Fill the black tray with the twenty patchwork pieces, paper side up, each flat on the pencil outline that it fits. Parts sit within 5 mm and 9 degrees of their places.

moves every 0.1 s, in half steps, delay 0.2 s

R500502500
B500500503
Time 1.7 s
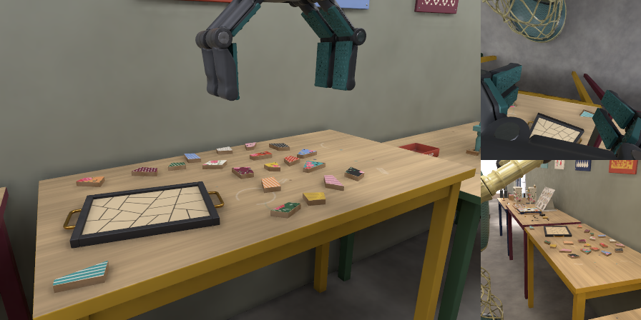C518 R506511330500600500408500461112e583437421

B500500511
B500500521
R499502497 B500500532
B500500542
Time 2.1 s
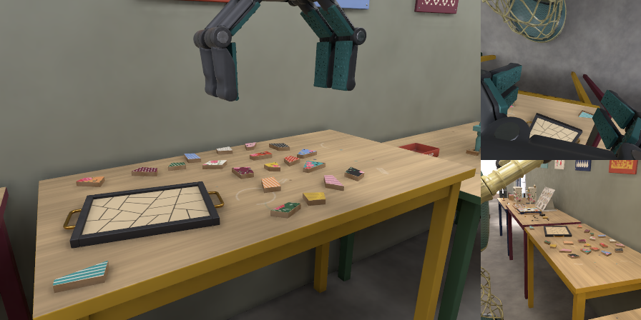C518 R505511328500600500409500459112e581437420

R499502497 B500500551
B500500559
B500500566
B500500571
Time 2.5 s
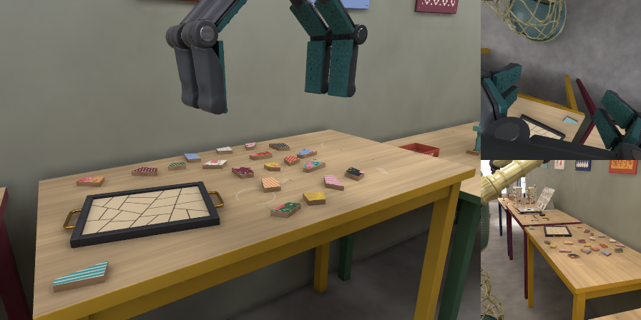C518 R501511310500600500417500445112e560437413

B500500575
R501502498 B500500578
B500500579
B500500579
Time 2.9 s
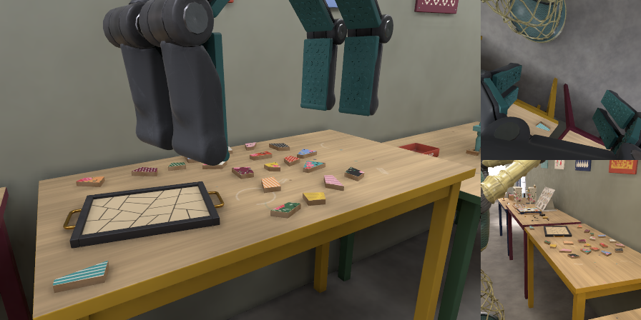C518 R500511289500600500429500430112e541437403

B500500577
R500502500 B500500573
B500500569
B500500563
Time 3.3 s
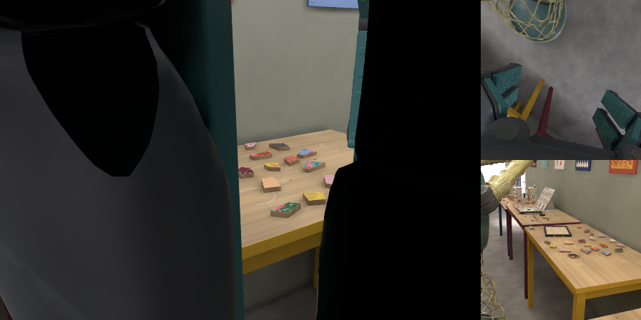C518 R505511263500600500447500415112e517436384

B500500556
B500500547
B500500538
B500500528
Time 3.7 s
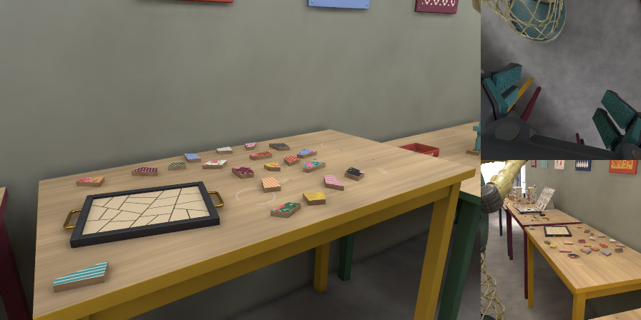C518 R512511244500600500464500407112e502436364

R499502502 B500500518
R498502504 B501500506
B505500491
B513500474
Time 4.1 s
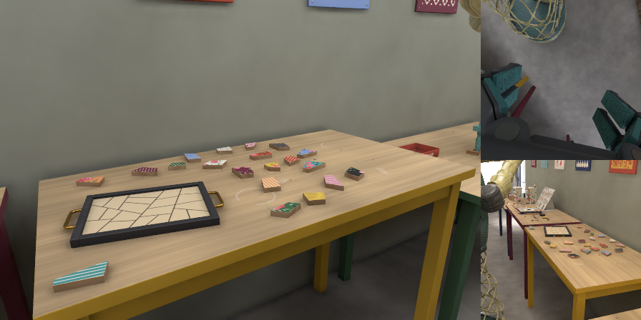C518 R516511236500600500471500404112e496436354

B521499458
B528499444
R497502505 B533498437
B534498435
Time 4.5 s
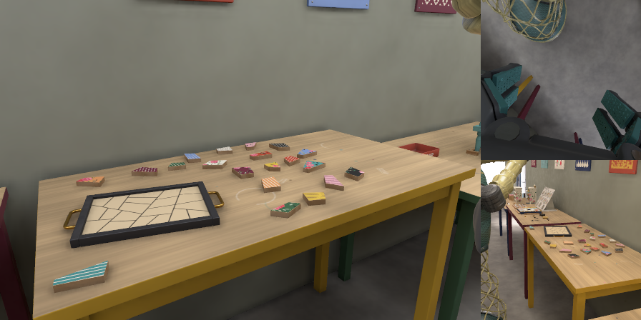C518 R505511248500600500462500407112e495436364

B532498439
B527499449
B520499462
R503502495 B511499478
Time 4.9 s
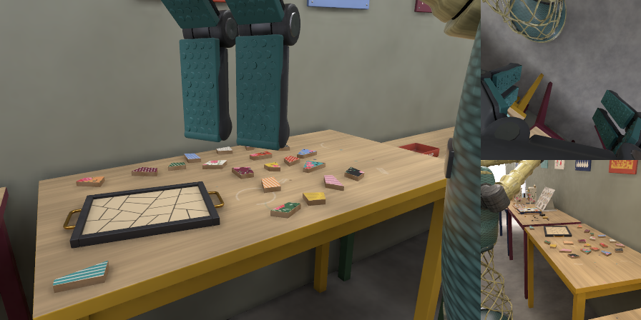C518 R484511275500600500445500416112e498437390

hold
R504502493
hold
hold
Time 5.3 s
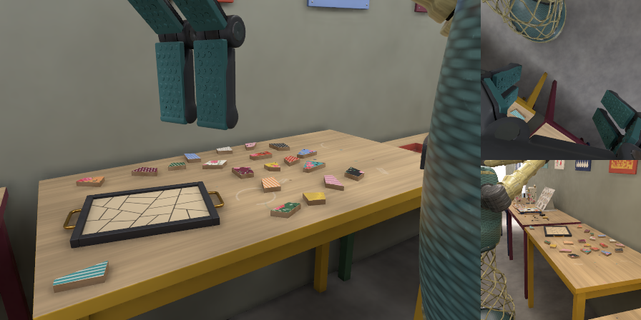C518 R480511283500600500441500419112e500437400

hold
hold
hold
hold
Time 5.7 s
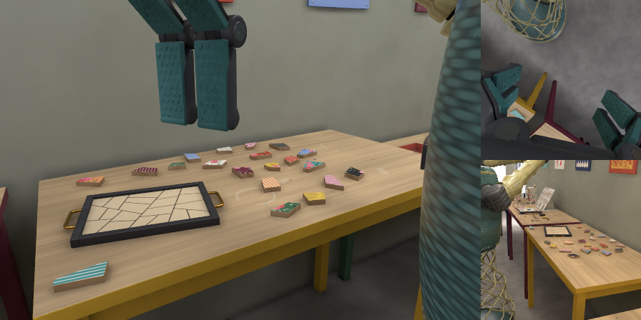C518 R480511282500600500441500419112e500437399

hold
R505508525500510500500 B500500500
R511514553500522500472
R517520583498532499500
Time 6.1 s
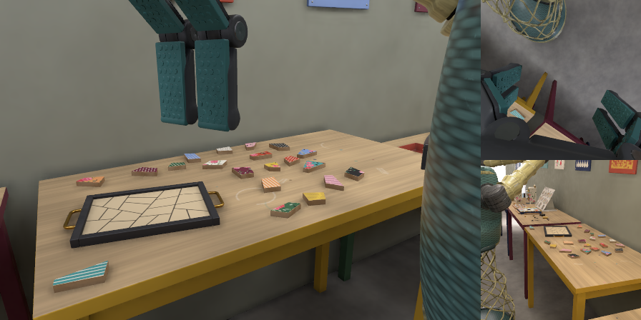C518 R480511284500600500439500421112e500436401

R521526603500538500500
R522530613500544500500
R525530617501546498500
R524530618501546498500
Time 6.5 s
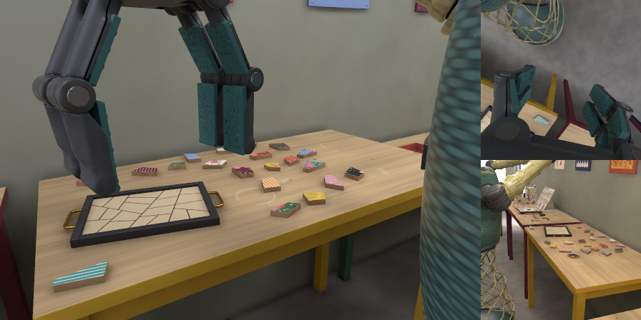C518 R484516302499600500422499437084e507435414

R523530620503546499500
R523530620502548501500
R523530620500548500500
R525530621501546498500
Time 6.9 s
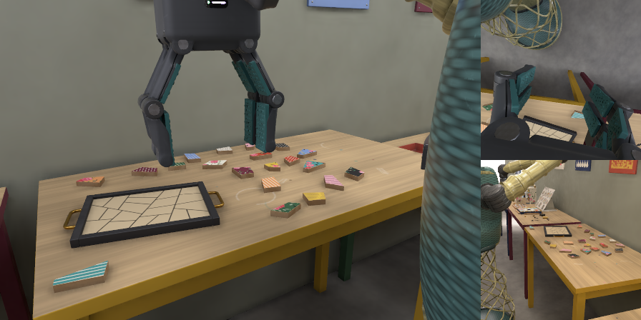C518 R490523331499600500404499473084e528435441

R523530620501546498500
R522530618503546499500
R524528618503546499500
R523528620502548501500
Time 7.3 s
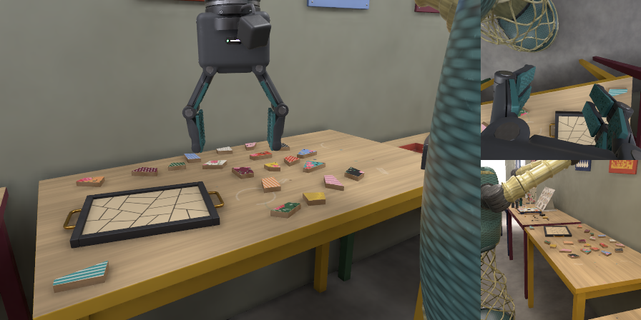C518 R495528354500600499400500504084e544437456

R523530620502548501500e610530562
R523530620503546499500
R521530619503546499500
R521530619503548499500
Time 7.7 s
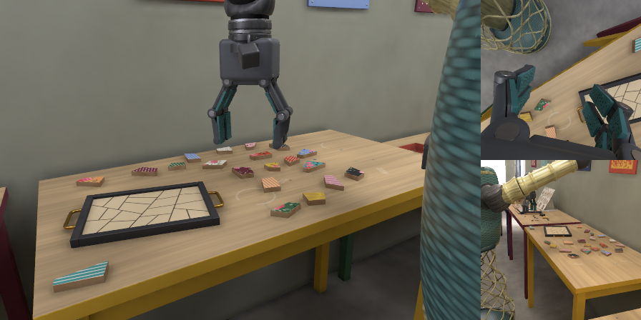C518 R501535381499600499408500539084e568443471

R523530620503548499500
R522530622503546499500e606546530
R519528623503546499500
R520530621503548499500
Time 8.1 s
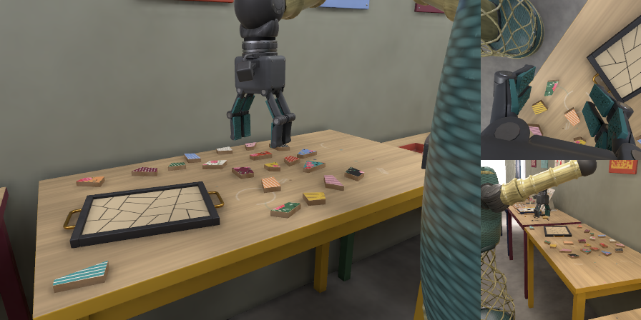C518 R506541407500600499428500569084e593451480

R520528621502548501500
R522528622502546501500
R522528622503546499500
R522530622503548499500e567542501
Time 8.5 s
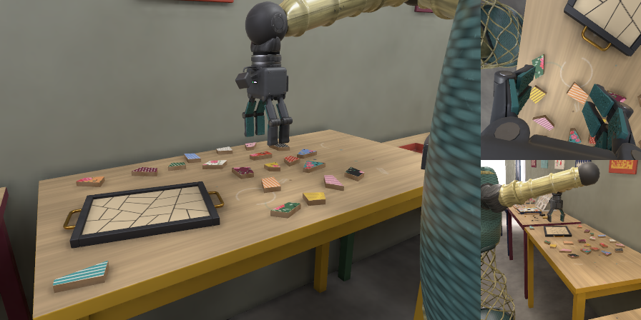C518 R512548436499600499460501592084e620464485

R519530623503548499500e561542500
R522530622503546499500
R521528624503546499500
R521528624503548499500
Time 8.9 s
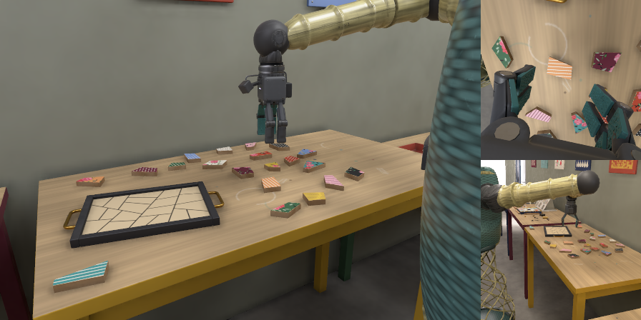C518 R517554459500600499491501600084e631471485

R520528621503548499500
R522528622503546499500
R521528624503546499500
R521528624503548499500
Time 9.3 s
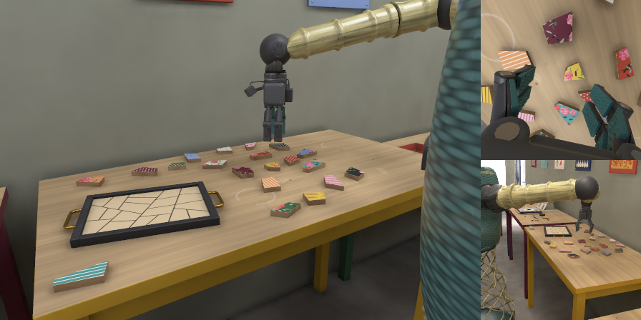C518 R523560486500600499527501596084e639477484

R519528623503548499500e501514503
R519528623502546501500
R520526621502546501500
R519520618503546499500
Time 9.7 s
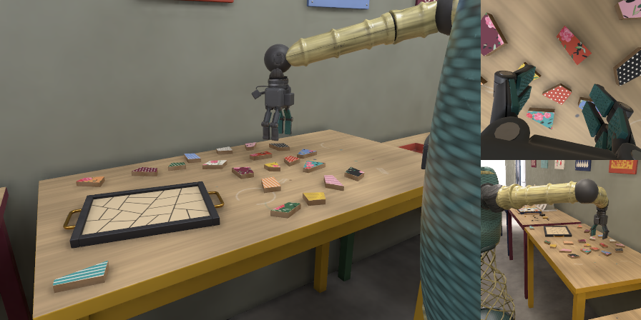C518 R529568515500600499562501578084e641481484

R519514611503542499500
R515514593503534499500
R509514573504528500500
R504514545504518500500
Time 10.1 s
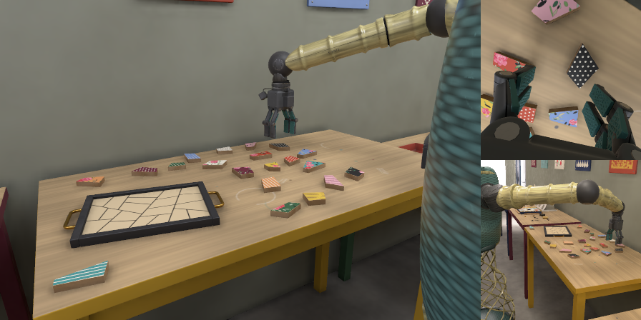C518 R534571537500600499582501558084e638482485

R501510523503508499500
R498504508
R496502503502500501500
hold
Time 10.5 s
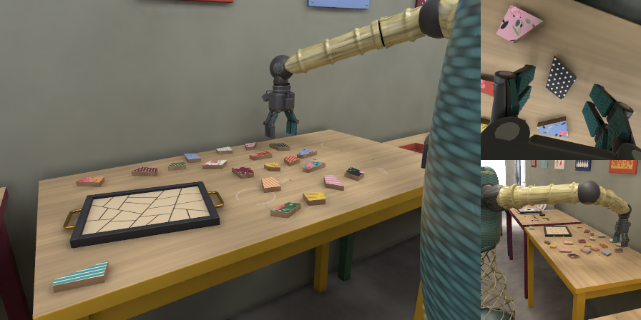C518 R535574545500600499588500548084e634482486

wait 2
R499500497
R499504497500500500480
R501514498
R503524499
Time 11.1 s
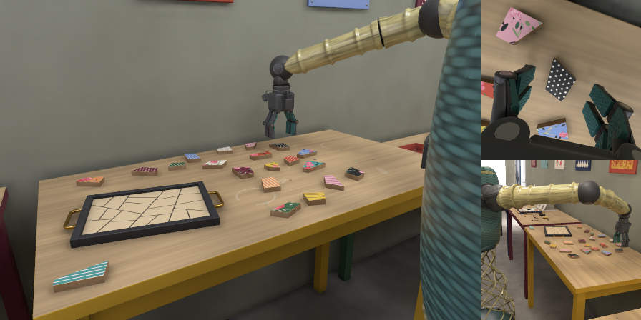C518 R535575545500600500588500548084e634482486

R501526498
R498526499
R498530499
R499526497
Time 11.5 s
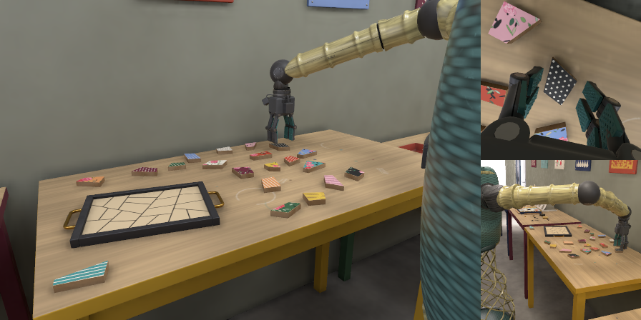C518 R535579545500600500588500548064e633483487

R501514498
hold
hold
R498500499500500500483
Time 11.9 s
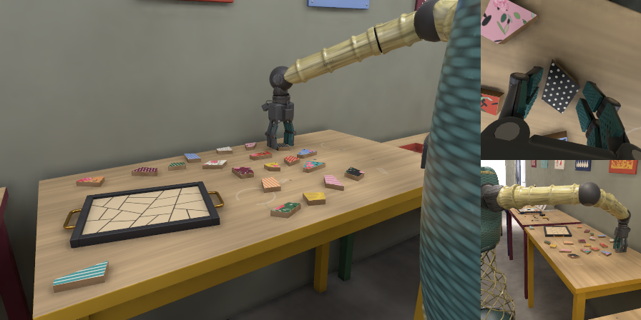C518 R535584545500600500588500548064e631484487

hold
hold
hold
R501500498500500500496
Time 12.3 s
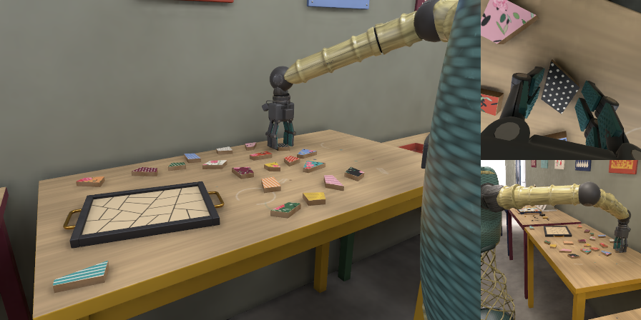C518 R535584546500600500588500548052e631484487

hold
R499500497
hold
hold
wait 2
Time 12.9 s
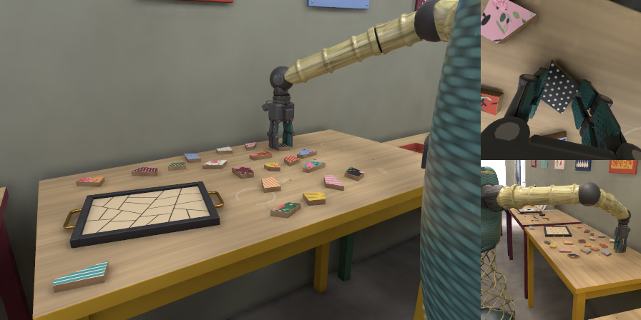C518 R535583545500600500588500548049e631484487

hold
R499500497
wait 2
R499484497
R497466496
R489458483500496500500
R475462462501490498500
R454470437501484498500
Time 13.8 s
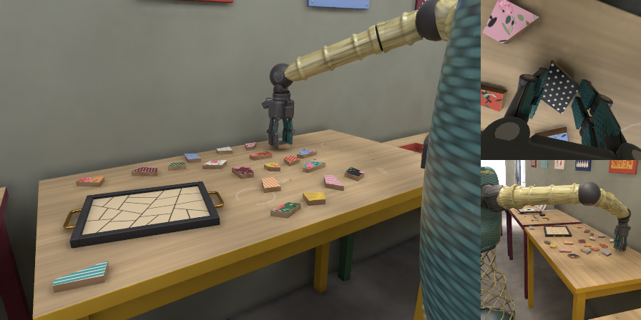C518 R535580545500600500588500548049e633483487

R440480417500478500500e486492502
R432488401500474500500
R428494397500474500500
R426498396500474500500
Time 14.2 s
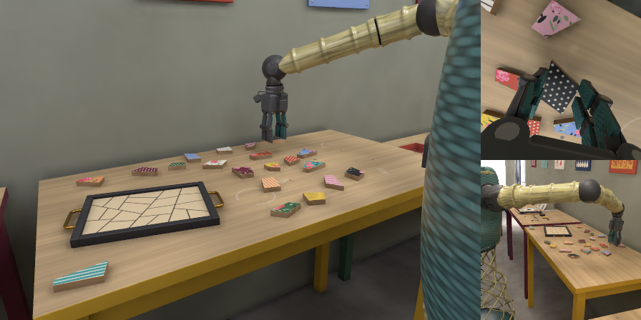C518 R526573533500600501582500558049e631480487

R426502396498472499500
R427504399497472501500
R427504399497474501500
R426502396499474502500
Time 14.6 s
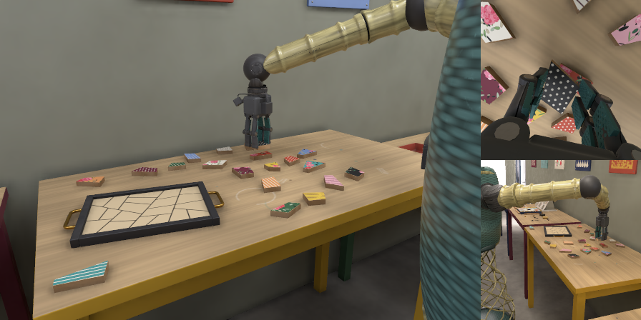C518 R510572511501600501568499573049e621477488

R424500395500472500500e428488499
R426500396500472500500
R428502397499474502500
R428500397499474502500
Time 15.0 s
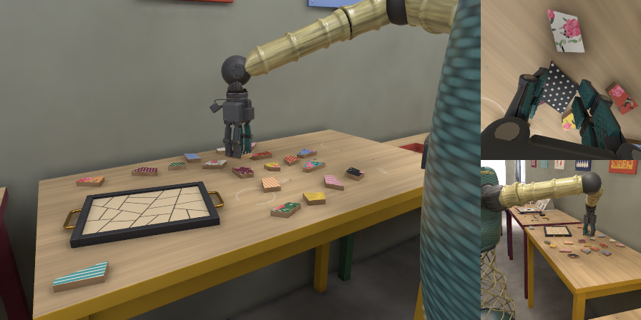C518 R493573488500600501552499586049e605473488

R428500397498474499500
R426500396498472499500
R426502396499472502500
R428502397499474502500e409496475
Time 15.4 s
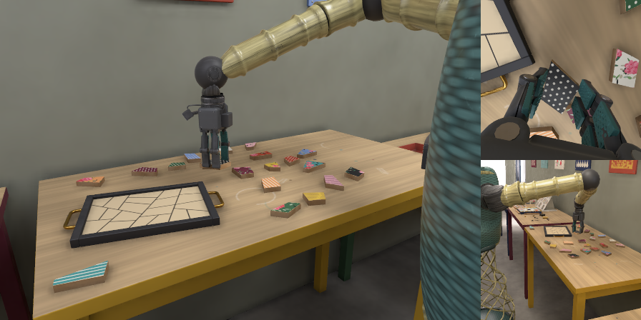C518 R477572466501600501533499594049e586470485

R428500397499474502500e411498472
R428502397499474502500e408496465
R426502396500472500500e405500462
R427500399500472500500
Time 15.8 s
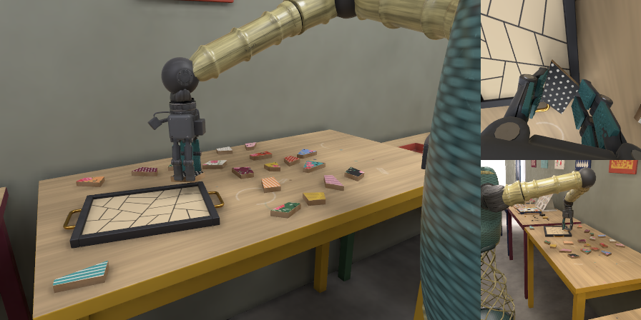C518 R459573441500600500511500599049e560468478

R427502399499474502500
R431506403499476502500
R435506408499476502500
R446508422500480500500
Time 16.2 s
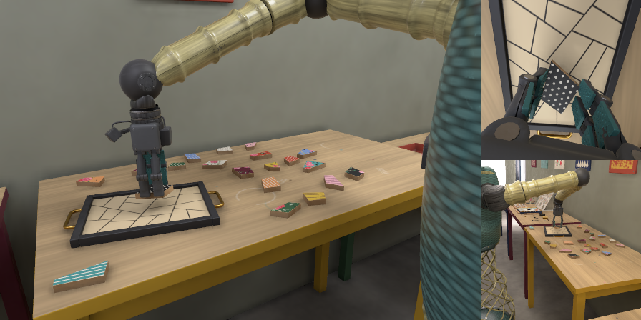C518 R445573421500600500493500600049e544469470

R457510439500484500500
R473510461499490502500
R486510479499494502500
R495506493
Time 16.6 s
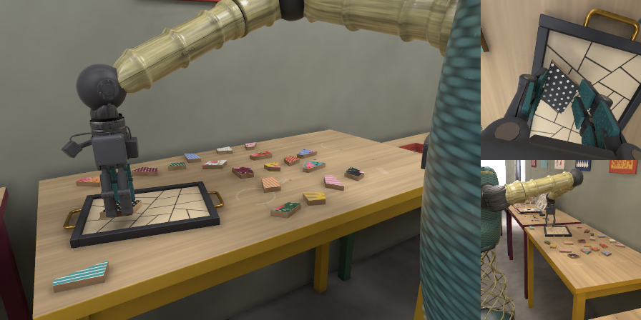C518 R432574404501600500477500597049e528471460

hold
hold
hold
hold
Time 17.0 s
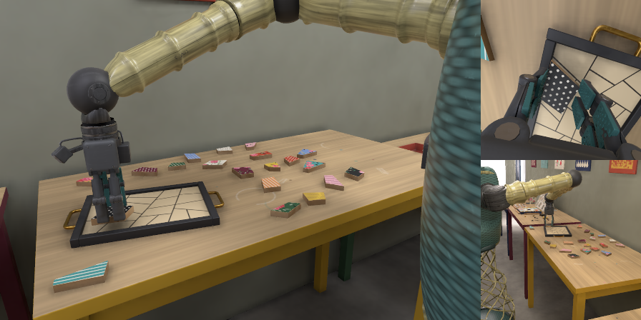C518 R430575402500600500475500597049e525472458

hold
R502504501
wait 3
R498504499
R498510499
R500520500
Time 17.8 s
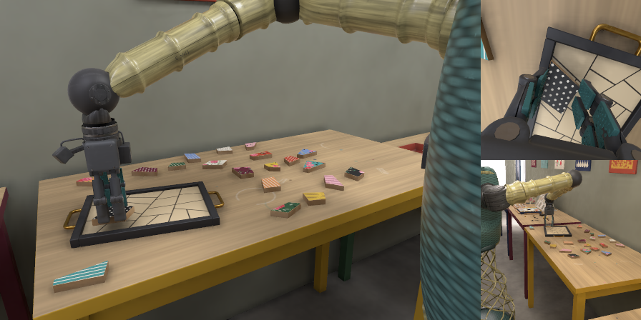C518 R430575402500600500475500597049e526472458

R500528500
R501522498
R499512497
hold
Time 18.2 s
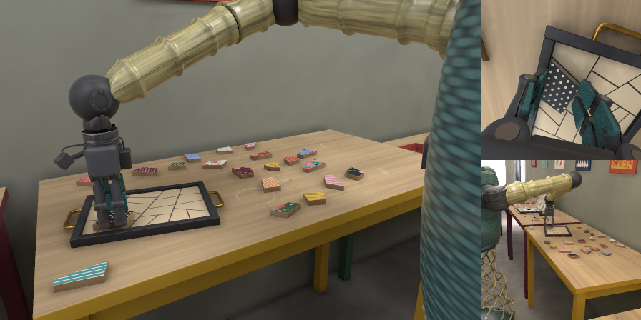C518 R430579402500600500475500597049e525474458

R500504500500500500510
R500504500500500500504
hold
hold
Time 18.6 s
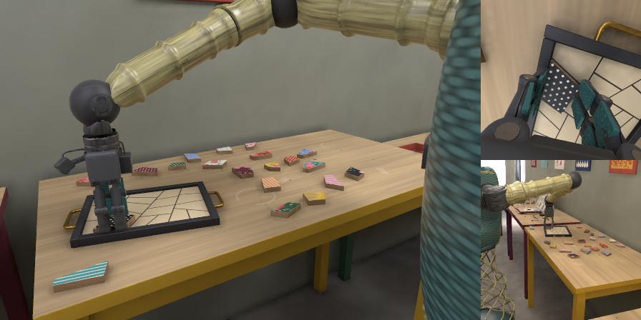C518 R430580402500600500475500597051e524475458

hold
hold
R500488500
R502472501
R514464512500502500500
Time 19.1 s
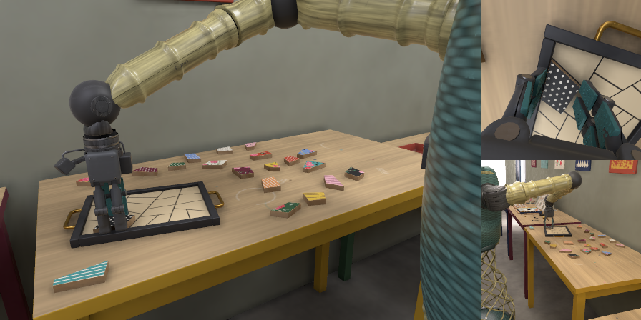C518 R430580402500600500475500597053e525474458

R531468527500506500528
R554476553500512500500
R571482571500516500500e583482552
R580490580500516500500
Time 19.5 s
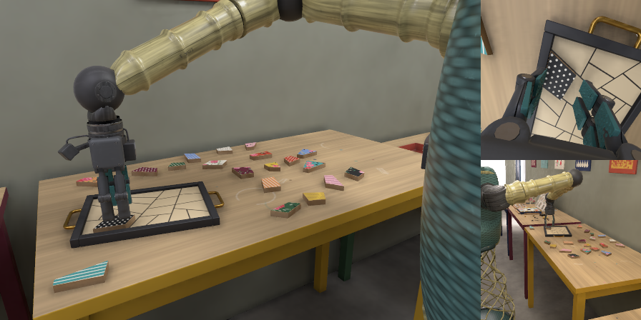C518 R435573406500600500478500598065e533469463

R584498585500518500500
R586500586501518498500
R588502586501518498500
R588502586501518498500
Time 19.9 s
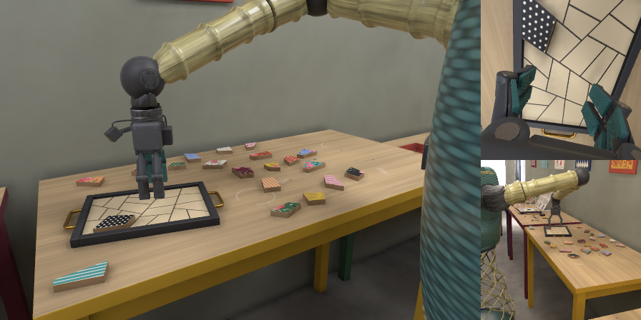C518 R450571421499600500489500599081e549467472

R586502586501518498500e608506539
R586502586501520498500e611508533
R586502586498520499500
R586502586500518500500
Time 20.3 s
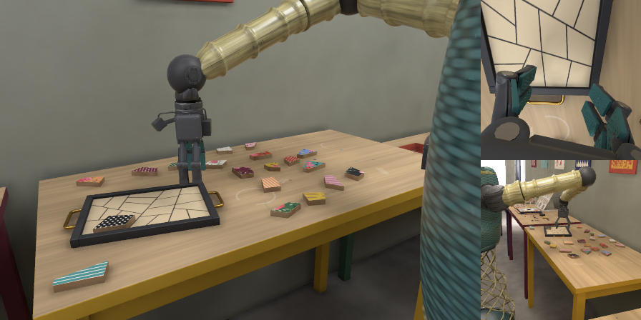C518 R470571440499600500503500600081e572467482

R586500586501518498500
R586502586501518498500
R586502586501518498500
R586502586501518498500e609524503
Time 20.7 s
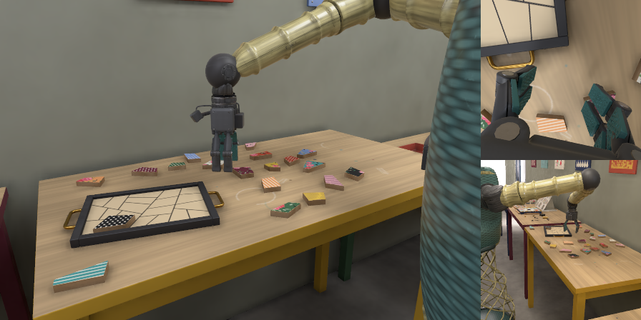C518 R491571461499600500519500598081e604470487

R586500586501518498500e605528498
R586502586501518498500e605530494
R586502586501518498500
R584500585501520498500
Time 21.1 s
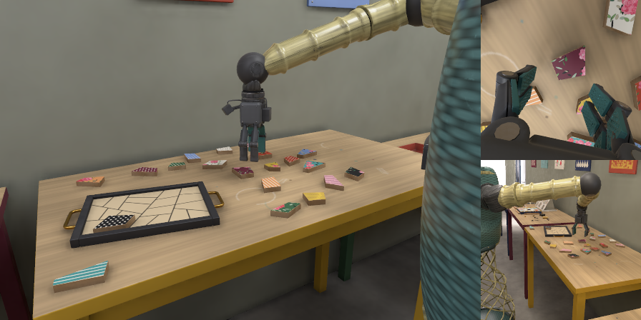C518 R508571477499600500531500595081e622475487

R586500586501520498500
R586502586501518498500
R584502585503518499500
R582508581503518499500
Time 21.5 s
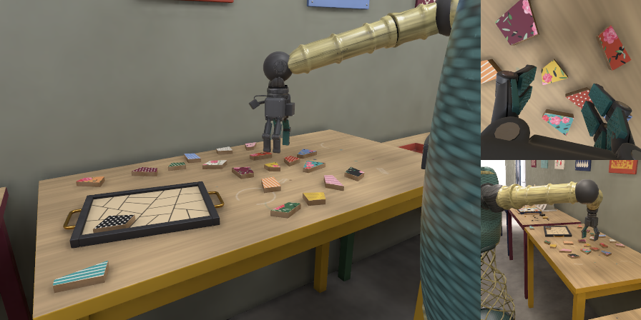C518 R528571496500600499544501590081e643482484

R576514576501516498500
R562520564501512498500
R545524548501510498500
R526524527
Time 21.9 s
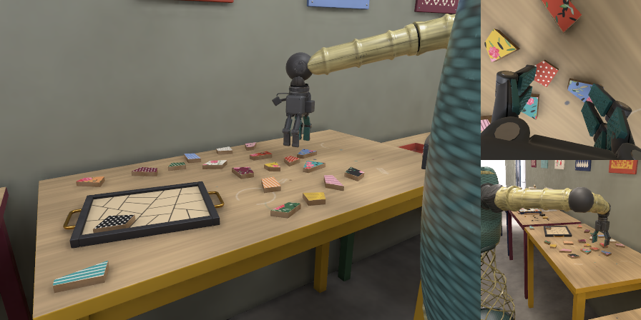C518 R548573515500600499556501583081e660491479

R511518513503504499500
R502508501
R499502497
hold
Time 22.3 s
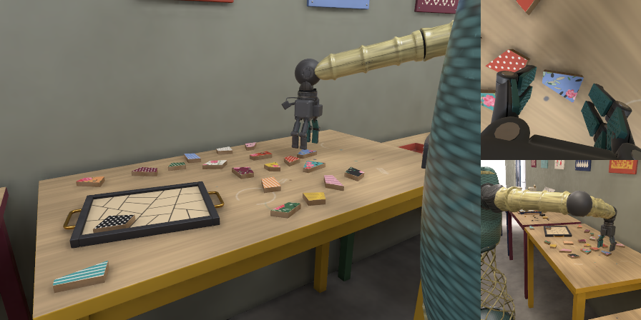C518 R553578521500600500560500580081e662492478

hold
hold
hold
R496500498
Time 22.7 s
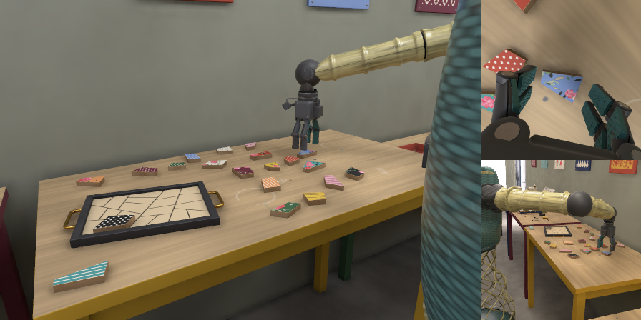C518 R553578521500600500560500580081e662492478

R496500498
hold
hold
hold
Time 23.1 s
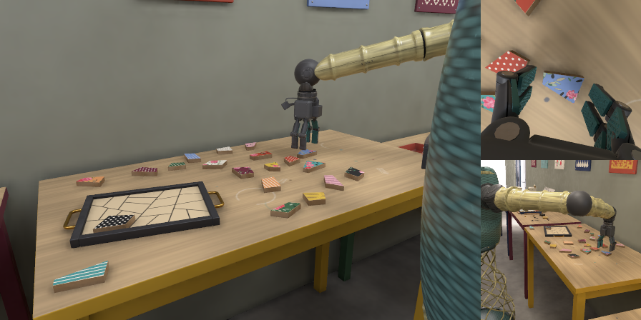C518 R552577520500600501560499580081e661492478

hold
R499512497
R502522496
R501530498
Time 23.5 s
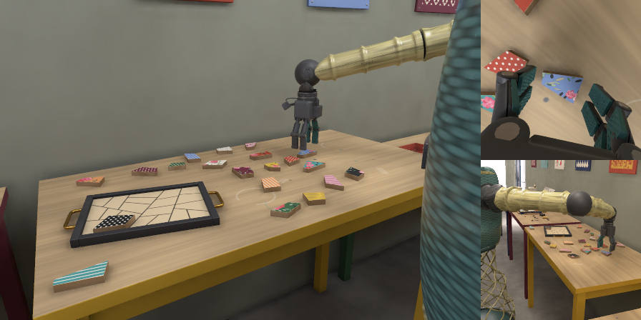C518 R553578521500600500560500580081e661492478

R501530498
R498520499
hold
R501502498
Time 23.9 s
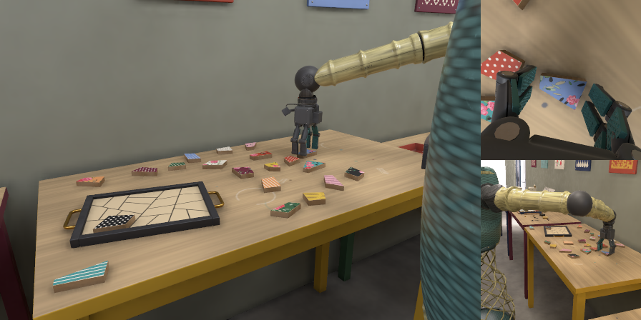C518 R553584521500600500560500580081e660492479

R501502498500500500483
hold
hold
hold
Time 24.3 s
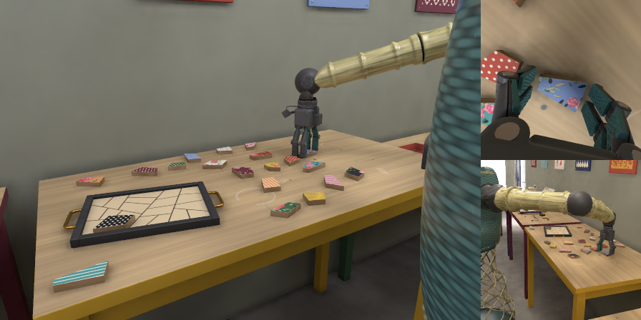C518 R553584521500600500560500580076e660492479

hold
R498500499500500500496
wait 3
R501484498
R497466496
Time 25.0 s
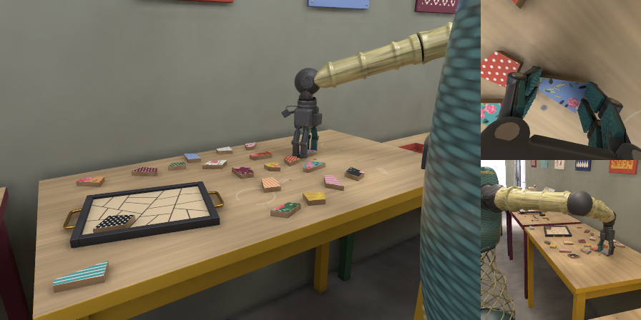C518 R553584521500600500560500580067e660492479

R486458484500496500500
R467462467500494500500
R442470447500492500500
R422478430500488500500e447474520
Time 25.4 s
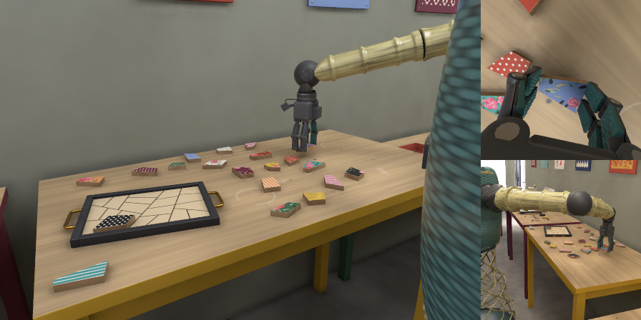C518 R551577519500600500558500581067e661492478

R410488417500486500500
R405496410500484500500
R402498411500484500500
R403500413500484500500
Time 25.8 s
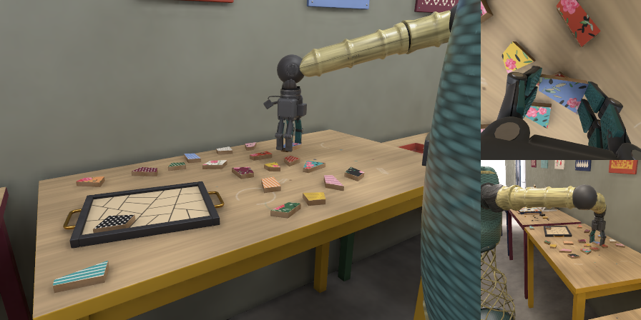C518 R531573501500600501549499587067e645483484

R406502413497484501500
R407502415497486501500
R407504418499486502500
R405504414499484502500e397478503
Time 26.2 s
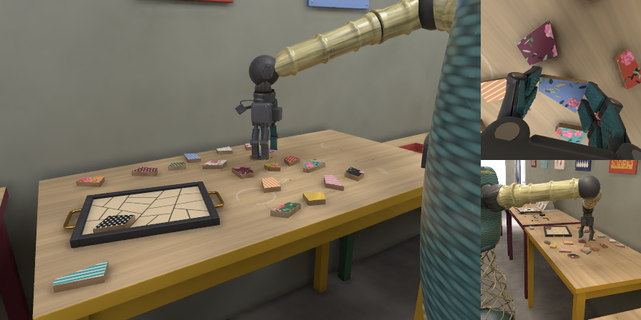C518 R513573484501600500540499592067e629477487

R404500412499484502500
R406500413499484502500
R407500415499484502500
R405502414500486500500
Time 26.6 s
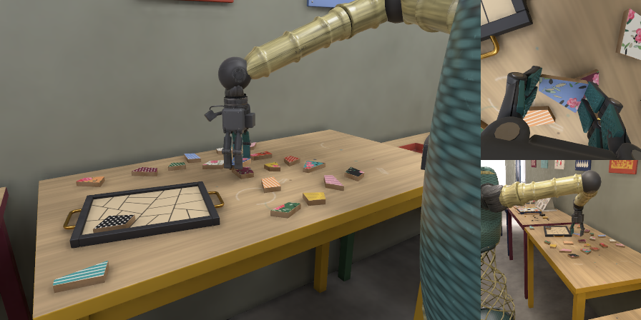C518 R492573466500600500529500596067e604472487

R406502413500486500500e386490477
R406500413499484502500e392498473
R407500415499484502500e392500469
R405500414499484502500
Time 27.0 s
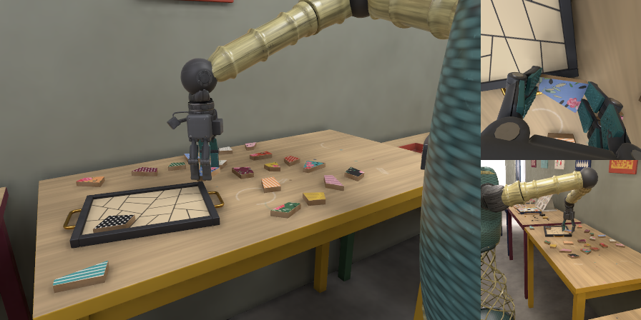C518 R471573447501600500518500598067e578468483

R406502413499484502500
R406502413501484503500
R407500415501486503500
R406502417500486500500
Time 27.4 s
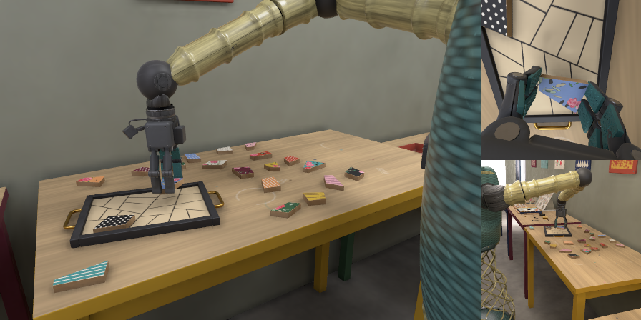C518 R450573429500600500506500600067e554468475

R409504419500486500500
R416506423499486502500
R430508436499488502500
R444510451501490503500
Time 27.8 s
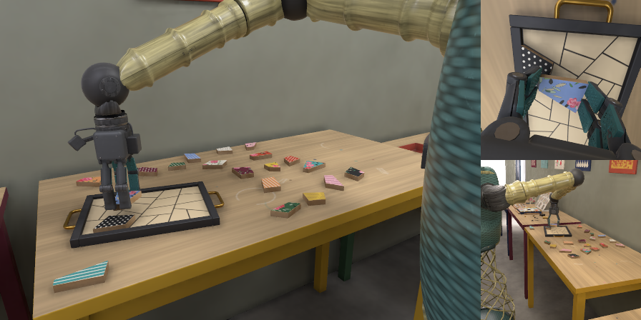C518 R430574411501600500495500600067e531470462

R464512470501494503500
R481510485
R494506495
hold
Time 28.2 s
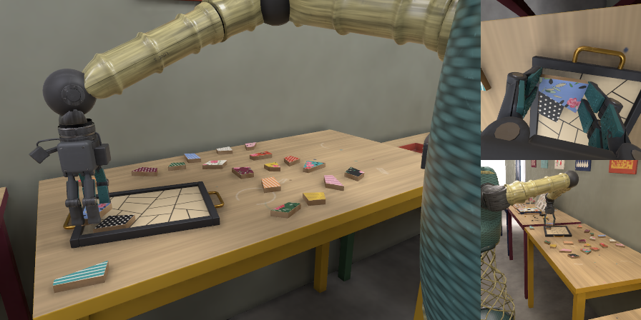C518 R419576401500600500489500599067e518474452

hold
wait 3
R501502503
hold
hold
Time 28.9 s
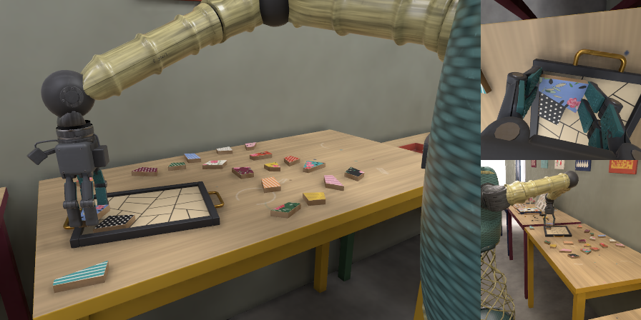C518 R419576401500600500489500599067e518474452

hold
R501504498
R501510498500498500500
R500520500e499512502
R500526500e497516501
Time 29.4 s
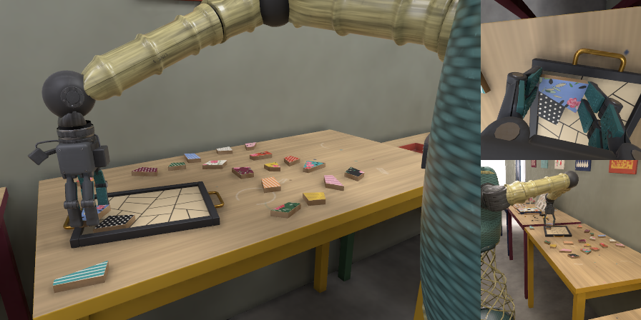C518 R419577401500600500488500599067e518475452

R501522498e497512501
R499512497
R499506497
R501504498500500500510
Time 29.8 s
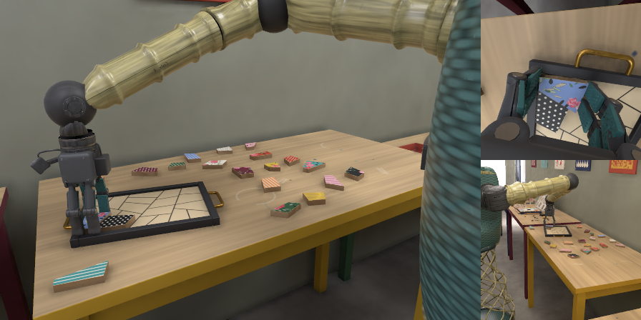C518 R419581401500600500488500599067e517478453

R500502500500500500505
hold
hold
hold
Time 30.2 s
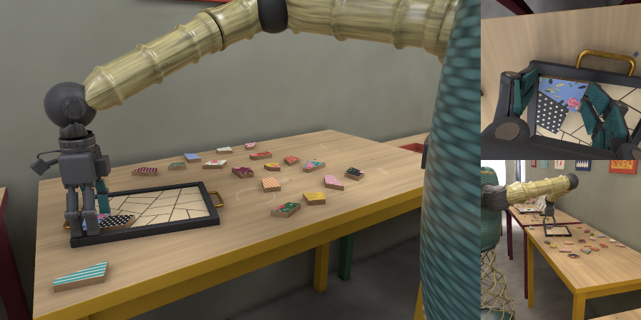C518 R419581401500600500488500599073e517478453

hold
R500488500
R503474499500498500500
R517466502500486500500
R537468506500472500494
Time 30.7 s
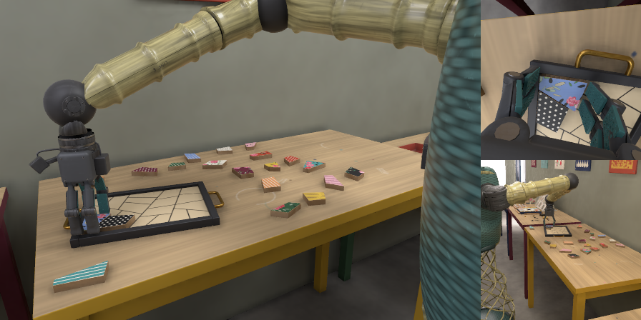C518 R419579401500600500488500599072e517477453

R560474511500454500500
R577480513500440500500
R587488514500432500500
R593496517500428500500
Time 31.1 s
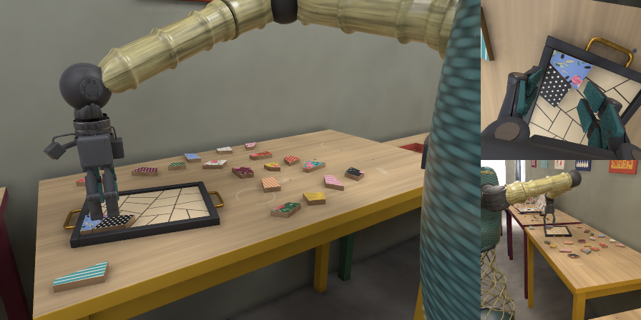C518 R429572402499600500462499592066e524473457

R595500518501426498500
R593502517499426497500
R594502515499426497500
R595504518501428498500
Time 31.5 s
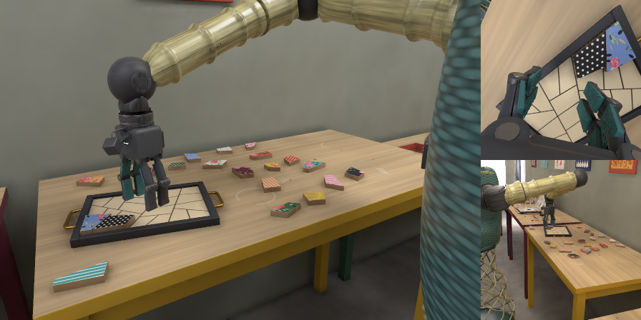C518 R449571406499600500419499559066e540470468

R595504518501428498500e579504539
R594502515501426498500e579504534
R594502515499426497500e581502531
R593502517499428497500e585504531
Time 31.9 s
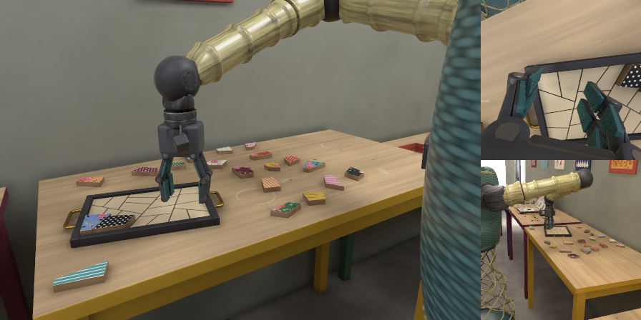C518 R470571409499600500400499508066e556471477

R595504518501428498500
R593504517500426500500
R594504515501426498500
R593506517501428498500
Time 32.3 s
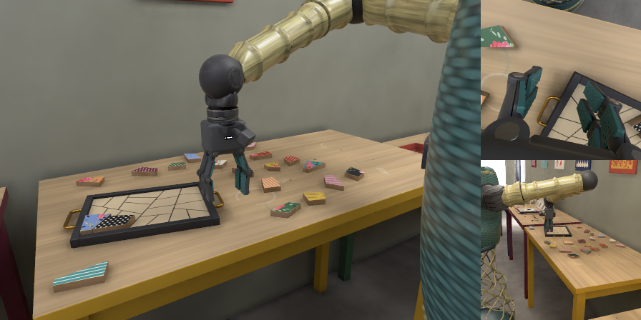C518 R493571413499600500415499447066e580472485

R589510515501430498500e592514514
R583516514501434498500e588520512
R570520512499446497500
R554520510501458498500
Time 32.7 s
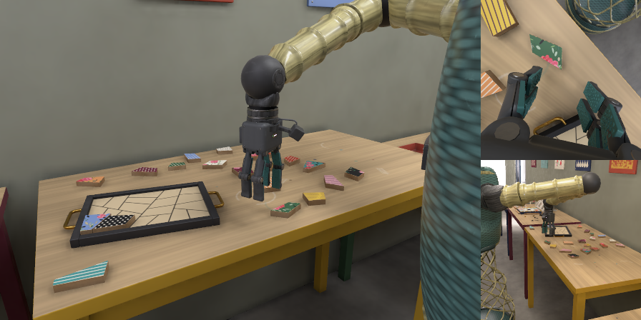C518 R510572416499600500448500414066e595474487

R533520506501472498500
R517518502501486498500
hold
hold
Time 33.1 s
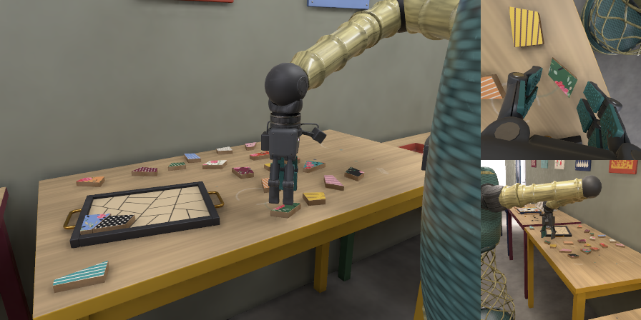C518 R520576418500600500474500403066e608478489

R498502499500500500500
hold
R500504500
R499512497
R498522495
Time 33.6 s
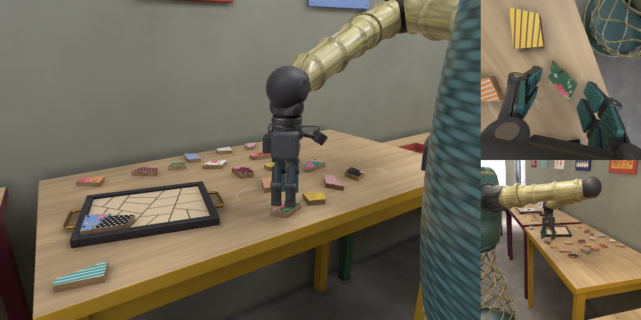C518 R521577418500600500475500403066e608478489

R499528497
R500530500
R500520500
R499510497
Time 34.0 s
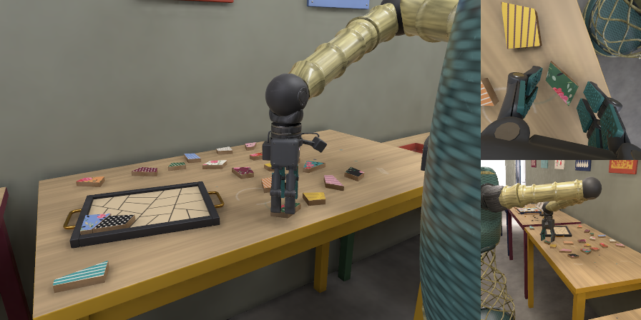C518 R521582417500600500475500403066e606480489

hold
hold
R500502500500500500482
hold
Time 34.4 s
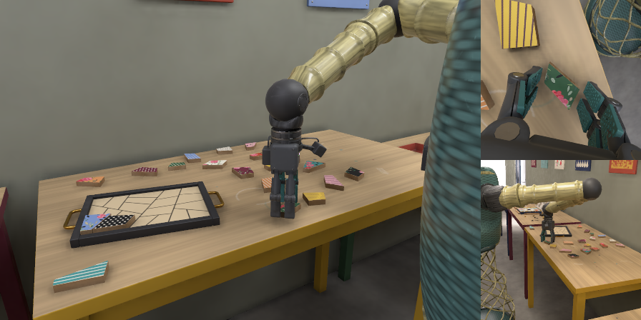C518 R521583417500600500475500403066e605481489

hold
hold
hold
hold
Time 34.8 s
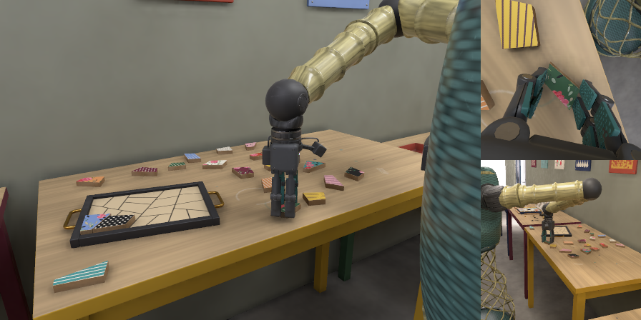C518 R521583417500600500475500403052e605481489

R500500500500500500496
R500498500
R501484498
R497470496500502500500
R484464496500514500500e498484499
R469468495500530500500e479486496
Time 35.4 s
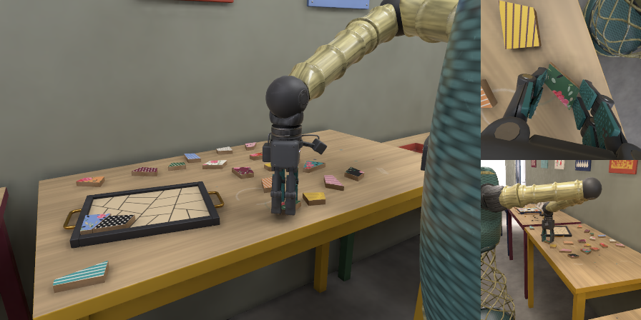C518 R521581417500600500475500403052e606480489

R450478492500548500500e455482495
R436484489500564500500e435482491
R425488488500572500500e424480490
R423494487500574500500e424488490
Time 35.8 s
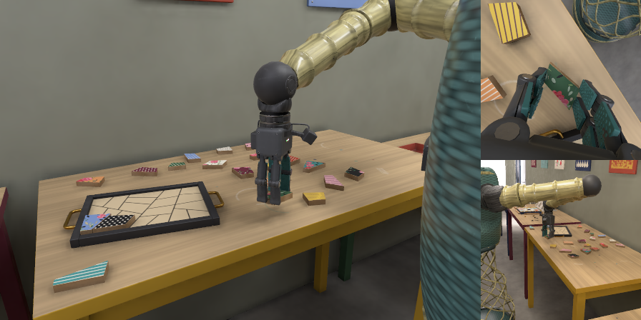C518 R511574416500600500443500418052e597476488

R423498487500576500500e427492489
R422502489499578502500e430496486
R422502486499578502500
R423502487502576501500
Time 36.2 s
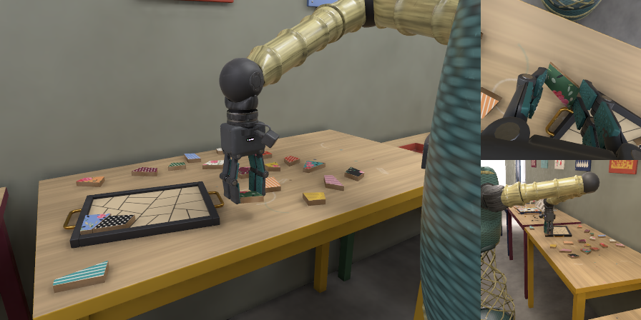C518 R496573414501600500411501455052e584474486

R423500487502576501500
R423500487499578502500e439500479
R422502489499578502500
R423504487499576502500
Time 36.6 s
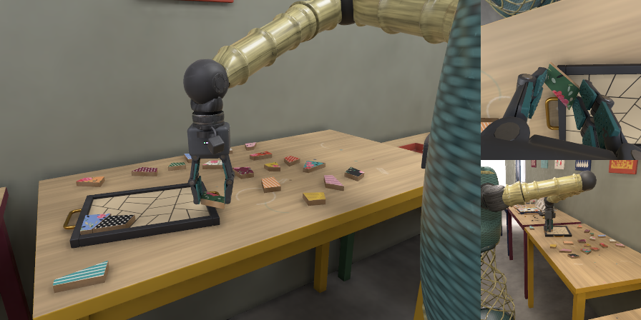C518 R479573411501600500401501512052e568473482

R422502486502576501500
R423504487502576501500
R427506489500574500500e446504474
R433508490499568502500
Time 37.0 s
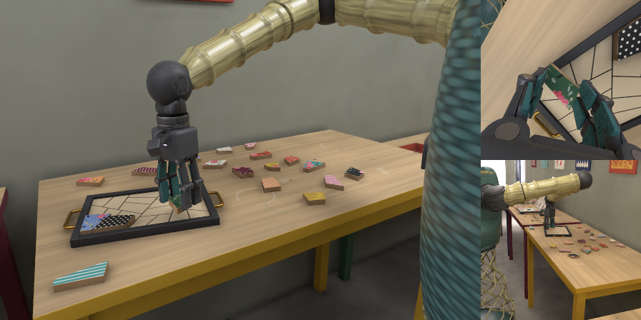C518 R462573409501600500424500565052e553472476

R444508491501558503500
R455508492502546501500
R471508494500530500500
R484508496500518500500
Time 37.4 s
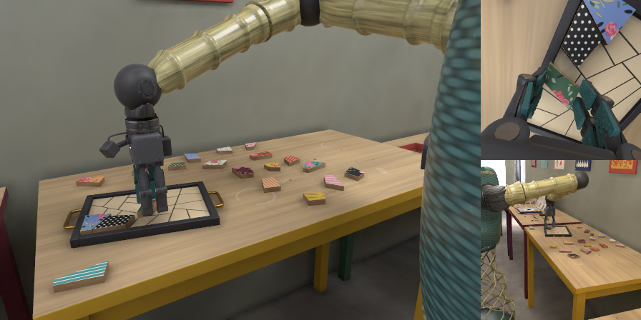C518 R448574407500600500463500593052e541473470

R494506499
hold
hold
R501504498
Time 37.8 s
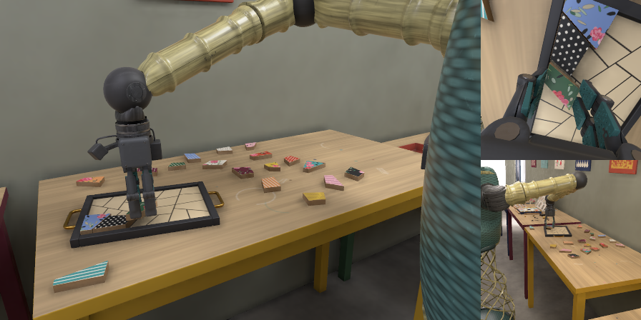C518 R445575406500600500474500597052e537474467

R499510497
R499520497
R500526500
R498522499
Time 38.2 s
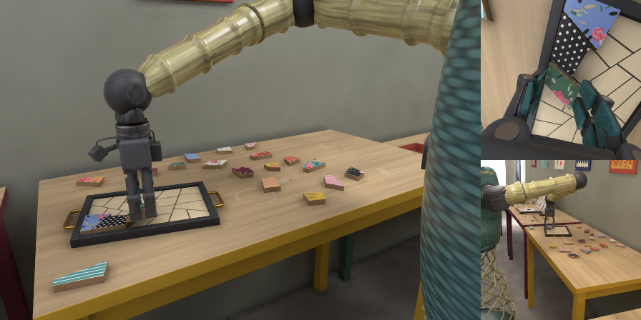C518 R444577406500600500474500597052e537474467

R499512497
R499506497
R501504498500500500510
R500504500500500500505
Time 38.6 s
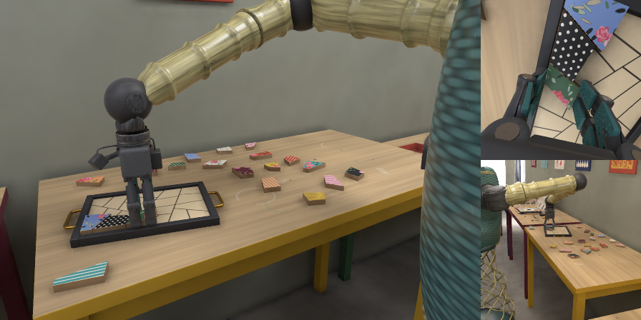C518 R444580406500600500474500597052e536476467

hold
hold
hold
hold
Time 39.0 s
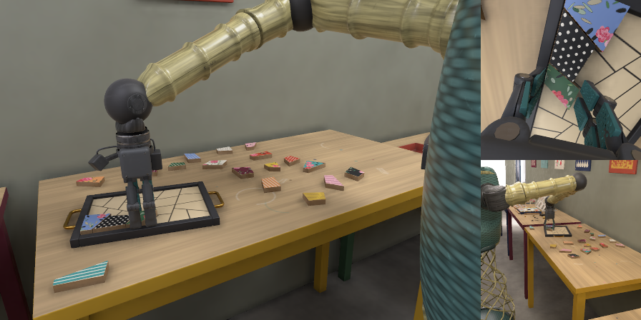C518 R444581406500600500474500597057e536476467

R501486498
R501472503
R501466519500502500500
R505468539500504500521
R507474569500504500500
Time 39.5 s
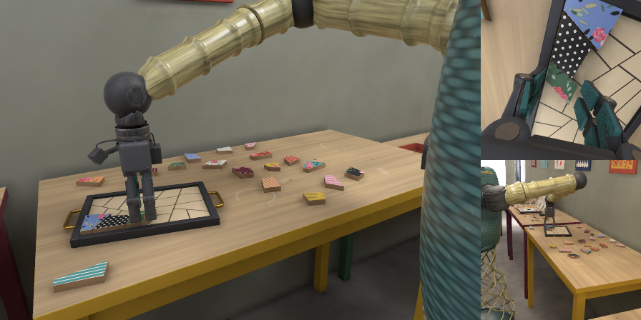C518 R444577406500600500474500597057e537475467

R512482594500506500500
R513490608500508500500e561504534
R512498615500508500500e559512533
R511502616500508500500
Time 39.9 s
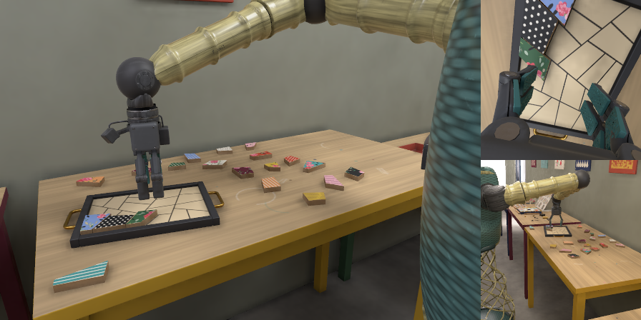C518 R447571423500600500478500598078e546472472

R513502617500508500500
R514502616502508501500
R514502616502508501500
R513502617503508499500
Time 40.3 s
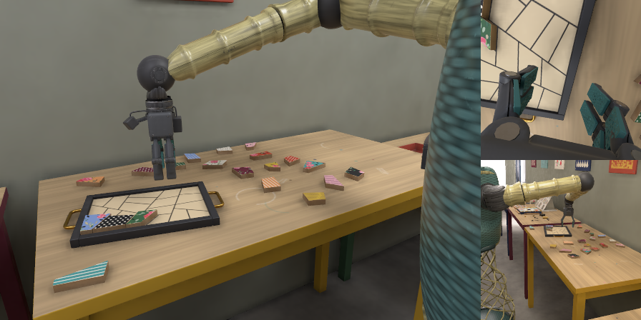C518 R450571452500600499485500599078e560475480

R513502617501508498500
R512502615500508500500
R512502615502508501500
R511502616502508501500
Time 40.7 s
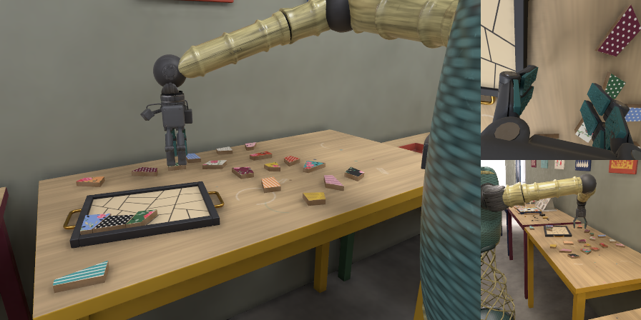C518 R453571478500600499491501600078e568478483

R512504615502508501500e514518507
R512508610502506501500e508522506
R513514601502506501500
R508520583502506501500
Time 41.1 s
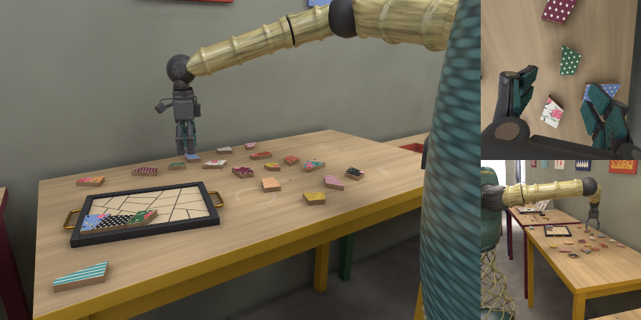C518 R456571500500600499496501600078e570481484

R504524561503504499500
R502524535503502499500
R500520513
R499510502
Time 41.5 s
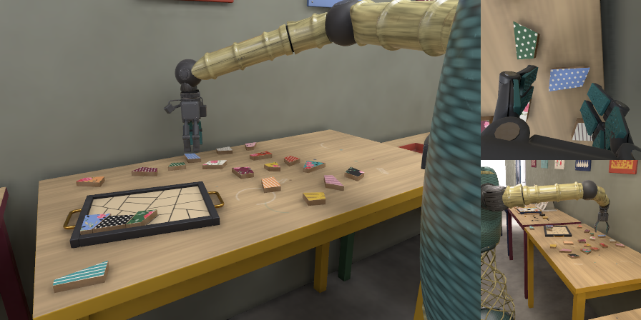C518 R458576517500600500499500600078e569486484

hold
hold
R500500500
R500502500
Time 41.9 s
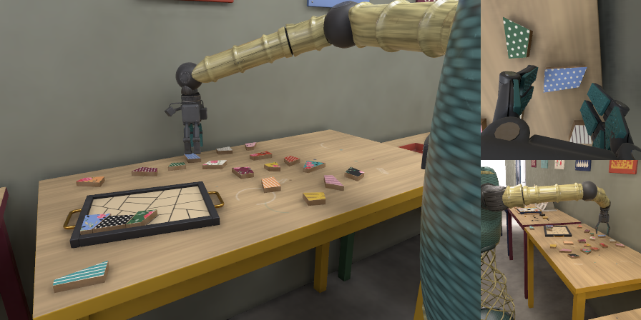C518 R458577518500600500500500600078e569487484

R499512497
R499522497
R498532499
R500536500500502500500
R501524498
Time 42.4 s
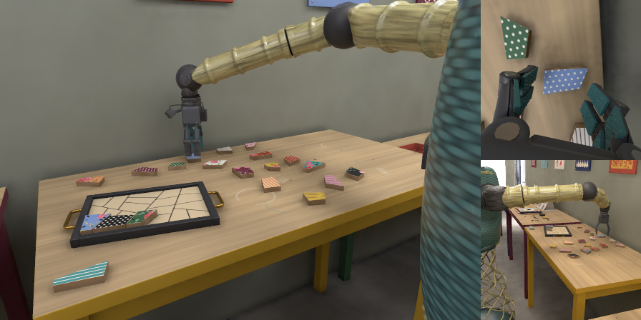C518 R458580518500600500500500600078e568488484

R499508497
R499502497
R500502500500500500483
R500502500
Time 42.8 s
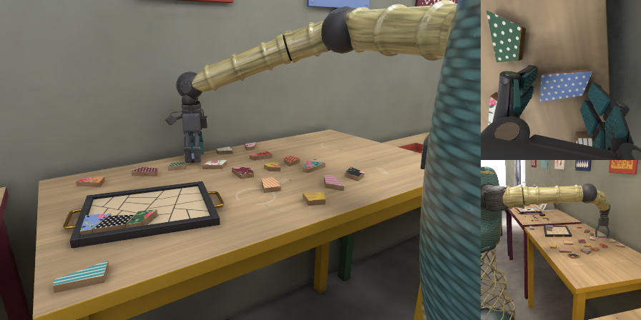C518 R458585518500600500500500600078e567490484

hold
R499500497500500500496
hold
hold
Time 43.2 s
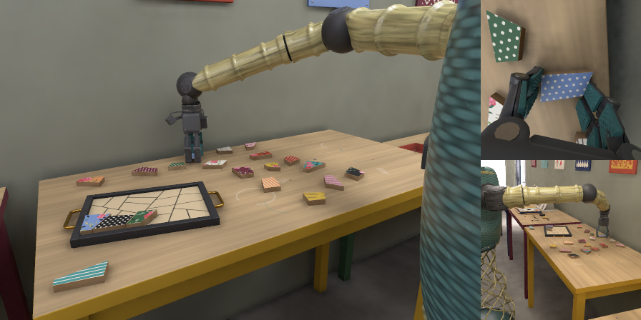C518 R458585518500600500501500600063e567490484

hold
hold
hold
R499500497
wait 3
R501484498
R500466496500498500500
R498458478500490500500
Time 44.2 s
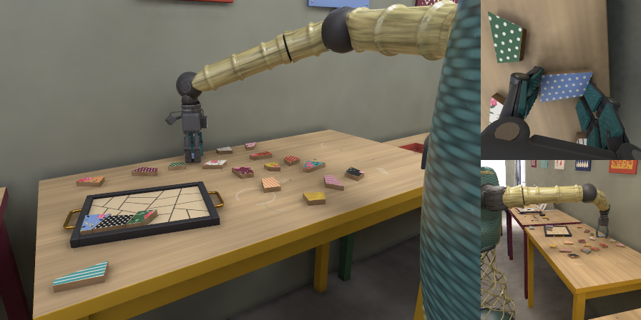C518 R458584518500600500501500600063e567490484

R497462453500482500500
R493472422500468500500
R491480396500458500500
R490490377500452500500
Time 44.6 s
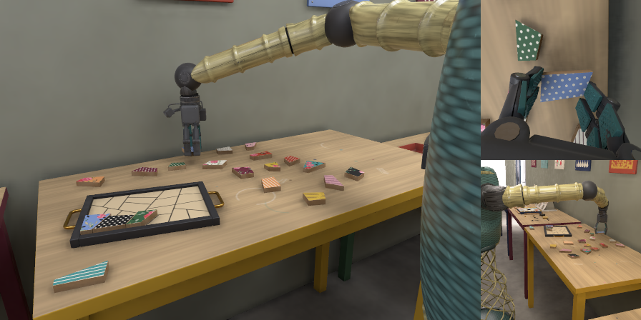C518 R458577513500600500493500600063e569486484

R491496371498448499500
R490500368498446499500
R490502368498446499500e483494493
R490502368498446499500e475496492
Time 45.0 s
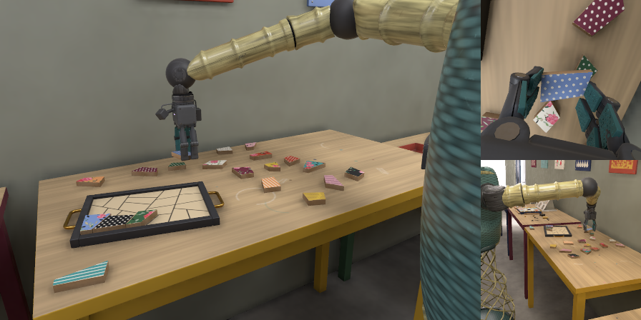C518 R455574488499600501459499591063e570481484

R490502368498446499500e470492489
R490502368500446500500e464490486
R490504368500446500500e459492483
R491504375498448499500e456494481
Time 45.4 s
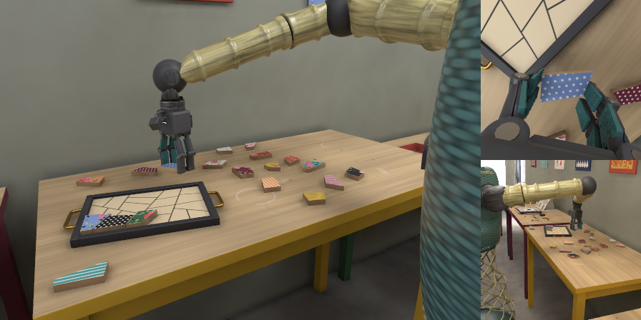C518 R453574460500600500426499567063e565480482

R490506384498454499500e452498479
R492510403498460499500
R495512423498468499500
R496510451500480500500
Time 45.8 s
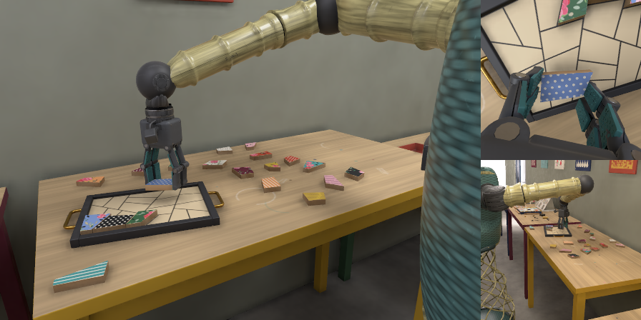C518 R451574433500600500406500534063e555479478

R499510472500490500500
R499506488
R499504497499498502500
hold
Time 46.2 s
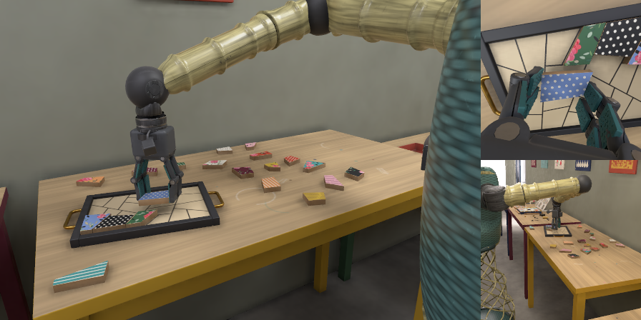C518 R450576421500600500402500518063e549479475

R500502500500500500500
hold
R500504500
R500510500
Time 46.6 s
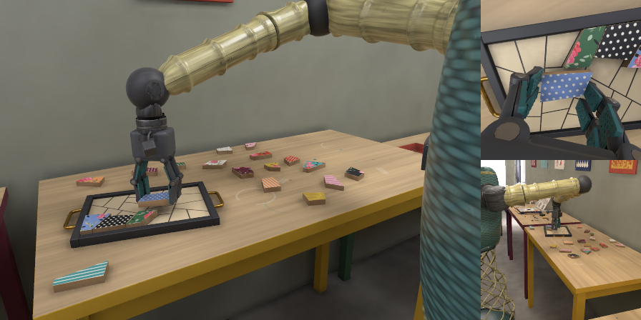C518 R450576420500600500401500517063e549479475

R500520500
R500528500
R501522498500498500500
R501514498
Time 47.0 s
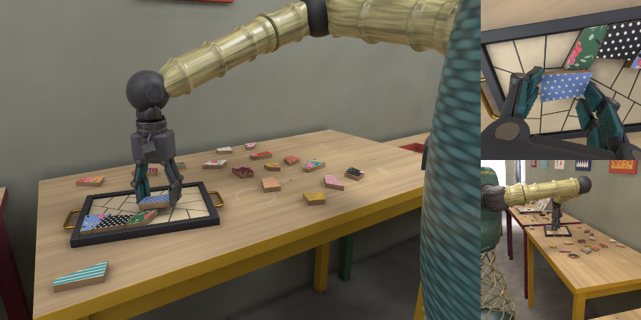C518 R450579420500600500401500517063e548480475

R501508498
R499506497500500500510
R499502497500500500505
hold
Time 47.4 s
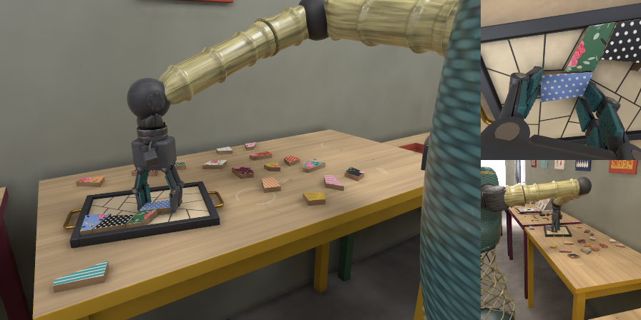C518 R450582420500600500401500516063e548482475

hold
hold
hold
R500488500
R501472503
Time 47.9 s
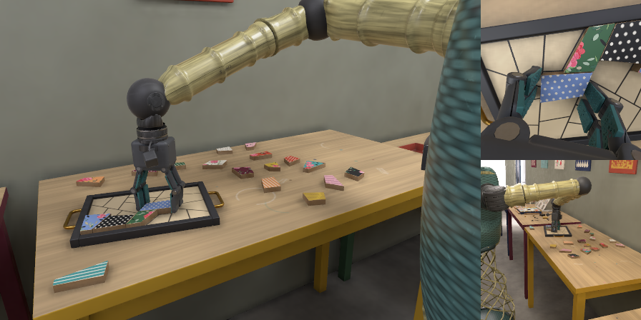C518 R450582420500600500401500516068e548482475

R500464518500508500500
R498462538500518500482
R495466570500530500500
R495476597500540500500e538498518
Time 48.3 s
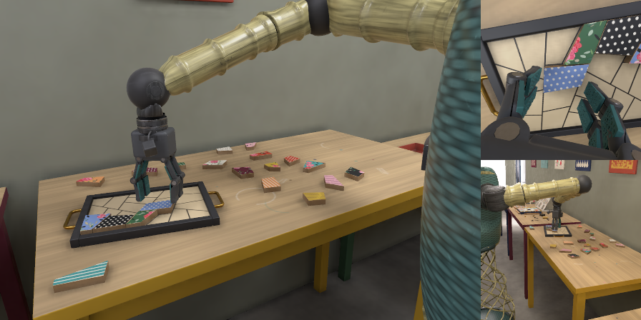C518 R450576423500600500402500520068e549479475

R493488613500548500500
R493496621500552500500
R493500622500554500500
R493500622500552500500
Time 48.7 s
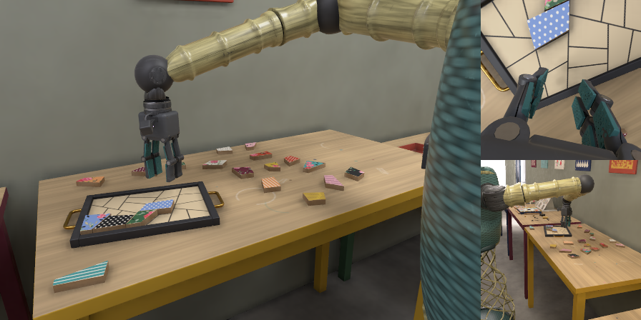C518 R449571445500600500413500550050e557478479

R493504622501552498500
R493506622503552499500
R494508616502550501500
R493512609502548501500
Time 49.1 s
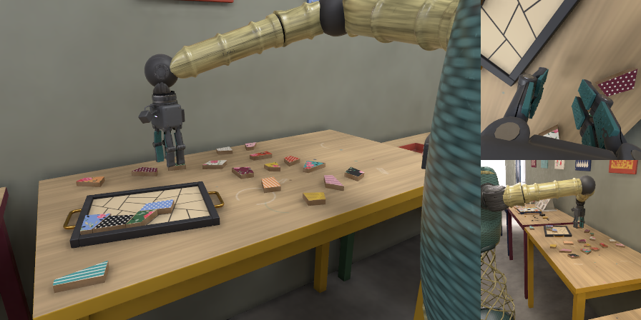C518 R447571472500600499440501580050e562479481

R494518589502540501500
R494522567502530501500
R497520541502518501500
R497518519503508499500
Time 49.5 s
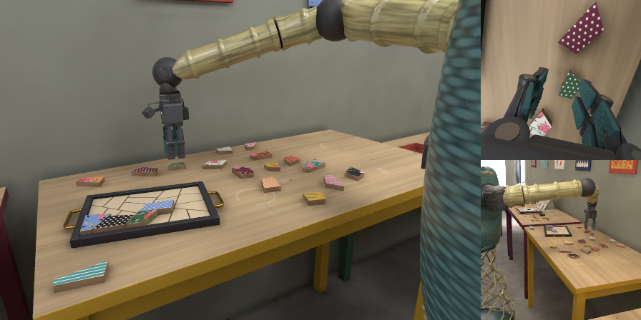C518 R446574495500600499472501596050e561483481

hold
R498504499502500501500
hold
hold
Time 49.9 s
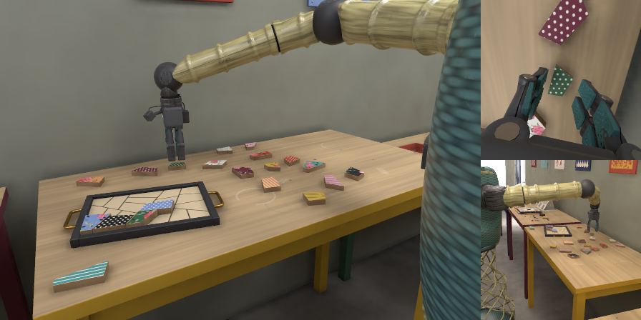C518 R446576498500600500475500597050e560485481

R500508500
R500514500
R500518500
R500518500
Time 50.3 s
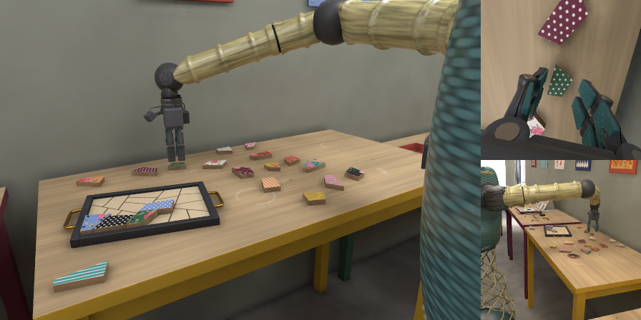C518 R446578498500600500475500597050e560485481

R501528498
R499534497
R498526499
R498510499
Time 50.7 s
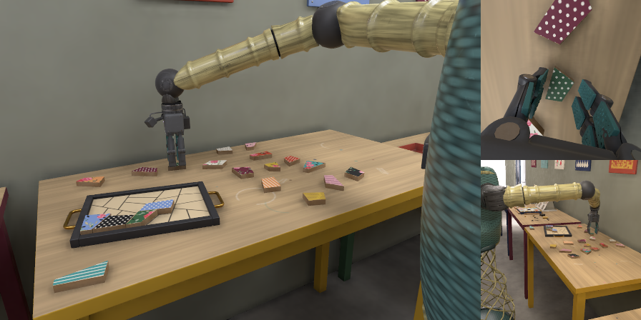C518 R446582498500600500475500597050e559487481

hold
R501500498500500500483
hold
hold
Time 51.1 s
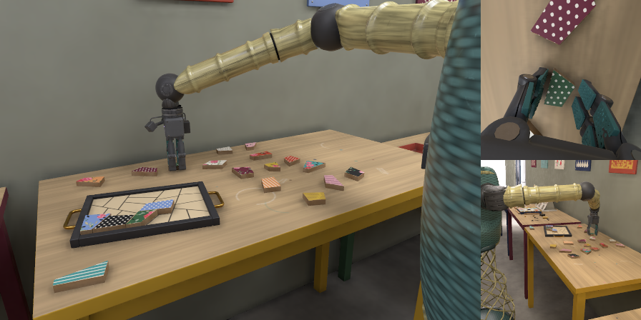C518 R446584498500600500475500597050e558489481

R501502498500500500496
hold
hold
R498502499
hold
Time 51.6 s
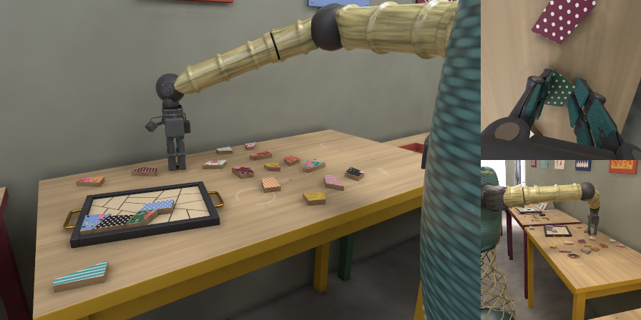C518 R446584498500600500475500597035e559489481

hold
R500484500
R500466496500502500500
R496460482500512500500
R491464461500524500500
R481472433501540498500e489476492
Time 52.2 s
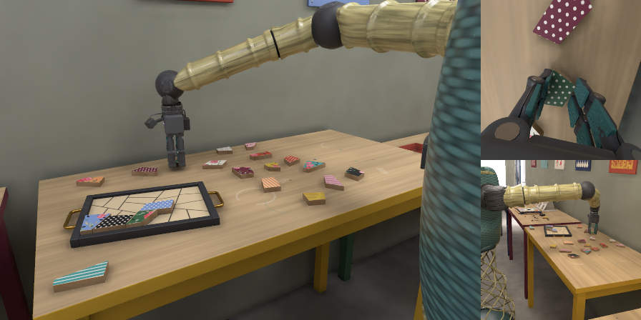C518 R446579498500600500477500597035e559485481

R475478410501554498500
R472490398498564499500
R471496392498568499500
R470500389498570499500
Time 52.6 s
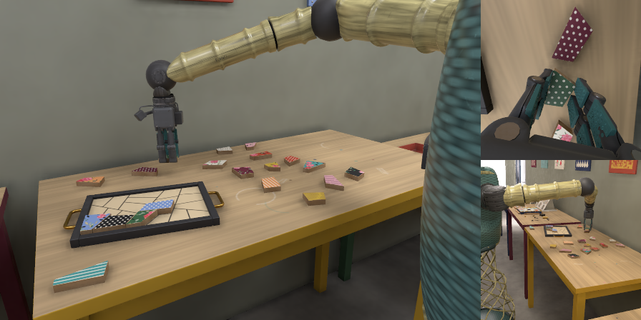C518 R442574485500600501504499600035e557481479

R471502390500570500500
R471502390500570500500
R470500389500570500500
R471502390498570499500
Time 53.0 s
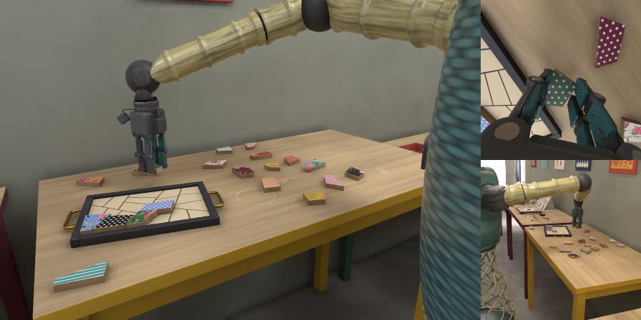C518 R435574458500600501559499581035e545474472

R471502390498570499500
R471504395500568500500
R475506401500562500500e450482458
R478510416500552500500e459490465
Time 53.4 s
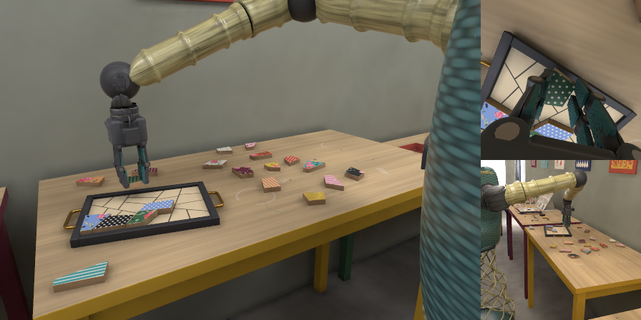C518 R429574438500600500589500546035e536471466

R483510437500542500500
R489510460498528499500
R494508477497514501500
R498506490499506502500
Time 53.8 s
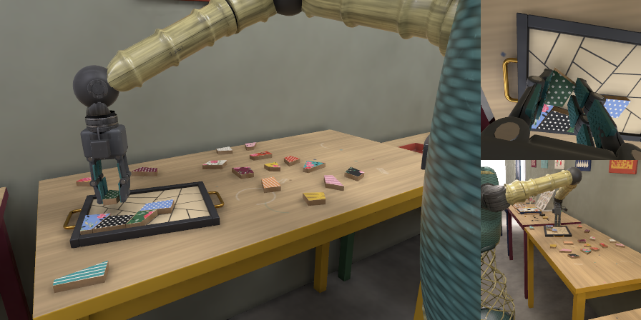C518 R424575419500600501600500507035e526468457

hold
hold
R498504499
R500510500500502500500
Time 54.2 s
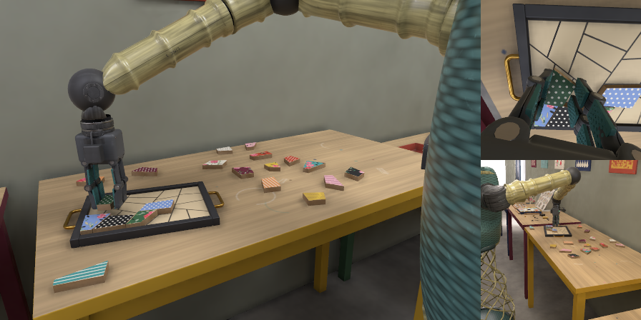C518 R423576416500600500600500500035e524468456

R500520500
R500528500
R499524497
R499514497
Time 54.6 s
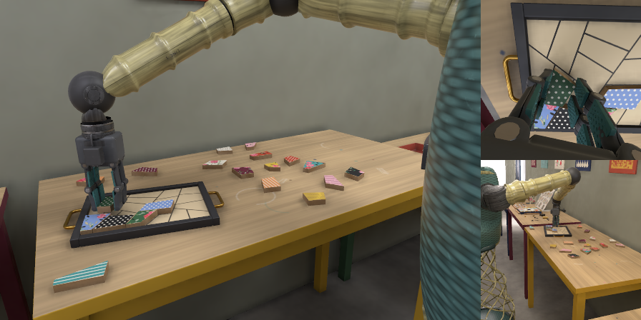C518 R423579416500600500600500499035e523470456

R501506498
R501504498500500500510
R500504500500500500505
hold
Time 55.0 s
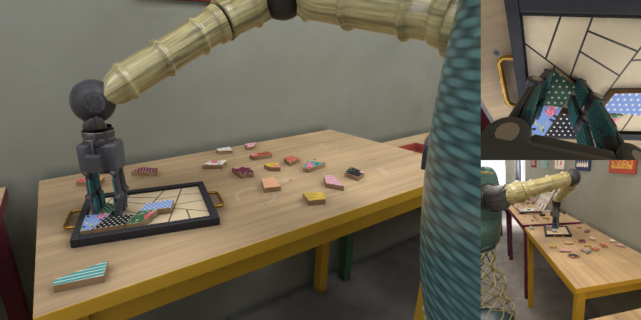C518 R423581416500600500600500499035e523471456

hold
hold
hold
R500486500
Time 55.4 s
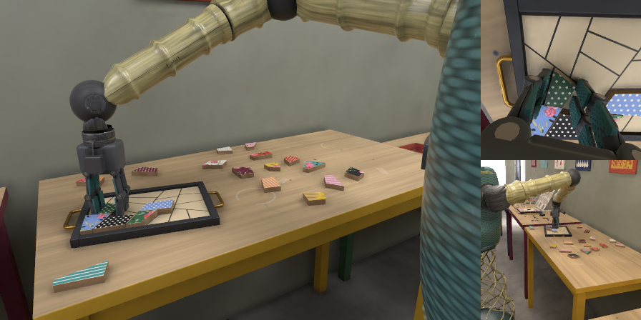C518 R423581416500600500600500499040e523471456

R503472499
R516464504
R536466512501500498519
R563470526
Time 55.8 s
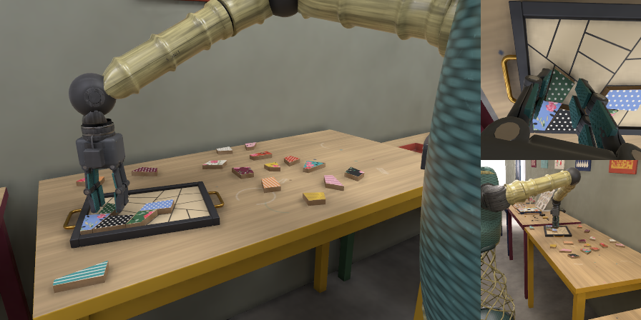C518 R424577416500600500600500499040e524469456

R588478535500498500500
R603488540
R610496544
R608500543
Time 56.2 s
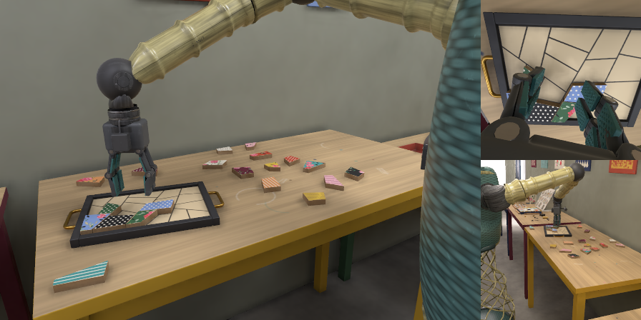C518 R439571422499600501600501500060e536462463

R611502542499498497500e604492547
R613502543
R612504545
R610502544501498498500
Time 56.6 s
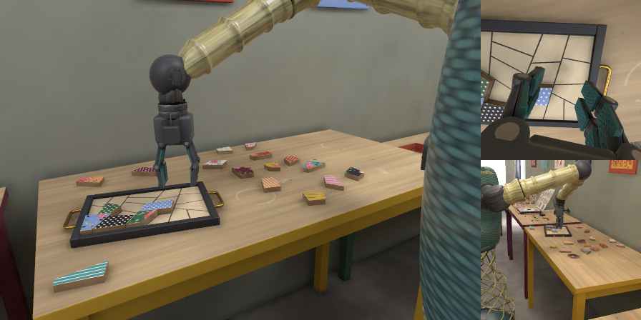C518 R463571431500600500600500501059e557458473

R610502544
R613504543
R612506545e628516524
R607510542499498497500
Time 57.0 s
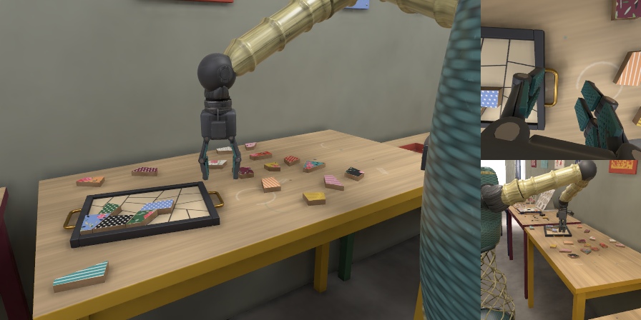C518 R487570440499600500600501502059e582457481

R600514538
R581518531
R562522523501500498500
R536522517
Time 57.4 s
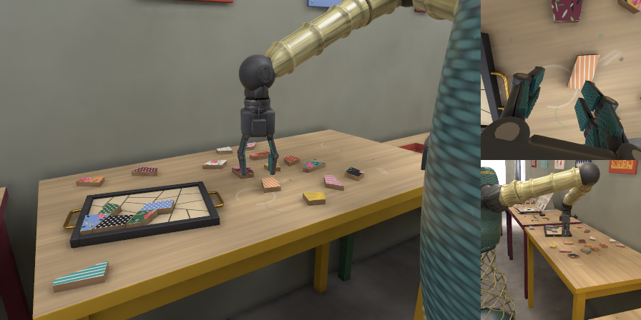C518 R511573449500600500600500503059e613463485

R519518507
R506512501
hold
hold
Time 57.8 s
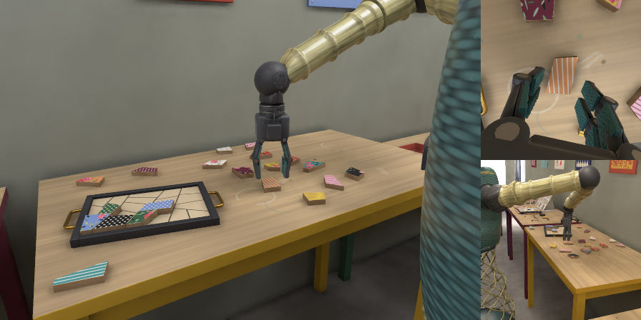C518 R517576452500600500600500503059e619466485

R500514500
R500528500
R498530499500498500500
R498524499
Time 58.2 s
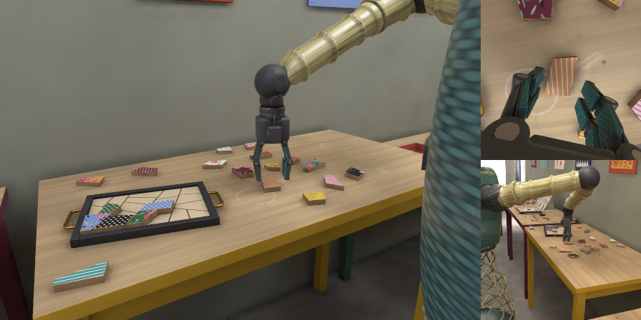C518 R517578452500600500600500503059e619466485

R500516500
R500508500
hold
R498502499500500500483
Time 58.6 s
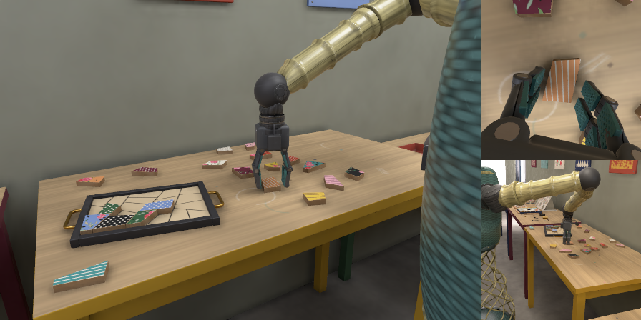C518 R517583452500600500600500504060e616468486

hold
hold
hold
R501500498500500500496
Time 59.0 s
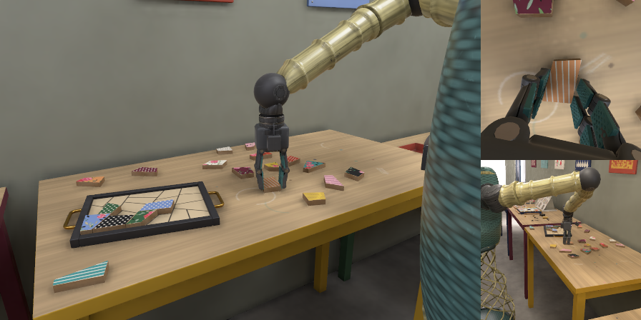C518 R517583452500600500600500504045e616468486

hold
hold
hold
R500484500
R496468498
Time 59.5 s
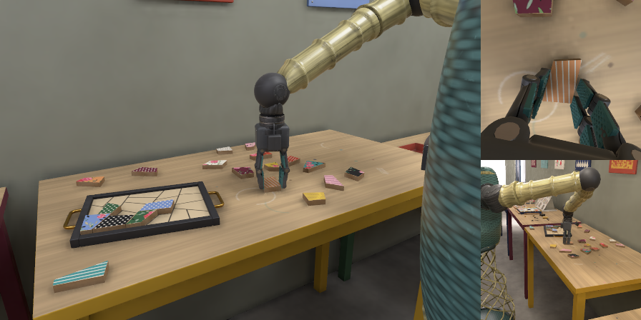C518 R517583452500600500600500504045e616468486

R484462492500494500500
R464466486500486500500e472482497
R436474476500474500500e437476496
R413482468500464500500e404472493
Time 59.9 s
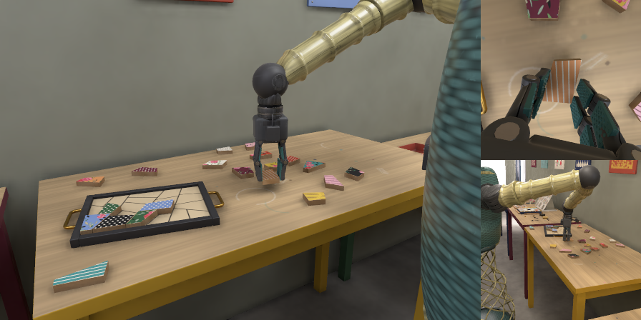C518 R515576451500600500600500507045e617465485

R400490462500460500500e388476489
R395496459500458500500e386482486
R392500460501456503500e386492481
R390500461501454503500e391498479
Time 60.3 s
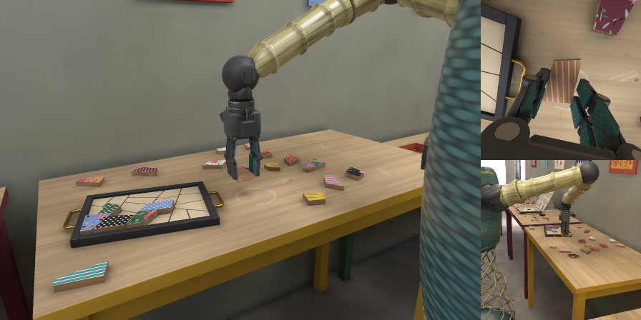C518 R495572444501600500594499533045e597460484

R392502460499454502500
R392502460499456502500
R392502460499456502500
R394502461501456503500
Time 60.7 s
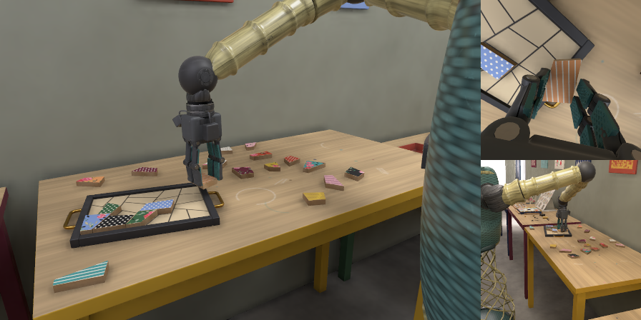C518 R472572436501600500577499563045e572460479

R398506462501458503500
R403508465499460502500
R418510471499466502500
R437510478501474503500
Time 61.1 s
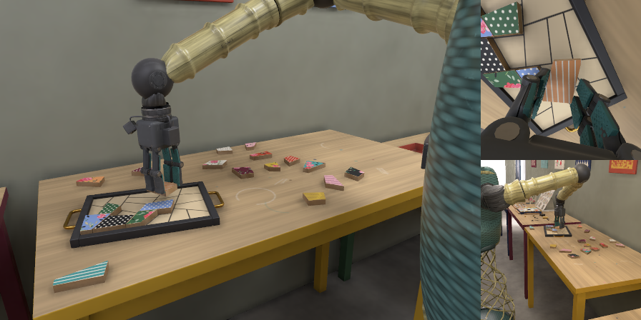C518 R449572427501600500553500585045e550463472

R462508487501484503500
R480510492500490500500
hold
R497504501
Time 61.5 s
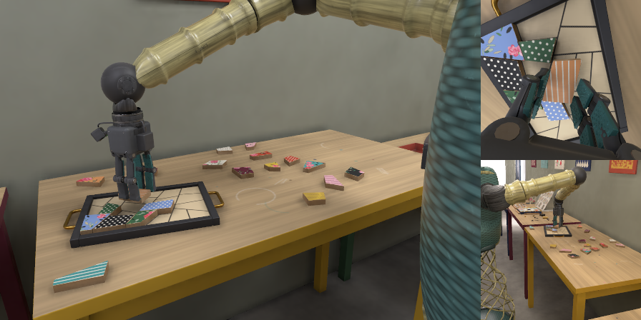C518 R436574423500600500537500593045e537468466

hold
R500500500
hold
R500504500
R499508502
R499518502
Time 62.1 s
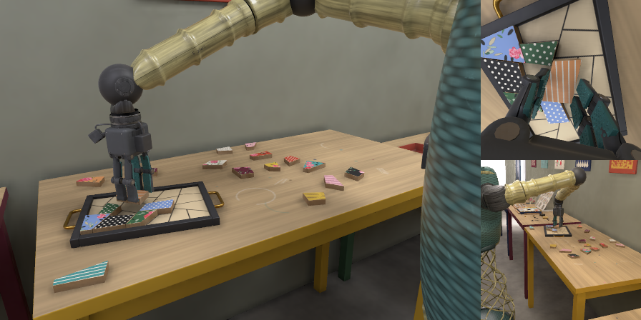C518 R436574423500600500537500593045e537468465

R500524500
R501520498502498501500
R503510499502498501510
R503502499500498500505
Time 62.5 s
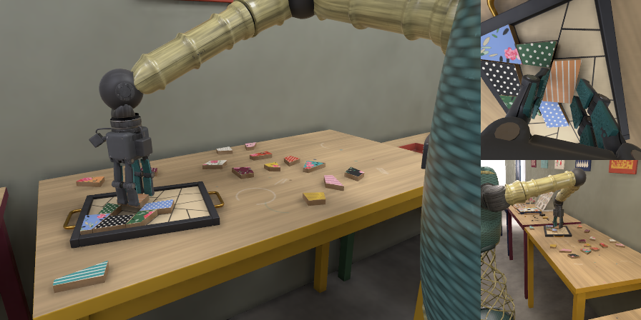C518 R436578423500600500537500593045e536470465

hold
hold
hold
hold
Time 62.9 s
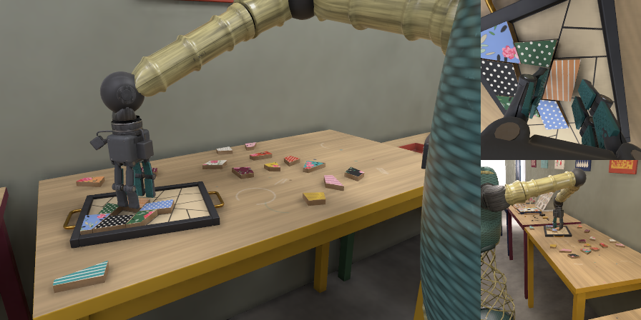C518 R436578423500600500535500594050e536470465

R501488498
R504474502500502500500
R516470517500506500500
R530476538500508500537
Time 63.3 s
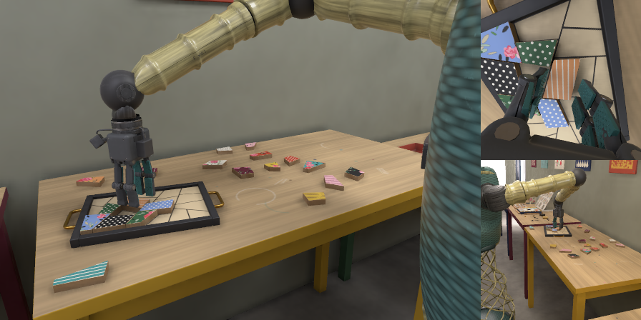C518 R436576423500600500536500593050e537468466

R551484563500514500500e568492538
R567490580500518500500e585492544
R575496593500522500500
R578498597500524500500
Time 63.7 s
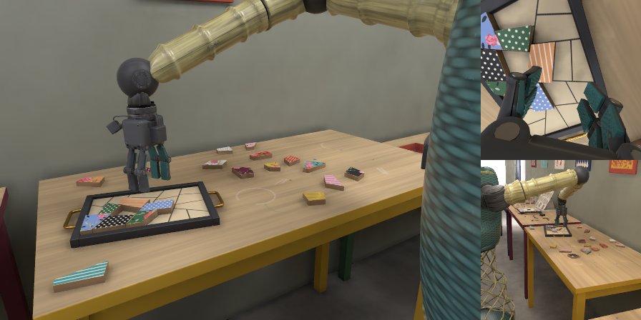C518 R445572433500600500543500590080e545466470

R581502596500524500500
R580500598500522500500
R582502599501522498500
R581502596501522498500
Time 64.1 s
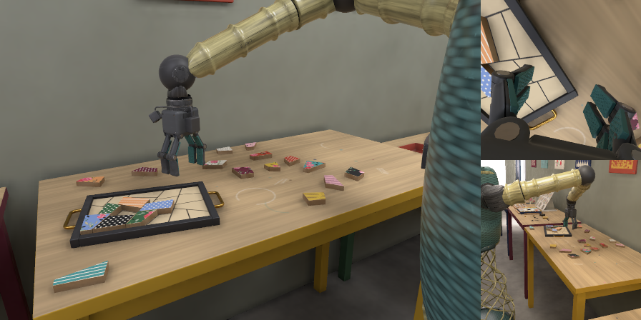C518 R464571457499600500560501580087e572465481

R581500596501524498500e597512521
R579500595501524498500
R580502598501524498500
R580502598500522500500
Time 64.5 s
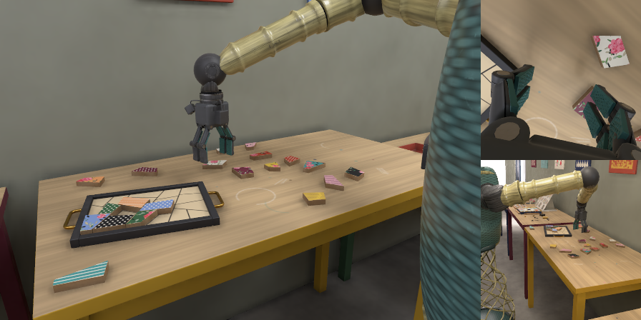C518 R480571476500600500572500570087e588467485

R578502597500522500500
R579504595501522498500
R575508593501522498500
R571516584501520498500
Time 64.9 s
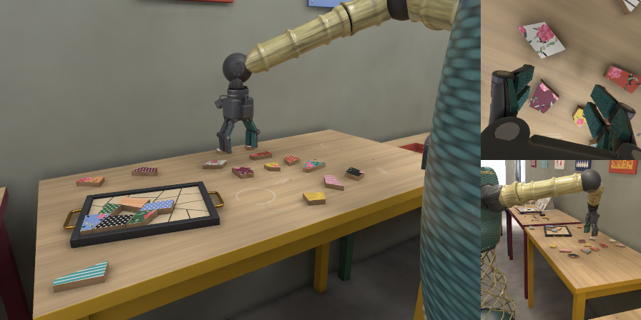C518 R498571497499600500583501556087e608470487

R558522571501518498500
R543526552503512499500
R523524530503506499500
R510520512500504500500e508514502
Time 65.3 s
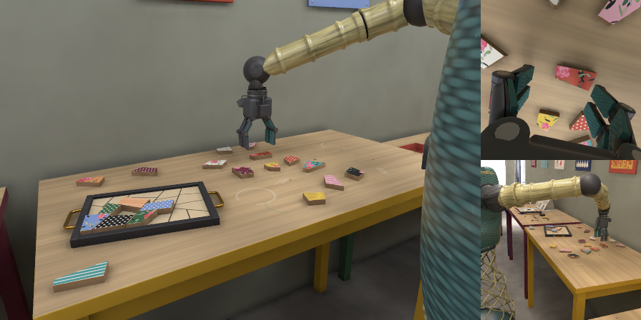C518 R514576516500600500590500543087e622475487

R501510503500502500500
R500504500
R499500497
hold
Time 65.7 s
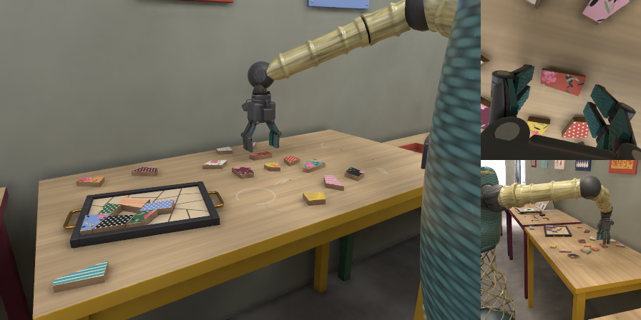C518 R515578517500600500591500542087e623477487

hold
hold
R498510499
R499522497
R501532498
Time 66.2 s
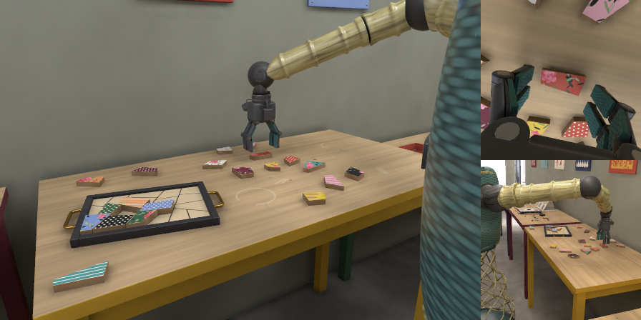C518 R515578517500600500591500542087e623477487

R500536500
R500526500
R499510497
hold
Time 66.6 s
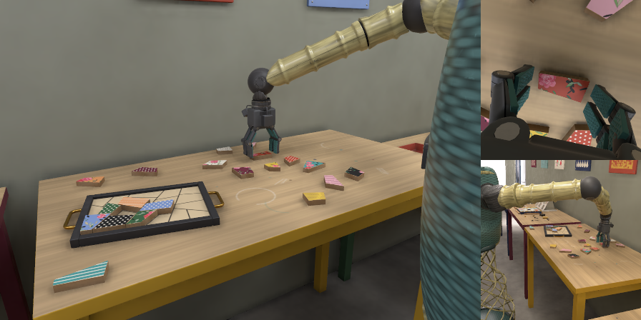C518 R515584517500600500591500542087e621479488

hold
R500502500500500500483
hold
hold
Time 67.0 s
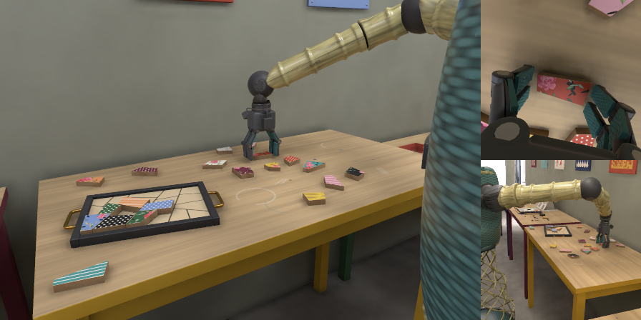C518 R515585517500600500591500542087e621479488

R499500497
hold
hold
R498500499500500500496
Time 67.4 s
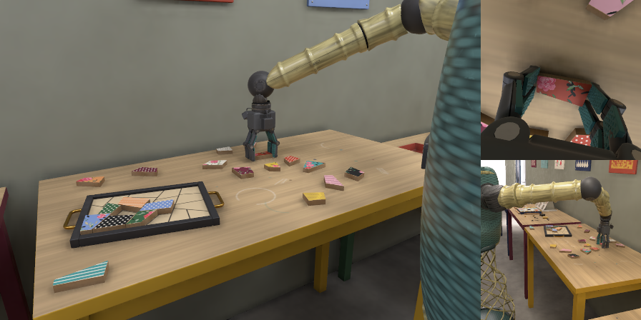C518 R515585517500600500591500542073e621479488

hold
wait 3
R501484498
R499466497
R488460485500504500500
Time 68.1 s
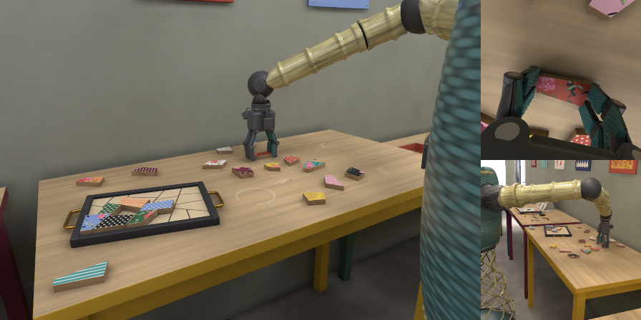C518 R515585517500600500591500542073e620479488

R472464467501506498500
R449472446501510498500
R433480429500514500500
R424490417500516500500
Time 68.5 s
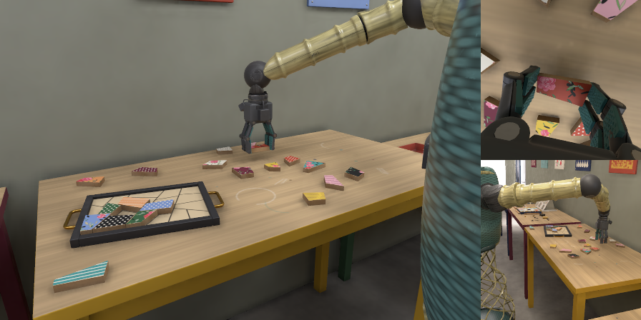C518 R511577513500600500592500539073e620476487

R420496411500516500500
R417500409500518500500e420482494
R417500409499518502500e421486492
R418500410499518502500e416484488
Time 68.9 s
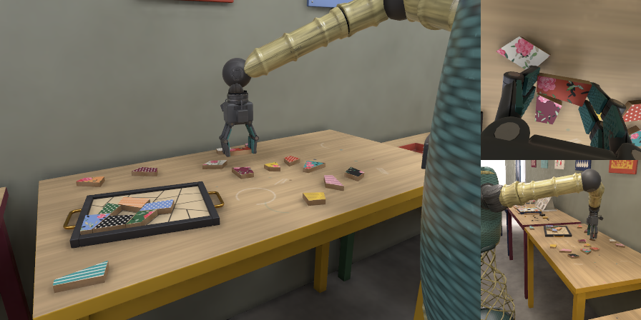C518 R494575495501600501596499527073e606470487

R418502410500518500500e409484484
R418502410500516500500
R416500411499516502500
R417502412499518502500
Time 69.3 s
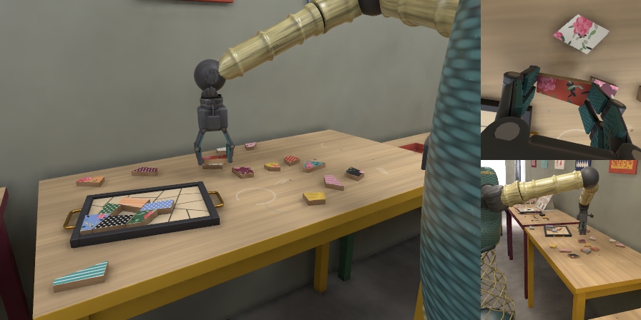C518 R476575475501600501599499513073e586467485

R418500410500518500500
R418500410500518500500
R419502413499518502500
R423506415499516502500
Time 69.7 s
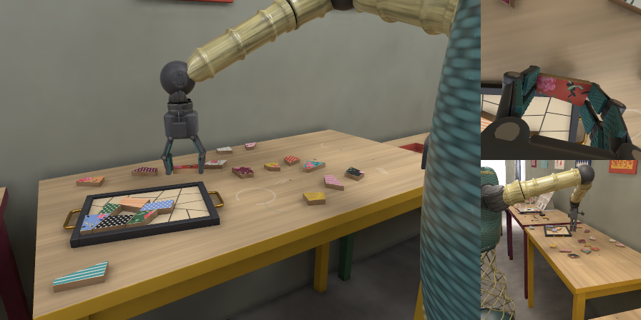C518 R455574454501600501600499498073e559463476

R426506421500514500500
R439508432500514500500
R453508448499510502500e453506473
R470510466499506502500e472510485
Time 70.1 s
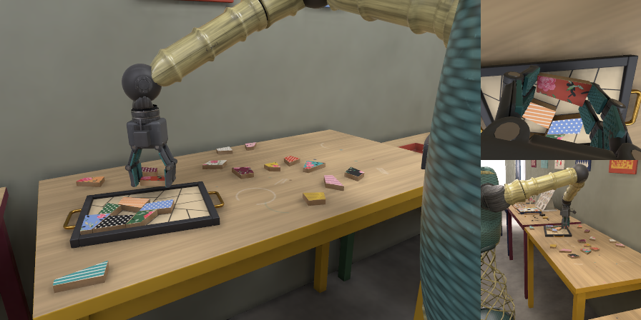C518 R439575437501600500599499486073e541463467

R484510483499504502500
R493506492
hold
hold
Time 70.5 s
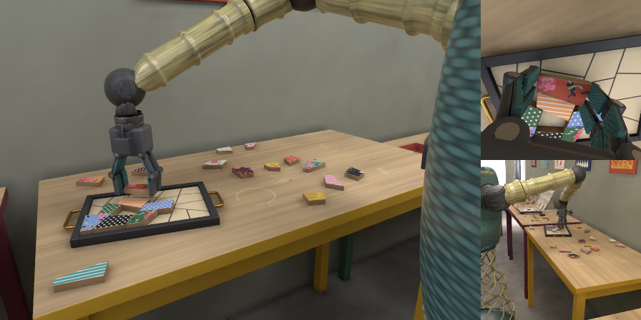C518 R434577432500600500599500483073e536465464

hold
hold
hold
R500506500
R502510501
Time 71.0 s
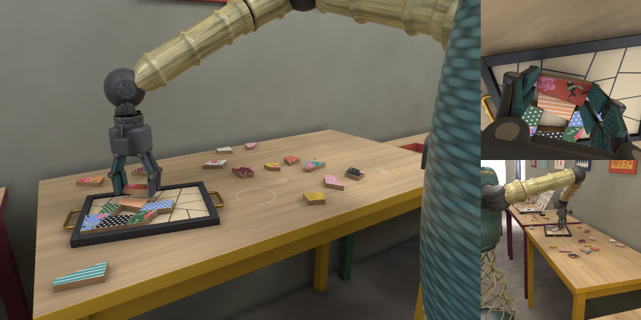C518 R434577432500600500599500483073e536465464

R502520501
R501528498
R499524497
R496514498
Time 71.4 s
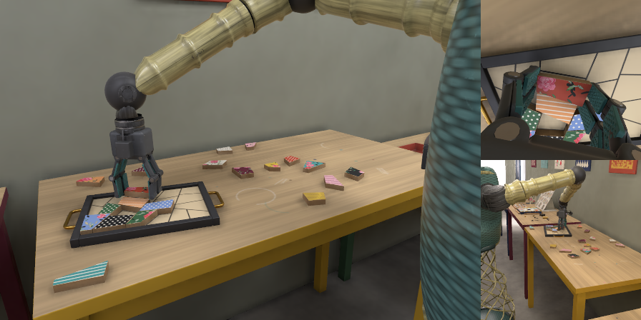C518 R435580432500600500599500483073e536466465

R498506499
R501504498500500500510
R500504500500500500505
hold
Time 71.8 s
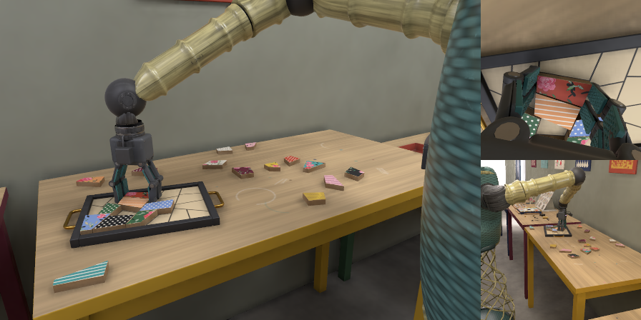C518 R434582432500600500599500483073e535468464

hold
hold
hold
R501486498
R500472496
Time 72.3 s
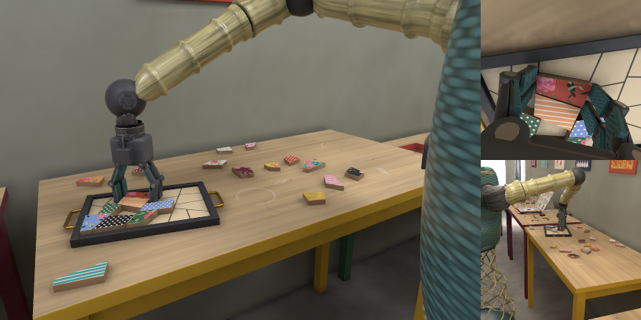C518 R434583432500600500599500483078e535468464

R499462484500498500500
R499464468501496498512
R496468439501492498500
R493474413500488500500
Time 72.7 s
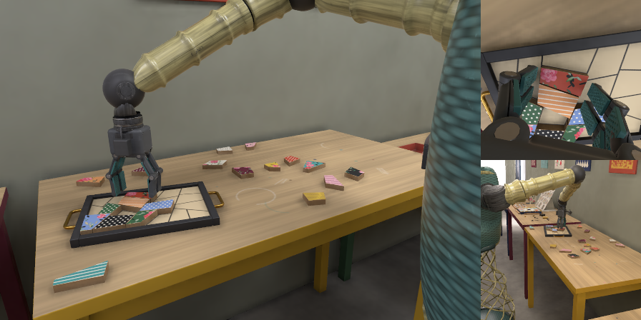C518 R434576430500600500599500484078e536465464

R493484397500484500500
R494492391500484500500
R493500388500484500500
R493502388500482500500
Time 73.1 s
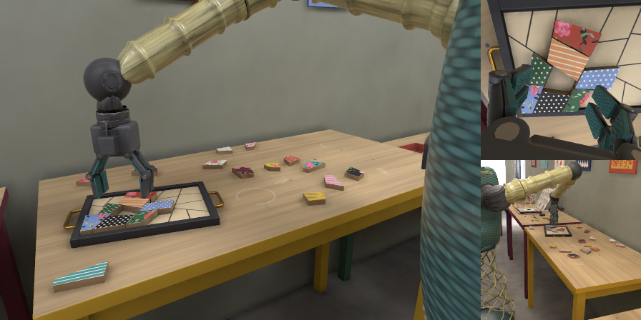C518 R433571408500600500600500495090e528459456

R492502390498484499500
R494504391498484499500e453504455
R495512393500484500500
R495520402500486500500
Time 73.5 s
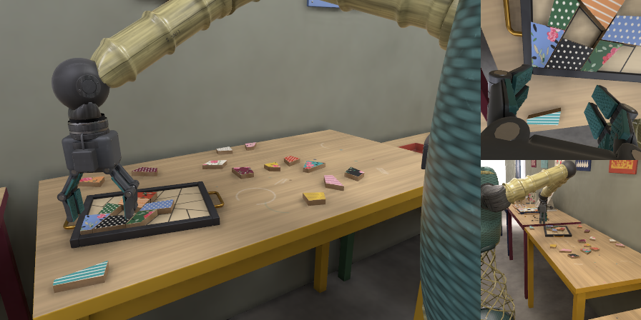C518 R431571386500600500600500506090e520458448

R494524420499488502500
R497528442497492501500
R499526468498496499500
R498520486500498500500
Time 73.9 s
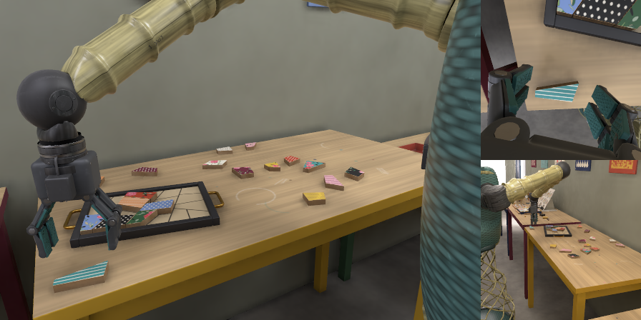C518 R429575367500600501599500516090e509460437

R500510496
R501504498
hold
R500502500
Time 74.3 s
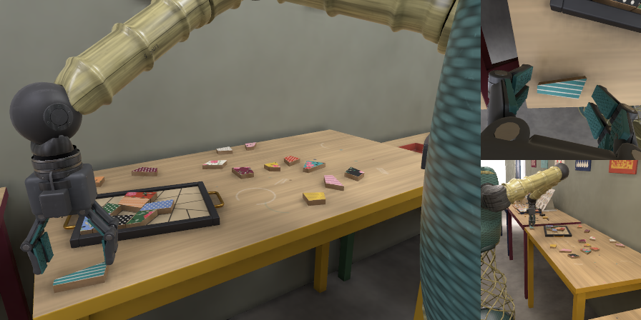C518 R429578364500600500598500518090e506462434

hold
hold
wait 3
R500512500
R501522503
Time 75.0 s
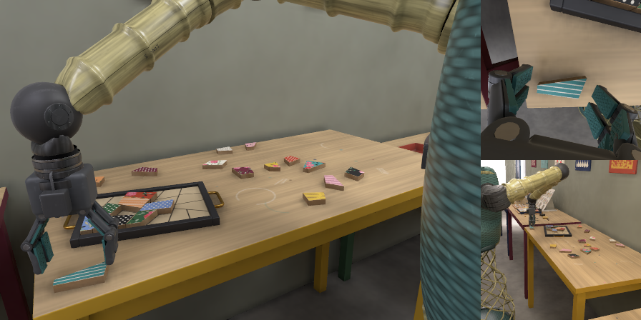C518 R429578364500600500598500518090e506462435

R500530500
R500530500
R501522498
hold
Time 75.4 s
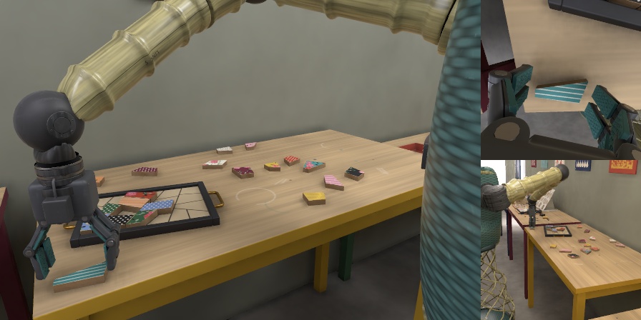C518 R429583364500600500598500518090e505466434

hold
R500502500500500500483
hold
hold
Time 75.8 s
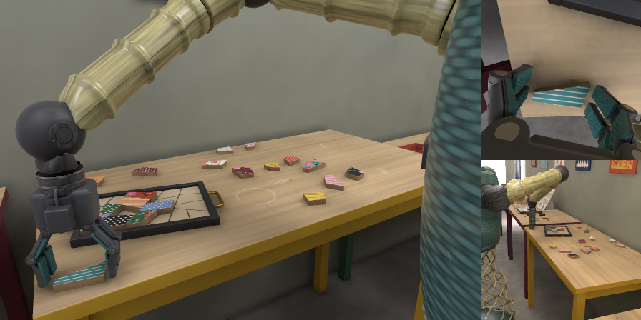C518 R429584364500600500598500518090e505466434

R500502500500500500496
hold
hold
R500484500
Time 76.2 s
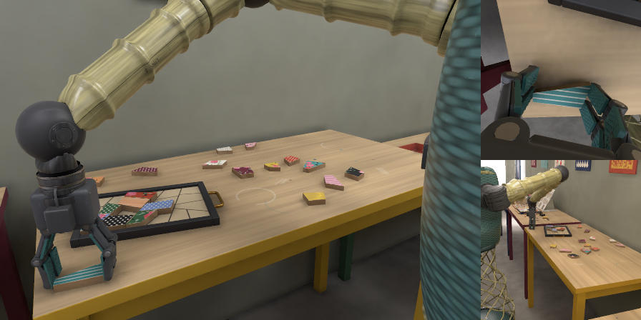C518 R429584364500600500598500518075e505466434

R501466503
R501460519500502500500
R504466540500506500500
R505474573500510500500
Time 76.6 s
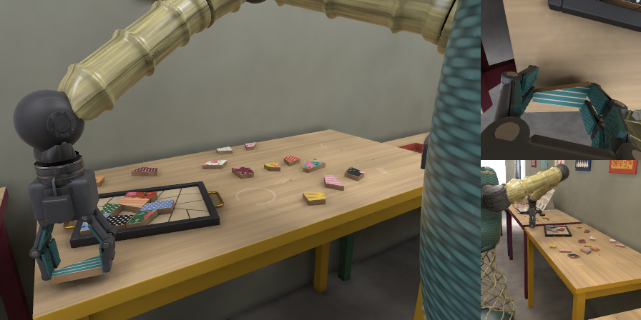C518 R429579365500600500598500518075e506464435

R507482599500512500500
R510490616500514500500
R511498621500516500500
R509502625500516500500
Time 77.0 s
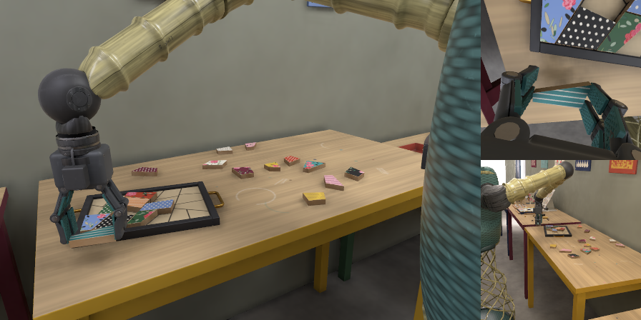C518 R431574382500600500600500510075e514460443

R508502624500516500500e559510556
R510502623501516498500
R510502623501516498500
R510504616502514501500
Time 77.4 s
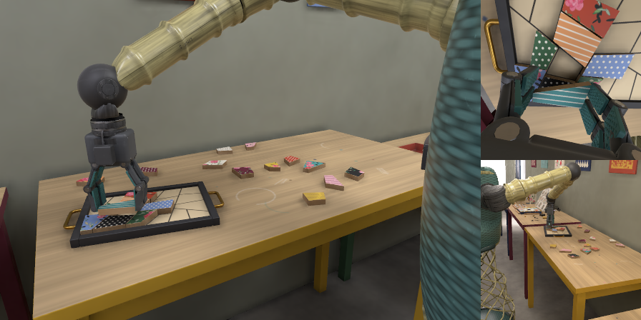C518 R433574409500600499600500497075e527461456

R509506608502514501500
R506508591500512500500
R505510573500510500500
R504512545
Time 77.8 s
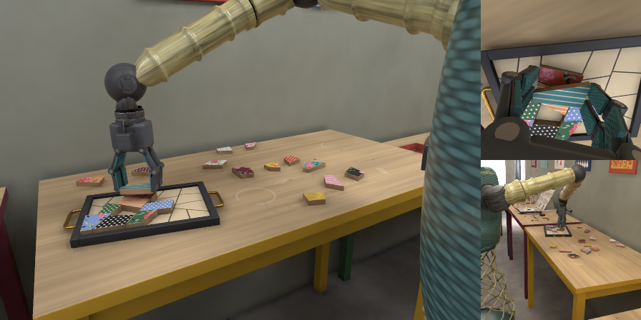C518 R436574436500600499599500486075e539464466

R501508523502502501500
R500506509503502499500
hold
hold
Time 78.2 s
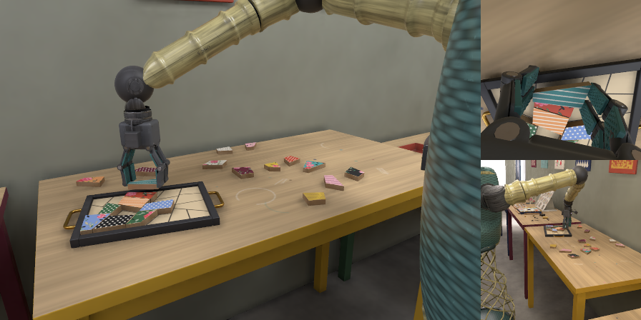C518 R437576443500600500599500483075e541466468

R501500498
hold
hold
R501504498
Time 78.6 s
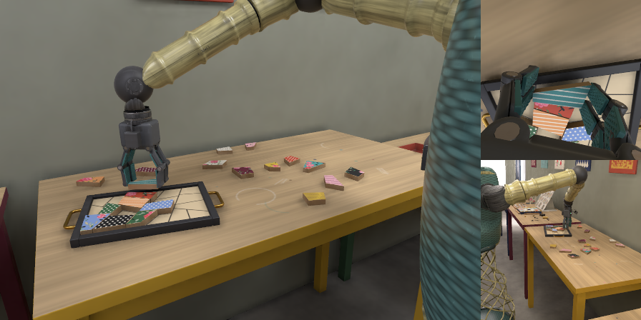C518 R437576443500600500598500482075e541466467

R501508498
R501518498
R498526499
R498524499
R498514499
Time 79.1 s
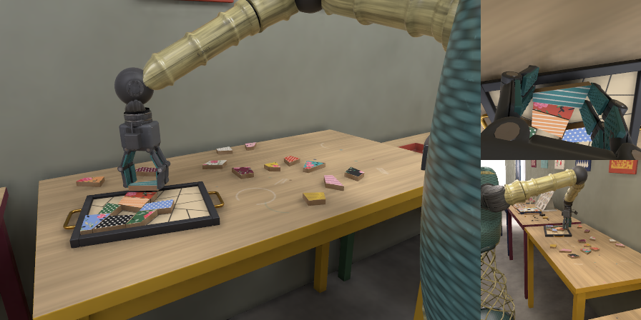C518 R437579443501600500598500482075e540467467

R498506499
R498502499500500500510
R500502500500500500504
hold
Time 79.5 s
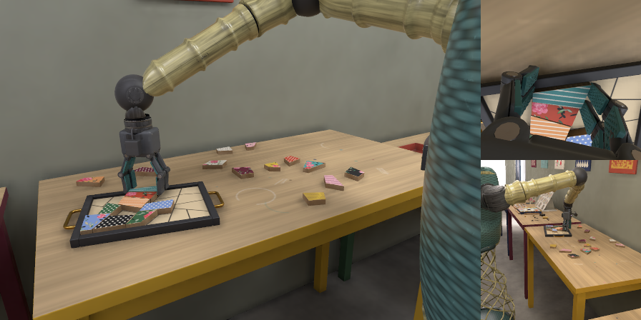C518 R436581443500600500598500482075e539468467

hold
hold
hold
R498488499
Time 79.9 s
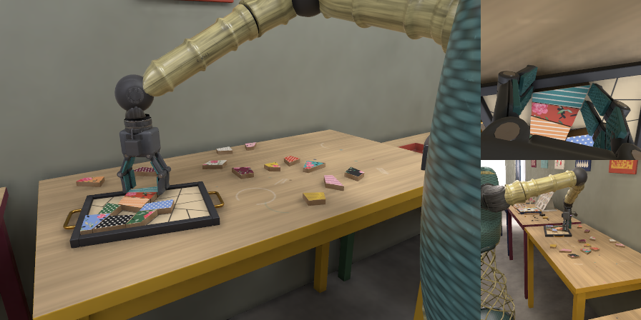C518 R436581443500600500598500482079e540468467

R503472499
R520464497500498500500
R542466493500496500486
R574472491500494500500
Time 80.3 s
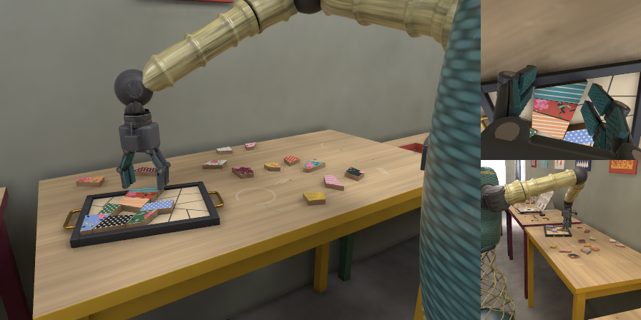C518 R437577443500600500598500483079e540467467

R599480491500492500500e586468534
R614488489500490500500e596476537
R622496487498490499500
R625502486499490497500
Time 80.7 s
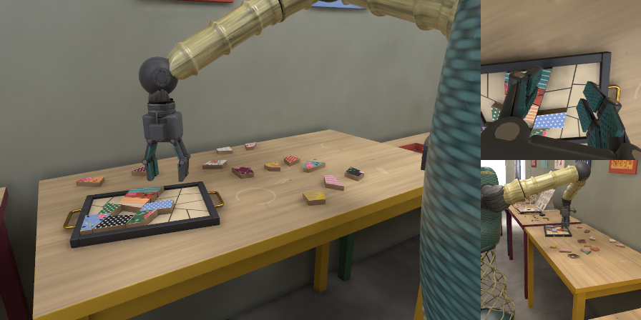C518 R454571441500600501599501488065e554460472

R626502487499490497500
R626502487501490498500
R625502486500490500500
R625502486499490497500e613506521
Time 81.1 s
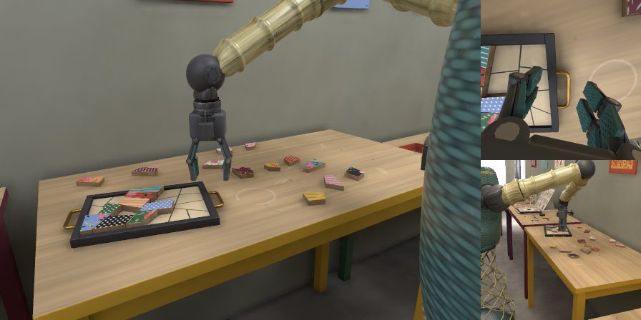C518 R485571438499600501600501496065e581455480

R626504487499488497500
R625504489499488497500
R626504487501490498500
R620508486501492498500
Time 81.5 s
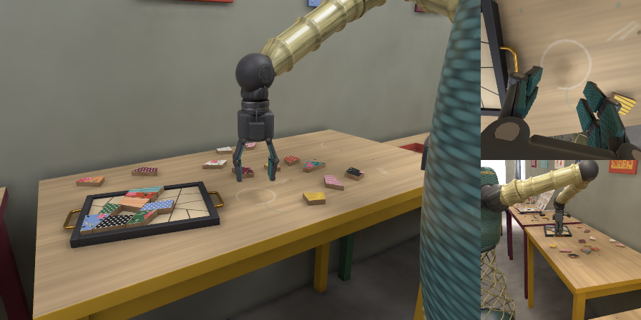C518 R512571435499600500600501504065e607458483

R610514488499492497500
R591520491499492497500e603548497
R572524492501494498500
R543522495501496498500
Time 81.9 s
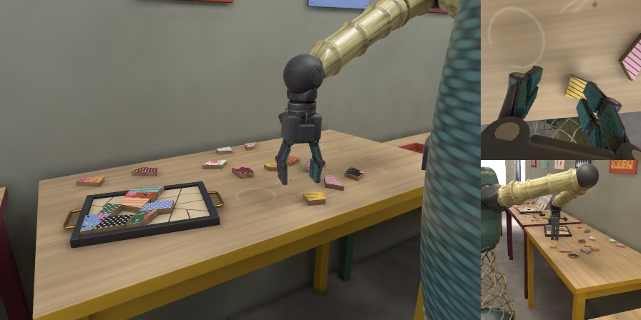C518 R536573432499600500599501511065e632467483

R520518497
R505512498
hold
hold
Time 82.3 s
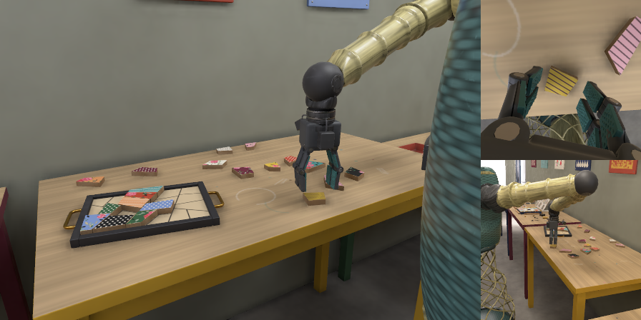C518 R542577431499600500599501512065e639471483

hold
R501514498
R501526498
R500530500
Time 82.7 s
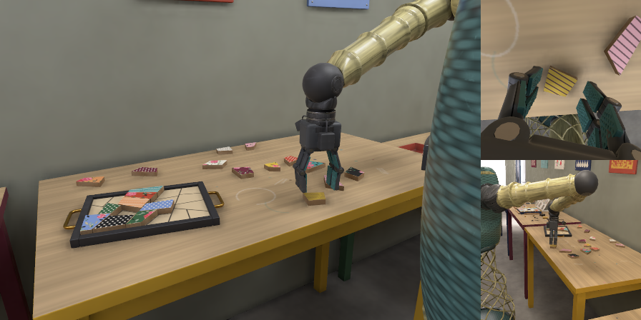C518 R542577431500600500599500512065e639471483

R500530500
R500520500
R500510500
hold
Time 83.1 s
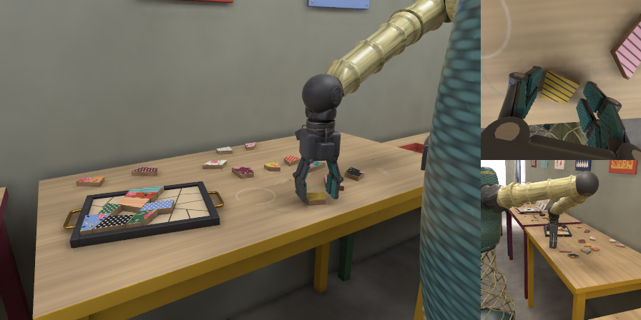C518 R542583431500600500599500512065e636472484

R499502497
R499500497500500500483
hold
hold
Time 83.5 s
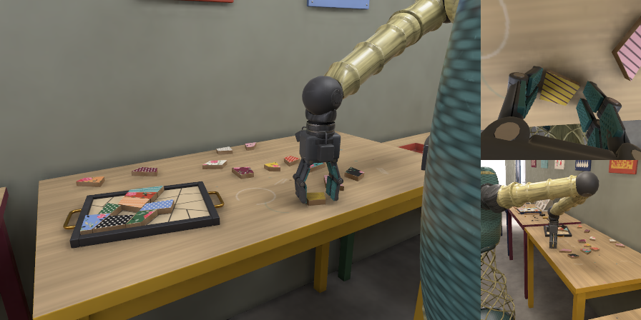C518 R542583431500600500599500512065e635473484

hold
hold
R500502500500500500496
hold
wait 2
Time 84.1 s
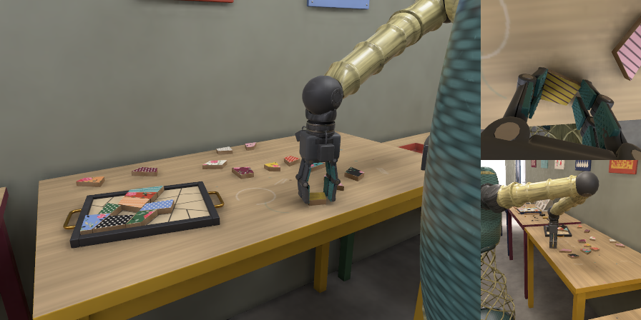C518 R542583431500600500599500512051e636473484

R498484499
R496468498500496500500
R488466501501486498500
R476470503501472498500
R459476506500454500500
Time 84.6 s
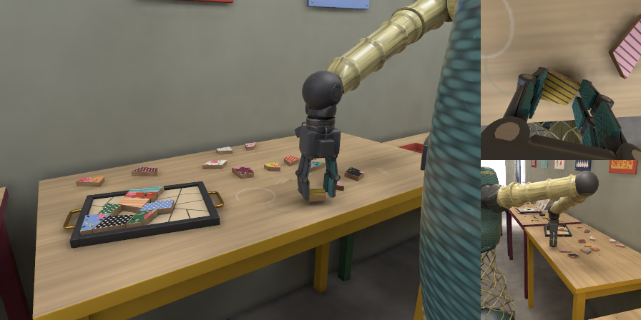C518 R542580431500600500599500513051e637472484

R449482507500440500500
R443488509500434500500e443472502
R439494509500430500500
R439498509499428502500
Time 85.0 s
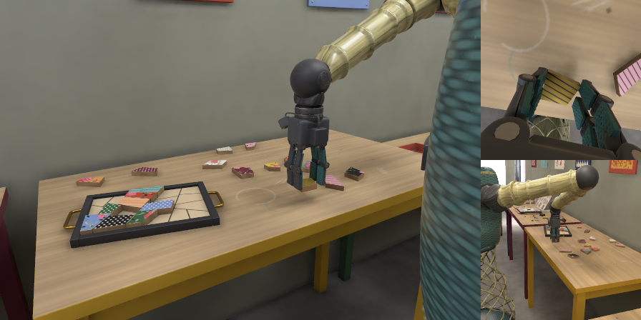C518 R534574433500600500590500545051e629464483

R441498510499428502500
R441500510500430500500
R439500509500430500500
R439502509499428502500
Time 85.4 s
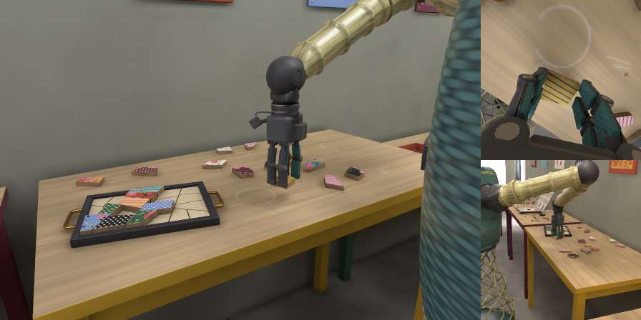C518 R521573435500600500554500584051e615459484

R441502510499428502500e453502500
R441500510501428503500
R441502510501428503500
R439502509500428500500
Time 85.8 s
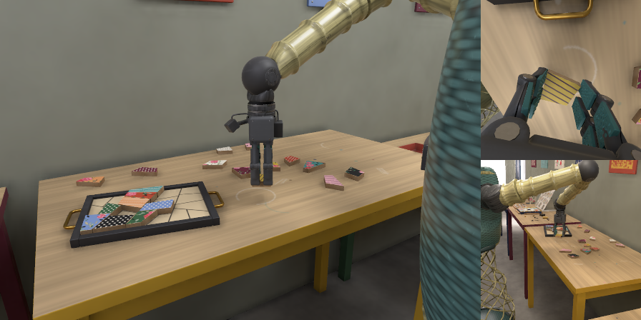C518 R506572438500600500496500600051e599458483

R439502509500428500500
R439500509501428503500
R441502510499428502500
R441502510500428500500
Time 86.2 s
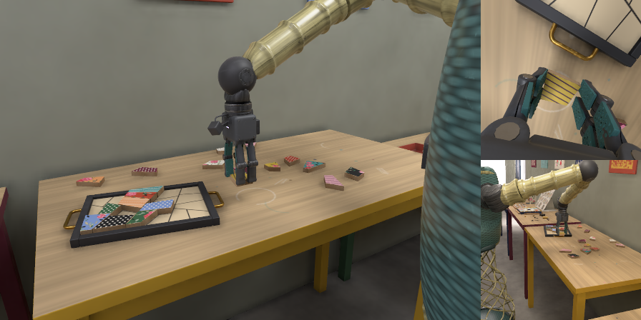C518 R494573440500600500450500587051e590458483

R441504510502430501500
R439502509501430503500e462516496
R439504509499428502500e462518496
R443506509500430500500e460518495
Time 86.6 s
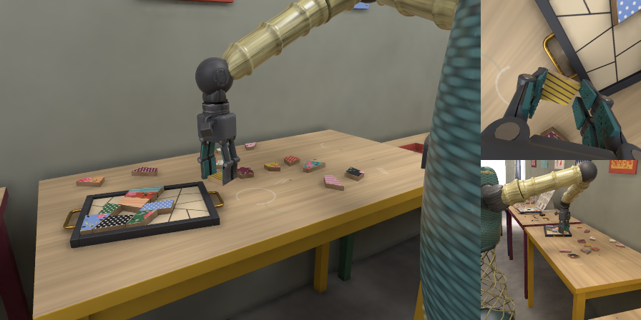C518 R481573442500600500413500549051e580460481

R446508508502436501500
R453506507501446503500
R466506505499456502500
R478506504500472500500
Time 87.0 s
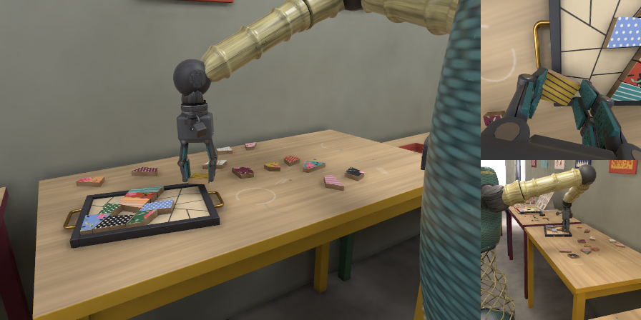C518 R469574444500600500400500499051e571465480

R487508502502484501500
R494506499
hold
R501502498500500500500
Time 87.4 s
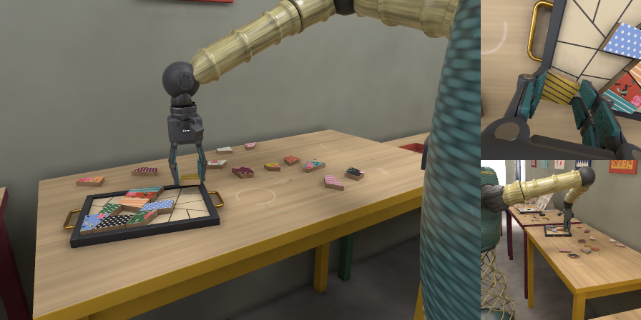C518 R463575446500600500403500476051e566467480

hold
hold
R498504499
R498510499
R499520497
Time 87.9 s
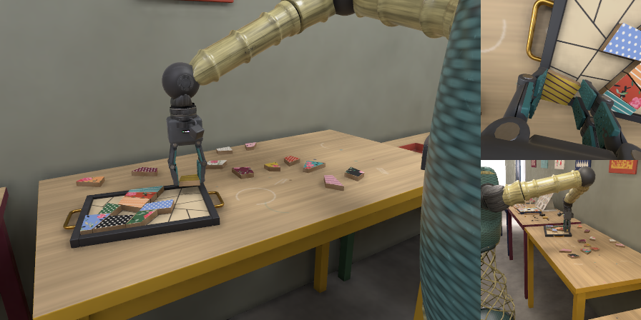C518 R463575445500600500403500475051e566467480

R498528499
R500524500
R502514501
hold
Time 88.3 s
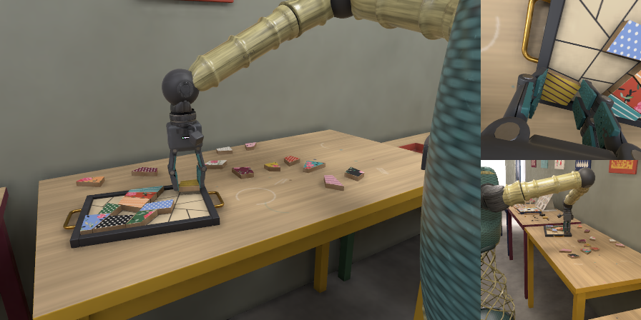C518 R463580445500600500403500475051e564469480

R502502501500500500510
R500502500500500500505
hold
hold
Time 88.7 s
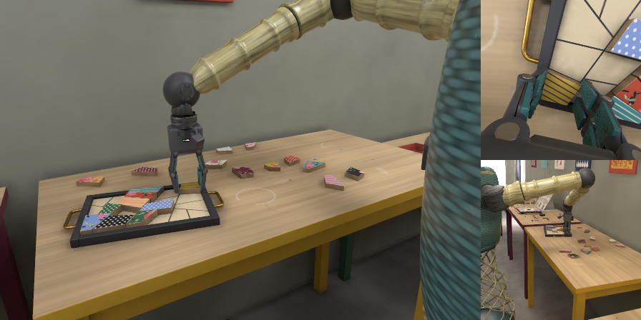C518 R463580446500600500403500475058e565469480

hold
R500502500
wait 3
R500486500
R502472501500502500500
R511468508500514500500
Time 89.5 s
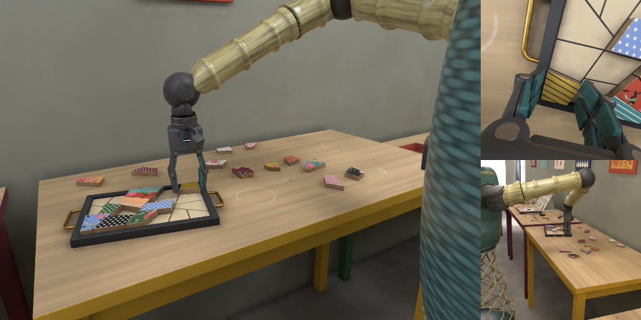C518 R463581446500600500403500475056e565469480

R522474518500530500521
R535478532500550500500
R546484542500564500500
R552490547500572500500
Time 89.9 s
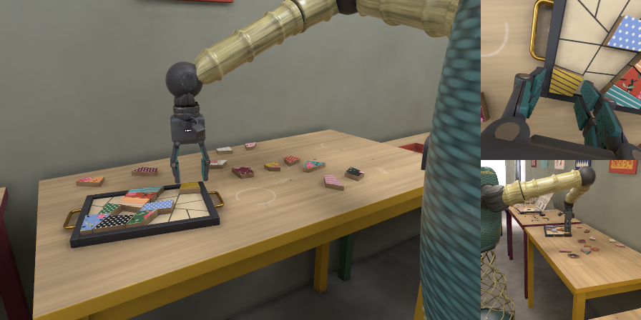C518 R466573449499600500400499491070e572465481

R555494551498576499500
R555498551499576497500
R553502550501576498500
R553504550501576498500
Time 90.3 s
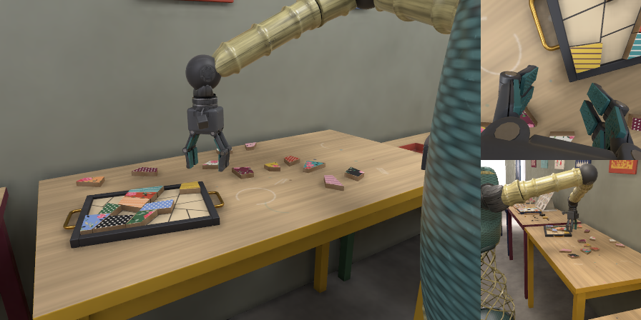C518 R476571458499600500408499538077e583463483

R556506549500576500500
R554510548500574500500e562506507
R548514546501570498500e551508506
R539518538501558498500
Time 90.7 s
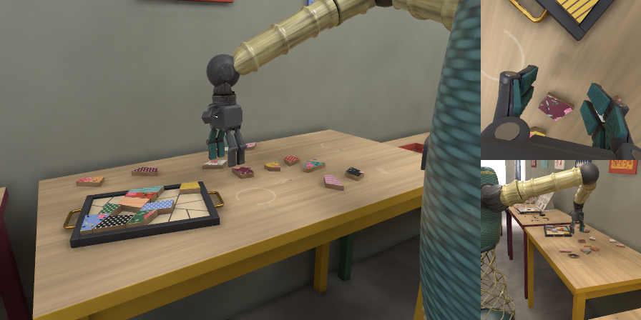C518 R488572469499600500444500583077e596462484

R531520527501544498500
R520520517500528500500
R511516510500516500500
R505512503
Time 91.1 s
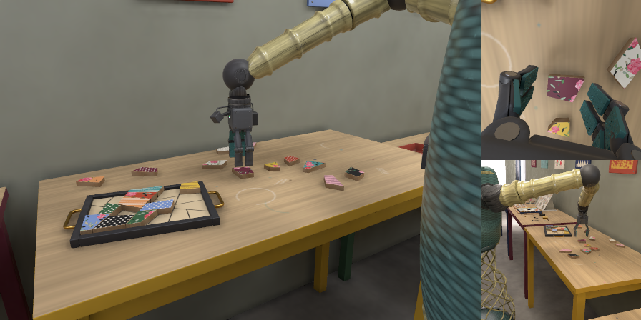C518 R498575477500600500485500599077e605464485

hold
hold
hold
R498500499
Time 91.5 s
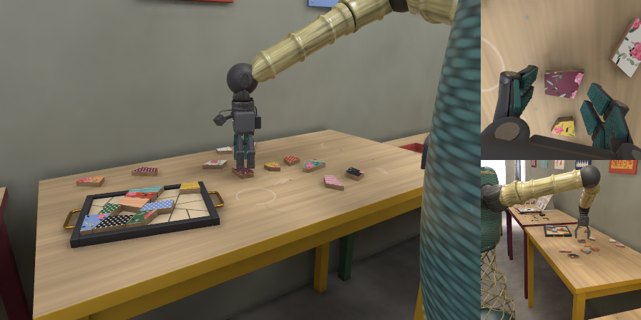C518 R499577479500600500492500600077e606465486

hold
R496500498
hold
hold
hold
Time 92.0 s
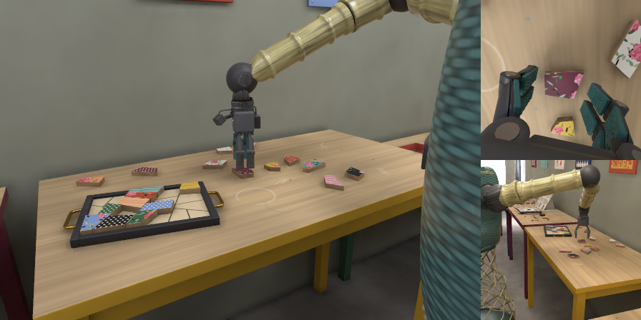C518 R499577479500600500492500600077e605465486

R498512499
R498522499
R498530499
R501530498
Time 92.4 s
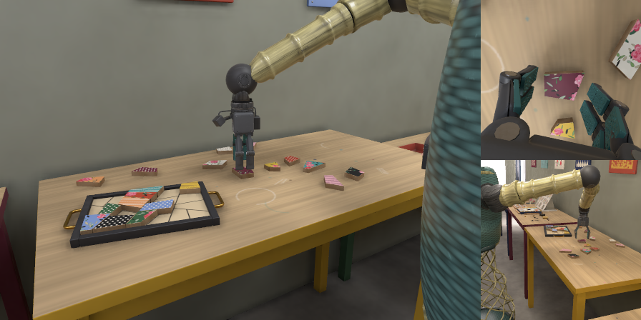C518 R499579479500600500492500600077e605465486

R501520498
R500508500
hold
R501502498500500500482
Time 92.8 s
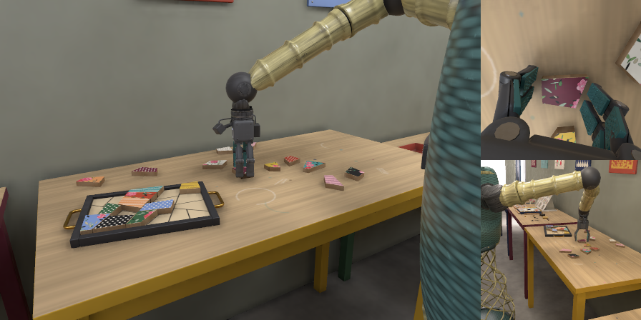C518 R499583479500600500491500600077e603467486

hold
hold
R498500499
hold
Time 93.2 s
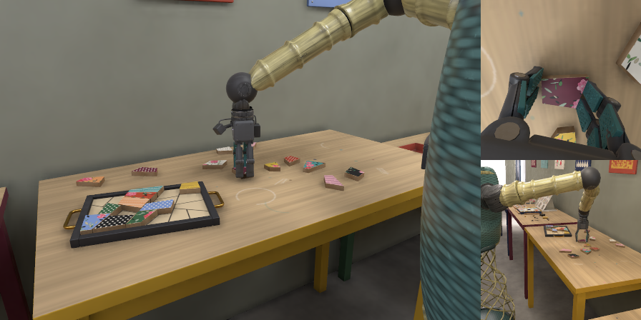C518 R499584479500600500491500600062e603467486

hold
R500502500500500500496
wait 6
R501502498
hold
hold
hold
R501484498
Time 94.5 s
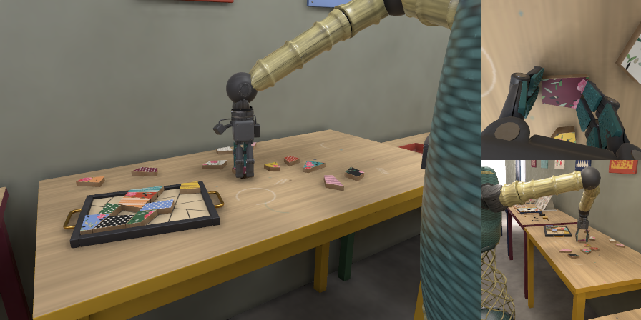C518 R499584479500600500491500600062e603467486

R500466496500498500500
R490462486500488500500
R481468472500474500500
R467474456501458498500
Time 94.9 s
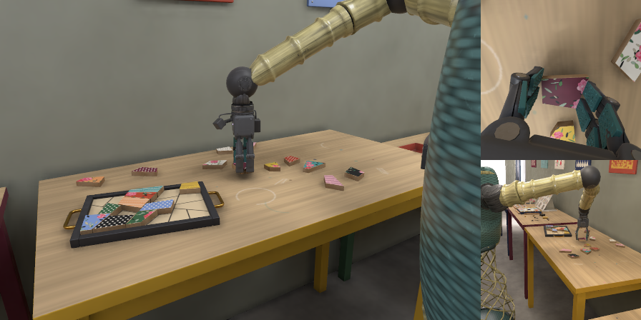C518 R499579478500600500490500599062e605466486

R458482442500446500500
R449490433500438500500
R448494430500436500500
R449498428500434500500
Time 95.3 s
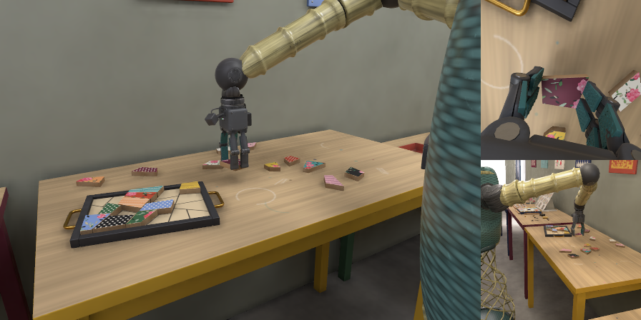C518 R489573466500600500451500587062e595462484

R449502428499434502500
R449502428499434502500
R450504431500434500500
R449506433500436500500
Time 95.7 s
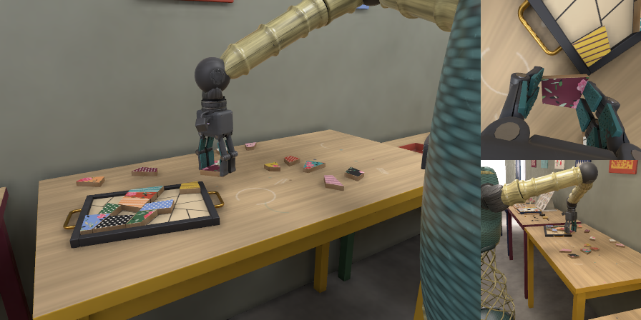C518 R480573453500600500419500558062e584461482

R455508436499442502500
R462508447499450502500
R471506460499460502500
R481508472500474500500
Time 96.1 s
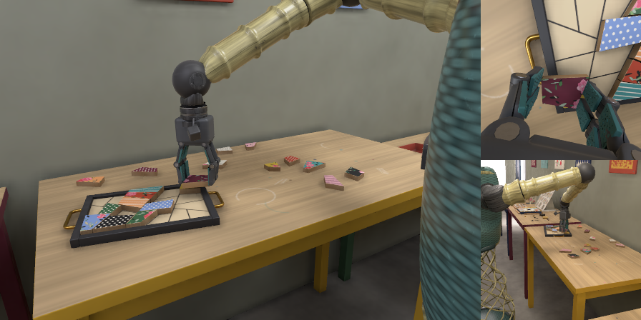C518 R468574438500600500401500511062e567462478

R488508485500486500500
R495506493
hold
hold
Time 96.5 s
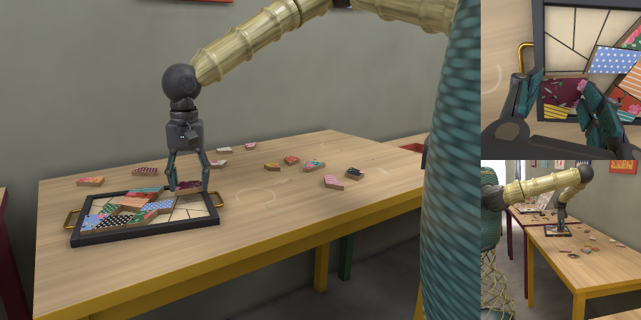C518 R465575434500600500400500498062e563463477

hold
R500504500
R500508500
R500518500e498514504
R500526500500502500500e498516504
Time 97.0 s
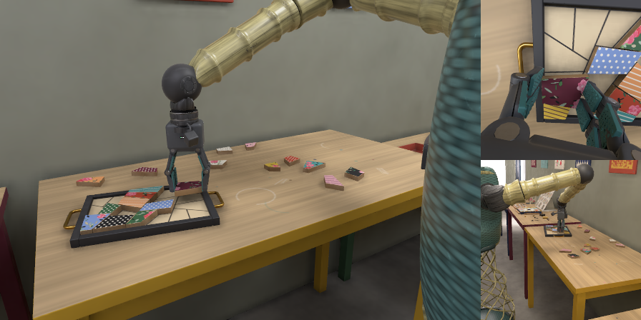C518 R465576434500600500400500498062e562463477

R499524502
R501514503500502500500
R502506501500502500500
R500504500500502500510
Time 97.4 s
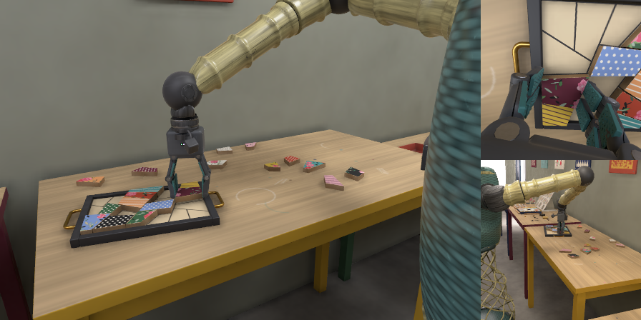C518 R465580434500600500400500499062e562466478

R500502500500500500505
hold
R501502498
hold
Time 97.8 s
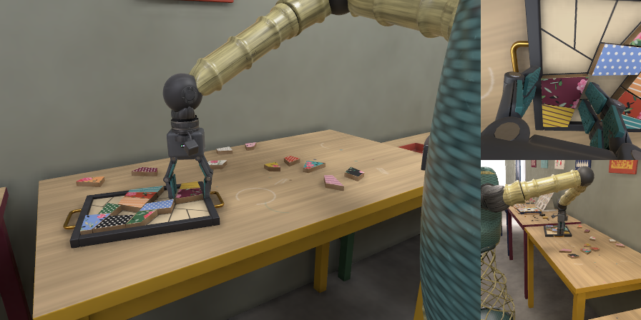C518 R465581434500600500400500500071e562467478

hold
hold
R500486500
R504472502
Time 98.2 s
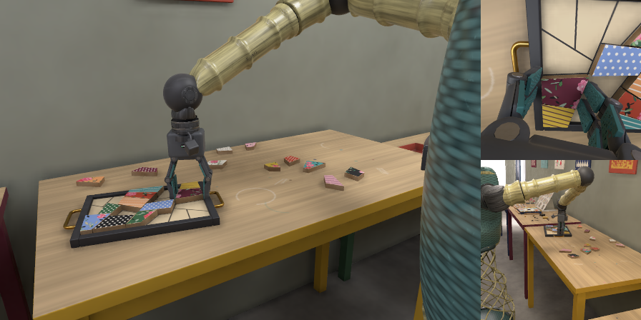C518 R465581434500600500400500500067e562467478

R514466512
R528470528500498500494
R550476551500496500500
R569482567500494500500
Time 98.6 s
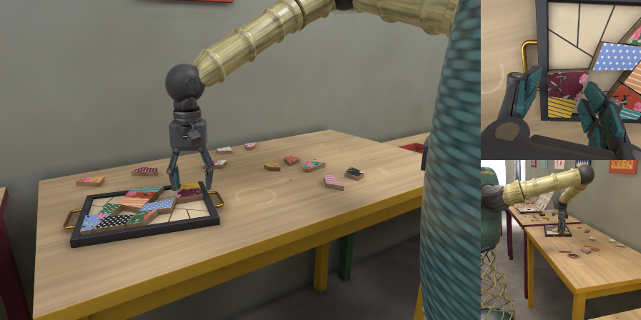C518 R468575436500600500400500500067e565464478

R581490578500494500500
R584496582500494500500
R585502583501494498500
R584502585501494498500
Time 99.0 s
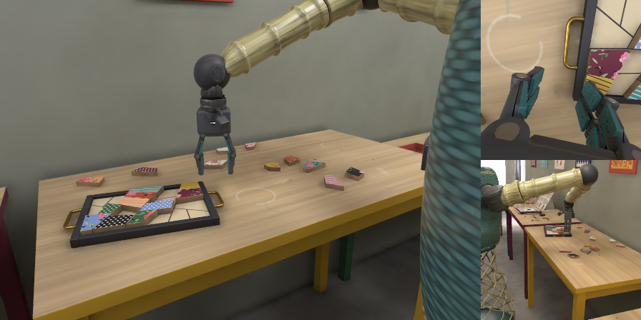C518 R483571451499600500400499495061e584463483

R585502583501494498500
R585500583501492498500
R587502584501492498500e610532501
R584502585500494500500
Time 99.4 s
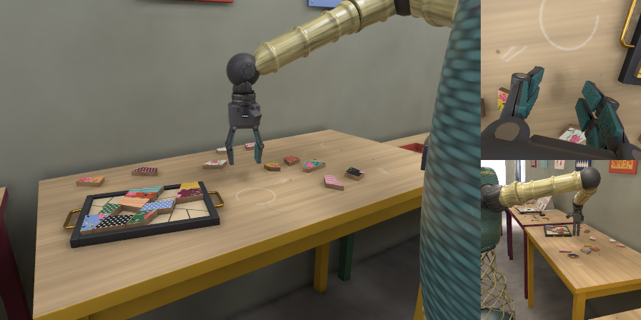C518 R502571469499600500400499490061e609467486

R584502585501494498500
R583502584503494499500
R580506580503494499500
R577512574501494498500
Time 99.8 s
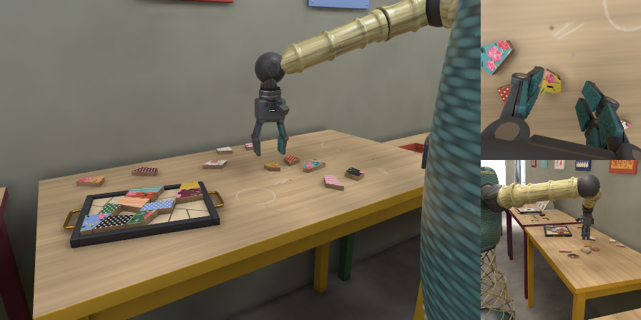C518 R523571490499600499401499485061e638477485

R562518562501494498500
R547520549
R526518527
R511516513
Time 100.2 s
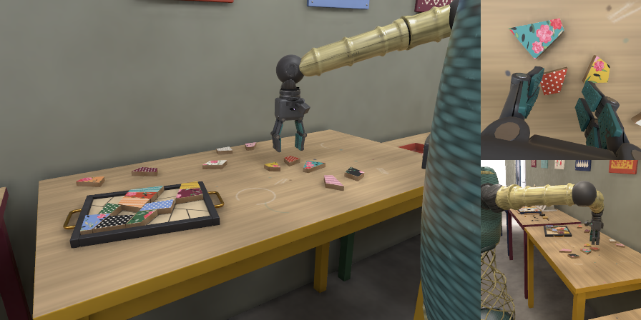C518 R537575504499600499402499481061e651484482

R503510504
R500504500
hold
hold
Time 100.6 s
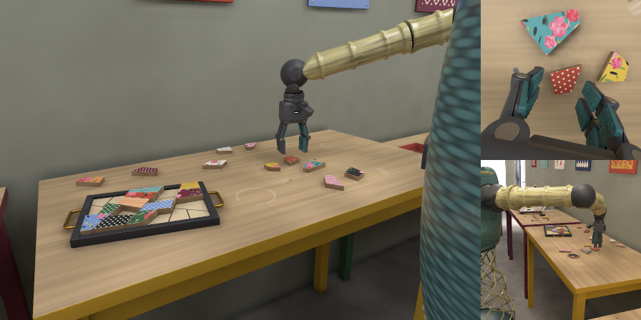C518 R539577506500600500402500481061e652485481

R499514497500498500500
R497526496
R499532497
R498530499
R498518499
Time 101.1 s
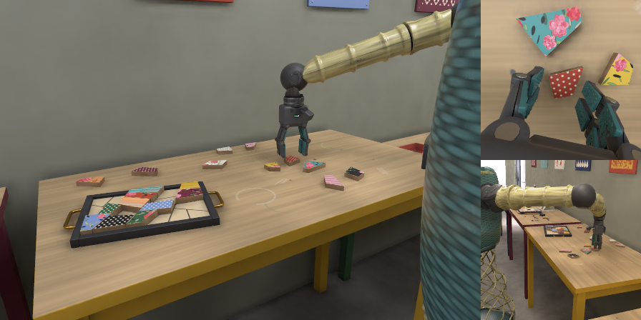C518 R539580505500600500402500480061e651485482

R499508497
hold
R501502498500500500483
hold
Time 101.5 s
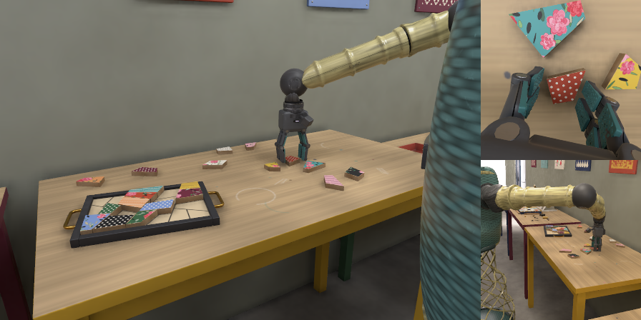C518 R539584505500600500402500480061e649485482

hold
hold
hold
hold
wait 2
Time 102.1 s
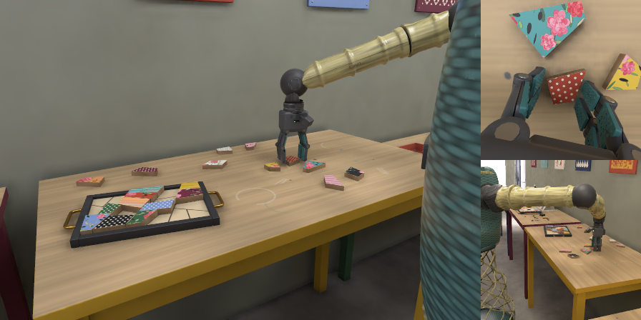C518 R539584505500600500402500480050e650485482

hold
R498500499500500500496
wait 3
R501484498
R500466496
R489460483500508500500
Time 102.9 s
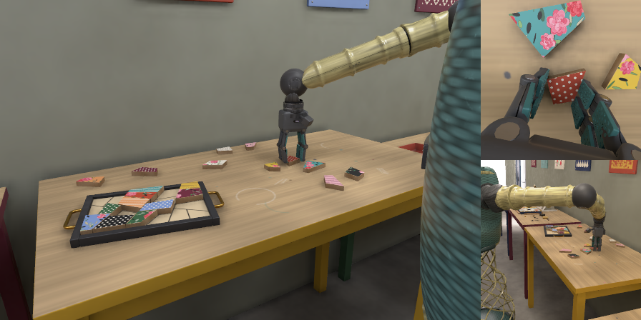C518 R539584505500600499402500480047e649485482

R476464465500520500500
R458474442501534498500e474482507
R444482421501546498500
R437490409500554500500
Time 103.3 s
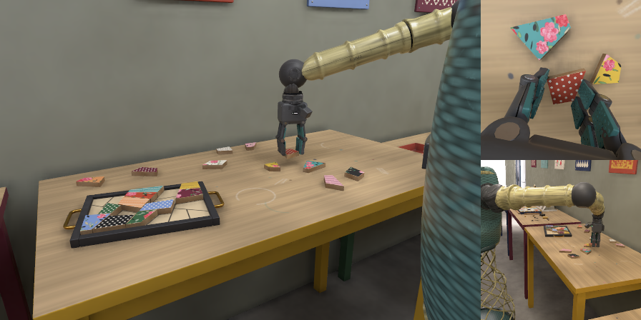C518 R537576502500600500401499487047e650483482

R434496402499558502500
R433500400497560501500
R433502400497560501500
R433502400499560502500e409470506
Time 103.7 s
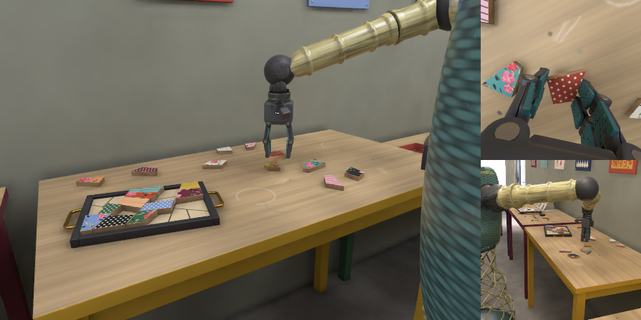C518 R522573481500600501405500531047e632474485

R433502400499560502500e408472504
R432500401499560502500e397470498
R432502401498560499500e393468494
R430502400497560501500e391470488
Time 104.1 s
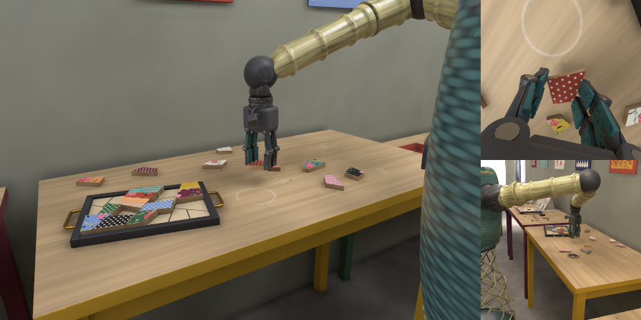C518 R509573462500600501424500566047e617469486

R431502399499560502500e391472484
R433502400499560502500e389474478
R434502402499558502500e390476472
R436504406500556500500e392482469
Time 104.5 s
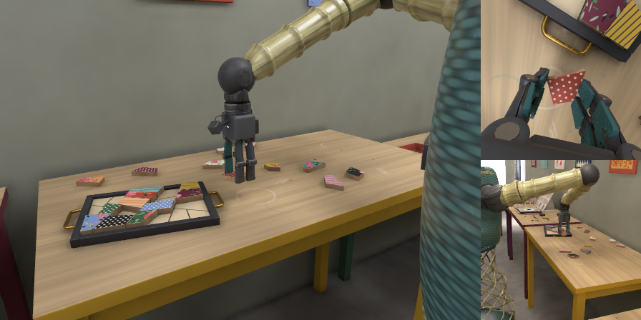C518 R492573438500600501466499594047e585461483

R438506411500554500500e399484465
R448508426499546502500
R461510441499534502500
R475510462499522502500
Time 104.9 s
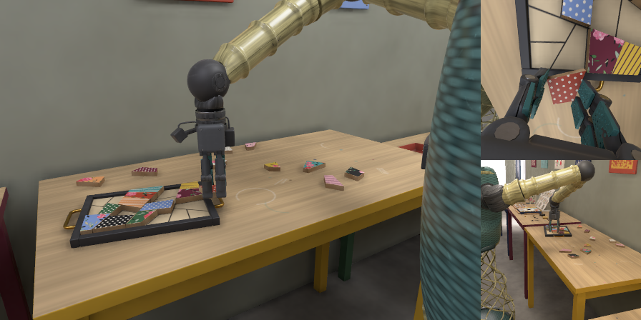C518 R478574418501600501507499600047e563458475

R486510479497514501500
hold
R498502499
hold
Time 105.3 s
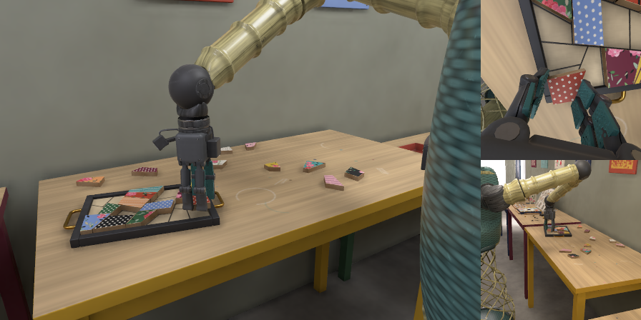C518 R473575411500600500522500597047e556458473

hold
R500504500
R500508500
R500518500
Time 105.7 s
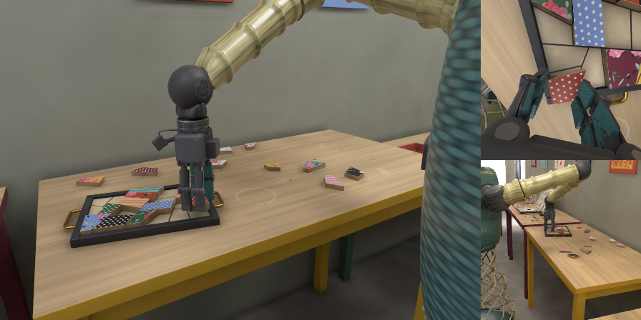C518 R473575411500600500522500597047e556458473

R498528499
R500524500
R503512499
hold
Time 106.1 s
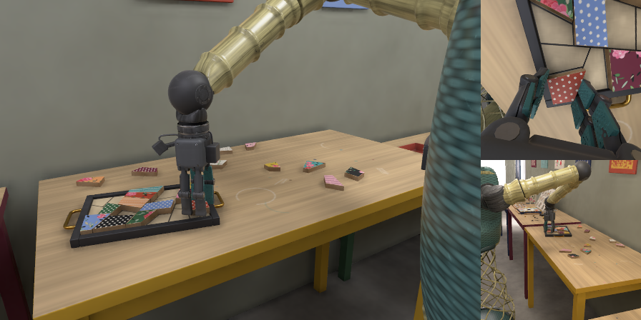C518 R473579411500600500522500598047e555460473

R501502498502500501510
R498504499502500501504
R498504499500500500500
hold
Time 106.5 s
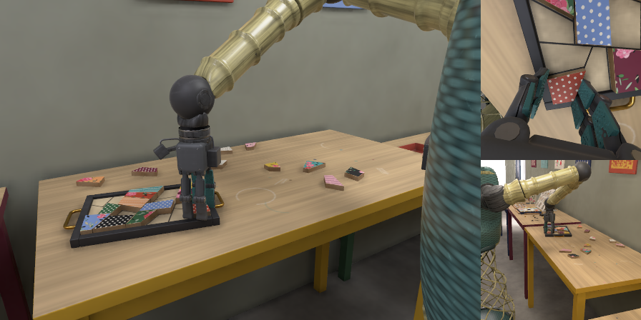C518 R473580411500600500522500597048e555460473

hold
hold
R501486498
R497472501500498500500
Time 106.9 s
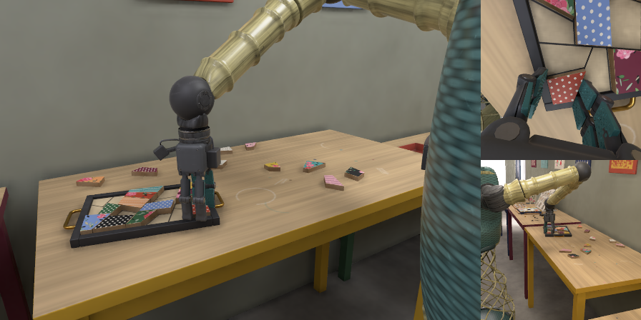C518 R473580411500600500522500597052e554460473

R484466510500492500500
R467472524500484500533
R442478542500472500500
R422484554500462500500
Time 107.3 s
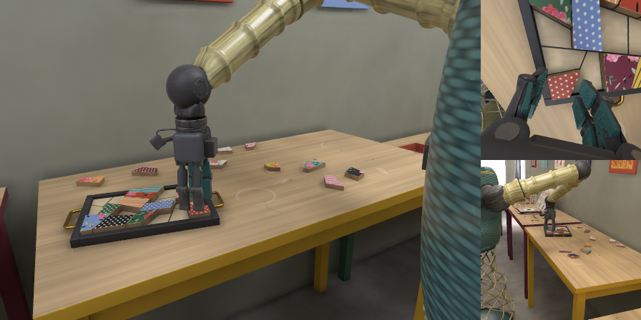C518 R471574412499600500518500598051e556458473

R409492561500456500500
R405498565500454500500
R401500568502452501500
R401504568502452501500e455544490
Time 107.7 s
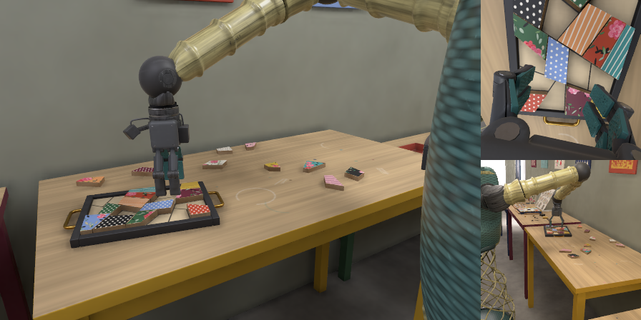C518 R454571425500600500489500599084e552461472

R402504566501452503500e453544487
R401504568501452503500
R402502566501452503500
R402502566502454501500
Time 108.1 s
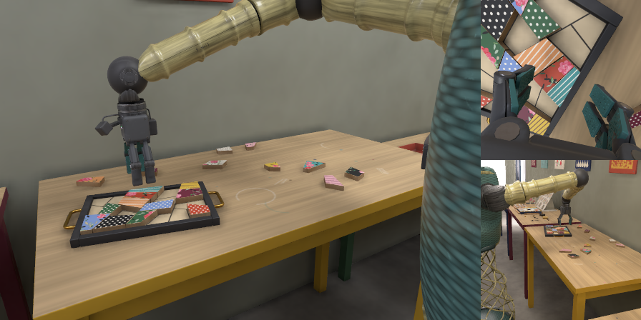C518 R433571440500600499454501589085e542470470

R402504566502454501500
R402506566503452504500
R406512564503454504500
R412518560501458503500
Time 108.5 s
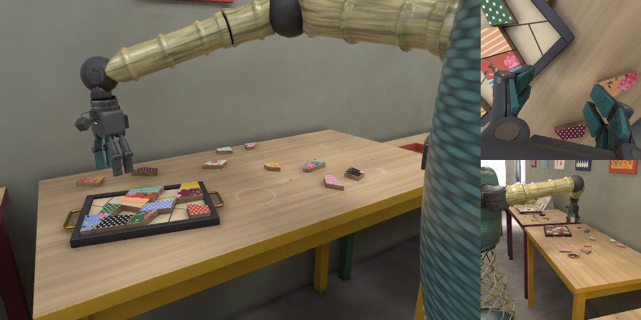C518 R411571455501600499426501567084e528480463

R428524548502466501500
R446528535504474502500
R468526522503484504500
R486520510
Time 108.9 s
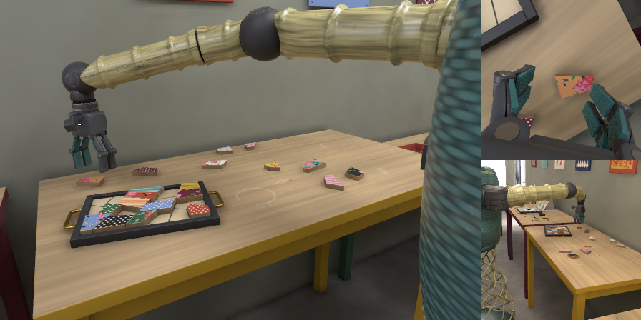C518 R395574467501600498410502543085e512493450

R494512503504498502500
hold
hold
hold
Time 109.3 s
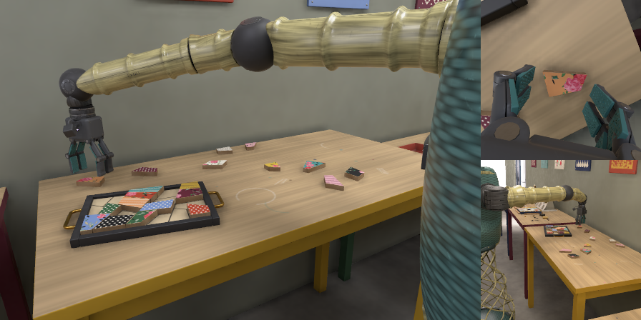C518 R391578469500600500407500538085e507499444

R501510498
R499520497
R499528497
R499530497
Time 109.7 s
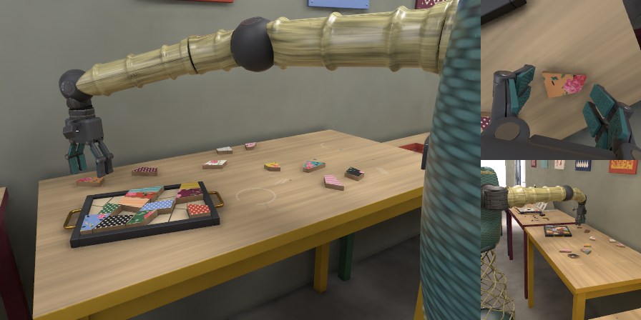C518 R391579469500600500408500538084e507499444

R501520498
R500508500
hold
hold
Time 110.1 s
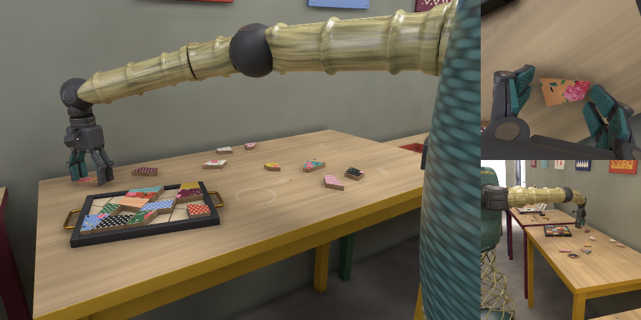C518 R391584469500600500408500538085e506502443

R498502499500500500483
hold
R501502498
hold
hold
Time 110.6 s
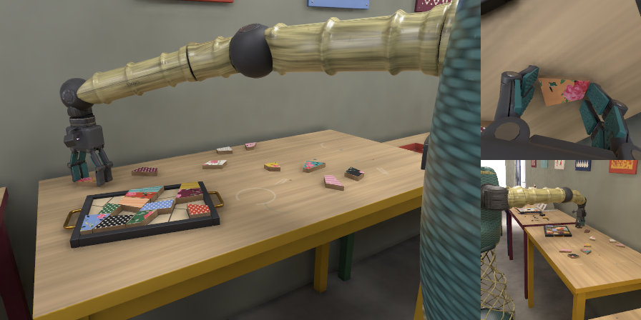C518 R391584469500600500407500538070e506502443

R500502500500500500496
hold
hold
R500484500
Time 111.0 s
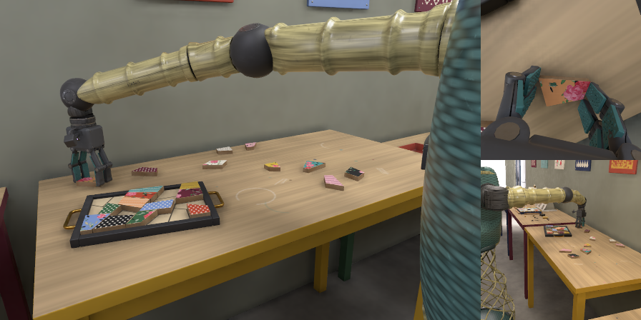C518 R391584469500600500408500538070e506502443

R502466496
R515458488500508500500
R534464475500518500500
R555472454500532500500
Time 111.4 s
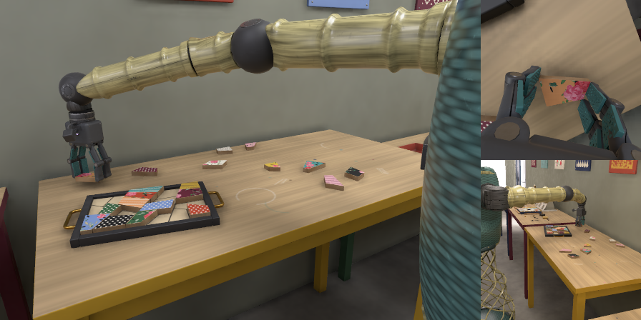C518 R392579468500600500408500539070e507500444

R575480438498542499500
R590490427498548499500
R596496424496554498500
R597500422497556496500
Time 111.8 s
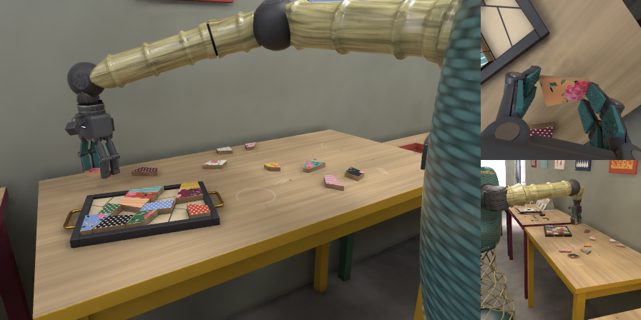C518 R405573458499600501421498561070e519487456

R594500423497554496500
R597502422499554497500
R597502422498554499500
R597502422498554499500
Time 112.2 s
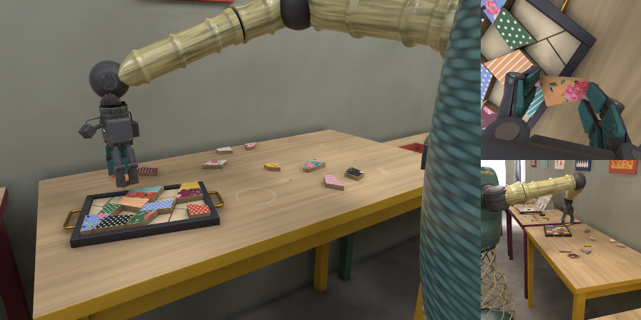C518 R425573441499600501452499588070e534476466

R594504423499554497500
R592506424497552496500
R586508430499550497500
R573508441498542499500
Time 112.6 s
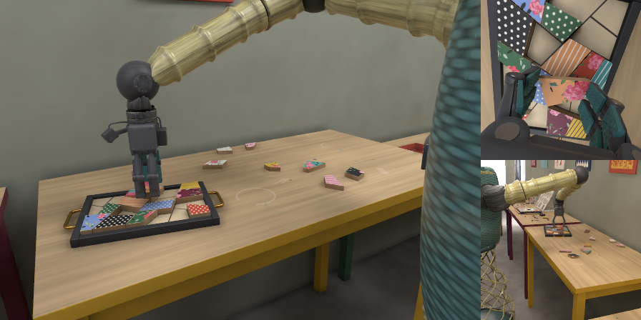C518 R446573424499600501490499600070e544466469

R555510454498532499500
R536510469499520497500
R520510483499512497500
R509508491
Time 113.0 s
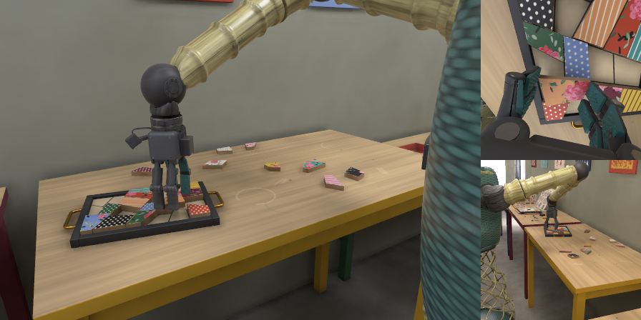C518 R461575412500600500519500598070e548459469

hold
hold
hold
R499504502
R499510502
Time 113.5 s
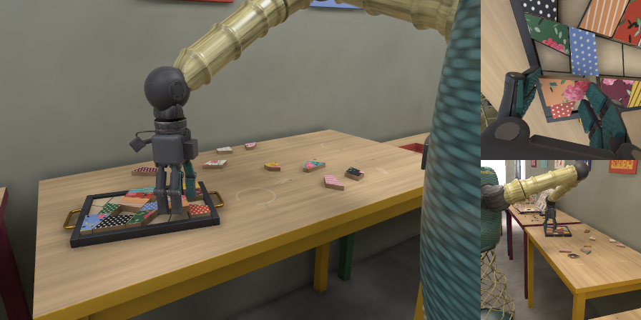C518 R462576411500600500522500598070e548459469

R500520500
R500528500
R501524498
R502514496
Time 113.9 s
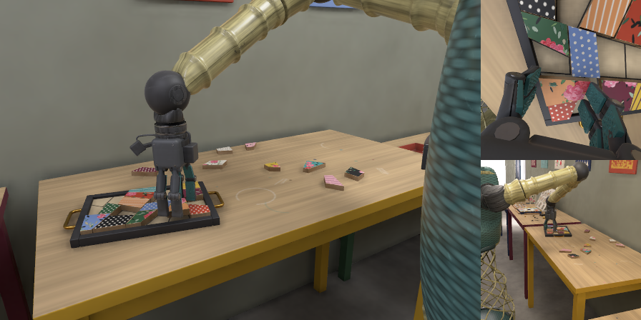C518 R462578411500600500522500598070e547460469

hold
R501504498502500501510
R500504500500500500505
hold
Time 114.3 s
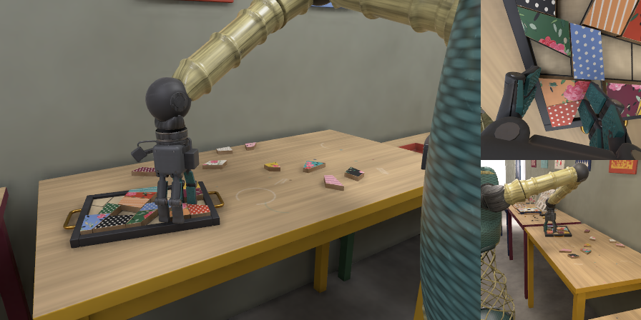C518 R462581411500600500522500598070e546462469

hold
hold
R499500497
hold
hold
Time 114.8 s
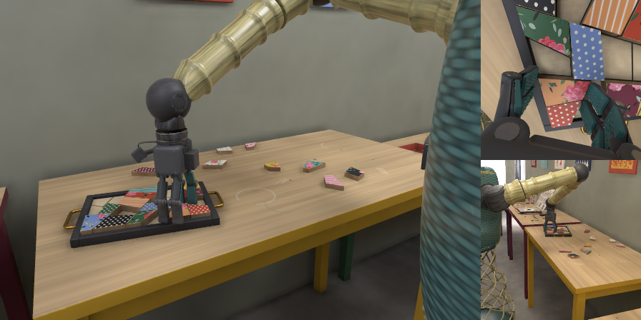C518 R462581411500600500522500598075e546462469

R500502500
R500500500
R500488500
R502474501
R511466513
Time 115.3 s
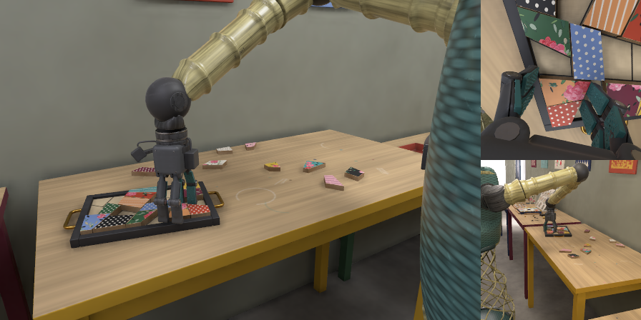C518 R462581411500600500522500598075e546462469

R525466531500498500491
R540472557
R555482576500498500500
R565490588500496500500
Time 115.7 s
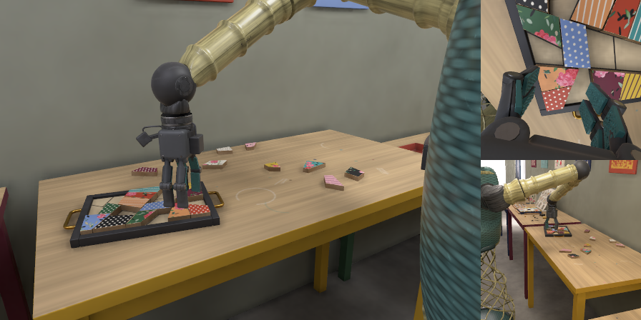C518 R466573415500600500521500598067e552458471

R568498594
R568500594500498500500
R568502594501496498500
R568502594
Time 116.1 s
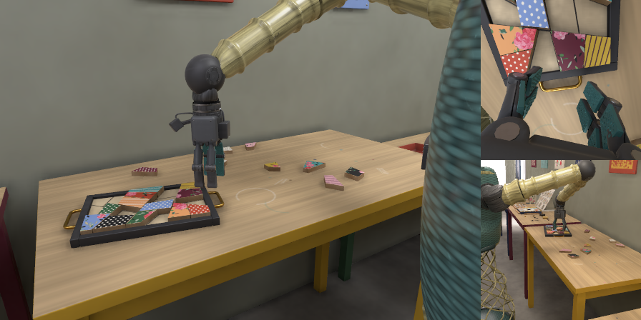C518 R480571435500600500519501598066e574458479

R568502594503498499500
R568502594502496501500e607524515
R568500594e603528511
R569502597501498498500e598526506
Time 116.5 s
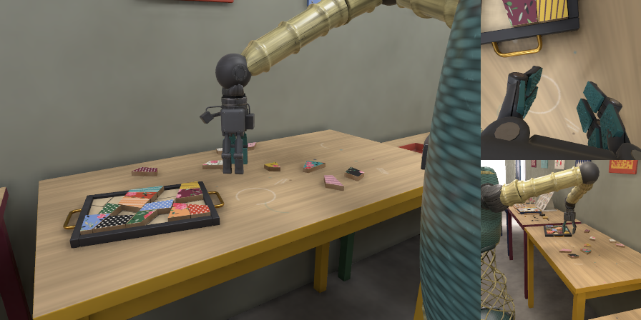C518 R495571455500600500516500599066e597461484

R567504596501498498500e589528502
R564508590501496498500
R560512583
R548516568503498499500
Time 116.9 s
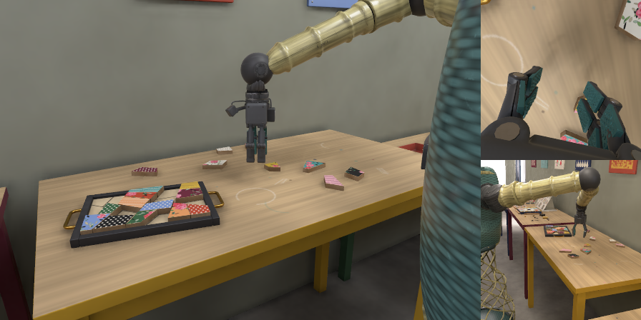C518 R512572479500600499514501599066e624470486

R537520551
R522520532
R510518514
hold
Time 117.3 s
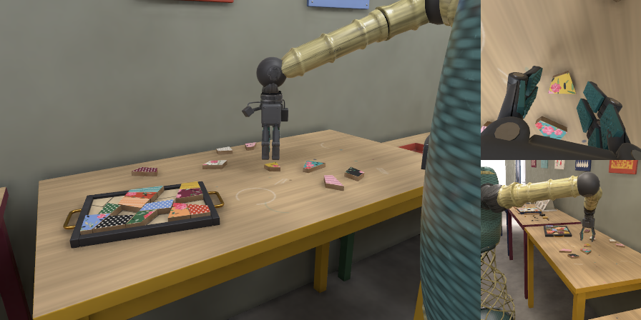C518 R521575490500600500513500599066e633474485

hold
R498500499
hold
R498504499
R498514499
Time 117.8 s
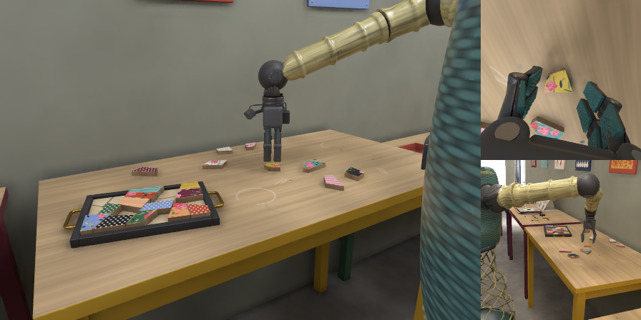C518 R522577491500600500513500599066e633474485

R498524499500498500500
R498530499
R500530500
R501520498
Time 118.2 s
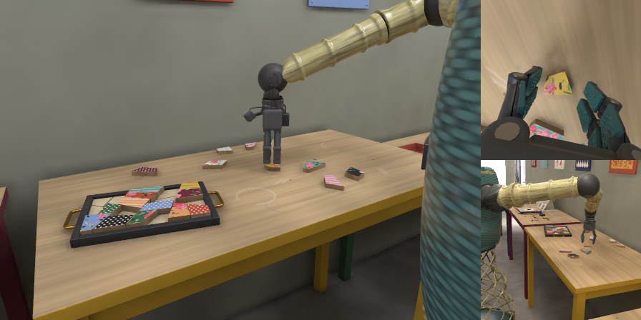C518 R521579491500600500512500599066e631475486

hold
hold
R498500499500500500483
hold
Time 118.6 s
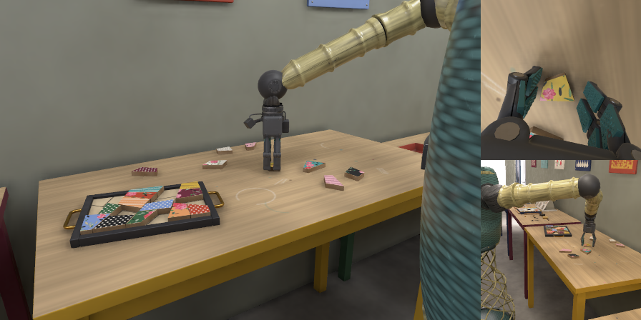C518 R522583491500600500512500599066e630476486

hold
R501502498
R501502498500500500495
hold
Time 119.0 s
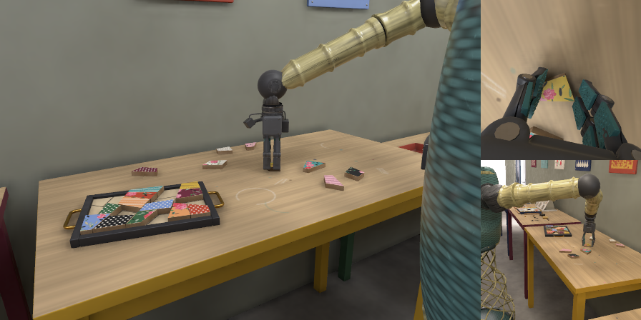C518 R521583491500600500512500599052e630475486

hold
hold
R498484499
R496468498
R483460489500502500500
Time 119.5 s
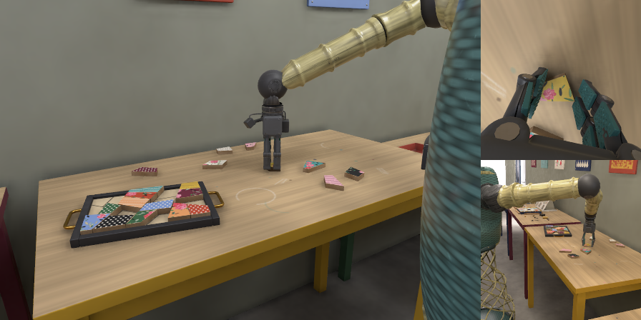C518 R521583491500600500512500599052e630476486

R463462476
R432470462500504500500
R408480452500506500500e408468504
R395490443500506500500e391472502
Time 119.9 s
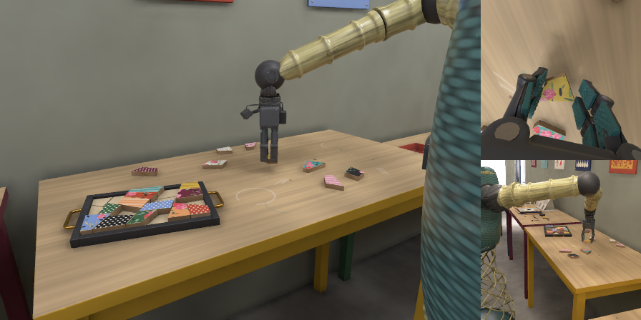C518 R518575489500600500513500599052e628472486

R390498438500508500500e380474496
R386500438500508500500e378476491
R386500438499508502500
R386502438499508502500
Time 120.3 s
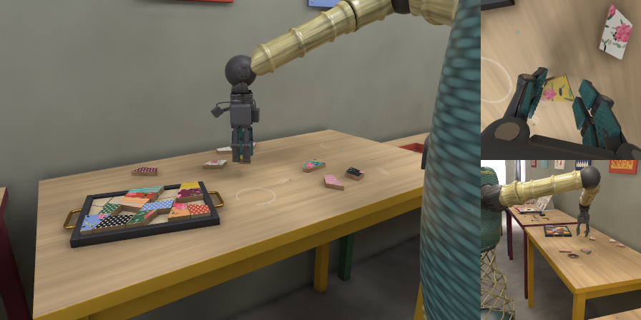C518 R496572478501600500518500598052e604466486

R388502437501506503500
R386500438501506503500
R387502439499508502500
R387502439499508502500
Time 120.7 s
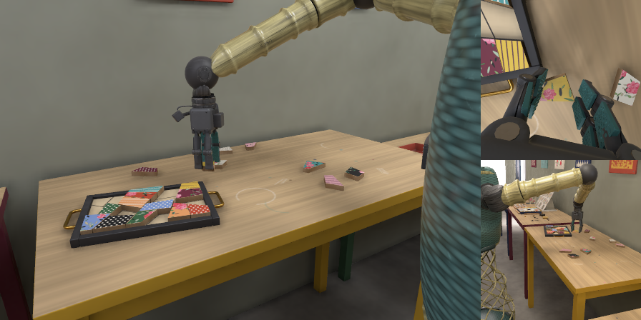C518 R471572465501600500523500597052e577463481

R387502439502508501500
R386500438502508501500
R387502439501506503500
R392504444499506502500
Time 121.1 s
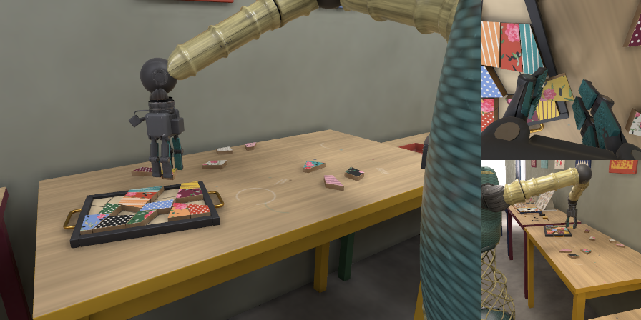C518 R446572451501600500529500596052e552463473

R399506447499506502500
R415508456501506503500
R434508466501506503500
R459508479
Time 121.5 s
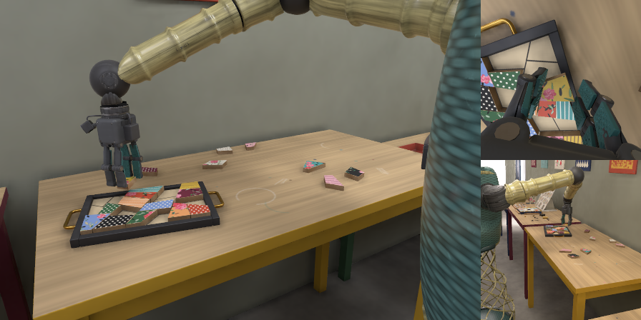C518 R422573439501600499534500594052e530468461

R478510491
R489506499
hold
hold
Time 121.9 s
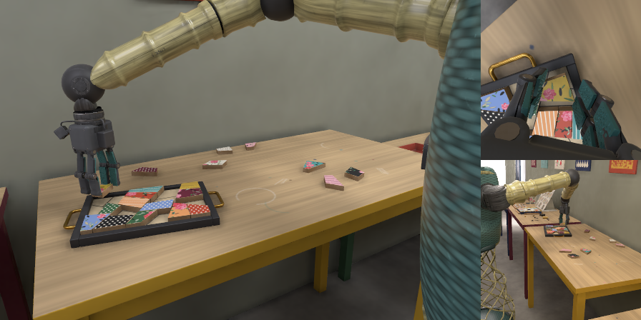C518 R411575433500600500536500593052e520472454

hold
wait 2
R502502501
hold
hold
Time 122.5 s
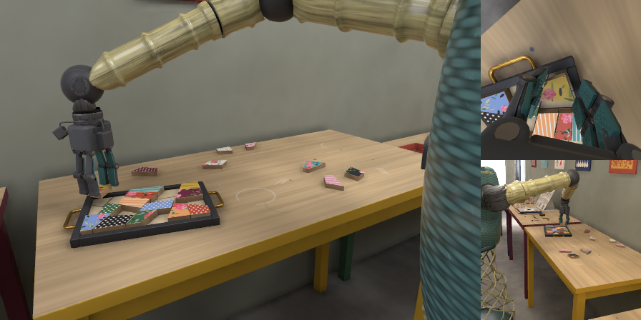C518 R411575433500600500536500593052e521472454

hold
R500506500
R499512502
R499522502
R500528500
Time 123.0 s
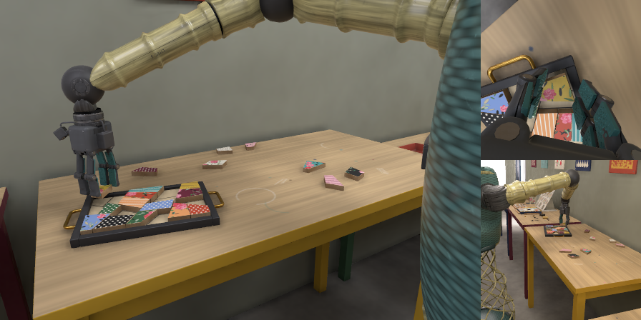C518 R412575434500600500536500593052e521472454

R498524499
R497512501
R497506501
R500504500500502500510
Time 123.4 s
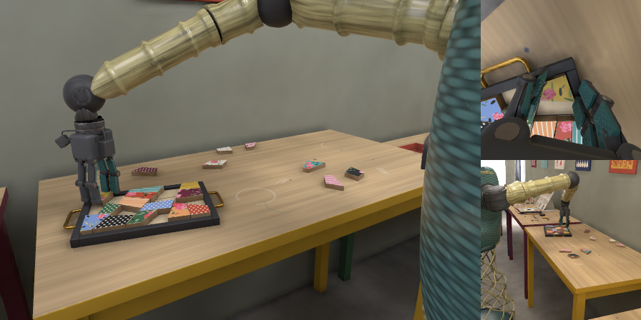C518 R411580434500600500536500593052e520475454

R500504500500500500505
hold
hold
hold
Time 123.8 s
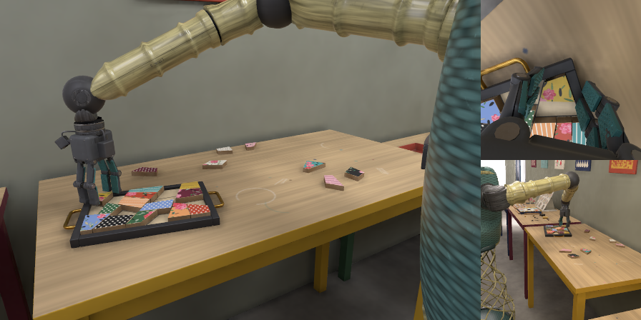C518 R411580434500600500536500593058e519475454

hold
R500488500
R502472501500502500500
R512464515500512500500
R526468536500524500506
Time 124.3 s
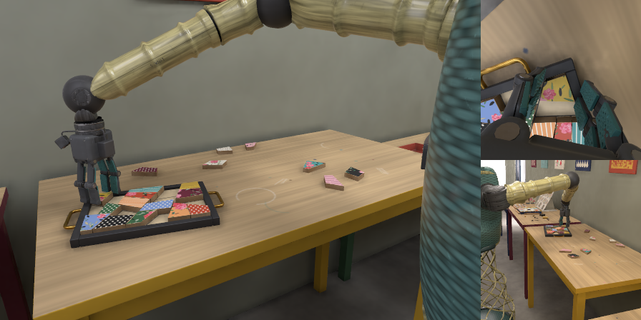C518 R411579434500600500536500593057e520475454

R544476566500540500500
R560484588500554500500
R570492600501562498500
R574498604501566498500
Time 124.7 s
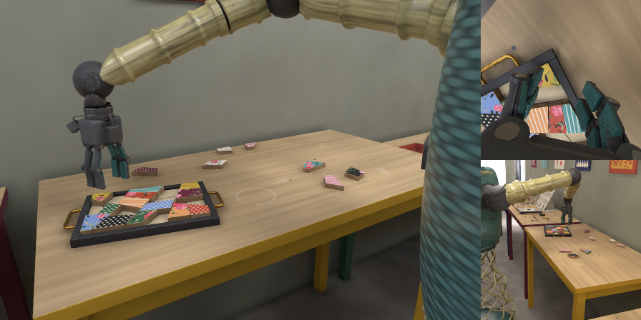C518 R417572442500600500552500585063e526469458

R574500604498568499500
R574500604498568499500
R575502607501566498500
R573502606501566498500
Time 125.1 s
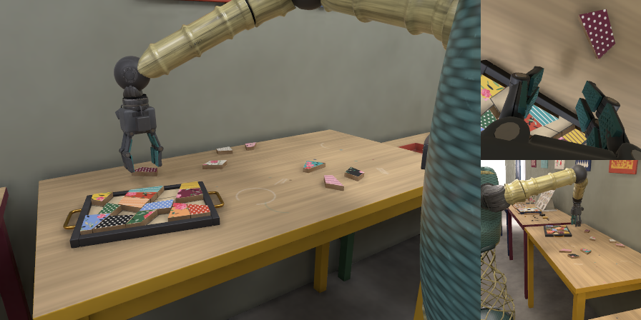C518 R433571464500600500587500550063e542464468

R573500606501568498500
R574502604501568498500
R573502606500566500500
R573502606500566500500
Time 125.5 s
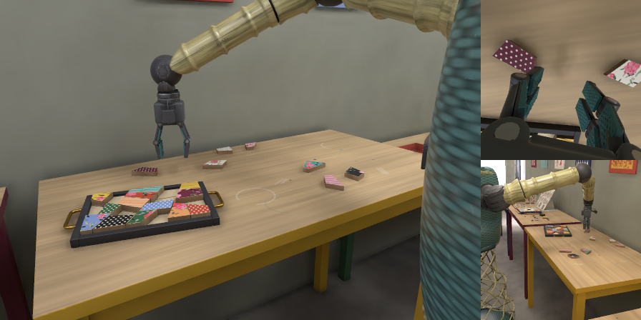C518 R449571488500600500600500501063e557462474

R574502604501566498500
R571500602501566498500
R568506599501564498500
R566512593501560498500
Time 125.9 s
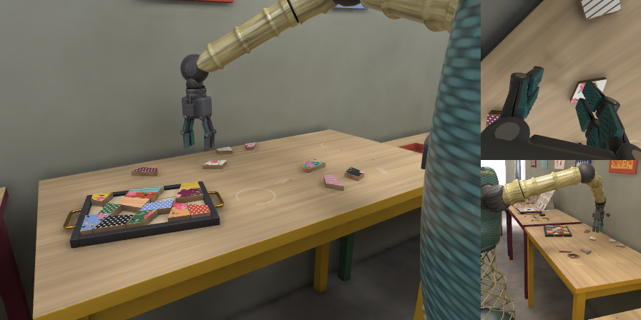C518 R466571511500600500588500452063e569462479

R555518576501550498500
R542520558500536500500
R523520534502522501500
R511516517503512499500
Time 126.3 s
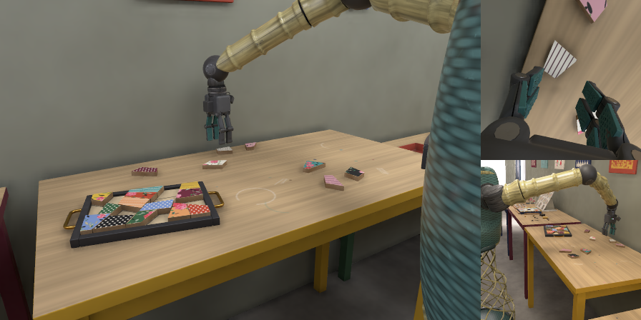C518 R481574532500600499555499417063e577465482

R503510504
hold
hold
hold
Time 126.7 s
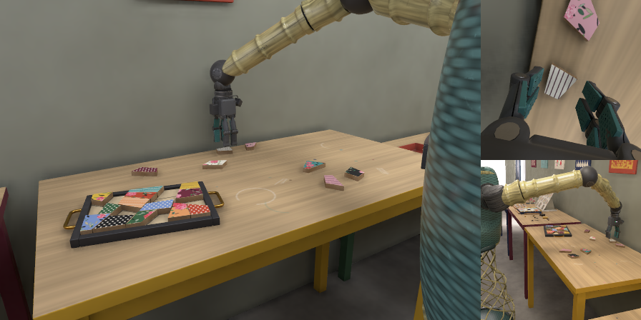C518 R484577536500600500548500412063e577466483

hold
hold
R498500495
hold
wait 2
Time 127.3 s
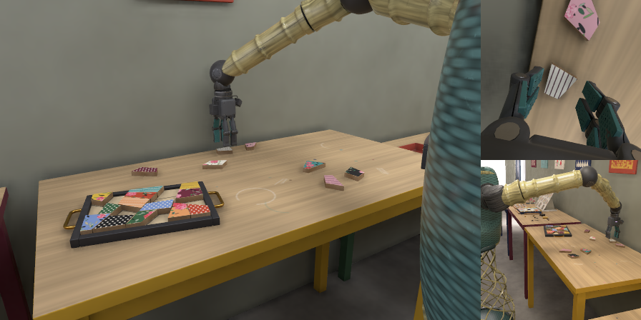C518 R484577536500600500548500412063e577466483

R500512500
R500524500500498500500
R500528500
R500526500
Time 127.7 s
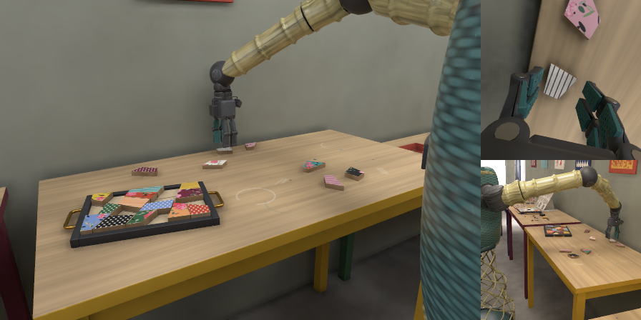C518 R484579536500600500549500413063e577467483

R501516498
R499506497
hold
R498502499500500500483
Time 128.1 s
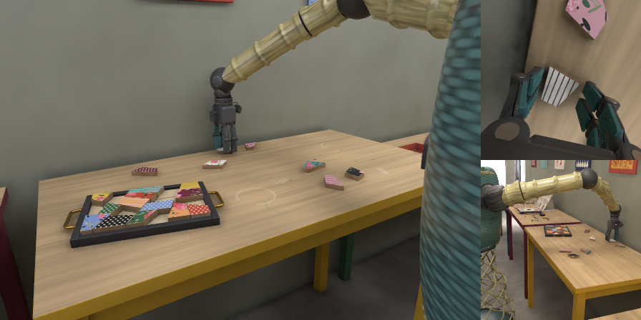C518 R484583536500600500549500413063e576469483

R500502500
hold
hold
hold
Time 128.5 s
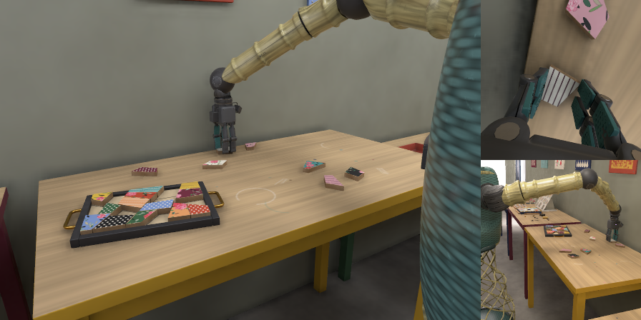C518 R484583536500600500549500413049e576469483

R499500497500500500496
hold
hold
R500484500
R499466497500498500500
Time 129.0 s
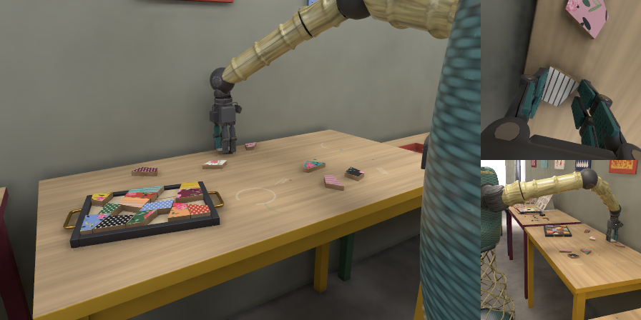C518 R484583536500600500549500413048e576469483

R492460480500488500500
R484464458500476500500
R472474429500458500500
R462482408500444500500
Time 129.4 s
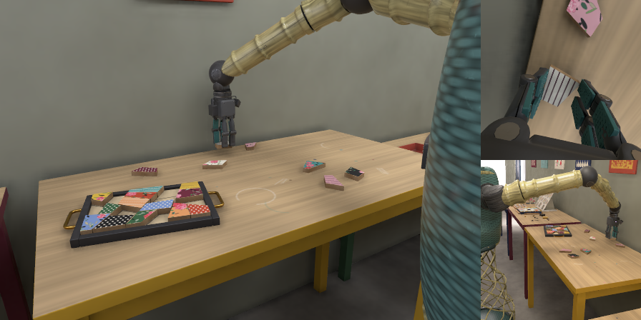C518 R483576533500600500555500416048e577466483

R458490395500434500500
R454496388500430500500
R454500386500430500500
R455500384498430499500
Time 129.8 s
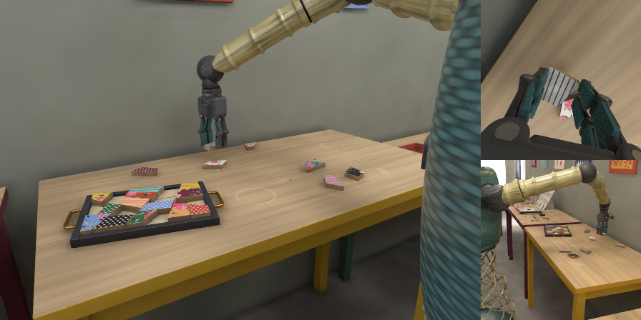C518 R474572513500600500585500447048e577461481

R454500386498430499500
R454502386499430502500
R454502386499430502500
R454500386500428500500
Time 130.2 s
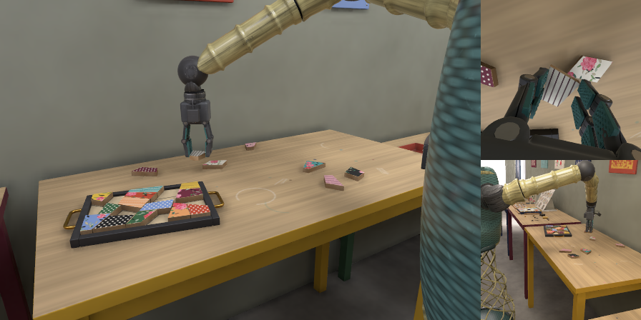C518 R464572488501600500600499498048e570459478

R454502386500428500500
R454502386498430499500
R454502388497430501500
R454502388499430502500
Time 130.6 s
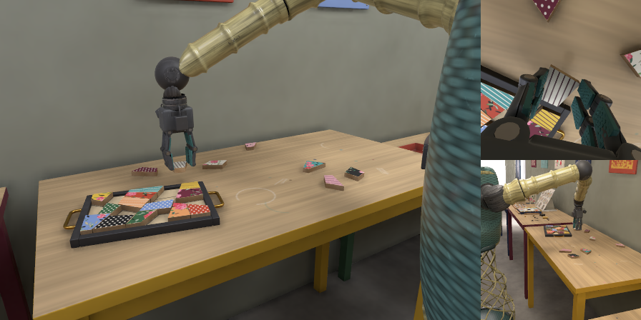C518 R453572463500600501586499551048e560458474

R455502387499430502500
R454502386500430500500
R455504391500432500500
R459506397500438500500
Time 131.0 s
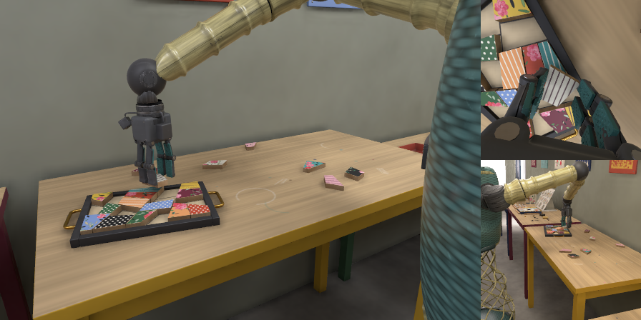C518 R443572439500600500548500588048e547459469

R467508415497448501500
R473508434497458501500
R482510457499474502500
R490510477500486500500
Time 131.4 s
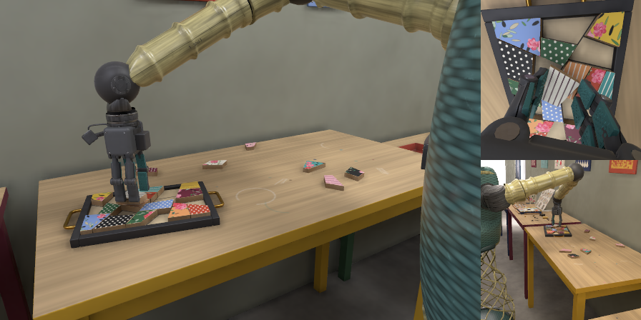C518 R435573418500600500506500600048e534462462

R497506489500494500500
hold
hold
hold
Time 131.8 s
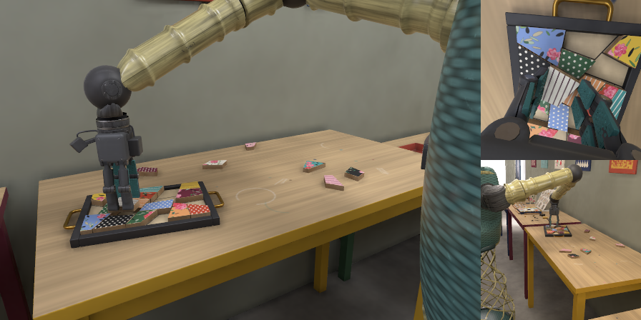C518 R433575413500600500496500600048e530464459

hold
hold
R501502503
hold
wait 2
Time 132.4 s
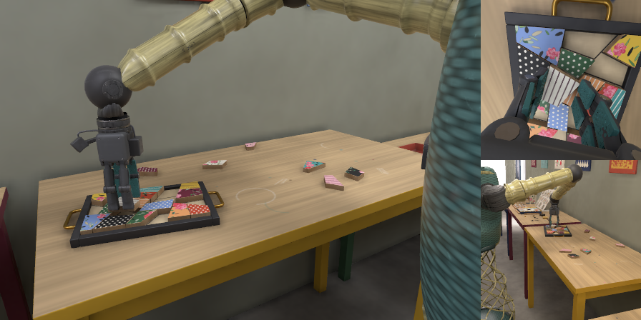C518 R433575414500600500496500600048e530464459

R501504498
R501508498
R500518500
R500524500
R500518500
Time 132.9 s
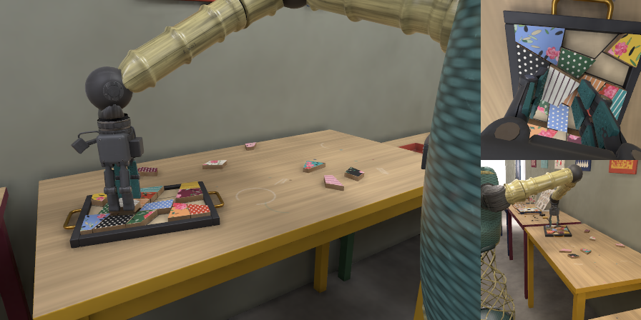C518 R433576414500600500496500600048e530464459

R500510500500500500510
R500504500500500500505
hold
hold
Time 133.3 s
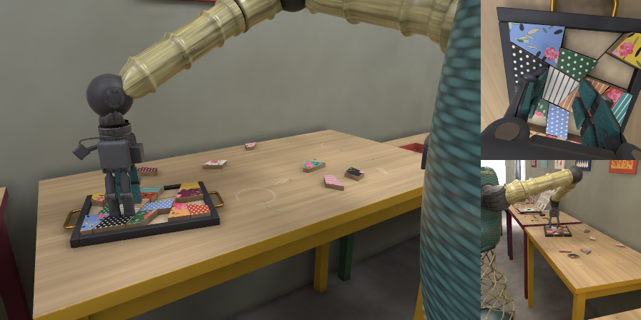C518 R433579414500600500496500600057e529466459

hold
hold
R501486498
R503472504500498500500
R511470522500492500500
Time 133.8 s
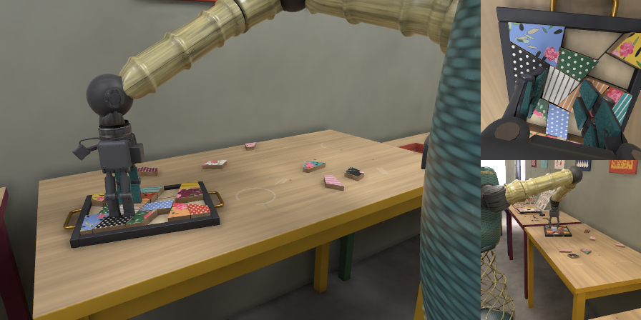C518 R433579414500600500496500600054e529466459

R523476543500484500517
R537482571500476500500
R549490593500468500500
R555496607500464500500
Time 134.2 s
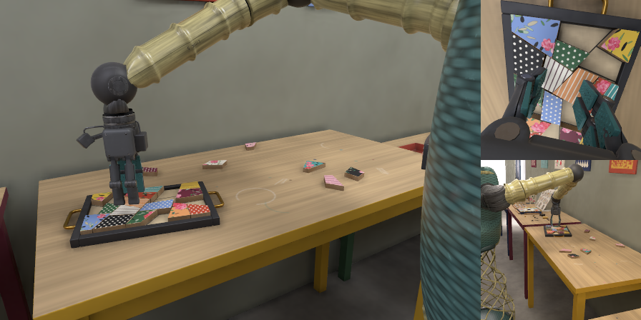C518 R435573419500600500490500599054e534463462

R557500611500462500500
R558502614500460500500
R558502614500460500500
R558502614500460500500
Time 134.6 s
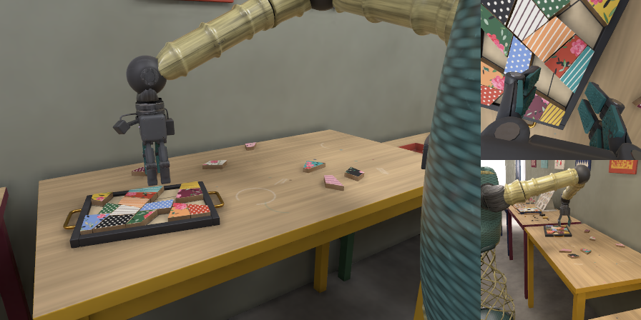C518 R447571441499600500464500593071e552465473

R558502614501460498500
R558502614503460499500
R557502611502460501500
R555506607500462500500
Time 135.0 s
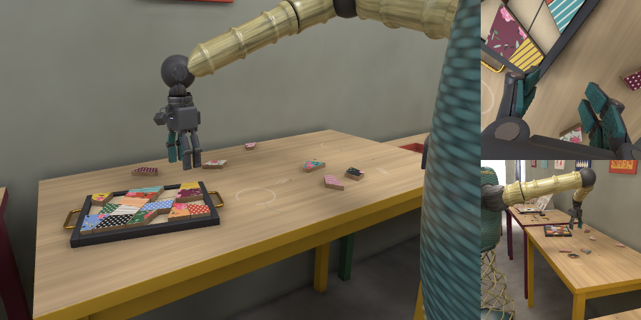C518 R462571469500600500435500576071e575470483

R551512601501466498500
R541520582501472498500
R531522561502478501500
R519520537502486501500
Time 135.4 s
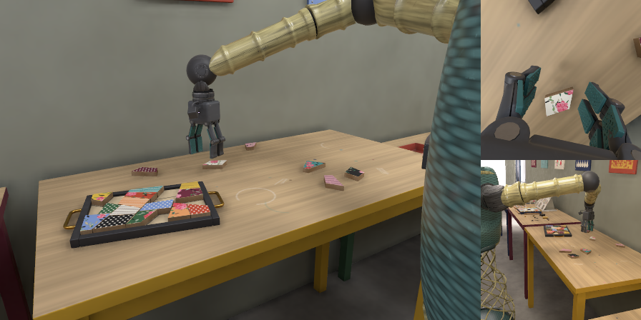C518 R473572490500600499418500557071e585473486

R510518516503492499500
R503512504
hold
hold
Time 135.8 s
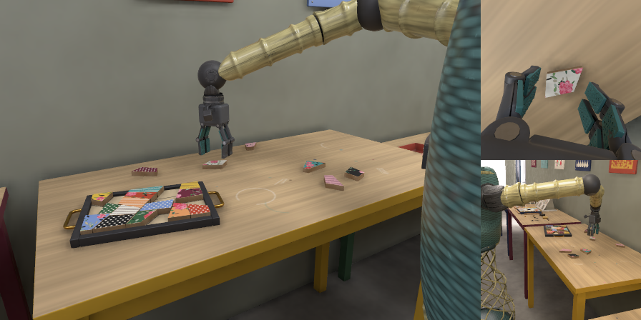C518 R478576499500600500412500547071e589477487

hold
hold
hold
R497500496
hold
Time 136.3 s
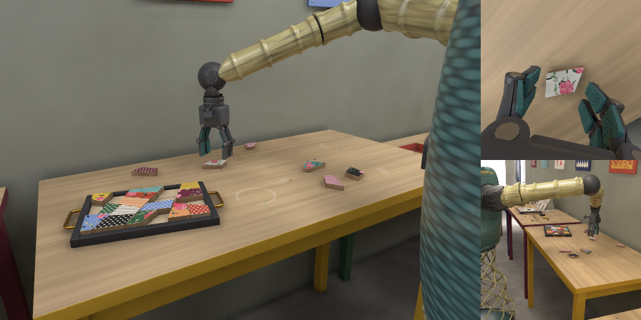C518 R478577499500600500412500547071e589477487

hold
R500502500
hold
R500508500
R500520500
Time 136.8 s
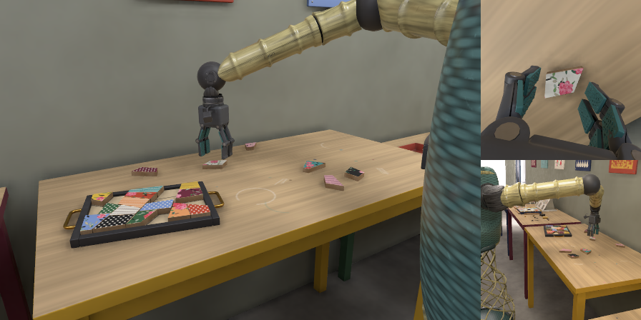C518 R477577499500600500412500547071e589477487

R501528498
R499528497
R498520499
R500510500
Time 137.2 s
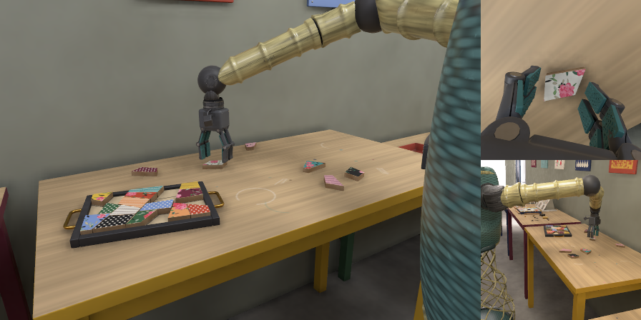C518 R478580499500600500412500547071e588478487

hold
R501502498500500500482
hold
hold
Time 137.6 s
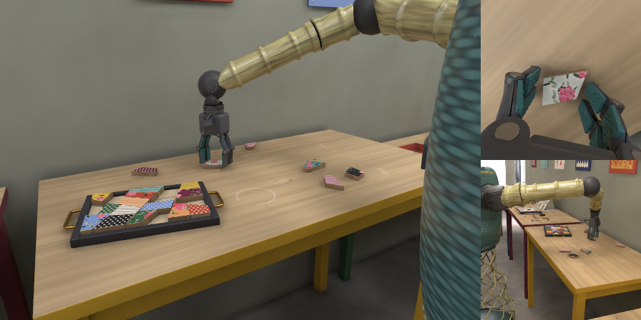C518 R478583499500600500412500547071e587479487

hold
hold
R498500499500500500496
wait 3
R501484498
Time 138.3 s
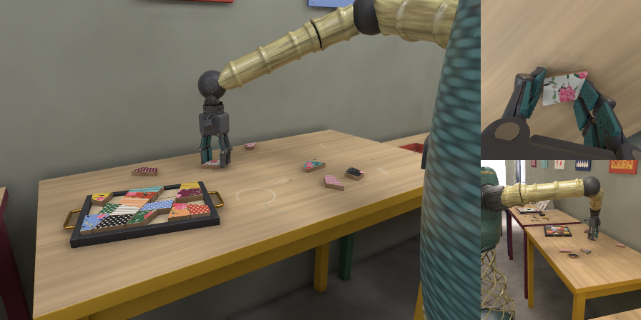C518 R477583499500600500412500547055e587479487

R500468496e513490500
R494460481500498500500
R485464463500494500500
R474472437500490500500
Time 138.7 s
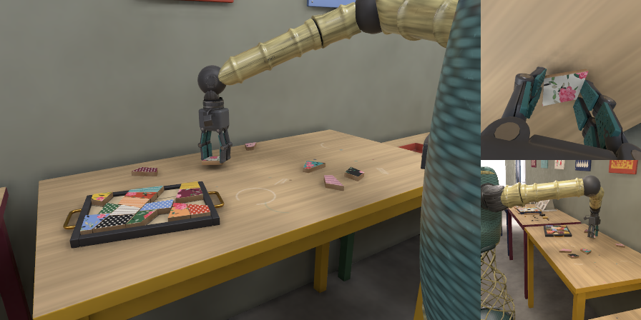C518 R477577498500600500411500546055e589477487

R467480413500488500500
R462488396500488500500
R459496393498486499500
R460500391498486499500
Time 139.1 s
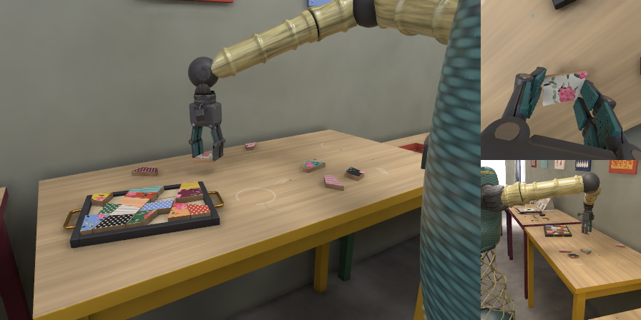C518 R471573484499600501408499540055e585474486

R460502391500486500500
R460502391500486500500
R459502393500486500500
R460504396497486501500e441496478
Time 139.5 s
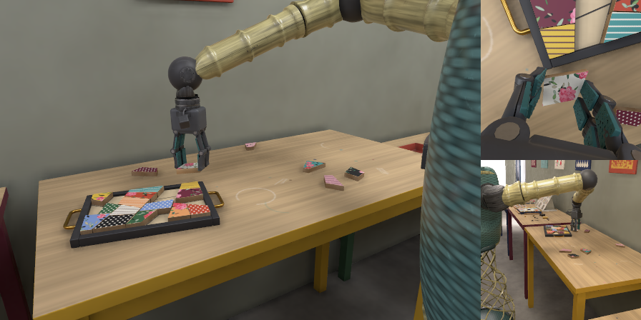C518 R462572460500600501405500530055e573471483

R462506404497488501500e443504479
R472508420500490500500
R477510436500492500500
R484510458499494502500
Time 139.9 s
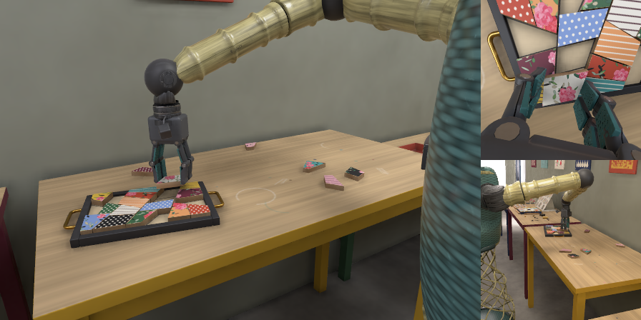C518 R454573438500600500402500521055e559470478

R491508477
R497506492
hold
hold
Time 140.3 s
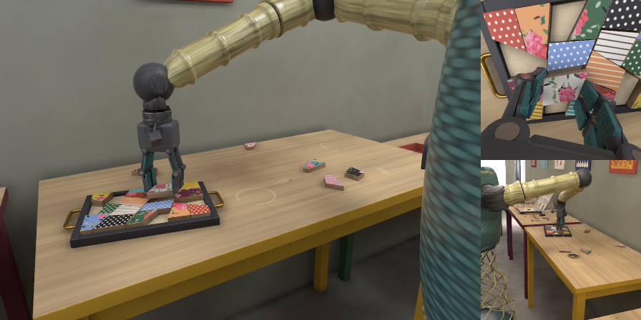C518 R451575430499600500401499517055e552470475

hold
hold
hold
R502500501
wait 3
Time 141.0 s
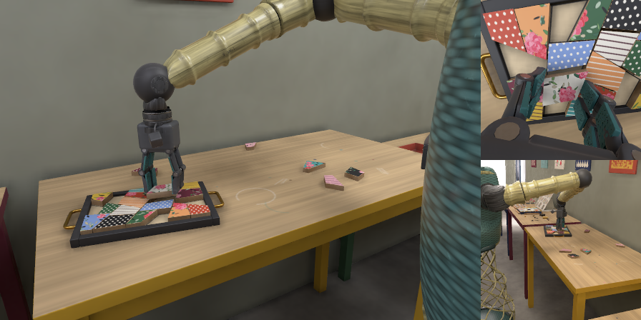C518 R451575431499600500401499517055e552470475

R499506497
R500510496
R501514498
R501516498
R500516500
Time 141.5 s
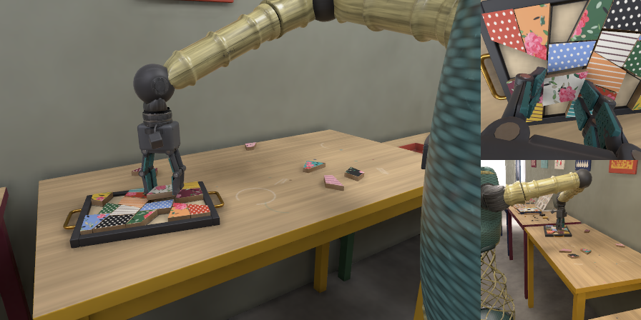C518 R451575430499600500401499517055e552471475

R498514499
R499508497500498500500
R499504497500498500510
R501502498500500500505
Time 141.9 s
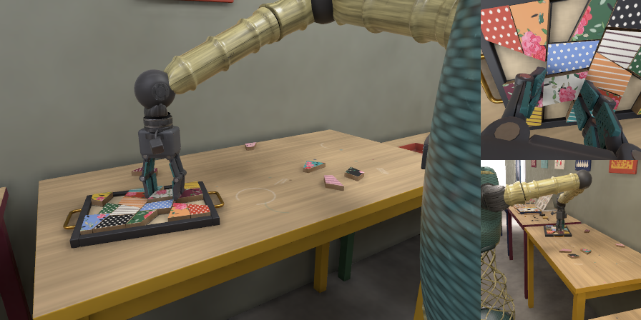C518 R451579430499600500401499517055e551472475

hold
hold
hold
hold
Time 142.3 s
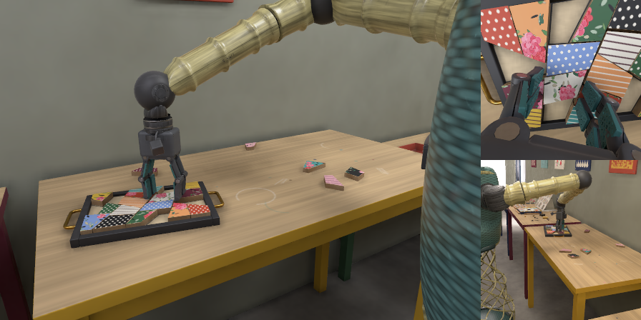C518 R451579430499600500401500517060e551472475

R500488500
R504474500
R522470505500498500500
R546476511500496500492
R578482518500494500500
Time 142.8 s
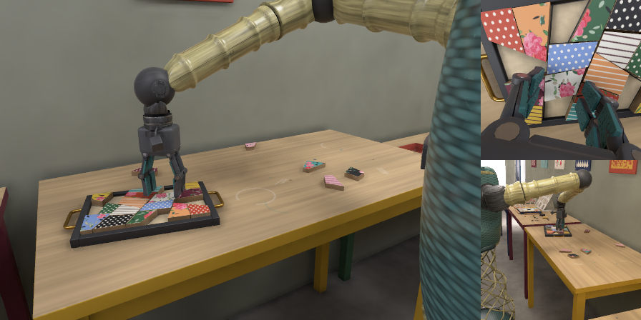C518 R452575430499600500401499516060e554470476

R602488524501492498500
R616494529501492498500
R622500530498492499500
R624502531498492499500
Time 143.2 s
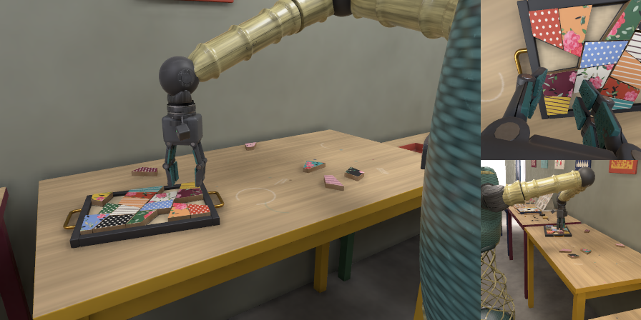C518 R467571434499600500401499512052e567467480

R624502531501492498500e635512523
R624502531501492498500e634522516
R625504529501492498500
R625502529501492498500
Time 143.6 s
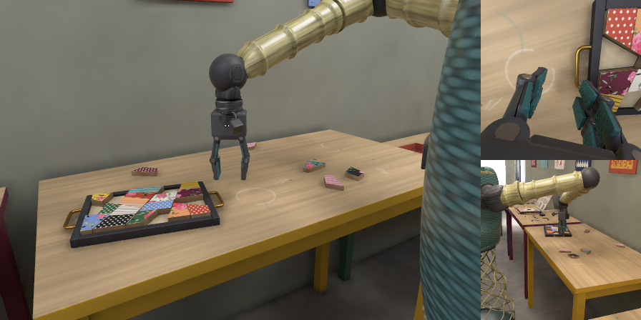C518 R493571440499600500400499506052e595468486

R626502532499492497500
R619502531499492497500
R614504528501492498500
R610506526502492496500
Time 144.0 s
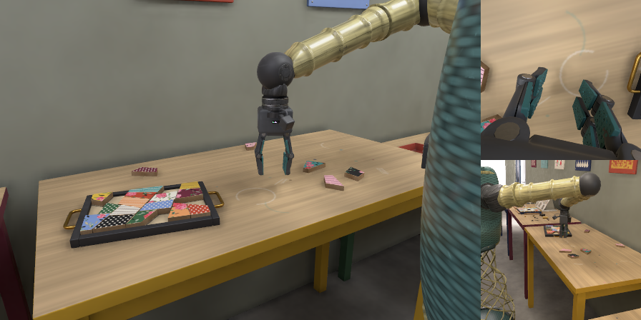C518 R524571447499600499400499499052e636478485

R606510526502492496500
R592516523501494498500
R577520517501494498500
R554522513
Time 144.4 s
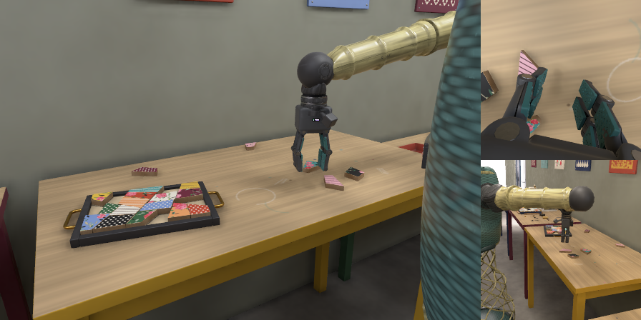C518 R545572452499600500400499494052e660490479

R529520509
R512514504
hold
hold
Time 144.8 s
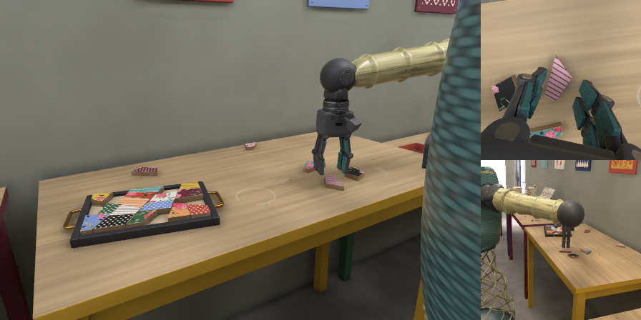C518 R557576455499600500400499491052e675502471

R500504500
R498516499
R496526498500498500500
R496530498
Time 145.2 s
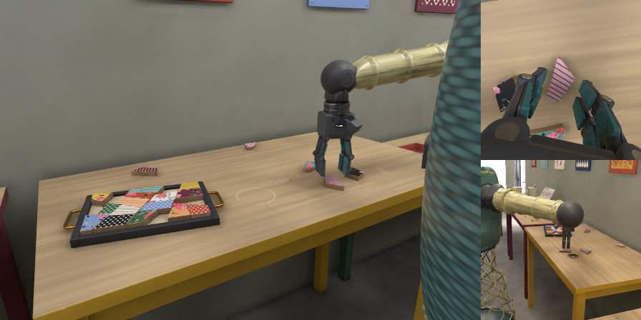C518 R558577455500600500400500491052e675502471

R499526497
R501516498
hold
R500502500
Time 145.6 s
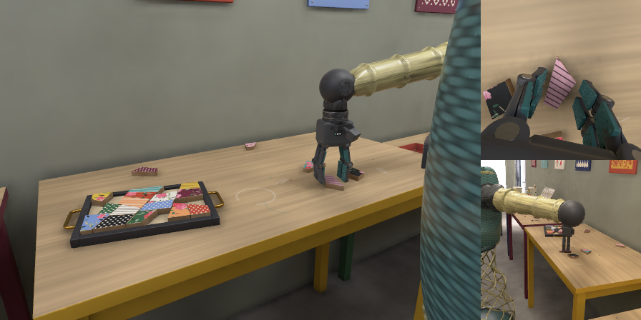C518 R557582455500600500400500490052e674501472

R498502499500500500483
hold
hold
R501502498500500500496
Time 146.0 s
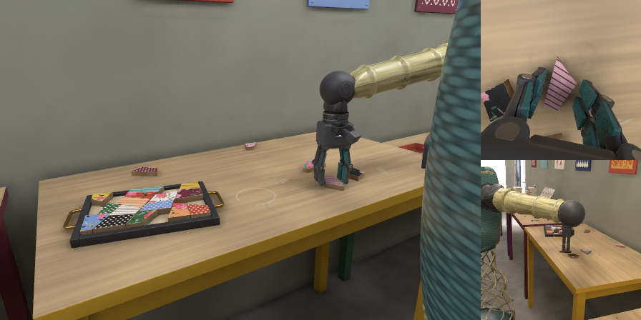C518 R557583455500600500400500490049e674501472

hold
hold
hold
hold
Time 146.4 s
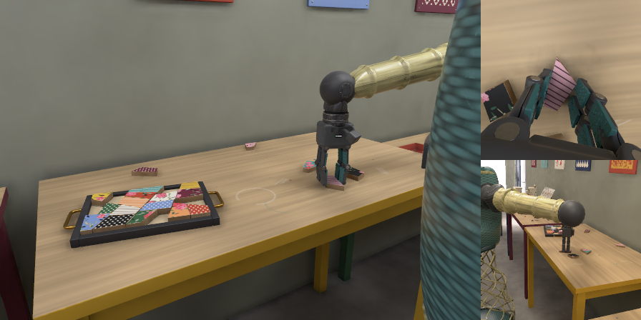C518 R557583455500600500400500490038e674501472

R500484500
R496468498500502500500
R480462494500512500500
R459464488501524498500
R431472482498538499500e417438542
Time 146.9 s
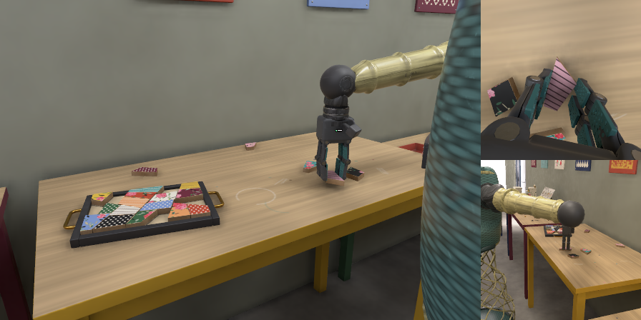C518 R557578455499600500400499492038e675501471

R411480476498550499500e385426548
R401490473500558500500
R396496470501562503500
R390500469499566502500
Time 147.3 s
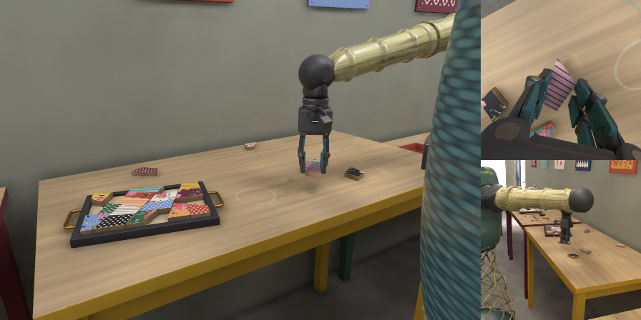C518 R541572451501600500403501524038e657489480

R383500468499568502500
R379502468499570502500e354458512
R378502466501572503500e359468503
R380502467501574503500e363472494
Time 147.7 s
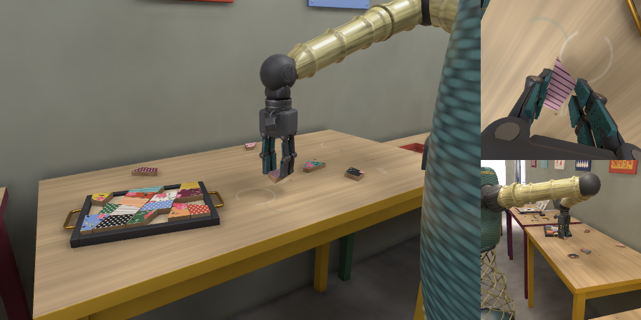C518 R513572444501600500431501572038e617472487

R377500467499574502500e367476487
R377500467499572502500e371480480
R377502467501572503500e376482474
R379502468501572503500e379488468
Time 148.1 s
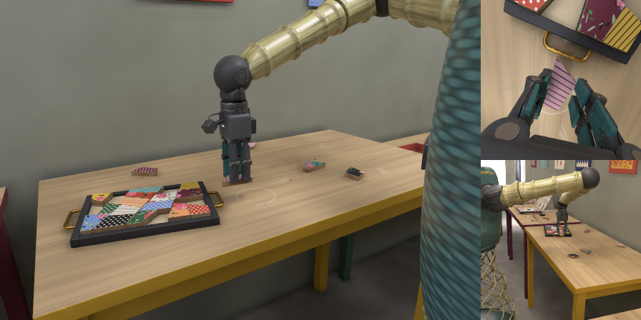C518 R487572437501600500479500598038e586467484

R379502468499572502500e383494464
R379502468499572502500e387492457
R379502468502572501500e392494453
R377500467502574501500e394500449
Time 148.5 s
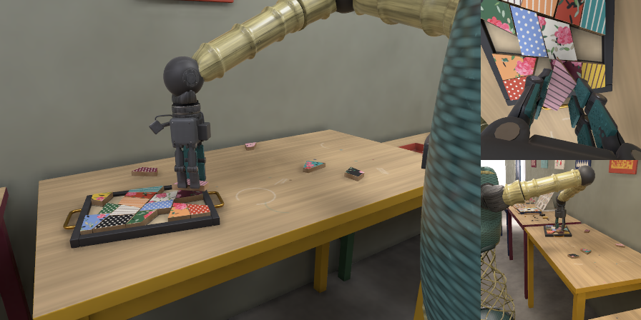C518 R464572431501600500526500597038e566465479

R377502467501574503500
R382504470501570503500
R388504473501568503500
R400508475502560501500
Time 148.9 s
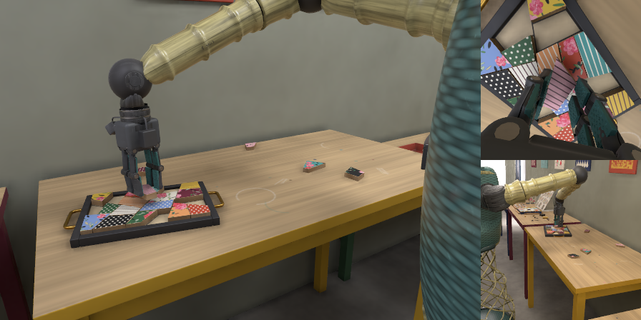C518 R438572424501600500573500569038e541466468

R418510480502548501500
R439510486501536503500
R464510495501522503500
R485508499499512502500
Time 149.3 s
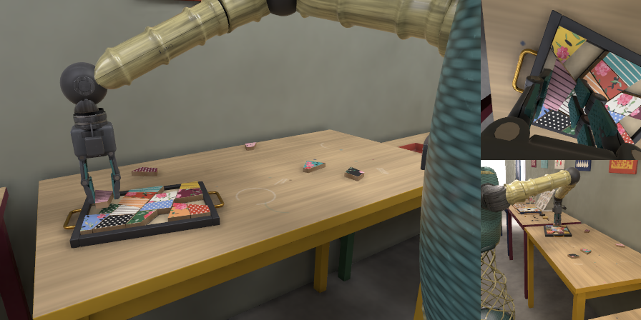C518 R418573419501600500594499534038e523468455

R493504501
hold
hold
hold
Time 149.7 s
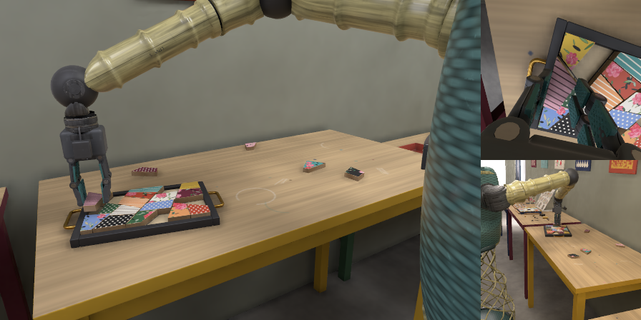C518 R414574418500600500597500526038e519470452

R502504501
R499506502
R499514502500502500500
R500518500
R503514499
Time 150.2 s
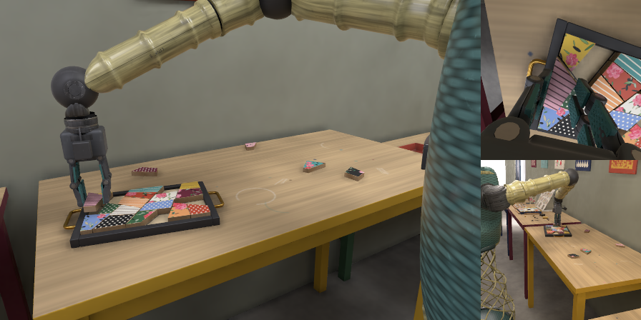C518 R414575419500600500597500526038e519470452

R504506497
R503504499
R501504498
R500506500
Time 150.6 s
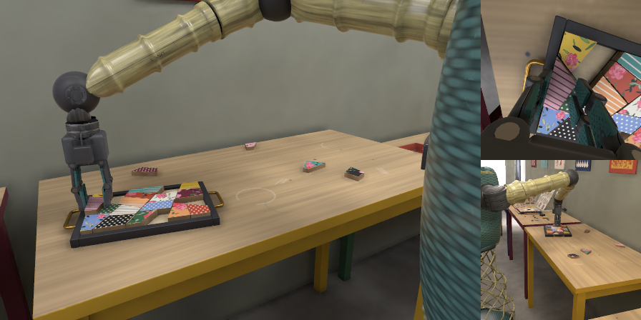C518 R415577418500600500597500525038e519471452

R500508500500500500510
R500506500500500500505
hold
hold
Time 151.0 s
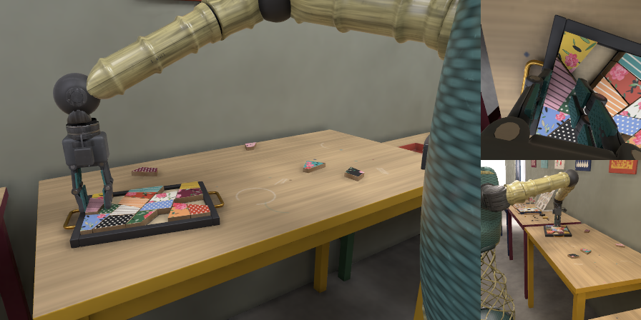C518 R415578419500600500597500525044e519472452

hold
hold
R501486498
R501474503500498500500
R503470520500490500500
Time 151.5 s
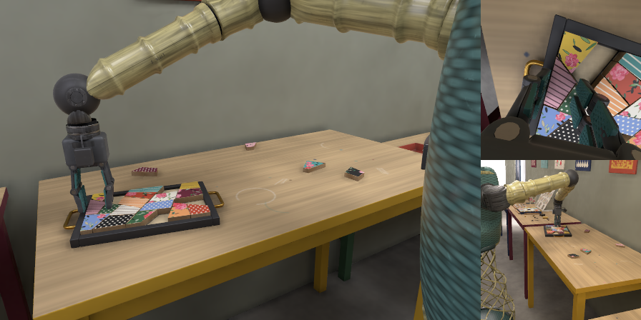C518 R415578419500600500597500525043e519472452

R506478541500480500511
R507486569500468500500
R510490589500458500500
R511494600500452500500
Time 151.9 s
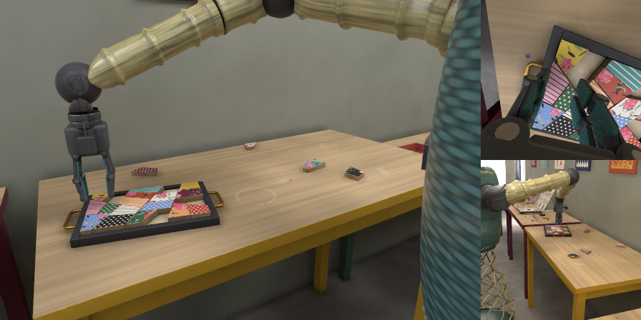C518 R415572423500600500594500533043e522470454

R510498607502450501500
R512502608502448501500
R513504606500448500500
R512502608500448500500
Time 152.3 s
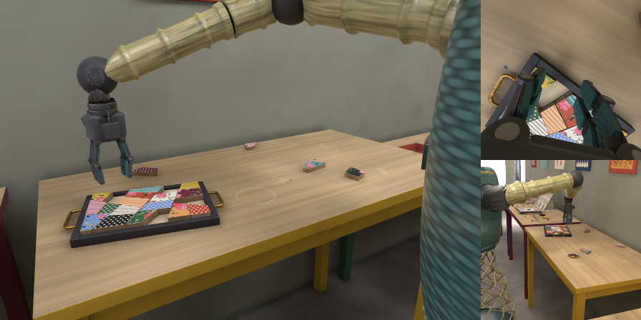C518 R418571447500600500574500567054e531475463

R510504607502448501500
R510510602502450501500
R510512593500454500500
R508516579500462500500
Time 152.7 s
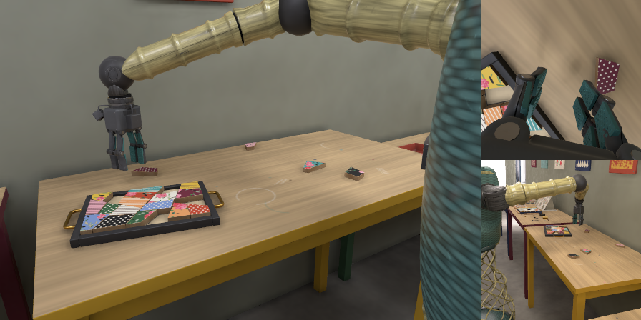C518 R421571471500600500543500590054e536481468

R507520560502470501500
R505520534502482501500
R502516514502492501500
R500508504
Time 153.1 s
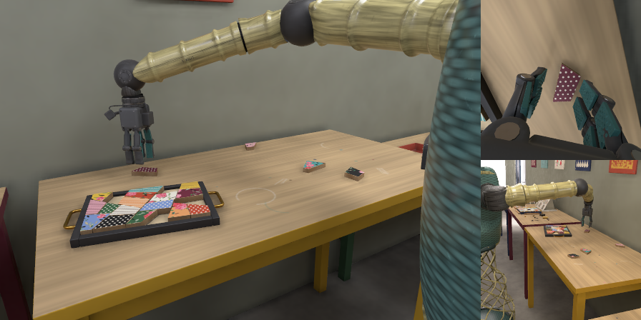C518 R423574486500600499519500598054e537486470

hold
hold
hold
hold
hold
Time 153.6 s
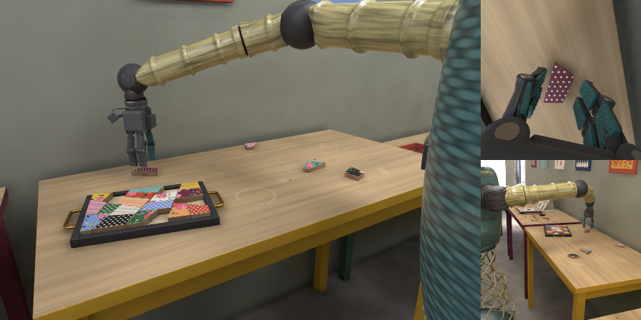C518 R423576488500600500516500599054e537487470

R499500497
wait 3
R498514499500498500500
R498528499
R501532498
R501528498
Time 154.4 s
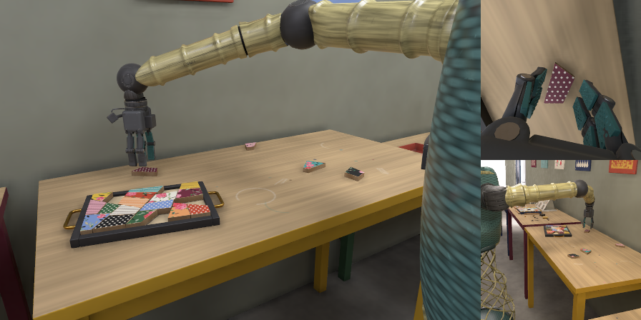C518 R423578487500600500515500599054e537489470

R500518500
hold
hold
R501500498500500500483
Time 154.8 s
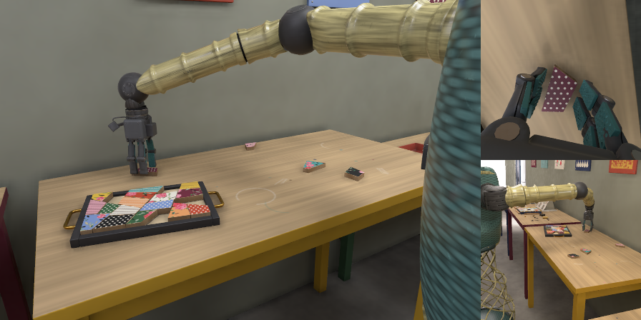C518 R423583488500600500515500599054e536491469

hold
hold
hold
hold
hold
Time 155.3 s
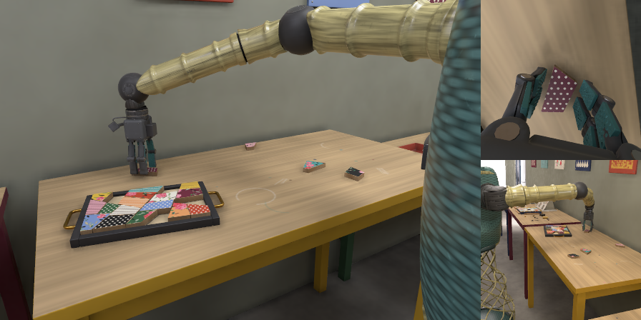C518 R423583487500600500515500599054e536491469

hold
R498502499500500500496
hold
hold
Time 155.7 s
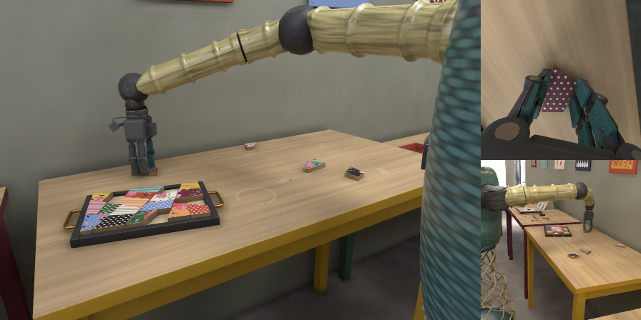C518 R423582487500600500515500599039e536491469

hold
R500484500
R502468496500498500500
R500460482500486500500
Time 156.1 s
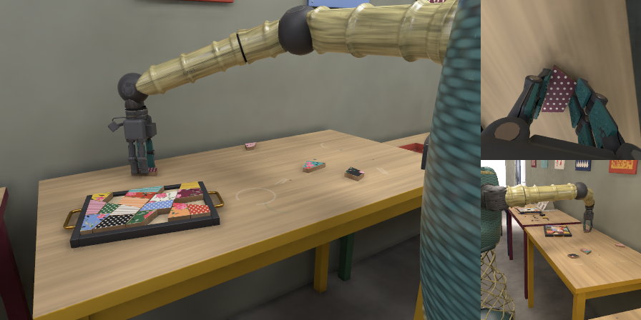C518 R423582487500600500515500599039e536491469

R499464463500472500500
R498472443500454500500
R498480427500438500500
R498488418500430500500
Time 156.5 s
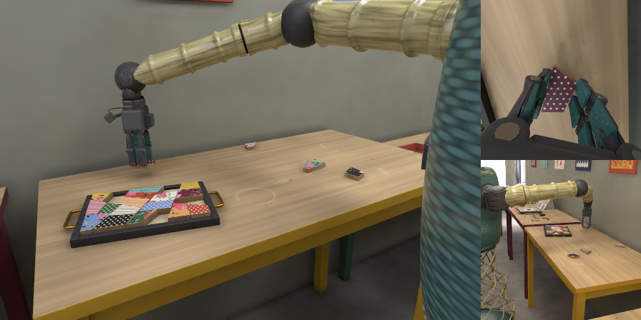C518 R422573480500600500494500600039e538485470

R496494412500428500500
R497500410498426499500
R497500410498426499500
R497502410500426500500
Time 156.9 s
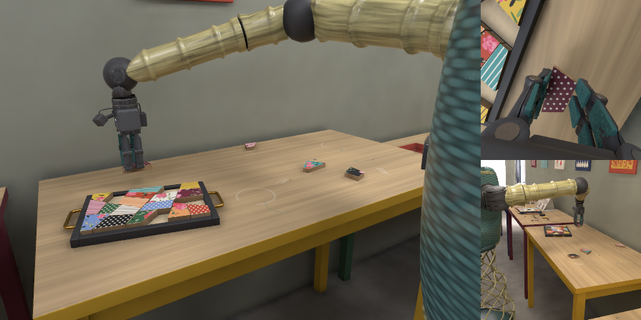C518 R422572464500600501449499586039e538483470

R497504410500426500500
R497506415500428500500
R496506421498434499500
R498508431498444499500
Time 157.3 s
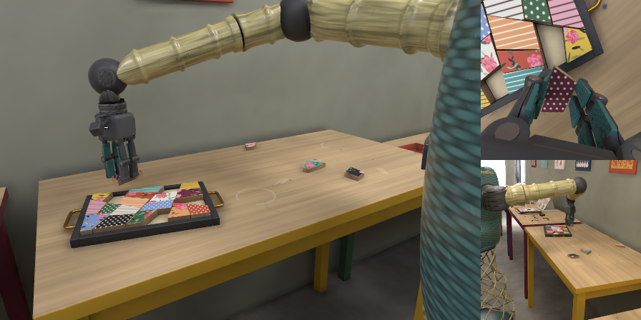C518 R421572444500600501411500545039e535482467

R498508447500456500500
R500510466499472502500
R500508482499484502500
R500506491500492500500
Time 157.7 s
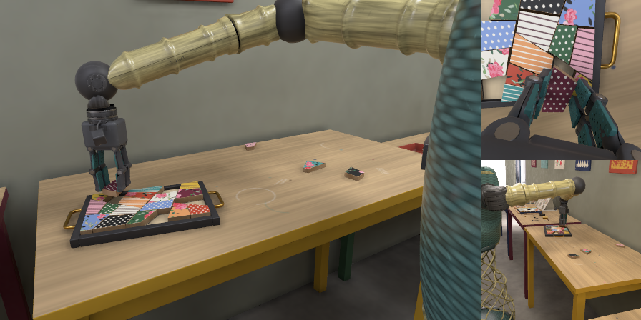C518 R420573431500600500400500508039e531483465

hold
hold
hold
R501506498
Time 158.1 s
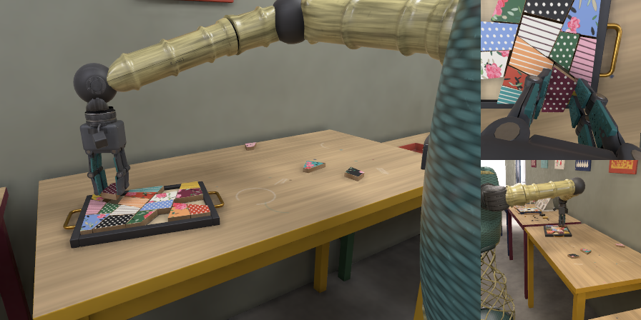C518 R420574429500600500400500503039e530484464

R501510498
R501514498
R501516498
R500516500
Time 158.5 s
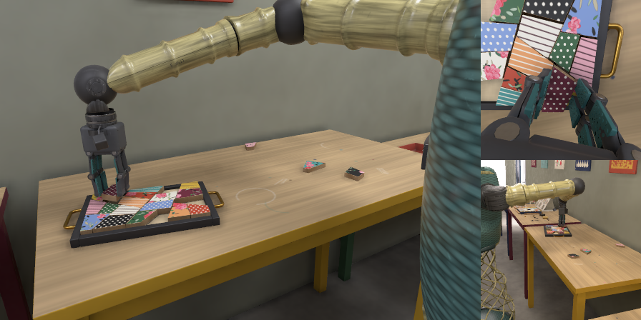C518 R420575429500600500400500503039e530484464

R498514499
R498510499
R500506500500500500510
R500502500500500500504
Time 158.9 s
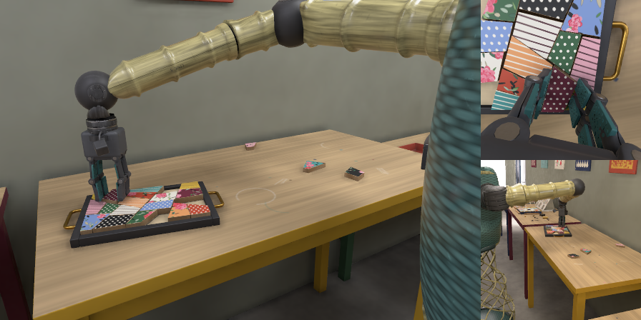C518 R420578429500600500400500503039e530486464

R500502500
hold
hold
hold
hold
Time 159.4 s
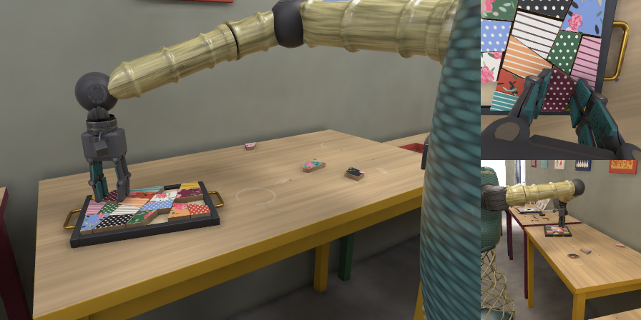C518 R420579429500600500400500503043e529486464

hold
R501486498
R502474501500504500500
R510472514500516500500
R523478530500530500519
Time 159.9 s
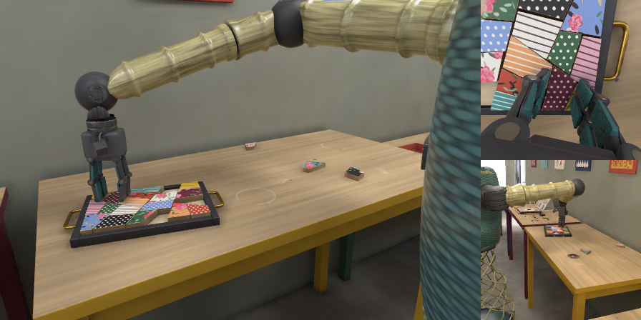C518 R420577429500600500400500503043e530485464

R536484548500548500500
R546490563498564499500e557486534
R552494570498572499500e562492537
R552498572500574500500
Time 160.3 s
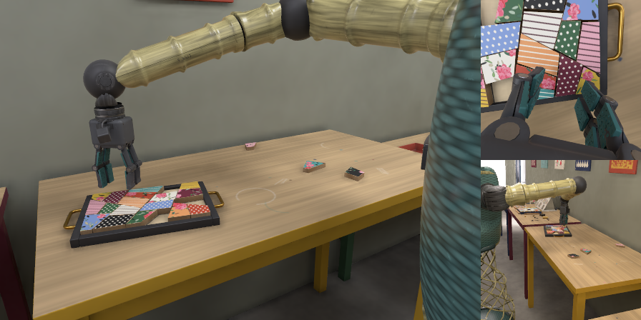C518 R426572437500600500405500531062e539481470

R552500572500574500500
R554500573501574498500
R554500573501576498500
R555502572500576500500
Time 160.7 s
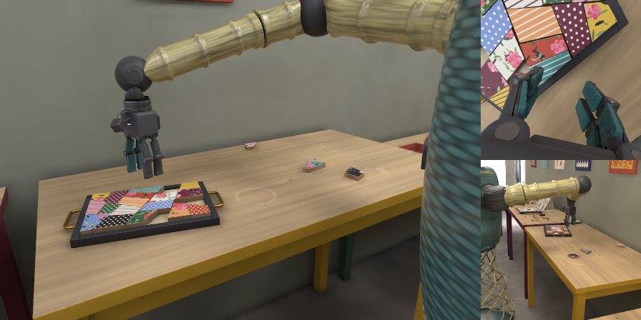C518 R438571453499600500436500577062e552479477

R554502573498576499500
R552500572499576497500
R552502572501576498500
R552502572501574498500
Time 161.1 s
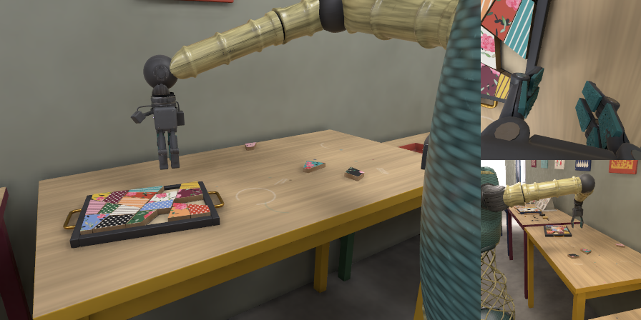C518 R449571467499600500482500598062e562477481

R554500573500574500500e557498516
R554502573500576500500e560500515
R555502572501576498500
R553500571501576498500
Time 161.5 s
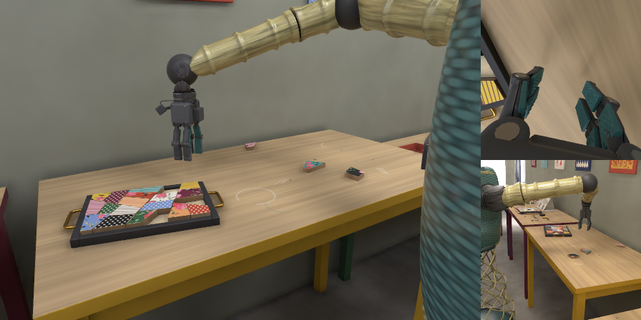C518 R462571485500600500545500589062e578476485

R553500571501574498500
R554502573500574500500
R552502572500576500500
R554502573501576498500
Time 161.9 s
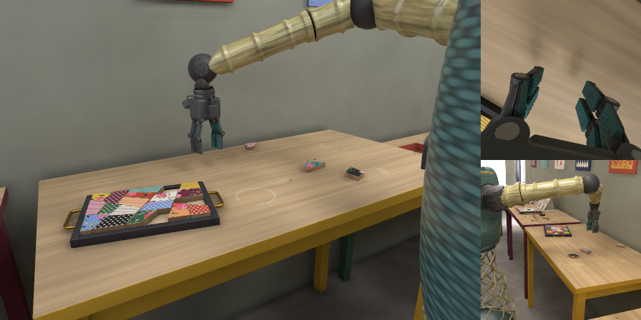C518 R473571499500600500583500556062e586475486

R552500572501574498500
R553500571501576498500e538504504
R553500571500576500500
R554502573500576500500
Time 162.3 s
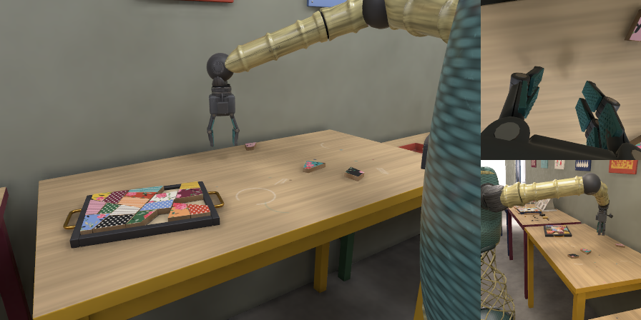C518 R485571516500600500600500502062e595475488

R554502573501574498500
R553504571501574498500
R550508569501572498500
R547512565500568500500
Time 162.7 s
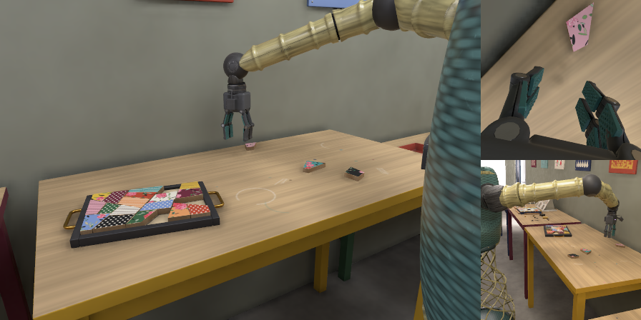C518 R497571532500600499585500447062e602476488

R539516554502556501500
R531518541503544499500
R519516524501528498500
R510516512500514500500
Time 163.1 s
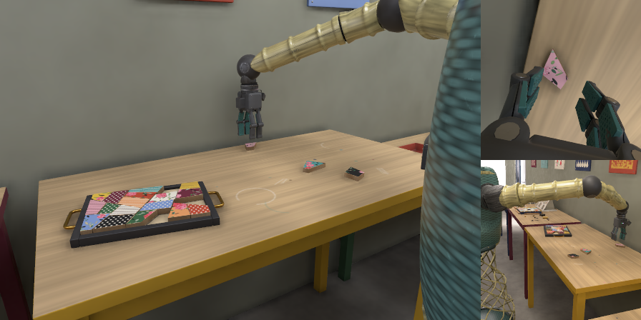C518 R507574546500600499549500413062e606478489

R503512504500506500500
hold
hold
hold
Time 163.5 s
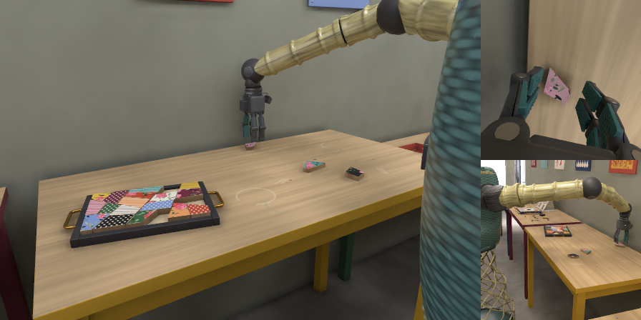C518 R510577550500600499535499406062e606479489

hold
hold
R501512498
R501524498500498500500
R500528500
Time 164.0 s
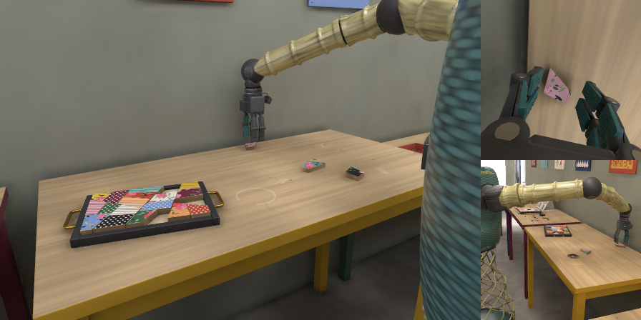C518 R510577550500600499536500407062e605479489

R498526499
R499516497
R499506497
hold
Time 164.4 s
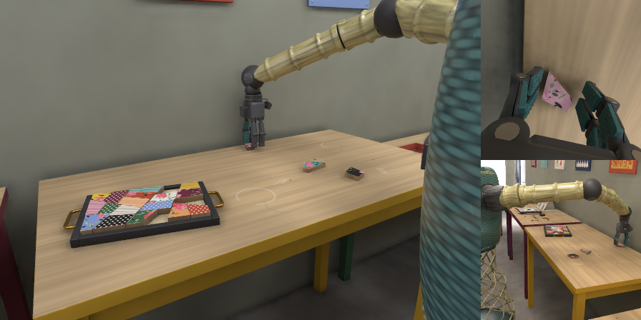C518 R510583550500600499536499407062e604481489

R500502500502500501483
hold
R501500498
hold
hold
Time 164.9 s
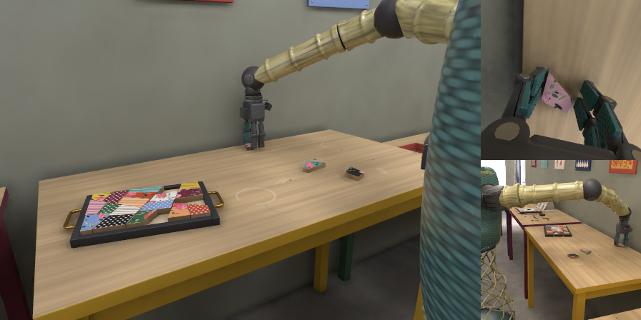C518 R510583550500600500536500407048e604482489

R498500499501500498495
hold
R499500497500500500500
hold
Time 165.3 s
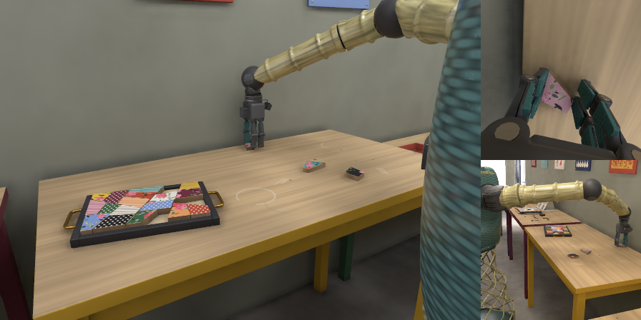C518 R510583550500600500536500407048e604481489

hold
hold
R498484499
R497466496500498500500
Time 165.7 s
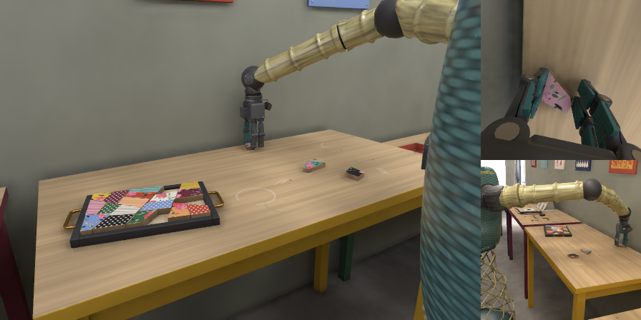C518 R510583550500600500536500407048e604481489

R492460480500488500500
R485464460500476500500
R473474432500462500500e514488498
R463480411500448500500
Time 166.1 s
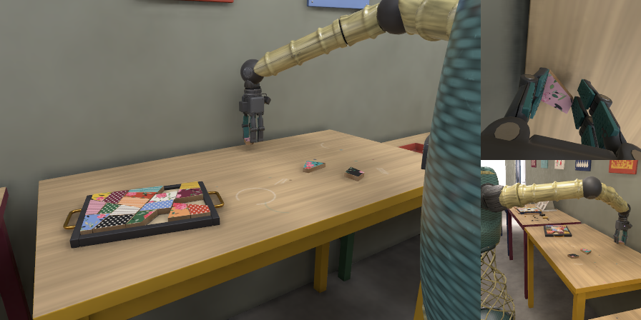C518 R509575546500600500545500411048e607478489

R457490396500438500500
R454496388498434499500
R453500387498434499500
R454500390500432500500
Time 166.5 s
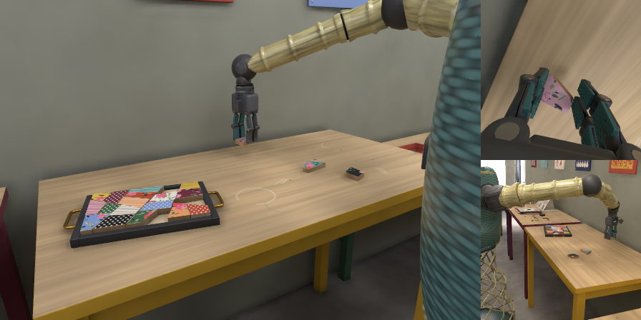C518 R501573527500600501575500434048e608476488

R454500388500432500500
R453500387498434499500
R453502387498434499500e463494497
R453502387497434501500e459498497
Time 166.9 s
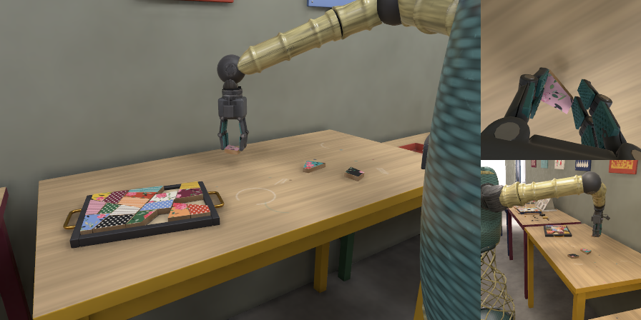C518 R491572503500600501598500479048e603473488

R454502388499434502500e455494495
R454500388500434500500e450490492
R453502387498432499500
R452502389498432499500
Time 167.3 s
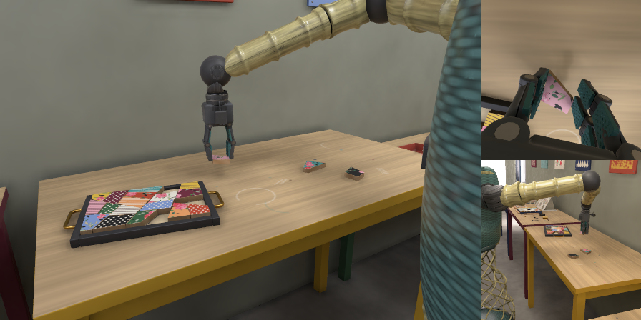C518 R479572476500600501594500535048e590471486

R454502390499434502500
R454500388499434502500
R454500388499434502500
R454502388500434500500e426500477
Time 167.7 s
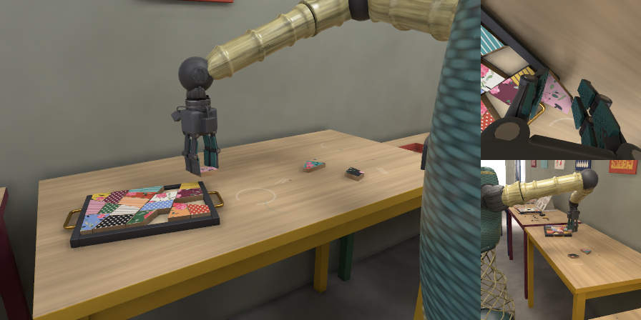C518 R470572455500600501569499572048e579470484

R454502390500434500500
R455504391498434499500
R456504394497436501500
R458506399499440502500
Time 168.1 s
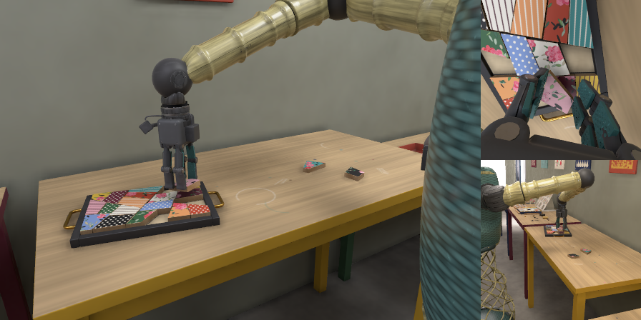C518 R458572428500600501519499598048e557470477

R465508416499450502500
R474510437500462500500
R483510459500476500500
R491508477497486501500
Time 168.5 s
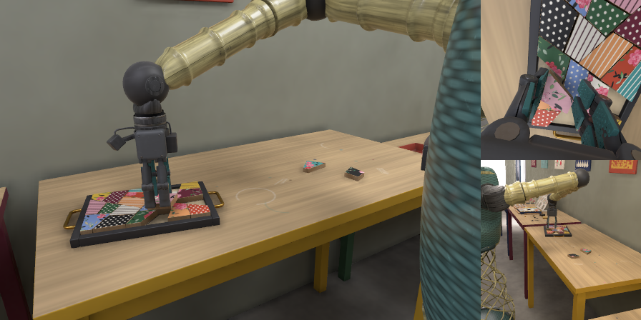C518 R451574411500600501483499599048e545470471

R497506489
R499504497500500500500
R500502500
hold
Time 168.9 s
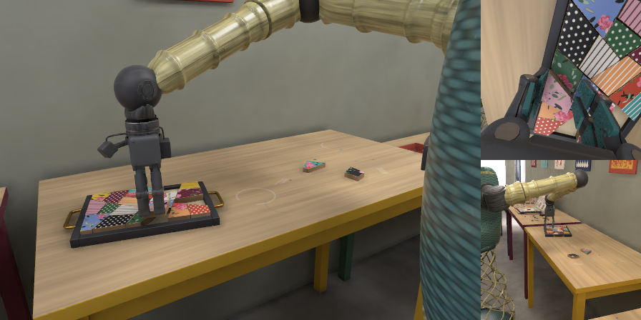C518 R449575406500600500474500597048e540471469

hold
hold
R502502501
R502502501
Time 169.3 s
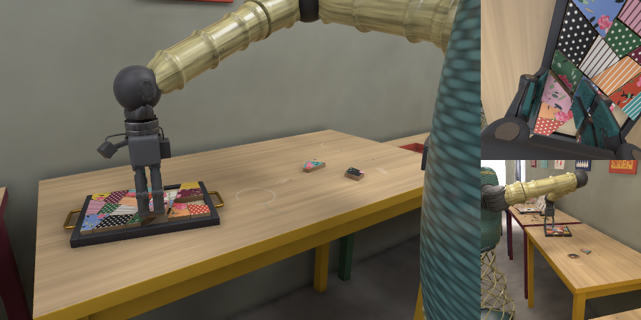C518 R449575406500600500474500597048e540471469

Re504504505
hold
hold
hold
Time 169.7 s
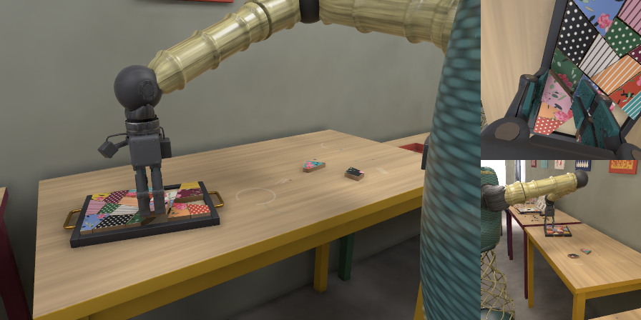C518 R449575406500600500474500597048e541472469

R500504500
R500508500
R500518500
R498524499
R498518499
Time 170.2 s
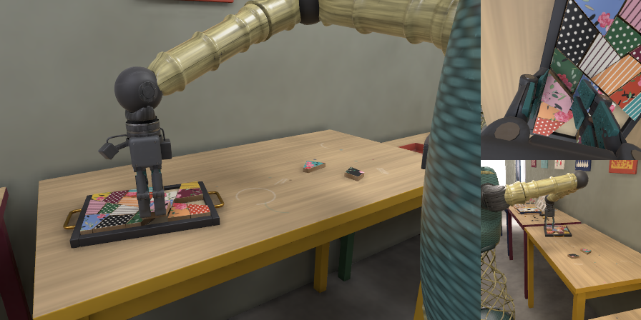C518 R449576407500600500474500597048e540473469

R500508500500500500510
R501504498500500500505
hold
R500502500
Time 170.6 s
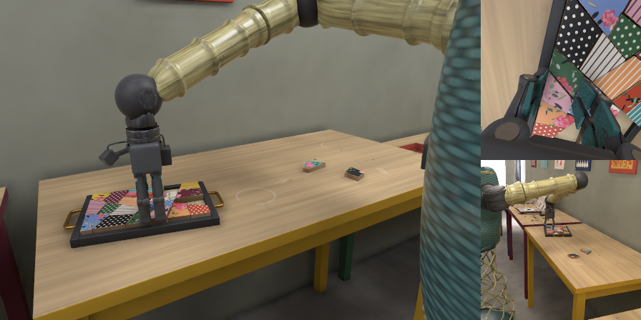C518 R449579407500600500474500597055e540474469

hold
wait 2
R500488500
R504474502
R520470508500506500500
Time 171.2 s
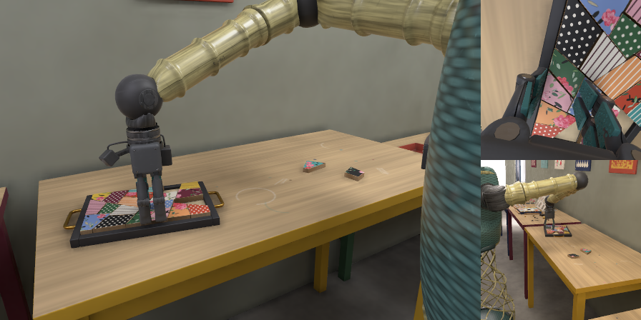C518 R449579407500600500474500597053e540474469

R542476519500514500508
R568484533500522500500
R590490544500528500500
R602494551500530500500e607492545
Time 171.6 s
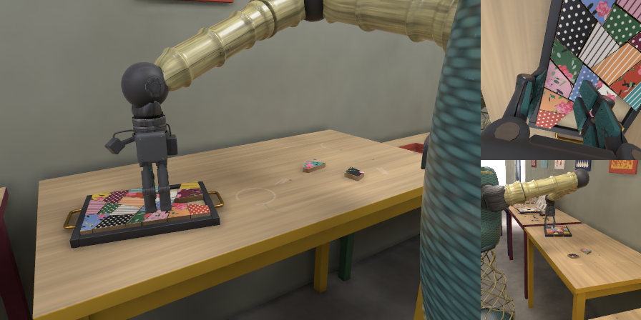C518 R454573409500600500479500598053e545470471

R606500553501532498500
R606502555501534498500
R607502554501536498500
R609502555500536500500
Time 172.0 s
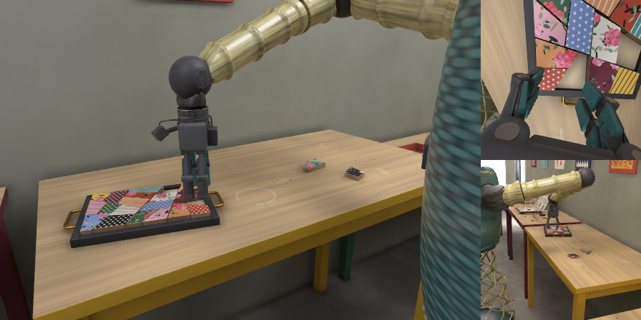C518 R478571421499600500505500600061e574468482

R609502555498534499500e636512521
R607502554499534497500e640518517
R607502554501534498500e642526509
R609502555501534498500e647528500
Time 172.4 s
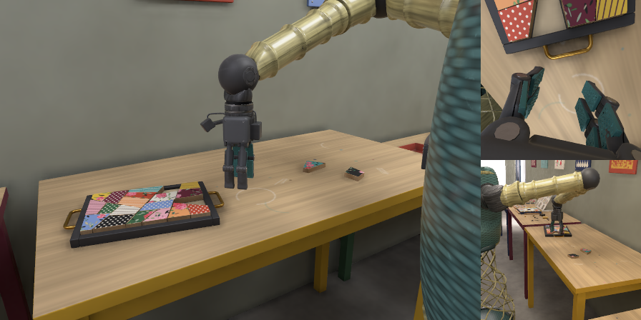C518 R499571431499600500528500596061e596469486

R607502554501534498500e649538492
R606502553502534496500e646548484
R603502554502534496500
R601502553501534498500
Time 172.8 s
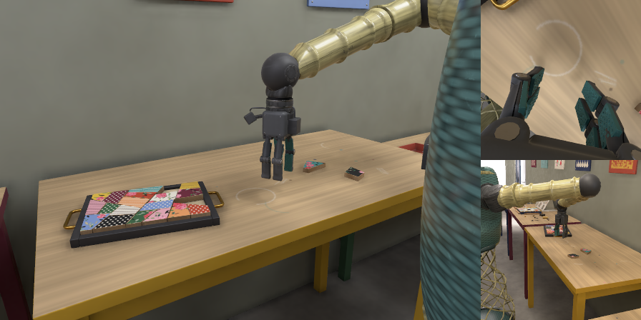C518 R522571442499600500551501586061e628477487

R600502550501532498500
R600502550501532498500
R598502551501532498500
R598506551501532498500
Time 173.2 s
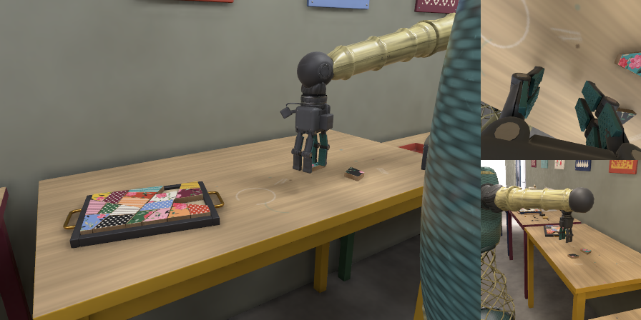C518 R545571453499600500571501570061e660491478

R598510549501530498500
R590516544501528498500
R573520538502524496500e563548440
R549522528500516496500e536528462
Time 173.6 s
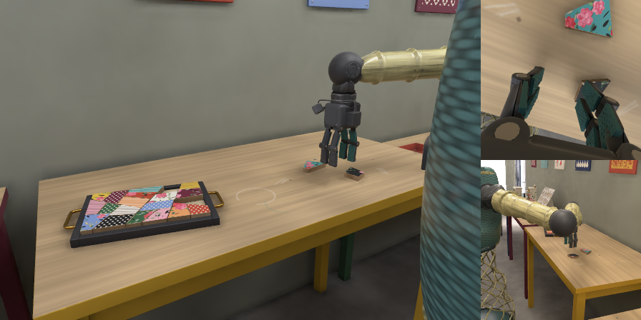C518 R569572465499600500587501549061e691517458

R526520516499508497500e517514480
R510514507501504498500
hold
R501502498
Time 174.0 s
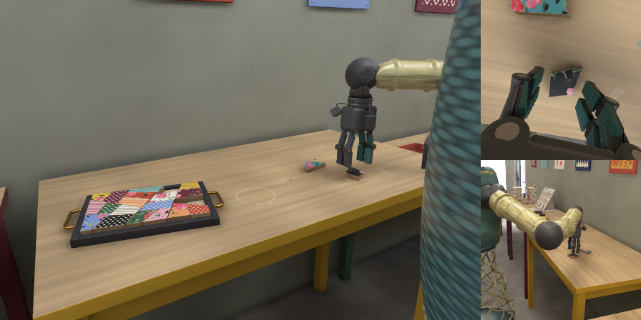C518 R577576470500600499592501540061e697521452

hold
hold
hold
hold
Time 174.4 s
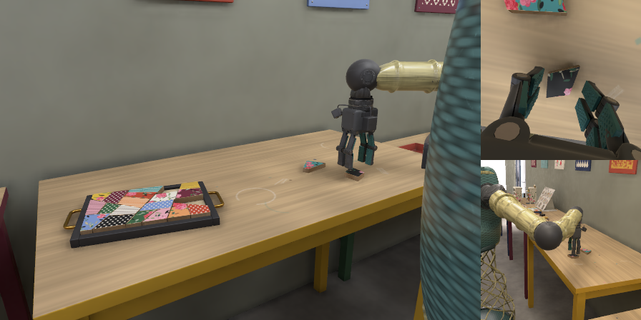C518 R578577470500600500592500540061e697521452

R498502499
hold
hold
R496512498
R496524498500498500500
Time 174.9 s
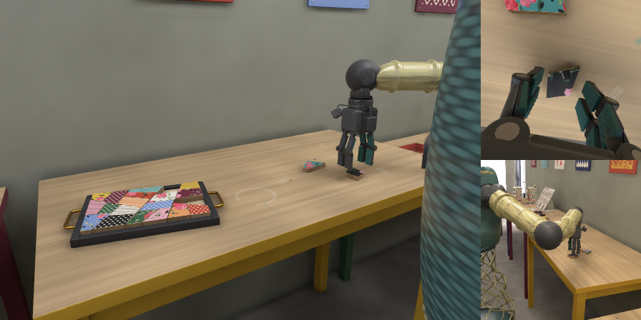C518 R578577470500600500592500540061e697520452

R496530498
R498526499
R498516499
R498506499
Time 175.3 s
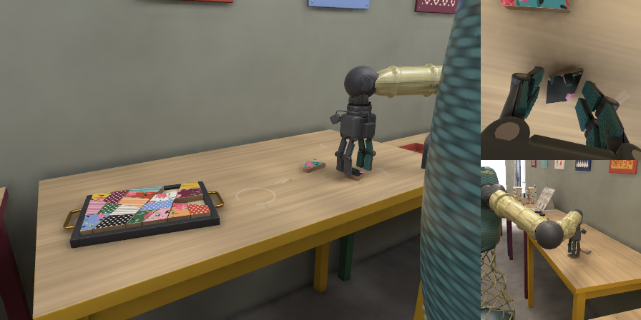C518 R578582470500600500591500540061e696520453

R498502499
R500502500500500500483
hold
hold
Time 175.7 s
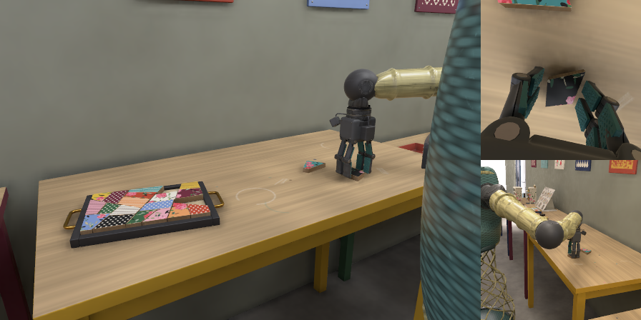C518 R577583470500600500591500540061e696519453

hold
hold
R498500499502500501496
hold
R499502497500500500500
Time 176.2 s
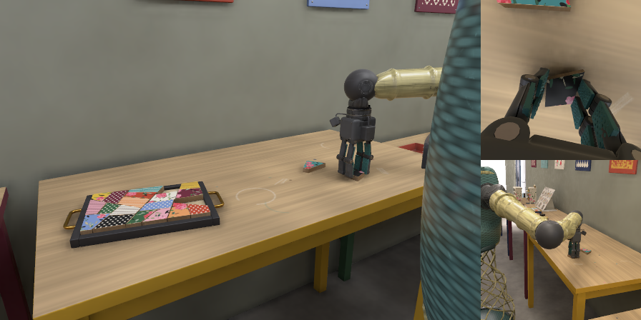C518 R578583470500600500591500540047e696520453

hold
hold
hold
R500484500
R496466498500498500500
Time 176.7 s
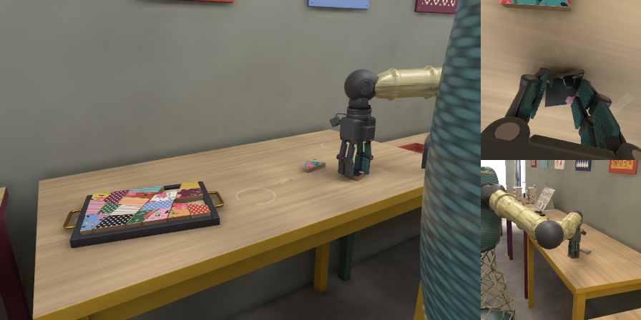C518 R577583470500600500591500540047e696520453

R480462494500490500500
R460466490501478498500
R431472485501460498500
R407480479500446500500
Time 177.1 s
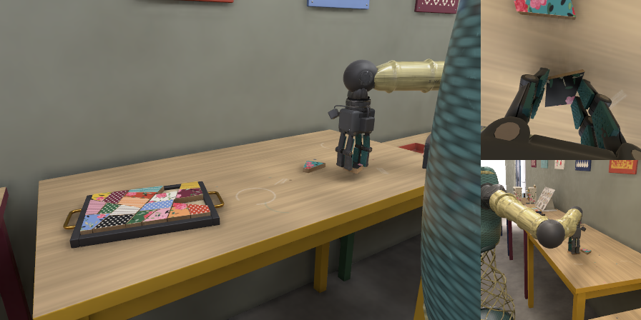C518 R575576469500600500589500545047e695519454

R396490475499440502500
R392496473499438502500
R392500473499438502500
R392502473499438502500
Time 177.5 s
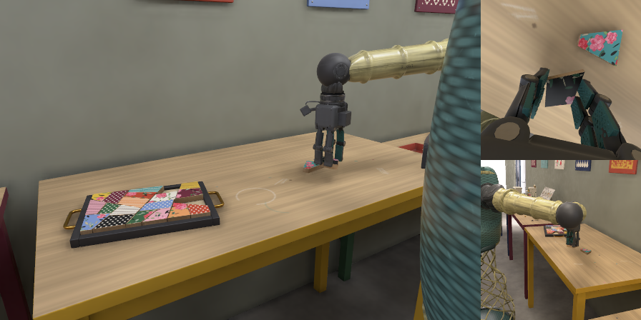C518 R555572465500600501564499577047e677503470

R390502474499436502500e364426544
R385500474499434502500e362438536
R382502470499432502500e357448527
R382502470499432502500
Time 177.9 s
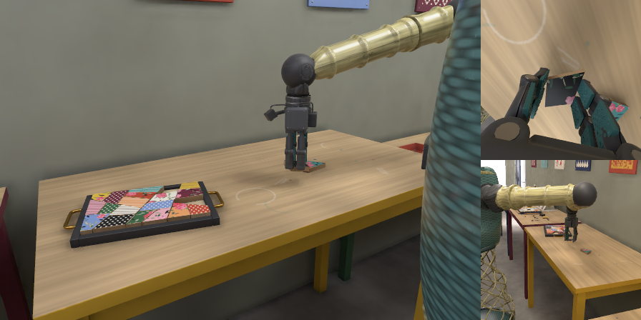C518 R531572459501600500521500598047e648483483

R382502472499432502500
R382500472499430502500
R383502473501430503500
R382500472501432503500e380490492
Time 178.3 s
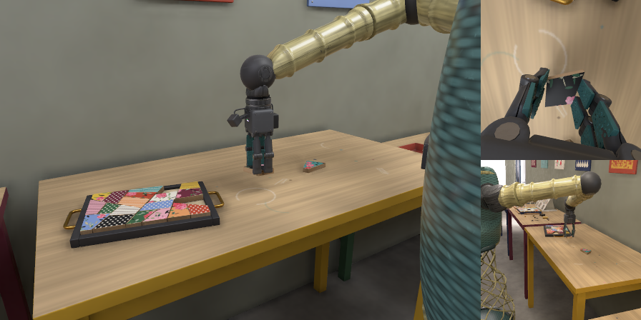C518 R506572454501600500470500596047e616473487

R382502472499432502500
R382502472499432502500
R385502474499434502500
R391504475501436503500
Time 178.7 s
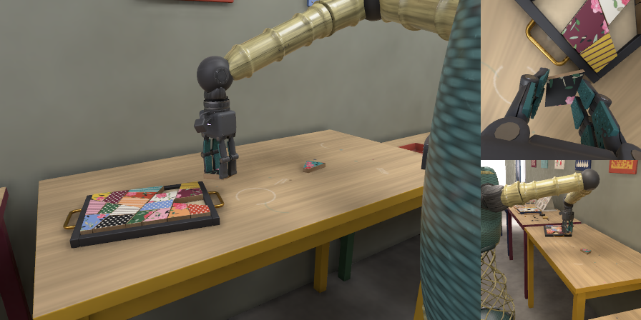C518 R480572448501600500427501568047e588470486

R406508478501444503500
R422510484501454503500
R446510490499468502500
R469508495499482502500
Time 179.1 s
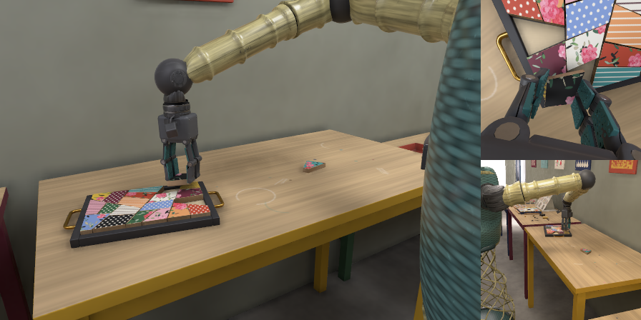C518 R456573442501600500403501526047e561472479

R486506497499490502500
R496504500
hold
R500502500
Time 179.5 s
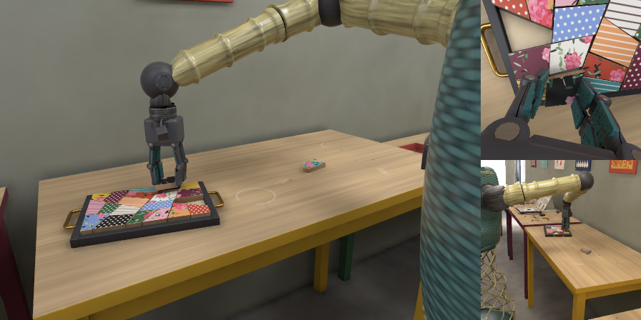C518 R452574442500600499401500517047e557474478

hold
R500504500
R500508500
R500514500
R498522499
R499520497
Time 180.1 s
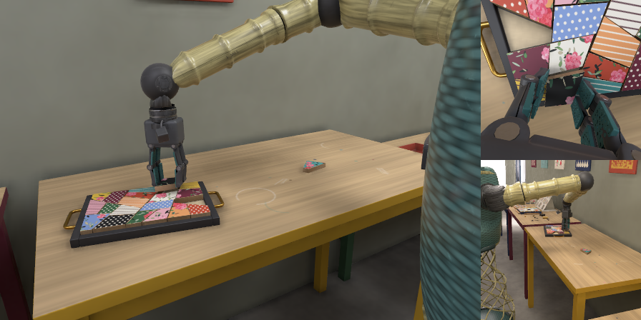C518 R452576442500600499401500517047e557474478

R501512498502500501510
R500504500502500501505
hold
hold
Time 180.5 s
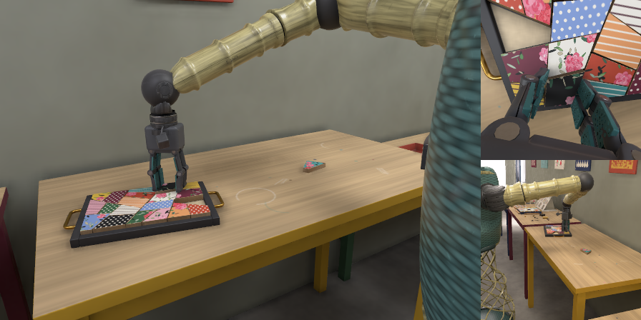C518 R452579442500600500401499517053e557475478

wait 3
R501500498
R501488498
R504474502
R521470511500506500500
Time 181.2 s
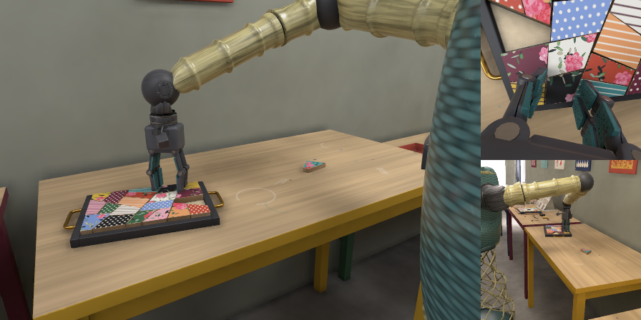C518 R452578442500600500401500517052e557475478

R543476520500510500515
R574484536500516500500e581492526
R595490547498520499500
R607496554498524499500
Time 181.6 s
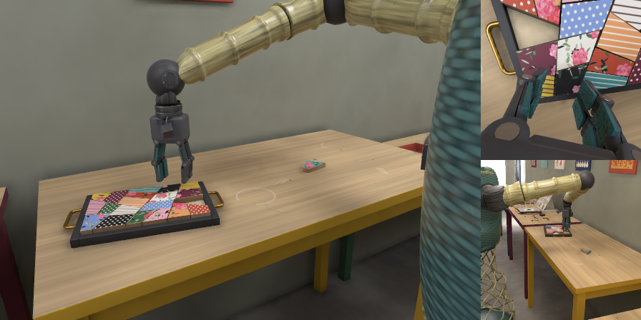C518 R456573444499600500402499521054e563472480

R613500556501524498500
R614500557501524498500
R616502558501526498500
R616502558499526497500
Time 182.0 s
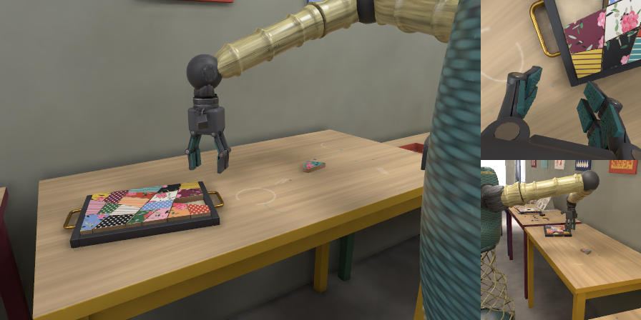C518 R479571455499600500407499537067e587472486

R614502557498524499500e634528502
R615502556501526498500e640534496
R615502556501526498500
R614502557501526498500
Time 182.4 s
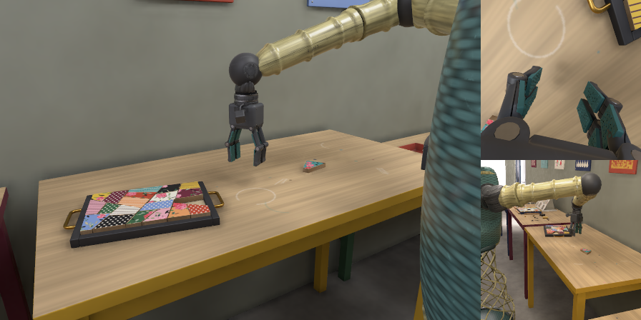C518 R507571469499600500417499556067e624478487

R614504557501524498500
R611508556499524497500
R604512552499522497500
R583518543501518498500
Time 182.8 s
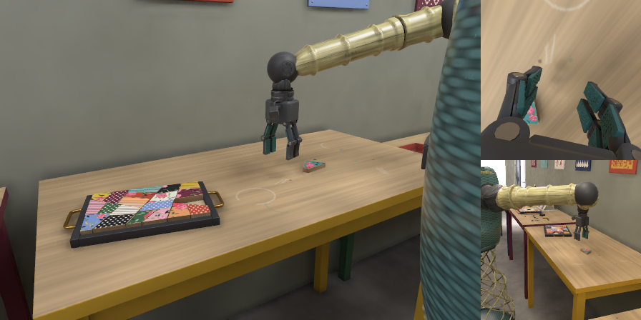C518 R529571480499600500427499569067e646485483

R565524532501514498500
R539522520501510498500
R520518510
R505510503
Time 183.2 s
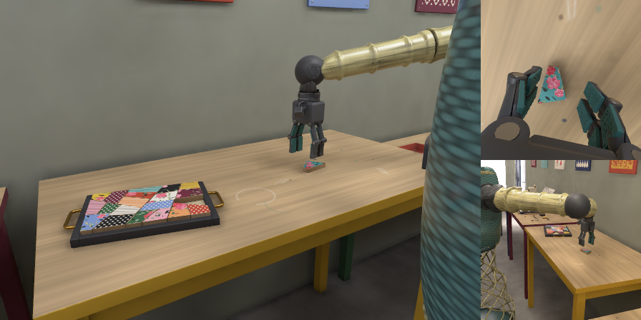C518 R548575489499600499438500578067e666495476

hold
hold
hold
R498514499
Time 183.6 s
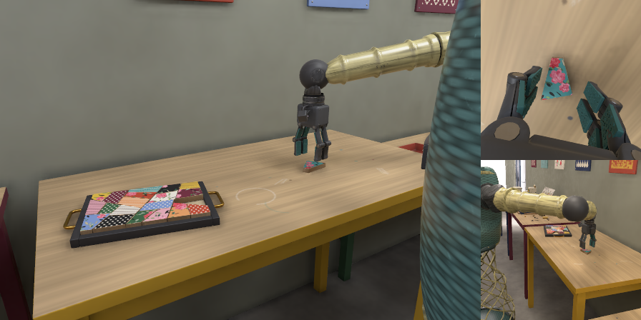C518 R551577490500600500439500579067e668497475

R498526499
R500528500
R501526498
R501518498
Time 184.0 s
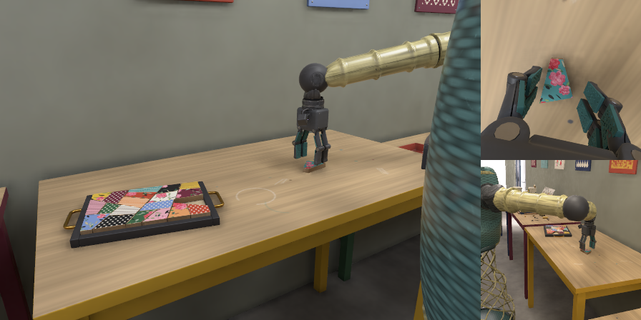C518 R551580490500600500439500579067e667496475

R498508499
hold
hold
R500500500500500500483
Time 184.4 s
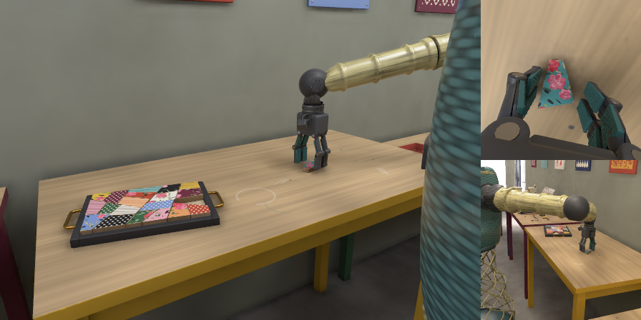C518 R551583490500600500439500579067e666496476

hold
hold
R499502497
R499502497500500500496
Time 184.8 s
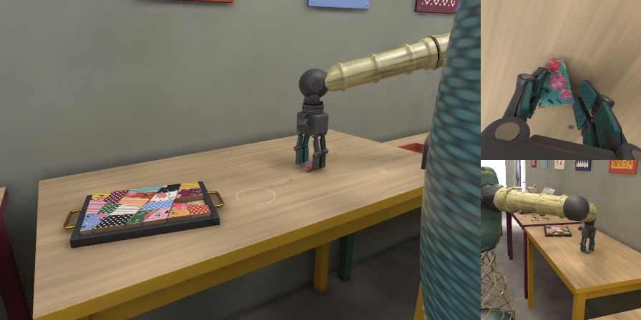C518 R551583490500600500439500579053e666496476

hold
hold
R498484499
R497466496
R485460485500504500500
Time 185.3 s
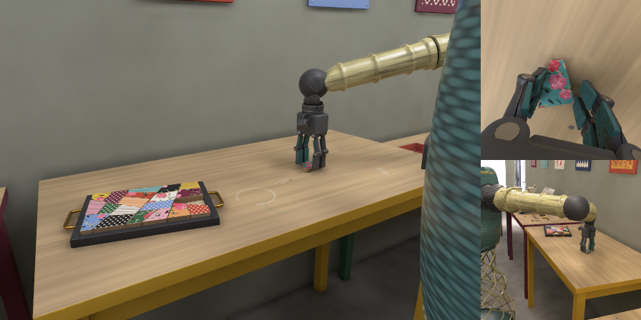C518 R551583490500600500439500579052e666496476

R469466473501510498500
R443474454501518498500
R421482439500524500500e425458531
R411490429500526500500
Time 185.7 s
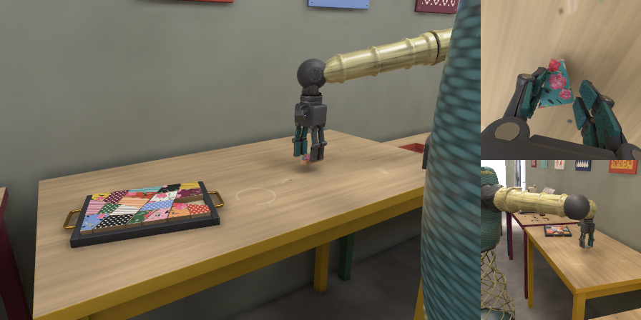C518 R547575487500600500442500581052e665494477

R409498423500528500500
R405500423499530502500
R406500421499530502500
R406500421499528502500e383464516
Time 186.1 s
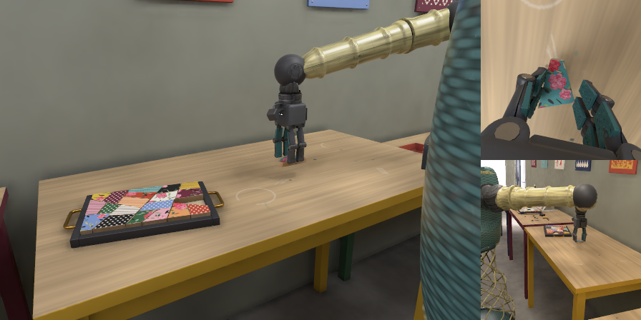C518 R529573473501600501459500591052e644484484

R405502423499528502500e375472509
R405502423499530502500e376472503
R405502423499530502500e376472496
R405502423499530502500e377476490
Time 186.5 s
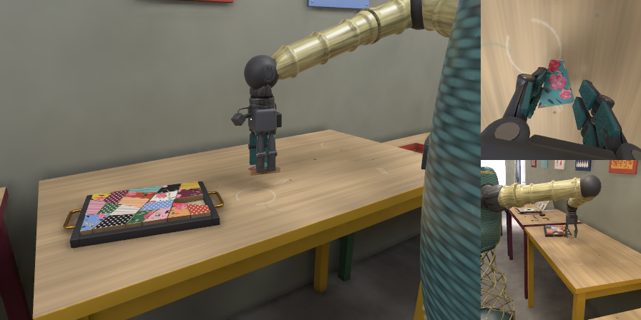C518 R506573455501600501483499599052e610474488

R406502421499530502500e378480484
R408504425499528502500e382488479
R416506431499526502500
R429508445499522502500
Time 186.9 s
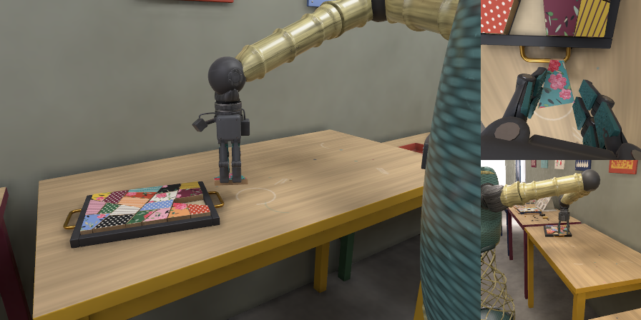C518 R488573440500600500503500600052e588470486

R443510457499516502500
R463510472499510502500
R479508484500506500500
R492504494500504500500
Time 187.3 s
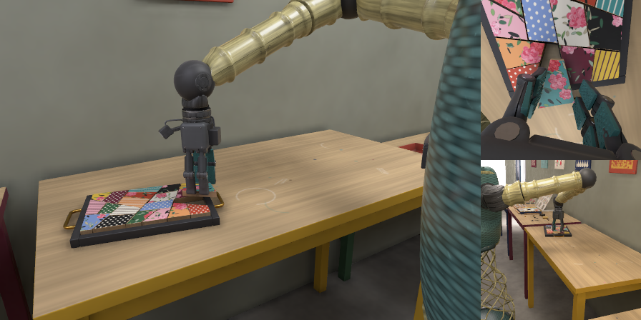C518 R472574427500600500519500598052e568469481

R499502497
hold
hold
hold
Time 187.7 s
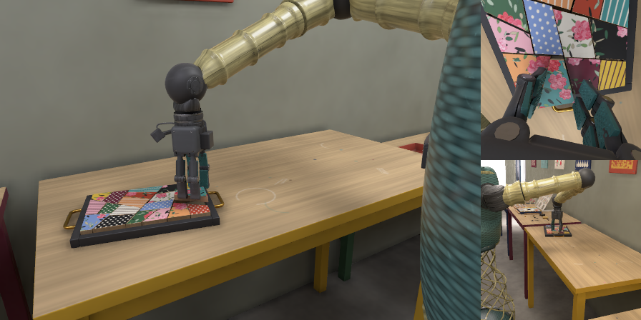C518 R469575425500600500523500597052e564469480

hold
R500504500
R500508500
R501514498
R498518499
R496514498
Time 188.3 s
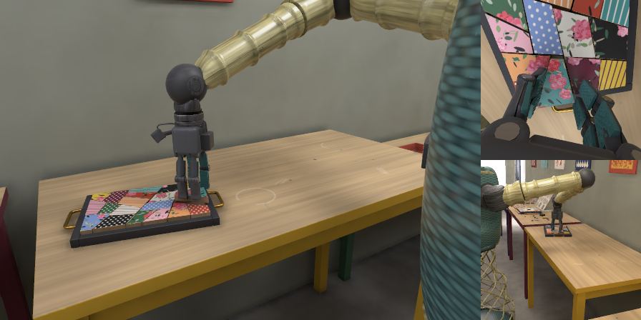C518 R469576425500600500523500597052e564470480

R496508498
R496504498
R498504499
R500506500
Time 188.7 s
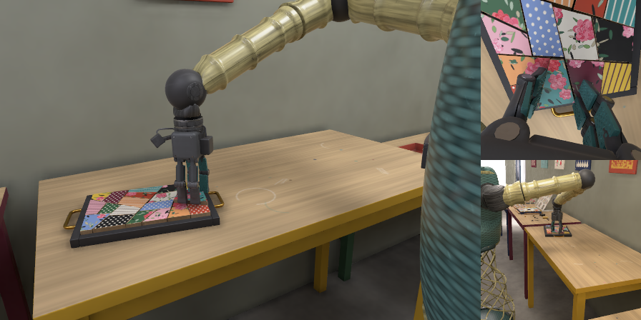C518 R469578425500600500522500597052e563471480

R500506500500500500510
R500504500500500500504
hold
hold
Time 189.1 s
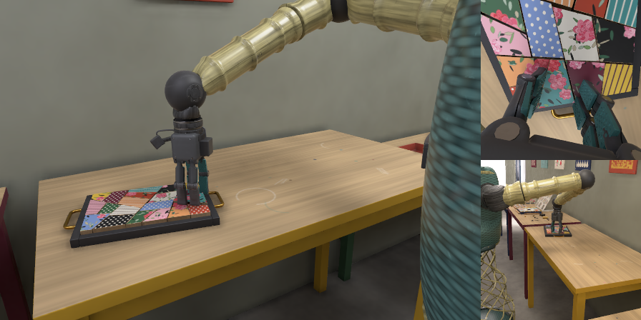C518 R468579425500600500522500597058e563471479

hold
hold
R500482500
R496464498
R480460499
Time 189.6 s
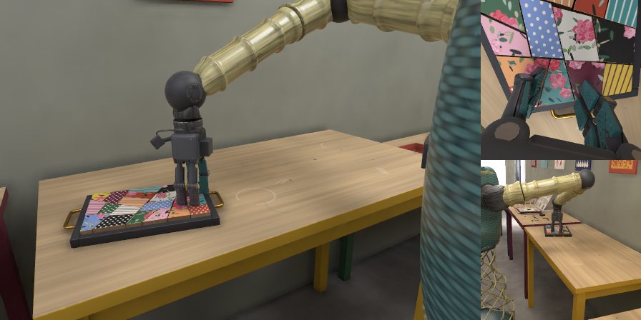C518 R469579425500600500522500597057e563471479

R458466498500500500540
R435460500500500500540
R419452500500500500540e452488475
R410444500500500500540
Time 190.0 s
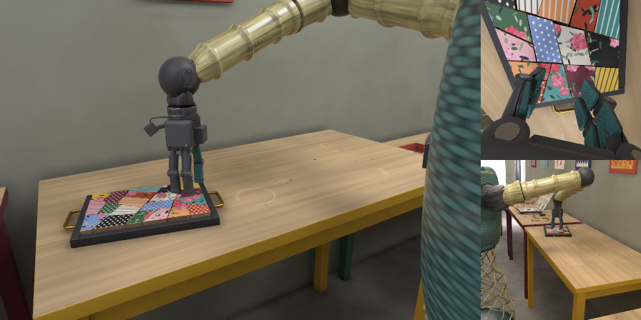C518 R462570425500600500523500597061e559466477

R408444499500500500518
R406442498
R413448498
R428456499
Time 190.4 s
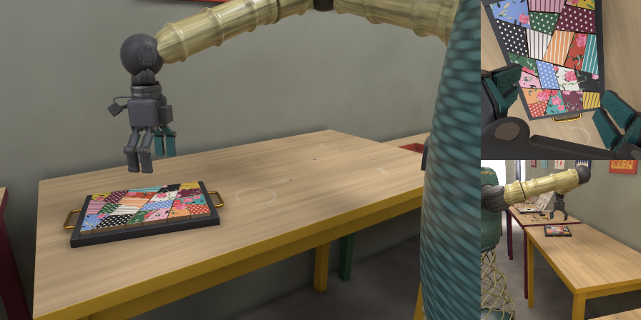C518 R445559426500600500523500597111e549464472

R445468501
R463480501
R478488500
hold
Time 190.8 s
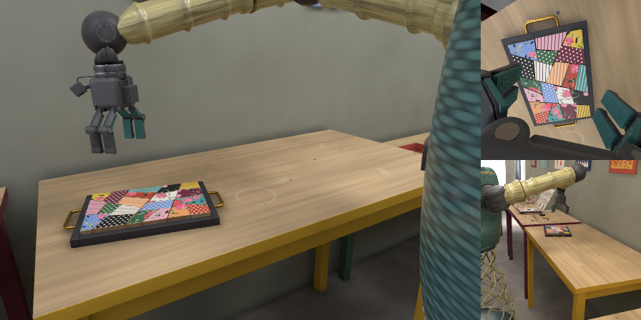C518 R428548426500600500523500597111e537462464

R498500499
hold
hold
hold
hold
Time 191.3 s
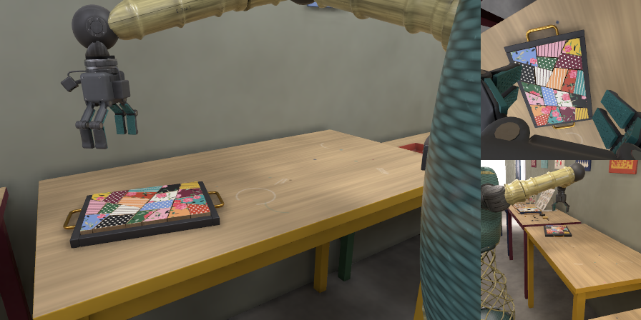C518 R426547426500600500523500597111e537462463

hold
R503502499
hold
hold
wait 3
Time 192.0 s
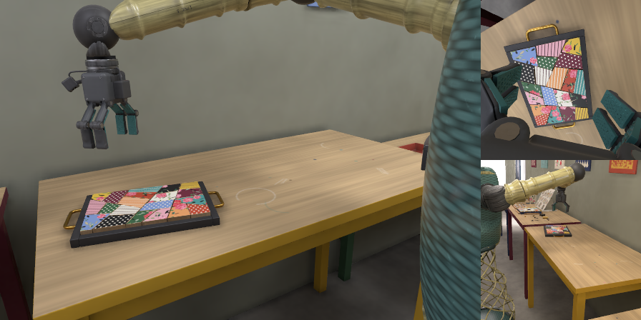C518 R426547426500600500523500597111e537462463

hold
hold
hold
hold
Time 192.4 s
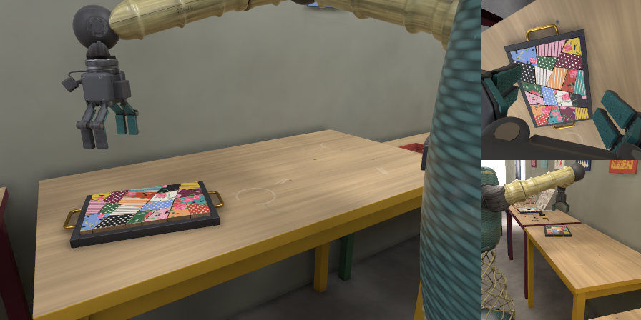C518 R426547426500600500523500597111e537462463

hold
hold
hold
hold
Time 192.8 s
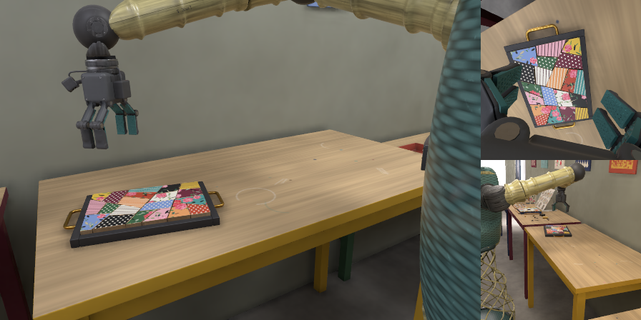C518 R426547426500600500523500597111e537462463

done
